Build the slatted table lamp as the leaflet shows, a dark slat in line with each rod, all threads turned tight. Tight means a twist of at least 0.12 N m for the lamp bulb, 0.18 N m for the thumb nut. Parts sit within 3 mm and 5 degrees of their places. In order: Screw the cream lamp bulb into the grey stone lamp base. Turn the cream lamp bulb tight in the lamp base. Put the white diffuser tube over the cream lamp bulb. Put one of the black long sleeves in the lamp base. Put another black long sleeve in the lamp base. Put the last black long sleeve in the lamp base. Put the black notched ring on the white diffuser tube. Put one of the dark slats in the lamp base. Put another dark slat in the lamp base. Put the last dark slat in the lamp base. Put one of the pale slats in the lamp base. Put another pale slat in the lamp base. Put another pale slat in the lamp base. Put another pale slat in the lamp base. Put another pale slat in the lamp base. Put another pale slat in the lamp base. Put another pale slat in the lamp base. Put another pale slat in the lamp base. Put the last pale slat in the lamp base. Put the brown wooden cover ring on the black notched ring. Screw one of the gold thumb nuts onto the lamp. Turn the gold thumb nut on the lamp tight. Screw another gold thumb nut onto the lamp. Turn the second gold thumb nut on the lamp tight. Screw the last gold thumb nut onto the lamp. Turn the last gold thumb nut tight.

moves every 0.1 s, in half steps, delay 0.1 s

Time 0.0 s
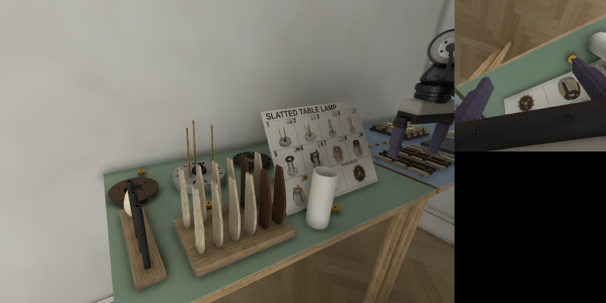C523 R612558382500600501403500475110e681514324

hold
R500496500
R500482500e500482500
R500466500e500464500
R500452500e500452500
R500444500e498452501
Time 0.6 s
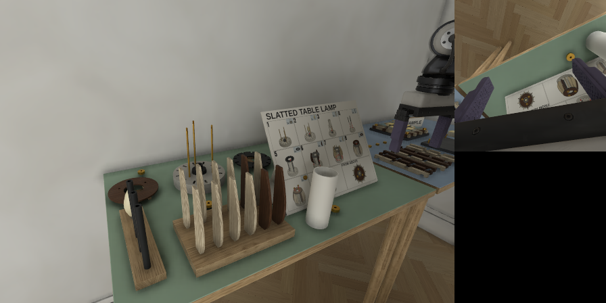C523 R612553382500600501403500475110e681510324

R500450500e500456500
R500458500e500458500
R500460500e500458500
R500458500e500458500
R500464500e500460500
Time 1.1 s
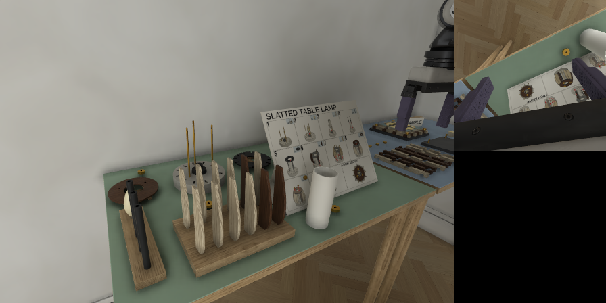C523 R612540382500600501403500475110e680498324

R500476500e502468499
hold
hold
hold
hold
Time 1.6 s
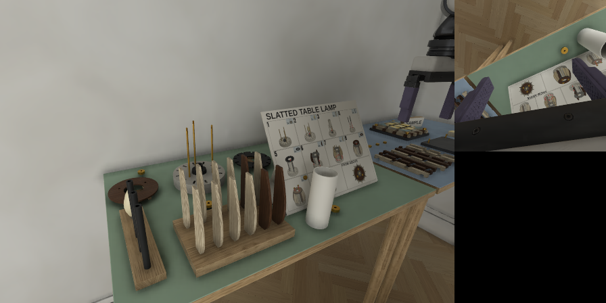C523 R612536382500600501403500475110e681492324

hold
B501502502
R500500500 B504508509
B508517519
B512526529
B516533536
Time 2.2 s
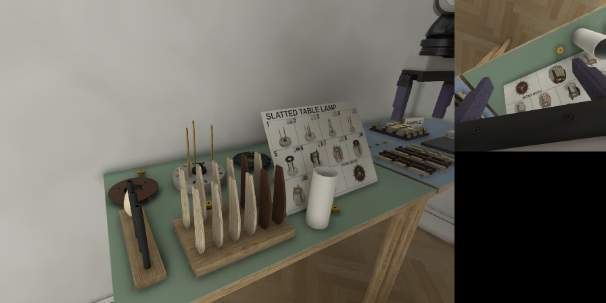C523 R606536382499600501404500473110e675492327

B517537540
B517537540
B516534537
B513528531
B509520523
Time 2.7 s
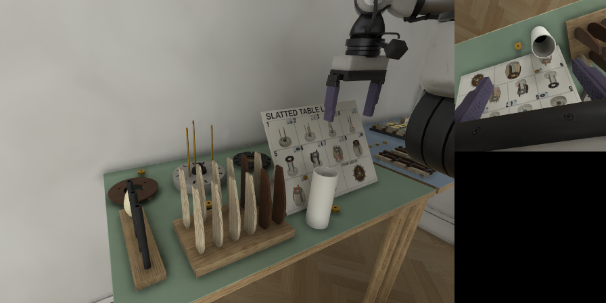C523 R566536383500600501408500460110e644492338

B505511513
hold
hold
hold
hold
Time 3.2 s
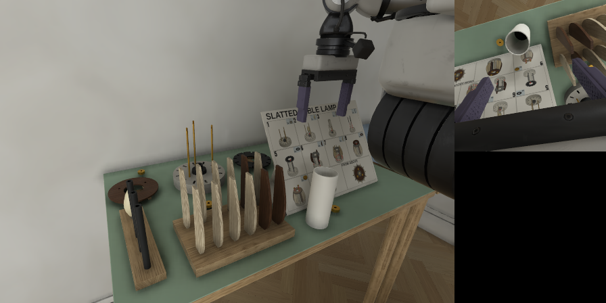C523 R555536382500600501410500456110e634492340

hold
hold
hold
R488502500500500500460
R469506499500498500460
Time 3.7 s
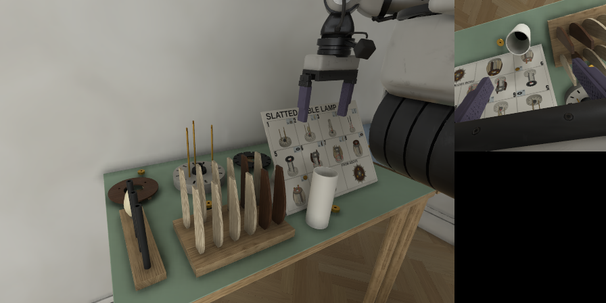C523 R555536382500600501410500456110e634492340

R442514499500496500460
R417520499
R396522499500496500460e433470584
R386524498500496500460e419490601
R382526498500494500470e408512610
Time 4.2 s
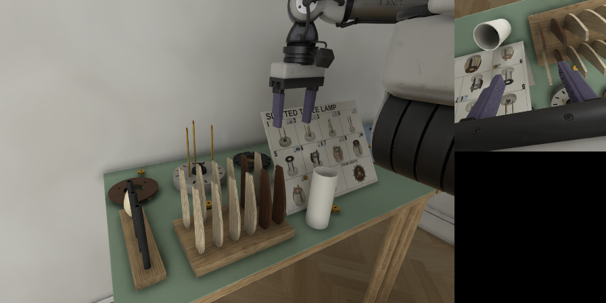C523 R535541382500600500412500453067e624488355

R380526499501494502500
R380526499501494502500
R379526497501494502500e387512580
R379526497e382532576
R380526499500496500500e380528564
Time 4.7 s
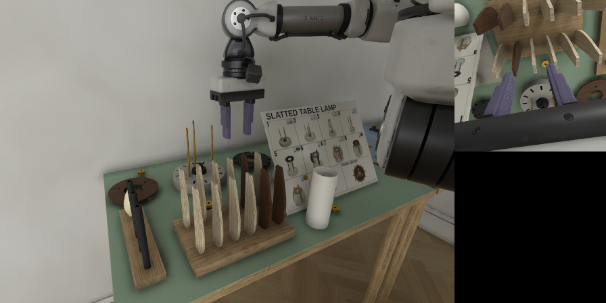C523 R503547381500600500414500449044e597489380

R380526499500494500500e380516548
R380526499501494502500e379508534
R380526499501494502500
R380526499501494502500
R380526499501494502500
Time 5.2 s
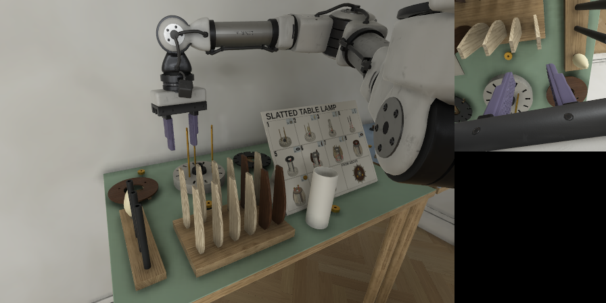C523 R472554381501600500417500445044e565494392

R383526500
R390524500501496502500
R403520500501496502500
R429516501501496502500
R457510501
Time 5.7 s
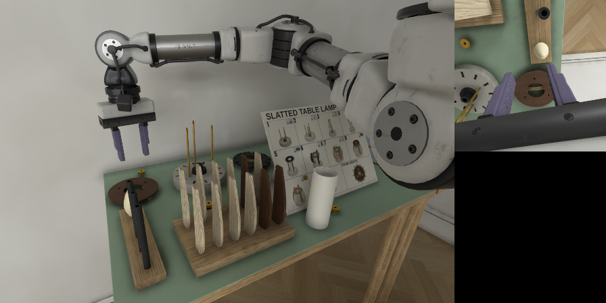C523 R444561380501600500419500441044e535499391

R481504504
R494500501
hold
hold
R500514500
R500530500
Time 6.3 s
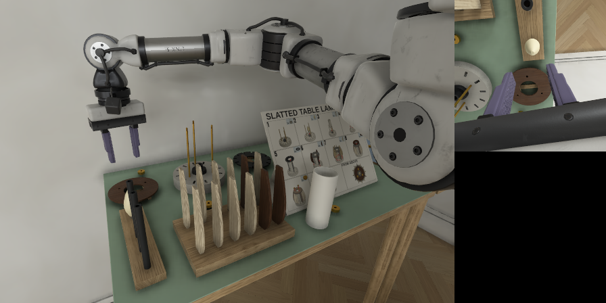C523 R440561380500600500419500441044e530500390

R497556499
R496576498
R497586495
R498582497
R499562498
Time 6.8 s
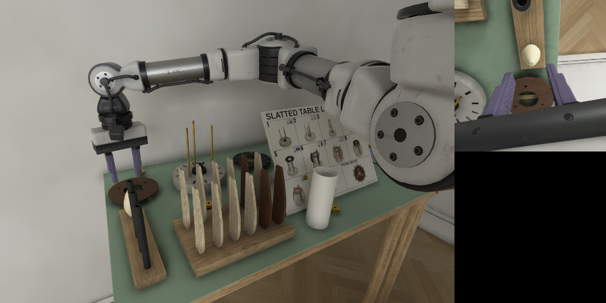C523 R439577380500600500419500441044e529508391

R499542498
R500520500
hold
hold
R500500500500500500470
hold
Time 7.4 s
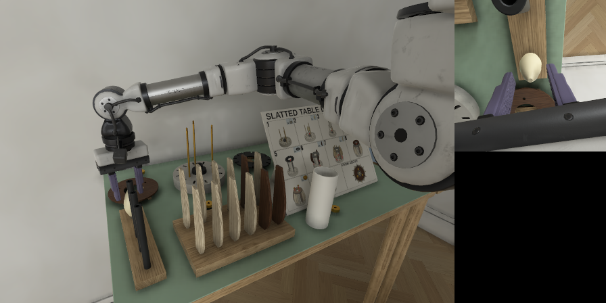C523 R439587379500600500419500441044e528513391

hold
hold
hold
hold
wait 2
R500486500
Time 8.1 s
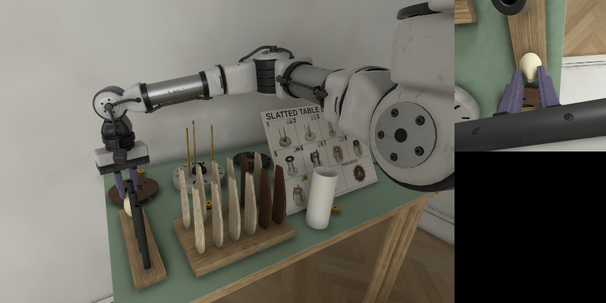C523 R439587379500600500419500441020e528513391

R500466500
R500436500
R501412502
R503392505
R508382514
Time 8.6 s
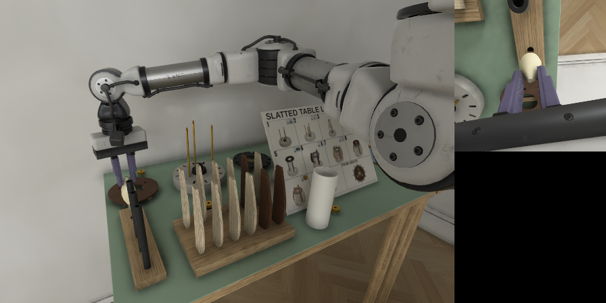C523 R439575379500600500419500441020e529507391

R521386532499498498500
R533396550499494498500
R547414570500494500500
R556430583500492500500
R561442592500492500500
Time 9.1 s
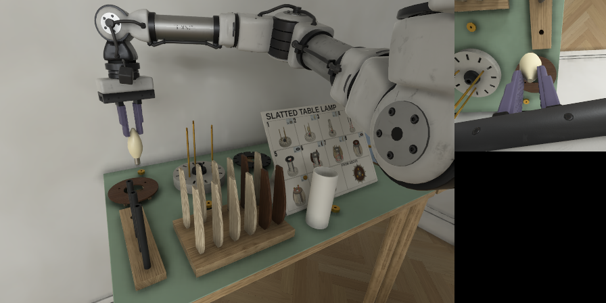C523 R446547389500600500421500438020e536494390

R562444593500492500500
R562446593500492500500
R561446592502492499500
R562446593502492499500
R561446592500492500500
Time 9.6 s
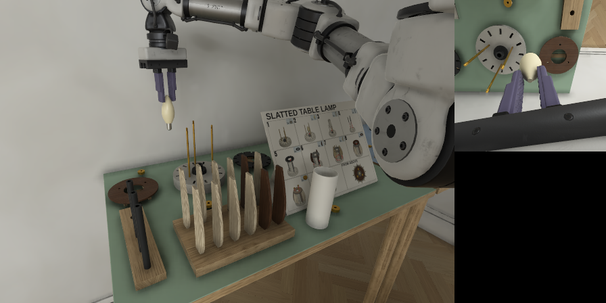C523 R462532414500600500426500433020e548490391

R558450586500494500500
R551462577502494499500
R538492559
R526522538501496497500
R513538518
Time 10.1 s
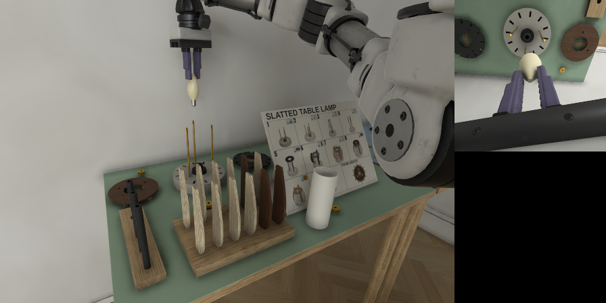C523 R476521434500600500430500428020e551488390

R504534507500500500500
R500520500
hold
hold
hold
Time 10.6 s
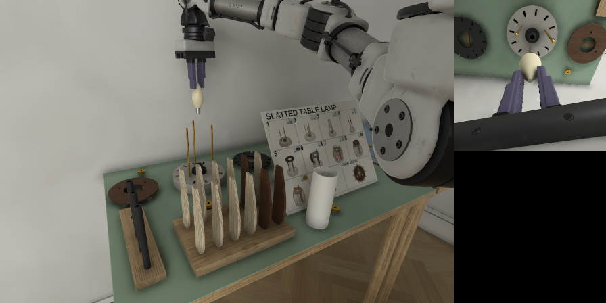C523 R478528437500600500431500428020e553491391

R496512498
R493528495
R494552497
R496568498
R500580500
R500582500
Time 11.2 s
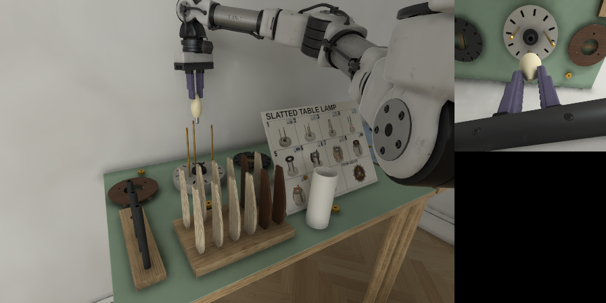C523 R477538436500600500431500428020e554495393

R500584500
R499584498
R500584500
R500580500
R500562500
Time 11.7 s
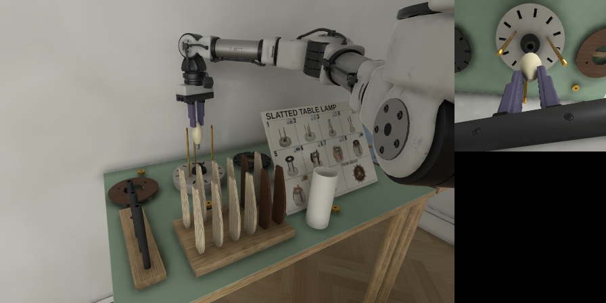C523 R476560436500600500431500428020e557506395

R500542500
R500520500
hold
hold
hold
hold
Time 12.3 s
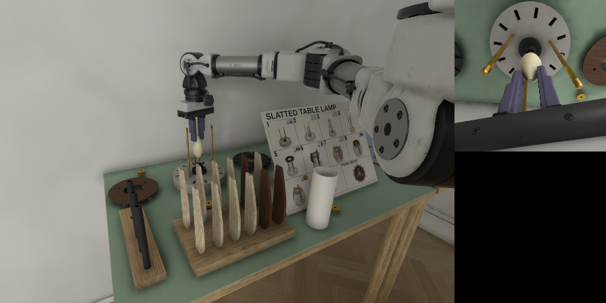C523 R476570436500600500431500428020e557511396

R500502500
R503504501
R503506501
R501508502
R500510500
R500510500
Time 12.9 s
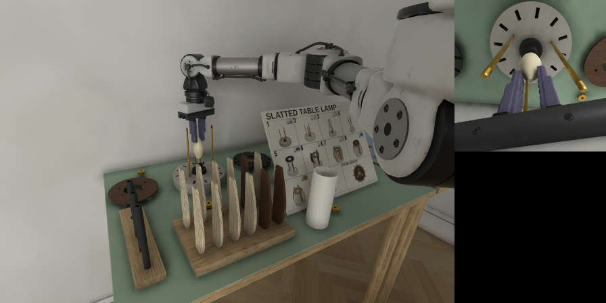C523 R477571436500600500431500428020e558511396

R500510500
R500510500
R500510500
R500510500
R500510500
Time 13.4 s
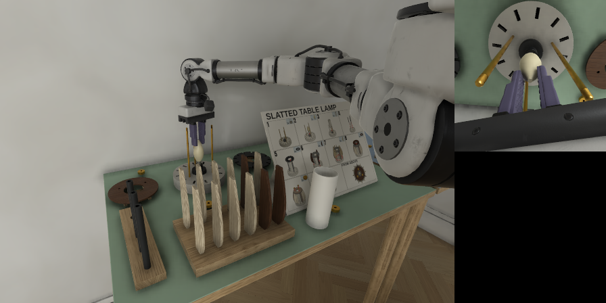C523 R477574436500600500431500428020e558513396

R500500500
hold
hold
hold
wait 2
R503500501500506500500
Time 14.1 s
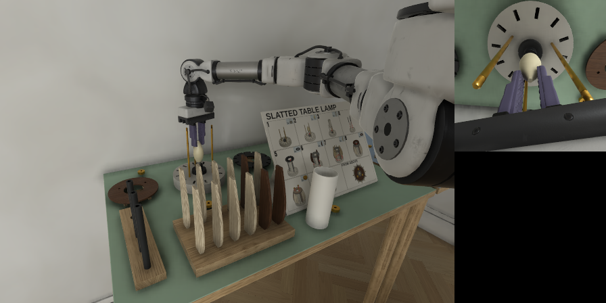C523 R477574436500600500431500428020e558513396

R503500501500544500500
R503500501500586500500
R501500502500608500500
R501500502500610500500
R503500501502612499500
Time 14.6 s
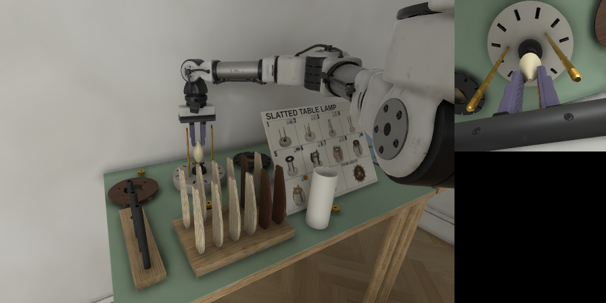C523 R477574436500600500402500480020e558512396

R503500501502612499500
R501500502500612500500
R501500502500610500500
R501500502500610500500
R503500501502610499500
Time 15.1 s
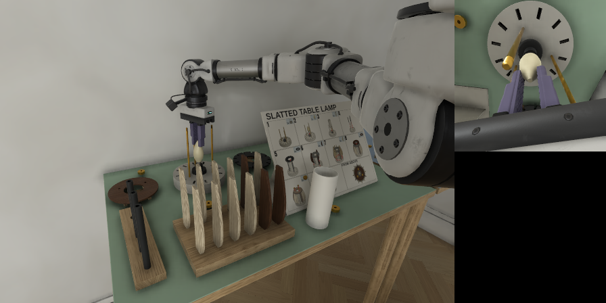C523 R477574436500600500431500572020e558511395

R503500501501612497500
R501500502501612497500
R501500502500612500500
R501500502500610500500
R501500502502610499500
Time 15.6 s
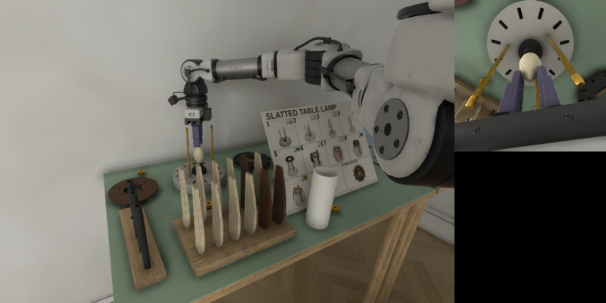C523 R477574436500600500524501597020e557508395

R501500502502612499500
R501502502502612499500
R501502502502610499500
R501502502502610499500
R501502502502612499500
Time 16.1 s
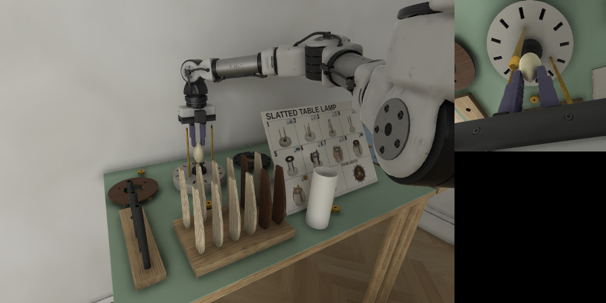C523 R477574436500600500595500532020e557506395

R501502502500612500500
R501502502500610500500
R504502502501610497500
R504502502501612497500e495490498
R504502502501612497500
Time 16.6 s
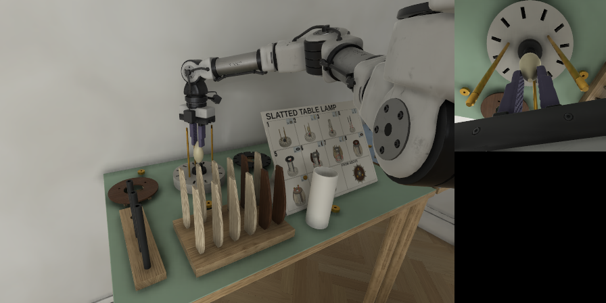C523 R477575436500600500578500437020e556502394

R503502501502612499500
R503502501502610499500
R503502501499604498510
R503502501499570498500
R504502502499524498500
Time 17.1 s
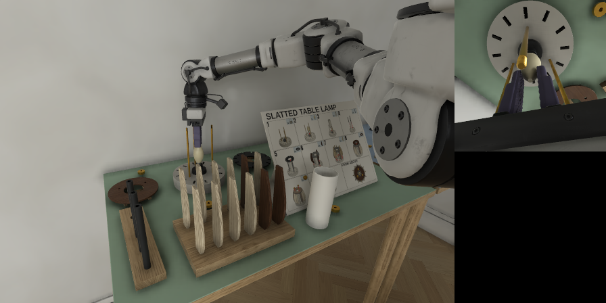C523 R477575436499600500493500400020e555499394

R501502502500462500500
R500500500500414500500
R499500498500392500500
R499500498500388500500
R500500500500388500500
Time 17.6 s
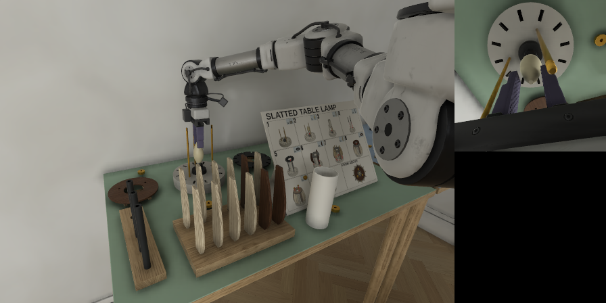C523 R477575436500600500546500411030e556500394

R500500500500388500500
R500500500500388500500
R498500501500388500500
R500500500500388500500
R500500500500388500500
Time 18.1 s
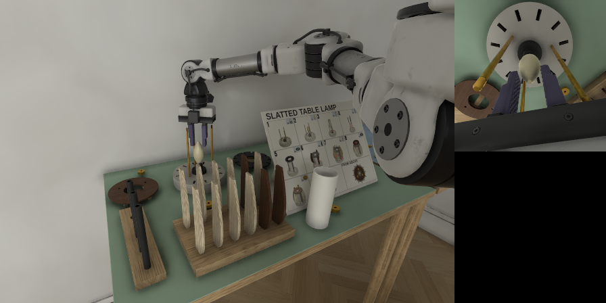C523 R477575436500600500600500492030e557504395

R500500500498388501500
R500500500498388501500
R500500500500388500500
R500500500500388500500
R500502500500388500500
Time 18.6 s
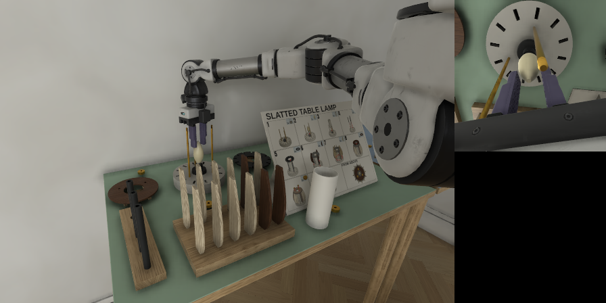C523 R477575436500600500559500581030e557507395

R500500500500388500500
R500500500500388500500
R500500500500388500500
R500500500500388500500
R500500500498388501500
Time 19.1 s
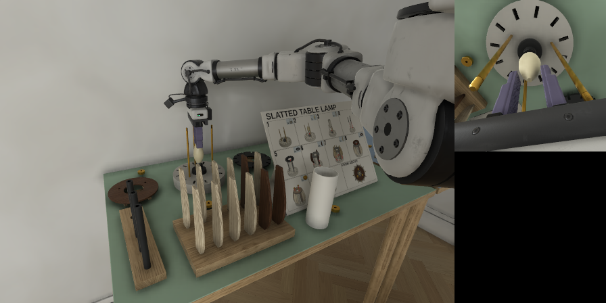C523 R477575436500600500462500593030e558509395

R500500500498388501500
R500500500500388500500
R500500500500388500500
R500500500500388500500
R500500500500388500500
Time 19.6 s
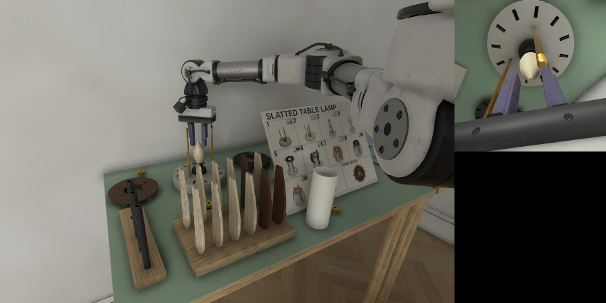C523 R477575436500600500401500517030e558511396

R500500500500388500500
R500500500500388500500
R500500500500394500485
R500500500500430500500
R500500500499468498500
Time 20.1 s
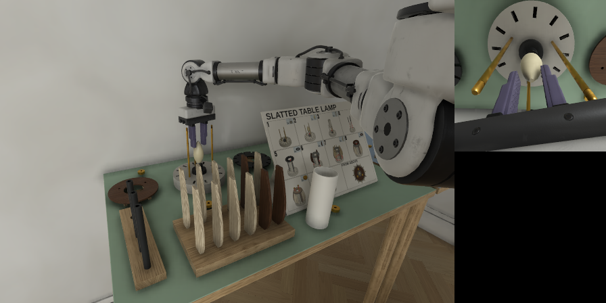C523 R477575436500600500431500428030e558513396

hold
R501500502
hold
hold
R501500502500500500494
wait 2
R501500502502546499500
R501500502502592499500
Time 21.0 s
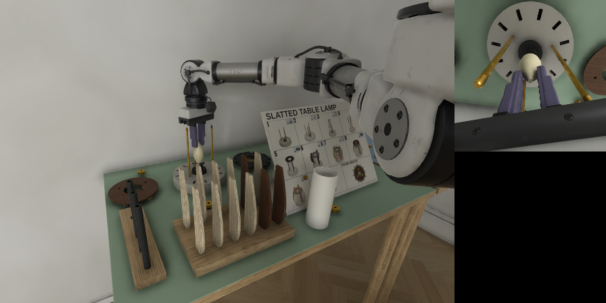C523 R477575436500600499436500423020e558513396

R501500502502612499500
R501500502502614499500
R501500502502614499500
R501502502503614501500
R501502502503614501500
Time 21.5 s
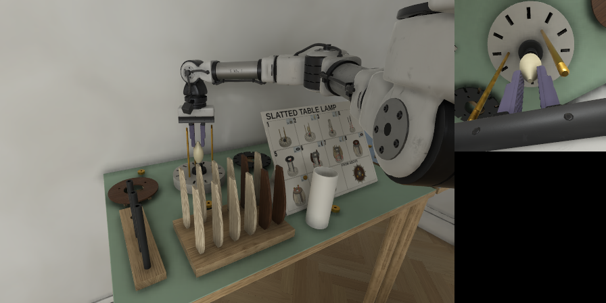C523 R477575436500600500400500504020e557512396

R502502503500614500500
R501502502500614500500
R503502501502616499500
R503502501502614499500
R503502501500614500500e498498501
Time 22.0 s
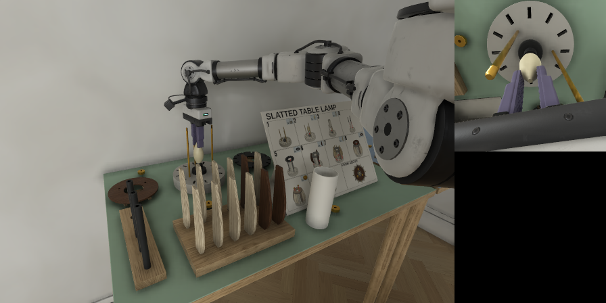C523 R477575436500600500452500587020e558510395

R503502501500614500500
R503502501499614498500
R503502501499612498500
R503502501501612497500
R503502501502612499500
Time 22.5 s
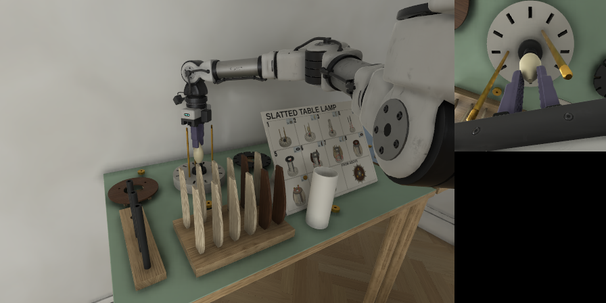C523 R477575436500600500549500587020e557508395

R503502501502612499500
R503502501500614500500
R503502501499614498500
R503502501499612498500
R503502501499612498500
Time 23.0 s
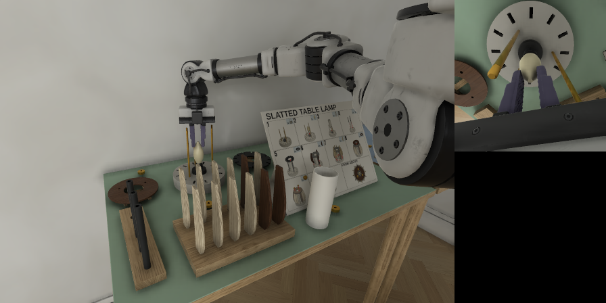C523 R477575436499600500600501504020e557505395

R503502501502614499500
R503502501501614497500
R503502501501612497500e495492498
R503502501499612498500
R503502501500612500500
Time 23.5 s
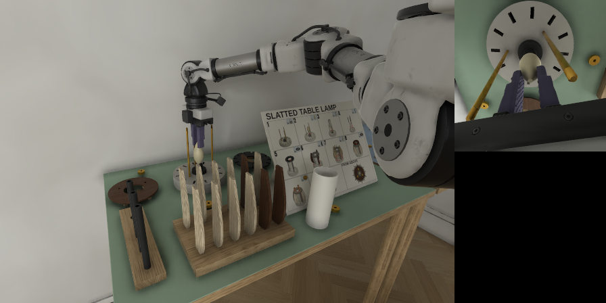C523 R477575436500600500556500417020e556502394

R503502501500606500510
R501502502501572497500
R501502502501524497500
R503502501500464500500
R503502501500416500500
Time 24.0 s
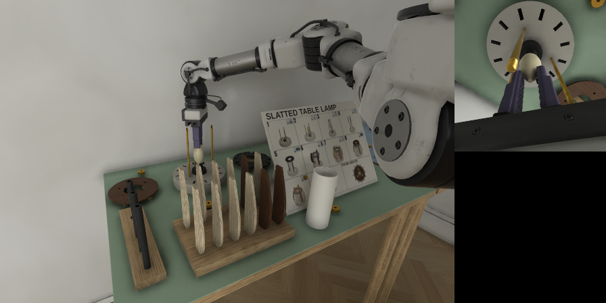C523 R477575436500600500488500401019e555499394

R500500500500392500500
R497500499500386500500
R498500501500388500500
R500500500500388500500
R500500500500388500500
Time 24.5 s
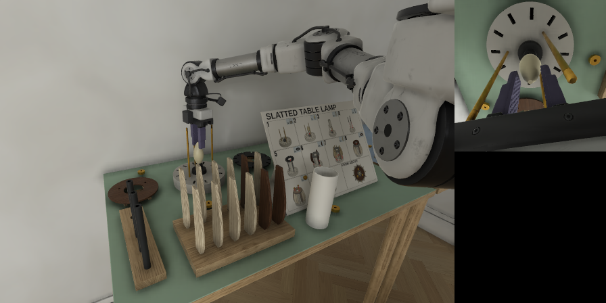C523 R477576436500600500570500429030e556503394

R499500498500388500500
R500500500500388500500
R500500500500388500500
R500500500500388500500
R500500500500388500500
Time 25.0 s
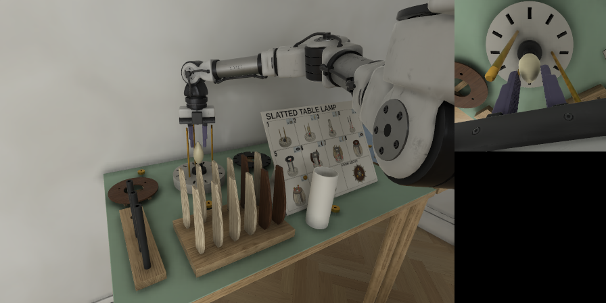C523 R477575436500600500598500522030e557506395

R500500500500388500500
R500502500497388499500
R500502500499388498500
R500500500500388500500
R500498500498388501500
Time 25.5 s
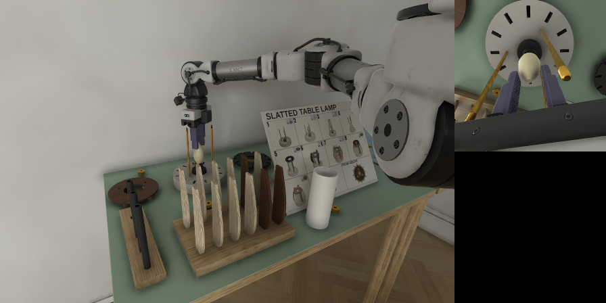C523 R477576436500600500533500595030e557509395

R500500500498388501500
R500502500500388500500
R500500500500388500500
R500498500500388500500
R500500500498388501500
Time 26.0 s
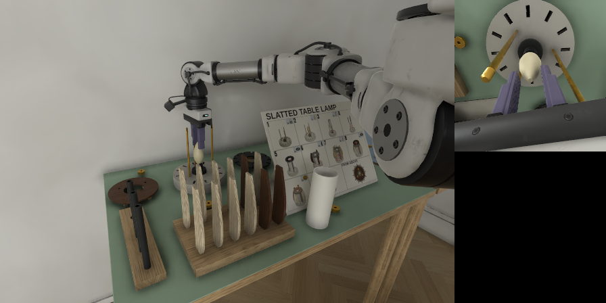C523 R477576436500600500437500577030e558511396

R500500500498388501500
R500500500500388500500
R500500500500388500500
R500500500500388500500
R500500500500388500500
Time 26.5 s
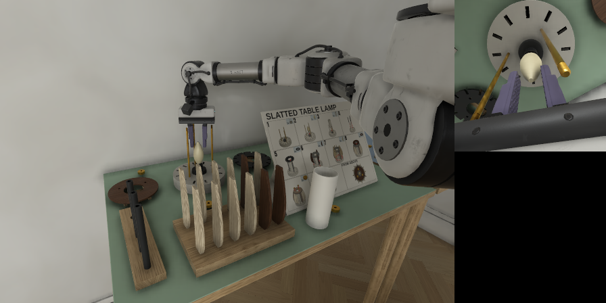C523 R477575436500600500401500487030e558513396

R500500500500394500485
R500500500500430500500
R500500500500468500500
hold
hold
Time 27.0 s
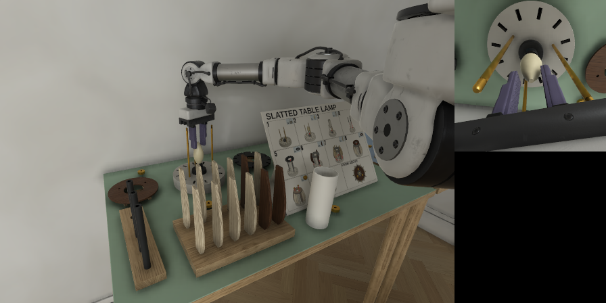C523 R477575436500600500435500424030e558513396

hold
hold
hold
hold
R501500502500546500494
R501500502500590500500
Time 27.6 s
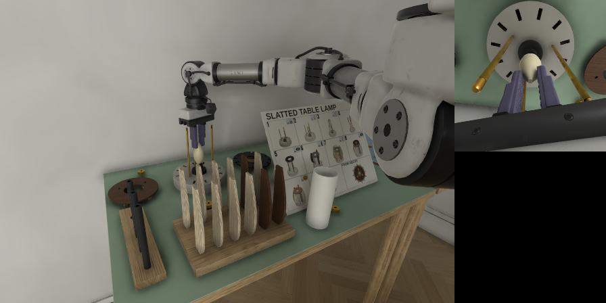C523 R477575436500600500435500424020e558514396

R501502502500610500500
R501502502500612500500
R501502502501614497500
R501502502501614497500
R502502503502614499500
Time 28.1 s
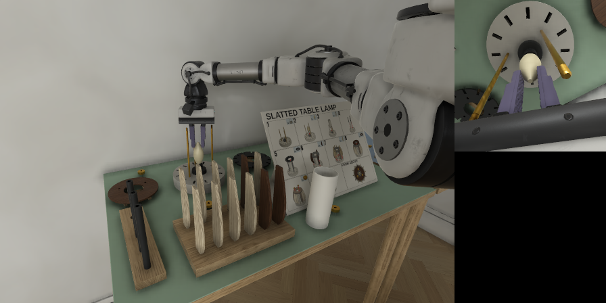C523 R477576436500600500400500505020e558512396

R502502503502614499500
R504502502500614500500
R504502502502614499500
R504502502502612499500
R503502501502612499500
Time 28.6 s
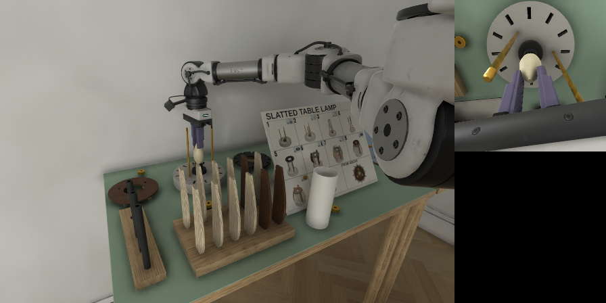C523 R477576436500600500452500588020e558510395

R503502501500614500500
R503502501499614498500e496498500
R503502501499614498500
R503502501501614497500
R503502501502612499500
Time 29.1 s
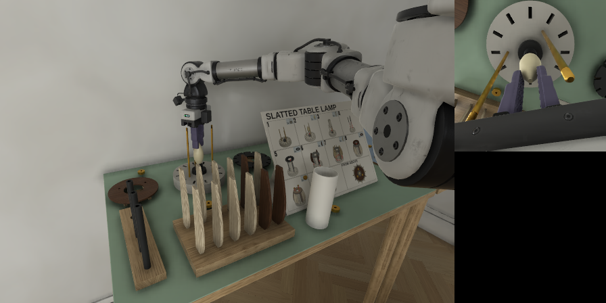C523 R477576436500600500549500587020e557509395

R503502501500612500500
R503502501500614500500
R503502501499614498500
R503502501499612498500
R503502501501612497500
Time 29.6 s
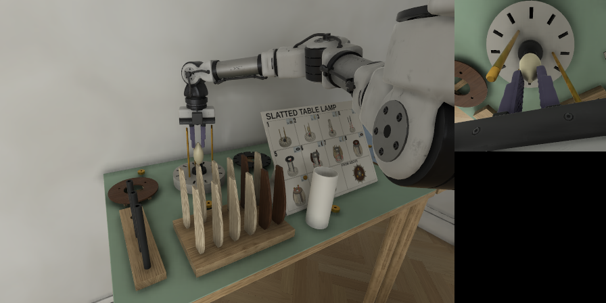C523 R477576436499600500600501504020e557506395

R503502501501612497500
R503502501502612499500
R503502501500614500500
R501502502499614498500e497496499
R501502502499612498500
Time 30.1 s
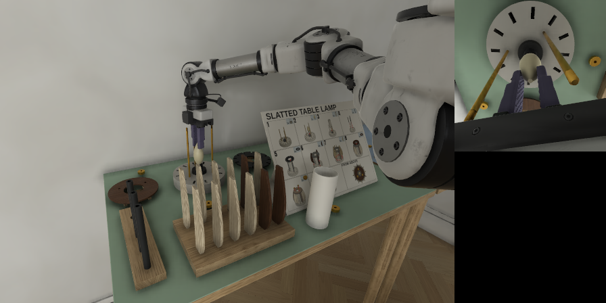C523 R477576436499600500556501417020e556502394

R501502502501606497510
R503502501502570499500
R501502502500524500500
R500502500500466500500
R499500498500420500500
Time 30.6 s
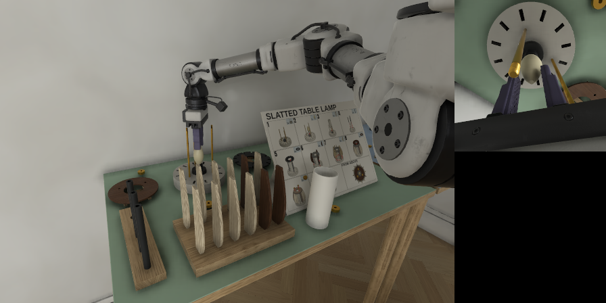C523 R477576436500600500489500401030e556501394

R500500500500398500500
R500500500500394500500
R500500500500394500500
R500500500500394500500
R498500501500394500500
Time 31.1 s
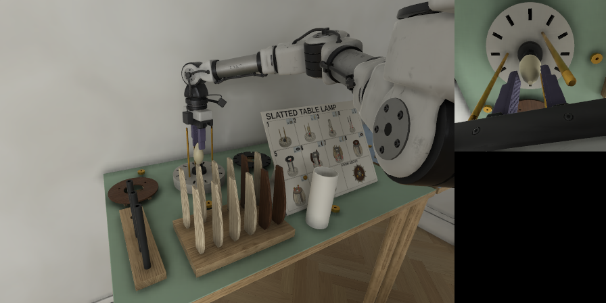C523 R477576436500600500567500426030e557504395

R500502500500394500500
R500500500500394500500
R500500500500394500500
R500500500500394500500
R500500500498394501500
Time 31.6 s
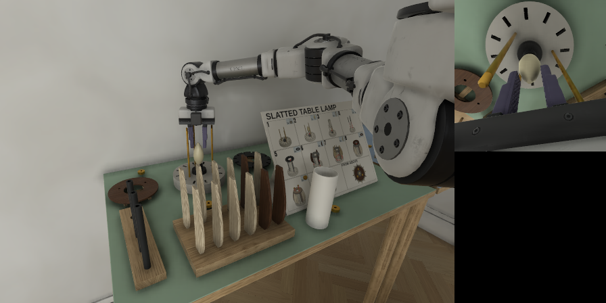C523 R477576436500600500599500513030e557507395

R500500500498394501500
R500500500500394500500
R500500500500394500500
R500500500500394500500
R500500500500394500500
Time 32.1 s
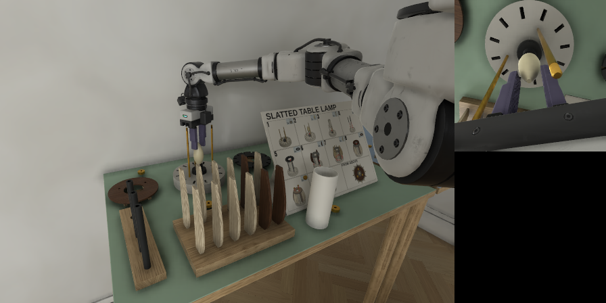C523 R477576436500600500546500589030e557509395

R500500500500394500500
R500500500500394500500
R500500500500400500482
R500500500500434500500
R500500500500470500500
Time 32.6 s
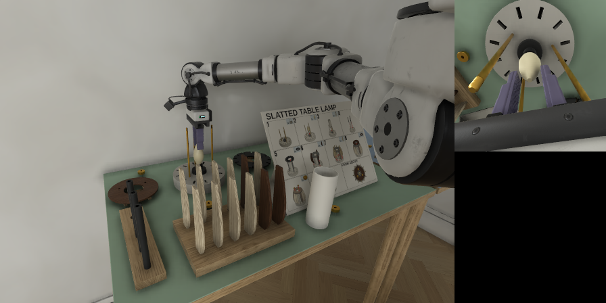C523 R477576436500600500455500589030e558511396

hold
hold
hold
hold
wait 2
R500500500500546500500
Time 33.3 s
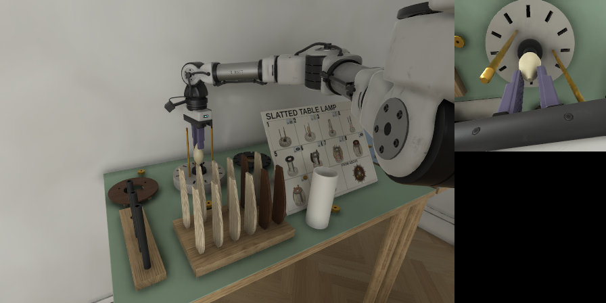C523 R477576436500600500444500583020e558511396

R500500500500590500500
R500500500500610500500
R500500500500612500500
R498500501500614500500
R499500503502614499500
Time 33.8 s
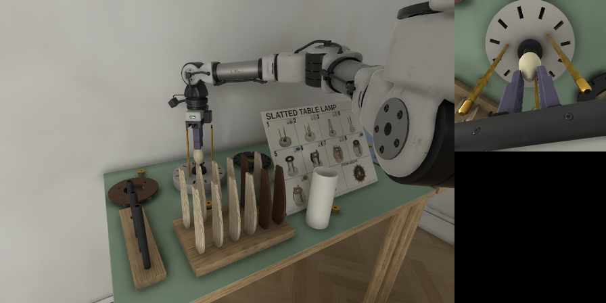C523 R477576436500600500522500598020e558510395

R499500503502614499500
R499500503502608499500
R499500503502590499500
R500500504503570501500
R500500504503558501500
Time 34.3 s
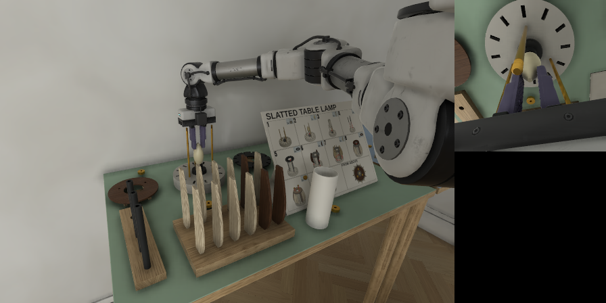C523 R477576436500600499591500542020e557507395

R500500504502554499500
R500500500500496500500
hold
hold
hold
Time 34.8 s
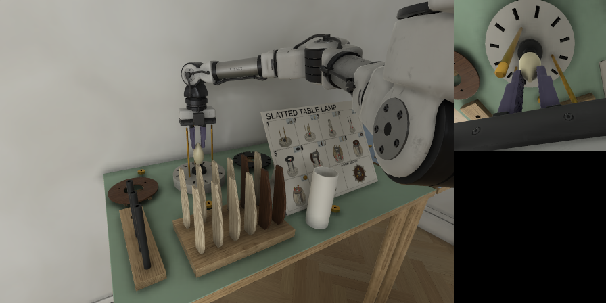C523 R477576436500600500596500529020e557507395

hold
R500502500500506500500
R500502500500516500500
R500500500500522500500
R500500500500522500500
R500500500500514500500
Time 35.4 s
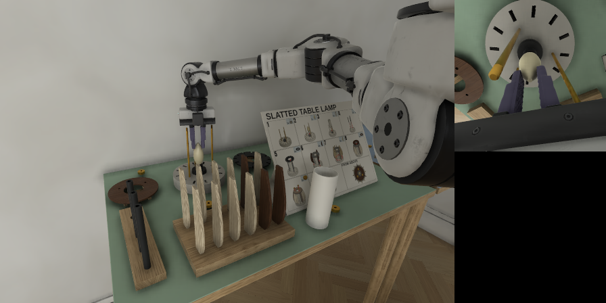C523 R477576436500600500598500519020e557507395

hold
hold
R501500502500502500510
hold
hold
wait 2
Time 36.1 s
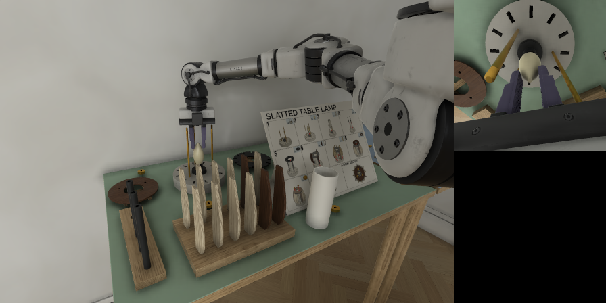C523 R477576436500600500599500514030e557506395

hold
R499500498
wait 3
R500488500
R500470500
R500440500500498500500
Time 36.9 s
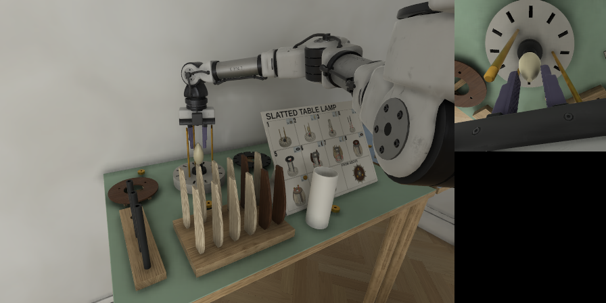C523 R477576436500600500599500514030e557506395

R500414500
R502394499
R506386494500500500540
R523396480500500500540
R544418464500500500540
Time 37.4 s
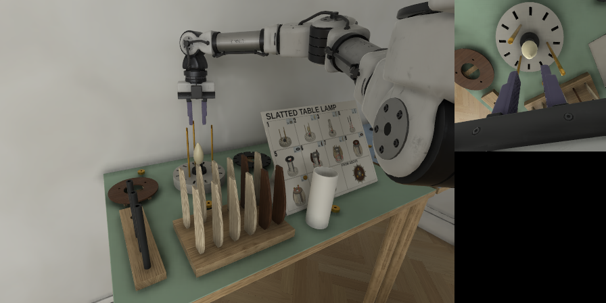C523 R477553435499600500599501515030e558495393

R567454444499500498540
R581486429499500498540e604494480
R591506421499500498528e613516480
R593514422498500501500
R592516420
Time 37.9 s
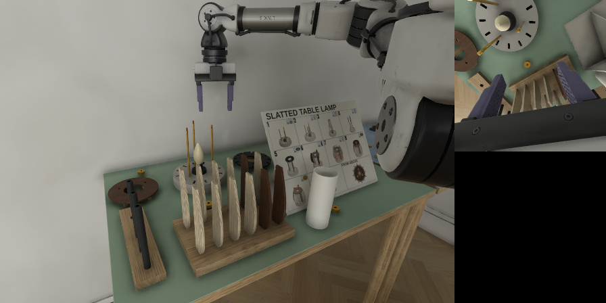C523 R495542420500600501599500515079e579489387

R594516419
R594518419
R596520422
R597520429
R601522436e594520423
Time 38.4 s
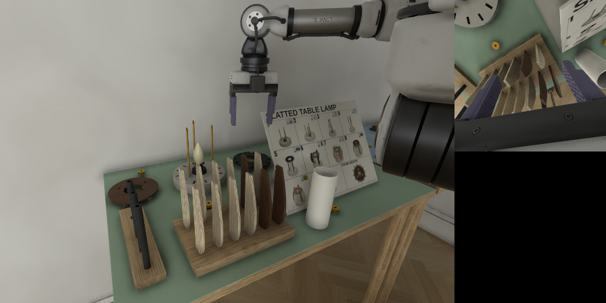C523 R519546400499600501599501515085e606489374

R606524444e594530414
R610526451e591536405
R612528459e583536395
R609532466e571520386
R593540473
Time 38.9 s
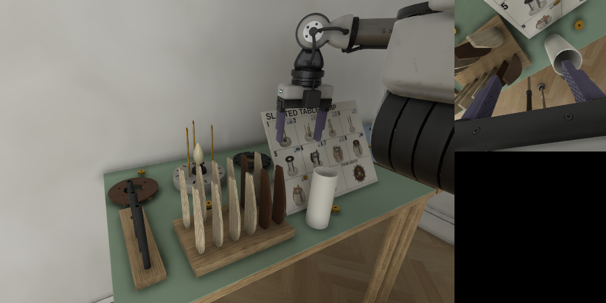C523 R547552386499600501599501515085e631496350

R567548480
R535546489
R514536497
R502518499
R500506500
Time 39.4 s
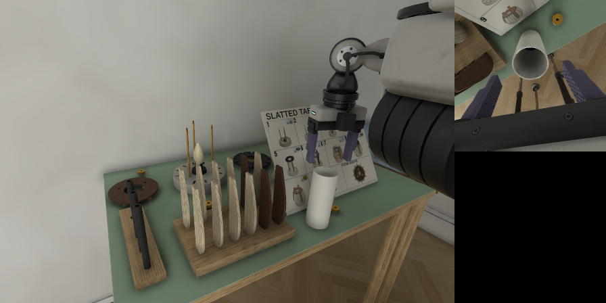C523 R562563382499600500599501515085e639502334

hold
hold
R499508503
R499518503
R499534503
R499546503
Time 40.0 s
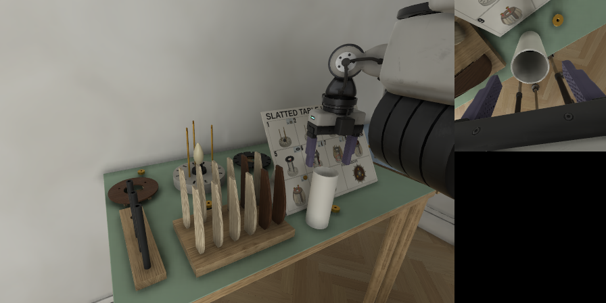C523 R562565382500600500599500515085e639503334

R499554503
R498552501
R500540500
R500526500
R500512500
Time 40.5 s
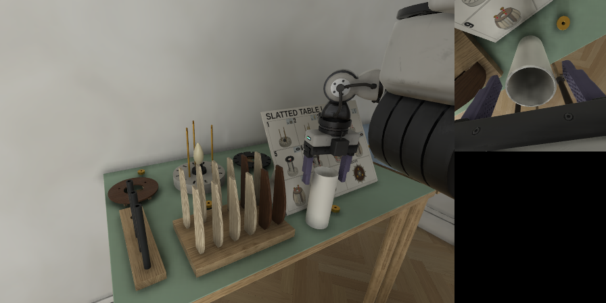C523 R562578383500600500599500515085e639509336

R500504500
hold
hold
R500500500500500500467
hold
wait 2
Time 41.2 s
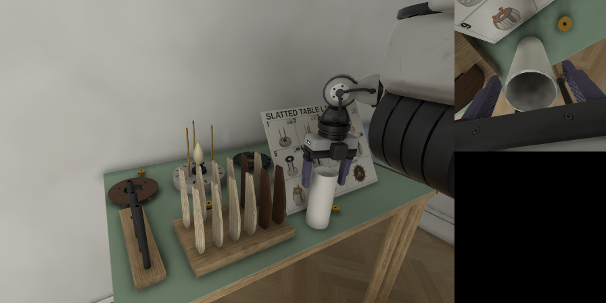C523 R562580383500600500599500515082e639510336

hold
hold
hold
R500500500500500500493
R500500500500500500504
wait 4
R500486500
R500470500
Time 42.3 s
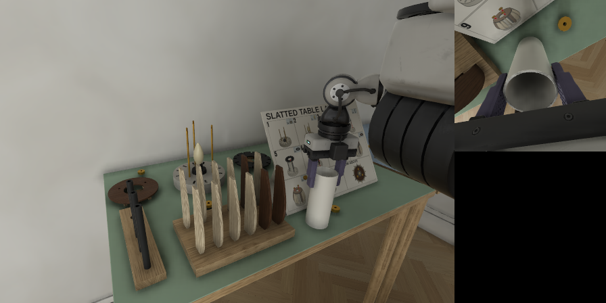C523 R562579383500600500599500515058e639510336

R500442500
R500418500
R502396499
R498388501500498500500
R486384503
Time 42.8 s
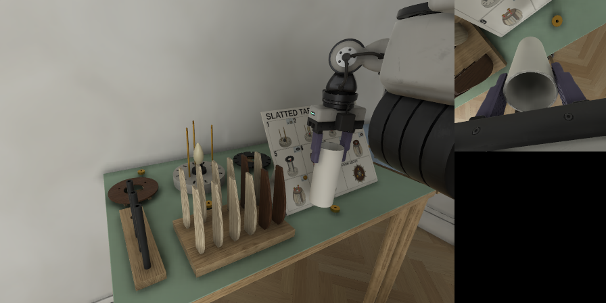C523 R562559382500600500599500515058e639501334

R470388508500496500500
R446402514500494500500
R423418523498492501500
R404438529498490501500
R394454532500488500500e425480607
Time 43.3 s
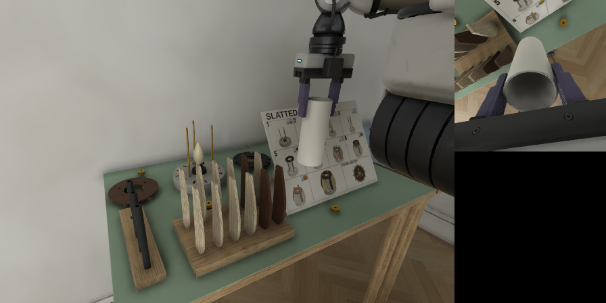C523 R549534386499600500598501520058e631486342

R393464538502488499500e419500613
R394468549500490500500e411492599
R399472557500490500500e408480580
R402474563501490502500
R406476569503492501500
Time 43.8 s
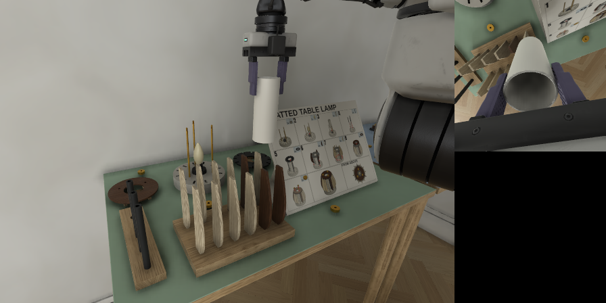C523 R522525398500600499595500530058e609481368

R407480576503494501500
R408480577501494502500
R411480578501494502500
R412480580503494501500
R411480578503494501500
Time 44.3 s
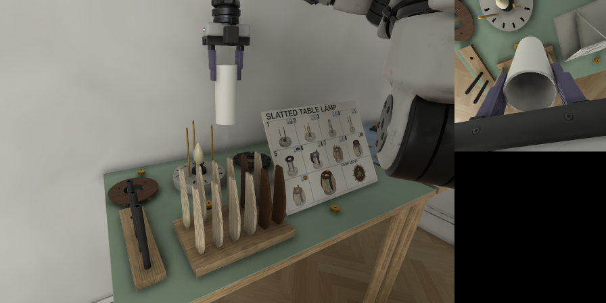C523 R497519417500600499593501536058e582479382

R413480574503494501500
R424484569502494499500
R443500553
R462514538503498501500
R482526522
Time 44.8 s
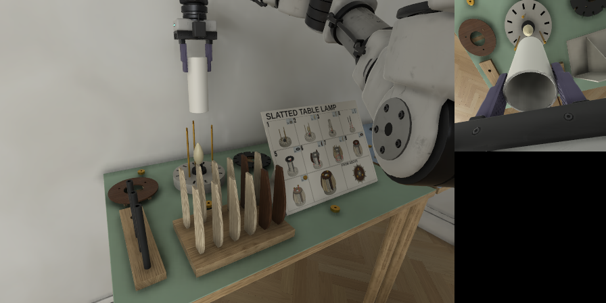C523 R478516433500600499592500540058e553481387

R496528509501498502500
R501518502
hold
hold
R502510503
R501526506
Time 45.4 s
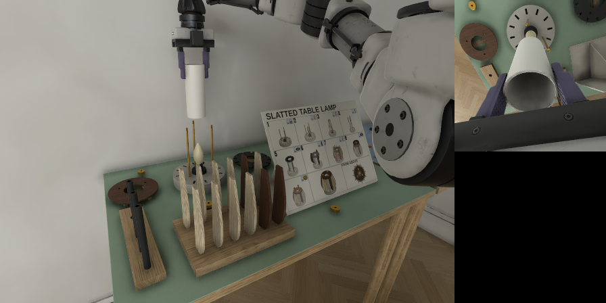C523 R476521435500600500591500541058e551483389

R501546506
R501560502
R502572499
R500578500
R500580500
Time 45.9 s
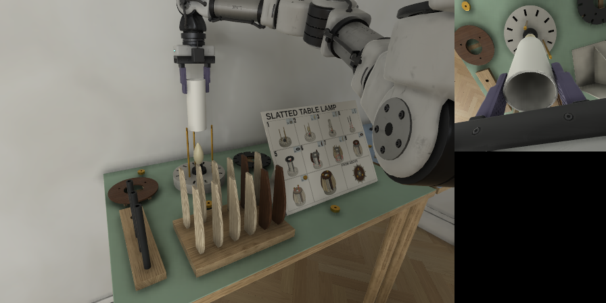C523 R477533436500600500591500541058e554489391

R500578500
R500578500
R500578500
R500576500
R500572500
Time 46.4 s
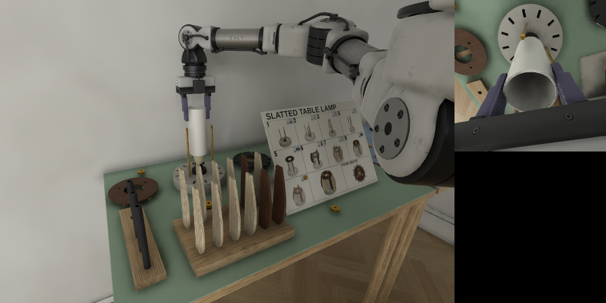C523 R477554436500600500591500541058e557498394

R500556500
R502536499
R502516499
hold
hold
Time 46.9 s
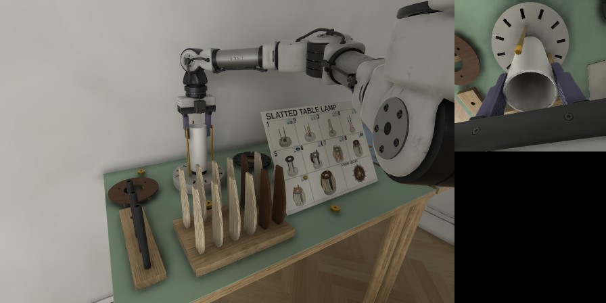C523 R477567436500600500591500541058e558504395

R500500500
R498502501
R498506501
R498508501
R500510500
R500510500
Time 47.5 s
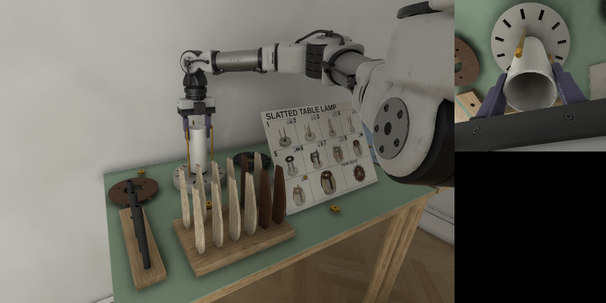C523 R476569436500600500591500541058e557505395

R500510500
R500510500
R500508500
R500506500
hold
R500500500
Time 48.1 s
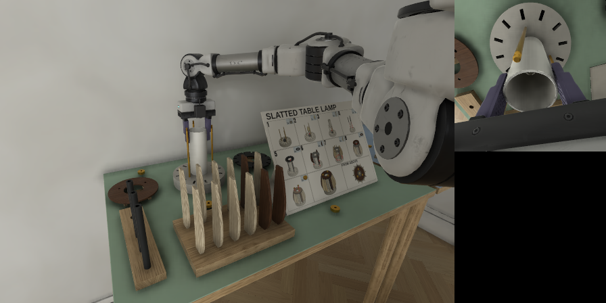C523 R477571436499600500591500541058e557506395

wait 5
R500500500500500500514
hold
hold
hold
hold
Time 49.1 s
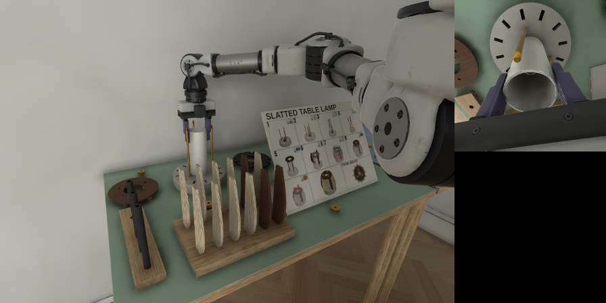C523 R476571436499600500591500541063e557506395

hold
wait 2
R499490498
R499474498
R500448500
R501424502
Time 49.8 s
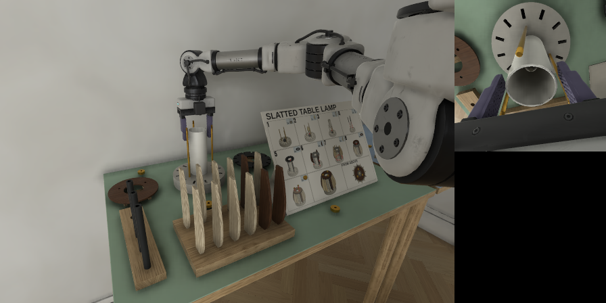C523 R476567436499600500591500541072e557505395

R500404500
R502392496500498500500
R511392482
R523402464
R537426440
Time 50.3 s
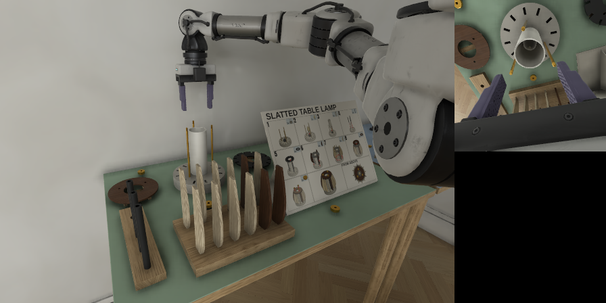C523 R478541434499600500591501542072e557493392

R548450422
R556474408
R559488405
R555496411e571496480
R546496423e557518491
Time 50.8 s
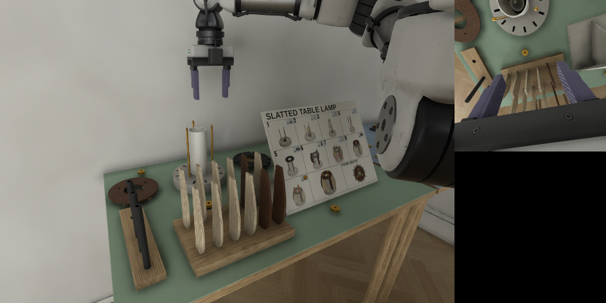C523 R491531412499600501591500542072e576483386

R531498446e539522496
R520500466e521512497
R509502483
hold
hold
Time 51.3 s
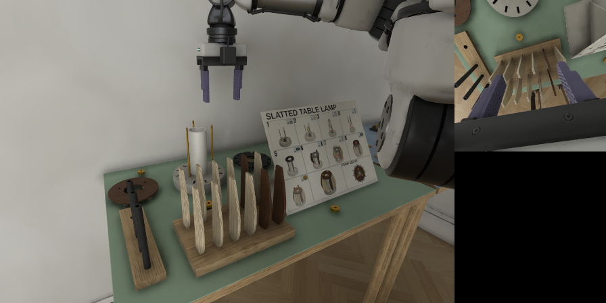C523 R497531402499600501591500542072e586486384

hold
R500500500 B501499500
B503496500
B506491500
B509485500
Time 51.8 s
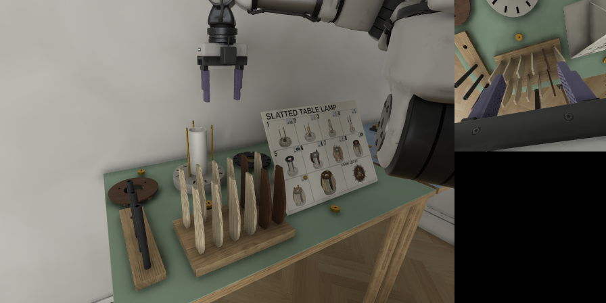C523 R498531403499600500591500542072e586486385

B512480500
B515475500
B518471500
B521468500
B523465500
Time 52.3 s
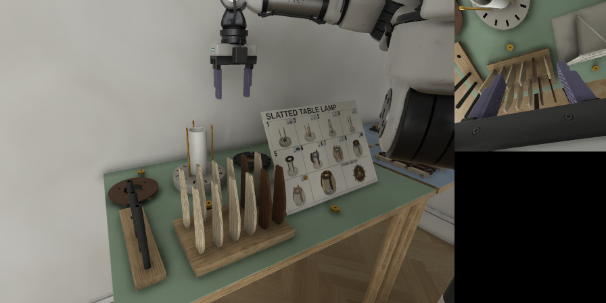C523 R505531415499600500591500542072e593486395

B524462500
B525459500
B527457500
B528456500
B528455500
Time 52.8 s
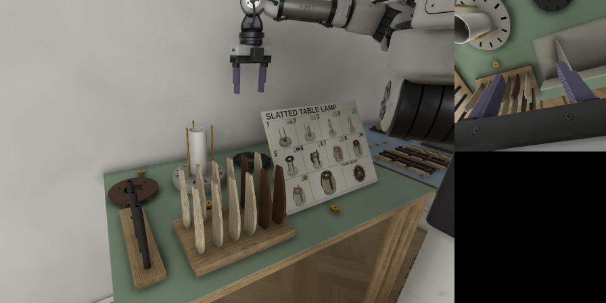C523 R519531437499600500591501542072e605486416

B528455500
B528456499
B527458499
B526459500
B524461500
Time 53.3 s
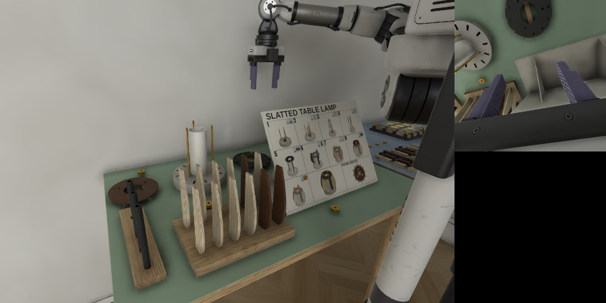C523 R533531460499600500591501541072e620486440

B522464500
B520468500
B518472500
B516476500
B513480500
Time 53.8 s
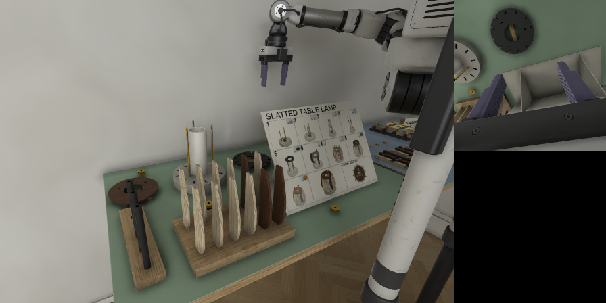C523 R544531478499600500591501542072e631486458

B510485500
B506490500
B503495500
hold
hold
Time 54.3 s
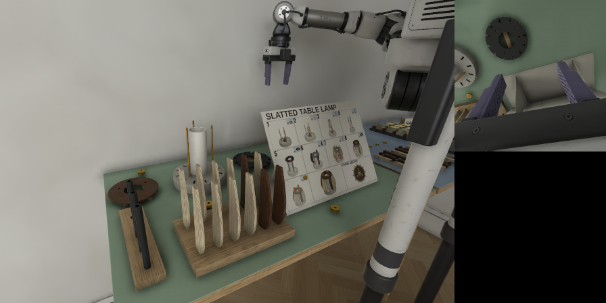C523 R547531484499600500591501542072e635486465

hold
hold
R492502491500500500460
R481506474500500500460
R462512453500500500460
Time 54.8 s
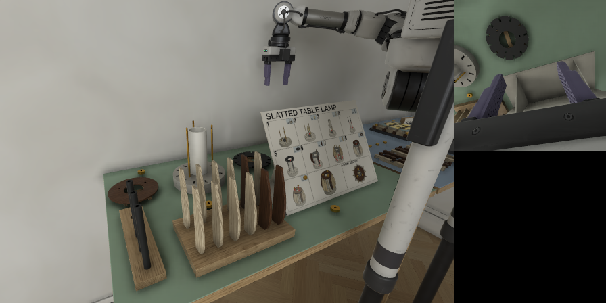C523 R546531482499600500591501541072e635486465

R445516432
R432518417
R425520409500500500468e427518525
R423522406e416524527
R423524406e411512518
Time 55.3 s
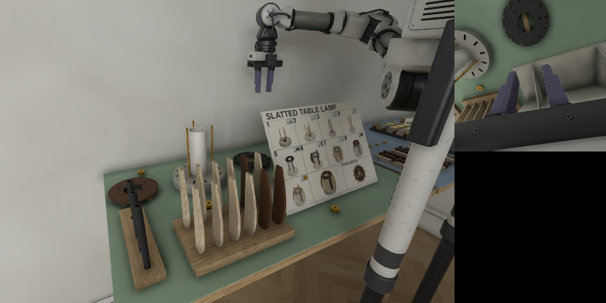C523 R530536462500600501591500541032e622485469

R424522403
R424520403e400512506
R423520406e393526506
R422522407e391518495
R422522404e391504482
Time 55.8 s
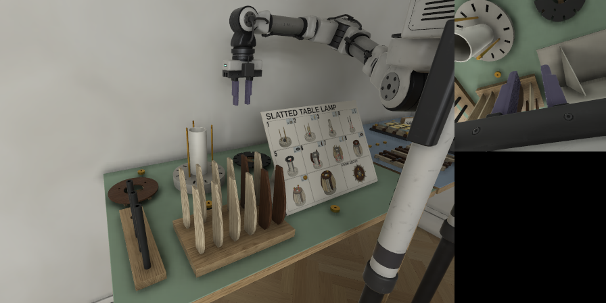C523 R510541437500600500591500541030e597489472

R424522403
R423520406
R423522406
R423522406
R423522406
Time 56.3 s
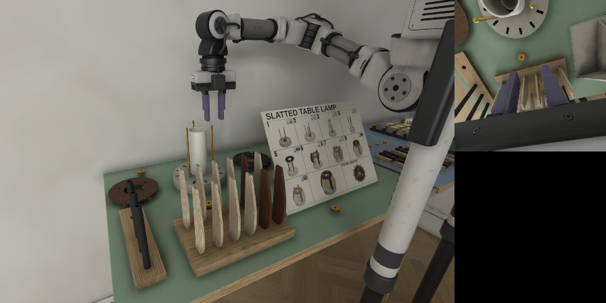C523 R490547412500600500591500541030e568489464

R423520406
R423522406
R423522406
R423522406
R422520404
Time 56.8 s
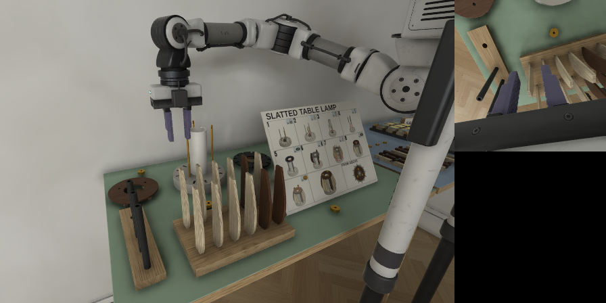C523 R469553387500600500591500541030e542492446

R422522407
R427520412
R436518424
R453512446
R471508466
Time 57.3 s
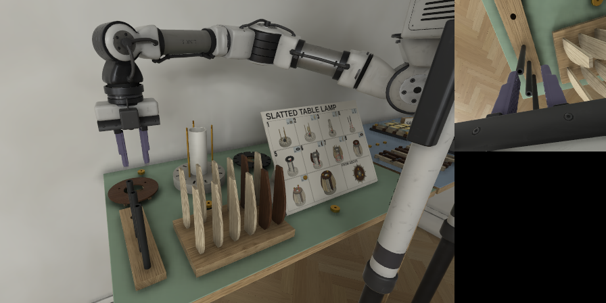C523 R451558364500600500591500541030e524498421

R486504487
hold
hold
hold
R500510500
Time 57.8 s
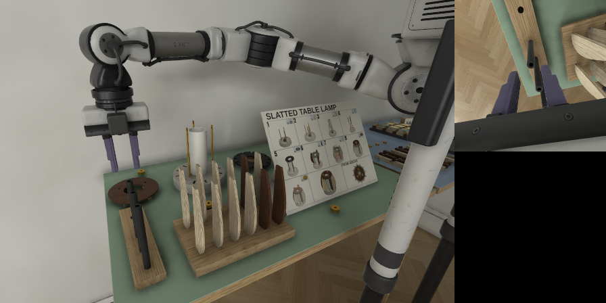C523 R449559361500600500591500541030e521499416

R501522502
R501540502
R501552502
R502560499
R501556502
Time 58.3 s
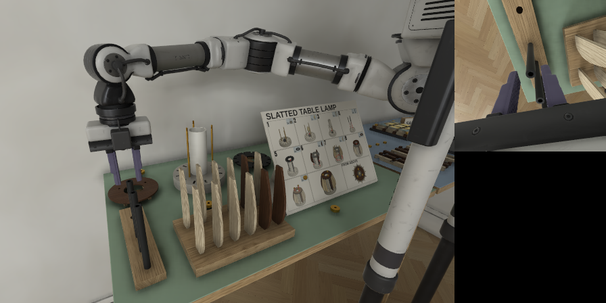C523 R449568361500600500591500541030e521503416

R500544500
R500530500
R500516500
hold
hold
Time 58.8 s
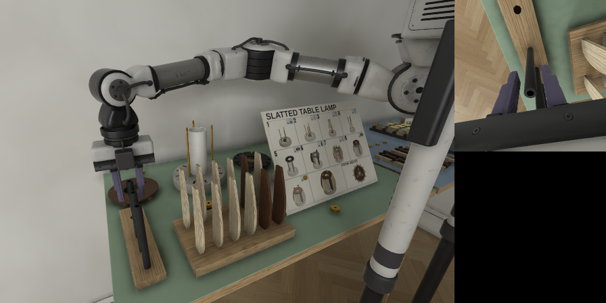C523 R449576361500600500591500541030e520508417

R500500500500500500479
hold
hold
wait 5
R500498500500500500495
hold
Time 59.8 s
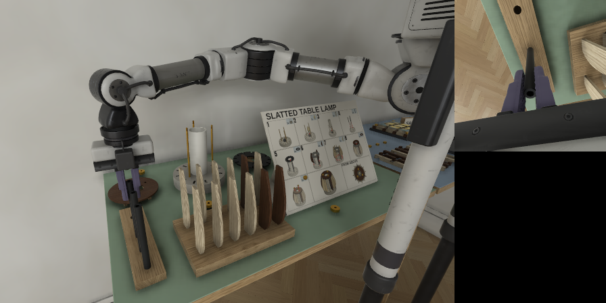C523 R449576361500600500591500541013e520508417

R500500500
hold
hold
R500486500
R500468500
R500438500
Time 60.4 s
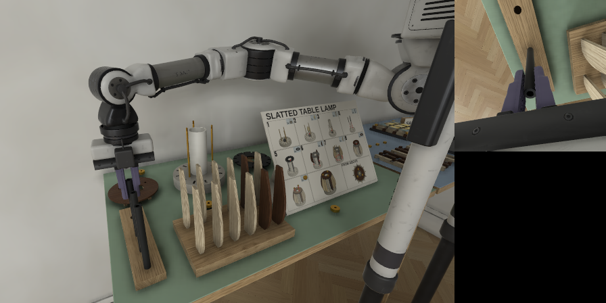C523 R449574361500600500591500541013e520507417

R501414502
R504392516
R509388532
R515398558
R522416579e535464554
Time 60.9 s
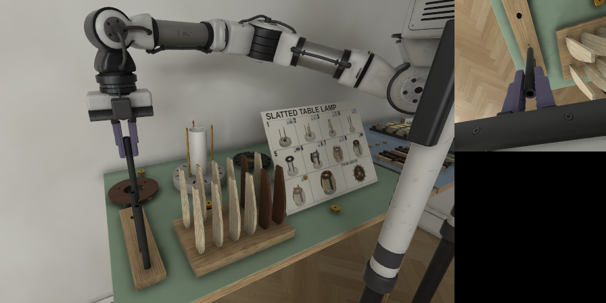C523 R450550366499600500591501541013e523496418

R528436597
R531448607
R531454611
R531454611500502500500
R531456611
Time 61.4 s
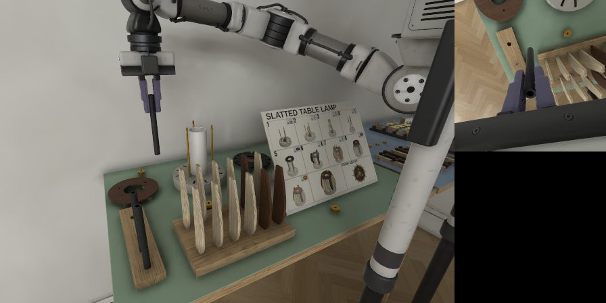C523 R458534393499600500591501541013e535488435

R530454609
R530456609
R530454609
R531454611
R530454609
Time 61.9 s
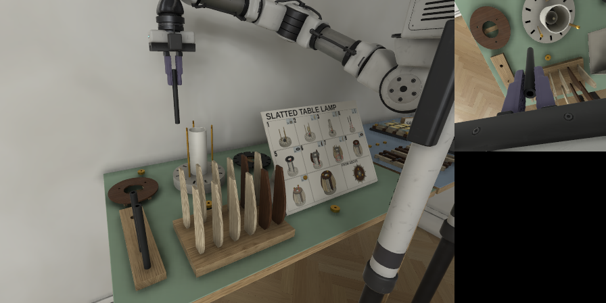C523 R466522422499600500591501541013e549483448

R527460604
R526470594
R519498570
R512524546
R506538522
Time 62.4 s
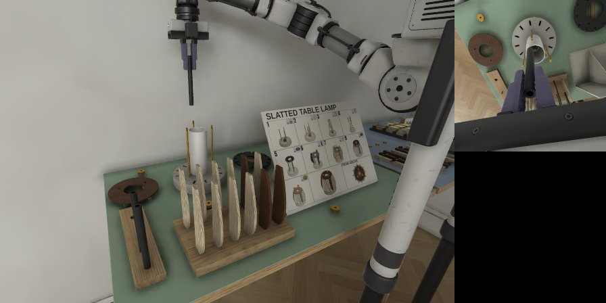C523 R472516445499600500591501540013e559481455

R502534508
R500520500500502500500
R499508498
hold
hold
R500510500
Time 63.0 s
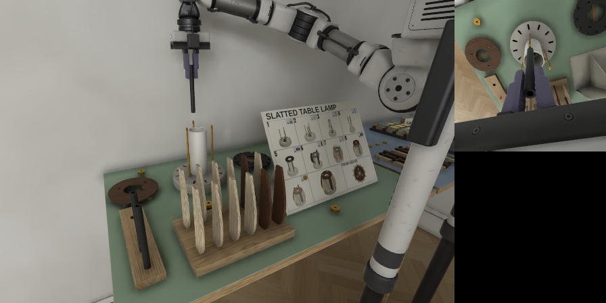C523 R472522447499600500592501540013e561484457

R498520501
R498528501
R497526499
R499516498
hold
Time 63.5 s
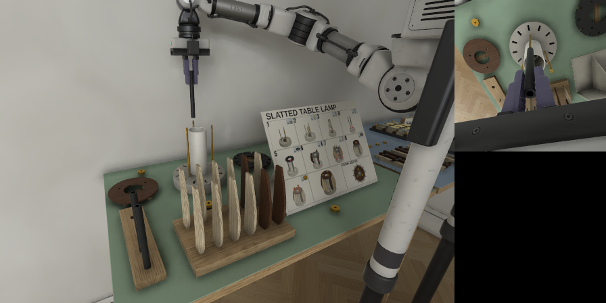C523 R472527447499600500592501540013e561486458

hold
hold
R501502502
R501506502
R501510502
R500510500
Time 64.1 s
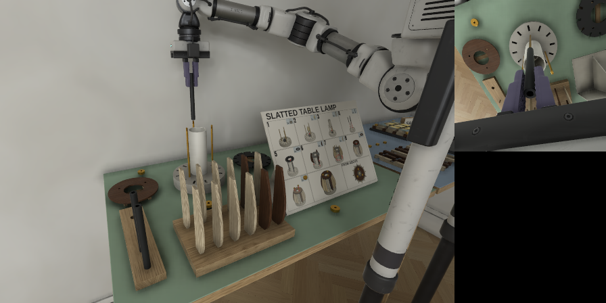C523 R472528447499600500592501540013e561486459

R500510500
R500512500
R500512500
R500512500
R500512500
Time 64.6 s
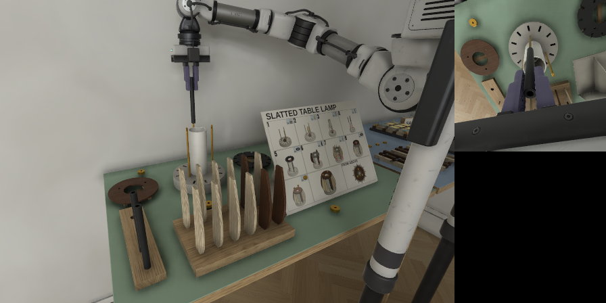C523 R472531447499600500592501540013e561488459

R500510500
R500500500
hold
hold
R500500500
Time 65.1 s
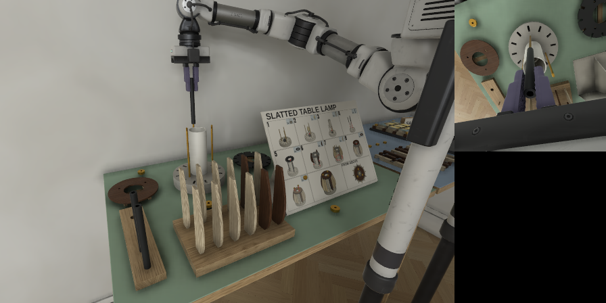C523 R472532447499600500592501540013e561488460

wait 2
R497500499
R495500498
hold
R502502499
R508502498
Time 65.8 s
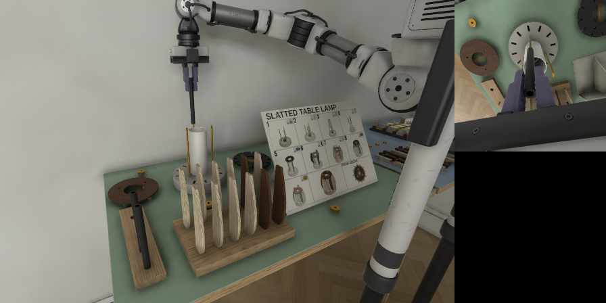C523 R472532447500600500592500540013e560488459

R509500500
R502498503
R495500507
R494500506
R497502499
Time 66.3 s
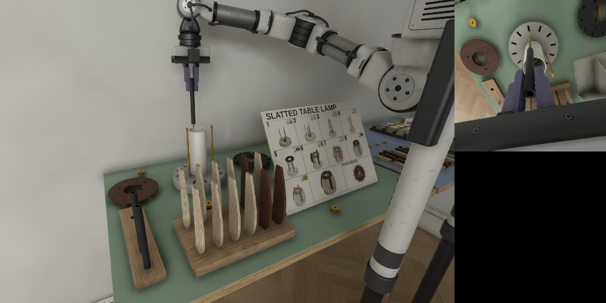C523 R472532447499600499592501540013e561488460

R501500493
R502500492
R503500498
R505500504
R504500507
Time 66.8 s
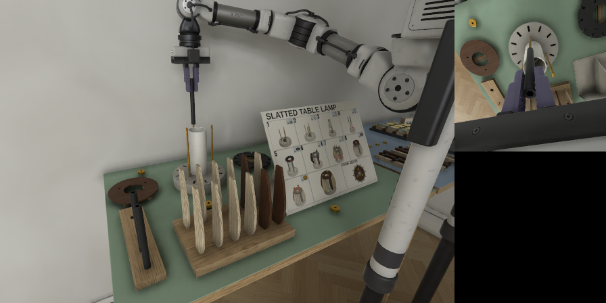C523 R472532446499600500592501540013e561488460

R500500504
R497502499501500497500
R496508498
R499510498
hold
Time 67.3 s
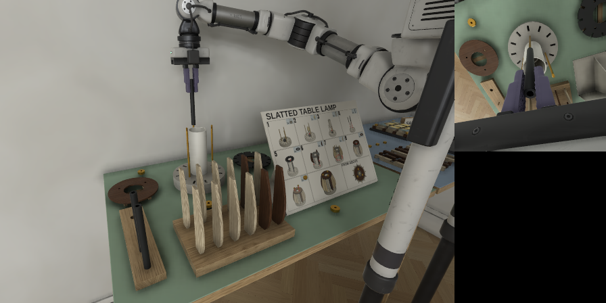C523 R472533447500600500592500540013e561488460

hold
hold
R500512500
R500526500
R500548500
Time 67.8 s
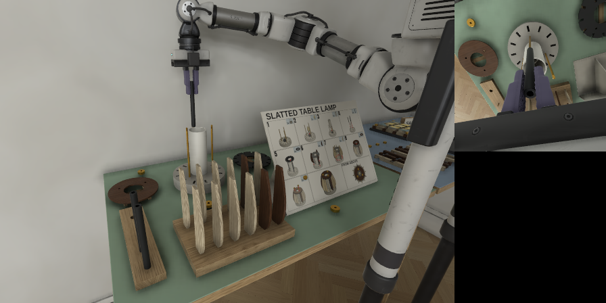C523 R472535447500600500592500540013e561489460

R500564500
R500576500
R500578500
R500578500
R500578500
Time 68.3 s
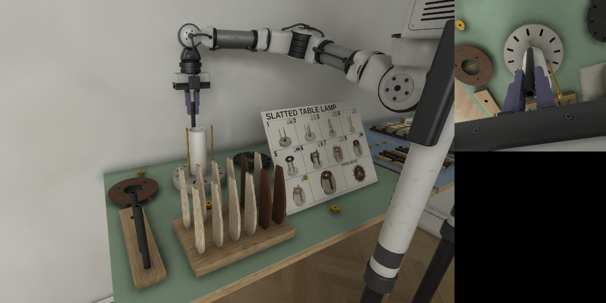C523 R472553447500600500592500540013e561496463

R500578500
R500572500
R500556500
R500536500
R500516500
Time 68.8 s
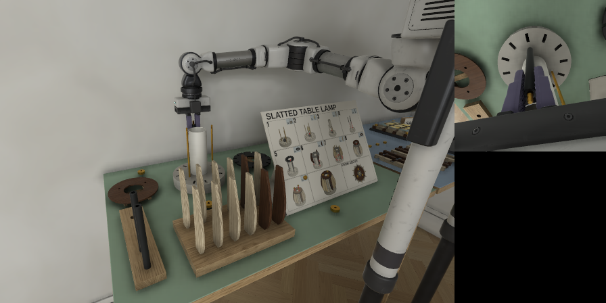C523 R472570447500600500592500540013e561505465

hold
hold
R500500500500500500513
hold
hold
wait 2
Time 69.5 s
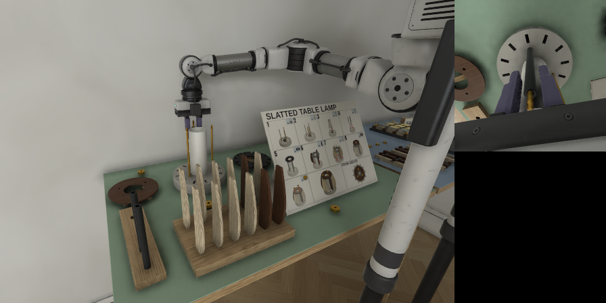C523 R472572447500600500592500540026e561506465

hold
R500486500
R500470500
R500442500
R500418500
R499398494
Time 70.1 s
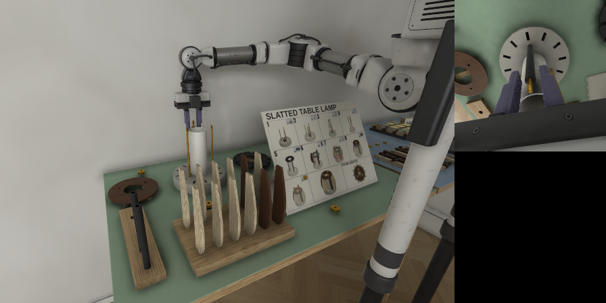C523 R472563447500600500592500540026e561503464

R497394483500500500504
R491414457
R487444432
R483482406
R479506390
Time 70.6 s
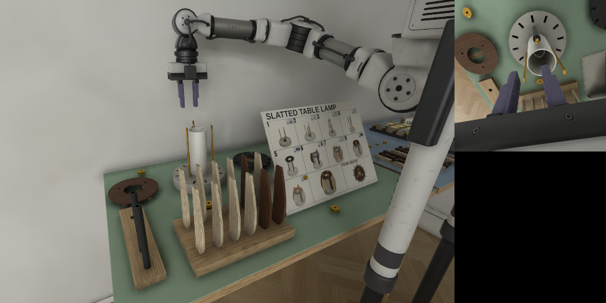C523 R470542436499600500592501540030e559491460

R478520384
R478524384
R480524385e447514459
R480524385
R479524386
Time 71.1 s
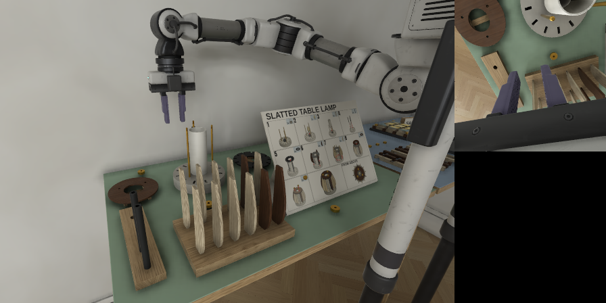C523 R465547406500600500592500540030e546492450

R479524386
R478524384
R478524384
R479522386
R480522387
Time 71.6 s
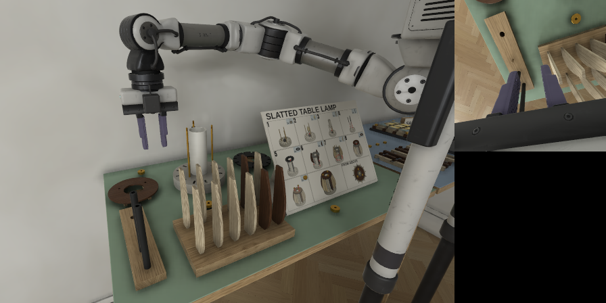C523 R459554375500600500592500540030e531495434

R482522395
R484518408
R488514433
R492508458
R496504481
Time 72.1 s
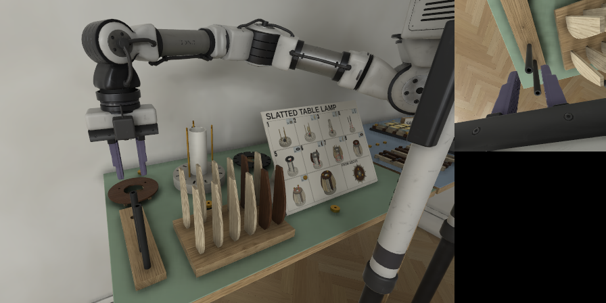C523 R455558352500600500592500540030e521498415

hold
hold
hold
R500510500
R502522499
R502540499
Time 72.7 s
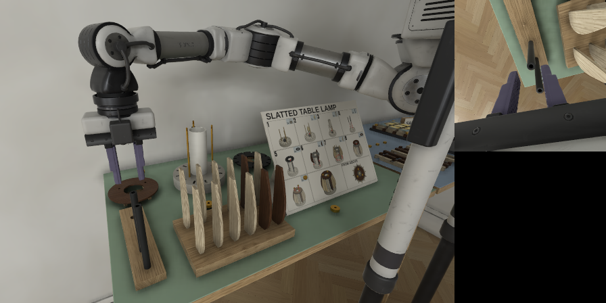C523 R455560351500600500592500540030e521499413

R502552499
R502560499
R500556500
R500544500
R502530499
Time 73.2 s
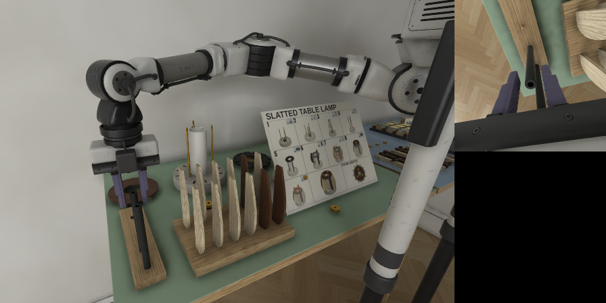C523 R455574350500600500592500540030e520505414

R500514500
R500506500
hold
R500500500500500500479
hold
hold
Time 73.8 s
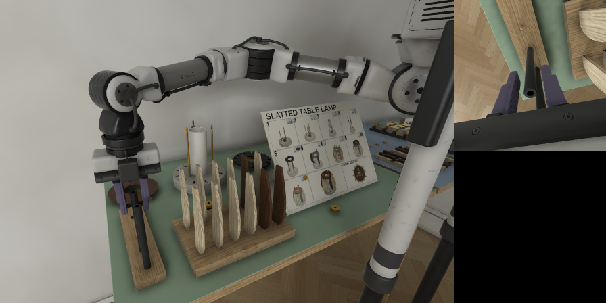C523 R455576350500600500592500540030e519507414

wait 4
R500500500500500500495
hold
hold
R500486500
R501470502
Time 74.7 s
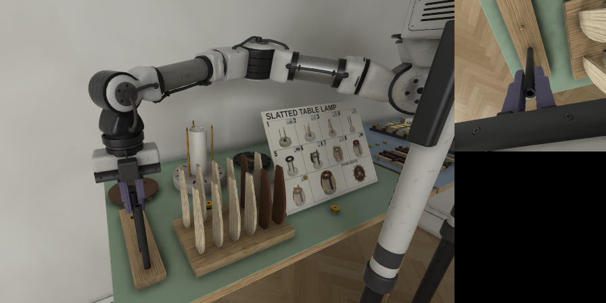C523 R455576350500600500592500540013e519507414

R501446506500502500500
R503430517500506500500
R509426543500514500500
R515432572500524500500
R517436591500530500500
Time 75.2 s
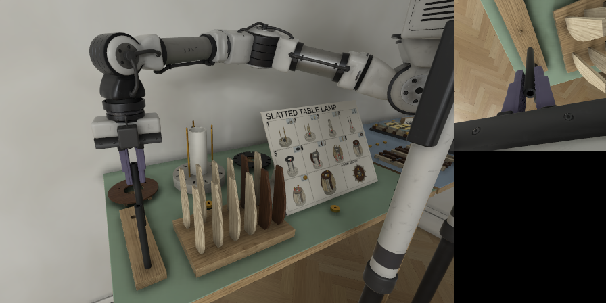C523 R456561357499600499594501533013e522500417

R520436599499532498500
R521436601501534497500
R521436601502534499500
R521434601502532499500
R520434604500532500500
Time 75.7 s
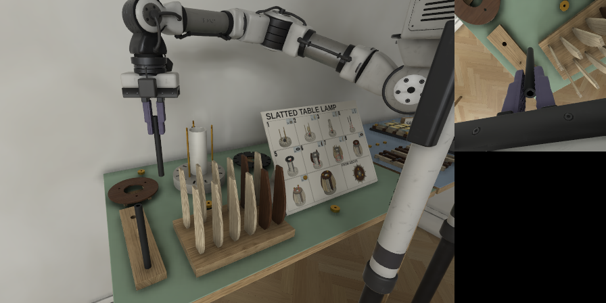C523 R461544383499600500600501504013e534489434

R519434602500534500500e552474547
R521436601500534500500e543496547
R521436601499534498500e540498542
R519438602501534497500e540486530
R517440591502530499500
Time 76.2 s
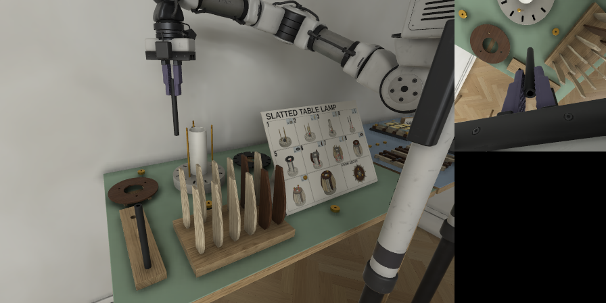C523 R467527410499600499596500473013e547484447

R515450579502526499500
R511472560500520500500
R507496540500512500500
R504516519500506500500
R501526506
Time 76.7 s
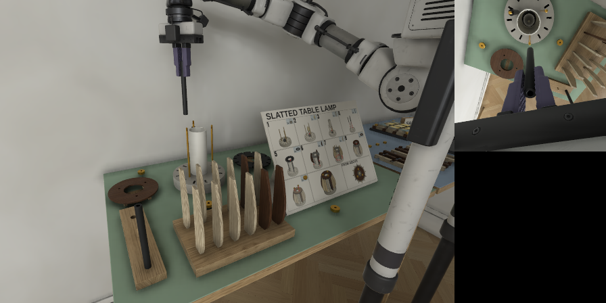C523 R470519426500600500590500456013e555480451

R500520500
hold
hold
hold
R500510500
R498522501
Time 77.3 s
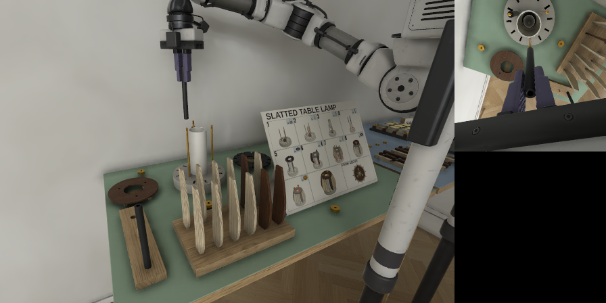C523 R470522426500600500590500455013e555482452

R499528503
R501524502
R500514500
hold
R500500500
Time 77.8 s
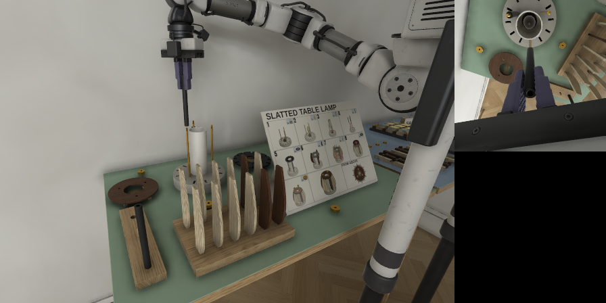C523 R470527426500600500590500455013e555484454

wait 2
R500504500
R500508500
R500512500
R500512500
R500512500
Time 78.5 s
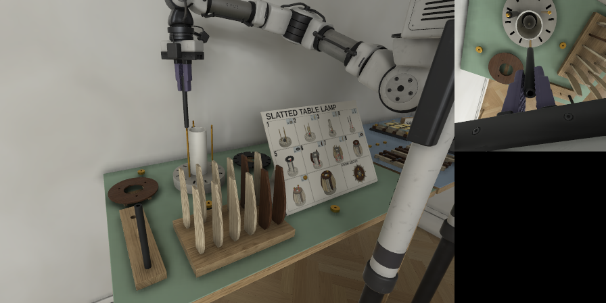C523 R470529426500600500590500455013e555484454

R500512500
R500512500
R500512500
R500510500
R500500500
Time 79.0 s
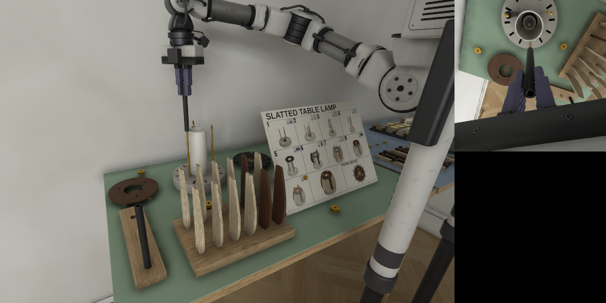C523 R470532426500600500590500455013e555485455

hold
hold
hold
R500500500
hold
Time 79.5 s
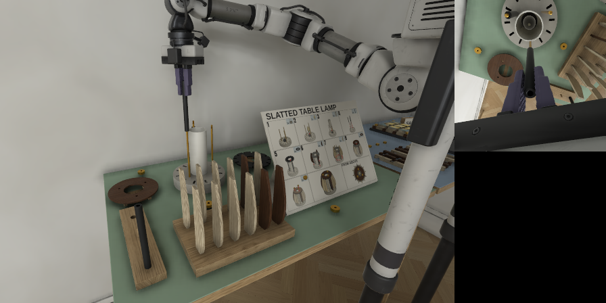C523 R470532426500600500590500455013e555485455

R498500501
R496500500
R495502498
R499502498
R506502499
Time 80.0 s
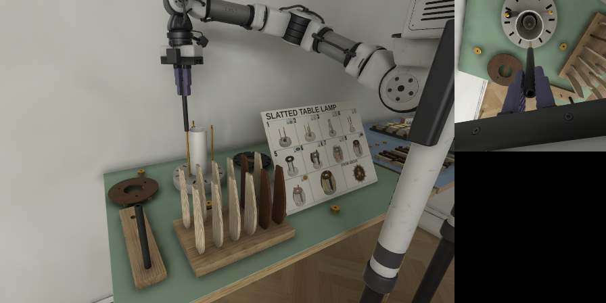C523 R469532426500600500590499455013e555486454

R509502500
R504502502500500500500
R497500506
R495500507
R496500500
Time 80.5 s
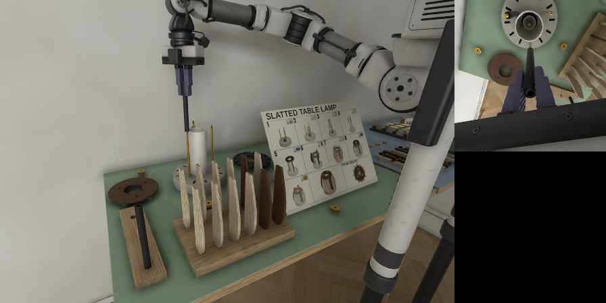C523 R470532427500600499590500456013e556486455

R499500494
R501500490
R502500496
R505500504
R505500509
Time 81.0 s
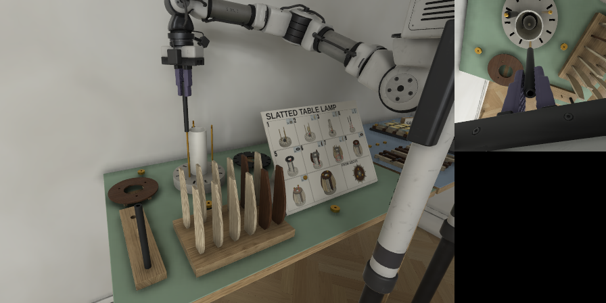C523 R470532426499600500590501456013e555485454

R500500504
R497502499
R496506498
R499510498
hold
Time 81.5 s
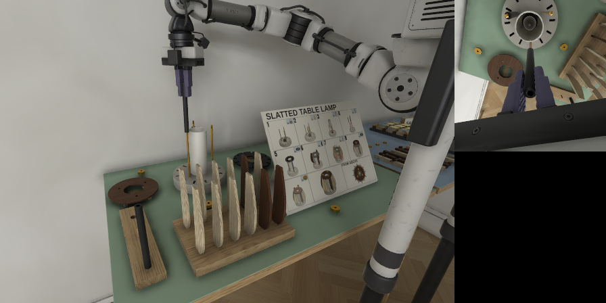C523 R470533427500600500590500455013e555486455

hold
hold
R500512500
R500526500
R500548500
R500564500
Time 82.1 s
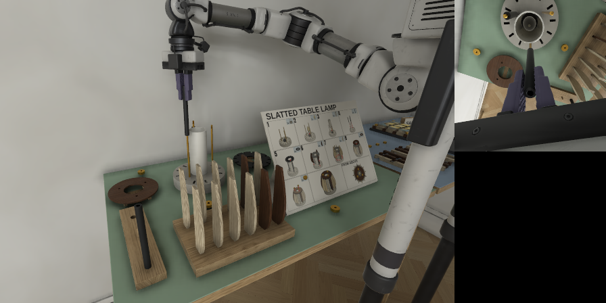C523 R470536427500600500590500455013e556487456

R500576500
R500578500
R500578500
R500578500
R500576500
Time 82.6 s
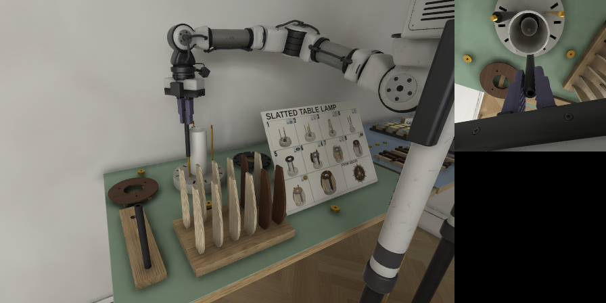C523 R470555426500600500590500455013e555495458

R500572500
R500556500
R500536500
R500516500
hold
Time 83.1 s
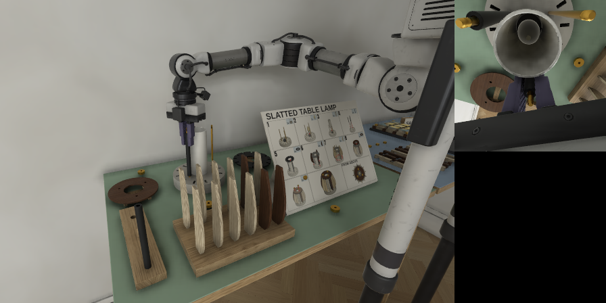C523 R470571426500600500590500455013e554502460

R500500500
hold
R500500500500500500513
hold
hold
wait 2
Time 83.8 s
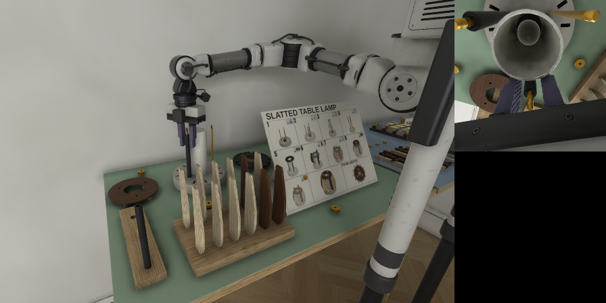C523 R470572426499600500590501455026e554503460

hold
R500488500
R500470500
R498444501
R500420500
R500398500e507460492
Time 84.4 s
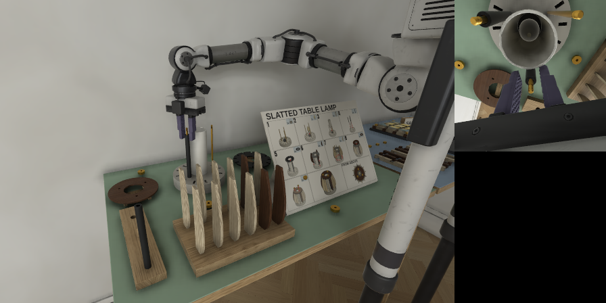C523 R470563426499600500590501455026e554500459

R500390496500498500504
R498398480500496500500
R495416459500492500500
R493452431500484500500
R490484409500478500500
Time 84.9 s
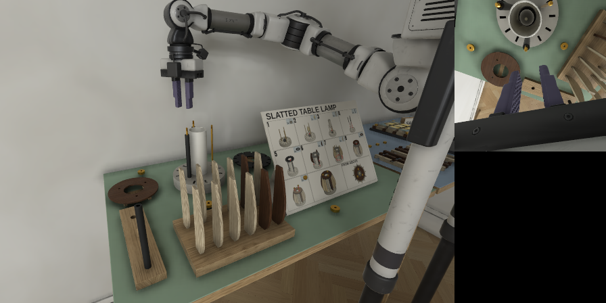C523 R469538421499600500591501459028e554489455

R490512393499476498500
R488528390500474500500
R489536387500474500500
R489534387500474500500
R489532387500474500500
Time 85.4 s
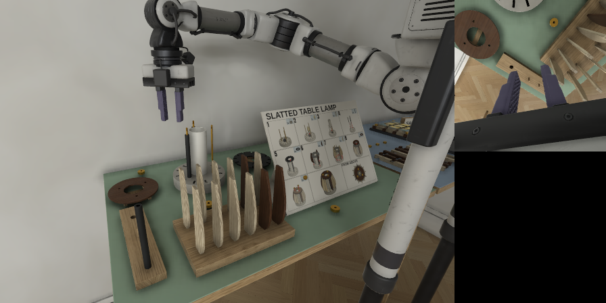C523 R466543392499600500598500481030e543489445

R489534387500474500500
R489534387500474500500
R489534387498474501500
R489534387498474501500
R488532390500474500500
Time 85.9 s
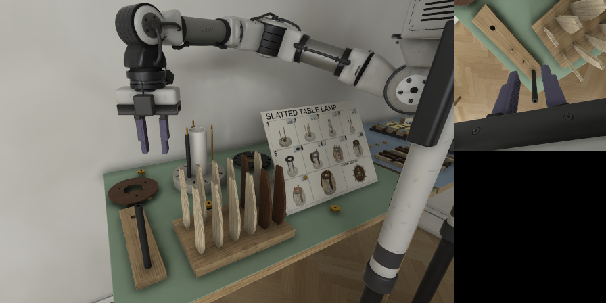C523 R463552363500600500600500505030e529494429

R489528400500476500500
R491526415498480501500
R493518439498486501500
R497512463500492500500
R499504482
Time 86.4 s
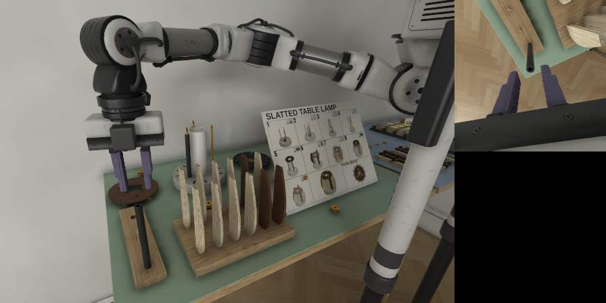C523 R461558341500600500597500523030e520499411

hold
hold
hold
hold
R500510500
R501522502
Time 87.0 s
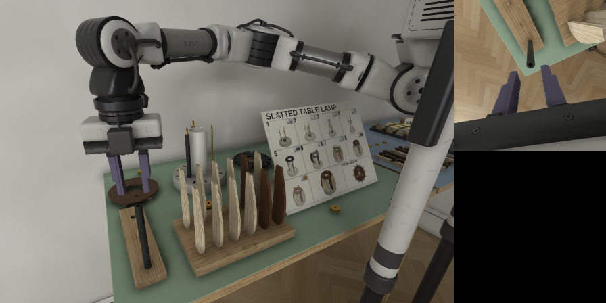C523 R461559339500600500597500523030e519499409

R501540502
R501554502e494534506
R500560500
R500558500
R500544500
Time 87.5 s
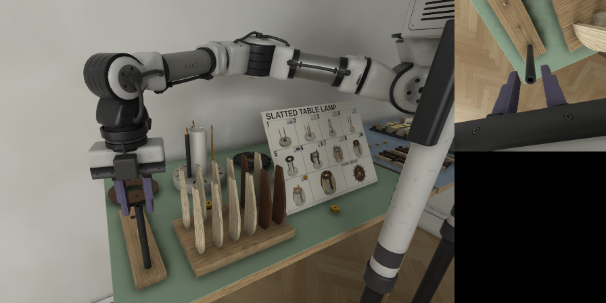C523 R461571340500600500597500523030e518505410

R502530499
R500514500
hold
hold
R500500500498500501479
hold
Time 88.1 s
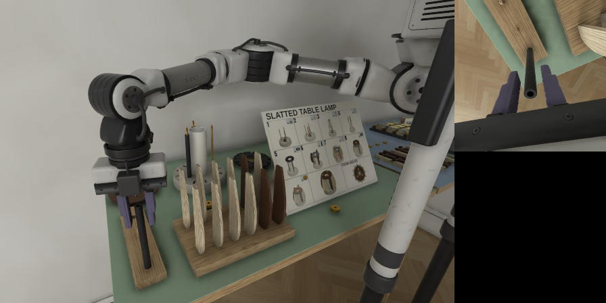C523 R461576340500600500597500523030e518509410

R500500500500500500500
hold
hold
hold
hold
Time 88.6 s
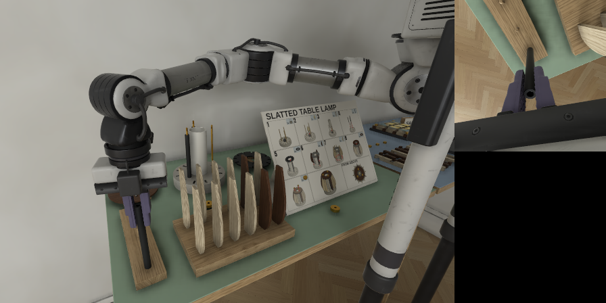C523 R461577340500600499597500523013e518509410

R500500500500500500496
R500500500500500500504
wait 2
R500488500
R500470500
R499444503
R500422512500496500500
R500416537500488500500
R499422563500480500500
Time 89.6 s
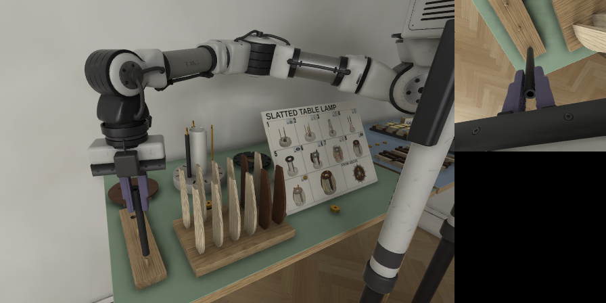C523 R461566341500600499597500524013e519503411

R497434587500474500500
R496446601502468499500
R498450607502466499500
R501452607500466500500
R506450607500466500500
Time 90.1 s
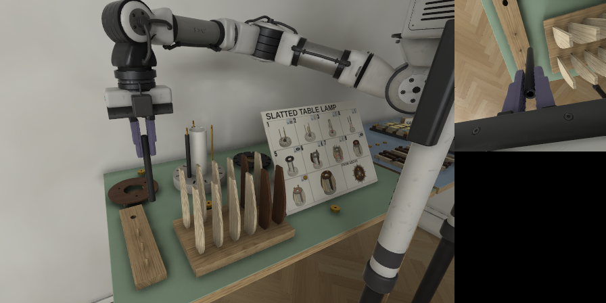C523 R461549363500600500588501547013e526496425

R512450606500466500500
R521452605502466499500
R527452604502468499500
R535452602500468500500
R541454601499468498500
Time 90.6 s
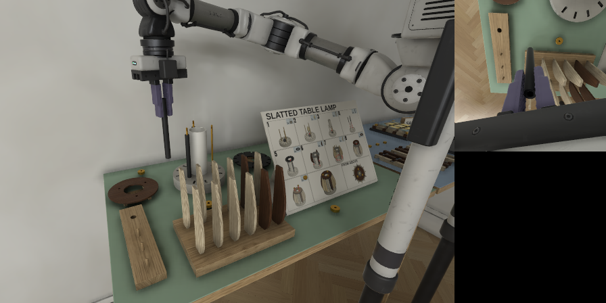C523 R465536391499600500570501572013e539491442

R548456597499468498500
R553456594502470499500e565496553
R556456595502470499500
R556458595502470499500
R553460585500474500500
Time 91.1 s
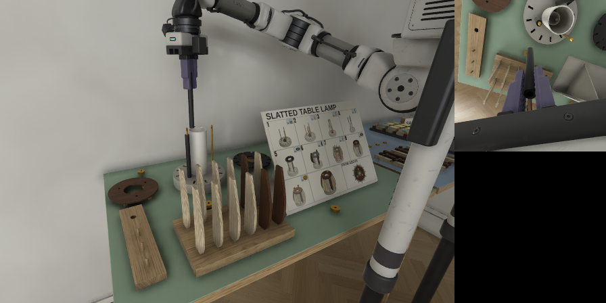C523 R477524417499600500547501588013e556489457

R546468573500476500500
R533486555499482498500
R521506537501488497500
R510522517
R503526505
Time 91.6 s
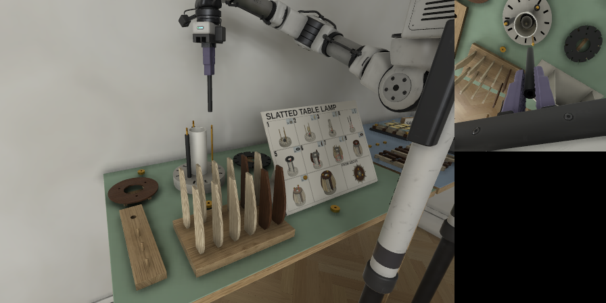C523 R488518434500600499529501596013e568489464

R500518500
hold
hold
hold
R500510500
R498522501
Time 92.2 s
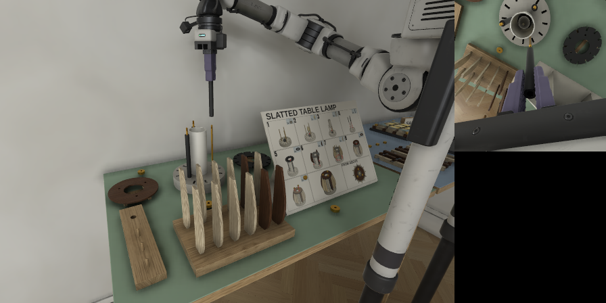C523 R488522434500600500529500596013e569490465

R498526501
R500524500e509500504
R500516500
hold
hold
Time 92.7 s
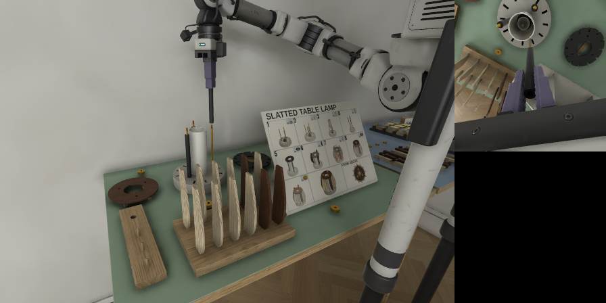C523 R488527435500600500529500596013e570491466

hold
R502502499
R502506499
R500510500
R500512500
R500512500
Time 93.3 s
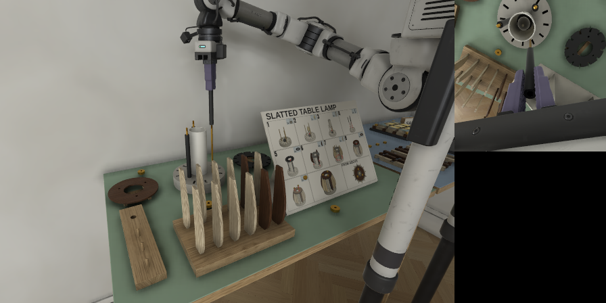C523 R488529434500600500529500596013e570492466

R501512502
R501512502
R500512500
R499510498
R500500500
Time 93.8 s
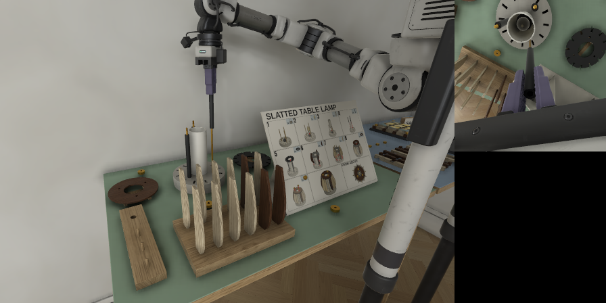C523 R488532435500600500529500596013e571493467

hold
hold
hold
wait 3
R496500498
R494500497
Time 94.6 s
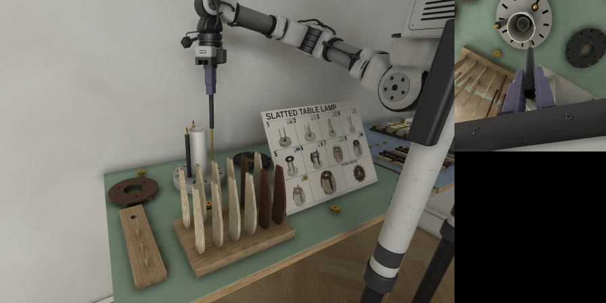C523 R488532435500600500529500596013e571493467

R498500497
R504500500
R510500501
R506500503498500501500
R498502504
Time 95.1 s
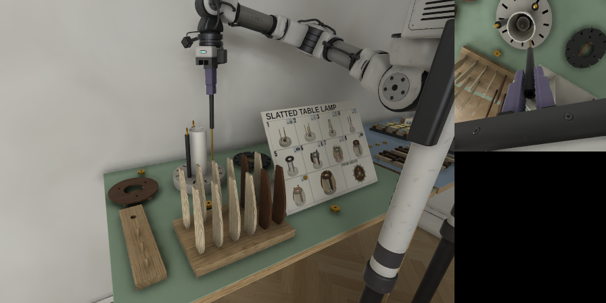C523 R489532434499600500529500596013e571493467

R491502505
R494500501
R500500496
R502500492
R503500494
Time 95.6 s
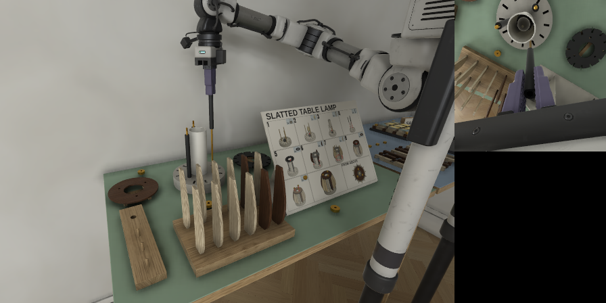C523 R488532434500600500529500596013e571494467

R503500501
R504500507
R502500508
R498500501
R498504497
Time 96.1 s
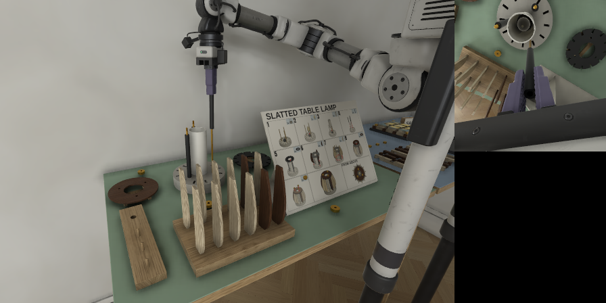C523 R489532435499600499528501596013e572494467

R498508497
R499508498
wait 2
R500500500
hold
R500506500
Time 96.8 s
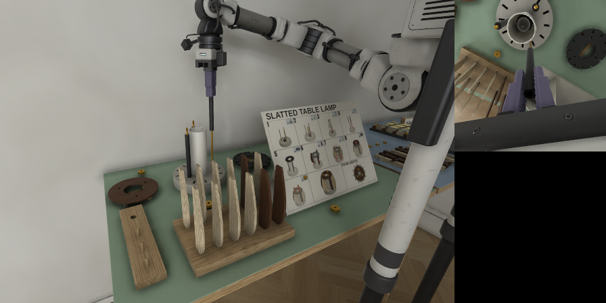C523 R488533434499600500529500596013e571494467

R500518500
R500536500
R500556500
R500572500
R500578500
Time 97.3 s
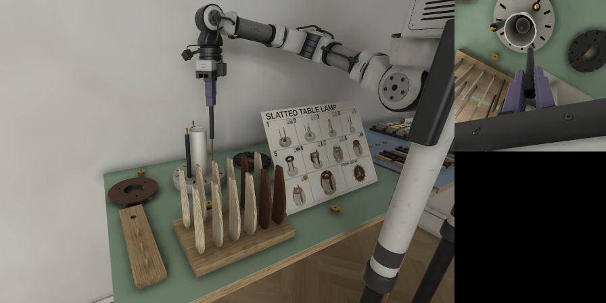C523 R488542434499600500528500596013e571497468

R500578500
R500578500
R500578500
R500576500
R500564500e500538504
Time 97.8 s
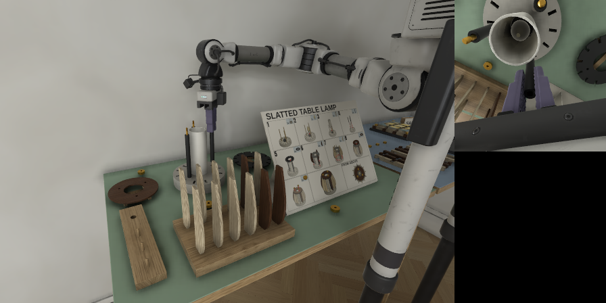C523 R488563434499600500529500596013e572507470

R500546500
R500526500
hold
hold
hold
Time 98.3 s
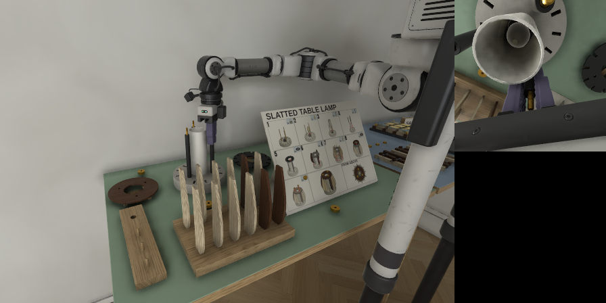C523 R488572434499600500529500596013e572513471

R500500500500500500513
hold
hold
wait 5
R500488500
R500474500
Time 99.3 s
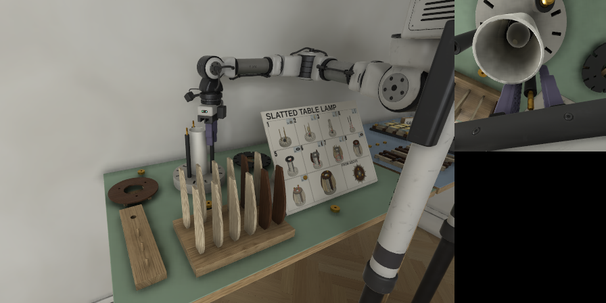C523 R488572434499600500529500596026e572513471

R500450500
R500430500
R503422501
R507430501500498500538
R524458505500496500500
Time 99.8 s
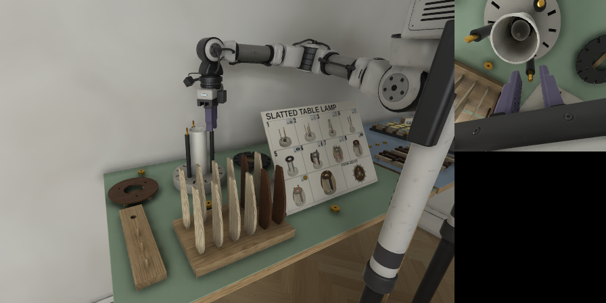C523 R488558434499600500529500596026e572506470

R543486508500494500500
R567512513499490498500
R584528519499488498500
R592536533500486500500e594528525
R591538547500484500500e601534521
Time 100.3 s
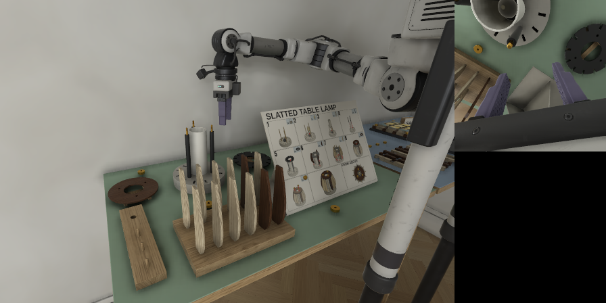C523 R502555437499600500522500598064e585505474

R580538565500484500500
R569536573499486498500
R556532574499488498500
R545526567499490498500
R531518547502492499500
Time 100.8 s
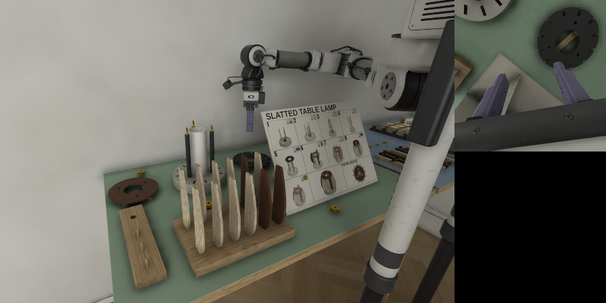C523 R522565453499600500509501600064e609513477

R519512529
R508506514500498500500
hold
hold
hold
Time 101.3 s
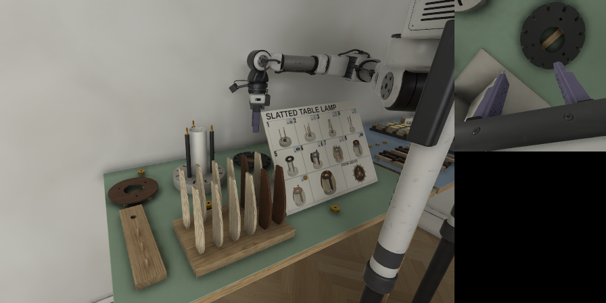C523 R526568461499600500505500600064e616514476

Re502482499
Re500452496
Re504424491
Re499416487
Re495416482
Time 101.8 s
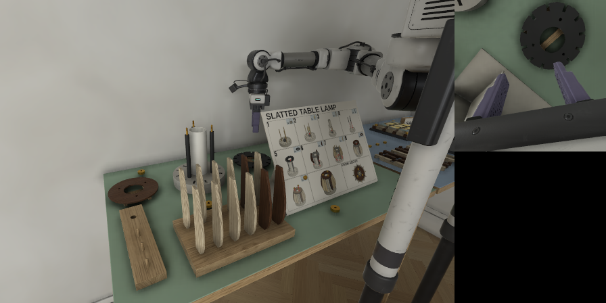C523 R526568461499600500505500600064e616506476

Re493418479
Re488420475
Re484422472
Re483426470
R502500499e481428467
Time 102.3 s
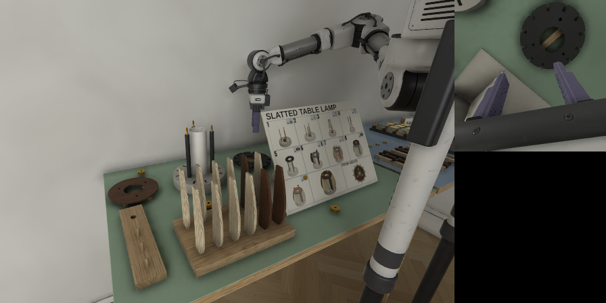C523 R526568461499600500505500600064e613484470

R503500501e480442470
hold
hold
hold
R500512500e501518511
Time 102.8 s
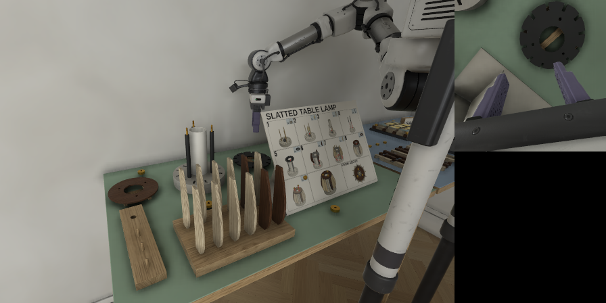C523 R526567461499600500504500600064e610473464

R499528498e504542523
R499552498e504570535
R499566498e501588538
R499560498e502580531
R498540501e498548517
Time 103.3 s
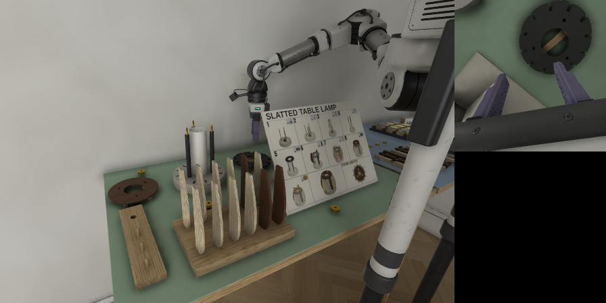C523 R526577461499600500505500600064e611486471

R500518500e499520507
R500506500
hold
hold
hold
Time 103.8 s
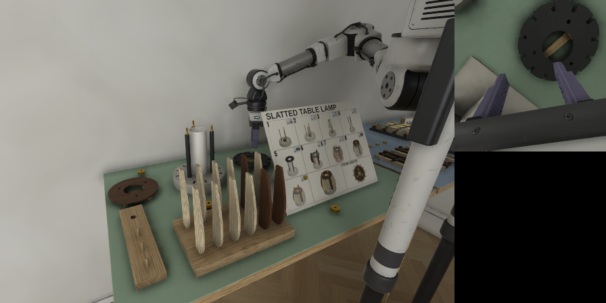C523 R526583461499600500505500600064e611493473

Re487468489
Re476440479
Re471428473
Re469432469
Re466438469
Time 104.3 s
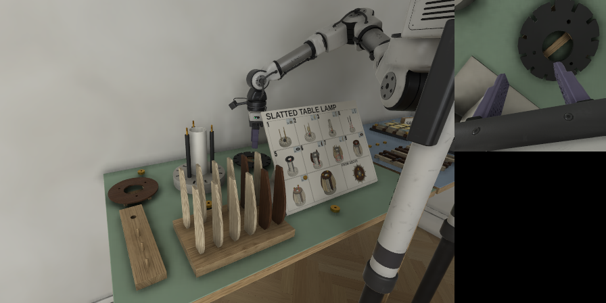C523 R526583461499600500505500600064e607483470

Re473450472
hold
hold
R501500502
hold
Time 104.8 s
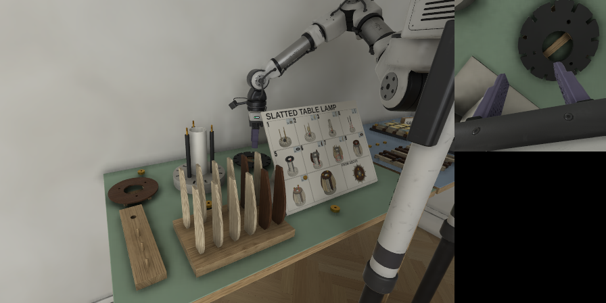C523 R526583461499600500504500600064e601473464

hold
R500510500
R500526500e499524514
R500550500e501556530
R498568501502500499500e505582541
R498576501e508598542
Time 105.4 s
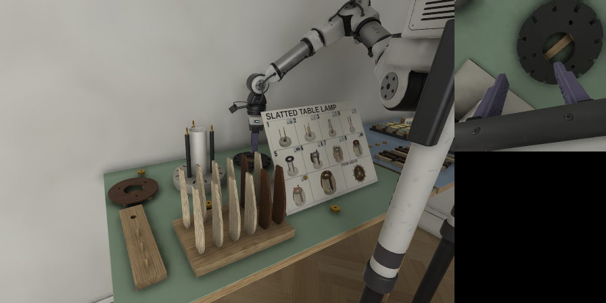C523 R526588461499600500504500600064e601479468

R498574501e499586531
R500556500
R500536500
R500516500
hold
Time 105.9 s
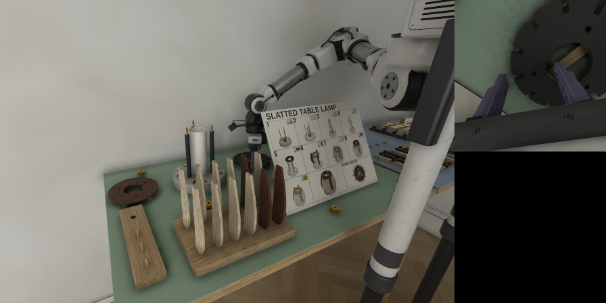C523 R526604461500600500505500600064e601496474

hold
hold
R500500500500500500475
hold
hold
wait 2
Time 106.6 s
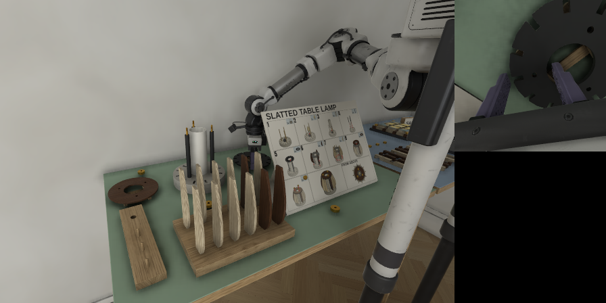C523 R526605461500600501505499600051e601496474

hold
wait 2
R500488500
R499470498
R499442498e529490498
R500418500e537488497
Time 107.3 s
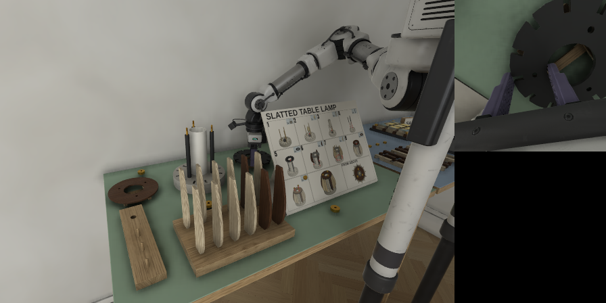C523 R526600461500600500504500600048e601495474

R501400502e544488496
R500388500e541490495
R502384499e538492494
R500382500e529492495
R496382498502502499500e518488495
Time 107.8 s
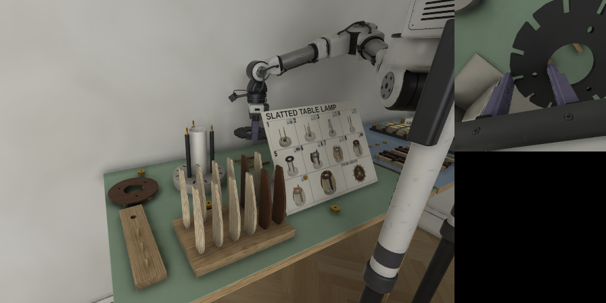C523 R526573461499600501505499600048e612492473

R490384494e501492497
R471394482501508497500e474490499
R450408469499516498500e446484498
R425434453500522500500e416498502
R408458444500526500500e398500498
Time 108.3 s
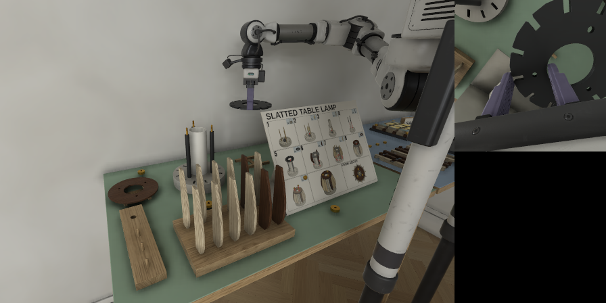C523 R519545456500600501513499599048e609489472

R401478439500528500500
R401482439500528500500
R400482437501528502500
R400484437501530502500e395490465
R400484437501530502500e392514464
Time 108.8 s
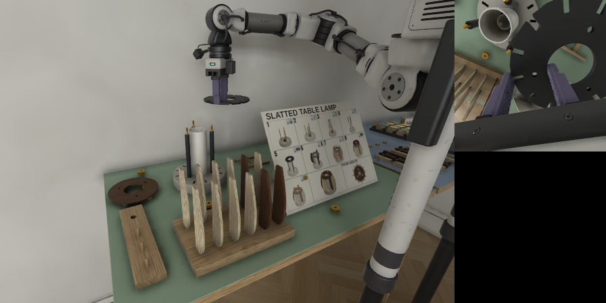C523 R493539440501600500538499593048e581486468

R404488440501528502500e397520460
R414504445501524502500
R429522455501520502500
R454544471501514502500
R474558487498508501500
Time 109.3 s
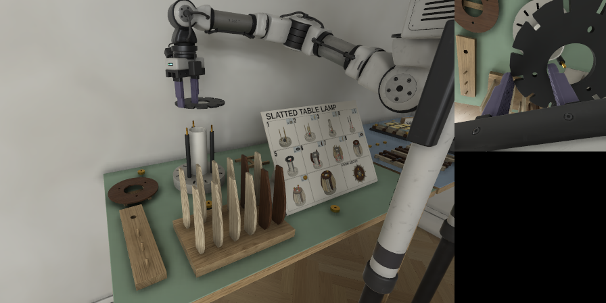C523 R471540426500600500558499582048e557489457

R491552496
R497536499
R503518501503500501500
hold
hold
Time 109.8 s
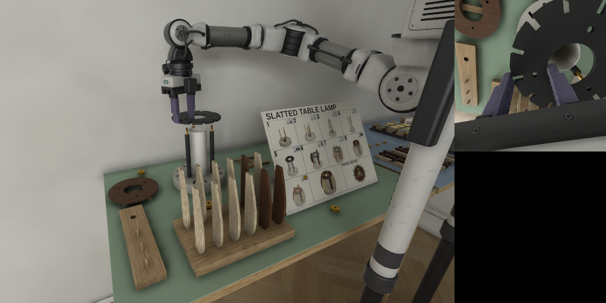C523 R469550425500600500560500580048e553494457

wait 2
R500502500
R500506500
R500510500
R500510500
R501510502
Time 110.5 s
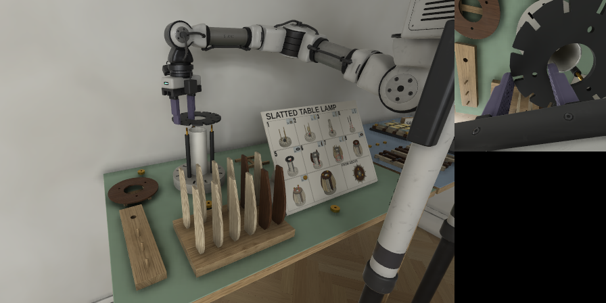C523 R469552425500600500560500580048e553495457

R501510502
R501512502
R500510500
R500510500
R500510500
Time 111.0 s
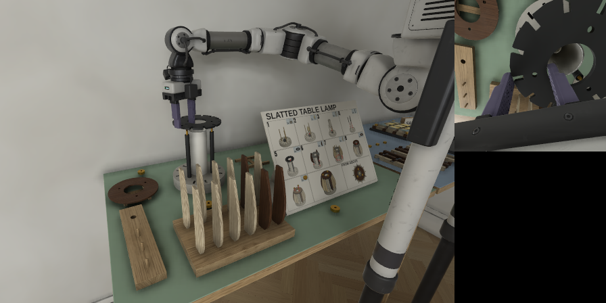C523 R469554425500600500560500580048e553496458

R500510500
R500510500
R500510500
R500508500
hold
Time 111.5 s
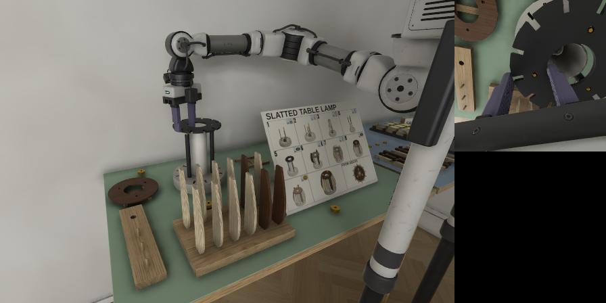C523 R469557425500600500560500580048e553497458

hold
hold
R500502500
R502504499
R502508499
R502508499
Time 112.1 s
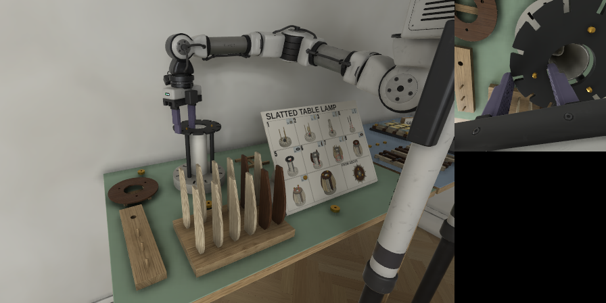C523 R469559425500600500559500580048e553498458

R500510500
R500510500
hold
R500502500
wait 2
R500502500500502500511
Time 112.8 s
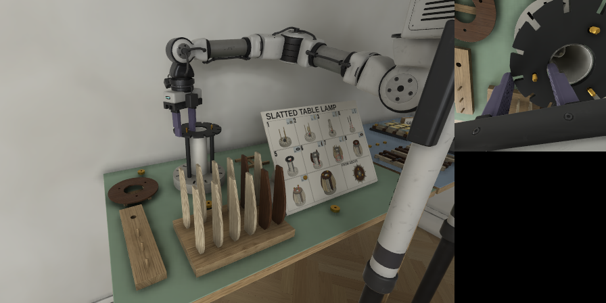C523 R469561425500600500560500580048e553499458

hold
hold
R500502500
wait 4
R500488500
R502472499500500500460
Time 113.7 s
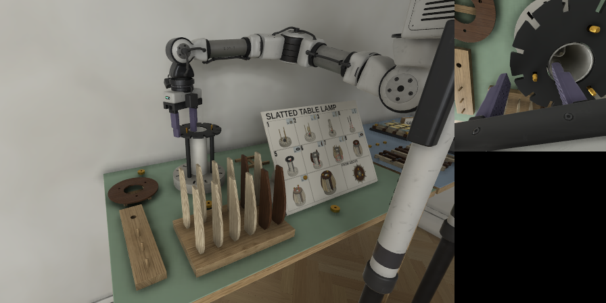C523 R469561425500600501560500580059e553499458

R512454489500502500500
R526448474500506500500
R548462450500512500500
R566488430499516498500
R577506417499518498500
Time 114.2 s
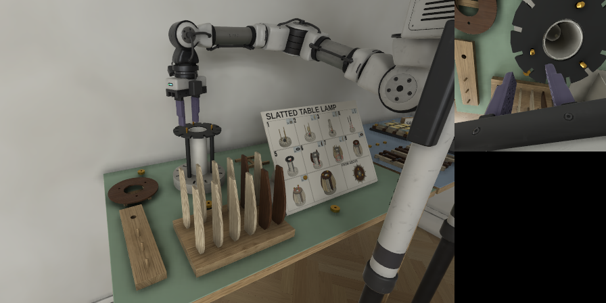C523 R474551419500600501564500577035e556492458

R581512412499518498500
R583514411499520498500e512490505
R585514410499520498500e500518509
R585516410497520499500e494522506
R585516410497518499500e491506496
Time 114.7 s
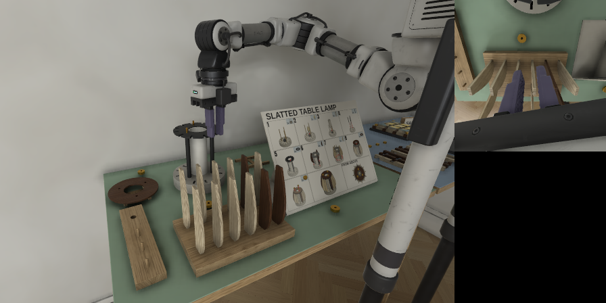C523 R495553397500600500576499565019e560490460

R587514409496518498500
R585514410496518498500e477490481
R575512418499518498500e465514483
R566512430499516498500e461520481
R549508449497512499500e473508481
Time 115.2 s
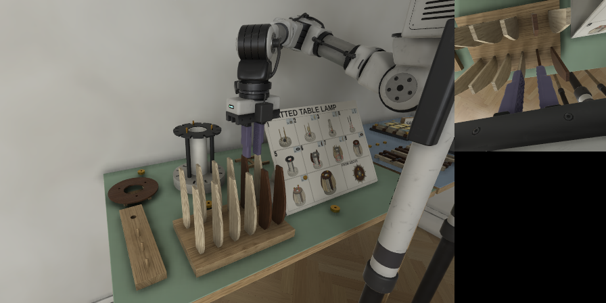C523 R517557374501600499586500551019e555490457

R531506469e485498486
R514502485499502498500e491500492
hold
R499500498
hold
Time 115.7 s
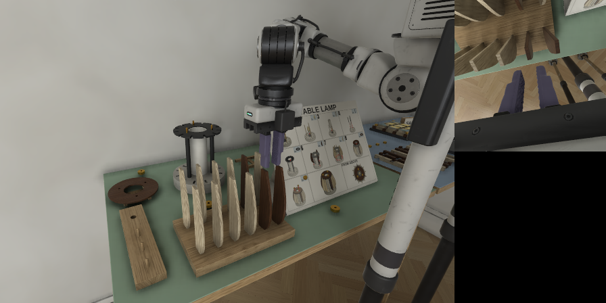C523 R524558366501600498589500546019e551491454

R500502500
R501512502
R502524503
R502542503501502502500
R503556501
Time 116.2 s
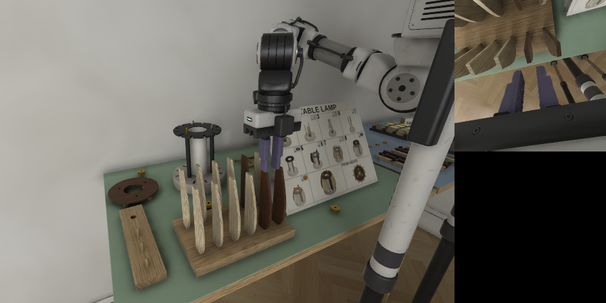C523 R525562367501600497589500546019e551492454

R502564499
R502562499
R500548500
R500532500
R502516499
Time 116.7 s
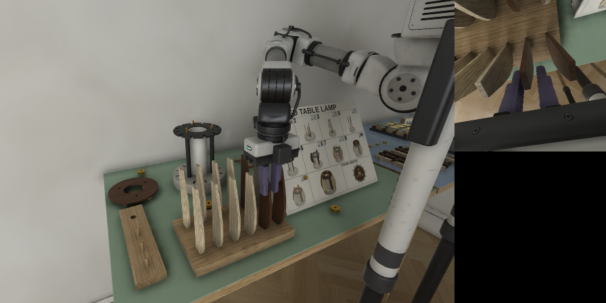C523 R525576367501600498589500546019e547498453

R502506499
hold
R500500500499500498481
hold
R498500501500500500500
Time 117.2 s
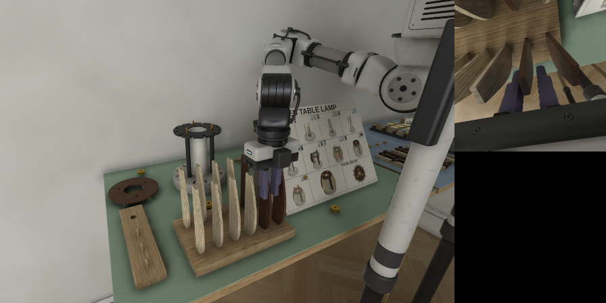C523 R525578366501600497589500546019e547499453

hold
hold
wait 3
R500486500
R500468500
R500440500e513476502
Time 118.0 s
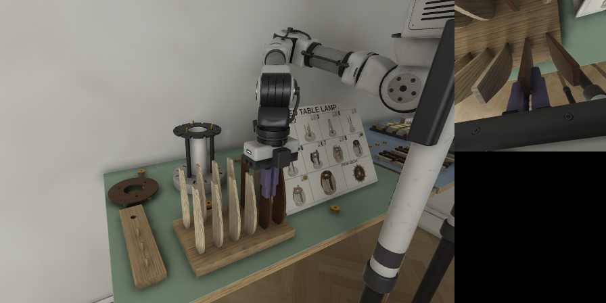C523 R525577367501600497589500546005e547498453

R500416500e518468504
R500394500e523454501
R500382500e524452498
R498378501502494499500e519460496
R494384506502484499500e508482498
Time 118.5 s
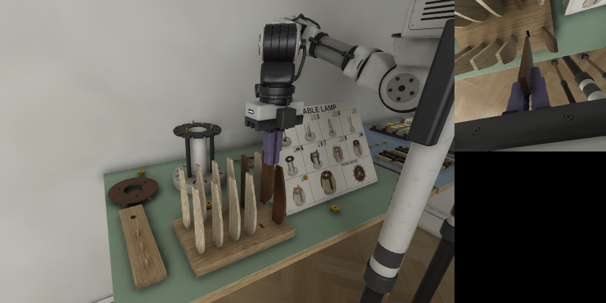C523 R525554367501600498589501546005e552489454

R489402513500462500500e498506501
R482424522499442498500
R476450527502424499500
R473472529502414499500
R470484533500410500500e507506508
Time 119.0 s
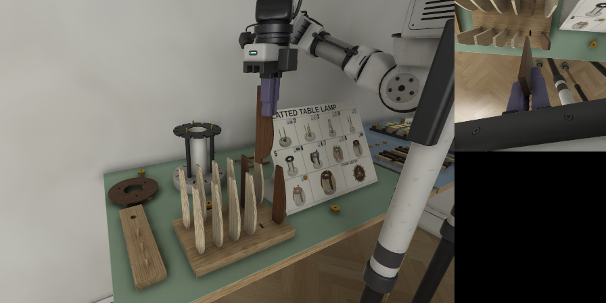C523 R522531371502600499565500576005e553489455

R469486538500410500500e520492511
R468484546501410502500e526488513
R462484551501410502500e525494516
R454484565500410500500e523500517
R449484577500410500500e530498520
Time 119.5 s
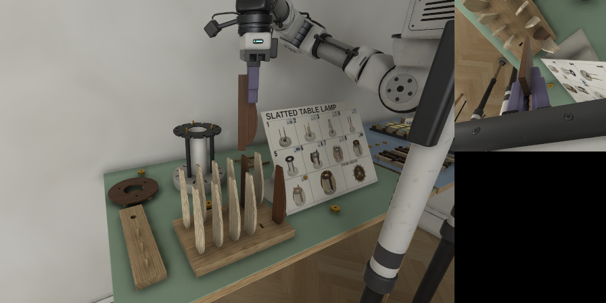C523 R513527382501600501489499599005e556490457

R445486589498412501500e539488519
R439486599498418501500e533496518
R437488605500426500500e528496514
R438488606501434502500e519500510
R438488606501438502500e512496505
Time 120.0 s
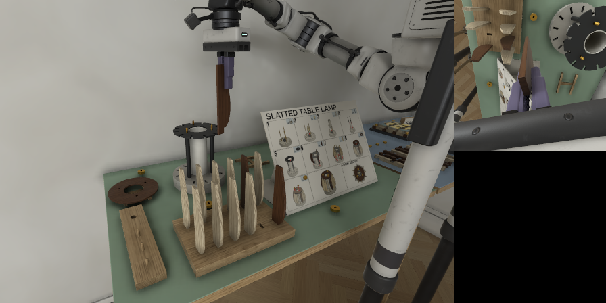C523 R498523405501600500424500564005e564489462

R439490604500438500500e504494500
R437490605500438500500e494500497
R438488606501440502500
R437490605501440502500
R436490603500440500500
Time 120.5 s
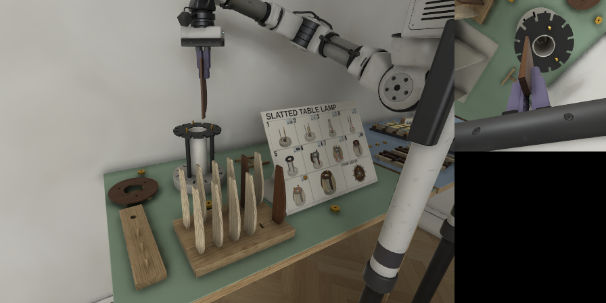C523 R482520433500600500401500515005e564489462

R441490598500442500500
R447494590501448502500
R459510569501458502500
R469524547503470501500
R482532524503484501500
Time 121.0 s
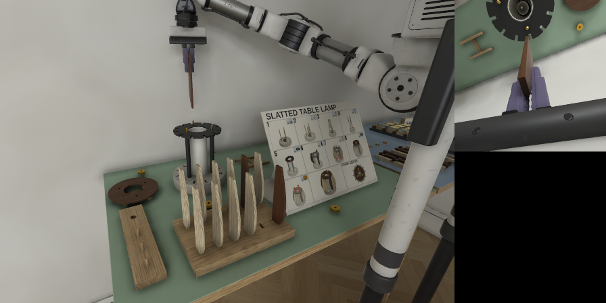C523 R469519458500600499405500468005e554491456

R492532509
R498520501500498500500
hold
hold
hold
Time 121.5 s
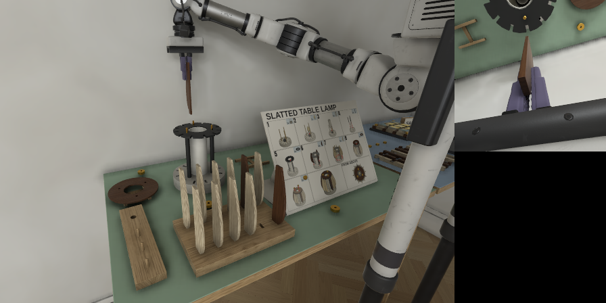C523 R466525461500600500408500460005e552494456

hold
R497514499
R497530499e506508506
R499548498498502501500e514508513
R500560496e516516516
R503562489
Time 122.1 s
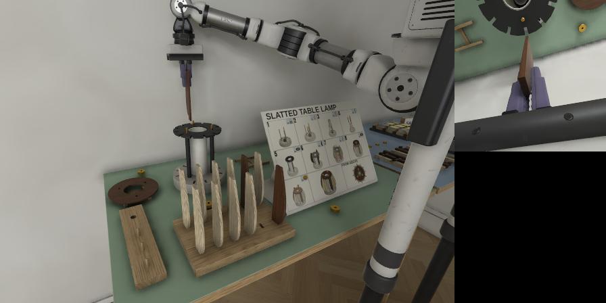C523 R466532461500600500408500461005e554495458

R506562483
R507566484
R505578488
R502586495
R501590497
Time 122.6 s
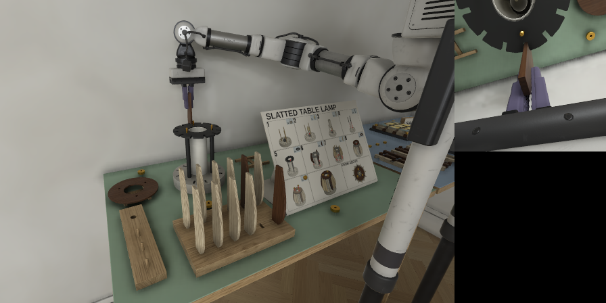C523 R467550457499600500408499461005e557503462

R499580498
R499566498
R500548500
R500534500
R500518500
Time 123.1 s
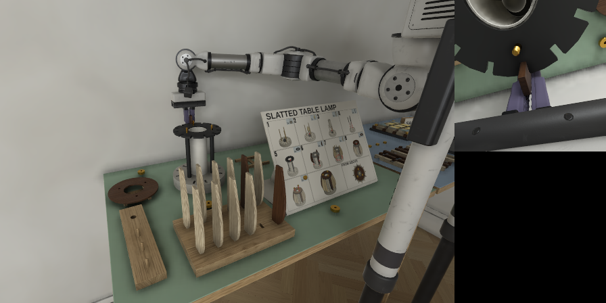C523 R467568457499600500408499461005e558513464

hold
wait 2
R500500500
R502504499
R502508499
R500510500
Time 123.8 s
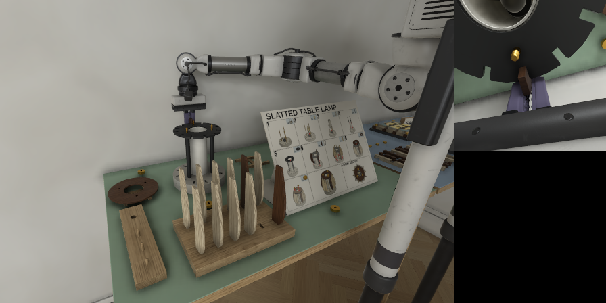C523 R467570457499600500408499461005e558514464

R500510500
R500510500
R500514500
R500512500
R500510500498500501500
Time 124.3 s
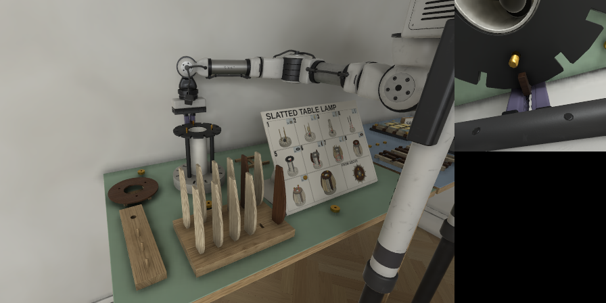C523 R467573457500600500408500461005e558515464

R500508500
R500506500
hold
R499502498
hold
hold
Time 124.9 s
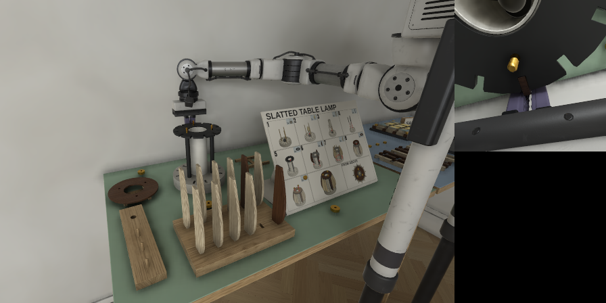C523 R467575457499600500408499461005e558516464

R500500500500500500511
hold
hold
hold
hold
hold
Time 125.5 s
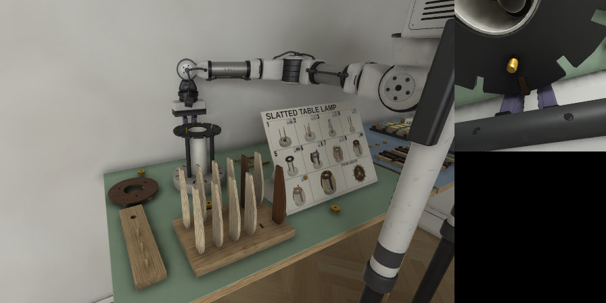C523 R467575457499600500408499461016e558516464

R500488500
R500470500
R500442500
R500418500
R502398495502506499500
R506394490502514499500
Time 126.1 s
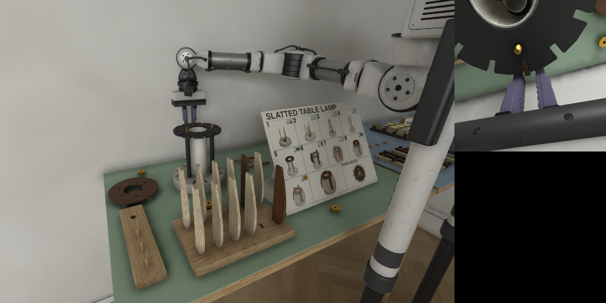C523 R467564457499600500408499461016e558511464

R514412476500528500500
R525442463500544500500
R535476448500564500500
R543500439500578500500
R547512432500586500500
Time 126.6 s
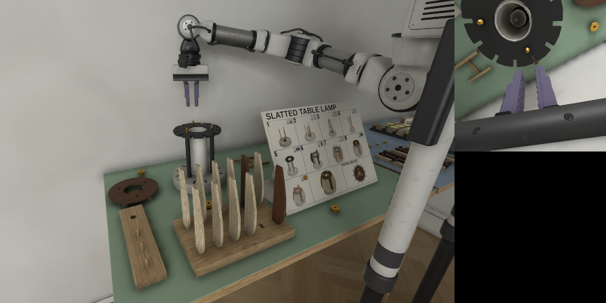C523 R472545449499600501400499493016e561500464

R547516429500590500500
R547518429500590500500
R547516429499590498500
R547516429499590498500e513488502
R547516429499590498500
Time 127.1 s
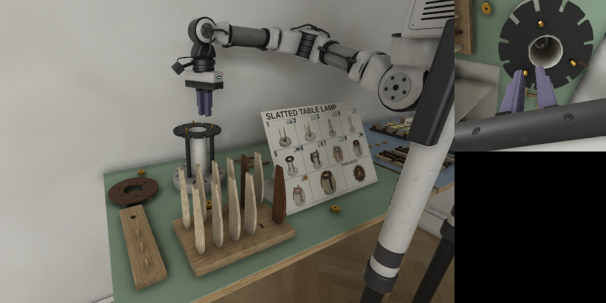C523 R485548431500600501425499566016e568496466

R547516429500588500500
R547514429500588500500
R547514429499590498500
R547516429499590498500e495492496
R547516429499590498500e490508499
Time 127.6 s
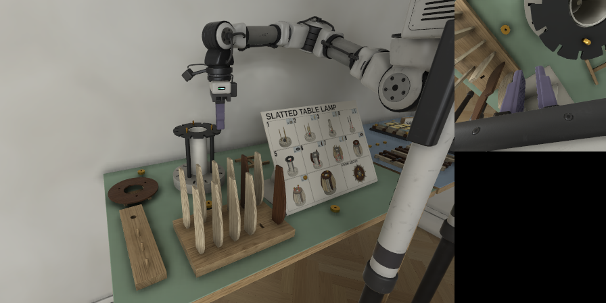C523 R497553412501600501496499600016e570490465

R547516429500590500500e490496494
R546516430500588500500e485504495
R542514432499584498500e484506495
R536512443497572499500e485498490
R531510453500558500500e486486487
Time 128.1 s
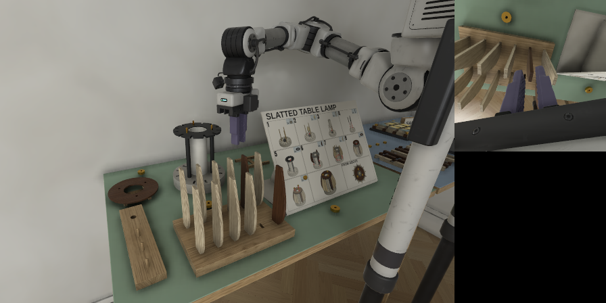C523 R509557394501600499568500573016e567491464

R523506468500540500500e489496493
R512504481499526498500e494506501
R505502493e497510502
R501502497500504500500
hold
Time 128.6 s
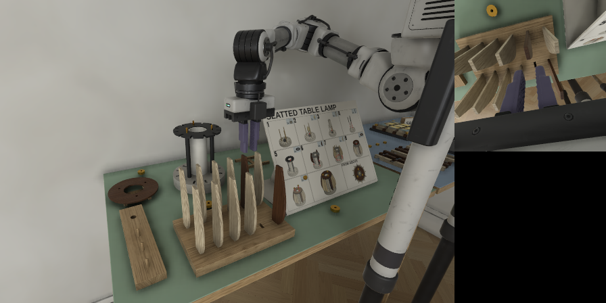C523 R514558386501600498589500547016e564490462

hold
R499510503
R500524504498500501500
R500542504
R501556502
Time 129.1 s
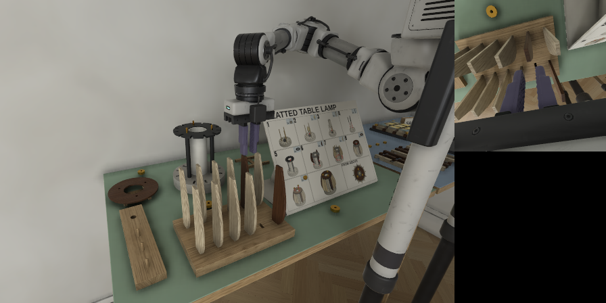C523 R514561387501600498589501546016e564491463

R500562500
R502560499
R502548499
R500534500500502500500
R500518500
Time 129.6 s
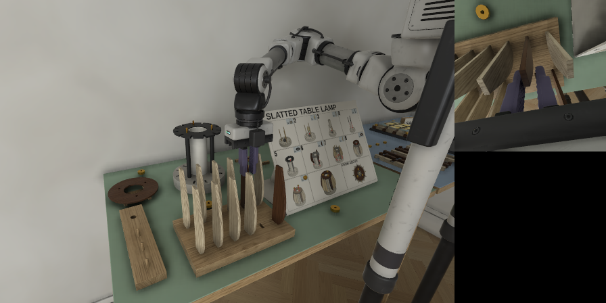C523 R514575387501600497589501546016e561497463

R500506500
hold
R500498500500500500484
hold
hold
hold
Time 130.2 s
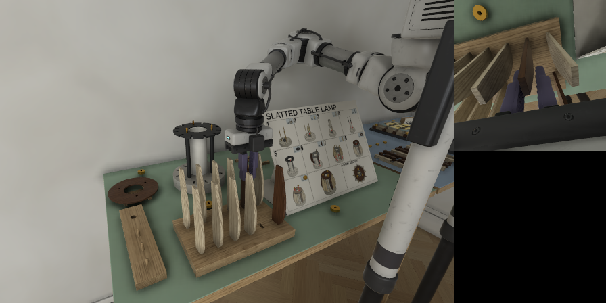C523 R514578387501600497589501545016e561498463

hold
hold
hold
hold
R500488500
R500472500
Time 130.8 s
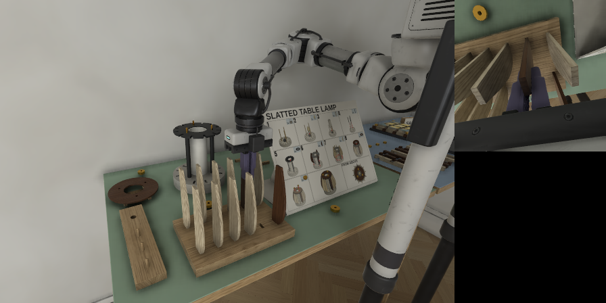C523 R514577387501600497589501545005e561498463

R500444500
R500420500
R500398500e518460495
R499388498e516464496
R499382498e505486497
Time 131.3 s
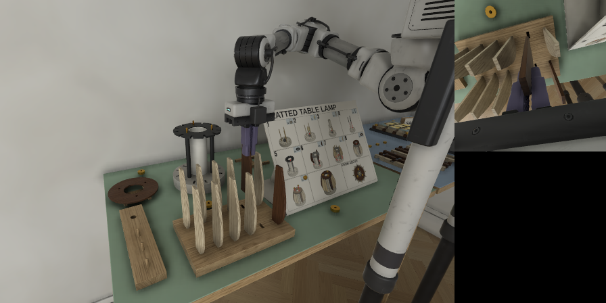C523 R514558387500600497589501545005e565491463

R500382500502500499500e502488496
R498386505502498499500e507474492
R498394513502492499500e511466491
R499418531500480500500
R497450552500468500500
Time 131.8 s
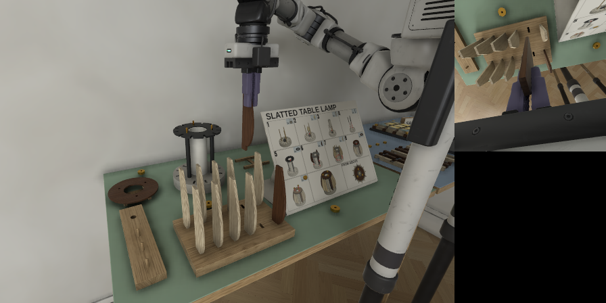C523 R514528388500600498587501549005e567484461

R493488577502454499500e535524526
R492518594502442499500e540544535
R492536603501434502500e551550538
R492544608501432502500e563528531
R493552605503434501500e563524526
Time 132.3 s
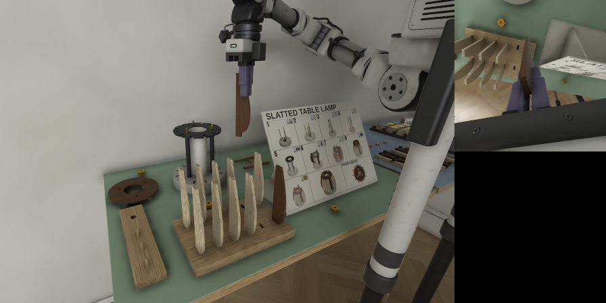C523 R513530411501600499554501584005e577492468

R493560596502438503500e558522520
R495580576501450502500e545532518
R496596553501466502500
R497602527501482502500
R499592510501492502500
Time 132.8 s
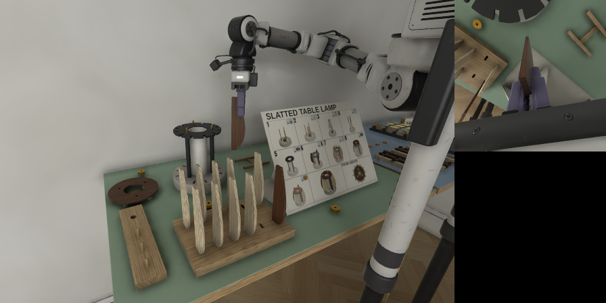C523 R511550431500600500514500599005e590500474

R501566502
R500540500
R500518500
hold
hold
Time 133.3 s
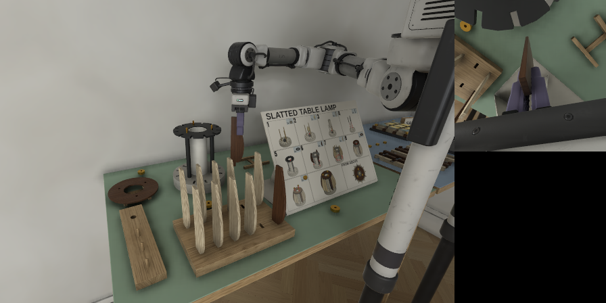C523 R511563432499600501512500599005e591508475

hold
R488502502
R474506503
R464510505
R457512506
R459514505
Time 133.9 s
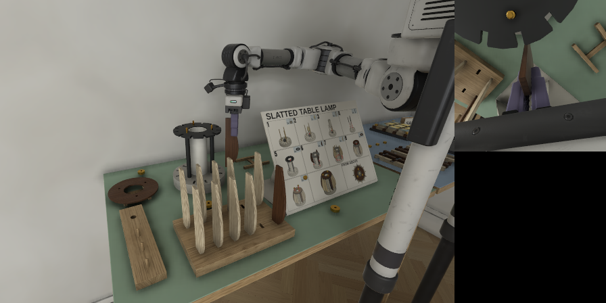C523 R505564433499600501512500599005e587508475

R467516503498500501500
R480520502
R493522499
R499514498
R500506500
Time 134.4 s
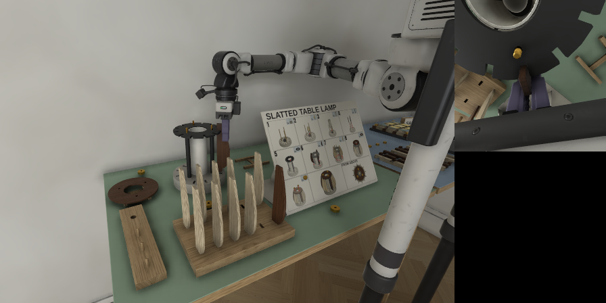C523 R500569433499600500512500599005e581511474

hold
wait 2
R500502500
R500506500
R500510500
R500510500
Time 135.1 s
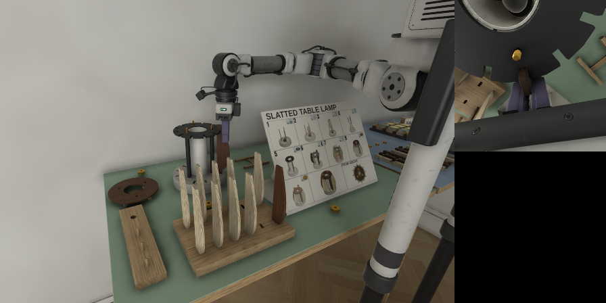C523 R500570433499600500512500599005e581512474

R500510500
R500510500
R500512500
R500510500
R500510500
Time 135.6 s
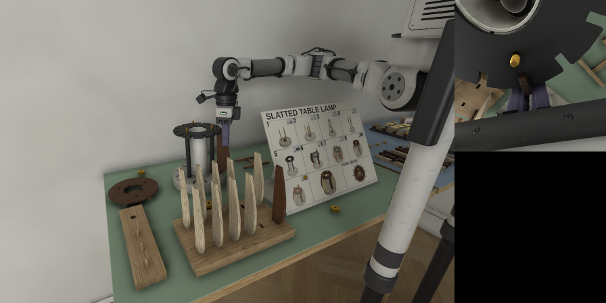C523 R500573433499600500512500599005e581513474

R500508500
hold
hold
R500502500500500500511
hold
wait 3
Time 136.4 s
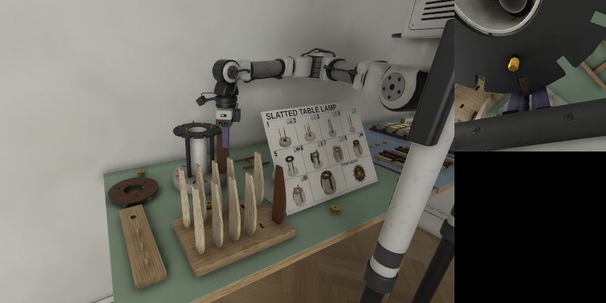C523 R500574433499600500512500599005e581514474

hold
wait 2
R500488500
R500474500
R500448500
R500424500e497466495
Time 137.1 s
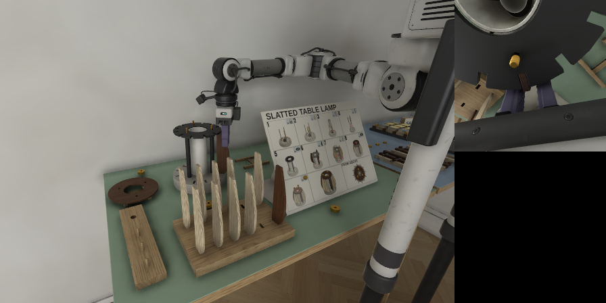C523 R500572433499600500512500599016e581512474

R500402500e499456494
R502394495500502500500e498452492
R507398484502508499500
R517416470502514499500
R529448446499524498500
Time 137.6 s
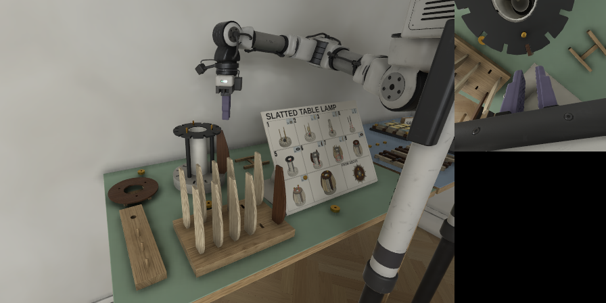C523 R500548432499600500514500599016e581501472

R540482429499532498500
R547510413499538498500
R552526406499542498500
R554534405499544498500
R554536405499544498500e477484488
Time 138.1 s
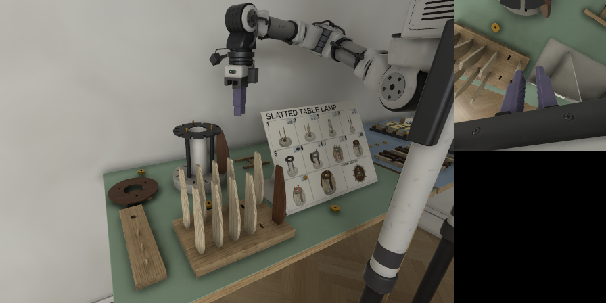C523 R511544413500600500542500591016e581493470

R553534403499544498500
R553534403497544499500e460484479
R554534405497544499500e448508481
R553534408497542499500e439512477
R545528417497538499500e442498471
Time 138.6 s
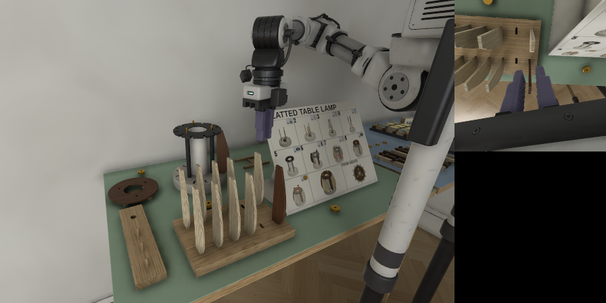C523 R525553388500600499574500567016e571489465

R538524433499530498500
R526516453499522498500
R516510472497514499500
R506504487
hold
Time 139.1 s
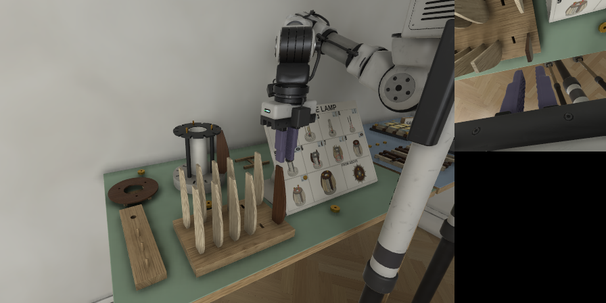C523 R534558372501600498588500547016e560487459

R500500500500500500500
hold
R500502500
R498510501
R499524503
R501542502
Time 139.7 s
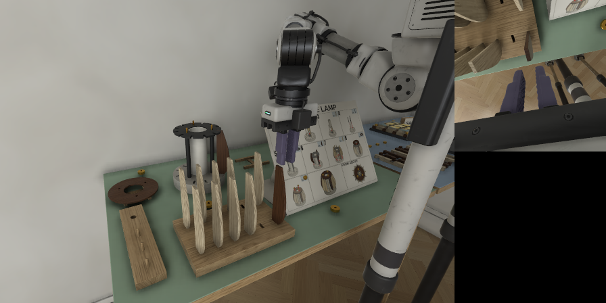C523 R534560372501600497589501546016e560487459

R500556500500502500500
R500562500
R502562499
R502548499
R502532499
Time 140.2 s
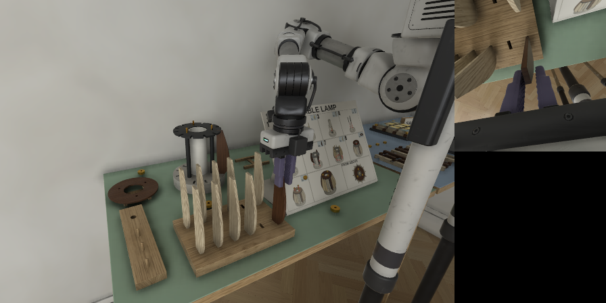C523 R534575372501600498589500545016e556492458

R500516500
hold
hold
R500500500500500500484
hold
hold
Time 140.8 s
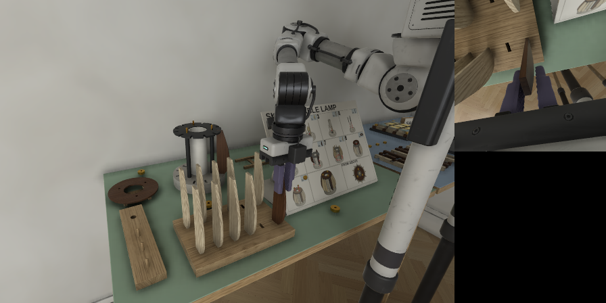C523 R534578372501600497589500545016e554494457

hold
hold
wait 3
R500488500
R500472500
R500444500
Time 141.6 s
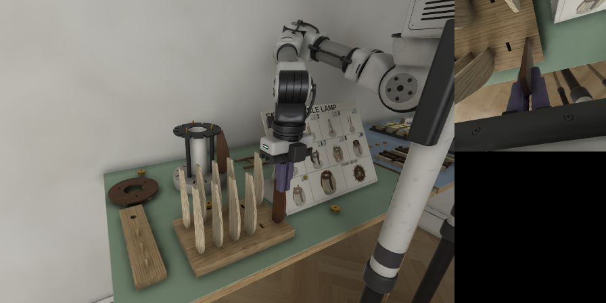C523 R534576372501600497589500545005e554493458

R500422500e524470502
R500402500e523486508
R500390500502500499500e512502509
R500384500e511490503
R497382499e514470497
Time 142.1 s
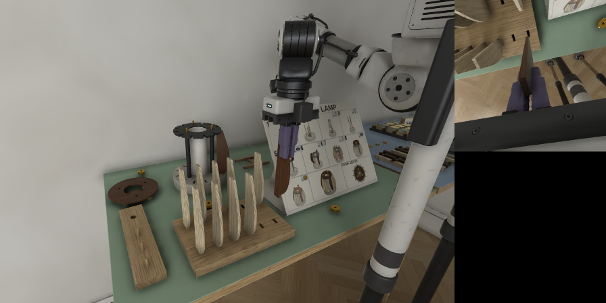C523 R534552372501600498589500545005e560489459

R494384501500502500500e518460492
R487390505500506500500e517462490
R468410516500514500500e513468490
R445436524502522499500e507476492
R420472537502532499500
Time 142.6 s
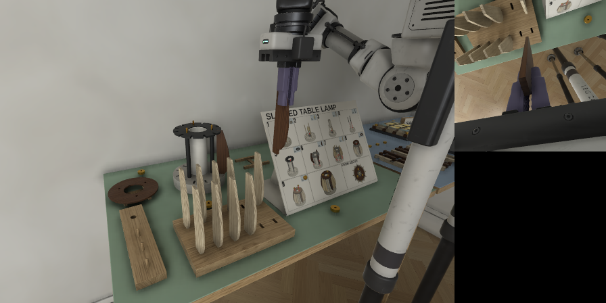C523 R529525374500600498592501539005e564480458

R403502544500540500500e494502497
R397516549501542502500e475528500
R395524550502542503500e467534498
R394526549501544502500e470522492
R394524549503544501500e472510486
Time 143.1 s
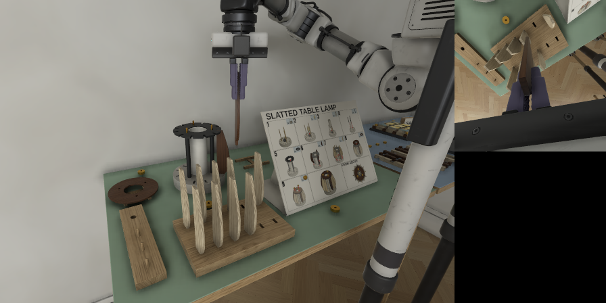C523 R504527385500600498600500505005e560483457

R394524549503544501500
R393526551502544503500
R393526551502544503500
R394526549501542502500
R398534547503540501500
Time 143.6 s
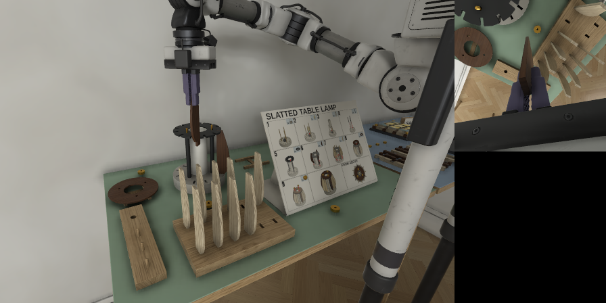C523 R477533399500600499594500466005e551485452

R404548545503538501500
R422572537501532502500
R445592524501524502500
R470598512
R487590505501504502500
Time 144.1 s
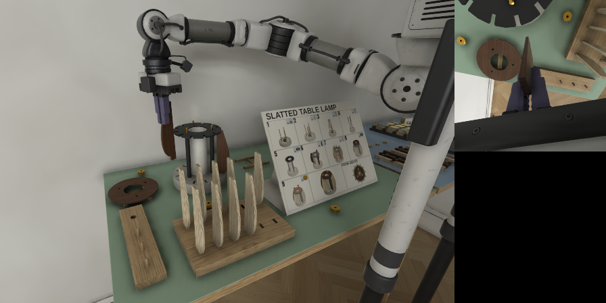C523 R457550408501600500581499441005e540493445

R497568502
R500542500
R502520499
hold
hold
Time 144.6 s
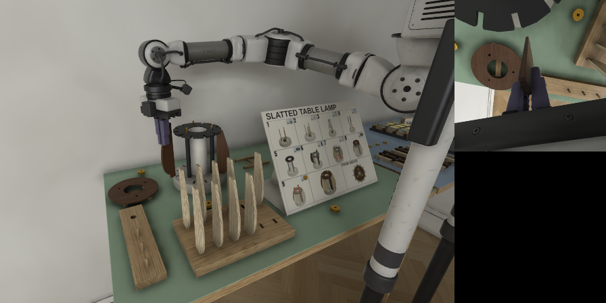C523 R456563408500600501580500441005e539500446

hold
R508502509
R515504519
R521508529498502501500
R526510534
R525514532
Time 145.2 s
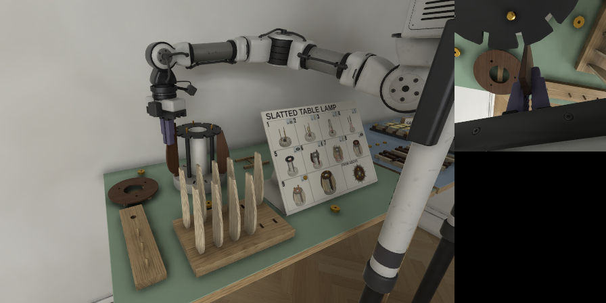C523 R460564413500600500580500440005e542501449

R518518527
R509522516
R503522505
R503514501
hold
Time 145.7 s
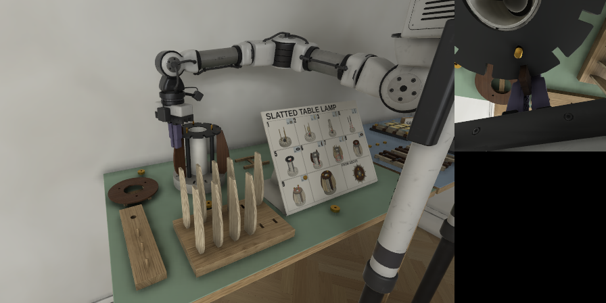C523 R463569417500600500580500440005e546502453

hold
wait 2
R498504501
R498508501
R500510500
R500510500
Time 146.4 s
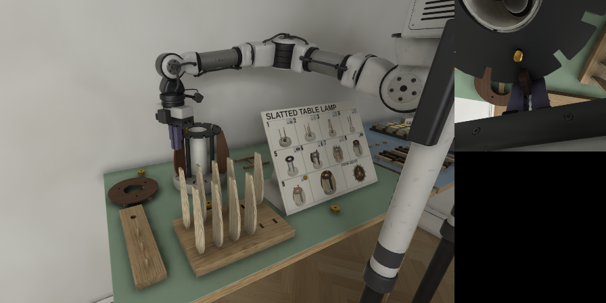C523 R463570417500600500580500440005e546503454

R500510500
R500512500
R500512500
R500510500
R500510500
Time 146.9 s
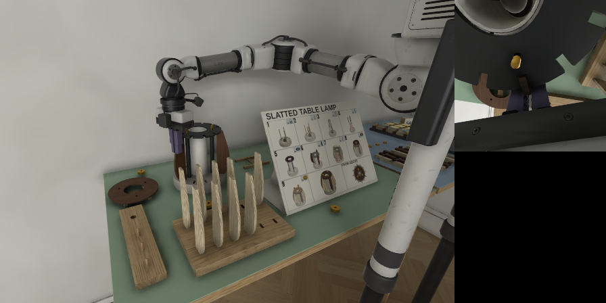C523 R463573417500600500580500440005e546504454

R500508500
hold
hold
R498502501500500500511
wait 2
R500502500
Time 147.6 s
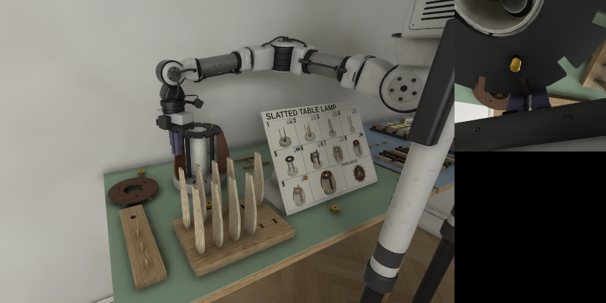C523 R463574417500600500580500440005e545505454

hold
hold
hold
hold
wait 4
R500488500
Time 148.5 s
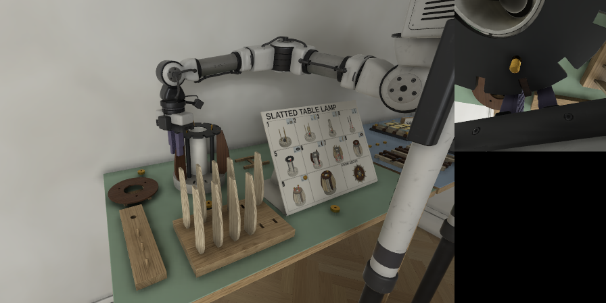C523 R463575417500600500580500440016e545505454

R500472500
R500446500
R500424500
R502406496500498500500
R508400491502494499500
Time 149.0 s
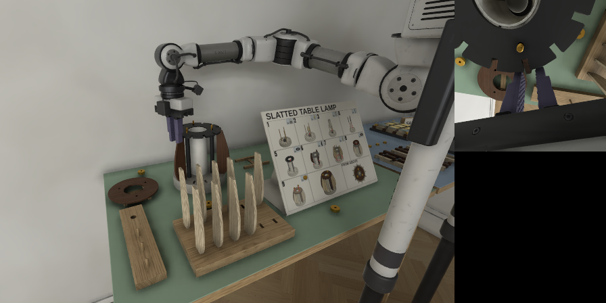C523 R463562417500600500580500440016e546500453

R523414475502486499500
R537438460500478500500
R554472442498468501500
R567500427497458499500
R575518421499454498500
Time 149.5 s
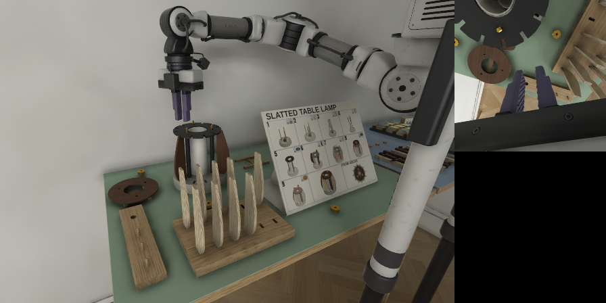C523 R472546407499600500590501457016e550490453

R578522419499452498500
R578524419497452499500
R577522417497452499500
R577524417497452499500
R577524417497452499500e485514495
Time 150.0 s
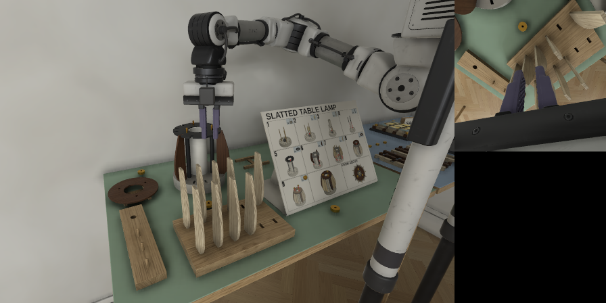C523 R493551386499600499600501499016e553490455

R578522419499452498500e477516488
R575522421499454498500
R564520431499460498500
R552516443497468499500
R536510461497478499500
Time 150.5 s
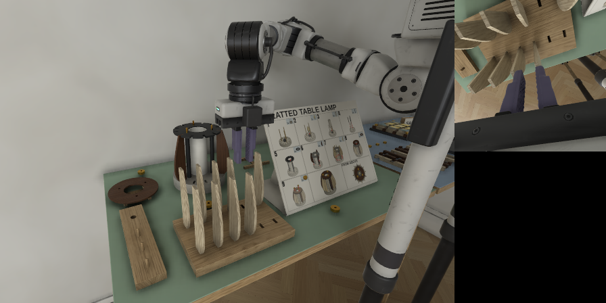C523 R511557366500600498592500538016e547493451

R522506478499486498500
R510502490
R504502495
hold
hold
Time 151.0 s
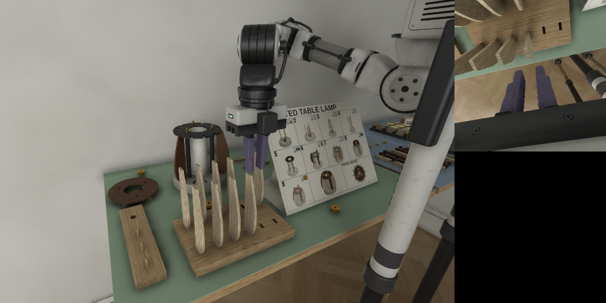C523 R515558361501600498589500546016e544493448

R499510503498500501500
R500524504
R500544504
R499558503
R500564500e488534500
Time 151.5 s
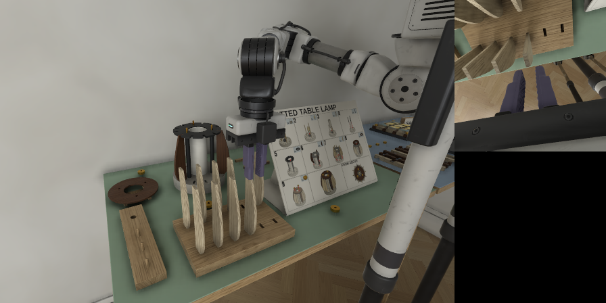C523 R515565362501600497589501546016e544496449

R502562499e487534498
R502550499e491528500
R500534500
R500516500
hold
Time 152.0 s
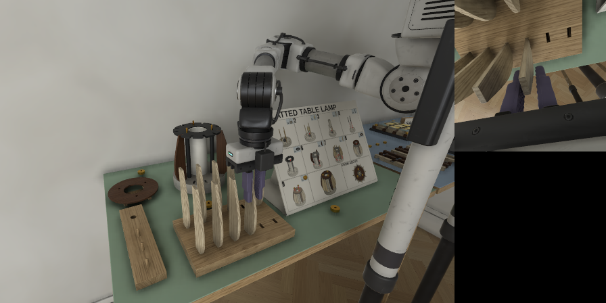C523 R516578362501600497589500546016e541503449

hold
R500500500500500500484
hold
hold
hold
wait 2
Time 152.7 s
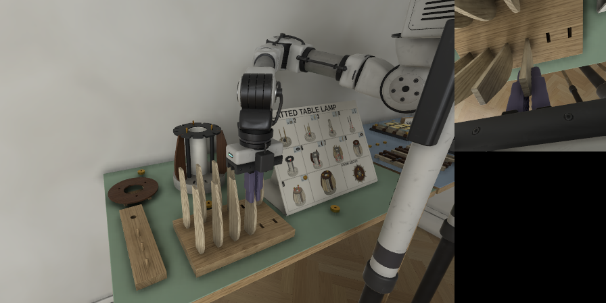C523 R516578362501600497589501546005e541503449

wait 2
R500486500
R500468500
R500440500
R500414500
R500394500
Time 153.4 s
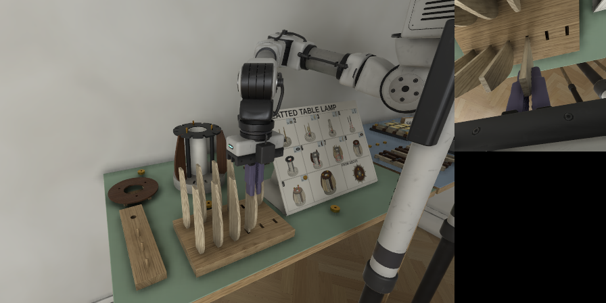C523 R516571362501600497589501546006e542500449

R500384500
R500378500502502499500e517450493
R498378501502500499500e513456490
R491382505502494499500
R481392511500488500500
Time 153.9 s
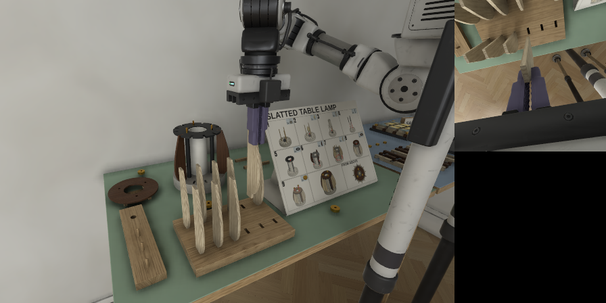C523 R516541362501600498589501546005e547487448

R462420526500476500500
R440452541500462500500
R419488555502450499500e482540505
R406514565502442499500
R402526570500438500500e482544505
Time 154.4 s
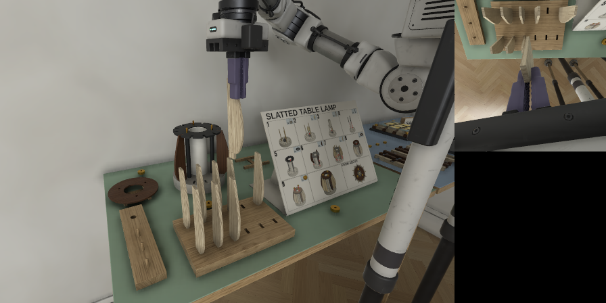C523 R504523370501600498574500568005e547486448

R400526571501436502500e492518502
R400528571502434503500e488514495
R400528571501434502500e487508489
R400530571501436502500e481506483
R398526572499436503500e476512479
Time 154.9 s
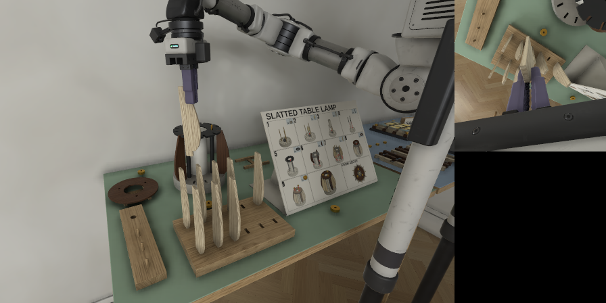C523 R478530388503600499524500597005e543493447

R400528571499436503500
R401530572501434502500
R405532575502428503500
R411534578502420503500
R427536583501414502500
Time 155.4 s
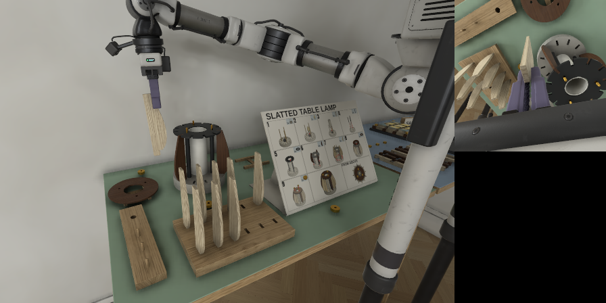C523 R453537407502600500465501594005e534498439

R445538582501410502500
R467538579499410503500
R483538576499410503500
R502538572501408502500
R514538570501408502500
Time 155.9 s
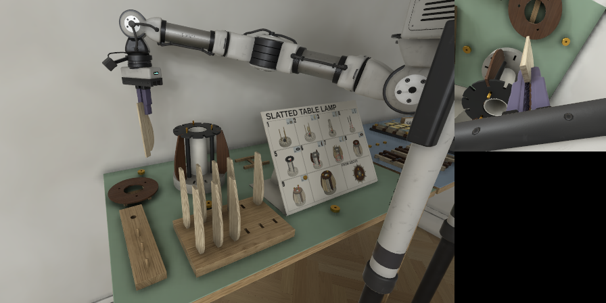C523 R441547428500600500408500540005e529504434

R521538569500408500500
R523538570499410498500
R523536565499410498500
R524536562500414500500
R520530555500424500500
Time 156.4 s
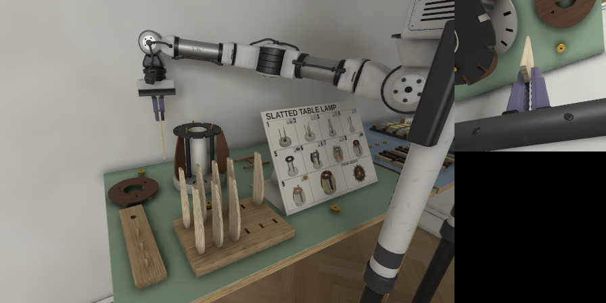C523 R445557446500600500408500460005e536509444

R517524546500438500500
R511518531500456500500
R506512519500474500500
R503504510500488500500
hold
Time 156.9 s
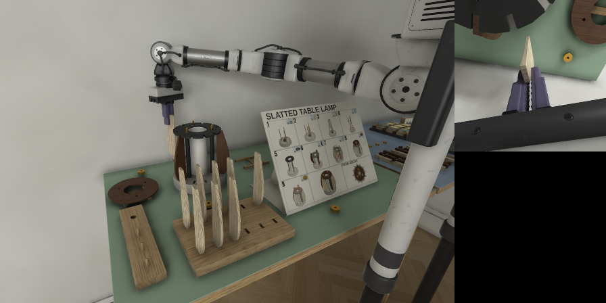C523 R449563456499600500438500421005e540512449

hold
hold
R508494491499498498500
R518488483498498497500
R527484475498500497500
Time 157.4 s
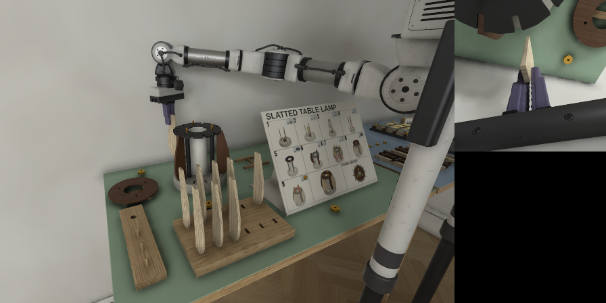C523 R451562455500600500441500420005e540512450

R533486472498500497500
R532498475
R528512480
R516522488499500498500
R506522494
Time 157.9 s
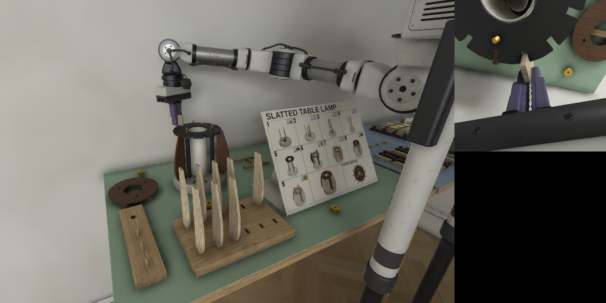C523 R458561449502600499441500419005e547511456

R502514499
R500506500
hold
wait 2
R500504500
R500508500
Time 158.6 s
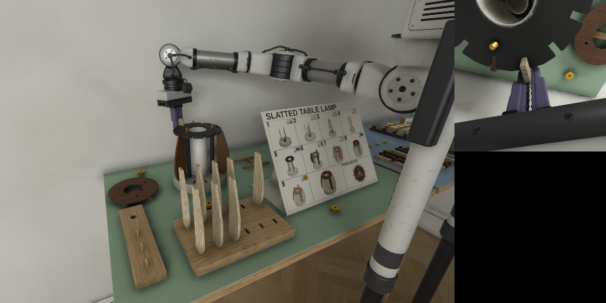C523 R458564449502600499441500419005e547513456

R500510500
R500510500
R500510500
R500512500
R500512500
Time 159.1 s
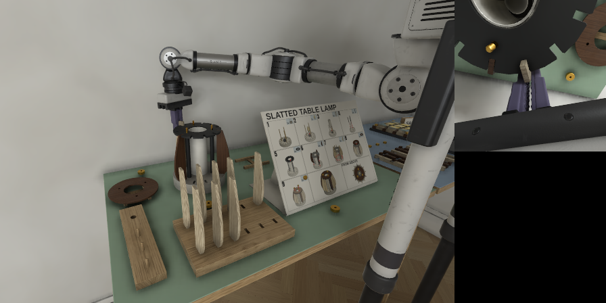C523 R458566449502600499441500419005e547514456

R500510500
R500508500
R500508500
hold
hold
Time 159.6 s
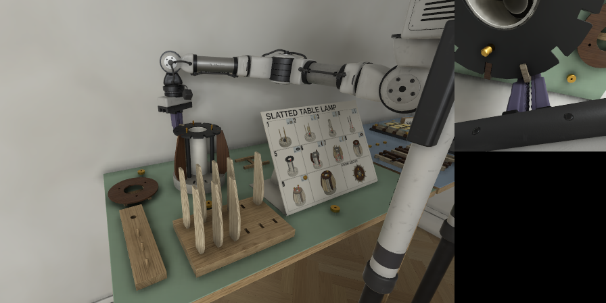C523 R458569449502600499441500419005e547515456

hold
R500500500500500500511
hold
hold
hold
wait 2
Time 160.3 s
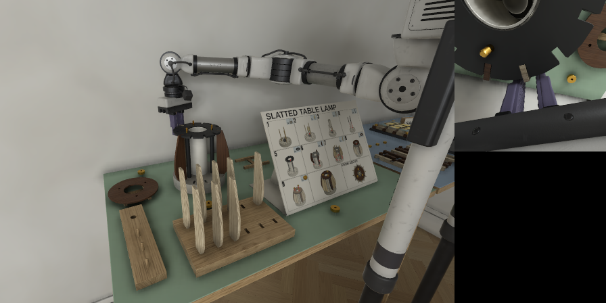C523 R458569449502600499441500419016e547515456

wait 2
R500486500
R502468499
R501438497
R502416496500502500503
R512408481500504500500
R527418462502506499500
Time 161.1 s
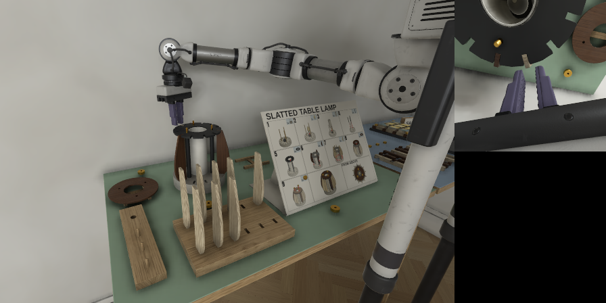C523 R458558449502600499440500420016e547509456

R544448436502512499500
R558480416500516500500e533496525
R566508405497518499500
R568520401497520499500
R569526399499520498500
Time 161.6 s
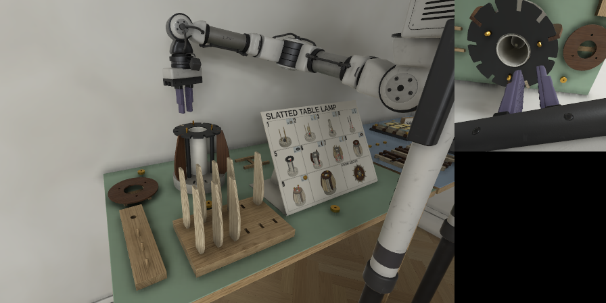C523 R470547432501600499432500427019e554504460

R571524398499520498500
R571524398497520499500
R572524399498520501500
R569524399498520501500
R567524400499518498500
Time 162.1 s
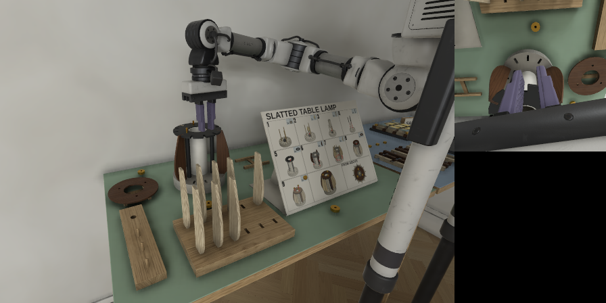C523 R488553405501600499420500440019e558505463

R564524406499518498500
R558520419497516499500
R541514442497512499500
R523508464
R511504482500502500500
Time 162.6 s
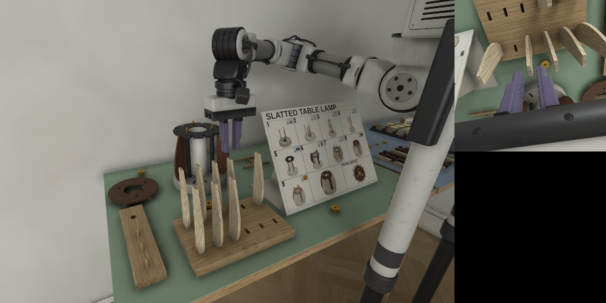C523 R504558384501600498412500453019e553505460

hold
hold
R500500500
R500502500
R499512503499500498500
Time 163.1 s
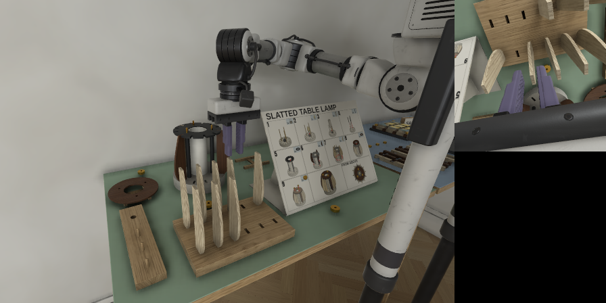C523 R505558381501600498411500454019e553505459

R500524504
R500542504
R499556503e498536504
R500564500
R501562497
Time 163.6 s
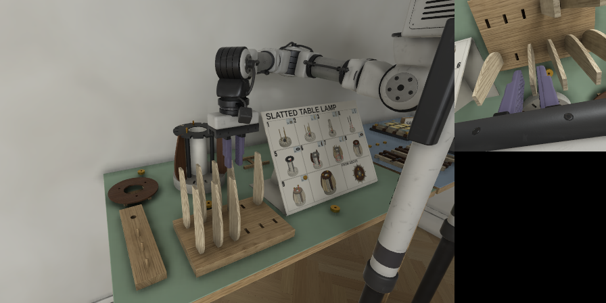C523 R505568382501600498411500454019e553509460

R501550497
R502532499
R500516500
hold
hold
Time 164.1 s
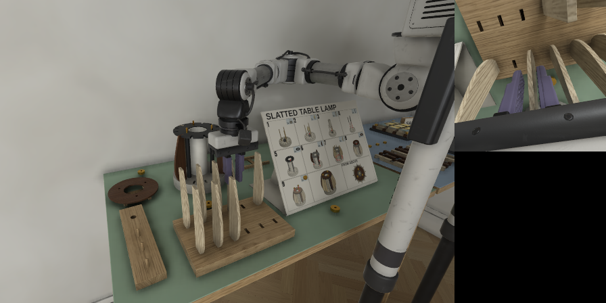C523 R505578382501600498411500454019e552515460

R500500500500500500481
hold
hold
hold
hold
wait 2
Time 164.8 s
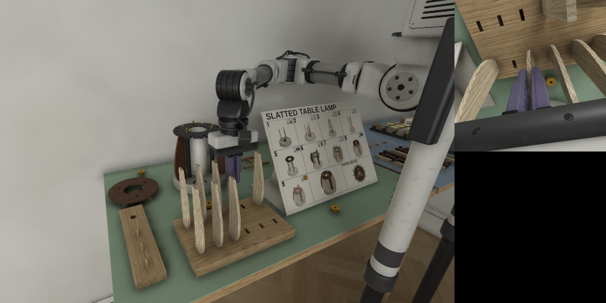C523 R505578382501600498411500454005e552515460

hold
R500488500
R500470500
R501442502
R501418502
R500398500
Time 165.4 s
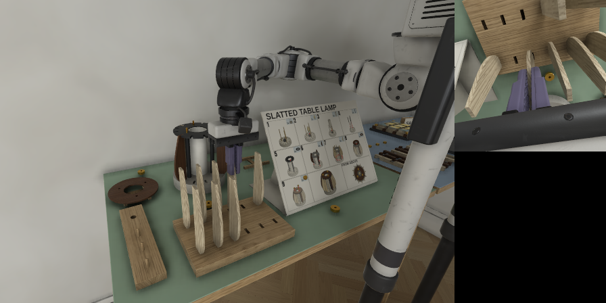C523 R505569382501600498411500454005e552512460

R499388498502502499500
R498384501502506499500
R498386508500512500500
R494398522500528500500
R488418536500548500500
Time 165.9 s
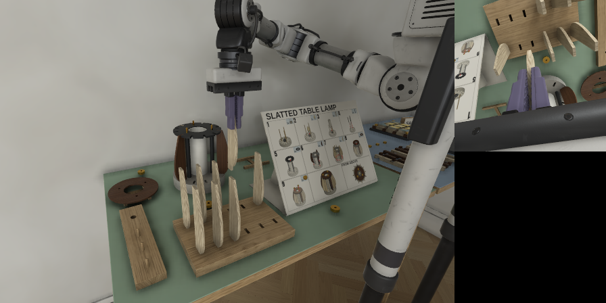C523 R505540383501600498408500460005e554497458

R483444551502568499500
R480466562502580499500
R478478566501586502500
R479482565501588502500
R480482566501588502500
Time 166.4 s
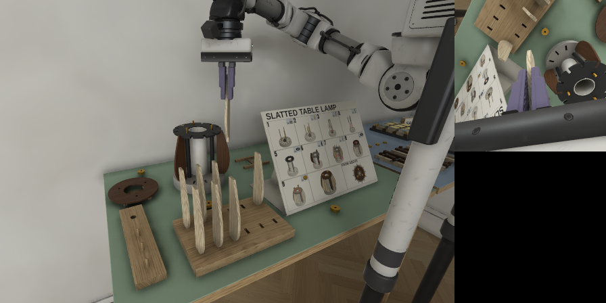C523 R500528397500600498403500525005e563486460

R478482567503586501500e532480505
R478482567502586499500e517506509
R479482565500588500500e516502507
R479482565501588502500e521482500
R480480566503586501500e519476496
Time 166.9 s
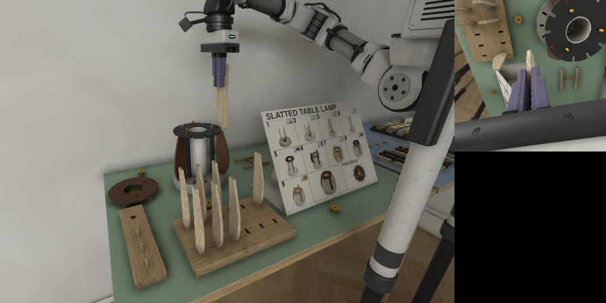C523 R495523415499600499451501587005e571483462

R480480566502586499500e505498502
R480482566500588500500e504500502
R480484566500588500500
R479482565503588501500e507480492
R479480565503588501500e494500497
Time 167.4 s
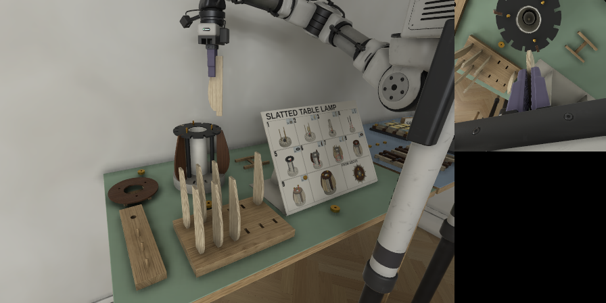C523 R489518433499600500528500596005e574479462

R479482565500586500500e490504499
R480482566500586500500
R480482566500588500500
R479480565500588500500
R478484563500584500500
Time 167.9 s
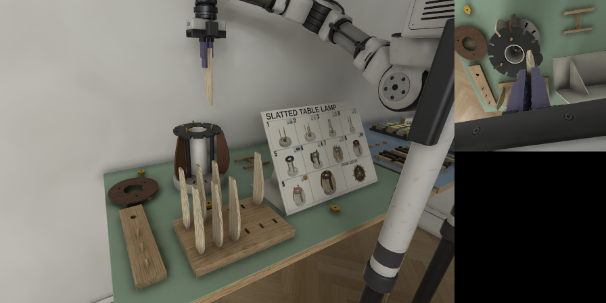C523 R484513450499600500588500547005e572477460

R481498557500576500500
R485514547501564502500
R492542534501544502500
R496560521500526500500
R497558511500512500500
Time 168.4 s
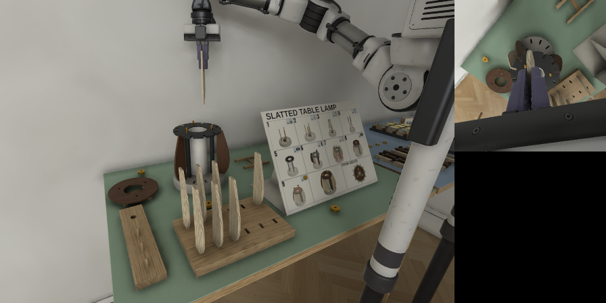C523 R480518462499600500600501492005e569477458

R499538503
R501520497
hold
hold
hold
R498512501
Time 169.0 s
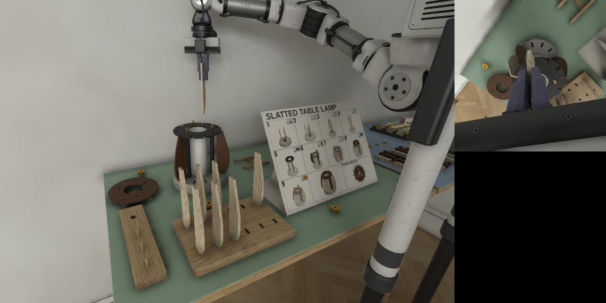C523 R480525463499600500599501489005e570480461

R498528501499500498500
R497548499
R497560495
R499562489500502500500
R499560482
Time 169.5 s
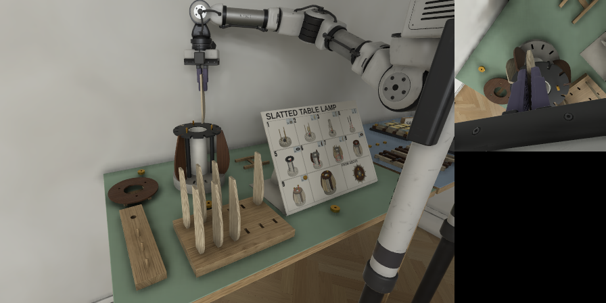C523 R480536462500600500599500489005e570484462

R497566483
R499578489
R501588493
R501588497
R502578499
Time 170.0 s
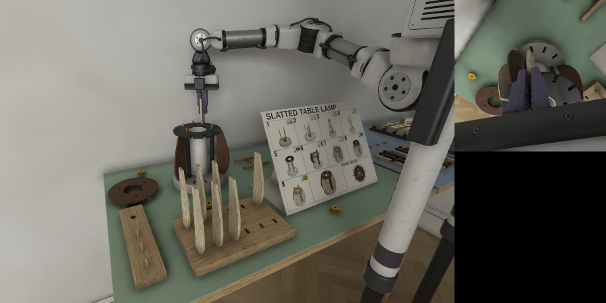C523 R479555459500600500599500488005e570491465

R500566500
R500548500
R499534498
R499516498
hold
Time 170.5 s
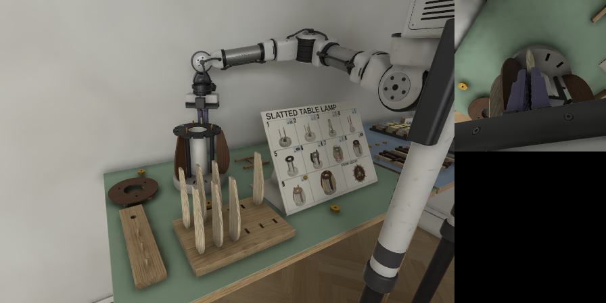C523 R479569459500600500599500488005e569498467

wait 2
R500504500
R500508500
R500510500
R500510500
R500510500
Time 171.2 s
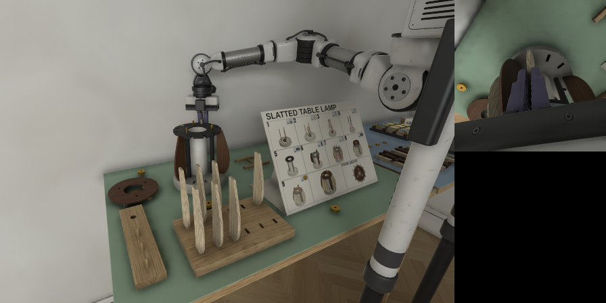C523 R479571459500600500599500488005e569499467

R500512500
R500510500
R500510500
R502510499
R500508500
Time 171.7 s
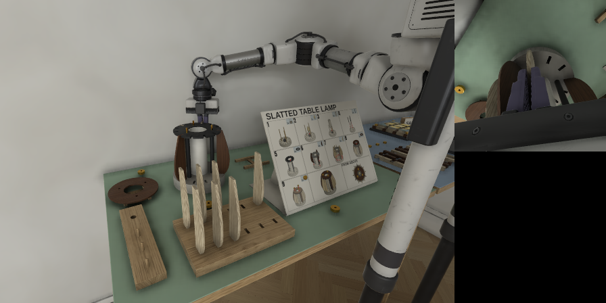C523 R479574459500600500599500488005e568501468

R500504500
hold
hold
R500504500500500500511
hold
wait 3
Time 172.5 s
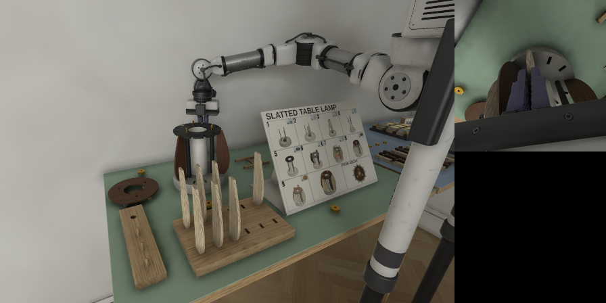C523 R479574459500600500599500488005e568501468

R500500500
hold
hold
hold
R500488500
R500472500
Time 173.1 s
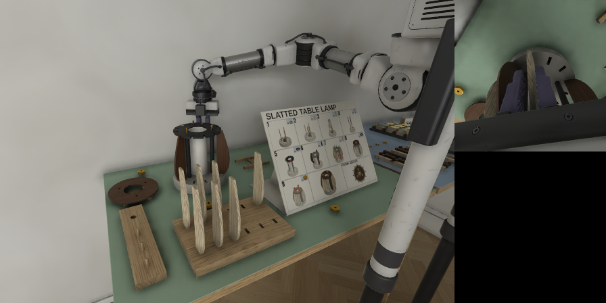C523 R479575459500600500599500488016e568501468

R500446500
R500424500
R500404500
R500394500
R500398496
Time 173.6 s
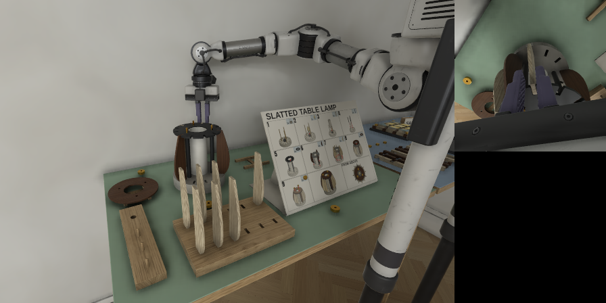C523 R479559459500600500599500488016e570494466

R500414488502500499500e499468487
R498442485e498486492
R498466485e496500498
R499486489e497502499
R500498496500500500500
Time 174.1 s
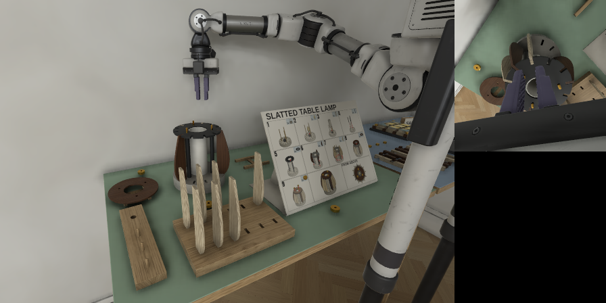C523 R479540456500600501599500488016e569487464

hold
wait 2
R501500502
B499501500
R502500503 B499502500
R503500505 B498503500
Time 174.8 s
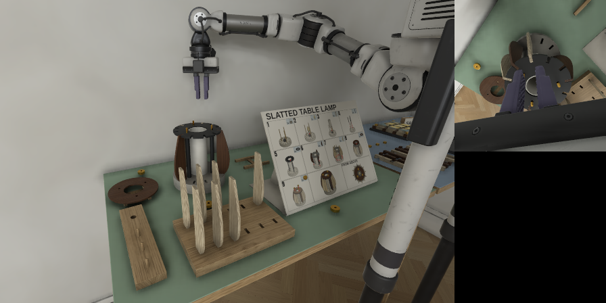C523 R479539456500600500599500488016e569487464

R502500508 B498503500
R503500510 B497504500
R506500510 B497505500
R507500512 B496505500
R507500512 B495506500
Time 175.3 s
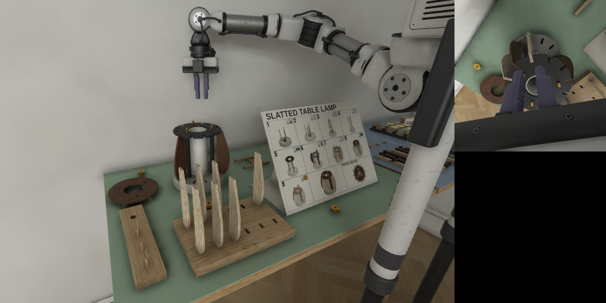C523 R479539456500600500599500488016e569487462

R508500514 B495507500
R508500514 B495508500
R507500517 B494508500
R509500520 B494508500
R511498519 B493509500
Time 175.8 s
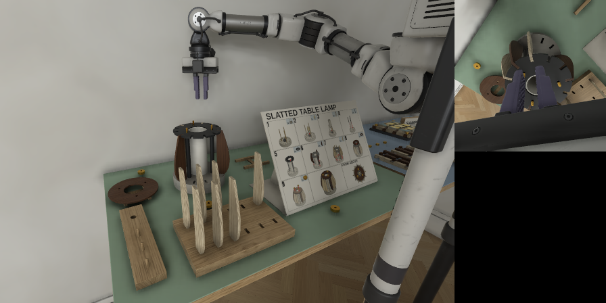C523 R479540455500600500599500488016e569487459

R512500521 B493510500
R510500522 B493510500
R510500522 B492511500
R514500524 B492511500
R514500524 B491512500
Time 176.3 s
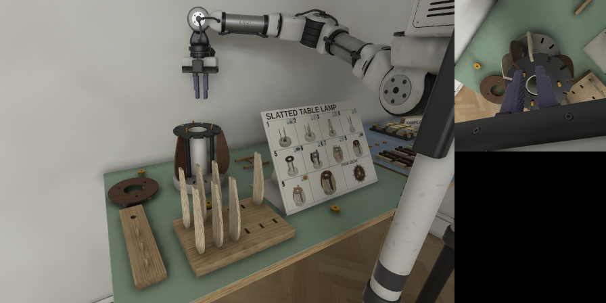C523 R479539455500600500599500488016e569488455

R512500525 B491512500
R513500527 B491513500
R516500528 B491513500
R516500528 B491513500
R514500529 B490513500
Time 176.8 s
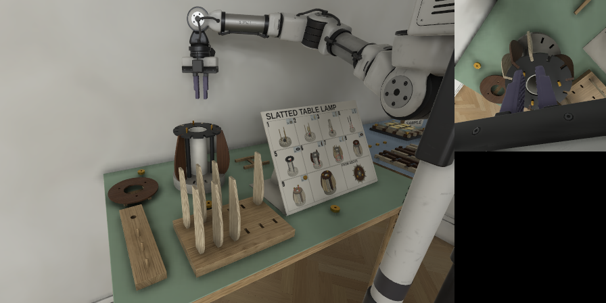C523 R479539455500600501599500488016e569488449

R514500529 B490514500
R517500530 B490514500
R517500530 B490515500
R515500531 B489515500
R515500531 B489515500
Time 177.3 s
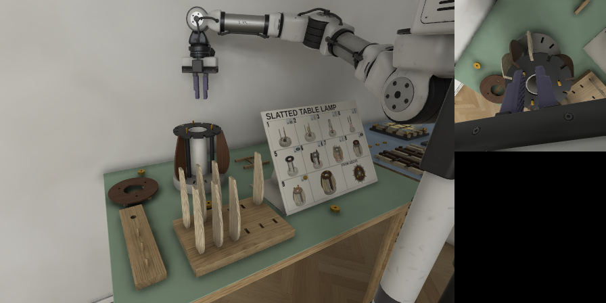C523 R479539455500600501599500488016e568489442

R515500531 B489514500
R518500531 B490514500
R518502531 B490514500
R515500531 B490515500
R515500531 B489515500
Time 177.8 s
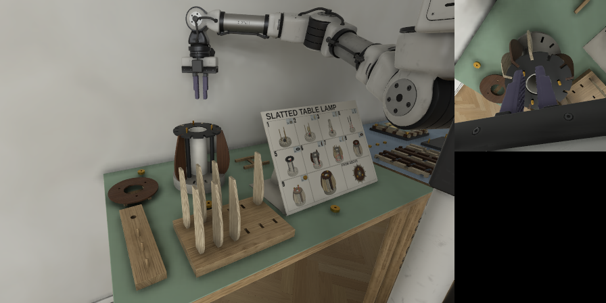C523 R479539455500600501599500488016e567489435

R515500531 B489515500
R515500531 B490514500
R515500531 B490514500
R515500531 B490514500
R516500528 B490514500
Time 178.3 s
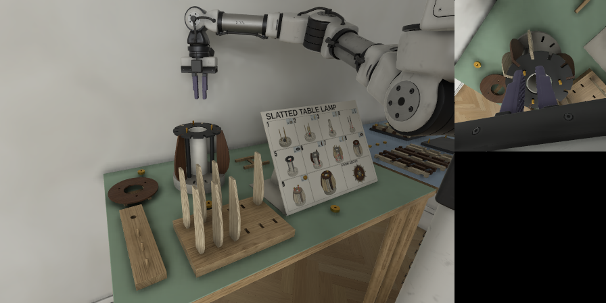C523 R478539455500600501599500488016e564490427

R516498528 B490513500
R516500528 B491513500
R513500527 B491512500
R512500525 B491512500
R512502525 B491512500
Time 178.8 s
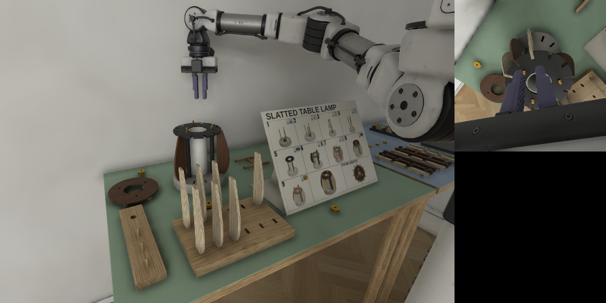C523 R478539454500600501599500488016e562491420

R514500524 B492512499
R512500521 B493511500
R512500521 B493510500
R510500522 B493509500
R509500520 B493509500
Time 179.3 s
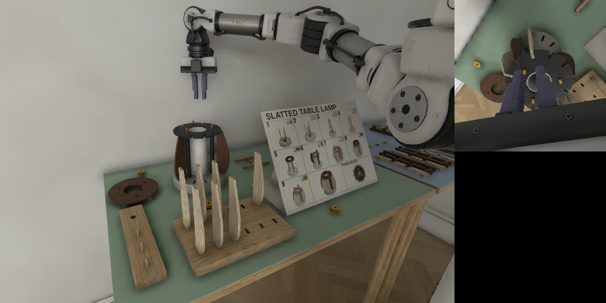C523 R478539454500600501599500488016e559492414

R510500517 B494509500
R509502516 B494508500
R507500517 B495507500
R506500515 B495507500
R507500512 B496506500
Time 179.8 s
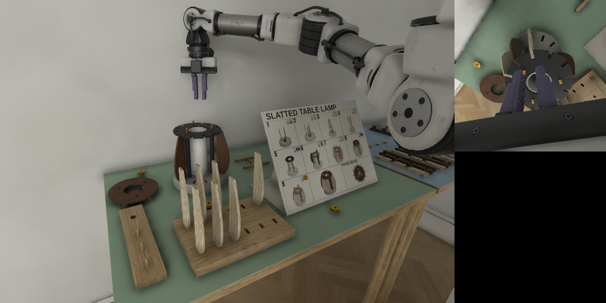C523 R478539454500600501599500488016e556492410

R506500510 B496506500
R506498510 B496505500
R505500509 B497504500
R503500505 B498503500
R501500506 B498502500
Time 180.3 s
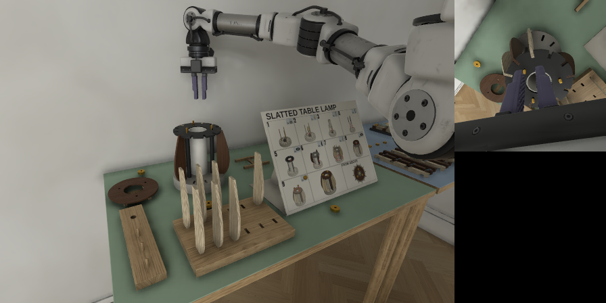C523 R478539454500600501599500488016e555493407

B499502500
R501500502
hold
hold
hold
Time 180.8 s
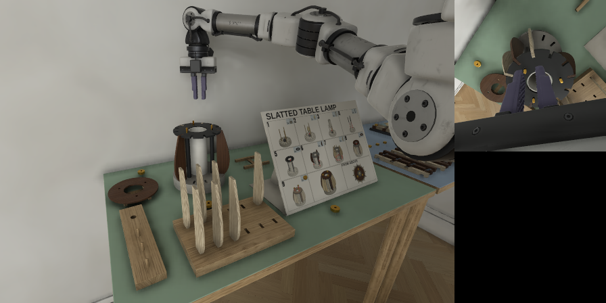C523 R477539454500600501599500488016e554493406

hold
hold
R503502489500498500500
R507506475500494500500
R511510455500490500500
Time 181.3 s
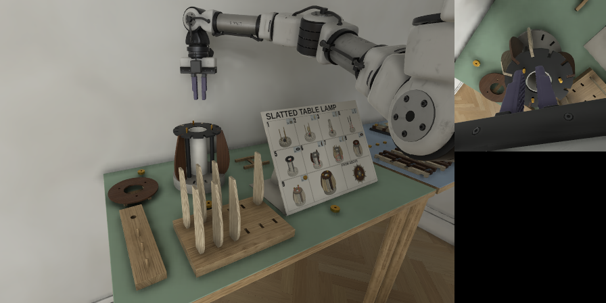C523 R478540452500600501599500489016e555493406

R516516436498486501500
R521522415497480499500
R524524401497478499500
R525524394497476499500
R527526393498476501500
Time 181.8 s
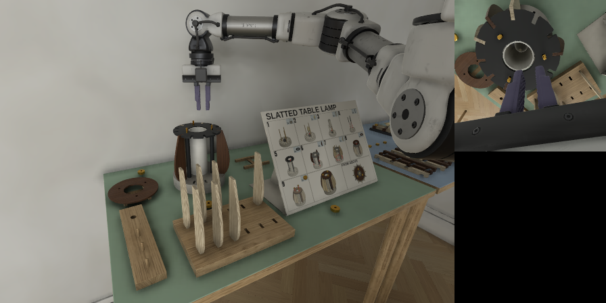C523 R483545432500600500600500505016e568491407

R526528391497476499500
R526526391497476499500
R526526391497476499500
R527526393497476499500
R525526394496476500500
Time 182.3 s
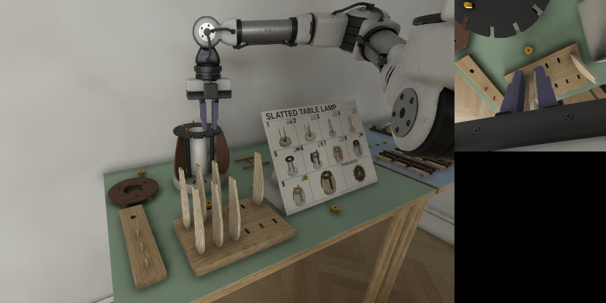C523 R489551404500600500596500526016e579491406

R524526397496476500500e511514503
R523522407497478499500
R519518420499482498500
R514514444499488498500
R508508466497492499500
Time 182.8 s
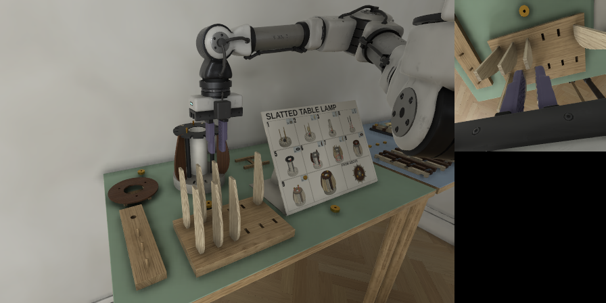C523 R495557380501600498590500544016e582492406

R503504485
hold
hold
hold
R499512503
R499526503
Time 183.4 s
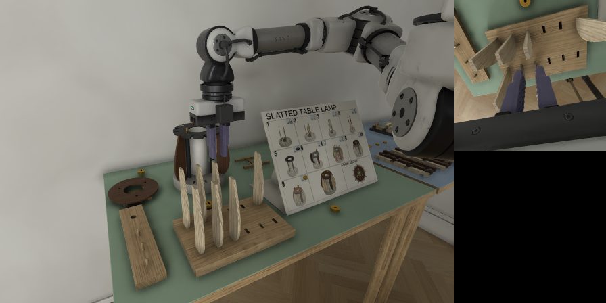C523 R496558377501600497589501546016e581492406

R498544501
R498556501
R500564500
R502562499
R501550497
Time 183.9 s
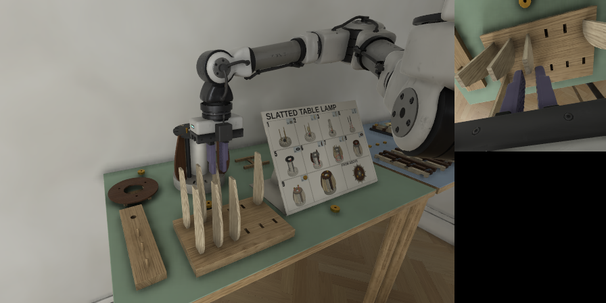C523 R495570377501600497589500546016e580497408

R499534498
R500518500
R500506500
hold
R500498500500500500484
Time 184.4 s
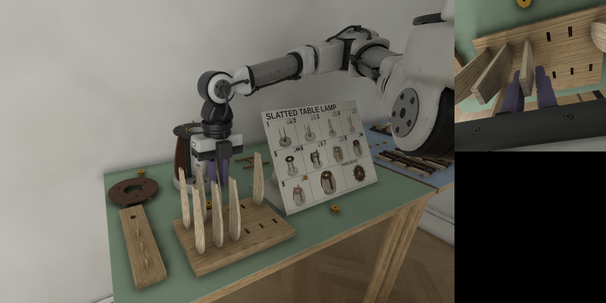C523 R495578377501600497589501546016e579501409

hold
hold
R500500500
hold
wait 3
R500488500
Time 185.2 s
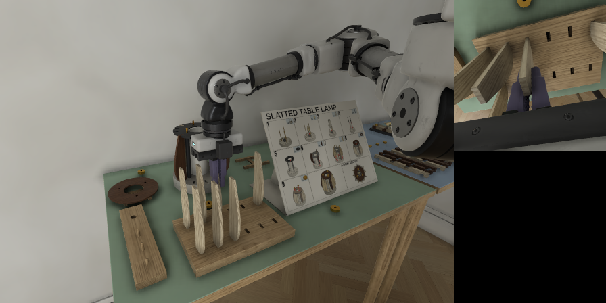C523 R496578377501600497589501546005e579501409

R500470500
R500440500
R500414500e513466490
R500394500
R501384502
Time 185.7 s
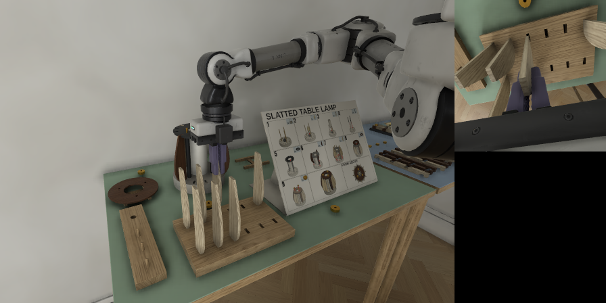C523 R495566377500600497589501546005e580496408

R499378507500494500500
R501382518500488500500
R501396543500472500500
R502416568500456500500
R502440593500438500500
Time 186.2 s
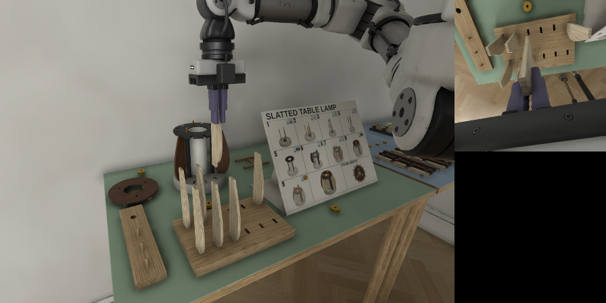C523 R496536381500600498584501555005e584485403

R501460612502426499500
R501470619502420499500
R502472621503420501500e491508505
R502472621501420502500e489498501
R503470623503418501500e482496501
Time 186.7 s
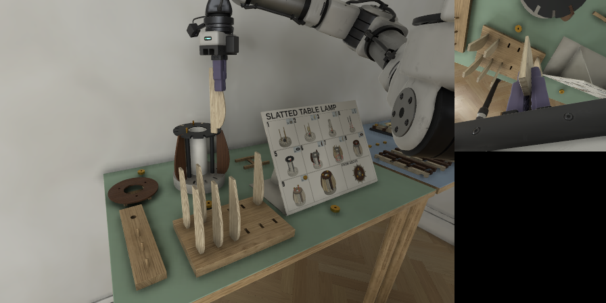C523 R496524409501600499534501594005e583490405

R501472624501418502500e476488498
R501472624501418502500e467486498
R503470623504420502500
R501472619504420502500
R500484610503426501500
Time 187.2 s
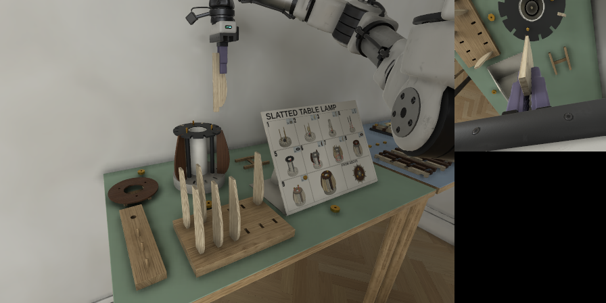C523 R497516440500600500462500593005e575488406

R501504596502436499500
R500538573502452499500
R502572552502466499500
R501602530502482499500
R501618513501492502500
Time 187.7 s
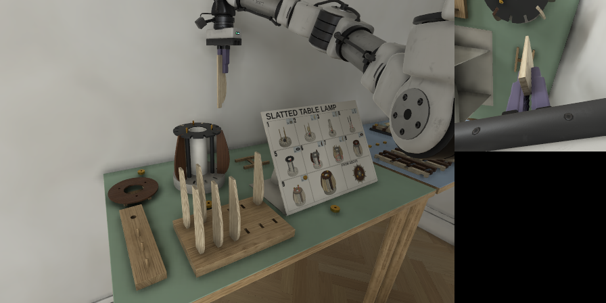C523 R497521462500600500422500562005e563492407

R499624503
R500620500
R499612498
R500598500
R500572500
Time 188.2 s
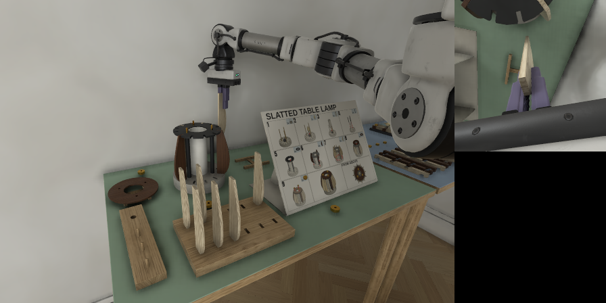C523 R497552464499600500419499559005e570507411

R500544500
R500518500
hold
R500500500
hold
R499500498
R492502491
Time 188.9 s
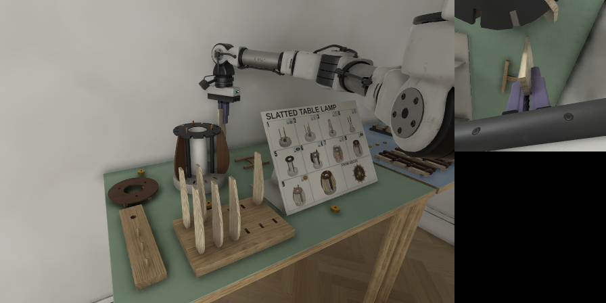C523 R497563464499600500420499559005e571513411

R484506479501500497500
R478508469
R474510466
R477514467
R481518474
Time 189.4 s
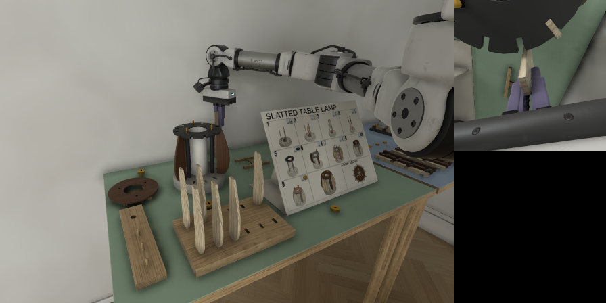C523 R493565458500600501420500559005e570513411

R489522485
R496522493
R499514498
hold
hold
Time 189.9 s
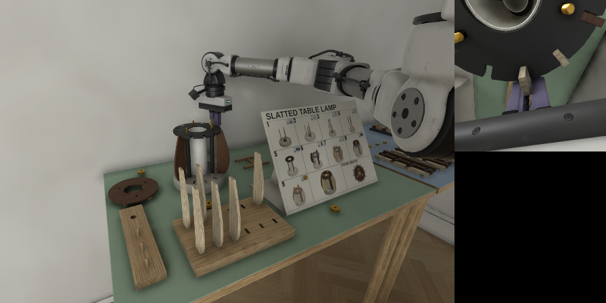C523 R490570454500600501420500559005e570515411

hold
R500502500
R500506500
R500508500
R500510500
R500510500
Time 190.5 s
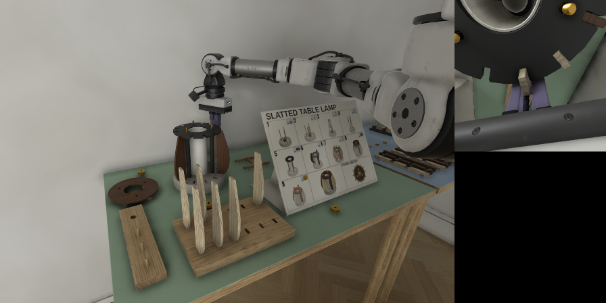C523 R490571455500600501420500559005e570516411

R500510500
R500510500
R500510500
R500510500
R500508500
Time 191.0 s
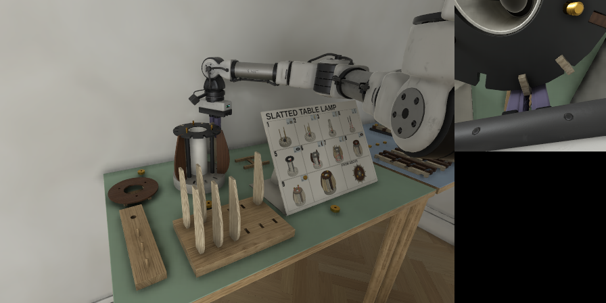C523 R490573455500600501420500559005e570517411

R500506500
hold
hold
R500500500500500500511
hold
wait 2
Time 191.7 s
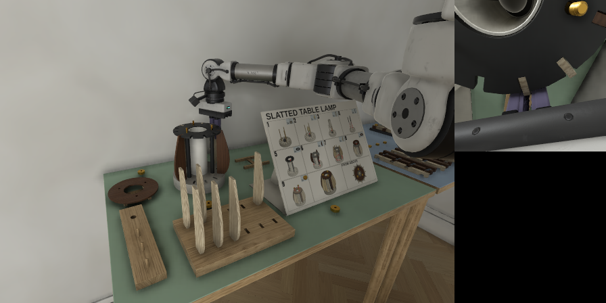C523 R490574455500600501420500559007e570518411

hold
hold
R500488500
R500472500
R500444500
R500420500
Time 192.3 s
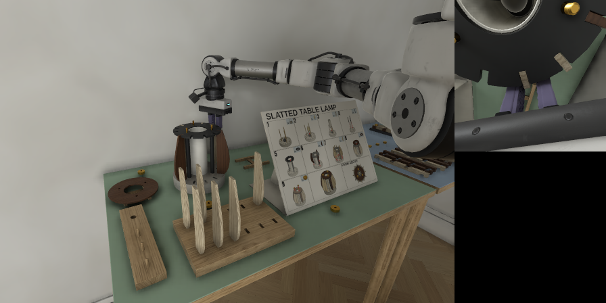C523 R490571455500600501420500559016e570517411

R500400496500504500500
R498394485500510500500
R499410466500524500500e504462495
R499438445500538500500
R497472421500556500500
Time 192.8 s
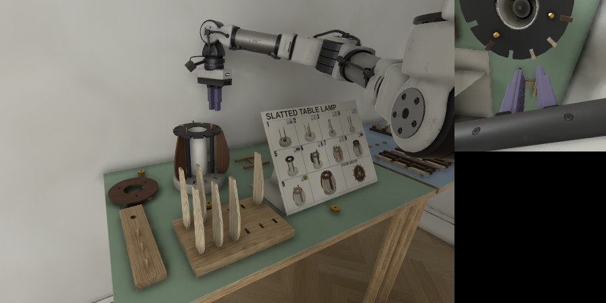C523 R490547450500600501427499569016e570505410

R495494402499570498500
R495508390499578498500
R496512383499582498500
R495512381499584498500
R495512381500584500500
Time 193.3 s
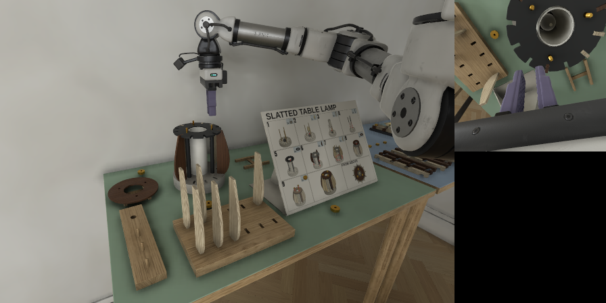C523 R489546423501600501485499599016e576502409

R494512379498584501500
R494512379497584499500
R495512381497584499500
R494514384497584499500
R494512393497576499500
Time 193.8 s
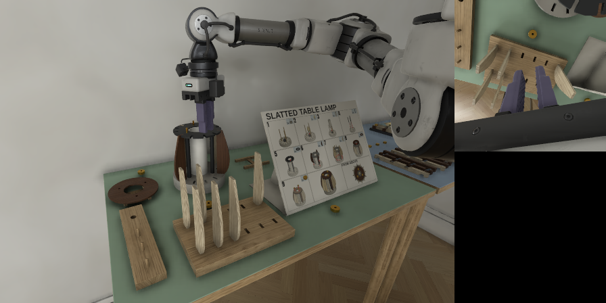C523 R488549392501600499557500582016e576496408

R496512408497564499500
R495522431498548501500
R496536452498534501500
R498538476499518498500
R500532491
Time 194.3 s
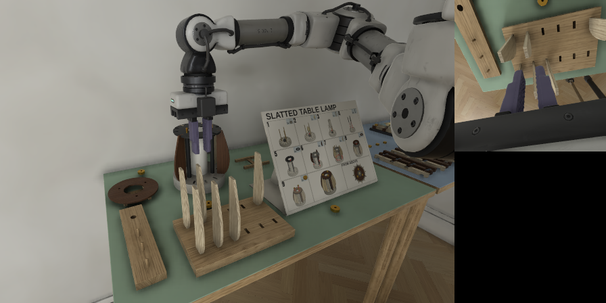C523 R487555373501600498588501548016e571491407

R499518498
hold
R500500500
hold
R500502500
R498512501500502500500
R498524501
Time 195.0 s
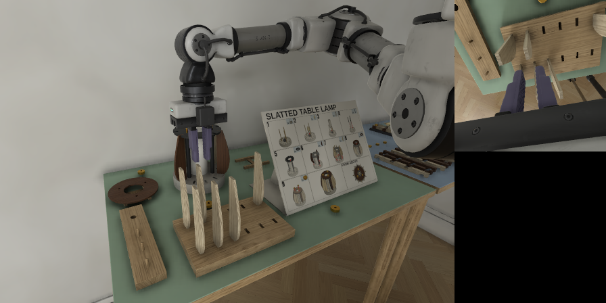C523 R486558372501600497588500547016e570492407

R500542500e498528508
R500556500e499532510
R500566500
R500562500
R501550497
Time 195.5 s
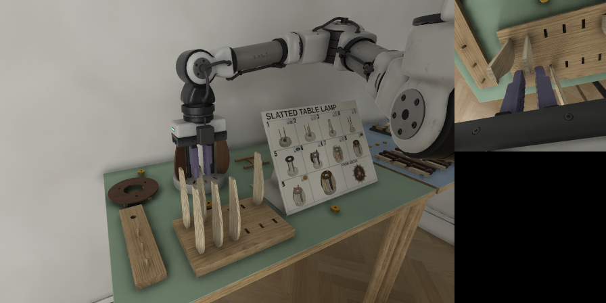C523 R486570372501600497589500546016e568498409

R501534497
R502518499
hold
hold
R500498500500500500484
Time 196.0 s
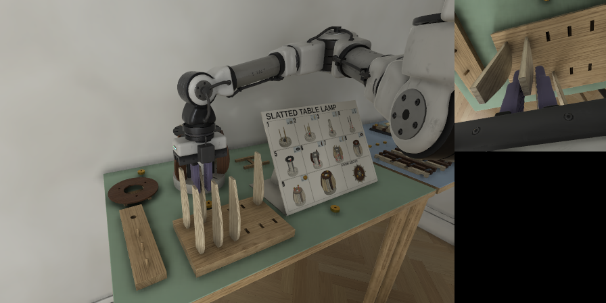C523 R486578372501600497589500546016e567502410

hold
hold
hold
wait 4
R498488501
R498470501
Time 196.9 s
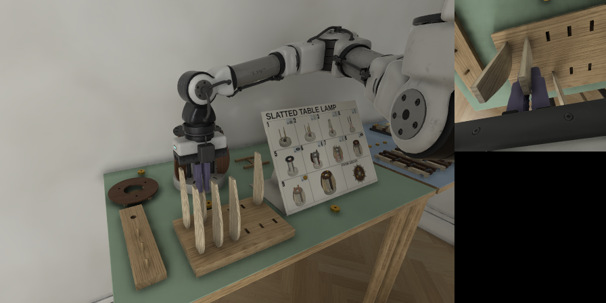C523 R486578372501600497589500546005e567502410

R500440500
R503416501
R502396503500498500500
R503386510500494500500
R508388530500484500500e525466488
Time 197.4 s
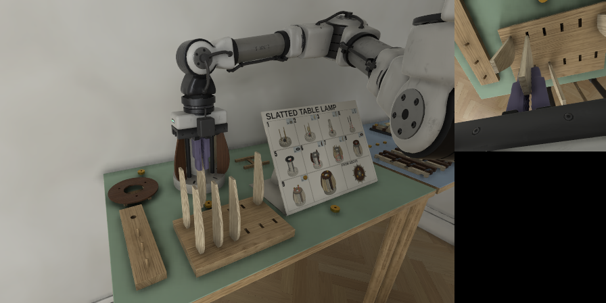C523 R487561372501600498588500547005e570493407

R515398551500472500500e530482492
R521418578500458500500e537500497
R528436597500446500500
R529450608500440500500
R531456611502440499500
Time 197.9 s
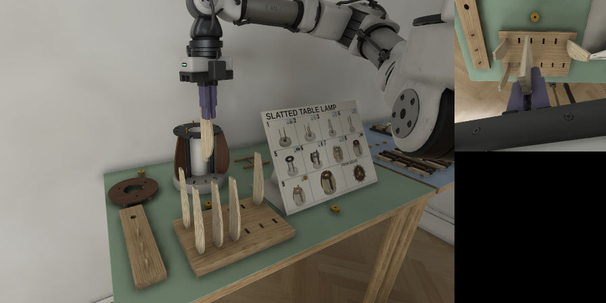C523 R491536388501600498571501571005e579489406

R531458611503440501500e527504499
R531456611503440501500e525484491
R533456610501438502500e517486493
R530456609501438502500
R531458611501440502500e499482494
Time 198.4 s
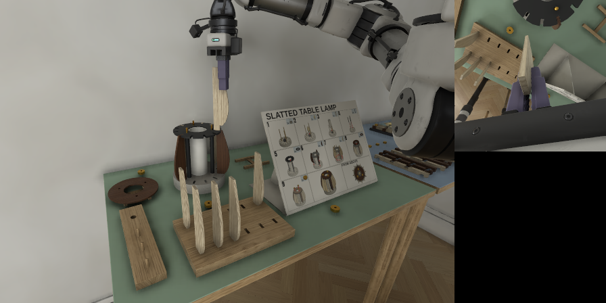C523 R499524416501600499523500597005e585490405

R530460609503440501500e495476491
R528470602503444501500e487488498
R524490590501450502500
R519530570500462500500
R513568548502472499500
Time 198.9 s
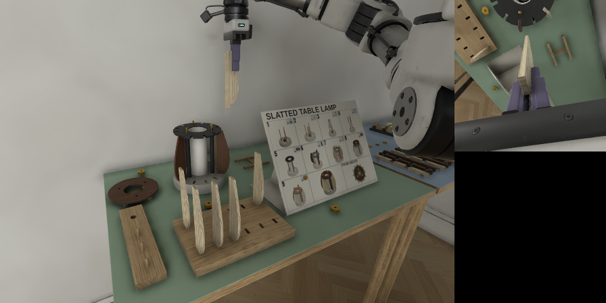C523 R507516443499600500472500596005e583488405

R506598527502484499500e517530506
R501614511e525530504
R501620502
R500620500
R500612500
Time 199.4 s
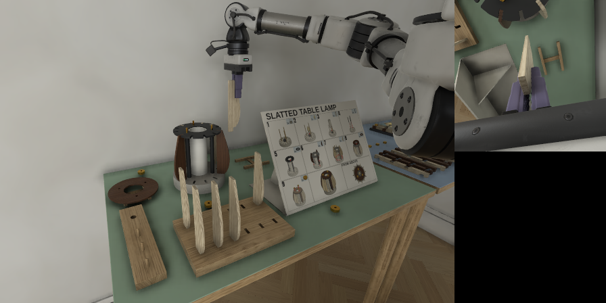C523 R509540450500600500460500592005e587497407

R499598498
R499570498
R500544500
R501518502
R500506500
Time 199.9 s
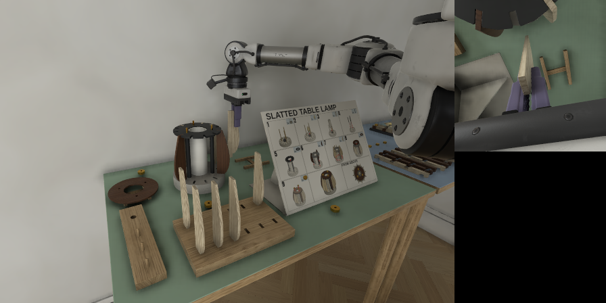C523 R508562450500600500460500592005e589508408

hold
hold
R490502494
R478504490
R466506485
R461508483
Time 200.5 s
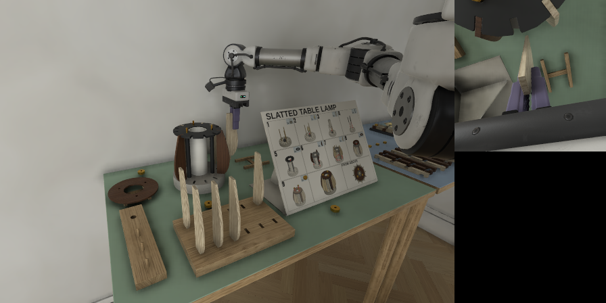C523 R506564449500600500460500592005e588508409

R462512482
R472516486
R483520491
R494522497
R497516499
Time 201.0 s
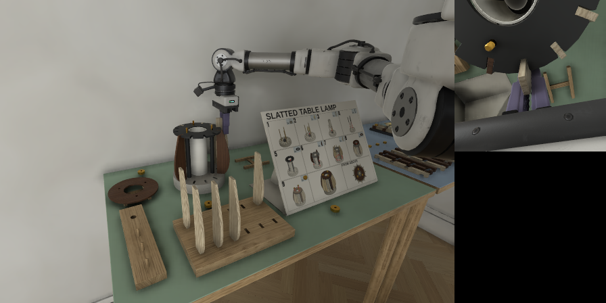C523 R498567445500600500460500592005e582510410

hold
hold
hold
R500502500
R501504502
R501508502
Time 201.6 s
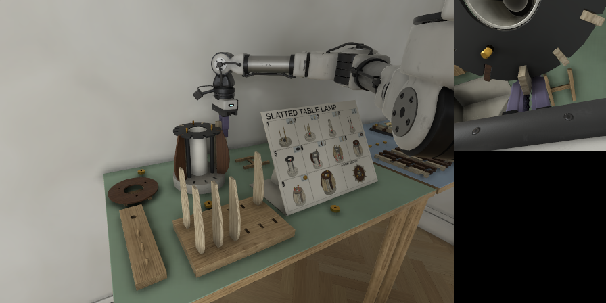C523 R498570445500600500460500592005e582511410

R501510502
R500510500
R500510500
R500510500
R500512500
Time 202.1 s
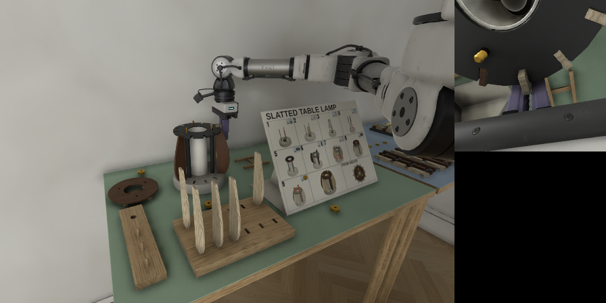C523 R498572445500600500460500592005e582512410

R500510500
R500508500
R500506500
hold
hold
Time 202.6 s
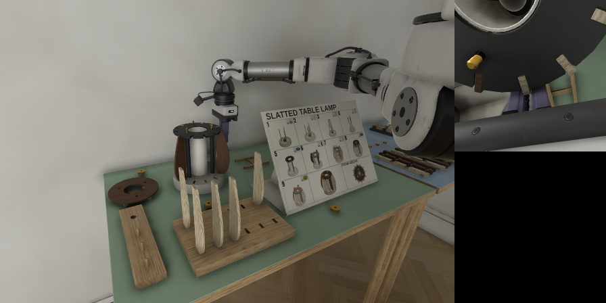C523 R498574446500600500460500592005e582513410

hold
R500500500500500500511
hold
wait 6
R500488500
R500474500
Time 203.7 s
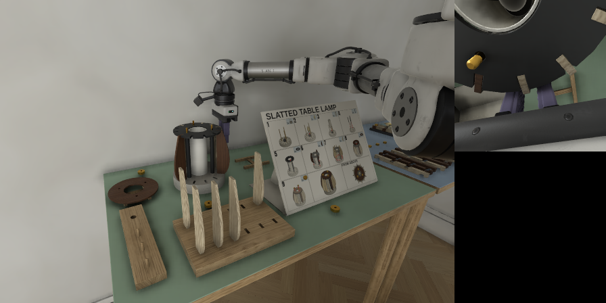C523 R498574446500600500460500592016e582513410

R500448500
R502426499
R501420497500504500500
R503430494500510500500
R506454483500526500500
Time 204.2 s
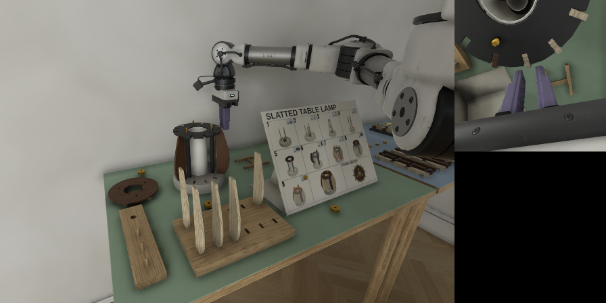C523 R498560445500600500461499592016e582506410

R511476471500544500500
R516488459499562498500
R520492447499576498500
R528494431499582498500
R537494419499582498500
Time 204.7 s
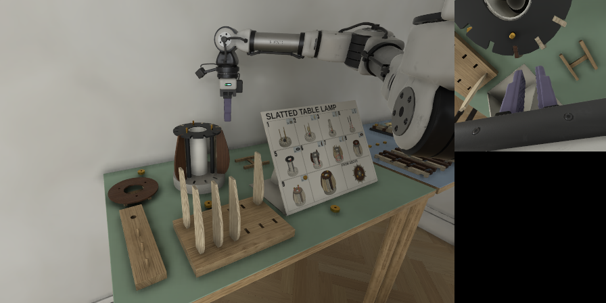C523 R502553437500600500504500600016e587500407

R545494405499576498500
R551494400499568498500
R552494397497560499500e561478470
R552496397497556499500e560480468
R549498403497552499500
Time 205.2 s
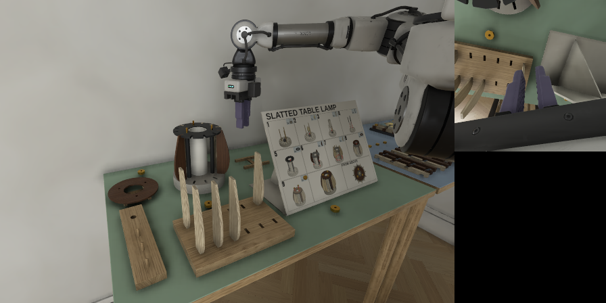C523 R513551412501600500564500577016e602493401

R544500415497546499500
R532514436497536499500
R523528455497524499500
R512534477497512499500
R504530491
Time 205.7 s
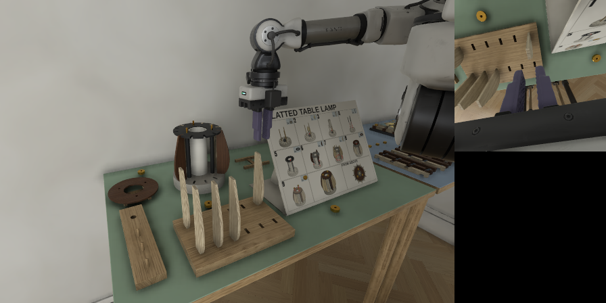C523 R523554393501600498587500548016e613488394

R499518498
R500506500500500500500
hold
hold
R499510503
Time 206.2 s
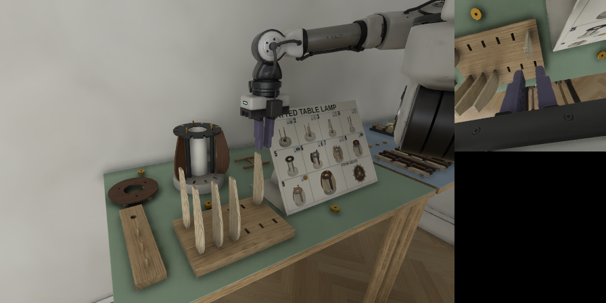C523 R524558392501600498588500547016e613490394

R498526504
R498544504500502500500
R499558503
R500564500
R501562497
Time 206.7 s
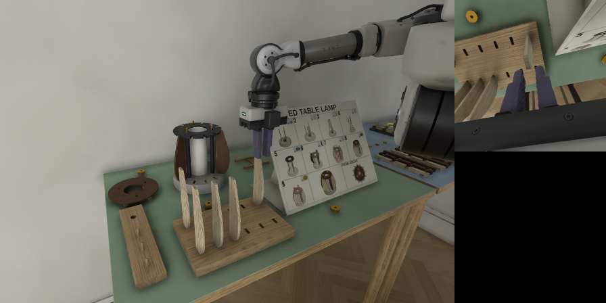C523 R523566393501600497589500546016e612493396

R501548497
R500534500
R500516500
R500506500
hold
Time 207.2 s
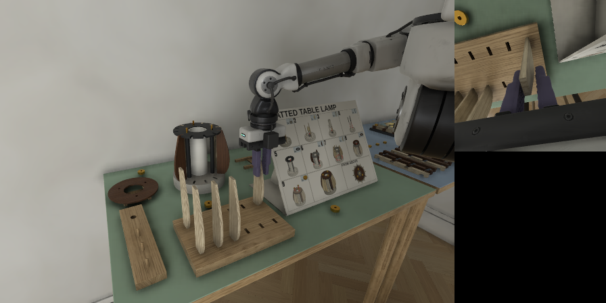C523 R523578392501600497589500546016e611498398

R500500500500500500484
hold
hold
hold
hold
hold
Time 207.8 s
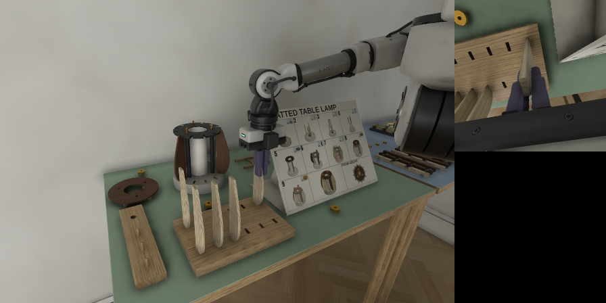C523 R523578392501600497589500546006e611498398

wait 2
R500486500
R500470500
R500442500
R499418503
R492406514500496500500e506468487
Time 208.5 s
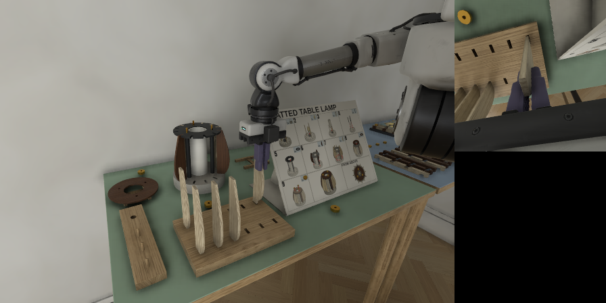C523 R523571392501600498589500546005e612495397

R481408527500492500500
R461432552500486500500
R445462573500480500500
R437490587501476502500
R437504584503476501500
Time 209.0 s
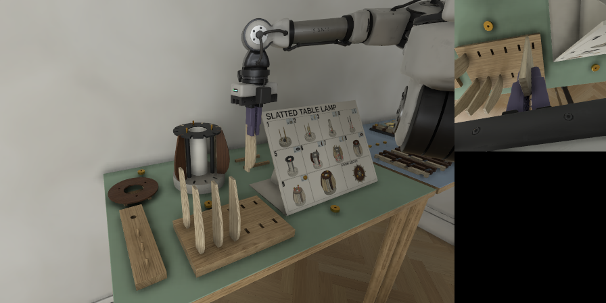C523 R516552402501600498584501554005e606489398

R452510562504472502500
R468514537504470502500
R484512516504476502500
R493512504503482501500
R496524498501482502500
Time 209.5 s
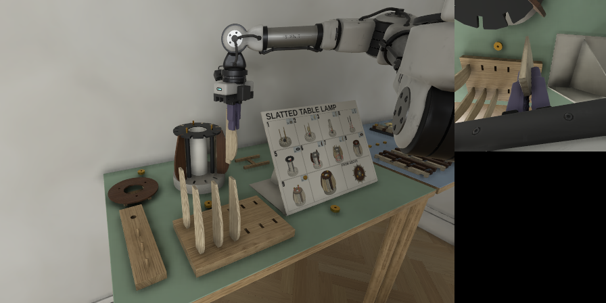C523 R505554416500600500569501572005e595493404

R496538498501480502500
R497542499
R499534498500496500500
R499518498
R500506500
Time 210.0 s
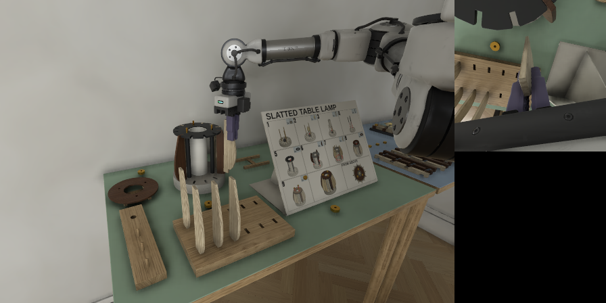C523 R505562416499600500560500580005e595498405

hold
hold
R490502506
R478504515
R469508522499498498500
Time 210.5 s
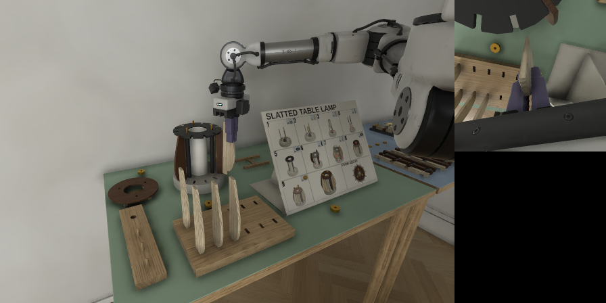C523 R503563416499600500560500580005e594499405

R466510526
R468514525
R474516519
R484520512
R494522506
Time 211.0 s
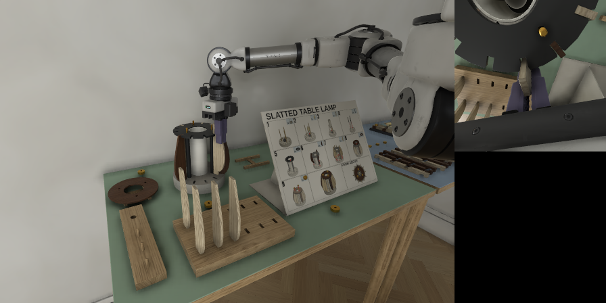C523 R496567422500600500559500581005e585501408

R500514500
hold
R500500500
hold
R500502500
R500504500
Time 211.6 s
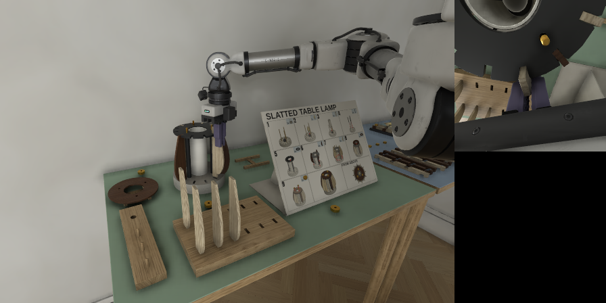C523 R495569422500600500559500581005e585503408

R500508500
R498510501
R498510501
R500510500
R500510500
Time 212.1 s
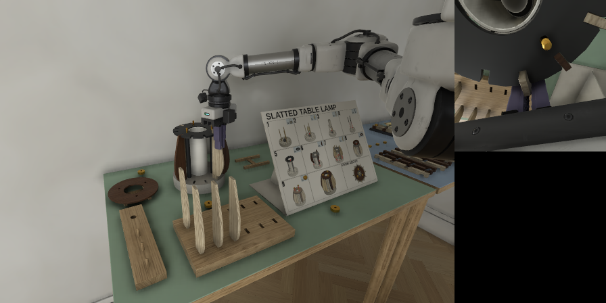C523 R495571423500600500559500581005e584503409

R500512500
R500510500
R500510500
R500508500
hold
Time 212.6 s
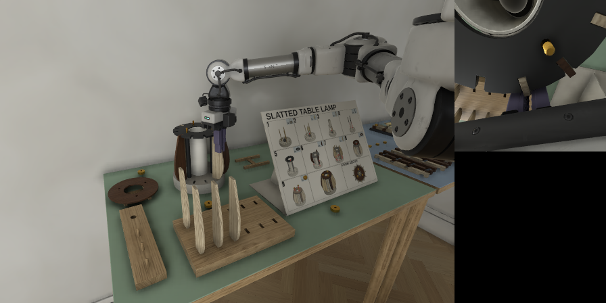C523 R495574422500600500559500581005e584505409

hold
R500502500500500500511
hold
hold
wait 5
R500488500
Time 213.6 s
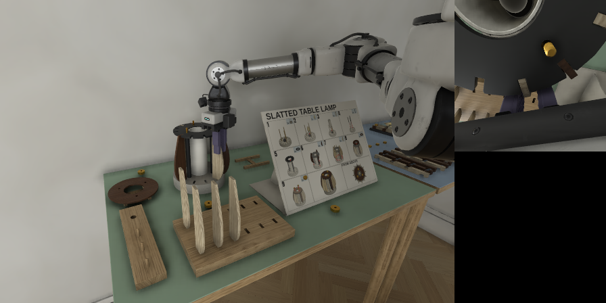C523 R495575422500600500559500581016e584505409

R500472500
R500444500
R499420498
R499402494500502500500
R496398484500504500500
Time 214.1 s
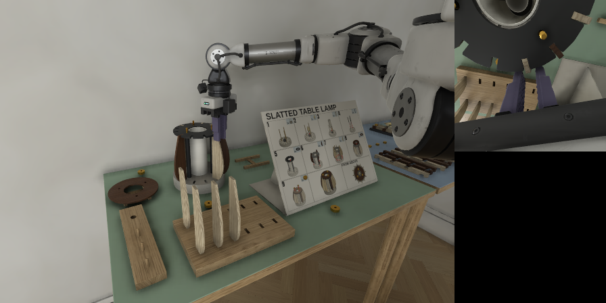C523 R495561422500600500559500581016e585500408

R487418461500510500500
R479450438499514498500
R472486415499520498500
R468512399499524498500e469492502
R466526391497526499500e463496503
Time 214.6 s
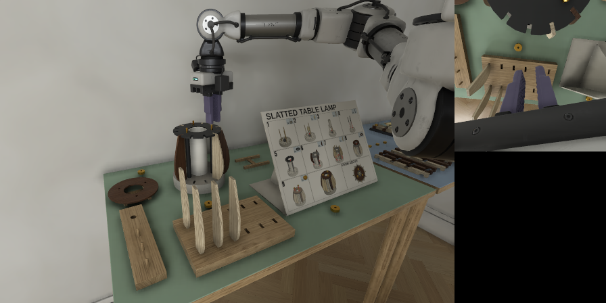C523 R490547407500600500569500572016e582489405

R463530390497526499500e452500504
R464530392497526499500e443520509
R465530393497526499500e439526510
R468528403497524499500e439512502
R474524418500520500500e445500497
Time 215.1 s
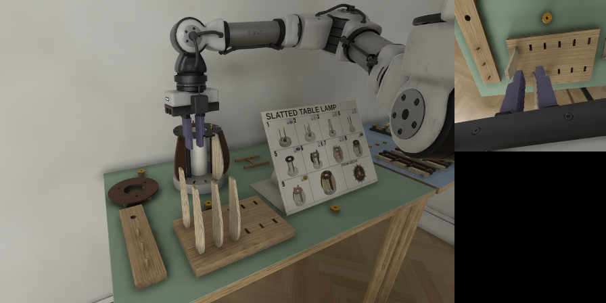C523 R481555379501600498584501554016e569491407

R483516441500514500500
R489510465498508501500
R493504483
hold
hold
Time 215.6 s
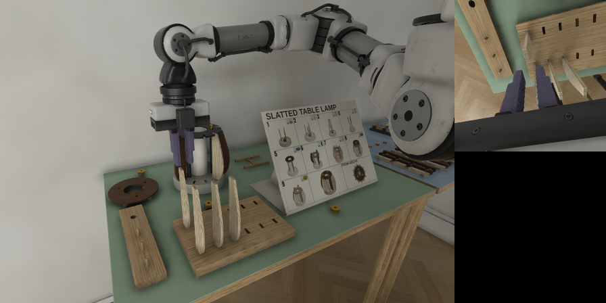C523 R477558367500600497588501547016e559491406

hold
R500512500
R498526501499502498500
R500544500
R500556500
R499564498
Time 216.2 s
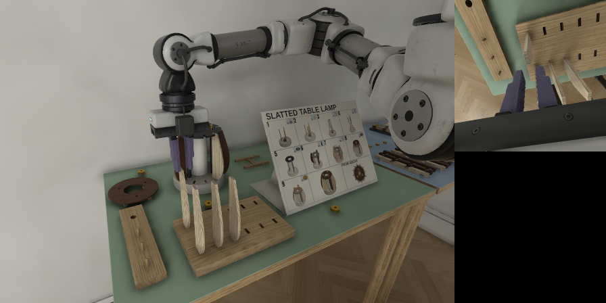C523 R477563367501600497589501546016e558494407

R499562498
R500550500
R502534499501500502500
R502516499
hold
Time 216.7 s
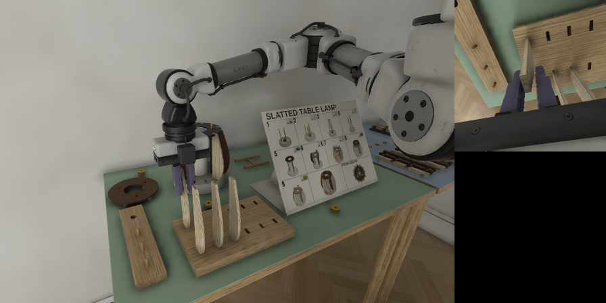C523 R477577367501600497589501546016e556500408

R500500500
R500500500500500500484
hold
hold
hold
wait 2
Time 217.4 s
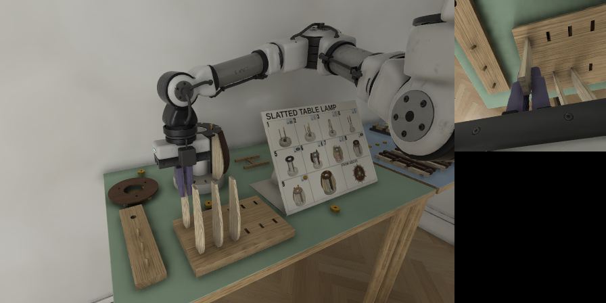C523 R477578367500600497589501546005e556500408

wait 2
R500490500
R500476500
R499452503
R502434508
R509428525
R516434544500502500500
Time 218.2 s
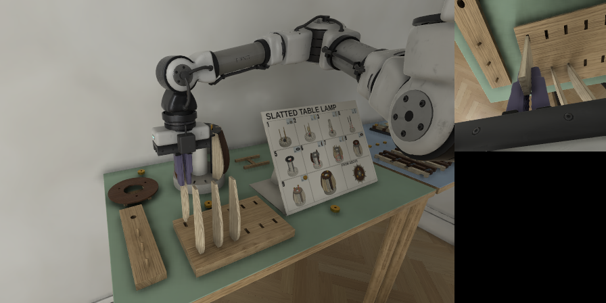C523 R477569368500600497589501546005e558496407

R525458569501504502500
R532484588503506501500
R535504598503506501500
R536514599503506501500
R533518590
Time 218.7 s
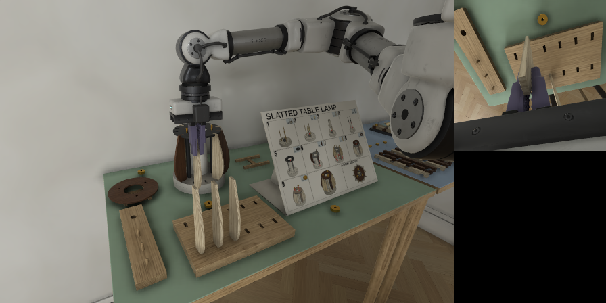C523 R484560386499600498590501543005e572493407

R529514575502504499500
R521510553e522514502
R512506533503502501500
R504502516
hold
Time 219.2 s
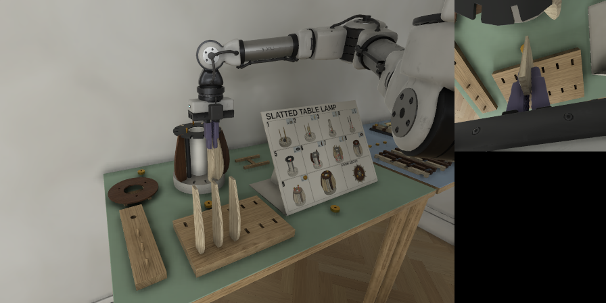C523 R490563404499600500592501540005e581496408

hold
hold
R494504510
R488506523
R485508534499500498500
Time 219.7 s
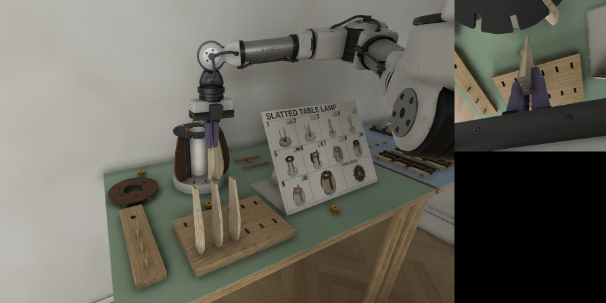C523 R490563406499600500592501540005e581496408

R483510539
R484514537
R486516528
R494520517
R498522508
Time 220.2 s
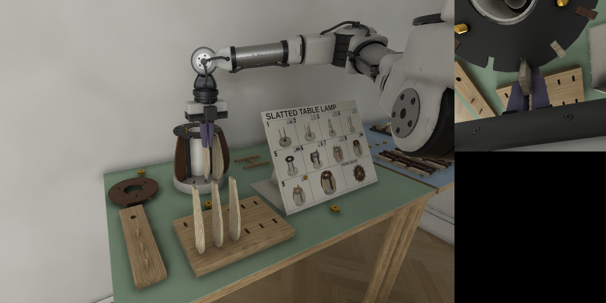C523 R486567414500600500592500540005e576499409

R500516500
hold
R500500500
hold
hold
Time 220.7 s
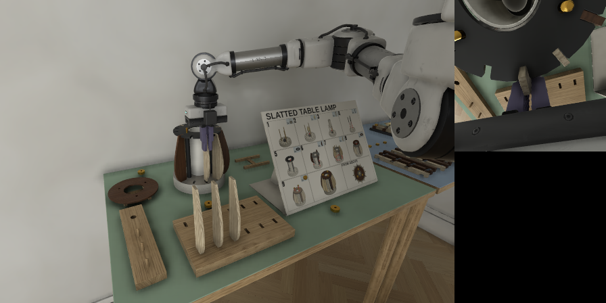C523 R486569415500600500592500540005e576501409

R500502500
R500506500
R500510500
R500510500
R500510500
R500510500
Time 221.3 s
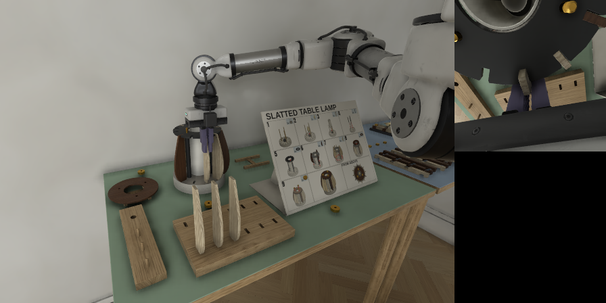C523 R486571415500600500592500540005e576502409

R500510500
R500510500
R500510500
R500508500
hold
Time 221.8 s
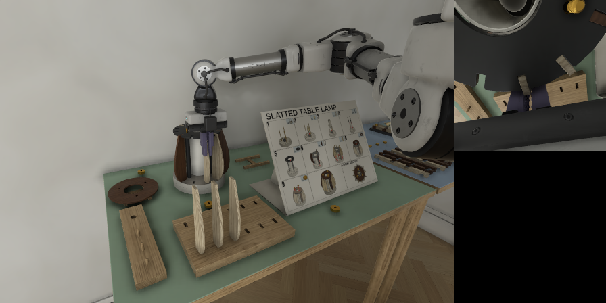C523 R486574415500600500592500540005e576503410

R500502500
hold
hold
R500502500500500500511
hold
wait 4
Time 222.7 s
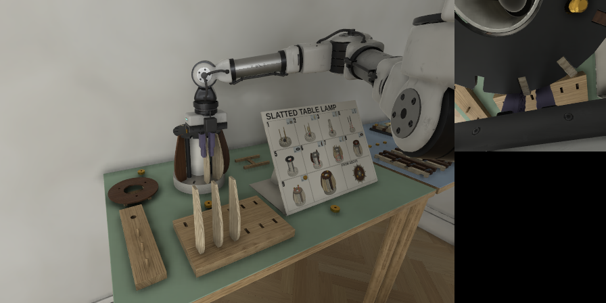C523 R486574415500600500592500540016e576503410

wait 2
R500488500
R500472500
R501448502
R500426500
R502406495
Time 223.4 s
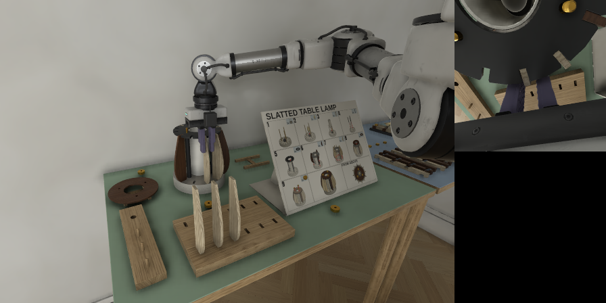C523 R486569415500600500592500540016e576500409

R504398486
R512412465
R520436442499498498500
R530468419497496499500
R534492402497496499500e530510499
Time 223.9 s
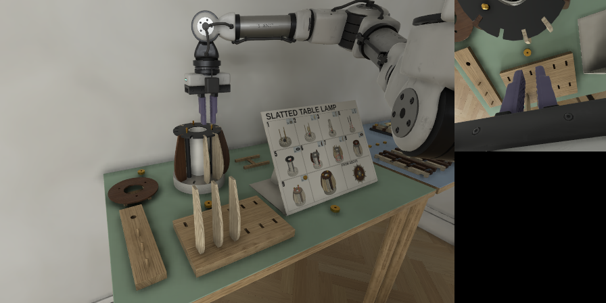C523 R488546408500600500591500540016e579488405

R536508394497496499500e523532508
R538514393497496499500e519524505
R538516393497496499500
R537516391497496499500
R536516394497496499500
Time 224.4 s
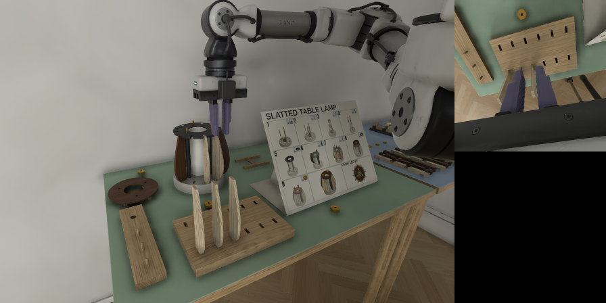C523 R498547381500600499590501544016e585491405

R535518400497496499500
R528530420497496499500
R519540443
R508540470
R503532489e491520508
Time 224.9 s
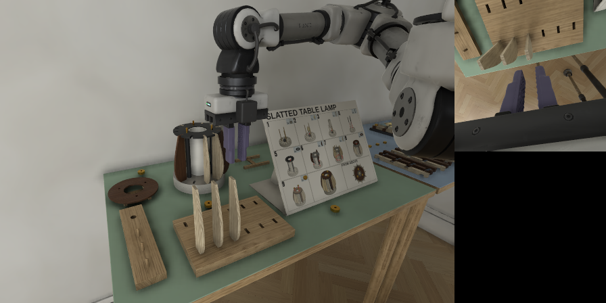C523 R506554359500600498588501547016e584489405

R501518497e496514505
hold
hold
hold
R499512503
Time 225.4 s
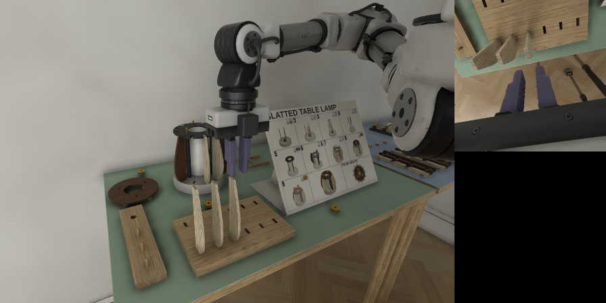C523 R506558357500600497588501547016e583491406

R500526504
R501544502
R500558500
R500564500
R499562498
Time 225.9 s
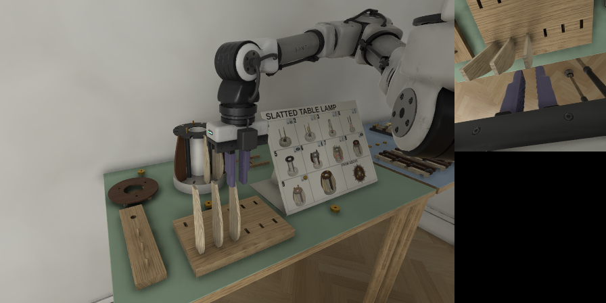C523 R506566358501600497588501547016e581494407

R501550497
R501534497
R500516500
R500506500
hold
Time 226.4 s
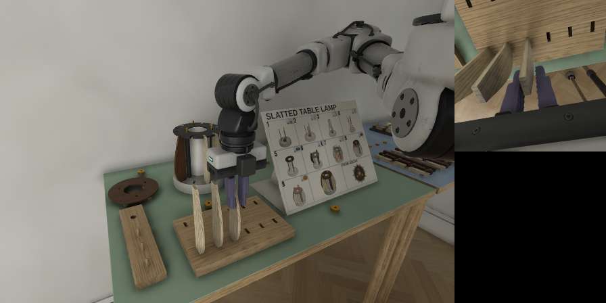C523 R506578357500600497588501547016e579499408

R500500500500502500484
hold
R500498500500500500500
hold
R500500500
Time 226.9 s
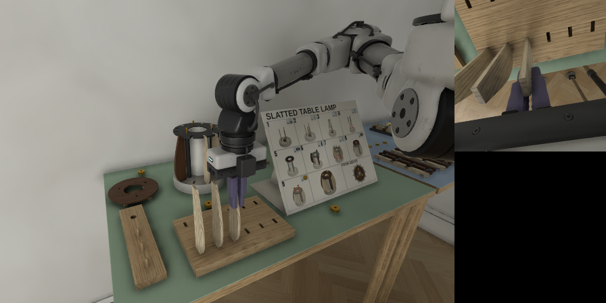C523 R506578357500600497589501546006e579499408

hold
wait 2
R500486500
R500468500
R498438501
R496416505500502500500e517470490
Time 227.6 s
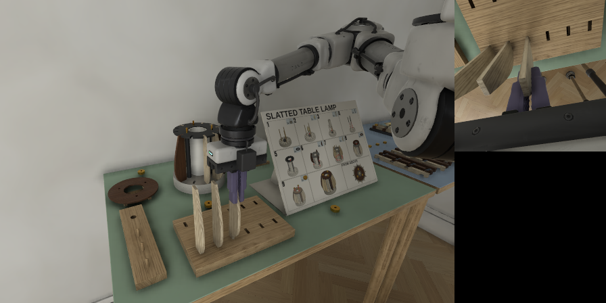C523 R506573357500600497589501546005e580497408

R489406518500506500500
R476416534500512500500
R456446560500522500500
R439480578502532499500
R431508592502536499500
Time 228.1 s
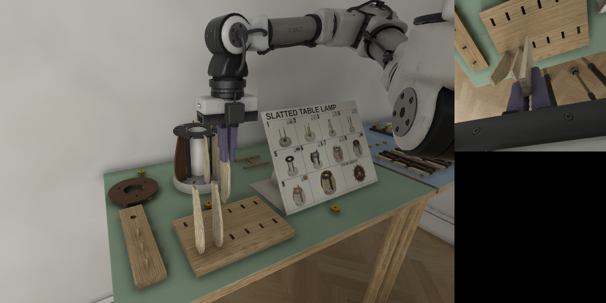C523 R499554366500600497594501535005e582489405

R426522597503536501500
R426528600504538502500e455520510
R428530596504538502500
R435528588503534501500
R442522577503528501500
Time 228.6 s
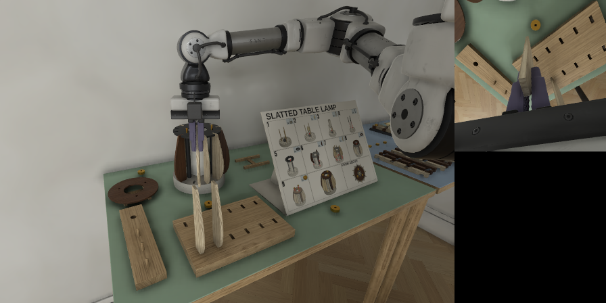C523 R481560391499600499600501503005e571492407

R460516555503522501500
R476512534503514501500
R488506516
hold
hold
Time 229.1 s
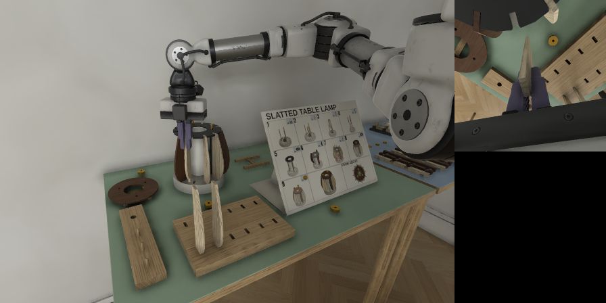C523 R473563402499600500599501489005e563495408

hold
R502502512
R503506526502502499500
R504510539
R504512544
R505516541
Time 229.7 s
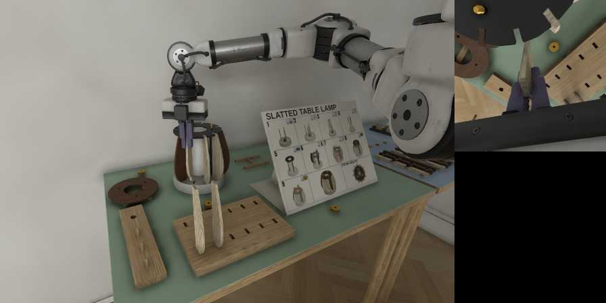C523 R473564406499600501599501488005e564496408

R504518532502500499500
R504520519
R501522506
hold
R500506500
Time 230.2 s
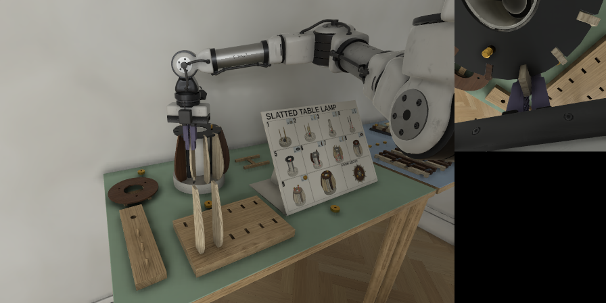C523 R474569413500600501599500488005e564499409

R500500500
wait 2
R499502498
R497506499
R499510498
R500512500
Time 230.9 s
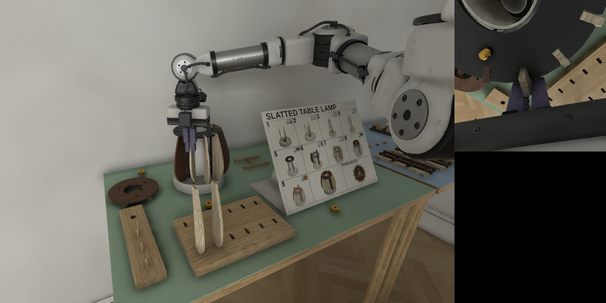C523 R474570413500600501599500488005e564499409

R501510502
R501510502
R501510502
R501512502
R501510502
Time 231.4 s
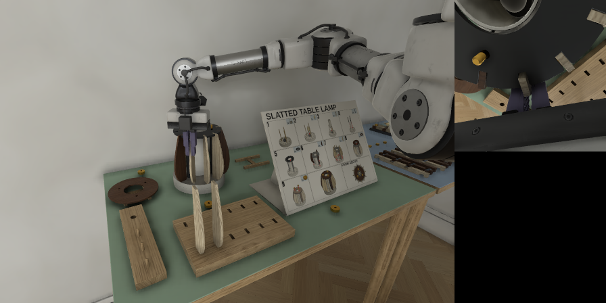C523 R474573413500600501599500488005e564501409

R500510500
hold
hold
hold
R501502502500500500511
hold
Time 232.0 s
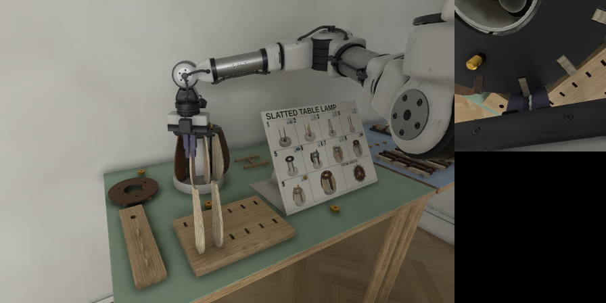C523 R474574413500600501599500488005e564501409

hold
hold
hold
hold
R500488500
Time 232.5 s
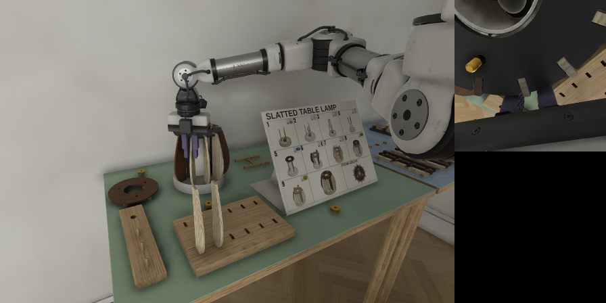C523 R474575413500600501599500488016e564501409

R500470500
R500442500
R500420500
R502400495500498500500
R505394484500496500500
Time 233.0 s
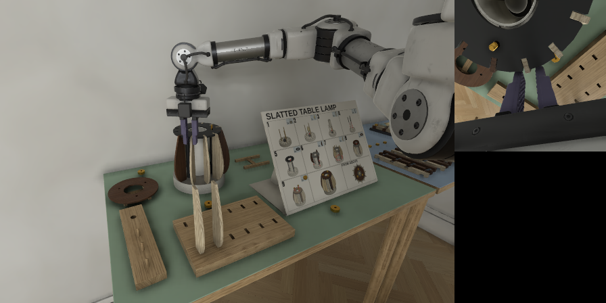C523 R474561413500600501599501488016e565496408

R514412460500488500500
R523440436497482499500e524492498
R533474412497476499500e527522508
R538498398497470499500e527522508
R541512389497468499500
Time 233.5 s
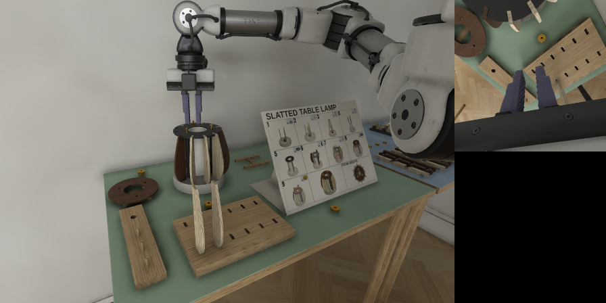C523 R480545397499600500600501503016e570490406

R541516387497468499500
R541516387497468499500
R542516388496468498500
R541516389496468498500
R537518396497470499500e484510504
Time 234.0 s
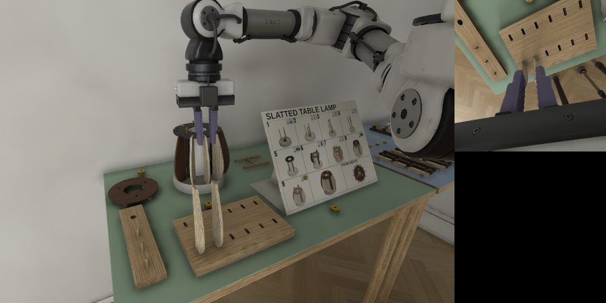C523 R491548369500600499595500532016e573490406

R530528416497476499500
R522540442497484499500
R512542468497492499500
R504534486497496499500
R501518497
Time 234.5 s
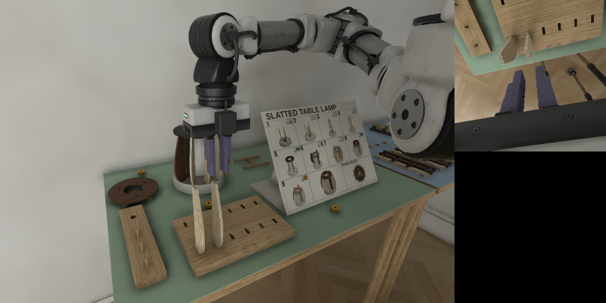C523 R497557352501600498589500546016e569493407

R500506500
hold
hold
R500512500
R501526502500502500500
R501544502
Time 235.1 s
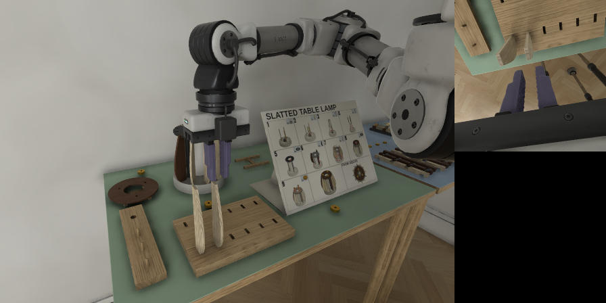C523 R497559352501600497588501547016e569494408

R500556500
R499564498
R499562498
R502550499
R502534499
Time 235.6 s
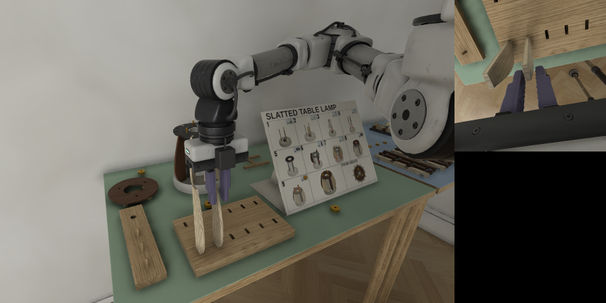C523 R497573352501600497589500546016e566500409

R502516499
R500506500
hold
R500500500498500501484
hold
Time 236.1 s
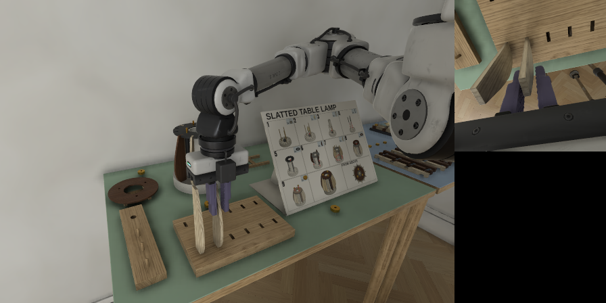C523 R497578352501600497589500546016e566502410

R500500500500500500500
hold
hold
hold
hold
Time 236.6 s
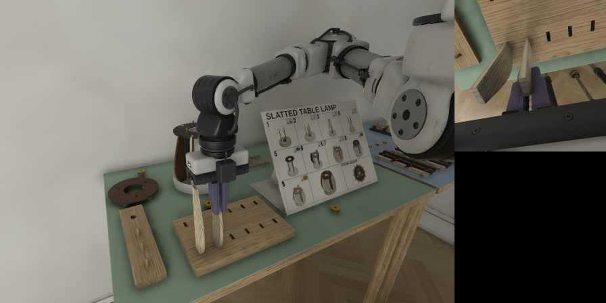C523 R497578352501600497589501546005e566503410

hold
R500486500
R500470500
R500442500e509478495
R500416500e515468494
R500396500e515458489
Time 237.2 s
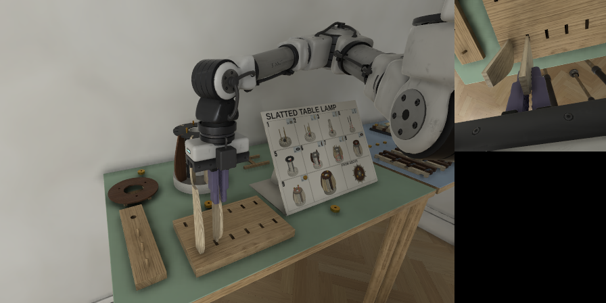C523 R497569352500600497589501546006e567500409

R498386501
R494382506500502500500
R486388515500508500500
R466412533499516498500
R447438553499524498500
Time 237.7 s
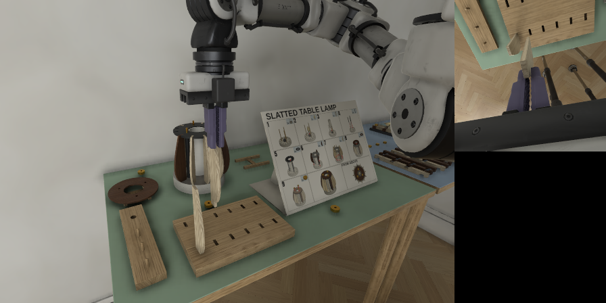C523 R495540354500600497590501543005e571487406

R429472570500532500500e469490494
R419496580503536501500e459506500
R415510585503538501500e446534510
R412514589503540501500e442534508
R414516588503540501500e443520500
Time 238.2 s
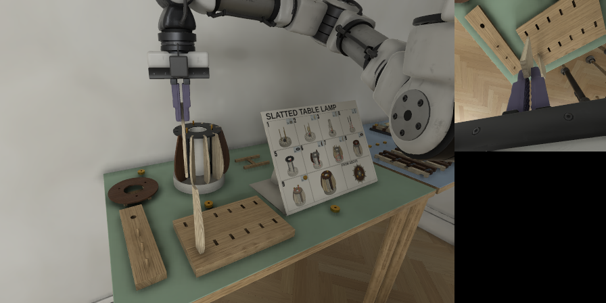C523 R476536374500600497599500514005e562487405

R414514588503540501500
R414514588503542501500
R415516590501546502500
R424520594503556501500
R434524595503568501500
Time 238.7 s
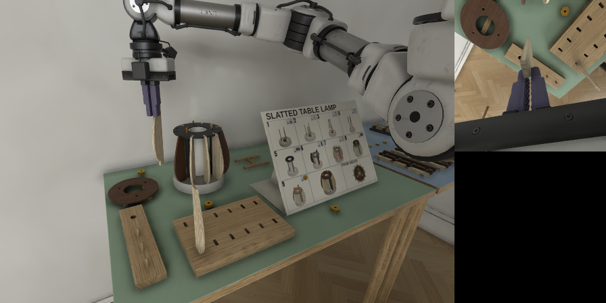C523 R454539397499600497597500475005e546490403

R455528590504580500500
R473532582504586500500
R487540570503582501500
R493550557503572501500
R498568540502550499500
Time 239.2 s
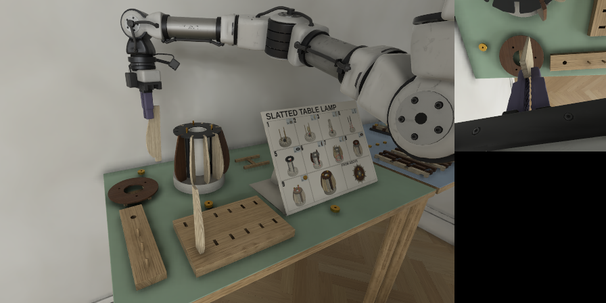C523 R445548418499600499557500418005e535494400

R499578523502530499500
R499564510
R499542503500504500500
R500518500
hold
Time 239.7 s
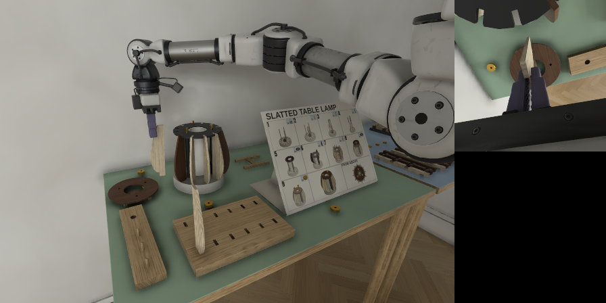C523 R445563422500600500540500408005e533501402

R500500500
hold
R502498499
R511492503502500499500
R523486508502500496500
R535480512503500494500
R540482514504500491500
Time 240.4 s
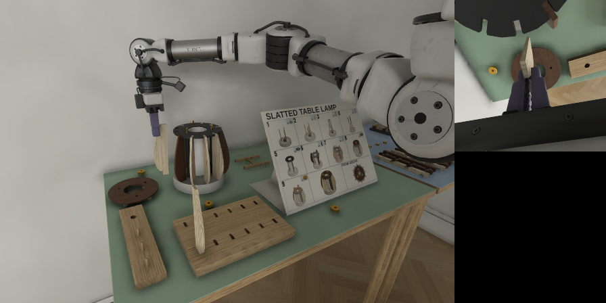C523 R448561423501600501540501408005e535500402

R537494516
R529510515
R518522508
R509524504
R502516499
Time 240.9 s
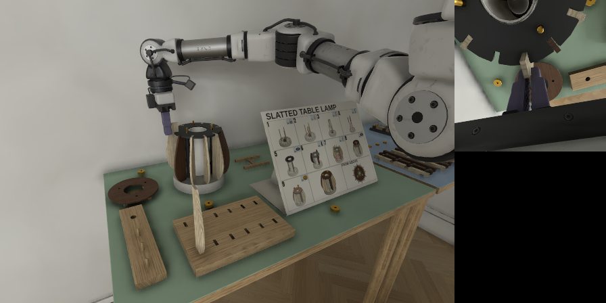C523 R455562426504600503540501408005e541499404

hold
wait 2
R500500500500500500500
R501504502
R501508502
R501510502
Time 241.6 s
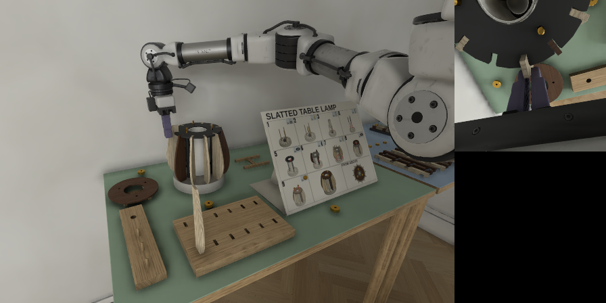C523 R455564426504600503540501409005e541500404

R500510500
R500512500
R500512500
R501510502
R501510502
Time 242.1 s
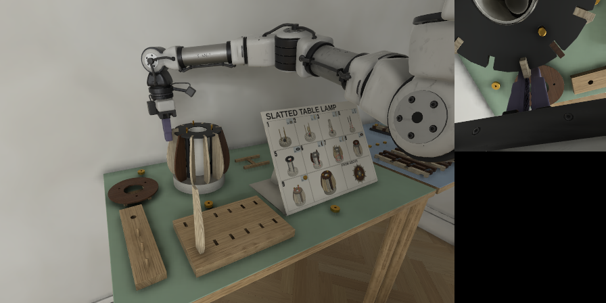C523 R455567426504600503540501408005e541501405

R501510502
hold
R502502499
hold
hold
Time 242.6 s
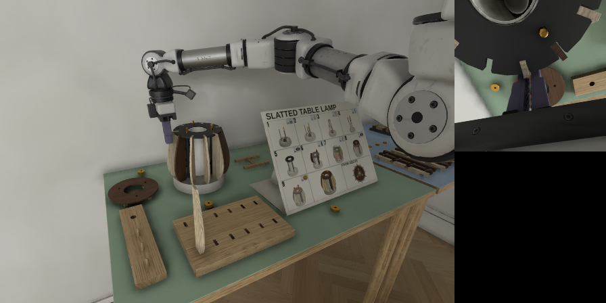C523 R455568426504600503540501409005e541502405

R501500502
R501500502500500500511
hold
hold
hold
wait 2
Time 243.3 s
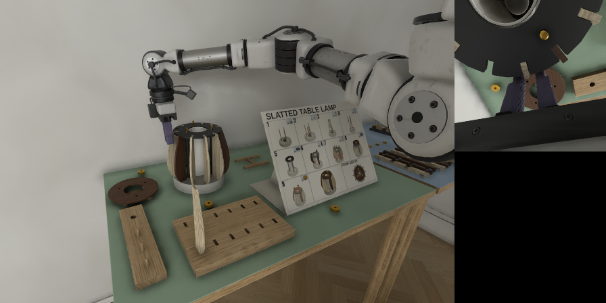C523 R455569427504600503540501409016e541502405

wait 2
R500488500
R500472500
R500444500
R502426495500498500503
R506424483500490500500
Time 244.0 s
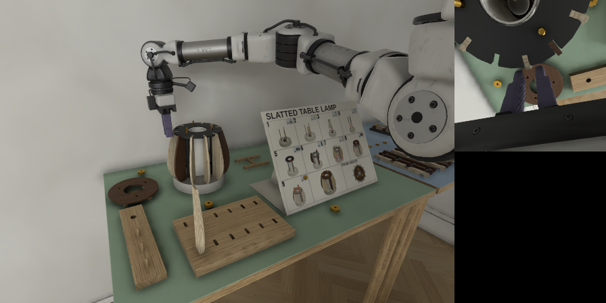C523 R455560427504600503540501409016e541499404

R513442467500480500500
R523468443498466501500
R532492422497454502500
R538508405497444502500
R542512396497438502500
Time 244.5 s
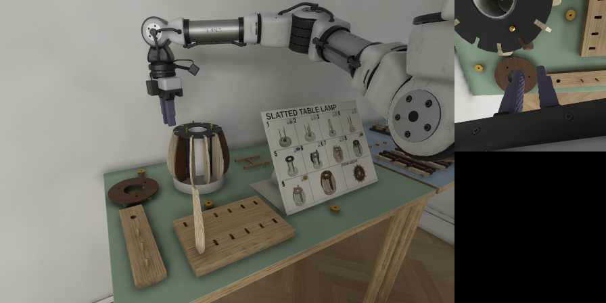C523 R461551413502600503564501423019e549491404

R544514392497434502500
R546512391497434502500
R545514389496434500500
R545514389496434500500
R543514390496434500500
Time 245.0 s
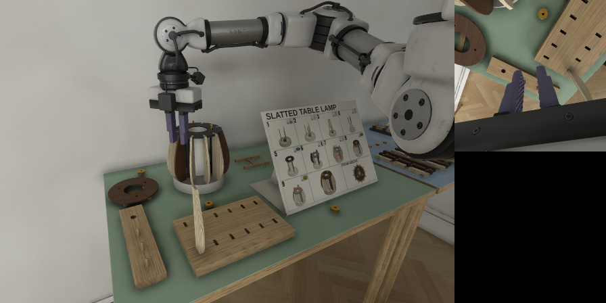C523 R472554384499600502596501472019e560490406

R543514390495436498500
R544512392495436498500
R542512396496438498500e484518504
R537510412497448499500
R528510429497458499500
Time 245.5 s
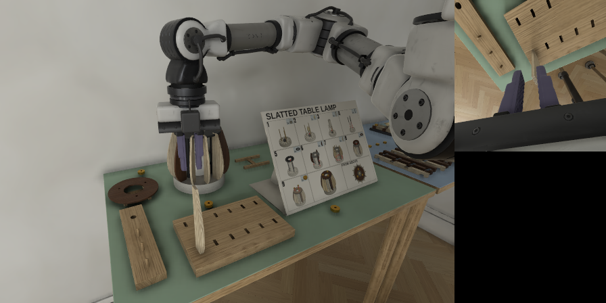C523 R484557357500600499596501529019e560493407

R519506452497472499500
R511504471497482499500
R506502487
R502500495499498498500
hold
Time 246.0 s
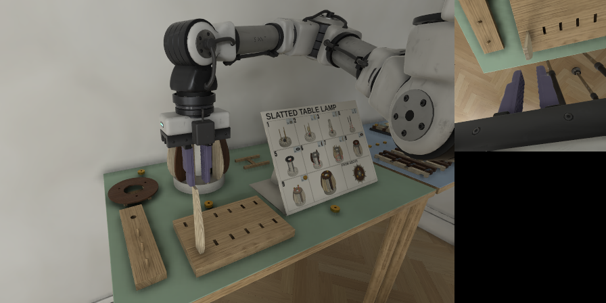C523 R488558347500600497589501546019e557494407

hold
R501512502
R499526503
R499544503
R498556501
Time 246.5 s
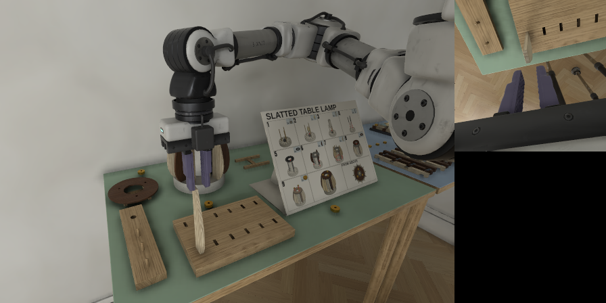C523 R487562348501600497589500546019e556495407

R500564500
R502562499
R502550499
R501534497
R499518498
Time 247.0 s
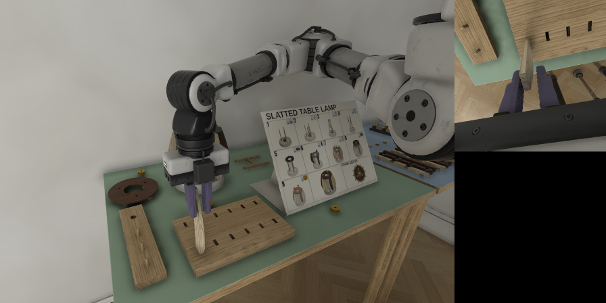C523 R487577348501600497589500546019e554502408

hold
hold
R500498500500500500481
hold
hold
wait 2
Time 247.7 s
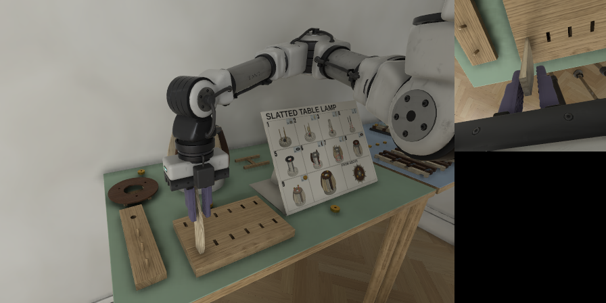C523 R487578347501600497589500546015e553503408

hold
hold
hold
R500488500
R501470502
R500440504500502500500
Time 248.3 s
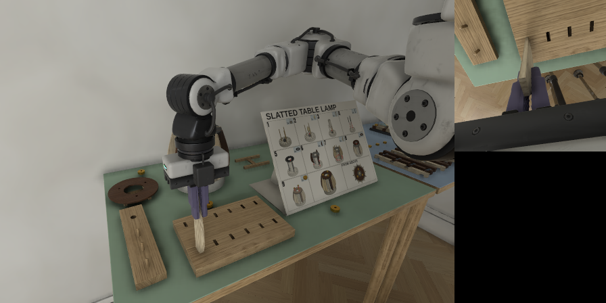C523 R487576347501600497589501546005e553502408

R496416509500506500500e519466496
R488402528500520500500e524462493
R480404550500534500500
R468418573500550500500
R460434592502562499500
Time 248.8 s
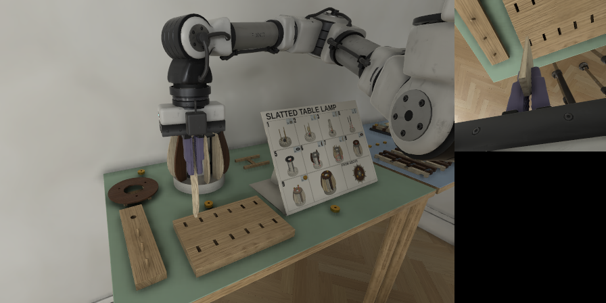C523 R485554355500600497595501530005e559493407

R456444601502568499500e514472492
R457448603502570499500e503502501
R458448604503570501500e494504501
R455450604503570501500e485488495
R455448604503570501500
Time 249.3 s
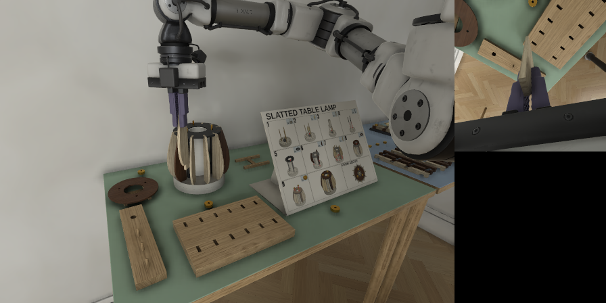C523 R474539382499600498595500468005e562489406

R457448603502570499500
R458448604502570499500
R455450604503570501500
R455450604503570501500
R457448603502570499500
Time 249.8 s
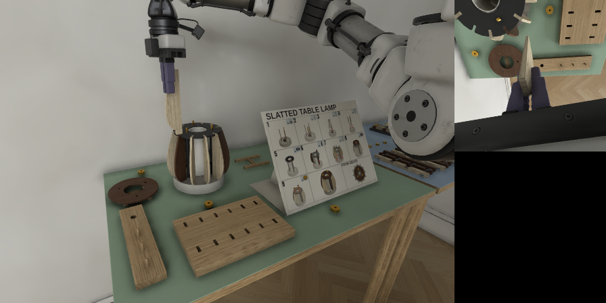C523 R462525408499600499557500418005e553482402

R458450600502568499500
R459454597503564498500
R462468586504556500500
R467488572503548501500
R479522551502536499500
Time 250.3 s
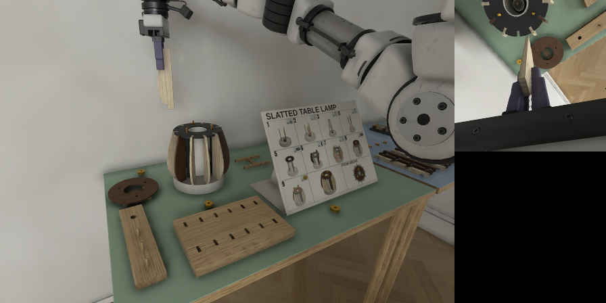C523 R452514433499600499504499400005e532481394

R487552533502524499500
R492556518
R497544506
R498522501500500500500
hold
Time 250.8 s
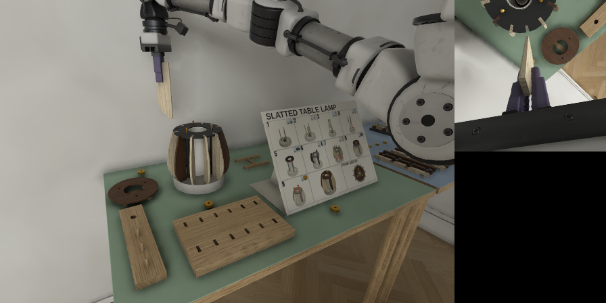C523 R450525439499600500489500401005e525487393

hold
hold
R501514497
R501528497
R503548498501502502500
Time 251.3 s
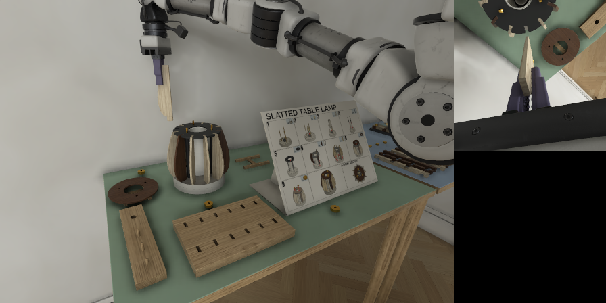C523 R450527439500600500489500401005e525488393

R506558499
R514562497
R519560496
R516566500500500500500
R512576500
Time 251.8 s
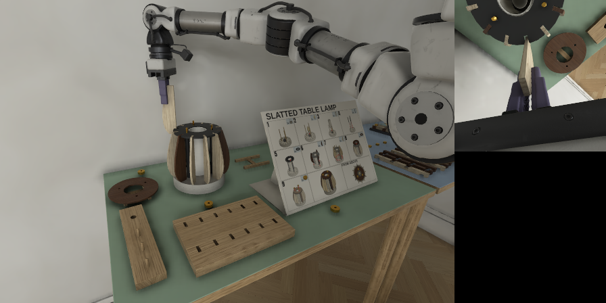C523 R453542438499600501488500401005e534492400

R507588501
R503590501
R501580502
R500564500
R502546499
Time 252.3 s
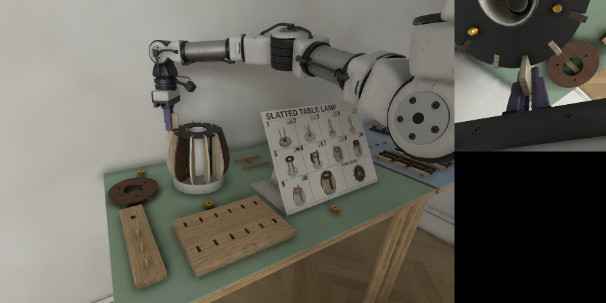C523 R454564439499600500488500401005e538501404

R502532499
R500516500
R500506500
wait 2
R501502502
R501506502
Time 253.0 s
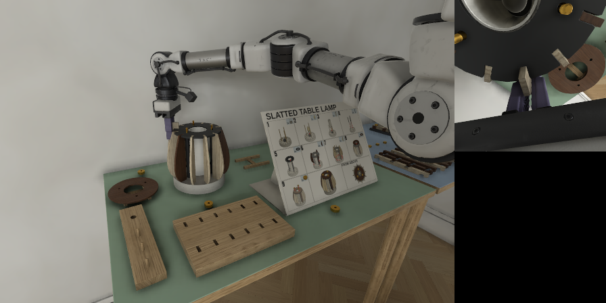C523 R454569438499600501488500401005e538504405

R501508502
R502510499
R502510499
R500510500
R501510502
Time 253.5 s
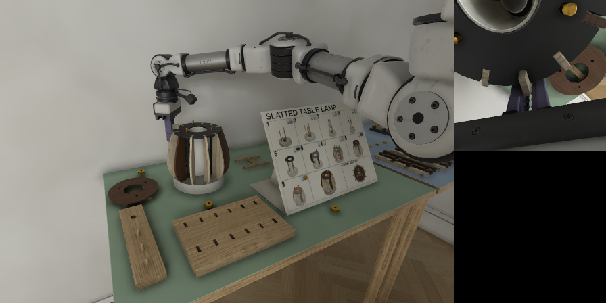C523 R454571438499600500488500401005e538505405

R501510502
R501510502
R500510500
R502508499
hold
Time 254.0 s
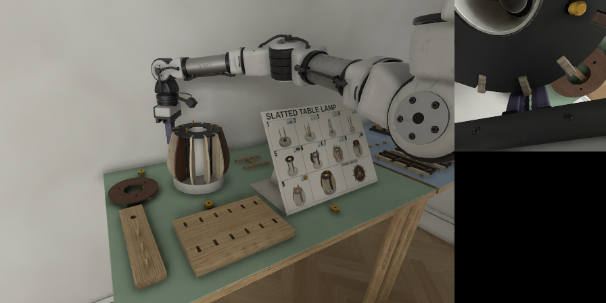C523 R454574439499600500488500401005e538507405

hold
hold
R501500502500500500511
hold
hold
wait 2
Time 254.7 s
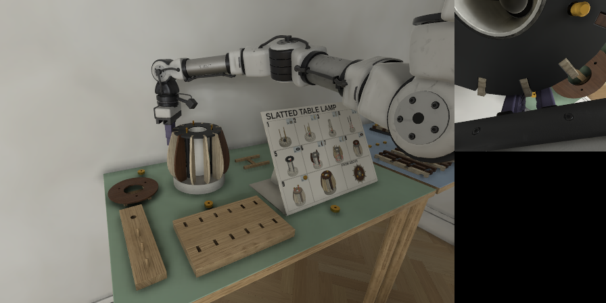C523 R454575439499600500488500401016e538507405

R499500498
hold
hold
hold
R500486500
R500470500
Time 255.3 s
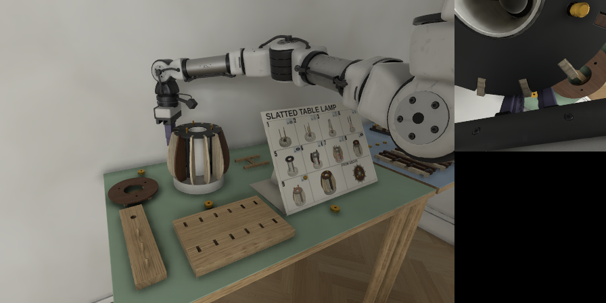C523 R454575439499600501488500401016e538507405

R500444500
R500426500500500500540
R499422498500496500540
R495434496500490500540
R489464488500474500540
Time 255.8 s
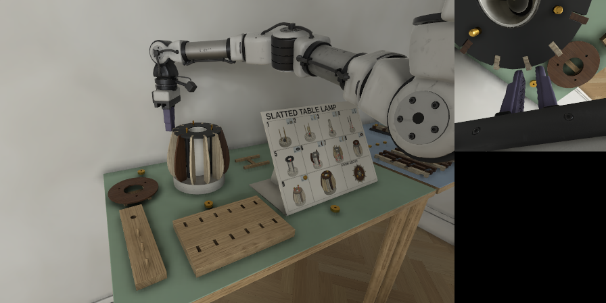C523 R454560438499600501489500401016e539500404

R482492480500456500532
R475510473500438500500
R470518467500424500500
R466522464500416500500
R465522462500414500500
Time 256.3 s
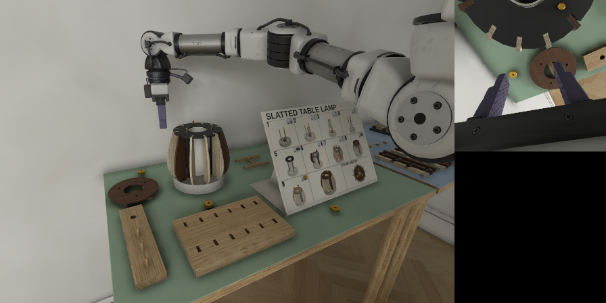C523 R449557433498600500533501406062e535500402

R465522462502414499500
R465524462502412499500
R465522462500412500500
R465522462500414500500
R465522462500414500500
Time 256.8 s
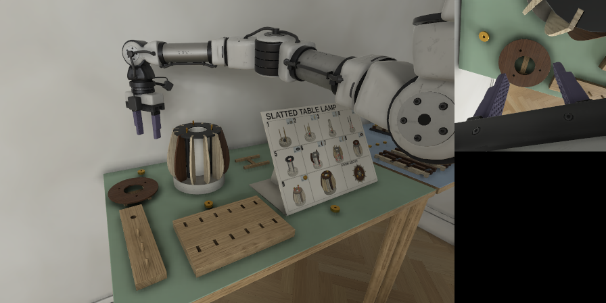C523 R440563423499600500590501457062e528504400

R465522462500412500500
R465522462500412500500
R465522462500412500500
R465522462501414502500
R465522462501414502500
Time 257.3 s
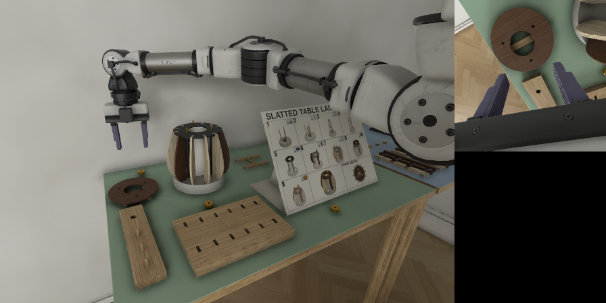C523 R430569413500600500594500534062e519509395

R467522466500416500500
R468522468500422500500
R475532473500440500500
R483542482501458502500
R491542492501478502500
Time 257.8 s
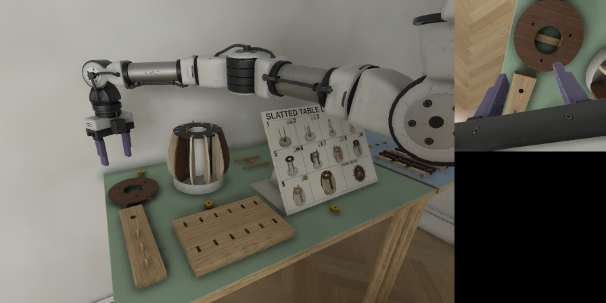C523 R422575404500600500549500587062e512513390

R496534498500492500500
R500518500
hold
R500500500
hold
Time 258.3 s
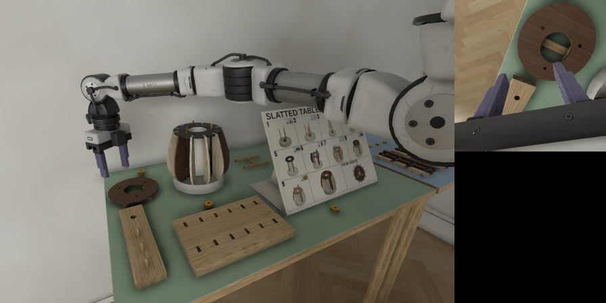C523 R421582403500600500540500592062e511517389

R500502500
R500512500
R502526499500498500500
R501548497
R501568497
R501578497500498500500
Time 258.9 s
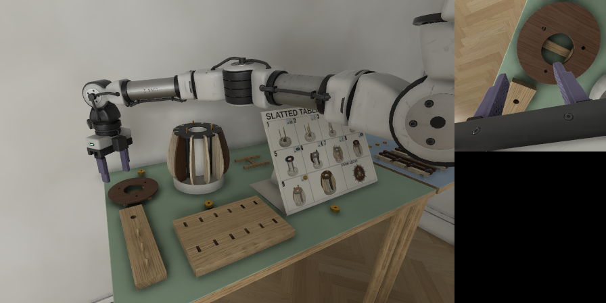C523 R421588403500600500540500592062e510520389

R502578499
R502558499
R500536500
R500516500
R500506500
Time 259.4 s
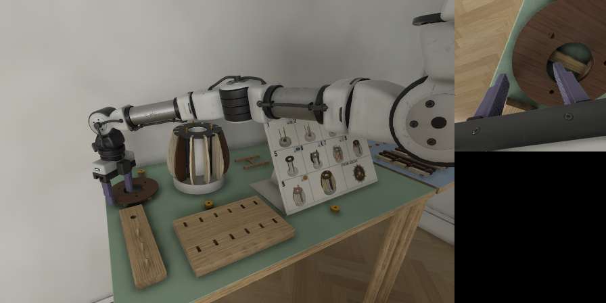C523 R421604403500600500539500592062e509528388

hold
hold
R500500500500500500475
hold
hold
hold
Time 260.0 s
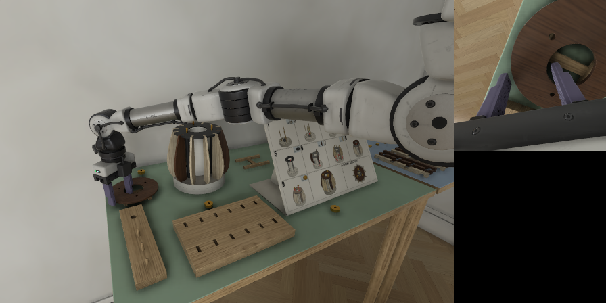C523 R421605403500600500539500592050e509529388

hold
hold
hold
R500500500500500500490
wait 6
R500486500
R500468500
R500440500
R500414500
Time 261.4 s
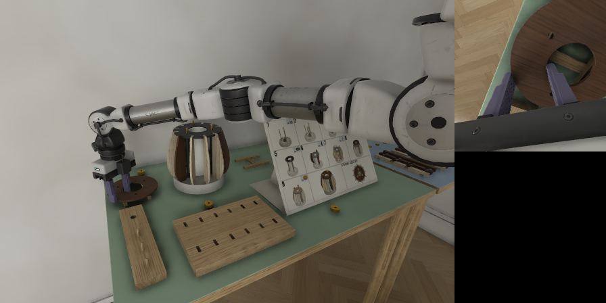C523 R421602403500600500539500592045e510527388

R500392500
R500382500
R502378499
R503378501500498500500
R515382505500494500500
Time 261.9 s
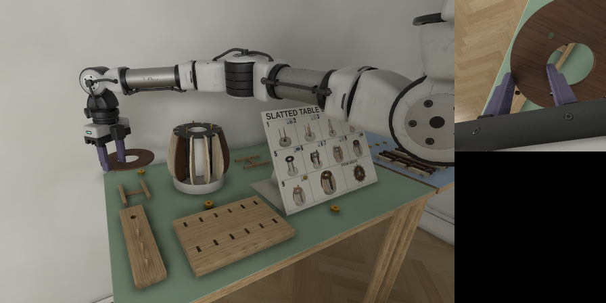C523 R421575402499600500539500592045e511513390

R532388512500486500500
R558404522499476498500
R581420530499466498500
R599440536499458498500
R606454536500454500500
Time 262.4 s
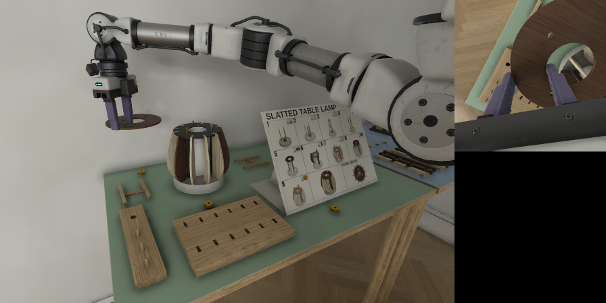C523 R433548407499600500523500597045e523499395

R609460537499452498500
R610460539499452498500
R610460539499452498500
R610464539499452498500
R604476537500456500500
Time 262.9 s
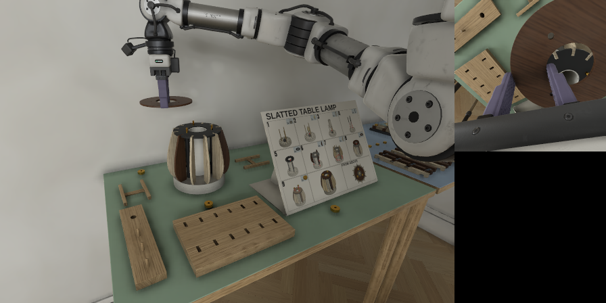C523 R461536416499600500480500598045e550493405

R595492533500460500500
R572522526499468498500
R548548516499478498500
R524566509500488500500
R512570505
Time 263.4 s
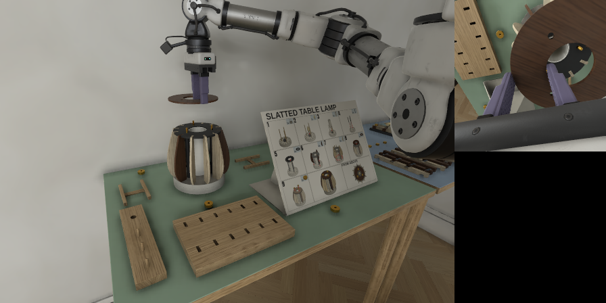C523 R482537424499600500450500587045e570495408

R504558502
R501538502500500500500
R500518500
hold
hold
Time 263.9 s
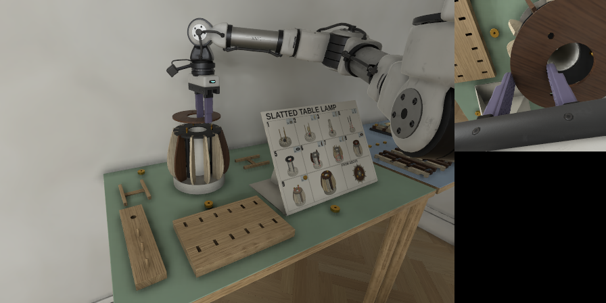C523 R484550425499600500448499586045e573501409

R500500500
hold
R500504500
R500508500
R500510500
R500512500
R500512500
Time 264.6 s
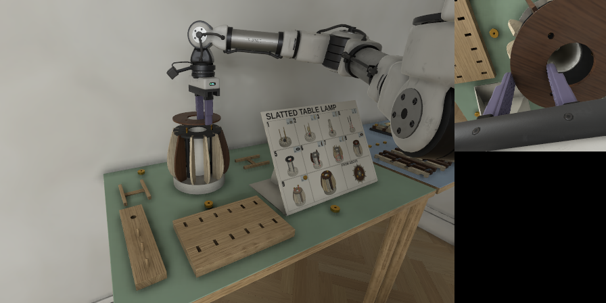C523 R484552425499600500448499586045e573502410

R501512502500502500500
R501510502
R500510500
R500512500
R500512500
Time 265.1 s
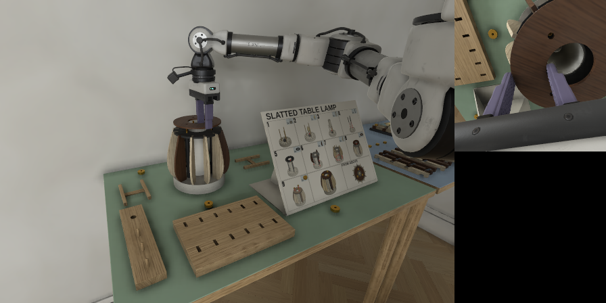C523 R484555425499600500449500586045e573503410

R500512500
R500510500
R500510500
R500510500
hold
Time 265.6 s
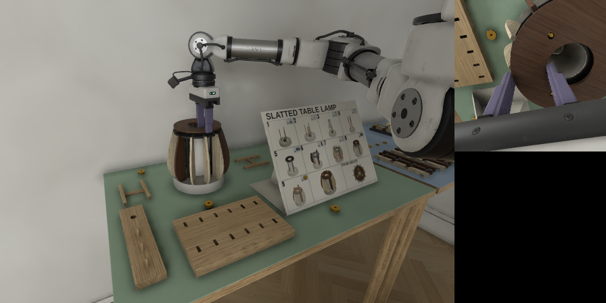C523 R484558425499600500449499586045e573505410

hold
hold
R500500500
R500504500
R498508501
R498508501
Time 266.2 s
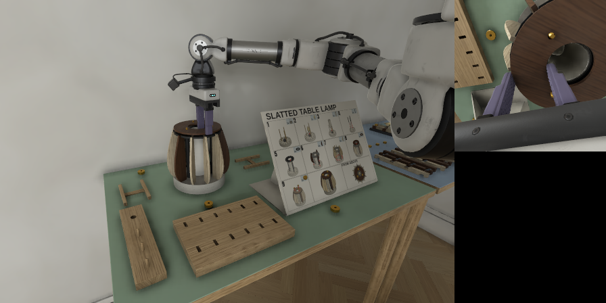C523 R484559425499600500449499586045e573505410

R500508500
hold
R498498501
hold
hold
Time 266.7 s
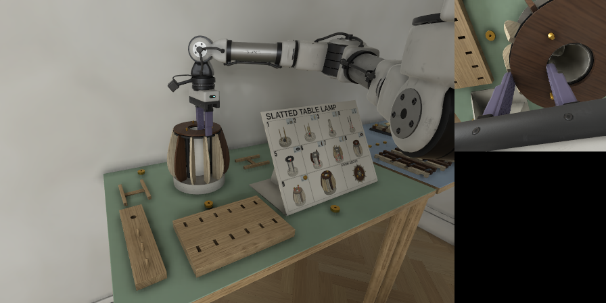C523 R483559425499600500449500586045e573506410

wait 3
R502500499
R502500499500498500500
R502502499
R502504499
R502506499
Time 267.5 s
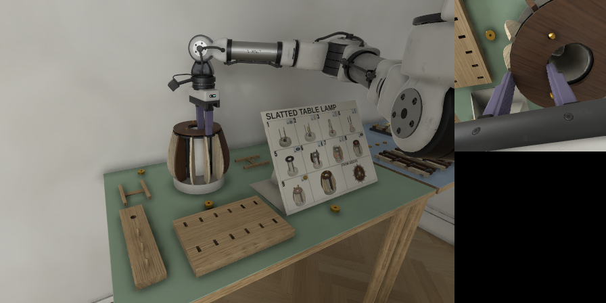C523 R484559425499600500449500586045e573506410

hold
hold
hold
R502500499499500498513
hold
hold
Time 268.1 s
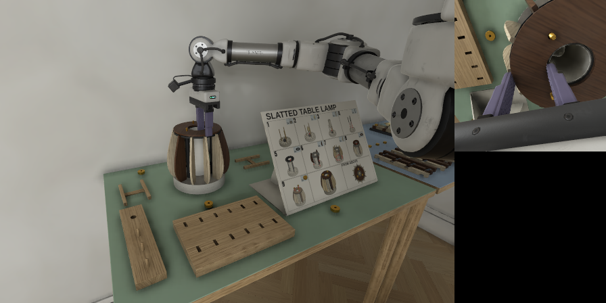C523 R484560425499600500449499586045e574506410

hold
hold
hold
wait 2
R500486500
R502474499500498500486
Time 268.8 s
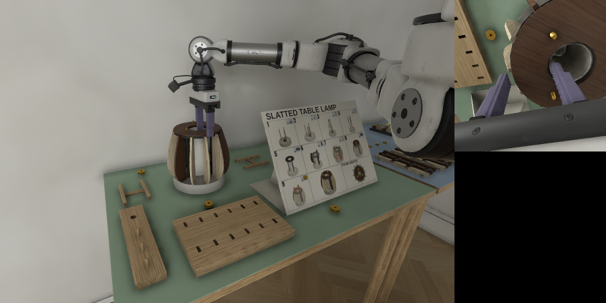C523 R484560425500600500449500586058e573506410

R513468490500494500500
R529476479500488500500
R550492462500476500500
R569512447500466500500
R584524436500460500500
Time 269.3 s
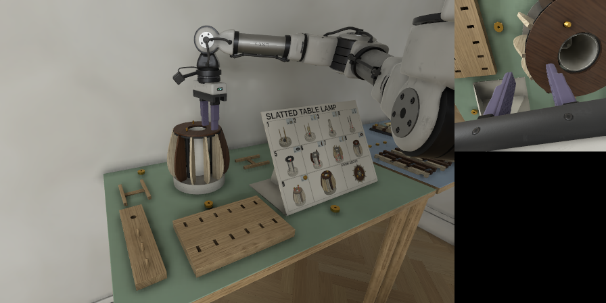C523 R490554420499600500441499580044e580503409

R592526432500456500500
R598528430497454499500
R602528433497454499500
R605528442499454498500
R610528451499452498500
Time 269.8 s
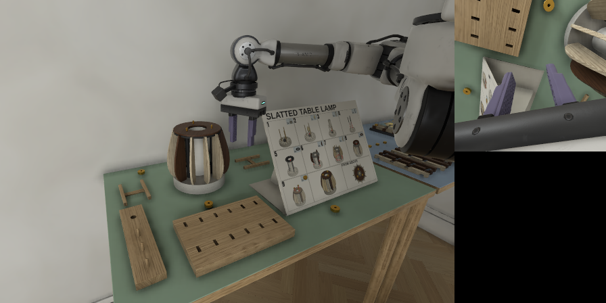C523 R514561403499600501414499552044e605508403

R613530461499452498500
R616530469497452499500
R617528479497452499500
R619528490500452500500
R620528496500454500500
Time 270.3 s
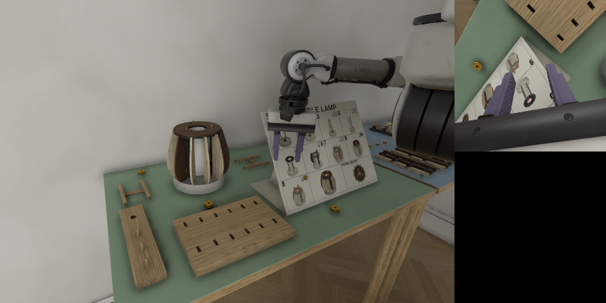C523 R543568394499600500401499511044e634515385

R619528499499456498500e585534374
R612536503499458498500e567534379
R600548503499462498500
R573566502499472498500
R542574501502482499500
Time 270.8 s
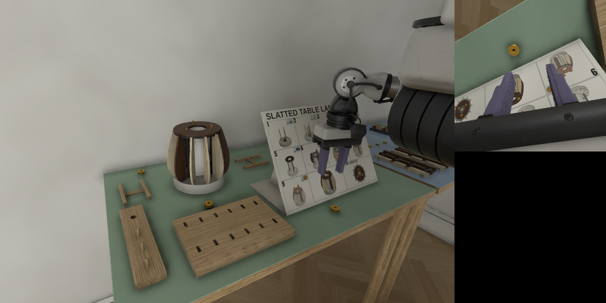C523 R573578394499600500404499472044e654525353

R519566501
R507542501
R501520502
hold
hold
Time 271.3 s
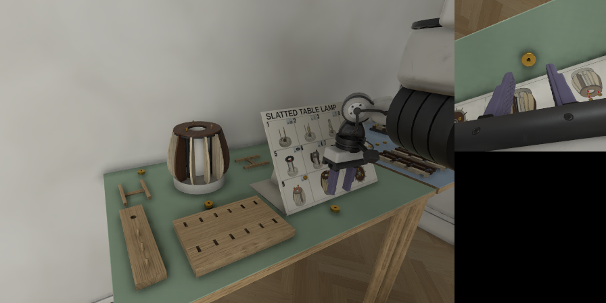C523 R579591394500600501406500465044e656530345

hold
R500514500
R502530499
R503554501
R504570502
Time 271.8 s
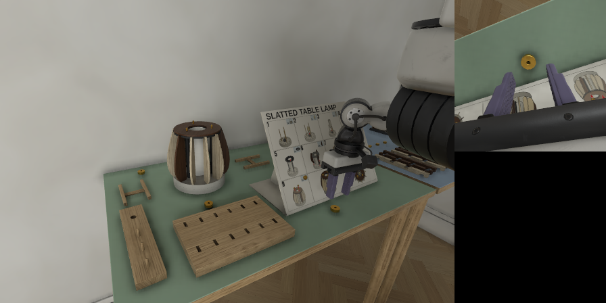C523 R579596394500600501406500465044e656531345

R503562501e495532496
R500542500e496524498
R500520500e497512499
Re498504501
hold
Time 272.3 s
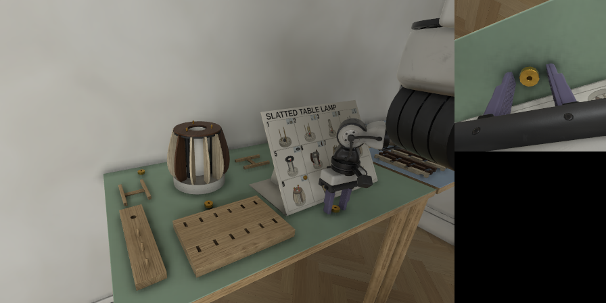C523 R579608394500600501406500465044e655538345

hold
R500500500500500500476
hold
hold
hold
hold
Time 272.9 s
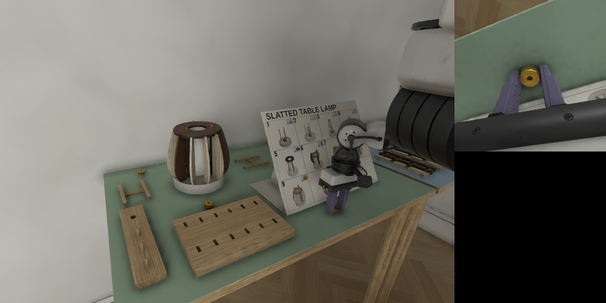C523 R579608394500600501406500465025e655538345

hold
R500500500500500500494
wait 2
R501488502
R501470502
R500444500
R500420500e505462502
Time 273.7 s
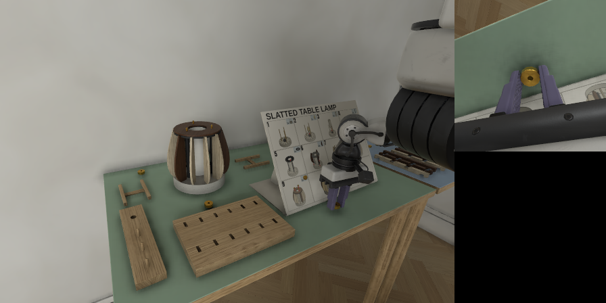C523 R580603395500600501406500465025e655536345

R500400500e505456502
R502388499e504450502
R501384497e504444502
R500382500e500442509
R500382500
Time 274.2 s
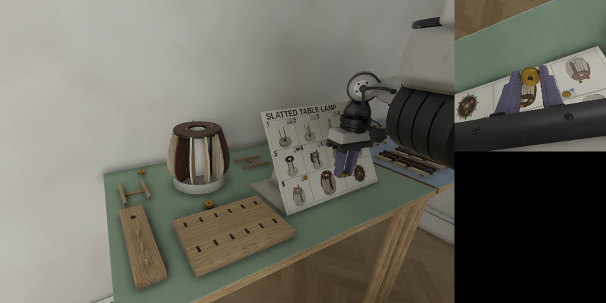C523 R580576394500600501406500465025e657524345

R498382501
R493384504498498501500e491430512
R481388511498496501500e481402515
R455402521500490500500e466402542
R428420532500484500500e453426575
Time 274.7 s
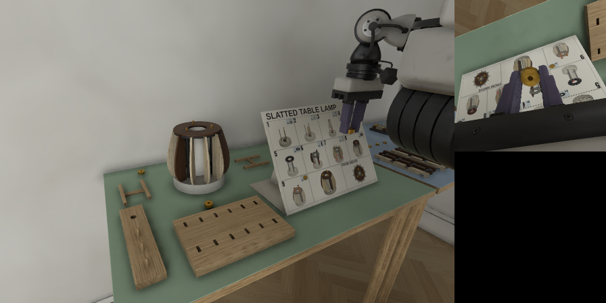C523 R577545396499600501407500463025e654505348

R408448541500480500500e439450599
R399470548500478500500e429460605
R394482549500476500500
R393484547501474502500e416492603
R391484548501476502500e410500597
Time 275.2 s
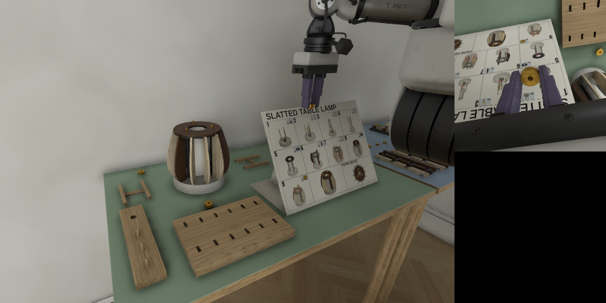C523 R552534407500600500416500445025e638490372

R392486550501476502500
R392486550502476499500
R392486550503476501500
R392484550501476502500
R394486549501476502500
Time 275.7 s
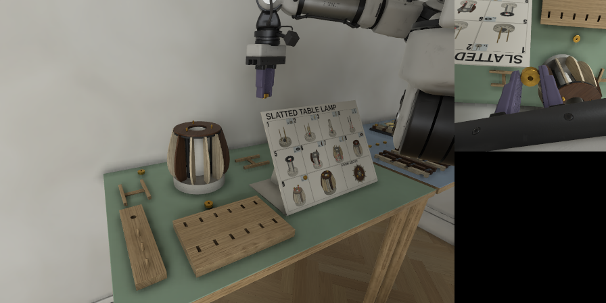C523 R523530419500600500430500428025e612489394

R394486549500476500500
R394490549503476501500
R402504546503478501500
R415524541501480502500
R439544530501486502500
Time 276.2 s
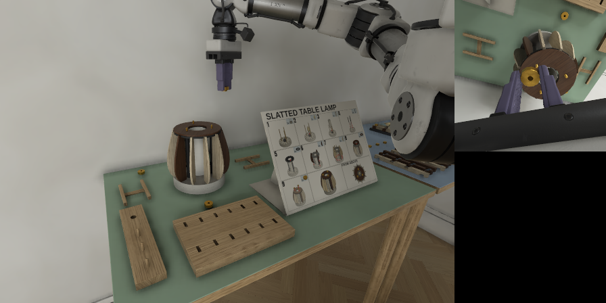C523 R496529431500600500447500415025e584489405

R461560520503492501500
R481568511502496499500
R492568507500496500500
R498556504e506520506
R501538502
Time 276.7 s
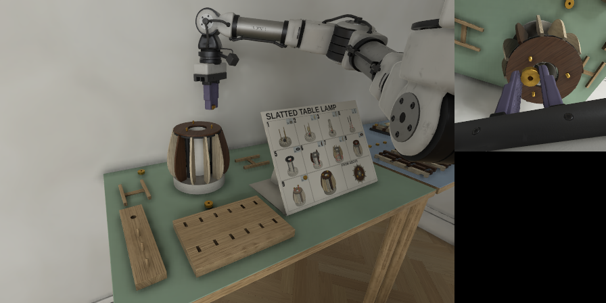C523 R489544435500600500453500412025e574497408

R502518499
hold
R500500500
hold
R500502500
R498512501
R498522501
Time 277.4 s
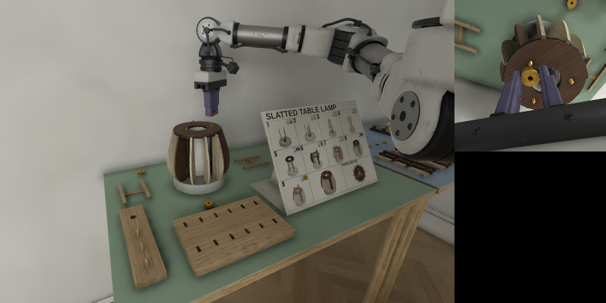C523 R489548435499600500453500412025e575499409

R498528501
R500528500
R500518500
hold
R500500500
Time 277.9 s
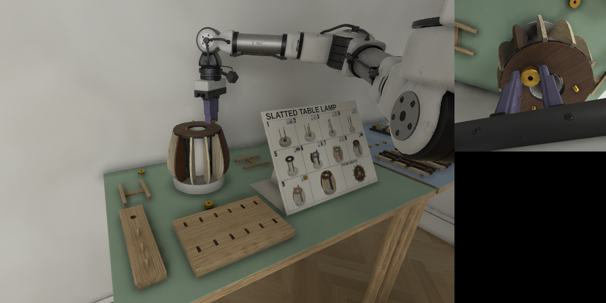C523 R488554435499600500453500412025e575502409

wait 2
R500504500
R500508500
R500510500
R502512499
R500500500
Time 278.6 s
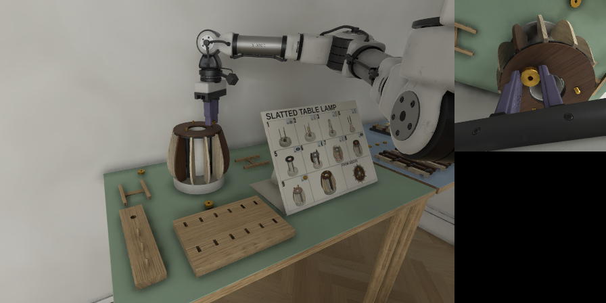C523 R488556435499600500453500412025e576502409

hold
hold
hold
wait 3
R502500499
hold
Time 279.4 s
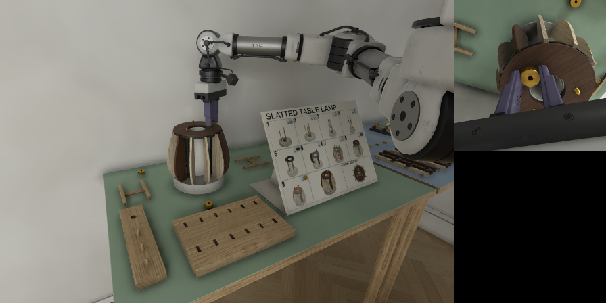C523 R488556435499600500453500412025e576502409

R502502499
R502506499
R502510499
R500510500
hold
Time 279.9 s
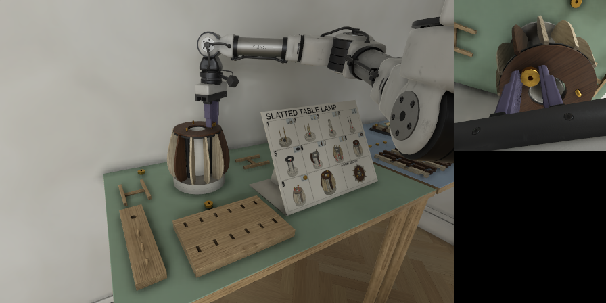C523 R489557435499600500453500412025e576503409

hold
R503504501500546500500
R503504501500592500500
R503504501500612500500
R501504502499614498500
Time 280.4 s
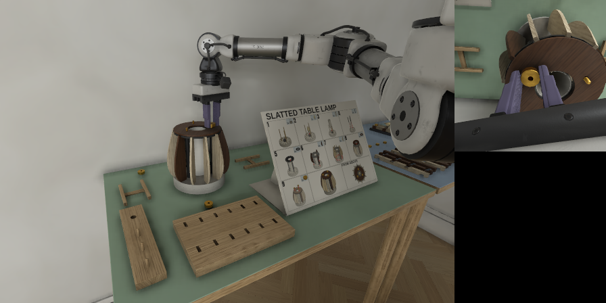C523 R489557435499600500421499438025e576502409

R503504501499614498500
R503504501500614500500
R503504501500614500500
R503504501499614498500
R504504502499614498500
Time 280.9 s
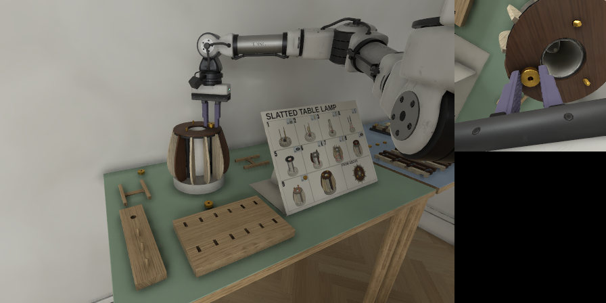C523 R488557434499600500406499534025e576498408

R504504502499614498500
R505504502500614500500
R505504502500614500500
R505504502499614498500
R504504500499614498500
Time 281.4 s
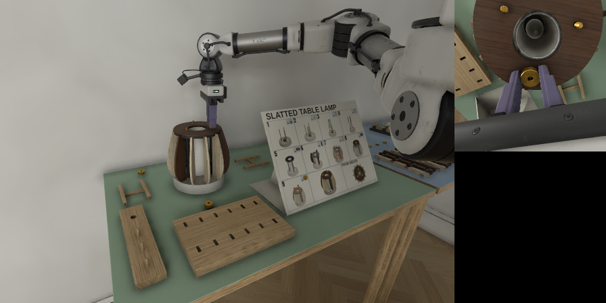C523 R488557435498600500480499598025e575493407

R504504500499614498500e499496498
R504504500499614498500
R504504500499614498500e499496498
R504504500499614498500e501504502
R504504500499614498500
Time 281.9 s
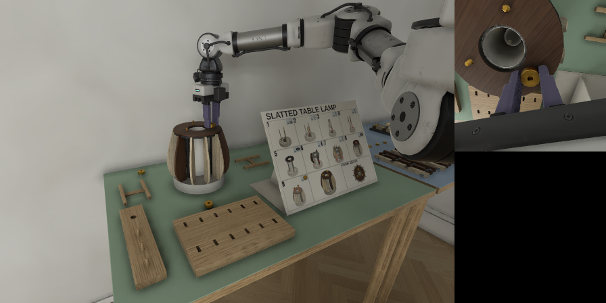C523 R488557435498600501573500568025e575490406

R504504500497614499500e500498500
R503504498497614499500e502510503
R503504498497614499500
R503504498499614498500e499496498
R503504498499614498500e501506502
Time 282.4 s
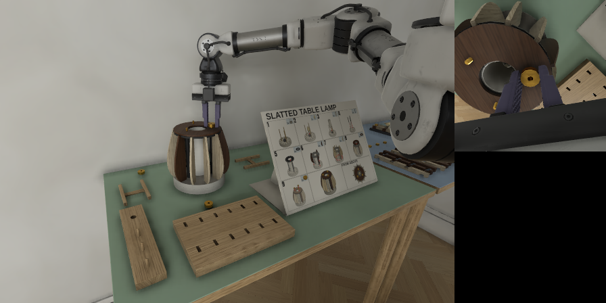C523 R488557435499600501596502473025e575491406

R503504498499614498500
R503504498497614499500
R502504499497614499500
R502504499497606499510
R503504501499572498507
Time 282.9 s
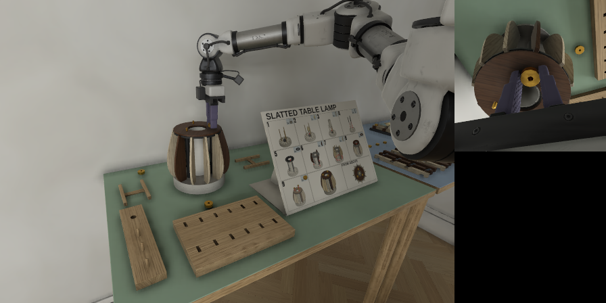C523 R488557435499600500528501404025e574488405

R503504501499526498500
R503504501500464500500e506516506
R500500500500416500500
R499500498500392500500
R500500500500388500500
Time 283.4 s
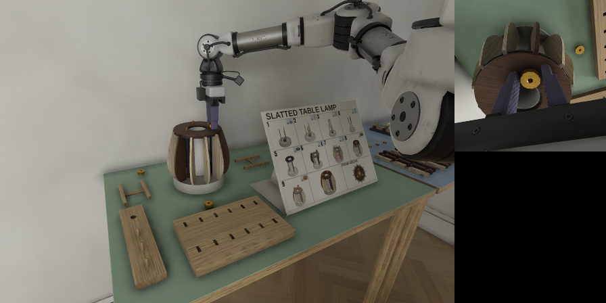C523 R489558435499600500545500410032e574489405

R500500500500388500500
R500500500500388500500
R500500500500388500500
R500500500500388500500
R500500500501388502500
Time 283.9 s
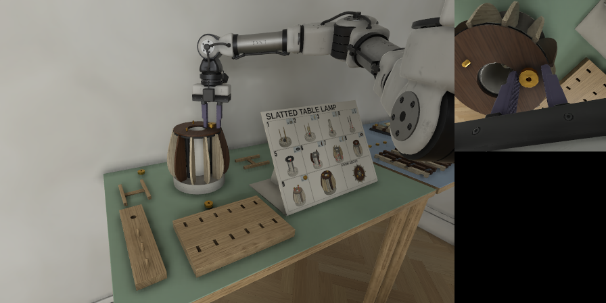C523 R489558435500600500600500491032e575494407

R500500500501386502500
R500500500500386500500
R498500501502388499500
R499502498500388500500
R499500498500388500500
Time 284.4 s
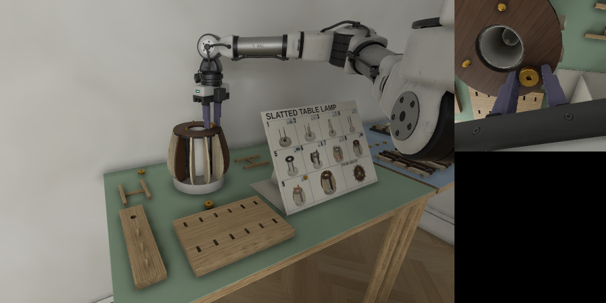C523 R489558435499600500560500580032e576499409

R500500500500388500500
R500500500500388500500
R500500500500388500500
R500500500500388500500
R500500500500388500500
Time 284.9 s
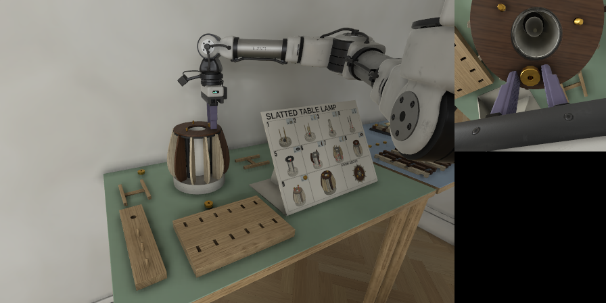C523 R489558435499600500463500593032e576503409

R500500500500388500500
R500500500500386500500
R500500500500386500500
R500500500500388500500
R500500500500388500500
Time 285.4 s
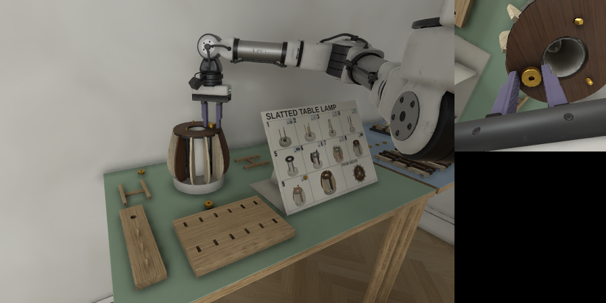C523 R489558435499600500401499517032e576506410

R500500500500388500500
R500500500500388500500
R500500500500388500500
R500502500500394500488
R500500500500430500500
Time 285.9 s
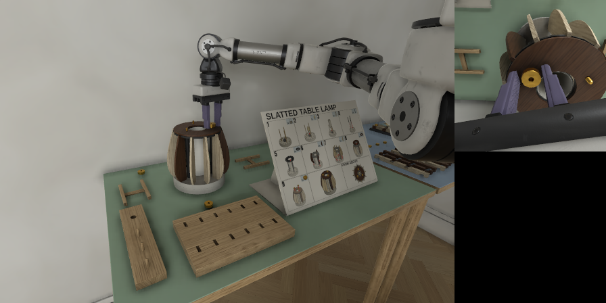C523 R489558435499600500434499425032e576509410

R500500500500470500500
R498500501500492500500
hold
hold
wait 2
R501500502500546500500
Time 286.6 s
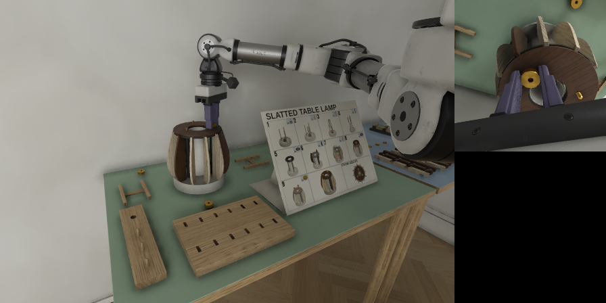C523 R489558435499600500452499412025e576510410

R501500502500592500500
R501500502502612499500
R501500502502614499500
R501500502500614500500e500496500
R501500502500610500500
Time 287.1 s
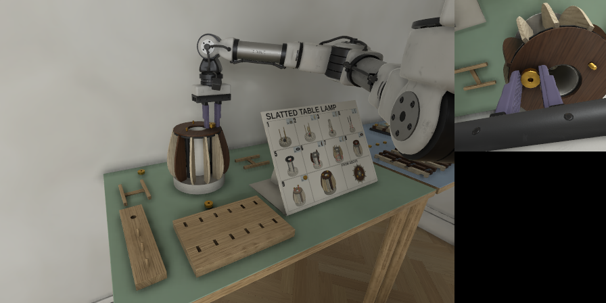C523 R489558434499600500407499464025e576508410

R502500503500584500500
R502500503500558500500
R504500502500544500500
R504500502500540500500
R504500502500538500500
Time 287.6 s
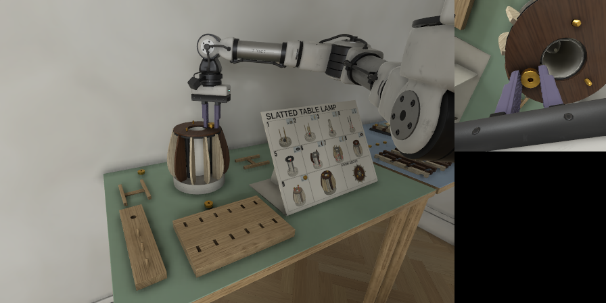C523 R488558434499600500405499531025e576507410

R504500502502544499500
R504500502501570497500
R504500502499598498500
R505500502500612500500
R505502502500614500500
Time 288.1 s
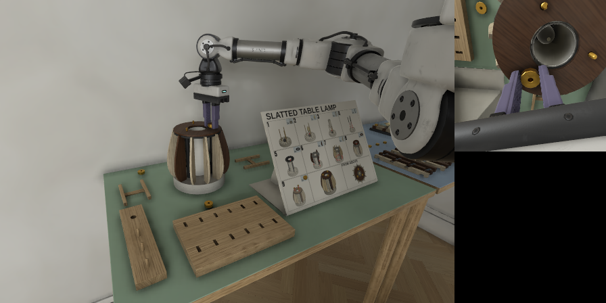C523 R488558434499600500435499576025e576505410

R505502502499614498500
R505502502499614498500
R507502501499616498500
R506502499499610498500
R506502499499584498500
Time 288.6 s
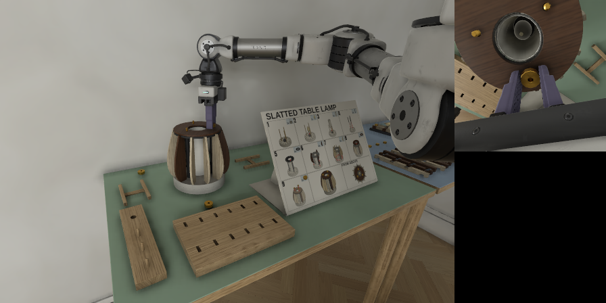C523 R488558435498600501530500595025e576501409

R506502499499558498500
R506502499499544498500e500502500
R505502497497540499500
R505502497497538499500
R505502497499544498500
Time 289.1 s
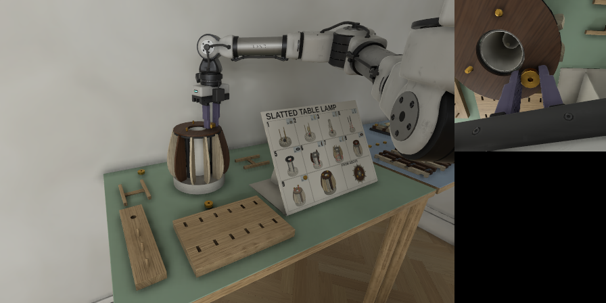C523 R488558435498600501575501566025e576500409

R505502497499568498500
R505502497497596499500
R505502497497612499500
R505502497497614499500
R503502498499614498500
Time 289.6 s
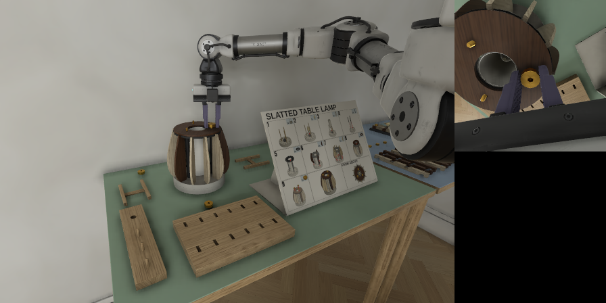C523 R488558435498600501600502504025e576496408

R502502496499614498500
R502502496497614499500
R503502498497614499500
R502502499497614499500
R502502499499608498510
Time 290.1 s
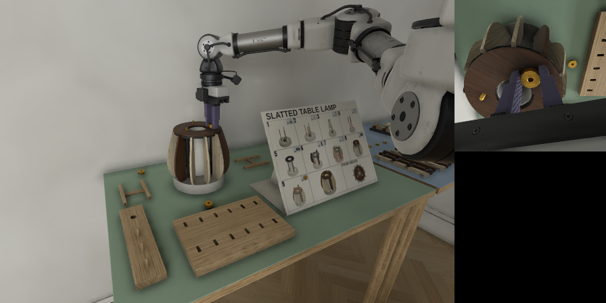C523 R489558435499600501556501417025e575490406

R502502499499572498507
R502502499499524498500
R500502500500464500500
R500498500500416500500
R500498500500392500500
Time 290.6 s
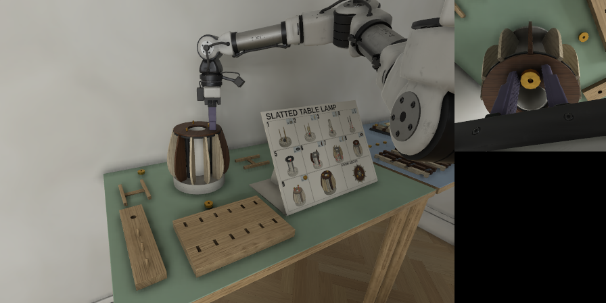C523 R489558435499600500518501402032e574488405

R500500500500388500500
R500502500500386500500
R500500500500386500500
R500500500500388500500
R500500500500388500500
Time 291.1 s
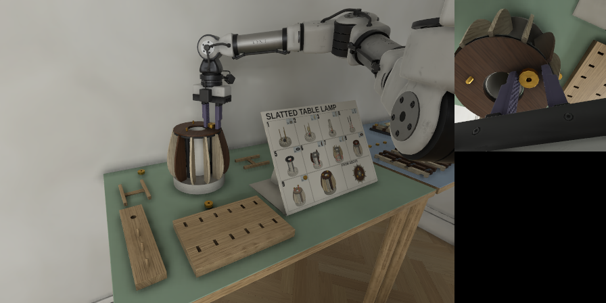C523 R489558435499600500593501462032e575493407

R500500500500388500500
R500500500500388500500
R500500500500388500500
R498500501500388500500
R500500500500388500500
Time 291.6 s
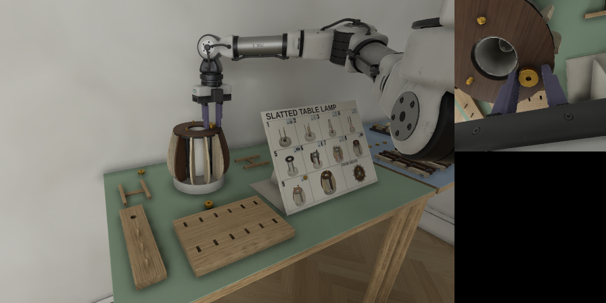C523 R489558435499600500581500559032e576499408

R500500500500388500500
R499500498500386500500
R499500498500386500500
R500500500501388502500
R500500500500388500500
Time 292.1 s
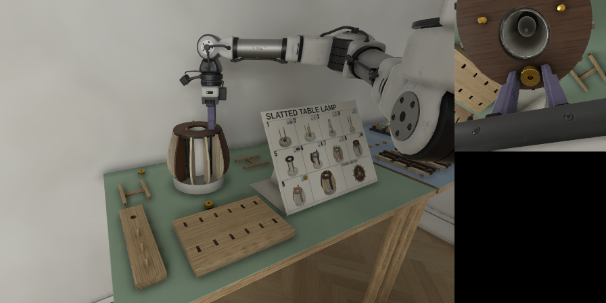C523 R489558435500600500492500600032e576503409

R500500500500388500500
R500500500500388500500
R500500500500388500500
R500500500500388500500
R500500500500388500500
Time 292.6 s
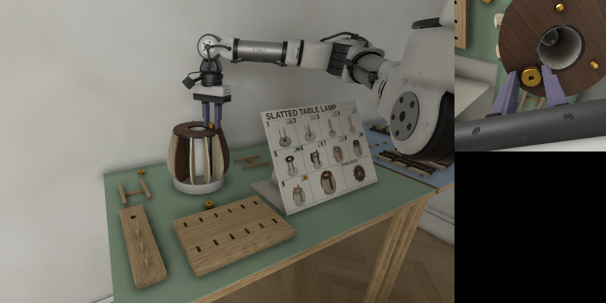C523 R489558435499600500411499546032e576506410

R500500500500388500500
R500498500500388500500
R500500500500388500500
R500500500500388500500
R500500500500394500488
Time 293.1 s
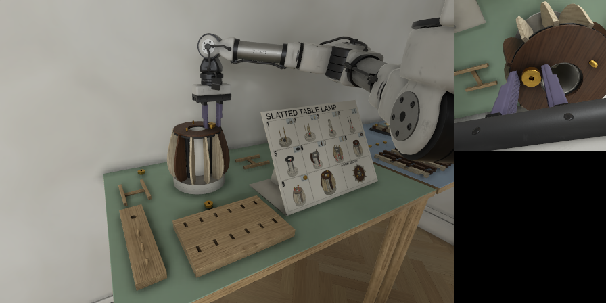C523 R489558435499600500414499448032e576508410

R500500500500430500500
R500500500502468499500
hold
hold
hold
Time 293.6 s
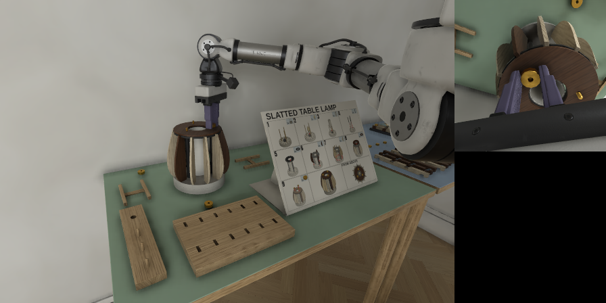C523 R489558435499600500453500412025e576509410

R500500500500500500494
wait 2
R500500500500546500500
R500500500500590500500
R501500502500610500500e500498500
R501500502500612500500
R501500502500614500500
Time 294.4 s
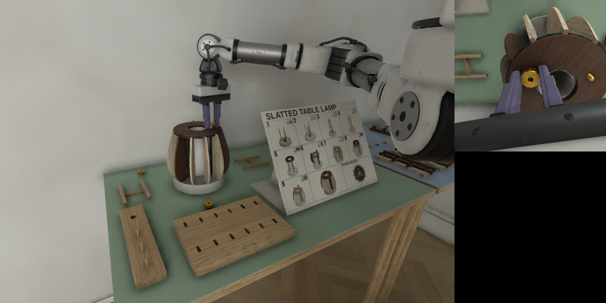C523 R489558434499600500416500447025e576509410

R501500502500614500500
R501500502500612500500
R502500503500612500500
R504500502500614500500
R504500502500614500500
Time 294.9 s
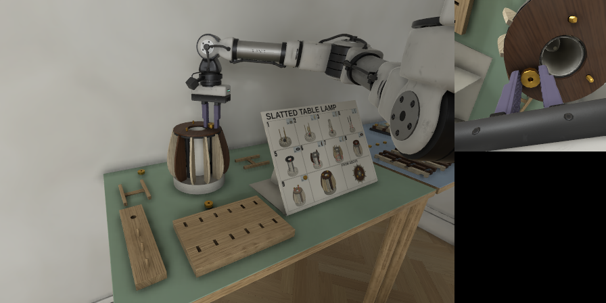C523 R488558434499600500410499544025e576506410

R504500502500612500500
R505500502500612500500
R505500502499614498500
R504500500499614498500
R504500500499612498500
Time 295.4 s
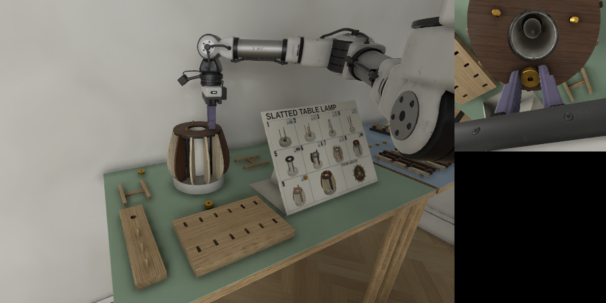C523 R488558435499600500491500600025e576503409

R504500500499612498500e499490498
R504500500499612498500
R504500500499612498500
R504500500499612498500
R503500498499614498500
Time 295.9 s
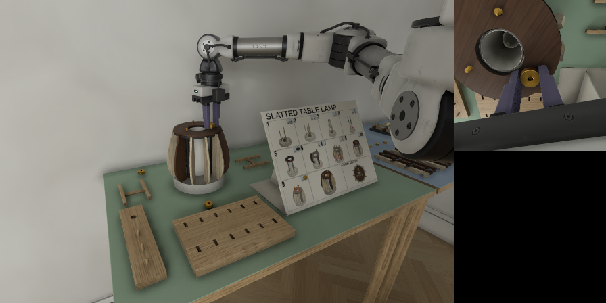C523 R488558435499600500580501560025e576499409

R503500498499614498500
R503502498499612498500
R503502498499612498500
R503502498497612499500
R503502498498612501500
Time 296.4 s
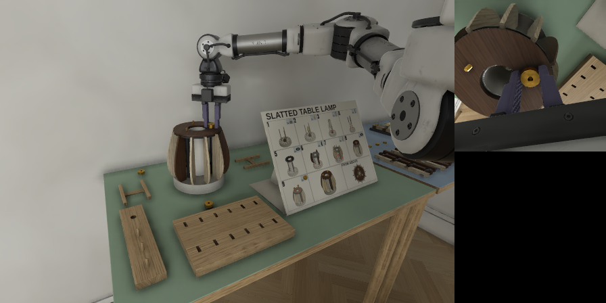C523 R488558435499600501593501463025e575494407

R503502498499614498500
R502502499499614498500e494482494
R502502499499606498510
R503502501500570500507
R503502501500524500500
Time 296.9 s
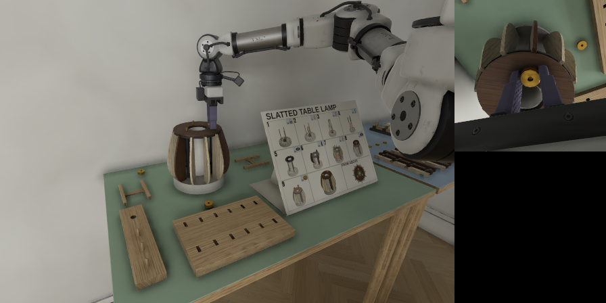C523 R488558435499600501519501402025e574489406

R502500499498462501500
R499498498500414500500
R500500500500392500500
R500500500500388500500
R500500500500388500500
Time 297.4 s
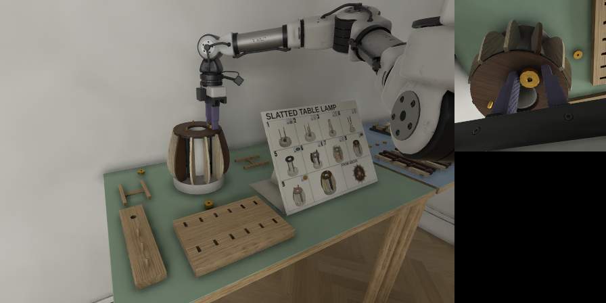C523 R489558435499600500554501416032e575491406

R500500500502388499500
R500500500500388500500
R500500500500386500500
R498500501500386500500
R499500498500388500500
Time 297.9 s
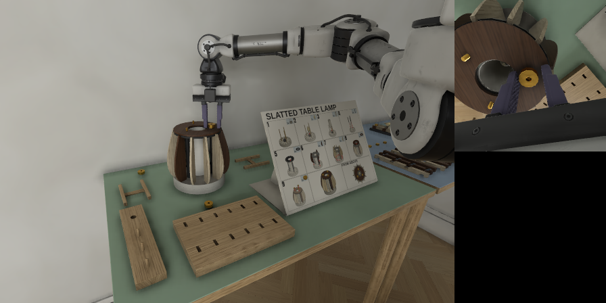C523 R489558435499600500600501502032e576496408

R500500500500388500500
R500500500500388500500
R500500500501388502500
R499500498501388502500
R500500500500388500500
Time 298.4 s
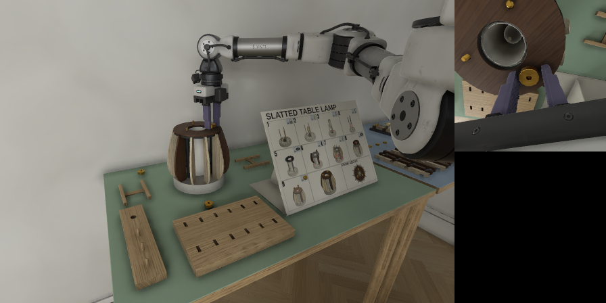C523 R489558435499600500551500586032e576501409

R500500500502388499500
R498500501500388500500
R500500500500388500500
R500500500500388500500
R500500500500386500500
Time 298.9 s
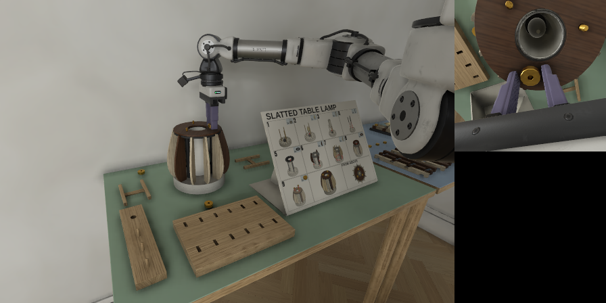C523 R489558435499600500454500589032e576504410

R500500500500386500500
R500500500500388500500
R500500500500388500500
R500500500500388500500
R500500500500388500500
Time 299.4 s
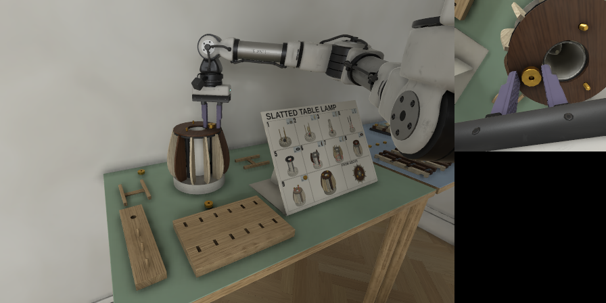C523 R489558435499600500400499507032e576507410

R500500500500388500500
R500500500500388500500
R500500500500394500488
R500500500502430499500
R500498500502470499500
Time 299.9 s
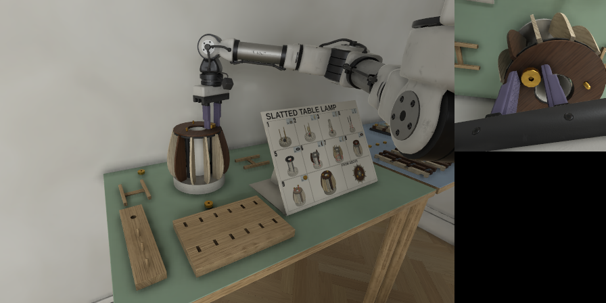C523 R489558435499600500441499420032e576510410

R500498500500492500500
hold
hold
hold
hold
R500500500500546500500
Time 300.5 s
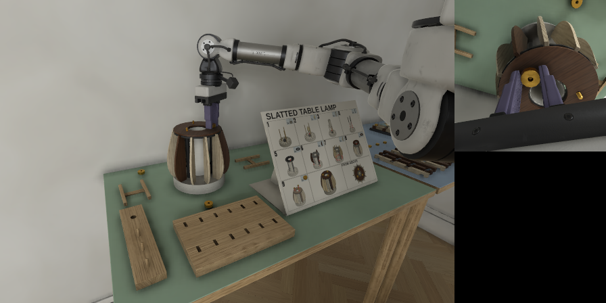C523 R489558435500600500452500412025e576510410

R500500500500590500500
R501500502500610500500e500500500
R501500502500612500500
R501500502500614500500
R501500502500612500500
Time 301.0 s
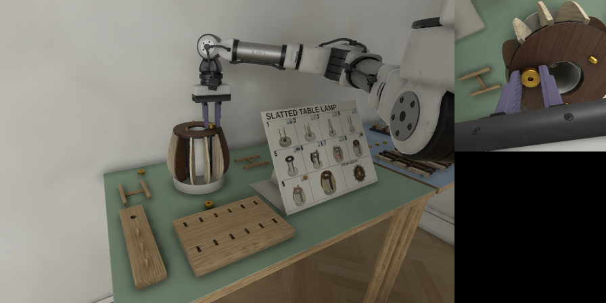C523 R489558434499600500403499475025e576509410

R501500502500612500500
R504500502500614500500
R504500502500614500500
R504500502502612499500
R504500502501612497500
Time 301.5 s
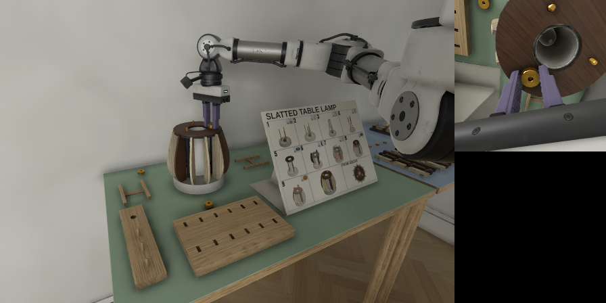C523 R488558434499600500428499569025e576506410

R505500502499612498500
R504500500500614500500
R504500500500614500500
R504500500499612498500
R504500500499612498500
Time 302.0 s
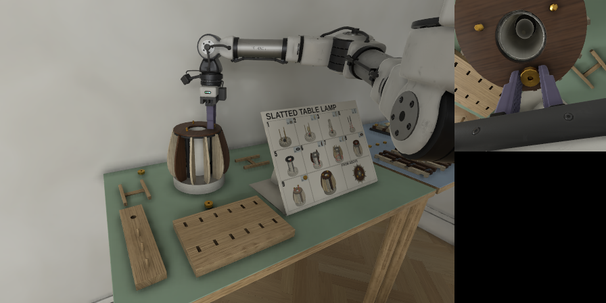C523 R488558435498600500521500598025e576503409

R504500500499612498500e499490498
R504500500499612498500
R504500500499612498500
R503500498499614498500
R503500498499614498500
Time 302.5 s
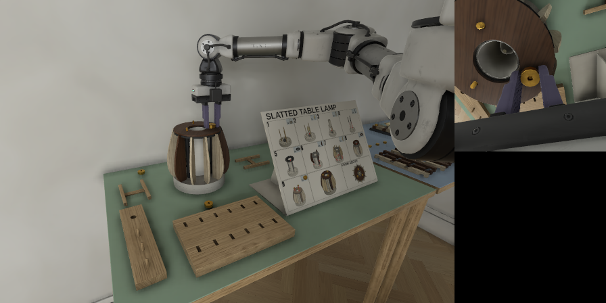C523 R488558435499600500594501534025e576499409

R503502498499612498500
R503502498499612498500
R504502500500612500500
R503502498500612500500
R503502498497612499500
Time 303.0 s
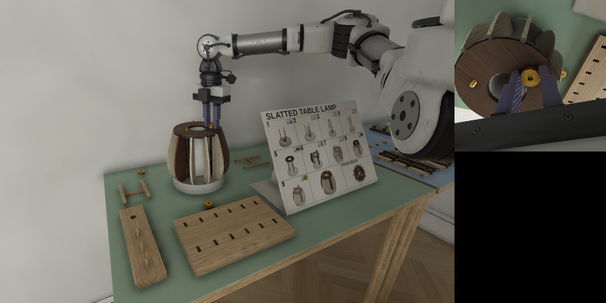C523 R488558435499600501578501437025e575494407

R502502499497612499500
R503502501499606498510e496482493
R503502501499572498507
R503500501499524498500
R502500499500462500500
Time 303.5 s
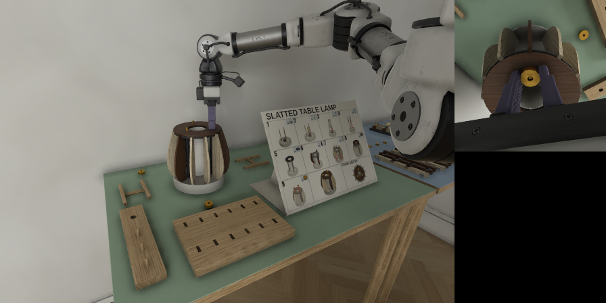C523 R488558435499600500507500400025e574489406

R502500499500414500500
R502502499500392500500
R500502500500388500500
R499500498500388500500
R498500501500386500500
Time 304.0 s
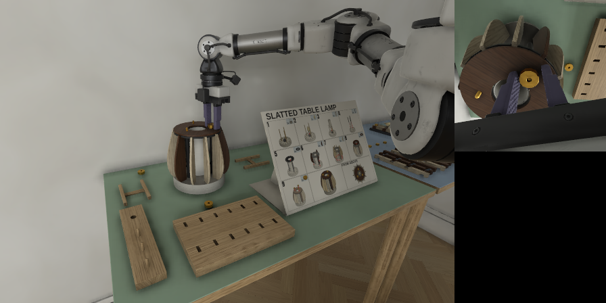C523 R489558435499600500577501436032e576493407

R500500500500386500500
R500500500500388500500
R500500500500388500500
R500500500502388499500
R499500498501388502500
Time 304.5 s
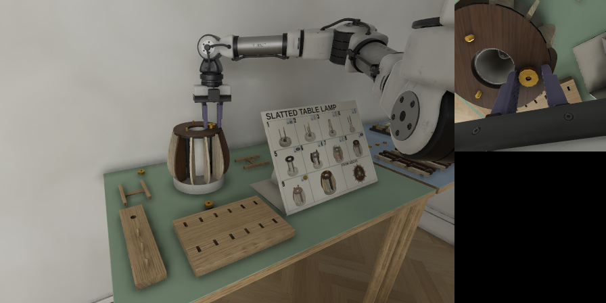C523 R489558435499600500595501532032e576498408

R499500498500386500500
R501500502500386500500
R498500501500388500500
R500502500500388500500
R500500500500388500500
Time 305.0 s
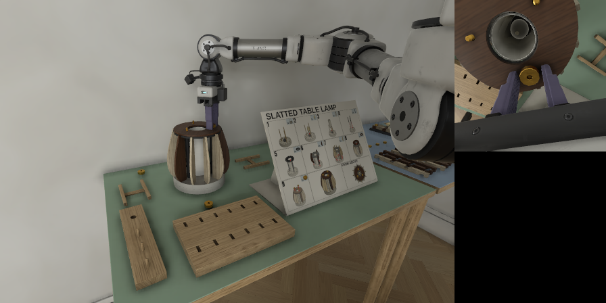C523 R489558435499600500522500598032e576502409

R500500500500388500500
R500500500500388500500
R500500500500386500500
R500500500500386500500
R500500500500388500500
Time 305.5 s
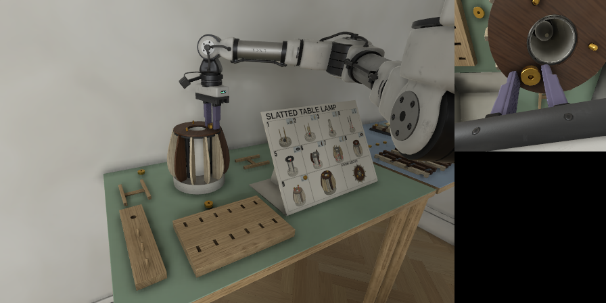C523 R489558435499600500428499569032e576505410

R500500500500388500500
R500500500500388500500
R500500500500394500484
R499500498500430500500
R499500498500468500500
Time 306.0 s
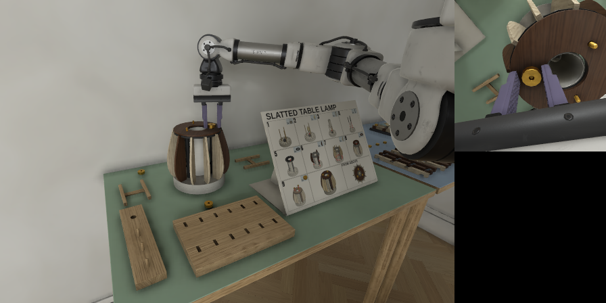C523 R489558435499600500402499480032e576508410

R500500500
hold
hold
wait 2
R503500501500546500500
R503500501500592500500
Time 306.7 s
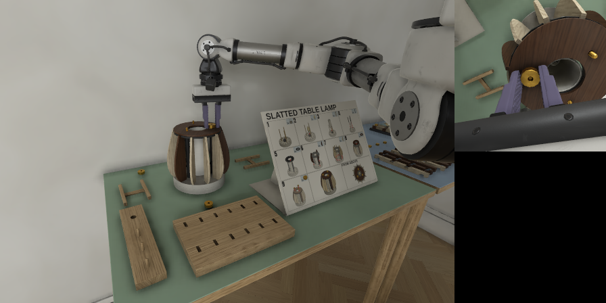C523 R488558435499600500403499475025e576508410

R503500501500612500500e500496500
R503500501500614500500
R503500501500616500500
R503500501500616500500
R503500501500616500500
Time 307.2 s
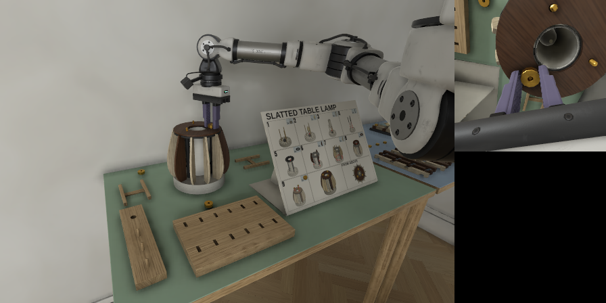C523 R488558435499600500426499568025e576507410

R504500500500616500500
R504500500500614500500
R504500500499614498500
R504500500499616498500
R504500500499616498500
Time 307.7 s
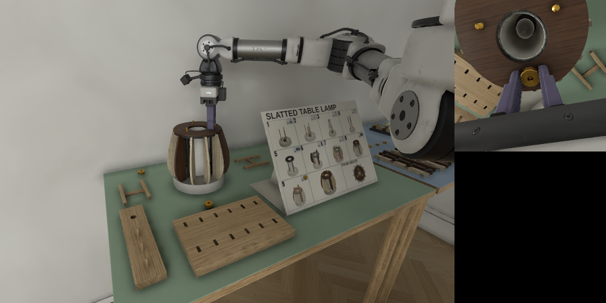C523 R488558435499600500519500598024e576503410

R504500500500616500500
R503500501500610500500
R500500500500496500500
hold
hold
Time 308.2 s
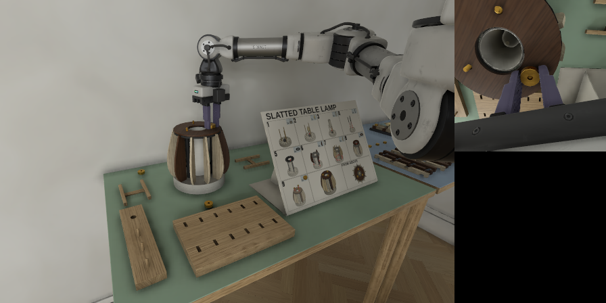C523 R488558435499600500565500576024e576500409

hold
hold
R500500500500512500500
R500500500500524500500
R500500500500532500500
R500500500500532500500
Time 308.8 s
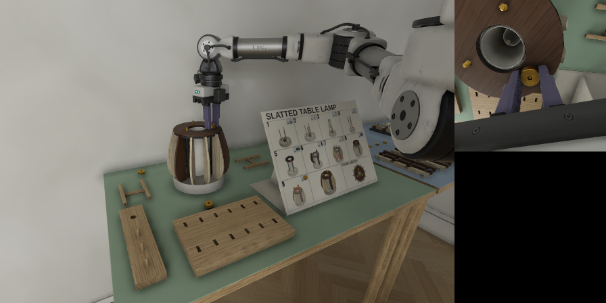C523 R488558435499600500569500572024e576500409

R500500500500520500500
R500500500500508500500
hold
hold
R500500500500502500510
R500500500500502500508
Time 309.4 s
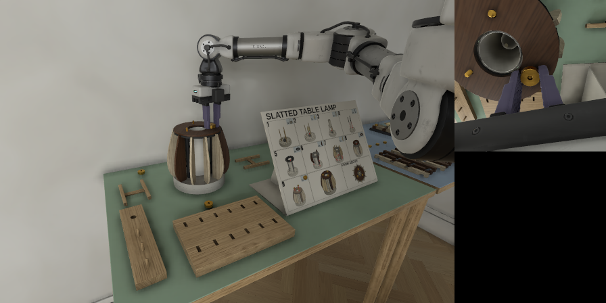C523 R488558435499600500579500562024e576500409

hold
hold
hold
hold
hold
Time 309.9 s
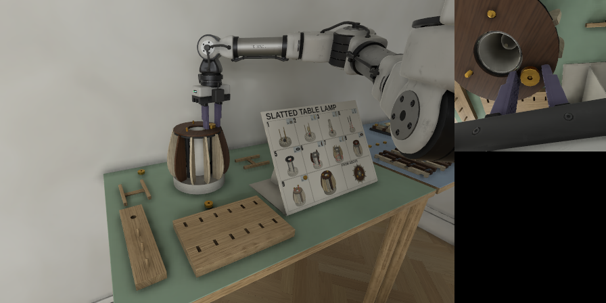C523 R488558435499600500579501561032e576500409

hold
R500488500
R502476499
R505460493
R512452484
R524460466
R533474453
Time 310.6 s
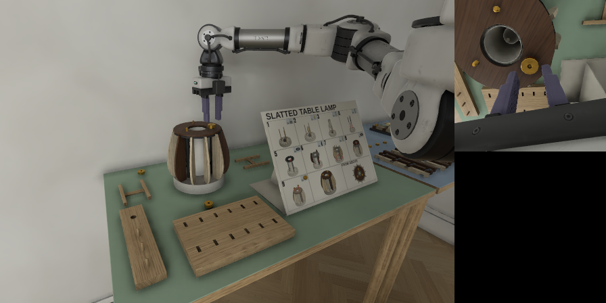C523 R490551433499600501579501561032e577496408

R530486460
R521492472
hold
R502500496
hold
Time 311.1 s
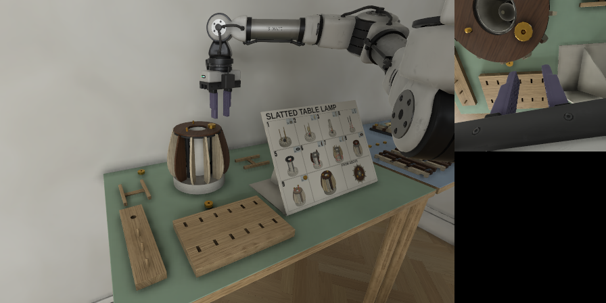C523 R496547425499600501579500561032e585492406

hold
B501502500
B505508500
B510517500
B514527500
B518533500
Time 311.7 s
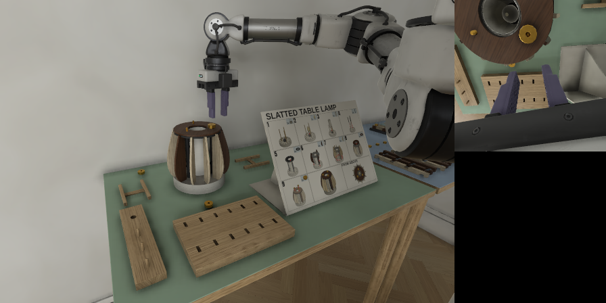C523 R493547425499600501579501561032e581492406

B520536500
B521537500
B519535500
B517531500
B513524500
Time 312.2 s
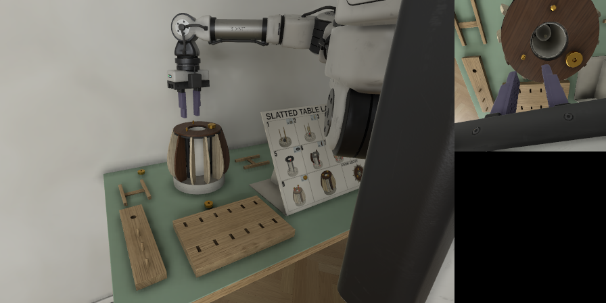C523 R471547426499600500579500561032e560493407

B508515500
hold
hold
R502496499 B500500500
R500488500
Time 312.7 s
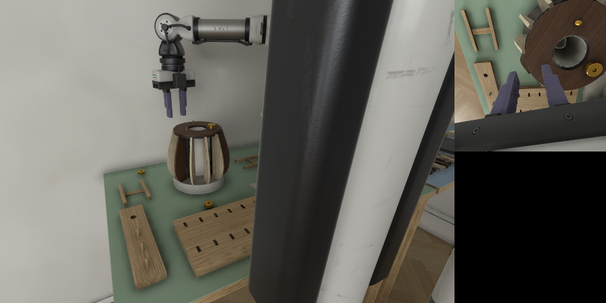C523 R463547426499600500579500561032e552492407

R499478498500496500512
R506468494500486500500
R512468489500472500500
R517486481500450500500
R522506474500434500500
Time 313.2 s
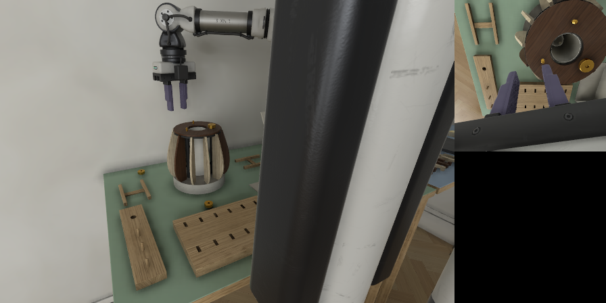C523 R464541425499600501572500569039e553490406

R529516470499422498500
R531518466500416500500
R530518464500412500500
R530518464500412500500
R531518466499414498500
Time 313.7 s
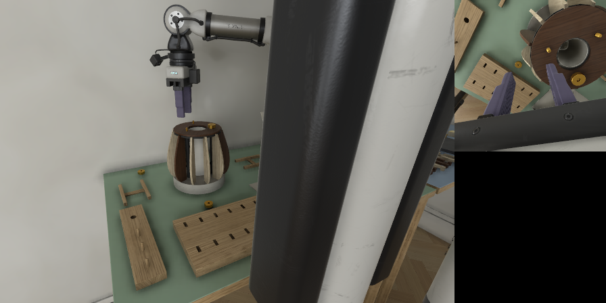C523 R471544417499600501511500599044e561496406

R531518466499414498500
R530516467500412500500
R529518465500412500500
R530518464500414500500
R531518466499414498500e529514490
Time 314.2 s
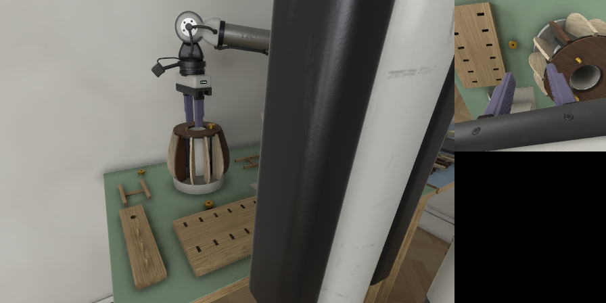C523 R479549408499600501436499577044e569504405

R530526467499414498500e532500487
R528538468500420500500
R522564474500436500500
R517588481500454500500
R508606491499474498500
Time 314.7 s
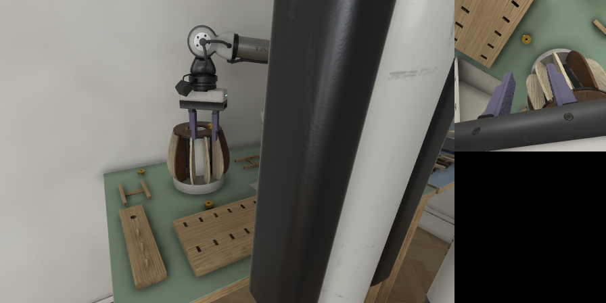C523 R486558400499600501401499516044e577510403

R502612496500490500500
R502606499500498500500
R502592499
R500566500500500500500
R497542499
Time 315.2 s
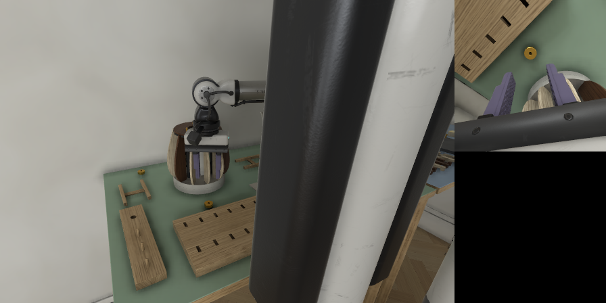C523 R488586398500600500400500504044e578524402

R500518500
hold
R500500500
R500500500
R500502500
R500514500e503516498
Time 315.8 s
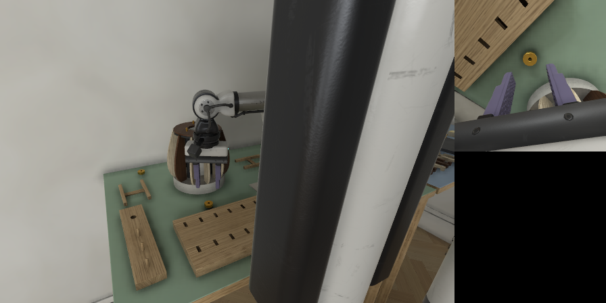C523 R487591398499600500400499504044e578526402

R500532500
R500556500
R500570500
R500564500
R500544500
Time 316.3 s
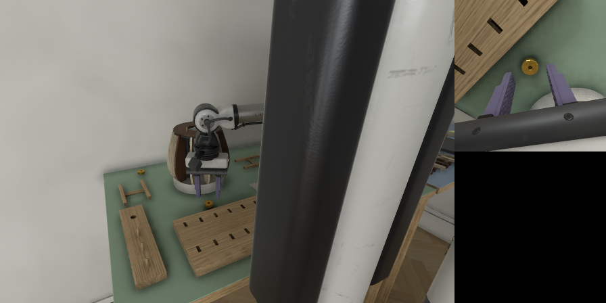C523 R487602398500600500400500504044e578532402

R500522500
hold
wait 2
R500498500500500500476
hold
R500500500
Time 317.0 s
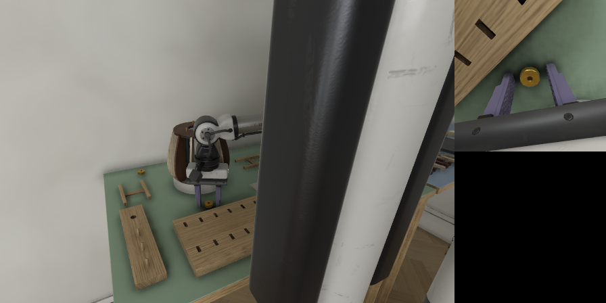C523 R487608398499600500400499504044e577535402

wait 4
R500500500500500500494
hold
hold
R500486500
R502468499500498500500
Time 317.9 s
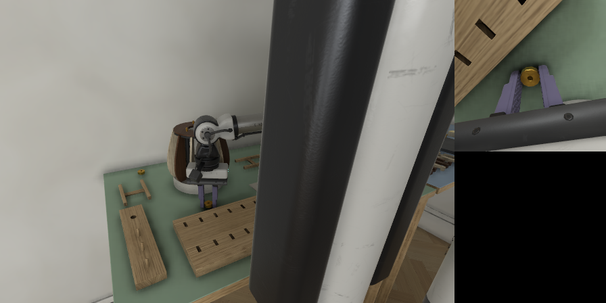C523 R487608398500600500400499504025e577535402

R506442494500490500500e511476499
R513418490500480500500
R519398485500468500500
R522386483500460500500
R520380491500456500500
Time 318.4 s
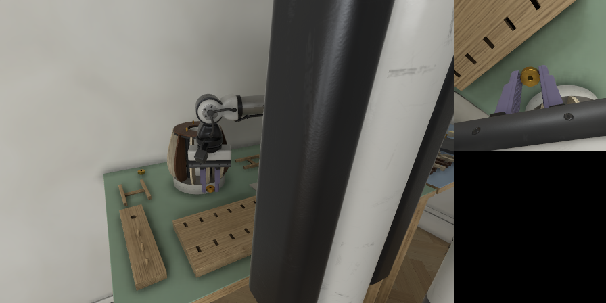C523 R490591396499600501400499490025e581526401

R514380504499456498500e514444492
R501386527499456498500
R486394549499460498500
R473406573500466500500
R463418588500470500500
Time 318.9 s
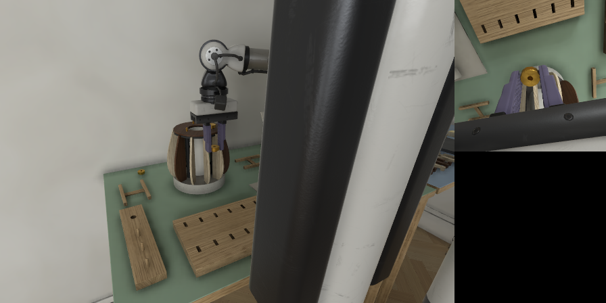C523 R492560400499600501412500453025e582511400

R459430597500472500500e452448516
R457434598500474500500e445438513
R459434597500476500500
R457434598503476501500
R459444597503476501500
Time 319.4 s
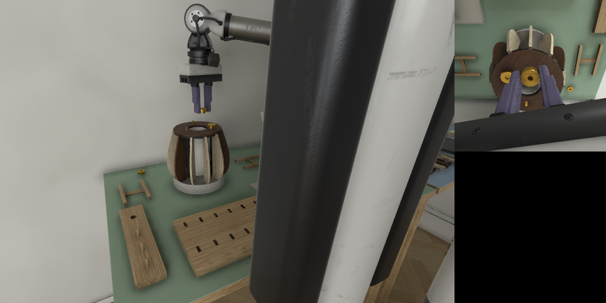C523 R482541424500600499426499433025e569499404

R462460591503478501500
R469496575502482499500
R476532555502488499500
R487560533501494502500
R495570515501496502500
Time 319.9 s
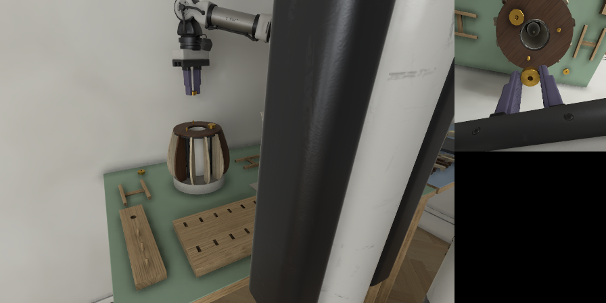C523 R473535445500600500439500421025e553498408

R498560505
R498542501
R500522500
hold
hold
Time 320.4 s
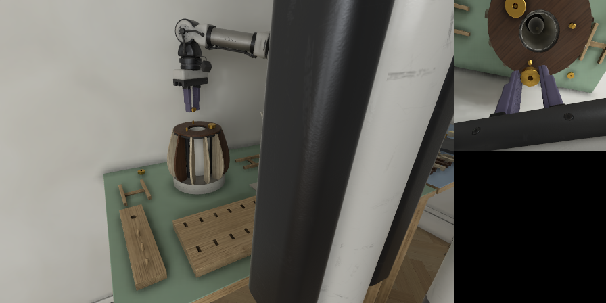C523 R472548447499600500441500420025e554504410

R500500500
R500502500
R500512500
R500522500
R498528501
R498528501
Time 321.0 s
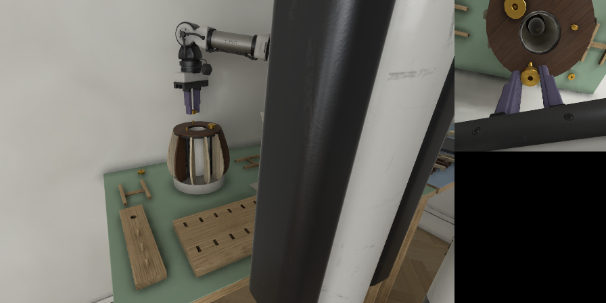C523 R472551447499600500441500420025e554506410

R500518500
hold
hold
hold
R500502500
R499506498
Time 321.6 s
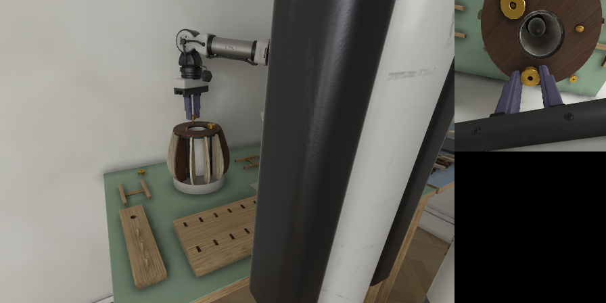C523 R472554447499600500441500420025e555507410

R499510498
R500510500
R500510500
R500510500
R500508500
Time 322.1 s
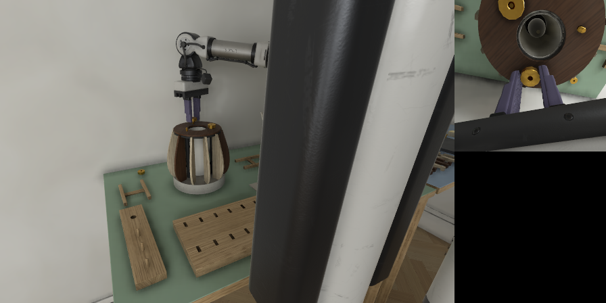C523 R472557447499600500441500420025e555509410

hold
R500500500
hold
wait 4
R500500500500546500500
R500500500500592500500
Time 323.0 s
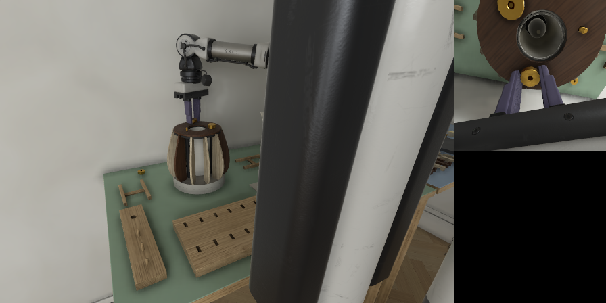C523 R472557447499600500438500421025e555509410

R500500500500610500500
R500500500500612500500
R500500500500612500500
R500500500500612500500
R500500500500612500500
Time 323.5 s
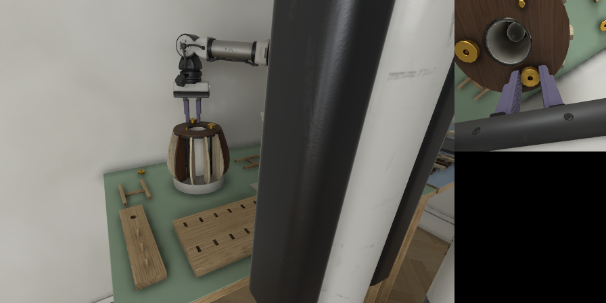C523 R472557447499600500400499509025e555506410

R500500500500612500500
R500500500500612500500
R500500500500612500500
R500500500500614500500
R500500500500614500500
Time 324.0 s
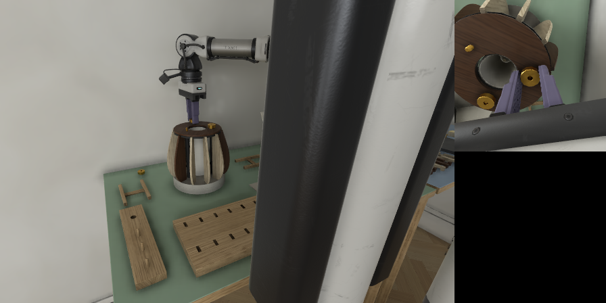C523 R472557447500600500455499589025e555503409

R500500500500612500500
R500500500500612500500
R500500500500612500500
R500500500500612500500
R500500500500612500500
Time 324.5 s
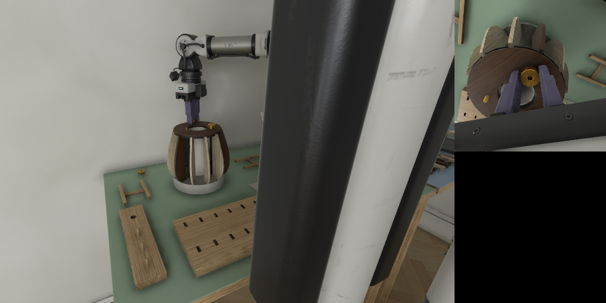C523 R472557447500600500553500585025e554499408

R500500500500614500500e498486497
R500500500500614500500
R500500500500612500500
R500500500500612500500
R500500500500612500500
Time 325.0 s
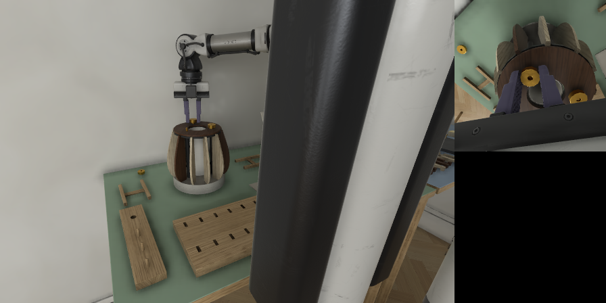C523 R472557447499600500600501499025e554494407

R500500500500612500500
R500500500500612500500e498488497
R500500500500614500500e501506502
R500500500500614500500
R500500500500612500500
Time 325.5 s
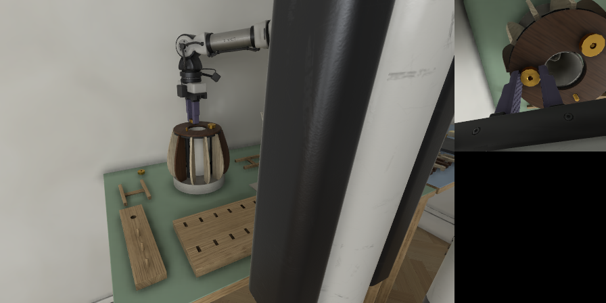C523 R472557447500600501551501414025e553491406

R500502500500606500510
R500502500500570500507
R500500500498524501500
R502500499500464500500
R502500499500416500500
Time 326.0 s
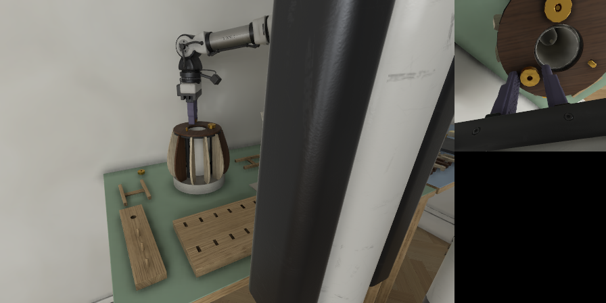C523 R472558447499600500496500400032e552488405

R500500500500392500500
R498500501500388500500
R500500500500386500500
R500500500500386500500
R500500500500388500500
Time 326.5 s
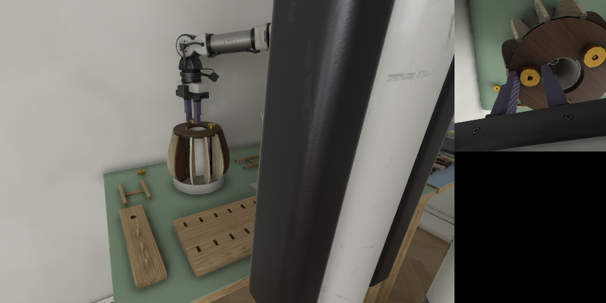C523 R472558447499600500580500441032e554493407

R500502500500388500500
R500500500500388500500
R500500500500388500500
R500500500501388502500
R500500500501388502500
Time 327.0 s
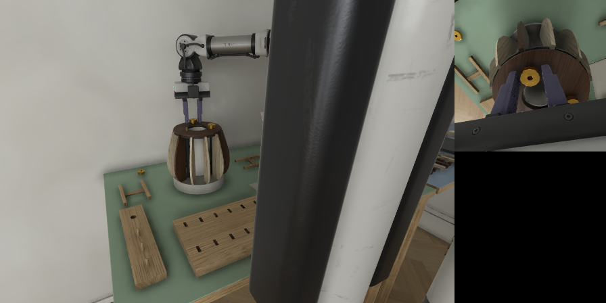C523 R472558447500600500593500537032e554498408

R500500500500388500500
R498500501500388500500
R500500500500386500500
R500500500500386500500
R500500500500388500500
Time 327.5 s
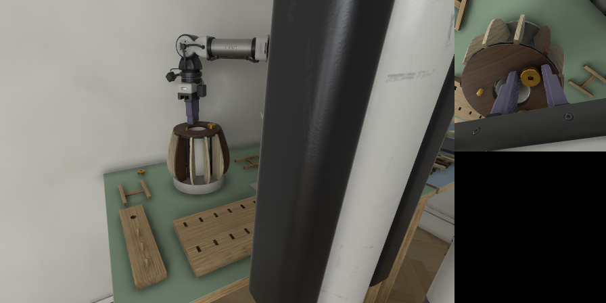C523 R472558447499600500517500599032e555502409

R499502498500388500500
R500502500500388500500
R500500500500388500500
R500498500500388500500
R500500500500388500500
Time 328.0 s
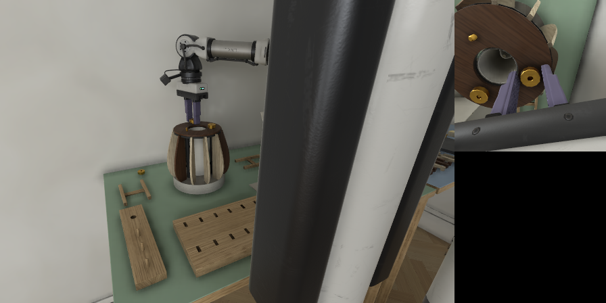C523 R472558447500600500425500566032e555505410

R500500500500388500500
R500500500500388500500
R500500500500388500500
R500500500500388500500
R500500500500386500500
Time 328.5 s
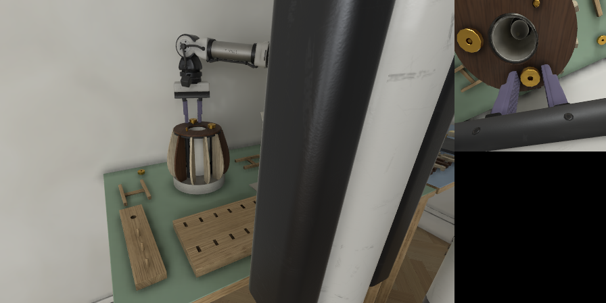C523 R472558447499600500404500471032e555508410

R500500500500394500488
R500500500500430500500
R500500500500470500500
R500500500500492500500
hold
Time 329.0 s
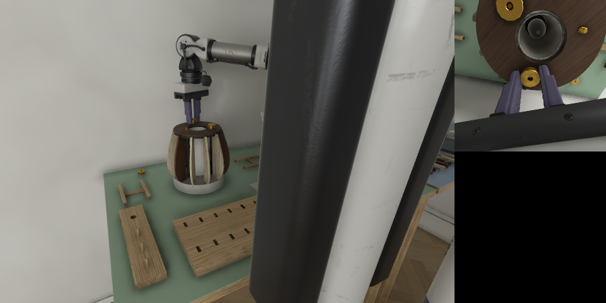C523 R472558447499600500440500420025e555510410

hold
R498500501500500500495
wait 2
R500500500500546500500
R500500500500590500500
R500500500500610500500e500498500
R500500500500612500500
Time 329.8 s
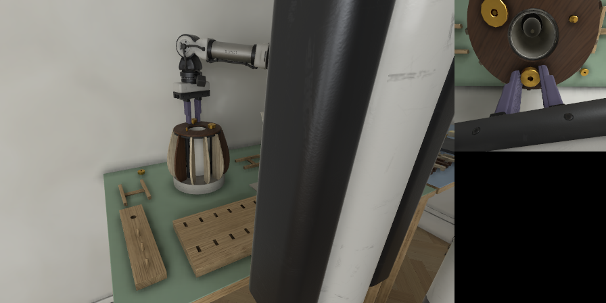C523 R472558447499600500418500442025e555509410

R500500500500614500500
R500500500500612500500
R500500500500612500500
R500500500500612500500
R500500500500612500500
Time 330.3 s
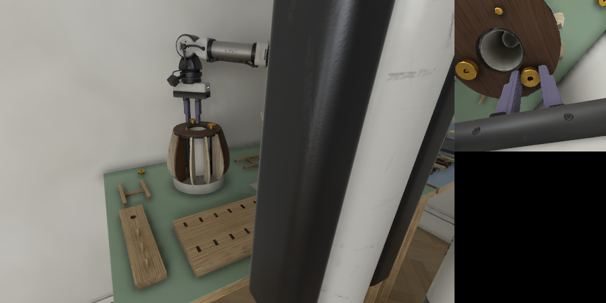C523 R472558447499600500408499539025e555507410

R500500500500612500500
R500500500500614500500
R500500500500614500500
R500500500500612500500
R502500499500612500500e502496499
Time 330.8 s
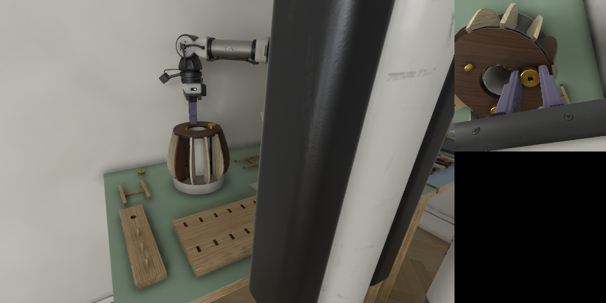C523 R472558447499600500485499599025e555504409

R502502499500612500500
R502502499498612501500
R502502499498612501500
R502502499500614500500
R502502499499614498500
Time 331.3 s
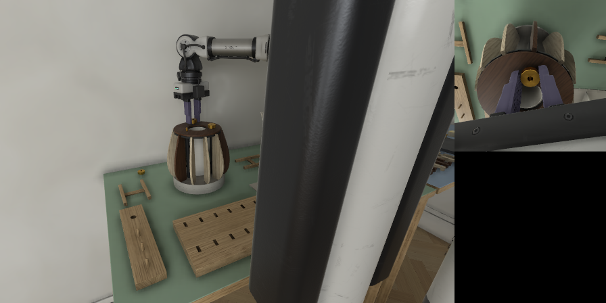C523 R472558447499600500576501565025e555501409

R501502497499612498500
R501502497499612498500
R501502497500612500500
R501502497498612501500
R499502498498612501500
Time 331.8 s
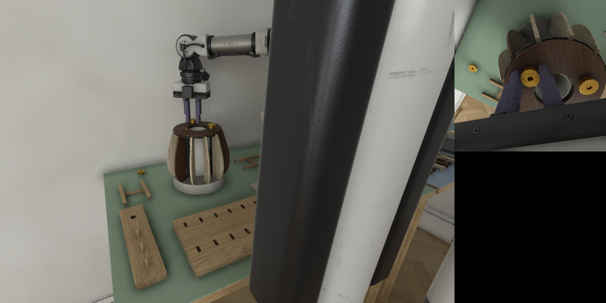C523 R472558447499600501595501469025e554496408

R499502498497612499500
R499502498499612498500
R500502500499612498500
R500502500500606500510
R500502500500570500507
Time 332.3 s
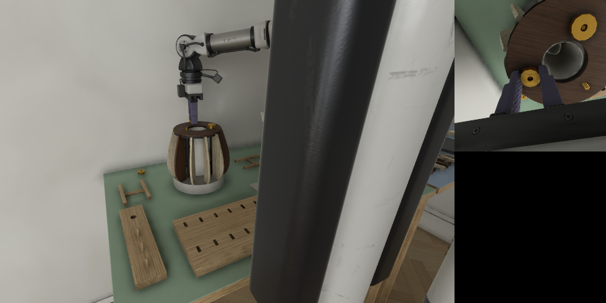C523 R472558447500600500524500403025e553490406

R500502500500524500500
R500502500500464500500
R500500500500414500500
R500500500500392500500
R500500500500388500500
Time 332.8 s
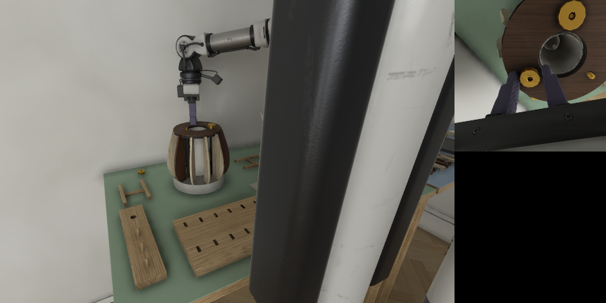C523 R472558447499600500522500402032e553490406

R500500500500388500500
R500500500500386500500
R500500500500388500500
R500500500500388500500
R500500500500388500500
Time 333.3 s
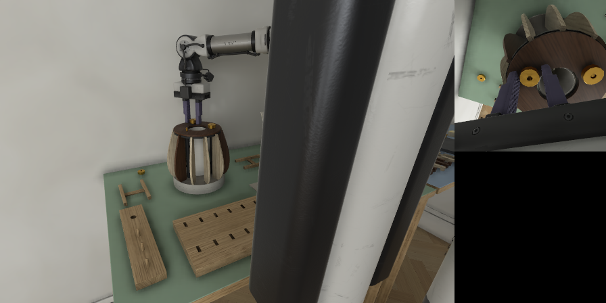C523 R472558447499600500595501468032e554496408

R500500500500388500500
R500500500500388500500
R500500500500388500500
R498500501501386502500
R498500501501386502500
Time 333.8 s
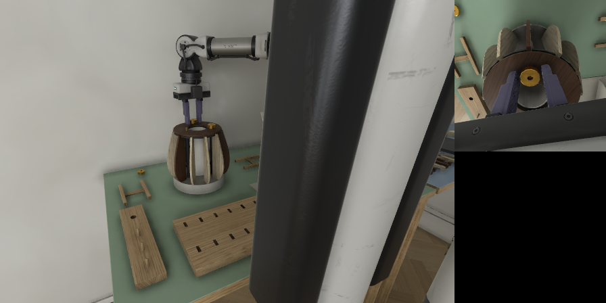C523 R472558447500600500577500563032e555500409

R500500500500388500500
R500500500500388500500
R500500500500388500500
R500500500500388500500
R500500500500388500500
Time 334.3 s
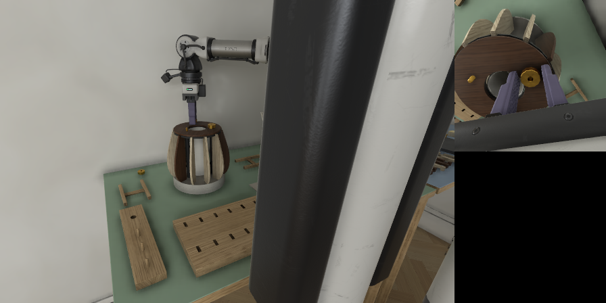C523 R472558447499600500486500599032e555504409

R500500500500388500500
R500500500500388500500
R500500500500388500500
R500500500500388500500
R500500500500388500500
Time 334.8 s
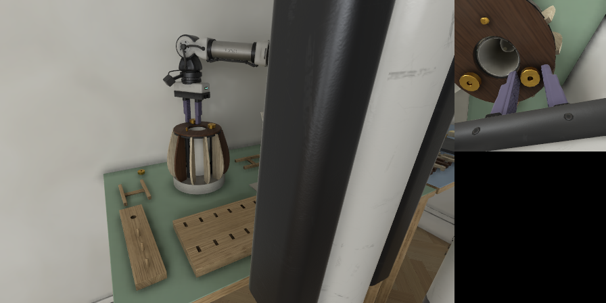C523 R472558447499600500409499540032e555507410

R499500498500386500500
R499500498500386500500
R500502500500388500500
R500502500500396500488
R500500500500430500500
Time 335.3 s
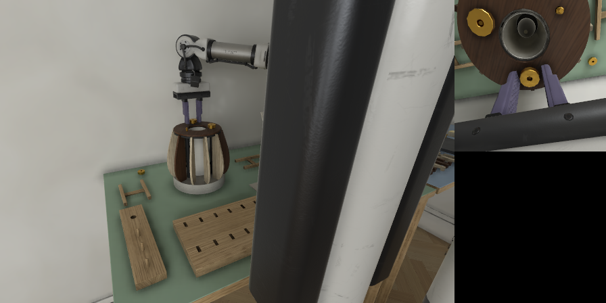C523 R472558447499600500418500443032e555509410

R500498500500468500500
hold
hold
hold
hold
R500500500500546500500
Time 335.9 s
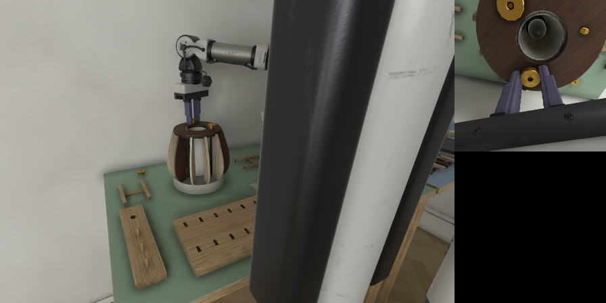C523 R472558447500600500440500420025e555510410

R500500500500590500500e500500500
R500500500500610500500
R500500500500612500500
R500500500500612500500
R500500500500612500500
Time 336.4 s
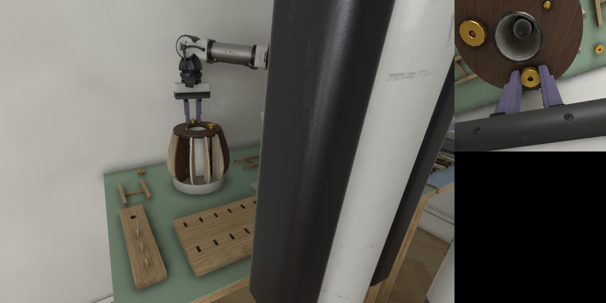C523 R472558447499600500402499479025e555509410

R500500500500614500500
R500500500500614500500
R500500500500612500500
R500500500500612500500
R500500500500612500500e502496499
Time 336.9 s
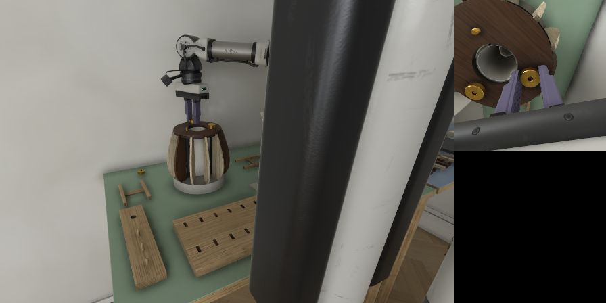C523 R472558447499600500431499572025e555506410

R500500500500612500500
R500500500500612500500
R500500500500612500500
R502500499500614500500
R502500499500614500500
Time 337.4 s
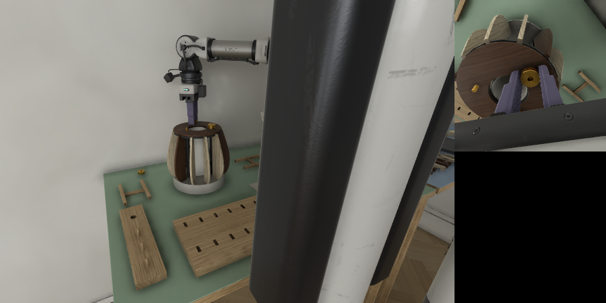C523 R472558447499600501525500597025e555504409

R502500499497612499500
R502500499497612499500
R500500500500612500500
R500500500500612500500
R500500500500612500500
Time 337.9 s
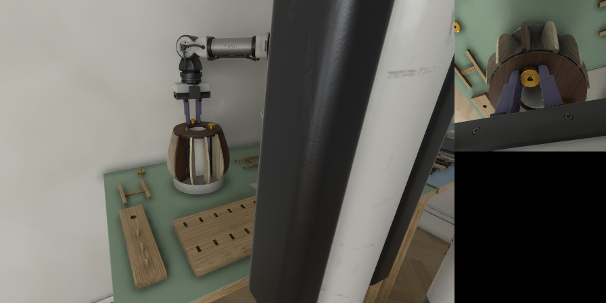C523 R472558447499600500596501529025e555500409

R500500500500614500500
R499500498500614500500
R499500498499612498500
R499500498500612500500e494484497
R500500500500612500500
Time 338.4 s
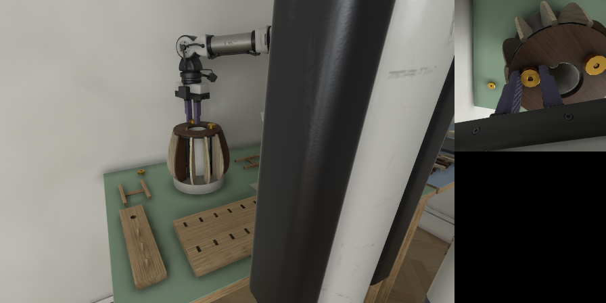C523 R472558447499600500575501434025e554494407

R500500500498612501500
R500500500498606501510
R500500500500570500507
R500500500500524500500
R500500500500464500500
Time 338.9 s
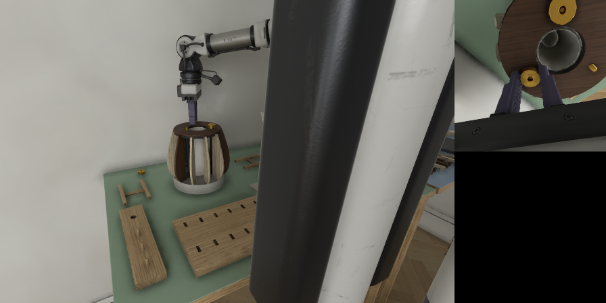C523 R472558447499600501495500400025e553490406

R500500500500414500500
R500500500500392500500
R500500500500388500500
R500500500500388500500
R500500500500388500500
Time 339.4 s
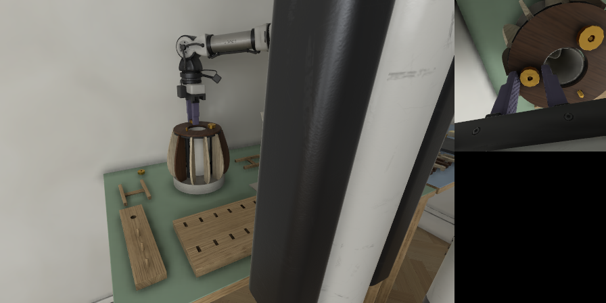C523 R472558447499600500559501419032e554493407

R500500500502388499500
R500500500500386500500
R500500500500386500500
R500500500500388500500
R500500500500388500500
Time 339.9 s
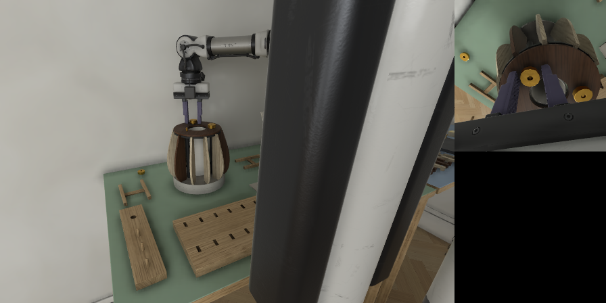C523 R472558447499600500600501508032e554498408

R500500500500388500500
R500500500501388502500
R500500500500388500500
R500500500500388500500
R500500500500388500500
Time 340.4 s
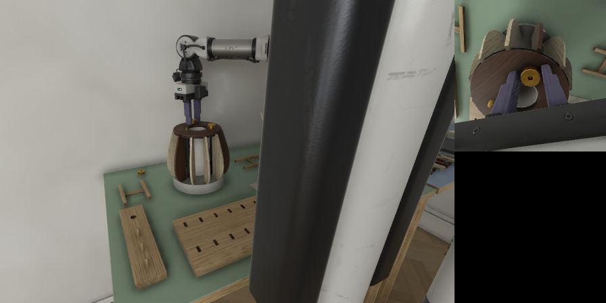C523 R472558447499600500546500589032e555502409

R500500500500388500500
R500500500500388500500
R500500500500388500500
R500500500500386500500
R500500500500386500500
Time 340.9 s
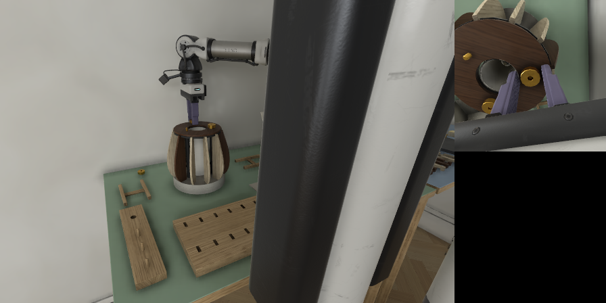C523 R472558447500600500449500586032e555506410

R500500500500388500500
R500500500500388500500
R500500500500388500500
R499500498500388500500
R499500498500388500500
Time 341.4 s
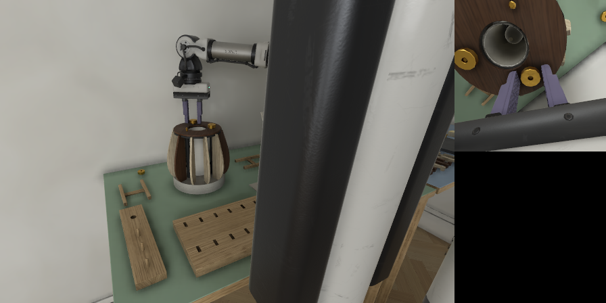C523 R472558447499600500400499501032e555508410

R500500500500388500500
R500500500500394500488
R500500500500430500500
R500500500500468500500
hold
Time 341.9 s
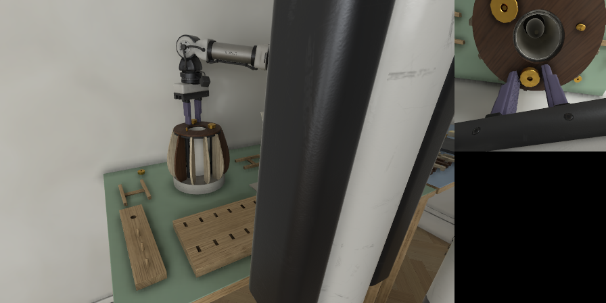C523 R472558447499600500437500422032e555510410

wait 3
R498500501500500500494
hold
hold
R498500501500546500500
R498500501500592500500e500500500
R498500501500612500500
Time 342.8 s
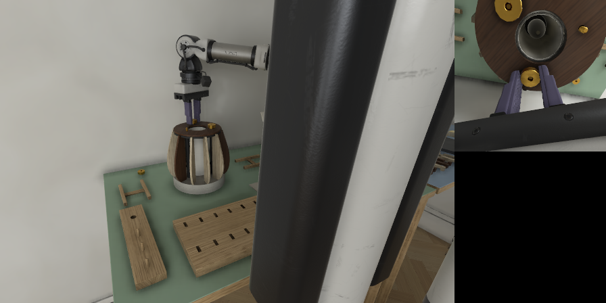C523 R472558447500600500432500427025e555510410

R498500501500612500500
R500500500500614500500
R500500500500610500500
R500500500500584500500
R500500500500554500500
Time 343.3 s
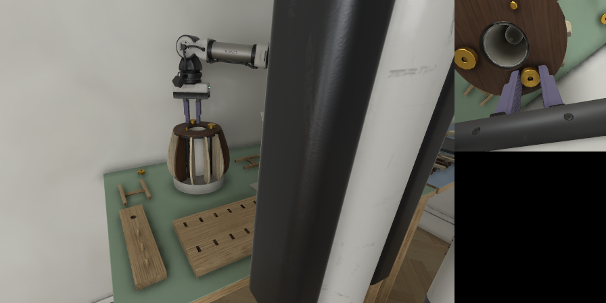C523 R472558447499600500402499518025e555508410

R500500500500540500500
R500500500500538500500
R500500500500538500500
R500500500500542500500
R500500500500566500500
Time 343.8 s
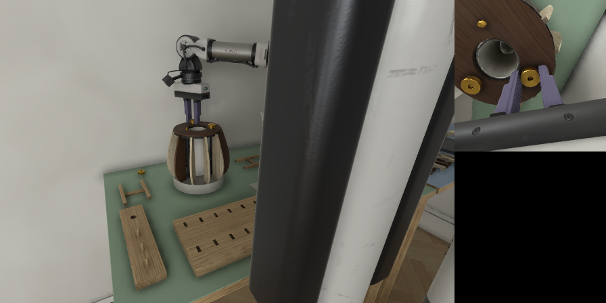C523 R472558447499600500418499557025e555507410

R500500500500594500500
R500500500500610500500e497492499
R500500500500612500500
R502500499500612500500
R502500499499612498500
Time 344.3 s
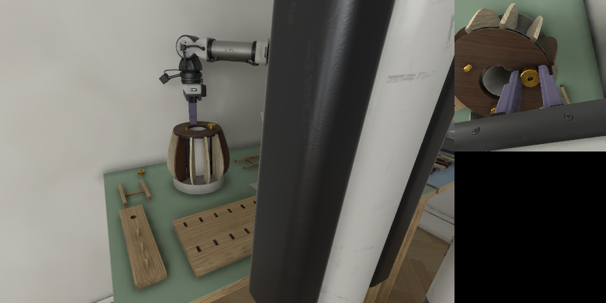C523 R472558447499600500485499599025e555505410

R502500499499612498500
R502500499500612500500
R502500499500614500500e503494498
R502500499500614500500
R501500497497612499500
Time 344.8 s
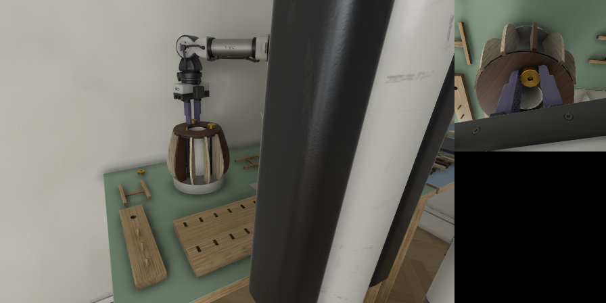C523 R472558447499600501576500565025e555502409

R501500497498606501500
R501500497500582500500
R501500497500556500500
R501500497499540498500
R501500497497538499500
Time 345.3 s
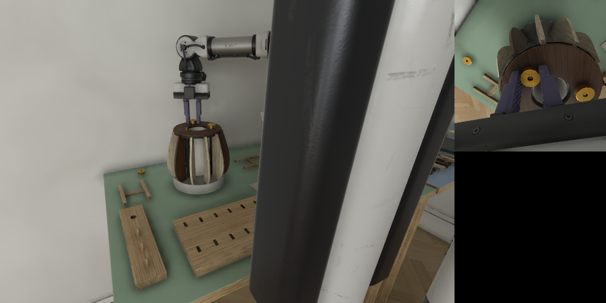C523 R472558447499600501599501489025e555499408

R499500498498538501500
R499500498500542500500
R499500498500566500500
R499500498500594500500
R500500500500608500500
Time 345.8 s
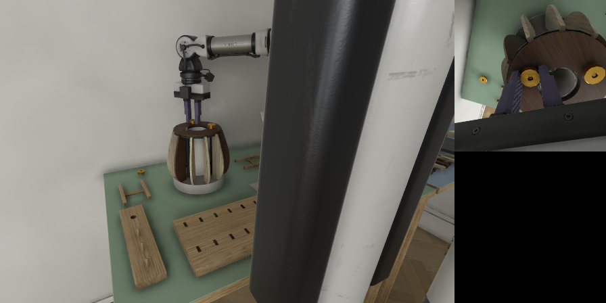C523 R472558447499600501586501449025e554496408

R500500500498612501500
R500500500498612501500
R500500500500606500510
R500500500499570498507
R500500500499524498500
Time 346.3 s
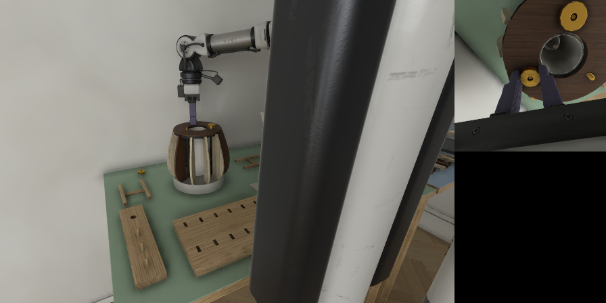C523 R472558447499600501505501400025e553491406

R500500500500464500500
R500500500500414500500
R500500500500390500500
R500500500500388500500
R500500500500388500500
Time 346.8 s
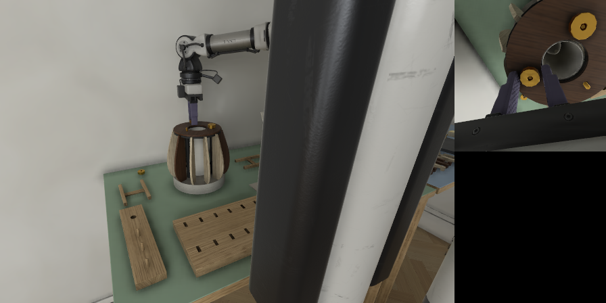C523 R472558447500600500541500409032e553493407

R500500500500388500500
R500500500500386500500
R500502500500386500500
R500502500500388500500
R500500500500388500500
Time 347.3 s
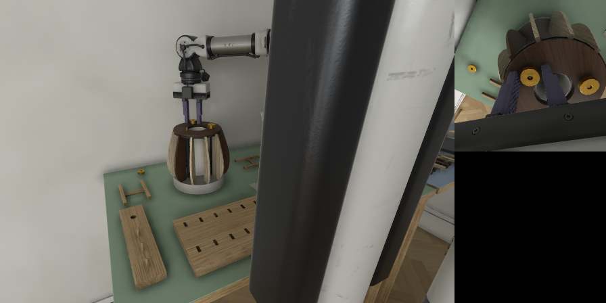C523 R472558447500600500599500488032e554498408

R500500500500388500500
R500500500500388500500
R500500500500388500500
R500500500500386500500
R500500500500386500500
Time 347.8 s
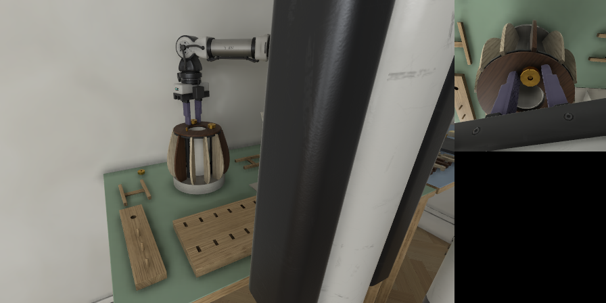C523 R472558447500600500563500578032e555502409

R500500500500388500500
R499500498500388500500
R500500500500388500500
R500500500500388500500
R500500500500388500500
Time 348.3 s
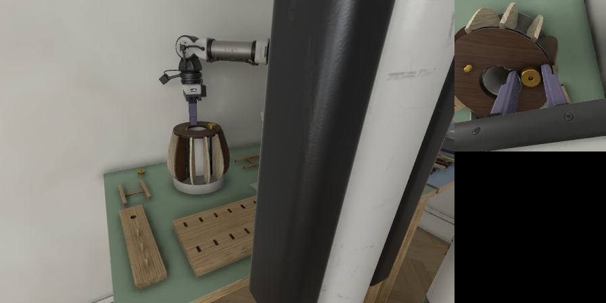C523 R472558447500600501466499594032e555505410

R500500500500386500500
R500500500500386500500
R500500500500388500500
R500500500500394500484
R500500500500430500500
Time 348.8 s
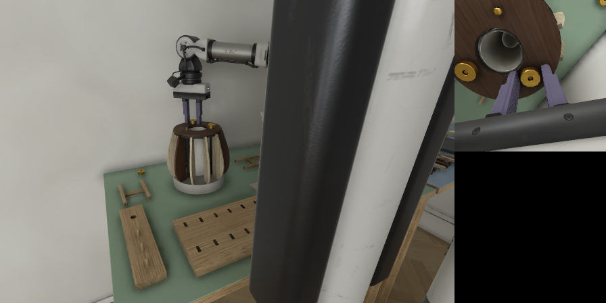C523 R472558447499600501402499520032e555508410

R500500500500470500500
R500500500500492500500
hold
hold
hold
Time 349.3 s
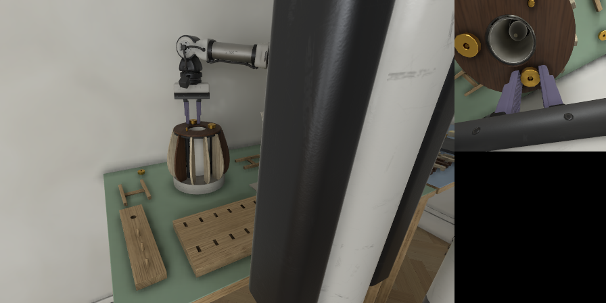C523 R472558447499600500401499487025e555509410

hold
R500500500500546500500e498504501
R500500500500590500500
R500500500500610500500
R500500500500612500500
R500500500498614501500
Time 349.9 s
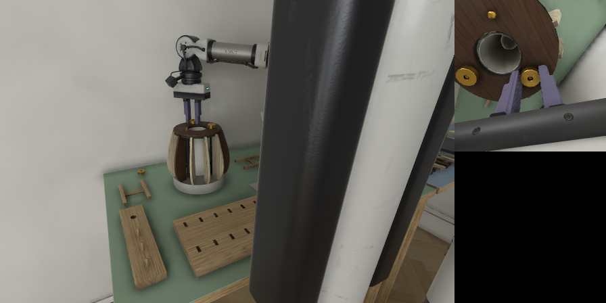C523 R472558447499600501412499547025e555508410

R500500500498614501500
R500500500500612500500
R500500500499612498500
R500500500499612498500
R500500500500614500500
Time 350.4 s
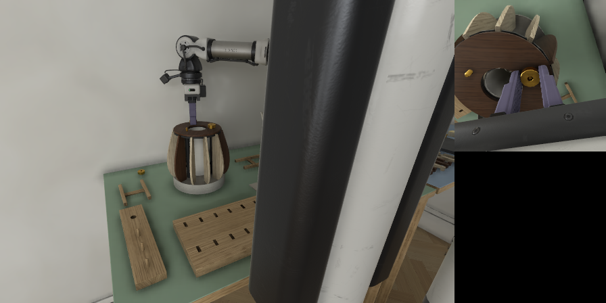C523 R472558447499600500494500600024e555505410

R502500499500614500500
R502500499500612500500e502494499
R502500499500612500500
R500500500500608500500
R500500500500482500500
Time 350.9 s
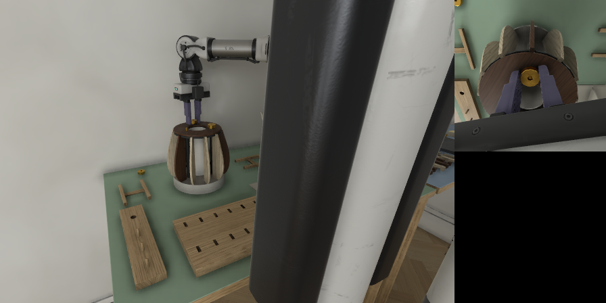C523 R472558447499600500582501558024e555502409

hold
hold
hold
hold
R500500500500512500500
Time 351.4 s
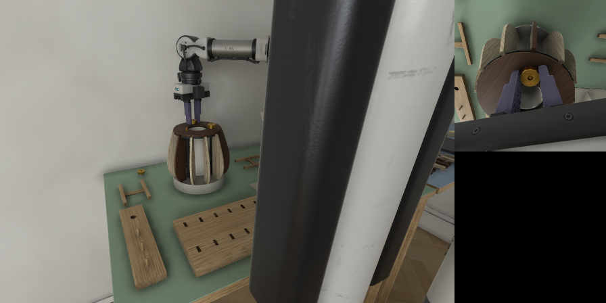C523 R472558447499600500570500571024e555503409

R500500500500524500500
R500500500500532500500
R500500500500530500500
R500500500500520500500
hold
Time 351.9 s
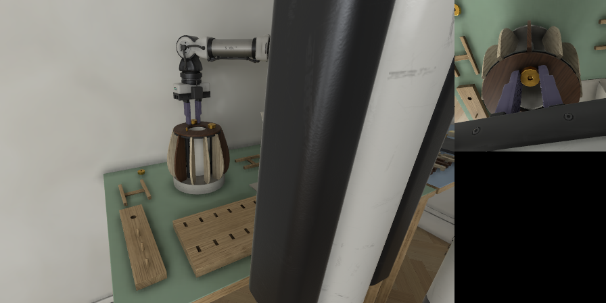C523 R472558447499600500583501555024e555502409

hold
R500500500500510500500
R500500500500518500500
R500500500500522500500
R500500500500520500500
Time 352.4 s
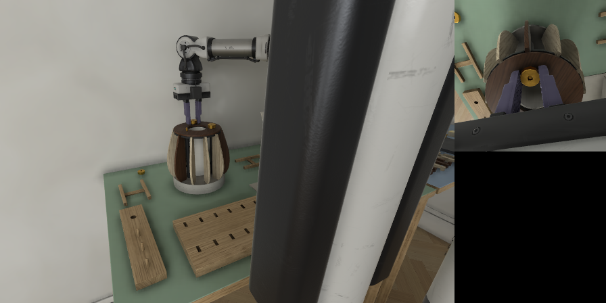C523 R472558447499600500588501548024e555501409

R500500500500514500500
hold
hold
R500500500500502500510
R500500500500502500508
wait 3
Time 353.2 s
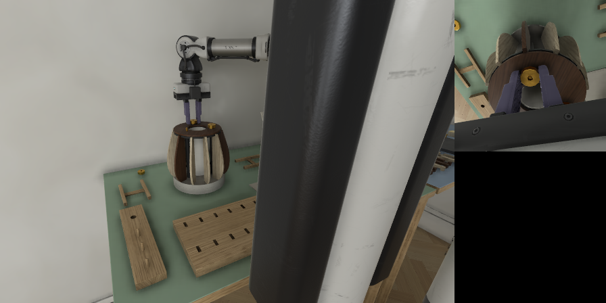C523 R472558447499600501591501541024e555501409

hold
hold
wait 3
R500488500
R500474500500498500512
R496462500500492500500
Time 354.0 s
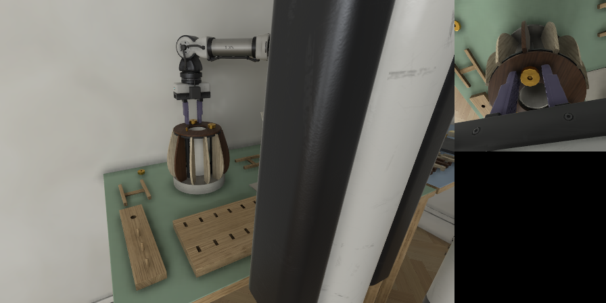C523 R472558447499600501591501540032e555501409

R488460500500484500500
R477476499499468498500
R467498498499450498500
R455514498497432499500
R446518498497420499500
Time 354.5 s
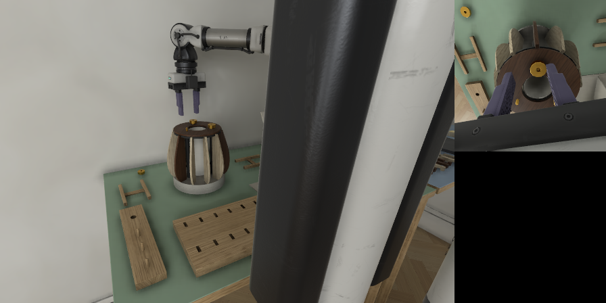C523 R468551447500600500580500560044e550498409

R442520499499414498500
R442520499501412497500
R442518499501412497500
R442518499501414497500
R442520499501414497500
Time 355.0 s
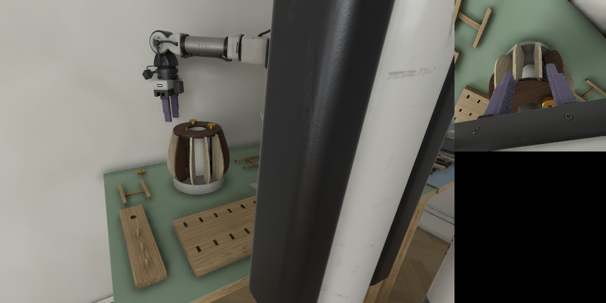C523 R453556446502600500516500599044e535503411

R442520499501412497500
R442520499501412497500
R442520499502412496500
R440520500503412498500
R440520500502414499500
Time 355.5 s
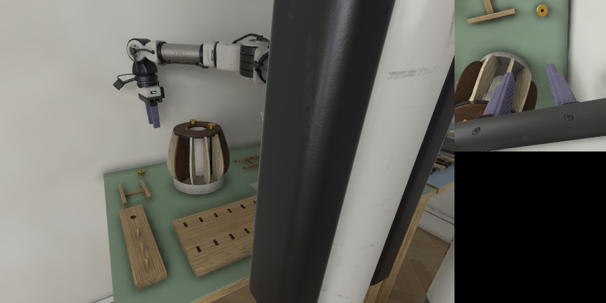C523 R438561446505600503441500580044e519507410

R443526500502416499500
R445540501504420500500
R456566500503436501500
R469588499503456501500
R484596500500476500500
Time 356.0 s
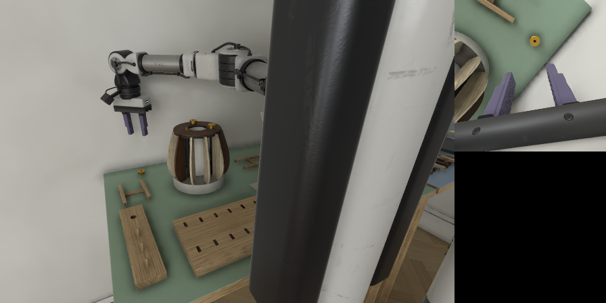C523 R423571446502600508402500522044e506513407

R494590501500490500500
R498566501
R499542498
R500518500501500502500
hold
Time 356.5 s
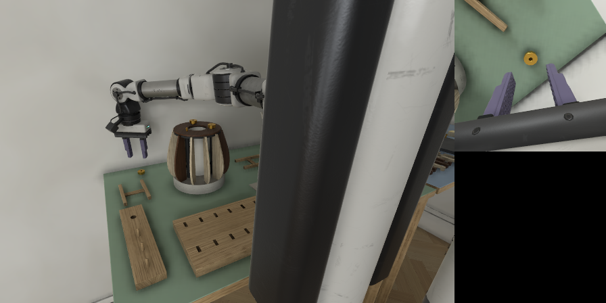C523 R421591446501600508401500511044e504523407

hold
hold
R499514503
R500532504
R501556506
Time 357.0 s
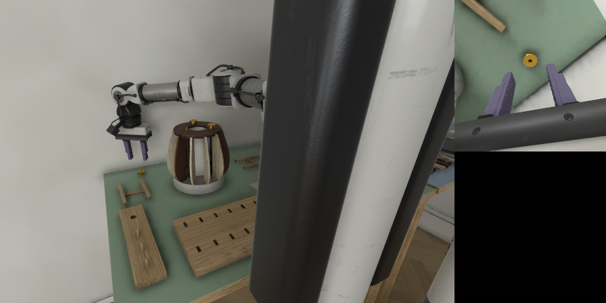C523 R421593446500600509401499510044e504524407

R500570509
R501564506
R499544503
R500520500
R500506500
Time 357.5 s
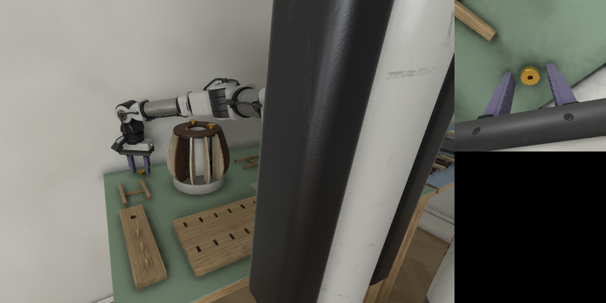C523 R421607447500600508401499511044e502531405

hold
hold
R500500500500500500476
hold
hold
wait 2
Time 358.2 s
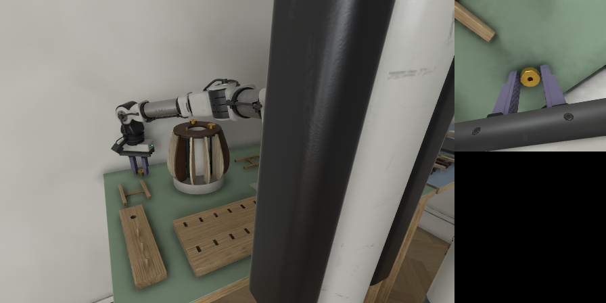C523 R421608448500600509401499511025e502532405

hold
hold
R500500500500500500494
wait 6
R500486500
R500470500
R500442500
R500418500
R500394500
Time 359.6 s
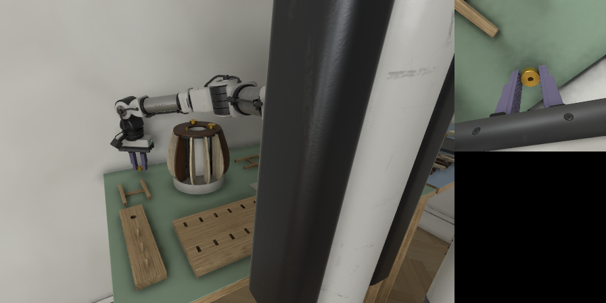C523 R421602448500600509401499510025e503528406

R503384501500498500500
R510382497500492500500
R520386491499484498500
R542396481499468498500
R563408473500452500500e583458520
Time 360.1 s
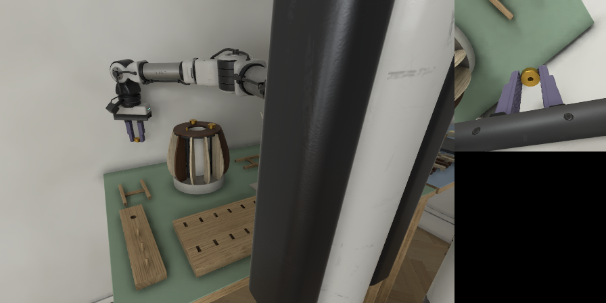C523 R423572447500600509400499504025e508513408

R584426466498438501500
R594438463497430499500
R596444459499426498500
R597446456499426498500
R598448458499426498500
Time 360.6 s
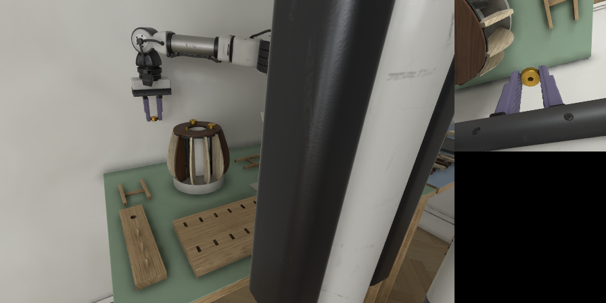C523 R444552438495600508413499451025e535504411

R593450461499430498500
R580458466499440498500
R563472473497450499500
R545502482497464499500
R527530487497478499500
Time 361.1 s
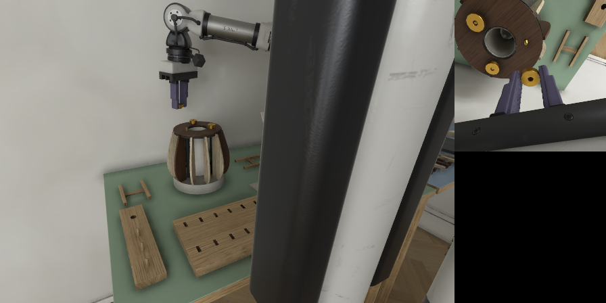C523 R466541429492600505453500412025e558501408

R513540495500490500500
R503534498500496500500
R500520500
hold
R500500500
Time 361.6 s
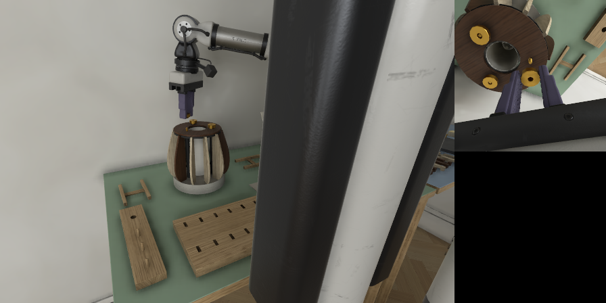C523 R470548427492600503463500407025e562506408

hold
R500500500
R500512500
R499524498
R501528497
R502526499
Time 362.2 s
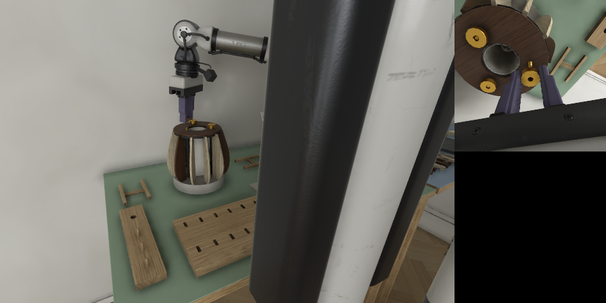C523 R470551427492600503463500407025e563507408

R500518500
hold
hold
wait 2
R500504500
R500508500
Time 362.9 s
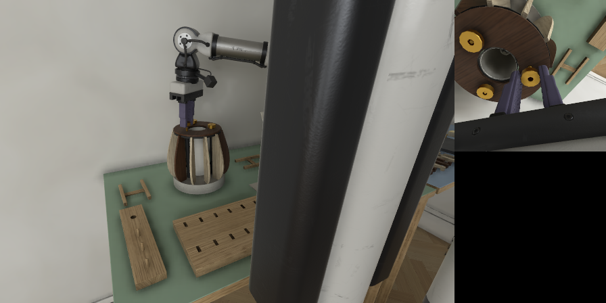C523 R470554427492600503463500407025e563509408

R500510500
R500510500
R500512500
R500510500
R500506500
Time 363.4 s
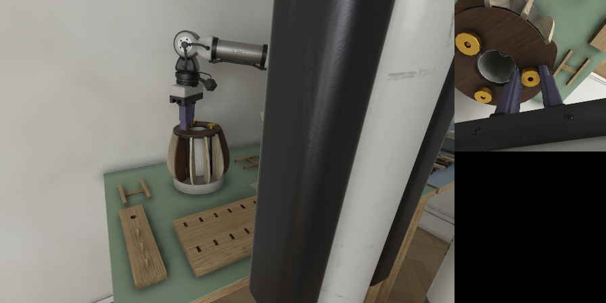C523 R470557427492600503463500407025e563510408

hold
hold
R500502500500500500510
R500502500500500500507
hold
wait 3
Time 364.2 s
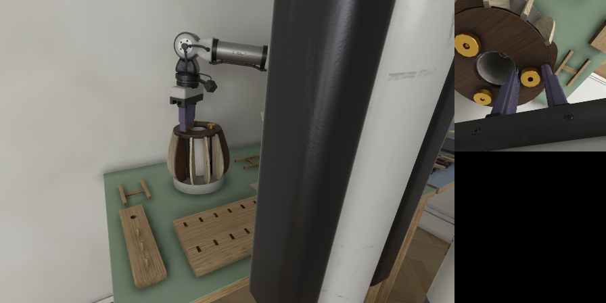C523 R470557427492600503463500407032e563511408

R500500500499500498500
R500500500499500494500
R498500501497500490500
R498500501496500489500
R500500500497500490500
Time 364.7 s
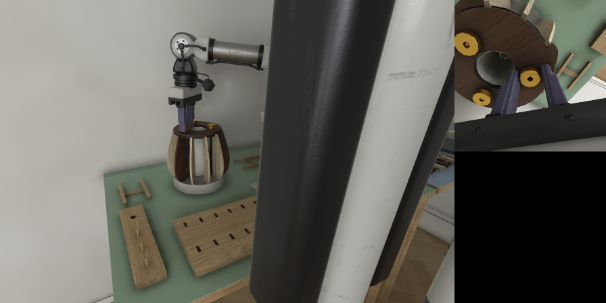C523 R470558427496600502463500407032e561510409

hold
hold
hold
R500500500500500500488
hold
hold
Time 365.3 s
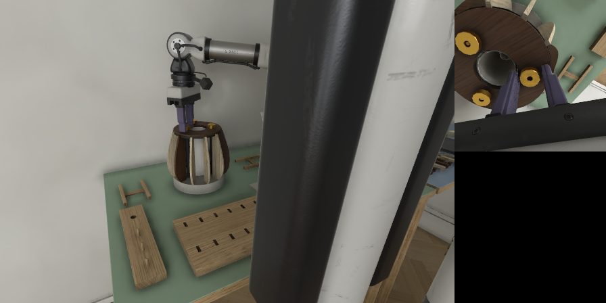C523 R470558427500600501463500407031e558509409

hold
hold
R500500500500500500494
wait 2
R500500500500546500500
R500500500498592501500
R500500500498612501500
R500500500500612500500
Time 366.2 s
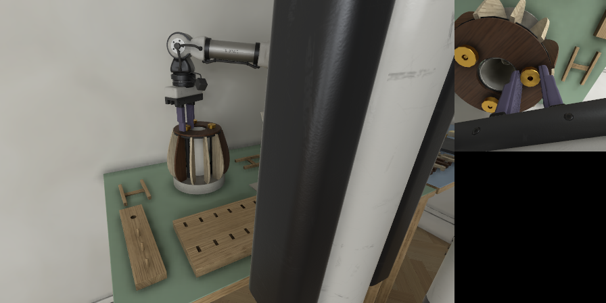C523 R470558427500600500436500424025e559507409

R500500500500612500500
R500500500500612500500
R500500500500612500500
R500500500500614500500
R500500500500614500500e499488498
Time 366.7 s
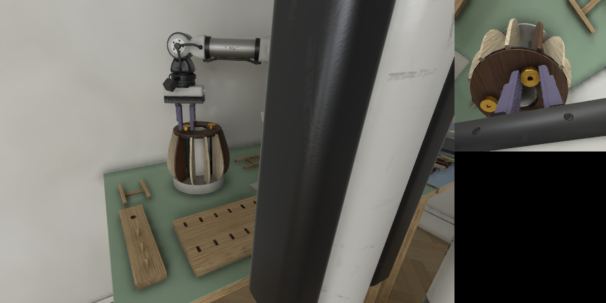C523 R470558427500600500401500514025e559503408

R500500500500612500500
R500500500500612500500
R500500500500614500500
R500500500500614500500
R500500500500612500500
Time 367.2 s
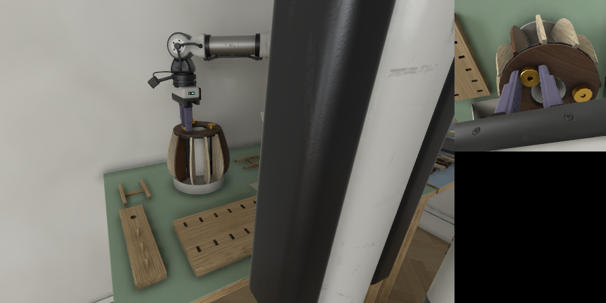C523 R470558427499600500461500592025e559499407

R500500500500612500500
R500500500500612500500
R500500500499614498500
R500500500499614498500
R500500500500612500500e497498499
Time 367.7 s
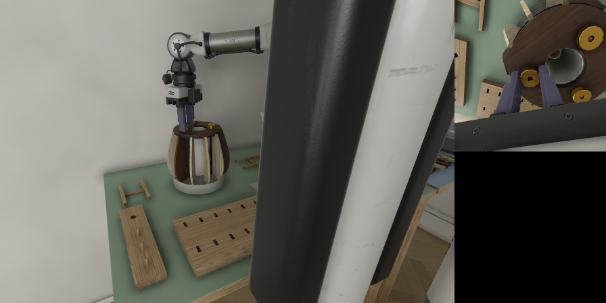C523 R470558427499600500558500581025e558492406

R500500500502612499500e501506502
R500500500500614500500
R500500500500614500500e500502500
R500500500500612500500e499508503
R500500500500612500500
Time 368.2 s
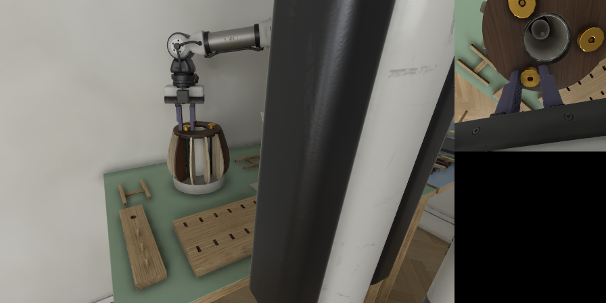C523 R470558427499600500600501492025e558491405

R500500500500612500500e498502501
R500500500500614500500e499508503
R500500500500614500500
R500502500500606500510
R500502500500570500507
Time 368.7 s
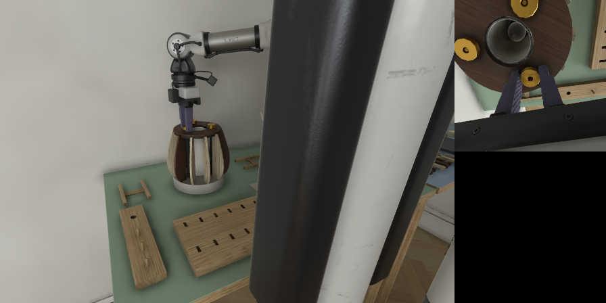C523 R470558427499600500545501411025e558490405

R500500500500524500500
R500500500500464500500
R500500500500414500500
R500500500500390500500
R500500500500388500500
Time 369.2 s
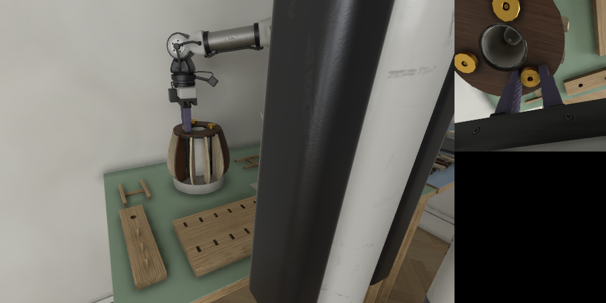C523 R470558427499600500544501410025e558490405

R500500500500388500500
R500502500500388500500
R500500500500388500500
R500500500500388500500e504530507
R500500500500388500500
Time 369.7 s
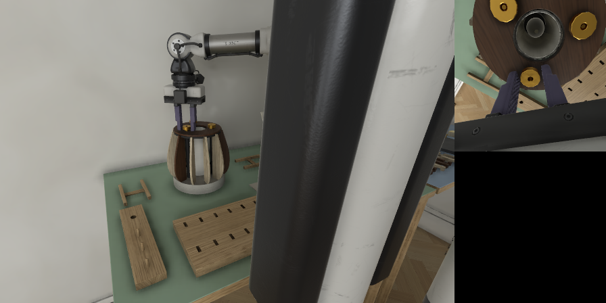C523 R470558427499600500600501490032e559496407

R500502500500386500500
R498500501500386500500
R500500500500388500500
R500500500500388500500
R500500500500388500500
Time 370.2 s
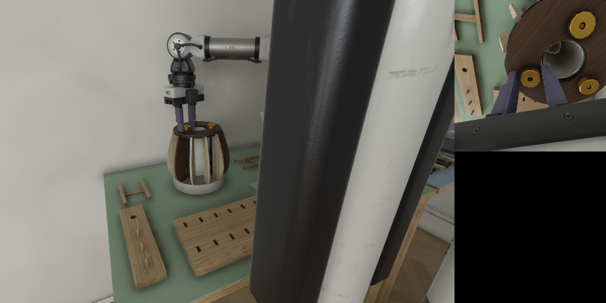C523 R470558427499600500560500580032e559503408

R500500500500388500500
R500500500500388500500
R500500500500388500500
R500500500500388500500
R500500500500388500500
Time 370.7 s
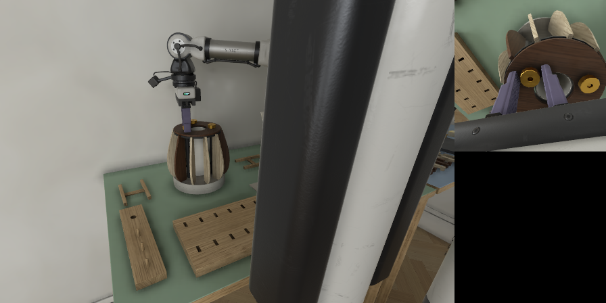C523 R470558427500600500464500593032e559507409

R499500498500388500500
R500500500500388500500
R500500500500386500500
R500500500500386500500
R500500500500388500500e495518503
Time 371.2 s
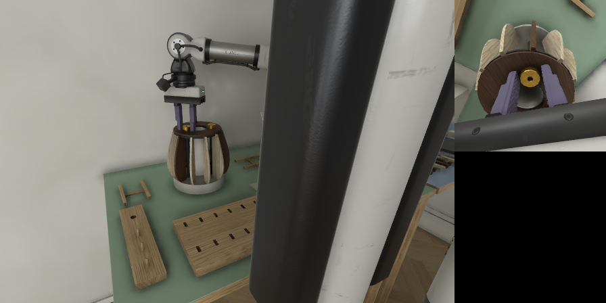C523 R470558427499600500402499518032e558510410

R500500500500388500500
R500502500500388500500
R500500500500388500500
R500500500500394500488
R500500500500430500500
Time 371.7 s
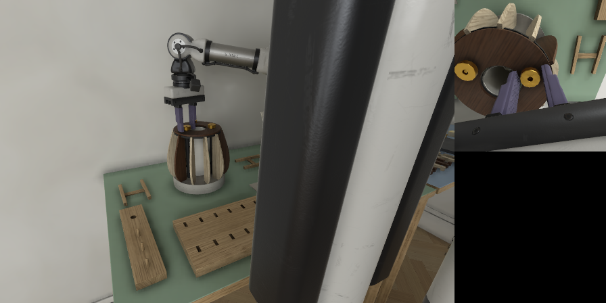C523 R470558427499600500433500425032e558513410

R500500500500470500500
R500500500500492500500
hold
hold
hold
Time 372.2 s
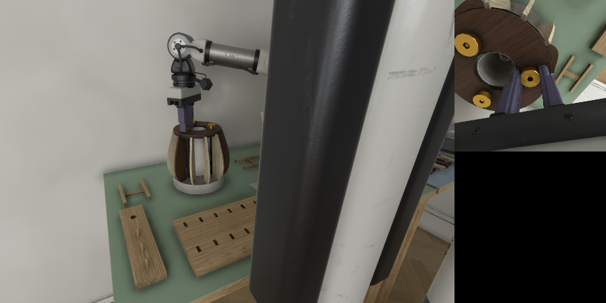C523 R470558427499600500461500408025e558514410

hold
R500500500500546500500
R500500500500590500500
R500500500500610500500
R500500500500612500500
R500500500500614500500e496494500
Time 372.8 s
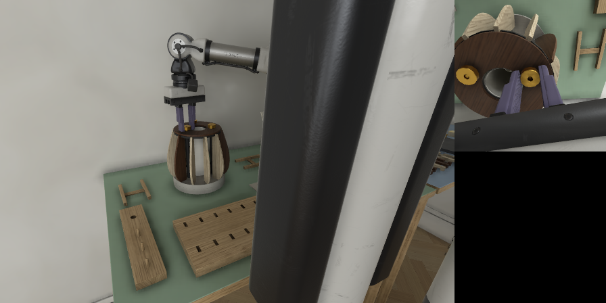C523 R470558427499600500415499447025e558513410

R500500500500612500500
R500500500500612500500
R500500500500612500500
R500500500500614500500
R500500500500612500500
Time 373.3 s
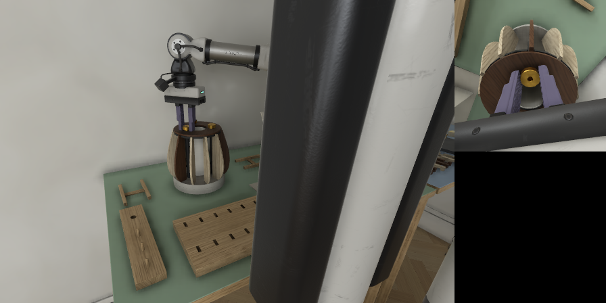C523 R470558427499600501411499545025e559510409

R500500500500612500500
R500500500500612500500
R500500500500614500500e502494499
R500500500500614500500
R498500501500612500500
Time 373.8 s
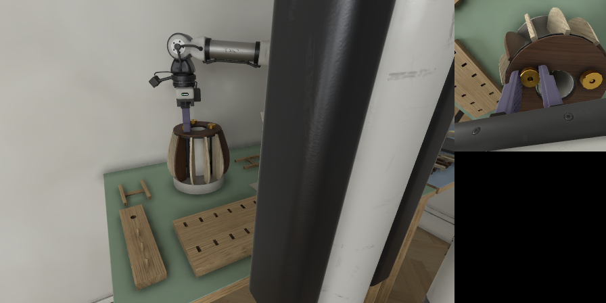C523 R470558427500600500492500600025e559506409

R498500501500612500500
R498500501500612500500
R500500500500612500500
R500500500500612500500
R500500500500614500500
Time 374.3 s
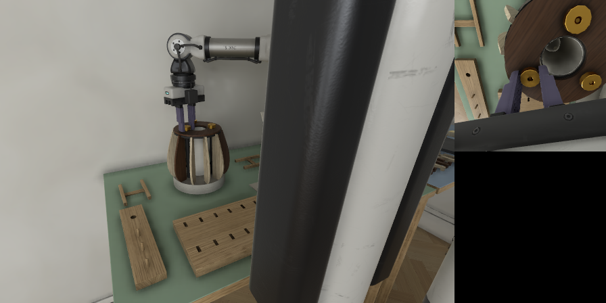C523 R470558427500600500580500560025e559502408

R500500500500614500500
R500500500500612500500
R500500500500612500500e500482496
R500502500500612500500
R500502500500612500500
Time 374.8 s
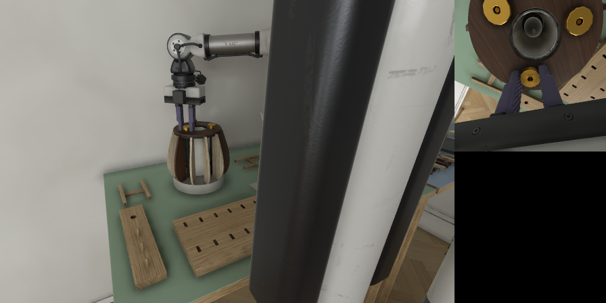C523 R470558427499600500593500462025e558496407

R500502500500612500500
R500502500500612500500
R500502500500606500510
R500502500500570500507e495488496
R500502500500524500500
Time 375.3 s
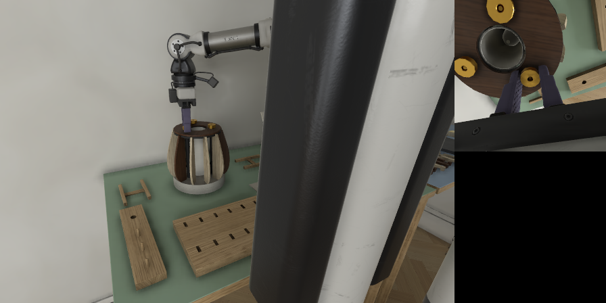C523 R470558427499600500522500402025e558489405

R500500500500464500500
R500500500500414500500
R500500500500390500500
R500500500500388500500
R500500500502388499500
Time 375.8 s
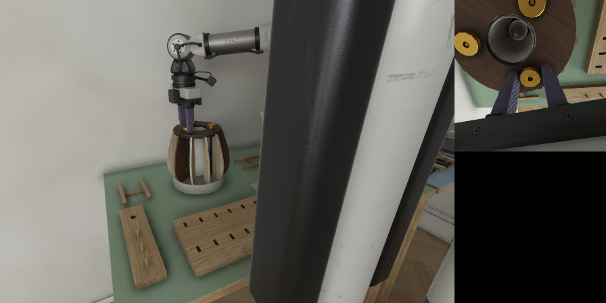C523 R470558427499600500569500428032e558493406

R500500500502388499500
R500500500500388500500
R501500502500388500500
R498500501500388500500
R500500500500386500500
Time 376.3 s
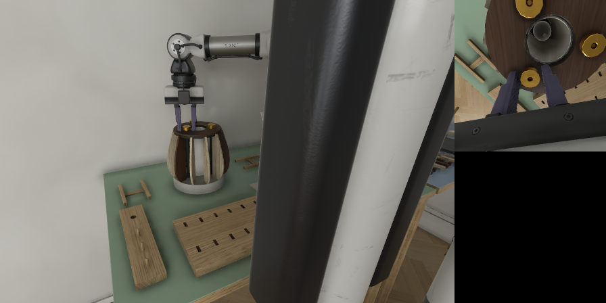C523 R470558427499600500598500521032e559499407

R500500500500386500500
R500500500500388500500e503526505
R500500500500388500500
R500502500500388500500
R500500500500388500500
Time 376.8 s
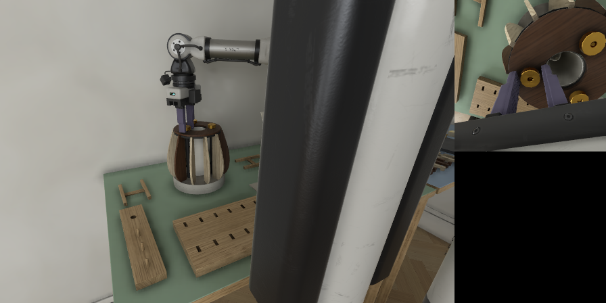C523 R470558427500600500533500594032e559504409

R500500500500388500500
R500500500500388500500
R500500500500388500500
R500500500500388500500
R500500500500388500500
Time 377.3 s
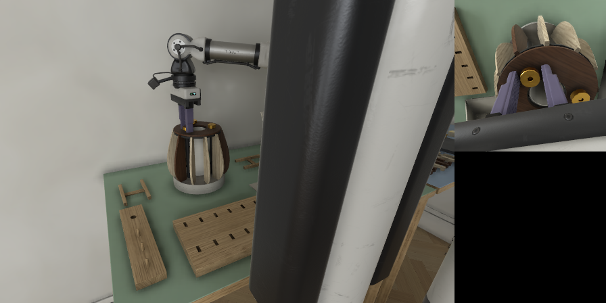C523 R470558427499600500437499578032e559508409

R500500500500388500500
R500500500500388500500
R500500500500388500500
R500500500500386500500
R500500500500386500500
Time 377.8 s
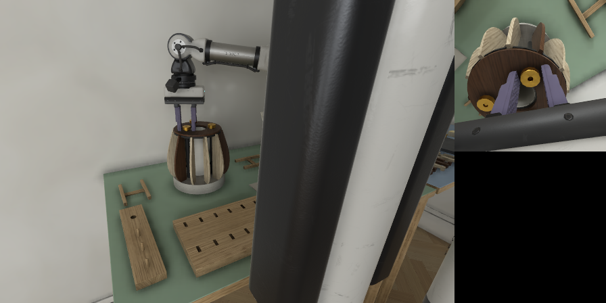C523 R470558427499600500401499487032e559511410

R500500500500388500500e497514502
R500500500502388499500
R498502501502394499488
R499500498500430500500
R500500500500470500500
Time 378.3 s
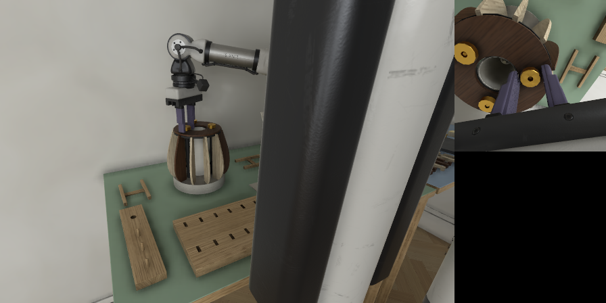C523 R470558427499600501455500411032e558514410

R500500500500492500500
hold
hold
R500500500500500500494
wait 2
R500500500500546500500
R500500500500592500500
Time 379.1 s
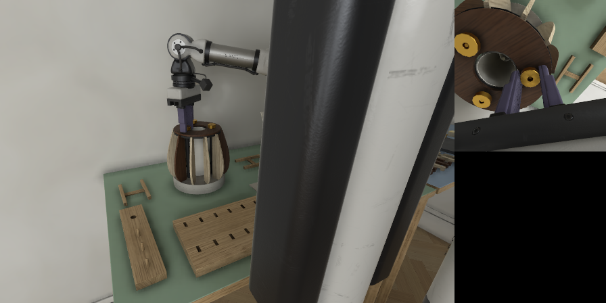C523 R470558427499600500459500409025e558514410

R500500500500610500500
R500500500500612500500e500498500
R500500500500612500500
R500500500500612500500
R500500500500612500500
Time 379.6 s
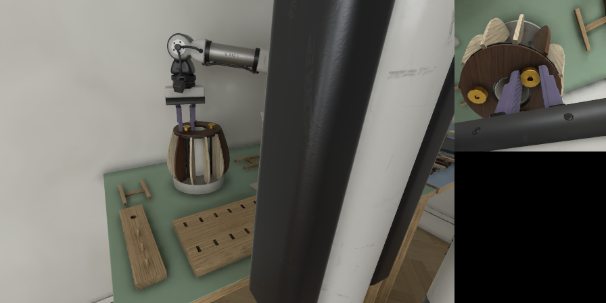C523 R470558427499600501401500485025e558513410

R500500500500614500500
R499500498500614500500
R499500498500612500500
R499500498500612500500
R500500500500612500500
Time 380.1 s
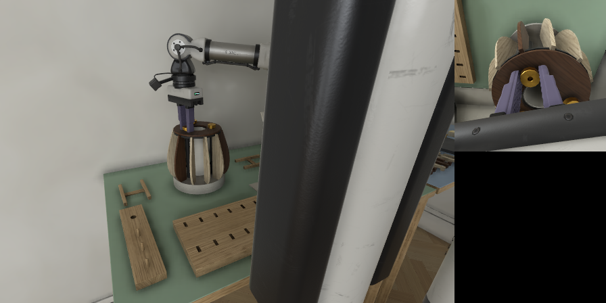C523 R470558427500600500436500577025e558509409

R500500500500612500500
R498500501500612500500e503492498
R498500501500612500500
R498500501500614500500
R498500501500614500500
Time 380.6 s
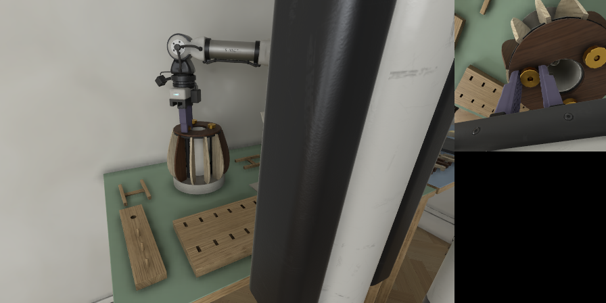C523 R470558427500600500532500595025e559506409

R498500501501612502500
R498500501501612502500
R498500501500612500500
R498502501500612500500e496486498
R500502500500612500500
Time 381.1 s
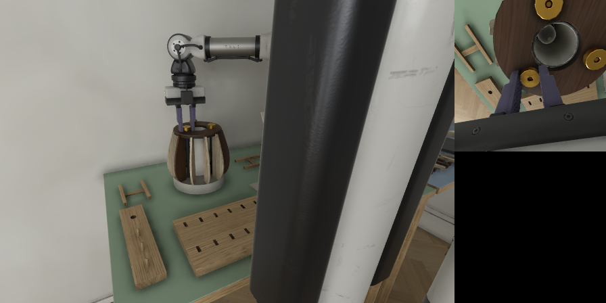C523 R470558427499600500597501523025e559500408

R500502500502614499500
R500502500500614500500
R500502500500612500500
R500502500500612500500
R500502500499612498500e495482496
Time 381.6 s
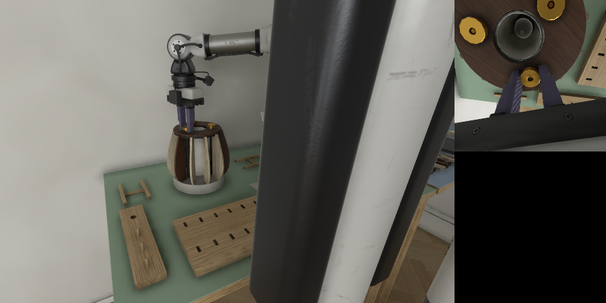C523 R470558427499600500570501429025e558495406

R500502500499606498510
R500502500500570500507
R500500500500524500500
R501500502500464500500
R500500500500414500500
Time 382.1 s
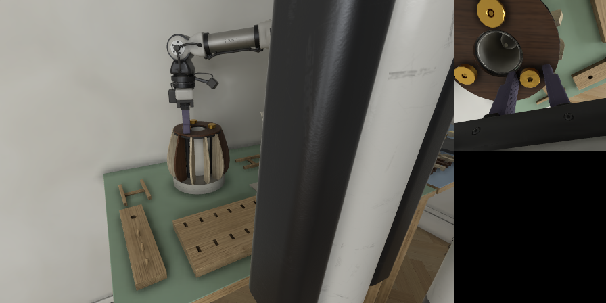C523 R470559427500600500520500402035e558491405

R500500500500392500500
R500498500500388500500
R500500500500388500500
R500500500500386500500
R500500500500386500500
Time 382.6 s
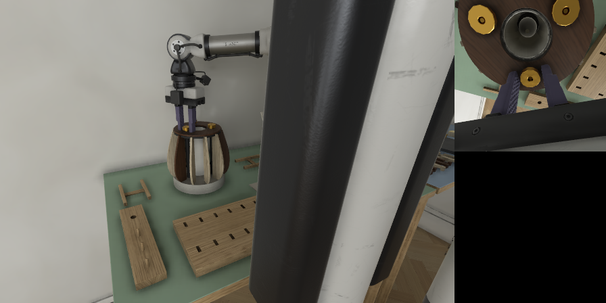C523 R470559427499600500592501461032e558496407

R500500500500388500500
R500500500500388500500
R500500500500388500500
R498500501500388500500
R498500501500388500500e498526505
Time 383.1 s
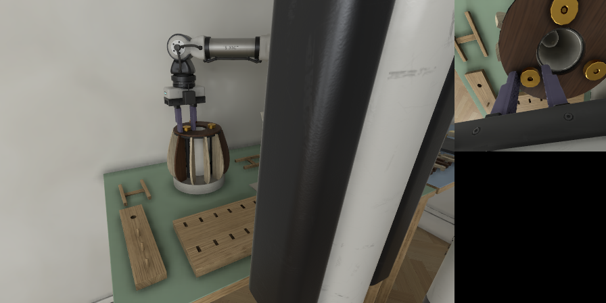C523 R470559427500600500581500558032e559501408

R500500500500388500500
R502500499500388500500
R500500500500388500500
R500500500500388500500
R500500500500388500500
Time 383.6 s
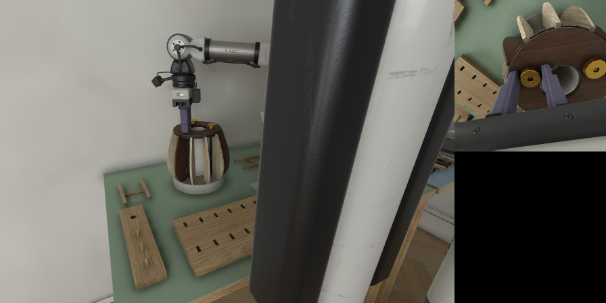C523 R470558427500600500493500600032e559507409

R500500500500388500500
R500500500500386500500
R500500500500386500500
R500500500500388500500
R500500500500388500500
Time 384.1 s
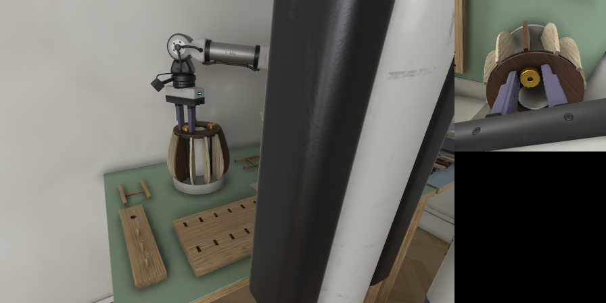C523 R470558427499600501411499546032e559510409

R500500500500388500500
R500500500499388498500
R500500500499388498500
R500500500500388500500
R500500500500388500500e497516502
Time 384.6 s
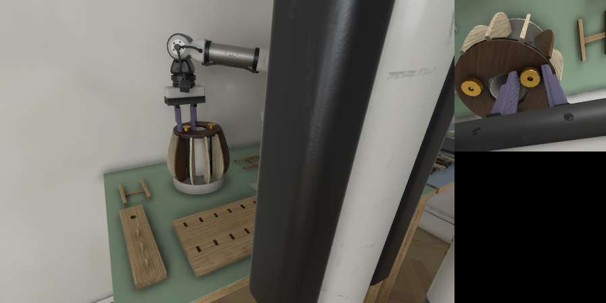C523 R470558427500600500414500449032e558512410

R500500500500394500488
R498500501500430500500
R500498500500468500500
hold
hold
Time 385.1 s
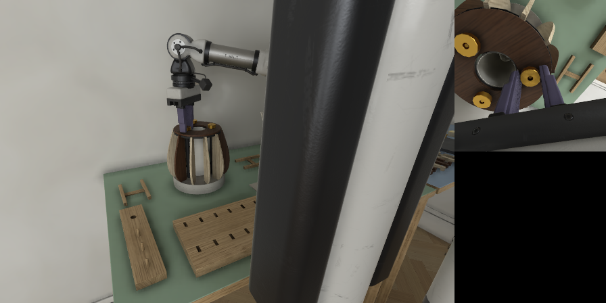C523 R470558427500600500461500408025e558515410

R500500500
hold
R500500500500500500494
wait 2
R500500500500546500500
R500500500500590500500
R500500500500610500500
R500500500500612500500
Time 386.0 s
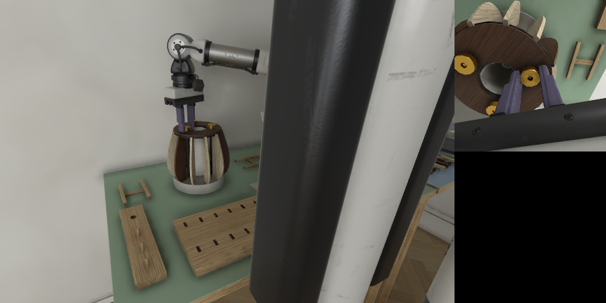C523 R470558427499600500427500431025e558514410

R500500500500614500500
R500500500500612500500e502492499
R500500500500612500500
R499500498500612500500
R499500498500614500500
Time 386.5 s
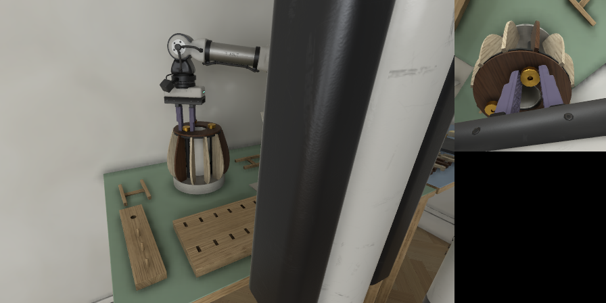C523 R470558427499600500403499526025e558511410

R499500498500612500500e502494499
R499500498500612500500
R499500498500612500500
R497500499500612500500
R498500501500612500500
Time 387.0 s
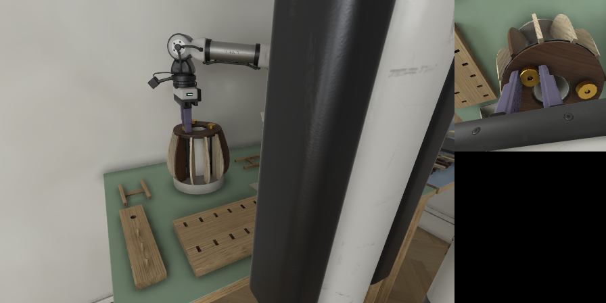C523 R470558427500600500471500596025e559508409

R498502501500614500500
R498502501500614500500
R498502501500612500500
R498502501500612500500
R498502501500612500500e501488497
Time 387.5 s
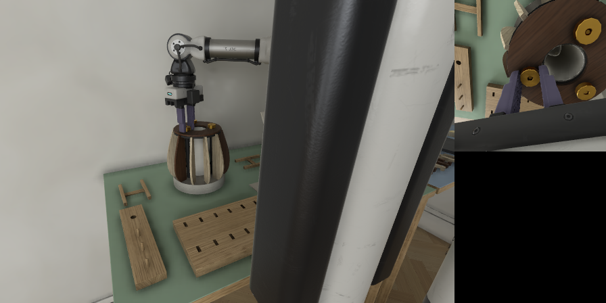C523 R470558427500600500567500575025e559504409

R498502501500614500500
R498502501500614500500
R498502501502612499500
R498502501502612499500
R500502500500612500500e500482496
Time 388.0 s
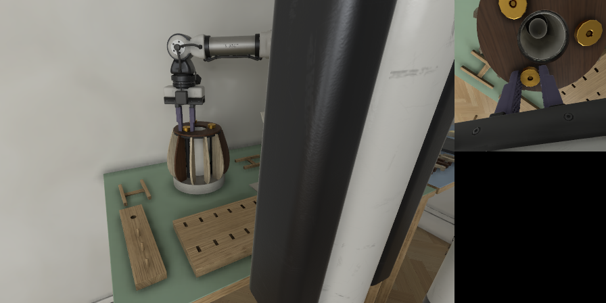C523 R470558427500600500598500482025e558499408

R500502500500612500500
R501502502500612500500
R501502502500614500500
R500502500500606500510
R500502500500570500507
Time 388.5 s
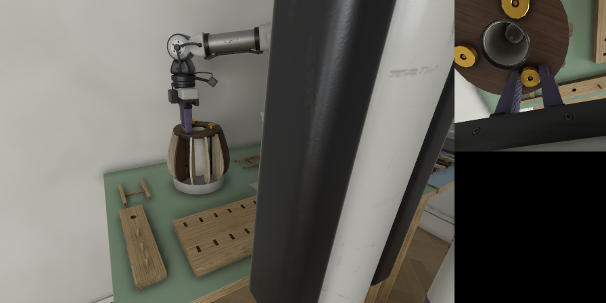C523 R470558427499600500537500407025e558493406

R500502500500524500500
R500502500500464500500e500514504
R500500500500414500500
R501498502500392500500
R501500502500388500500
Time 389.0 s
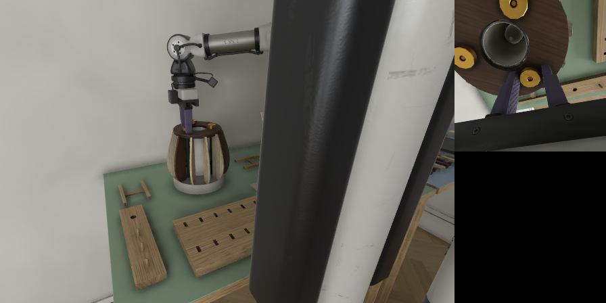C523 R470559427499600500553500415032e558493406

R500500500500388500500
R499500498500388500500
R500500500502388499500
R500500500500388500500e501528506
R500500500500388500500
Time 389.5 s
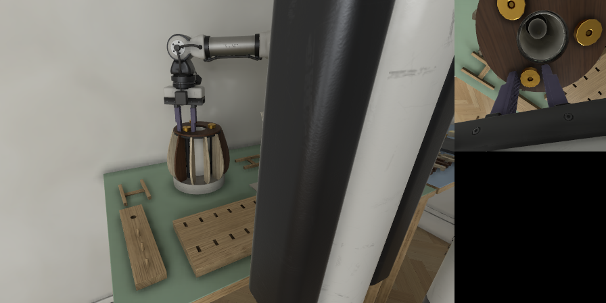C523 R470559427500600500600500500032e558499407

R500500500500388500500
R500500500500386500500
R500500500500386500500
R500500500500388500500
R500500500500388500500
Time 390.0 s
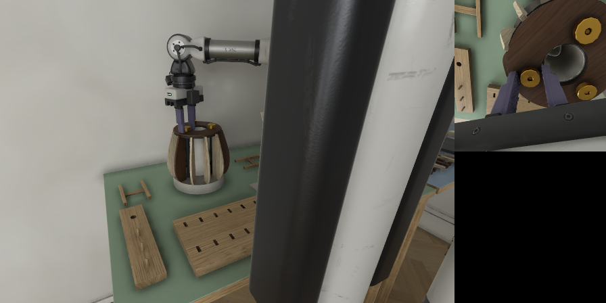C523 R470559427500600500552500586032e559504409

R498500501500388500500
R500500500500388500500
R500500500500388500500
R500500500500388500500
R500500500500388500500
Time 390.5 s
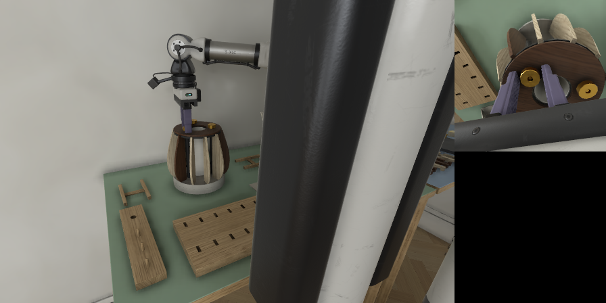C523 R470559427500600501454499589032e559508409

R500500500500388500500
R500502500499388498500
R500502500499388498500e495516503
R500500500500388500500
R500500500500394500484
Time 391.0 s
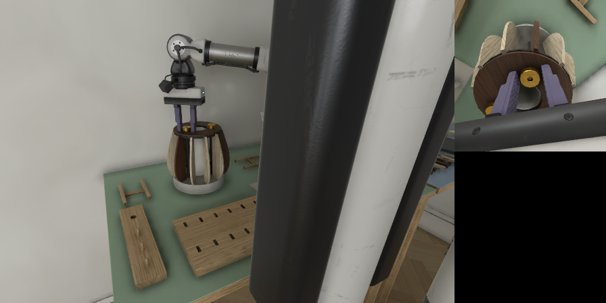C523 R470559427500600500400500508032e558511410

R500500500500430500500
R499500498500470500500
R500500500500492500500
hold
hold
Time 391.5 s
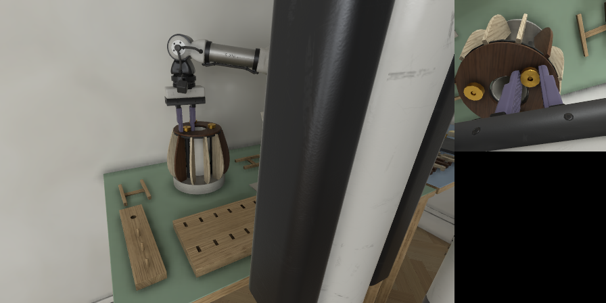C523 R470559427499600500406500466024e558513410

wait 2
R500500500500546500500
R500500500500590500500
R500500500500610500500
R500500500500612500500e502494499
R500500500500614500500
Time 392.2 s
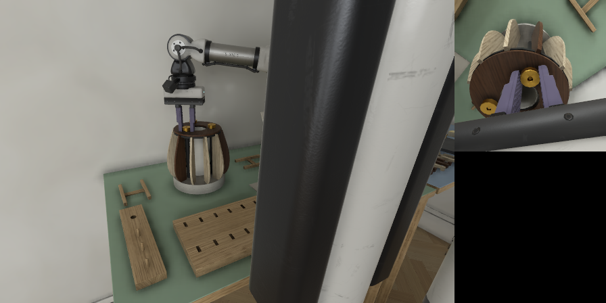C523 R470559427500600500401500516024e558511410

R500500500500612500500
R500500500500612500500
R500500500500612500500
R500500500500612500500
R498500501500612500500e497490499
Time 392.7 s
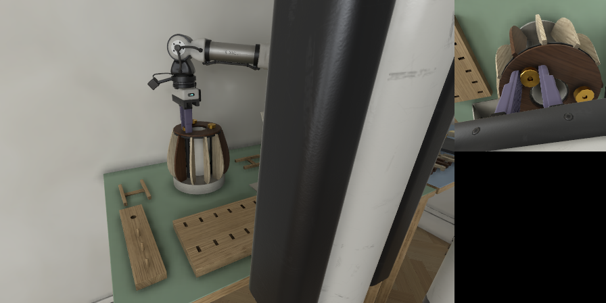C523 R470559427500600500462500593024e559508409

R498500501500612500500
R498500501500614500500
R500500500500614500500
R500500500500612500500
R500500500500612500500
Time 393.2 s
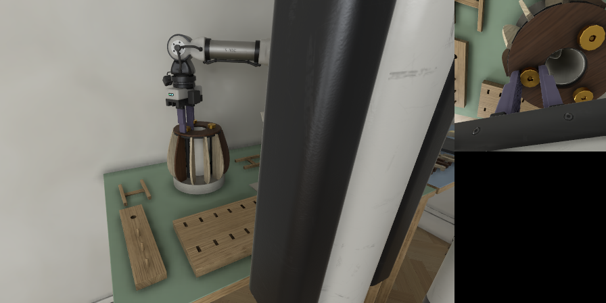C523 R470559427500600500559500580024e559504409

R498498501500612500500e501486497
R498498501500612500500
R500500500500496500500
hold
hold
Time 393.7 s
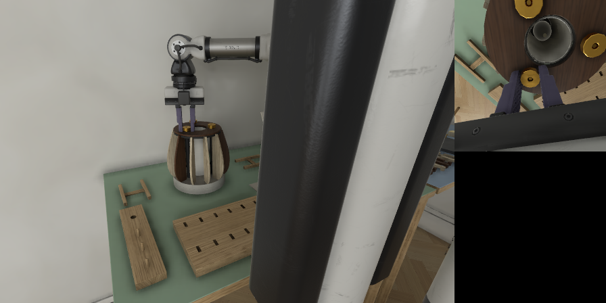C523 R470559427499600500598501521025e559501408

hold
hold
R500500500500512500500
R500500500500524500500
R500500500500532500500
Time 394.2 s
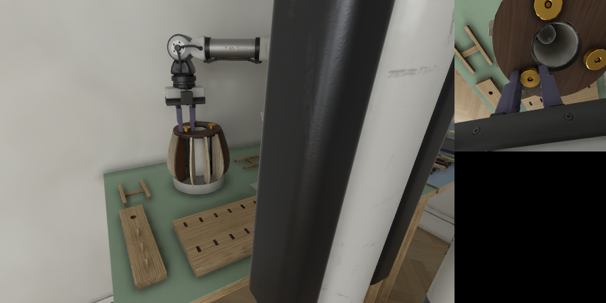C523 R470559427499600500596501529024e559502408

R500500500500530500500
R500500500500520500500
hold
hold
R500500500500502500510
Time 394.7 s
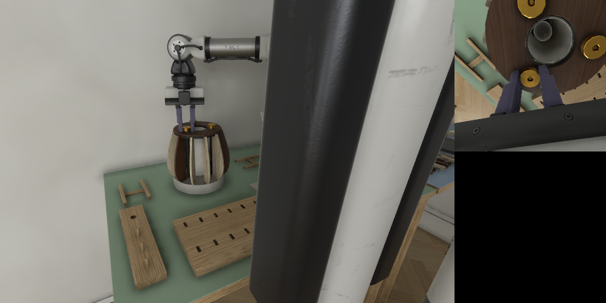C523 R470559427499600500599501513024e559501408

R500500500500502500508
hold
hold
hold
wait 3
R500486500
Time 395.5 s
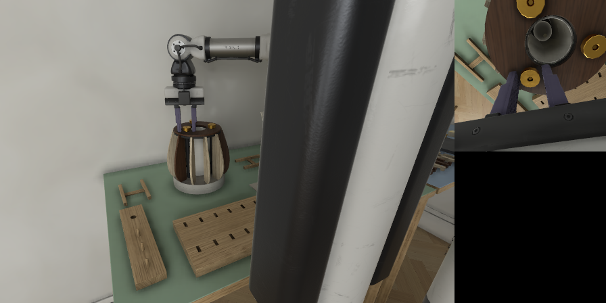C523 R470559427499600500599501512032e559501408

R501472497
R506454487
R515444473
R528444445500498500500
R542454421
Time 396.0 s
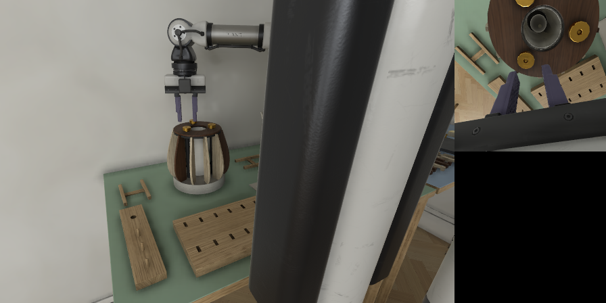C523 R472549423499600500599501512032e560496406

R547462413
R543468418
R532478438
R519486461
R509494483
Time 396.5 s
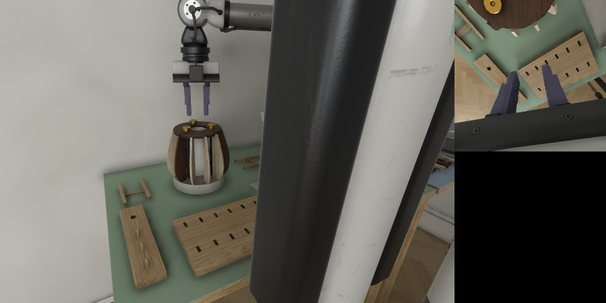C523 R482540403499600501599501513032e572489400

hold
hold
hold
hold
hold
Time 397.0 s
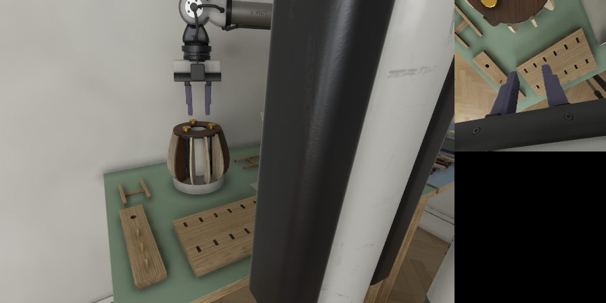C523 R483540402499600500599501513032e573489399

hold
hold
hold
hold
hold
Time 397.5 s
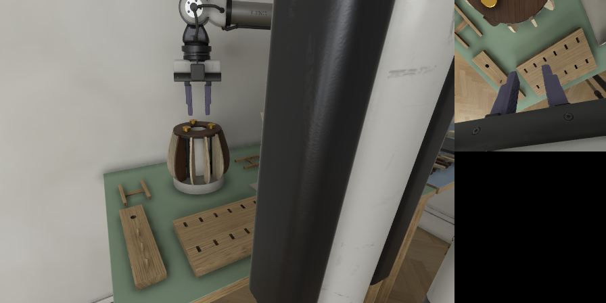C523 R483540402499600500599501513032e573489399

done
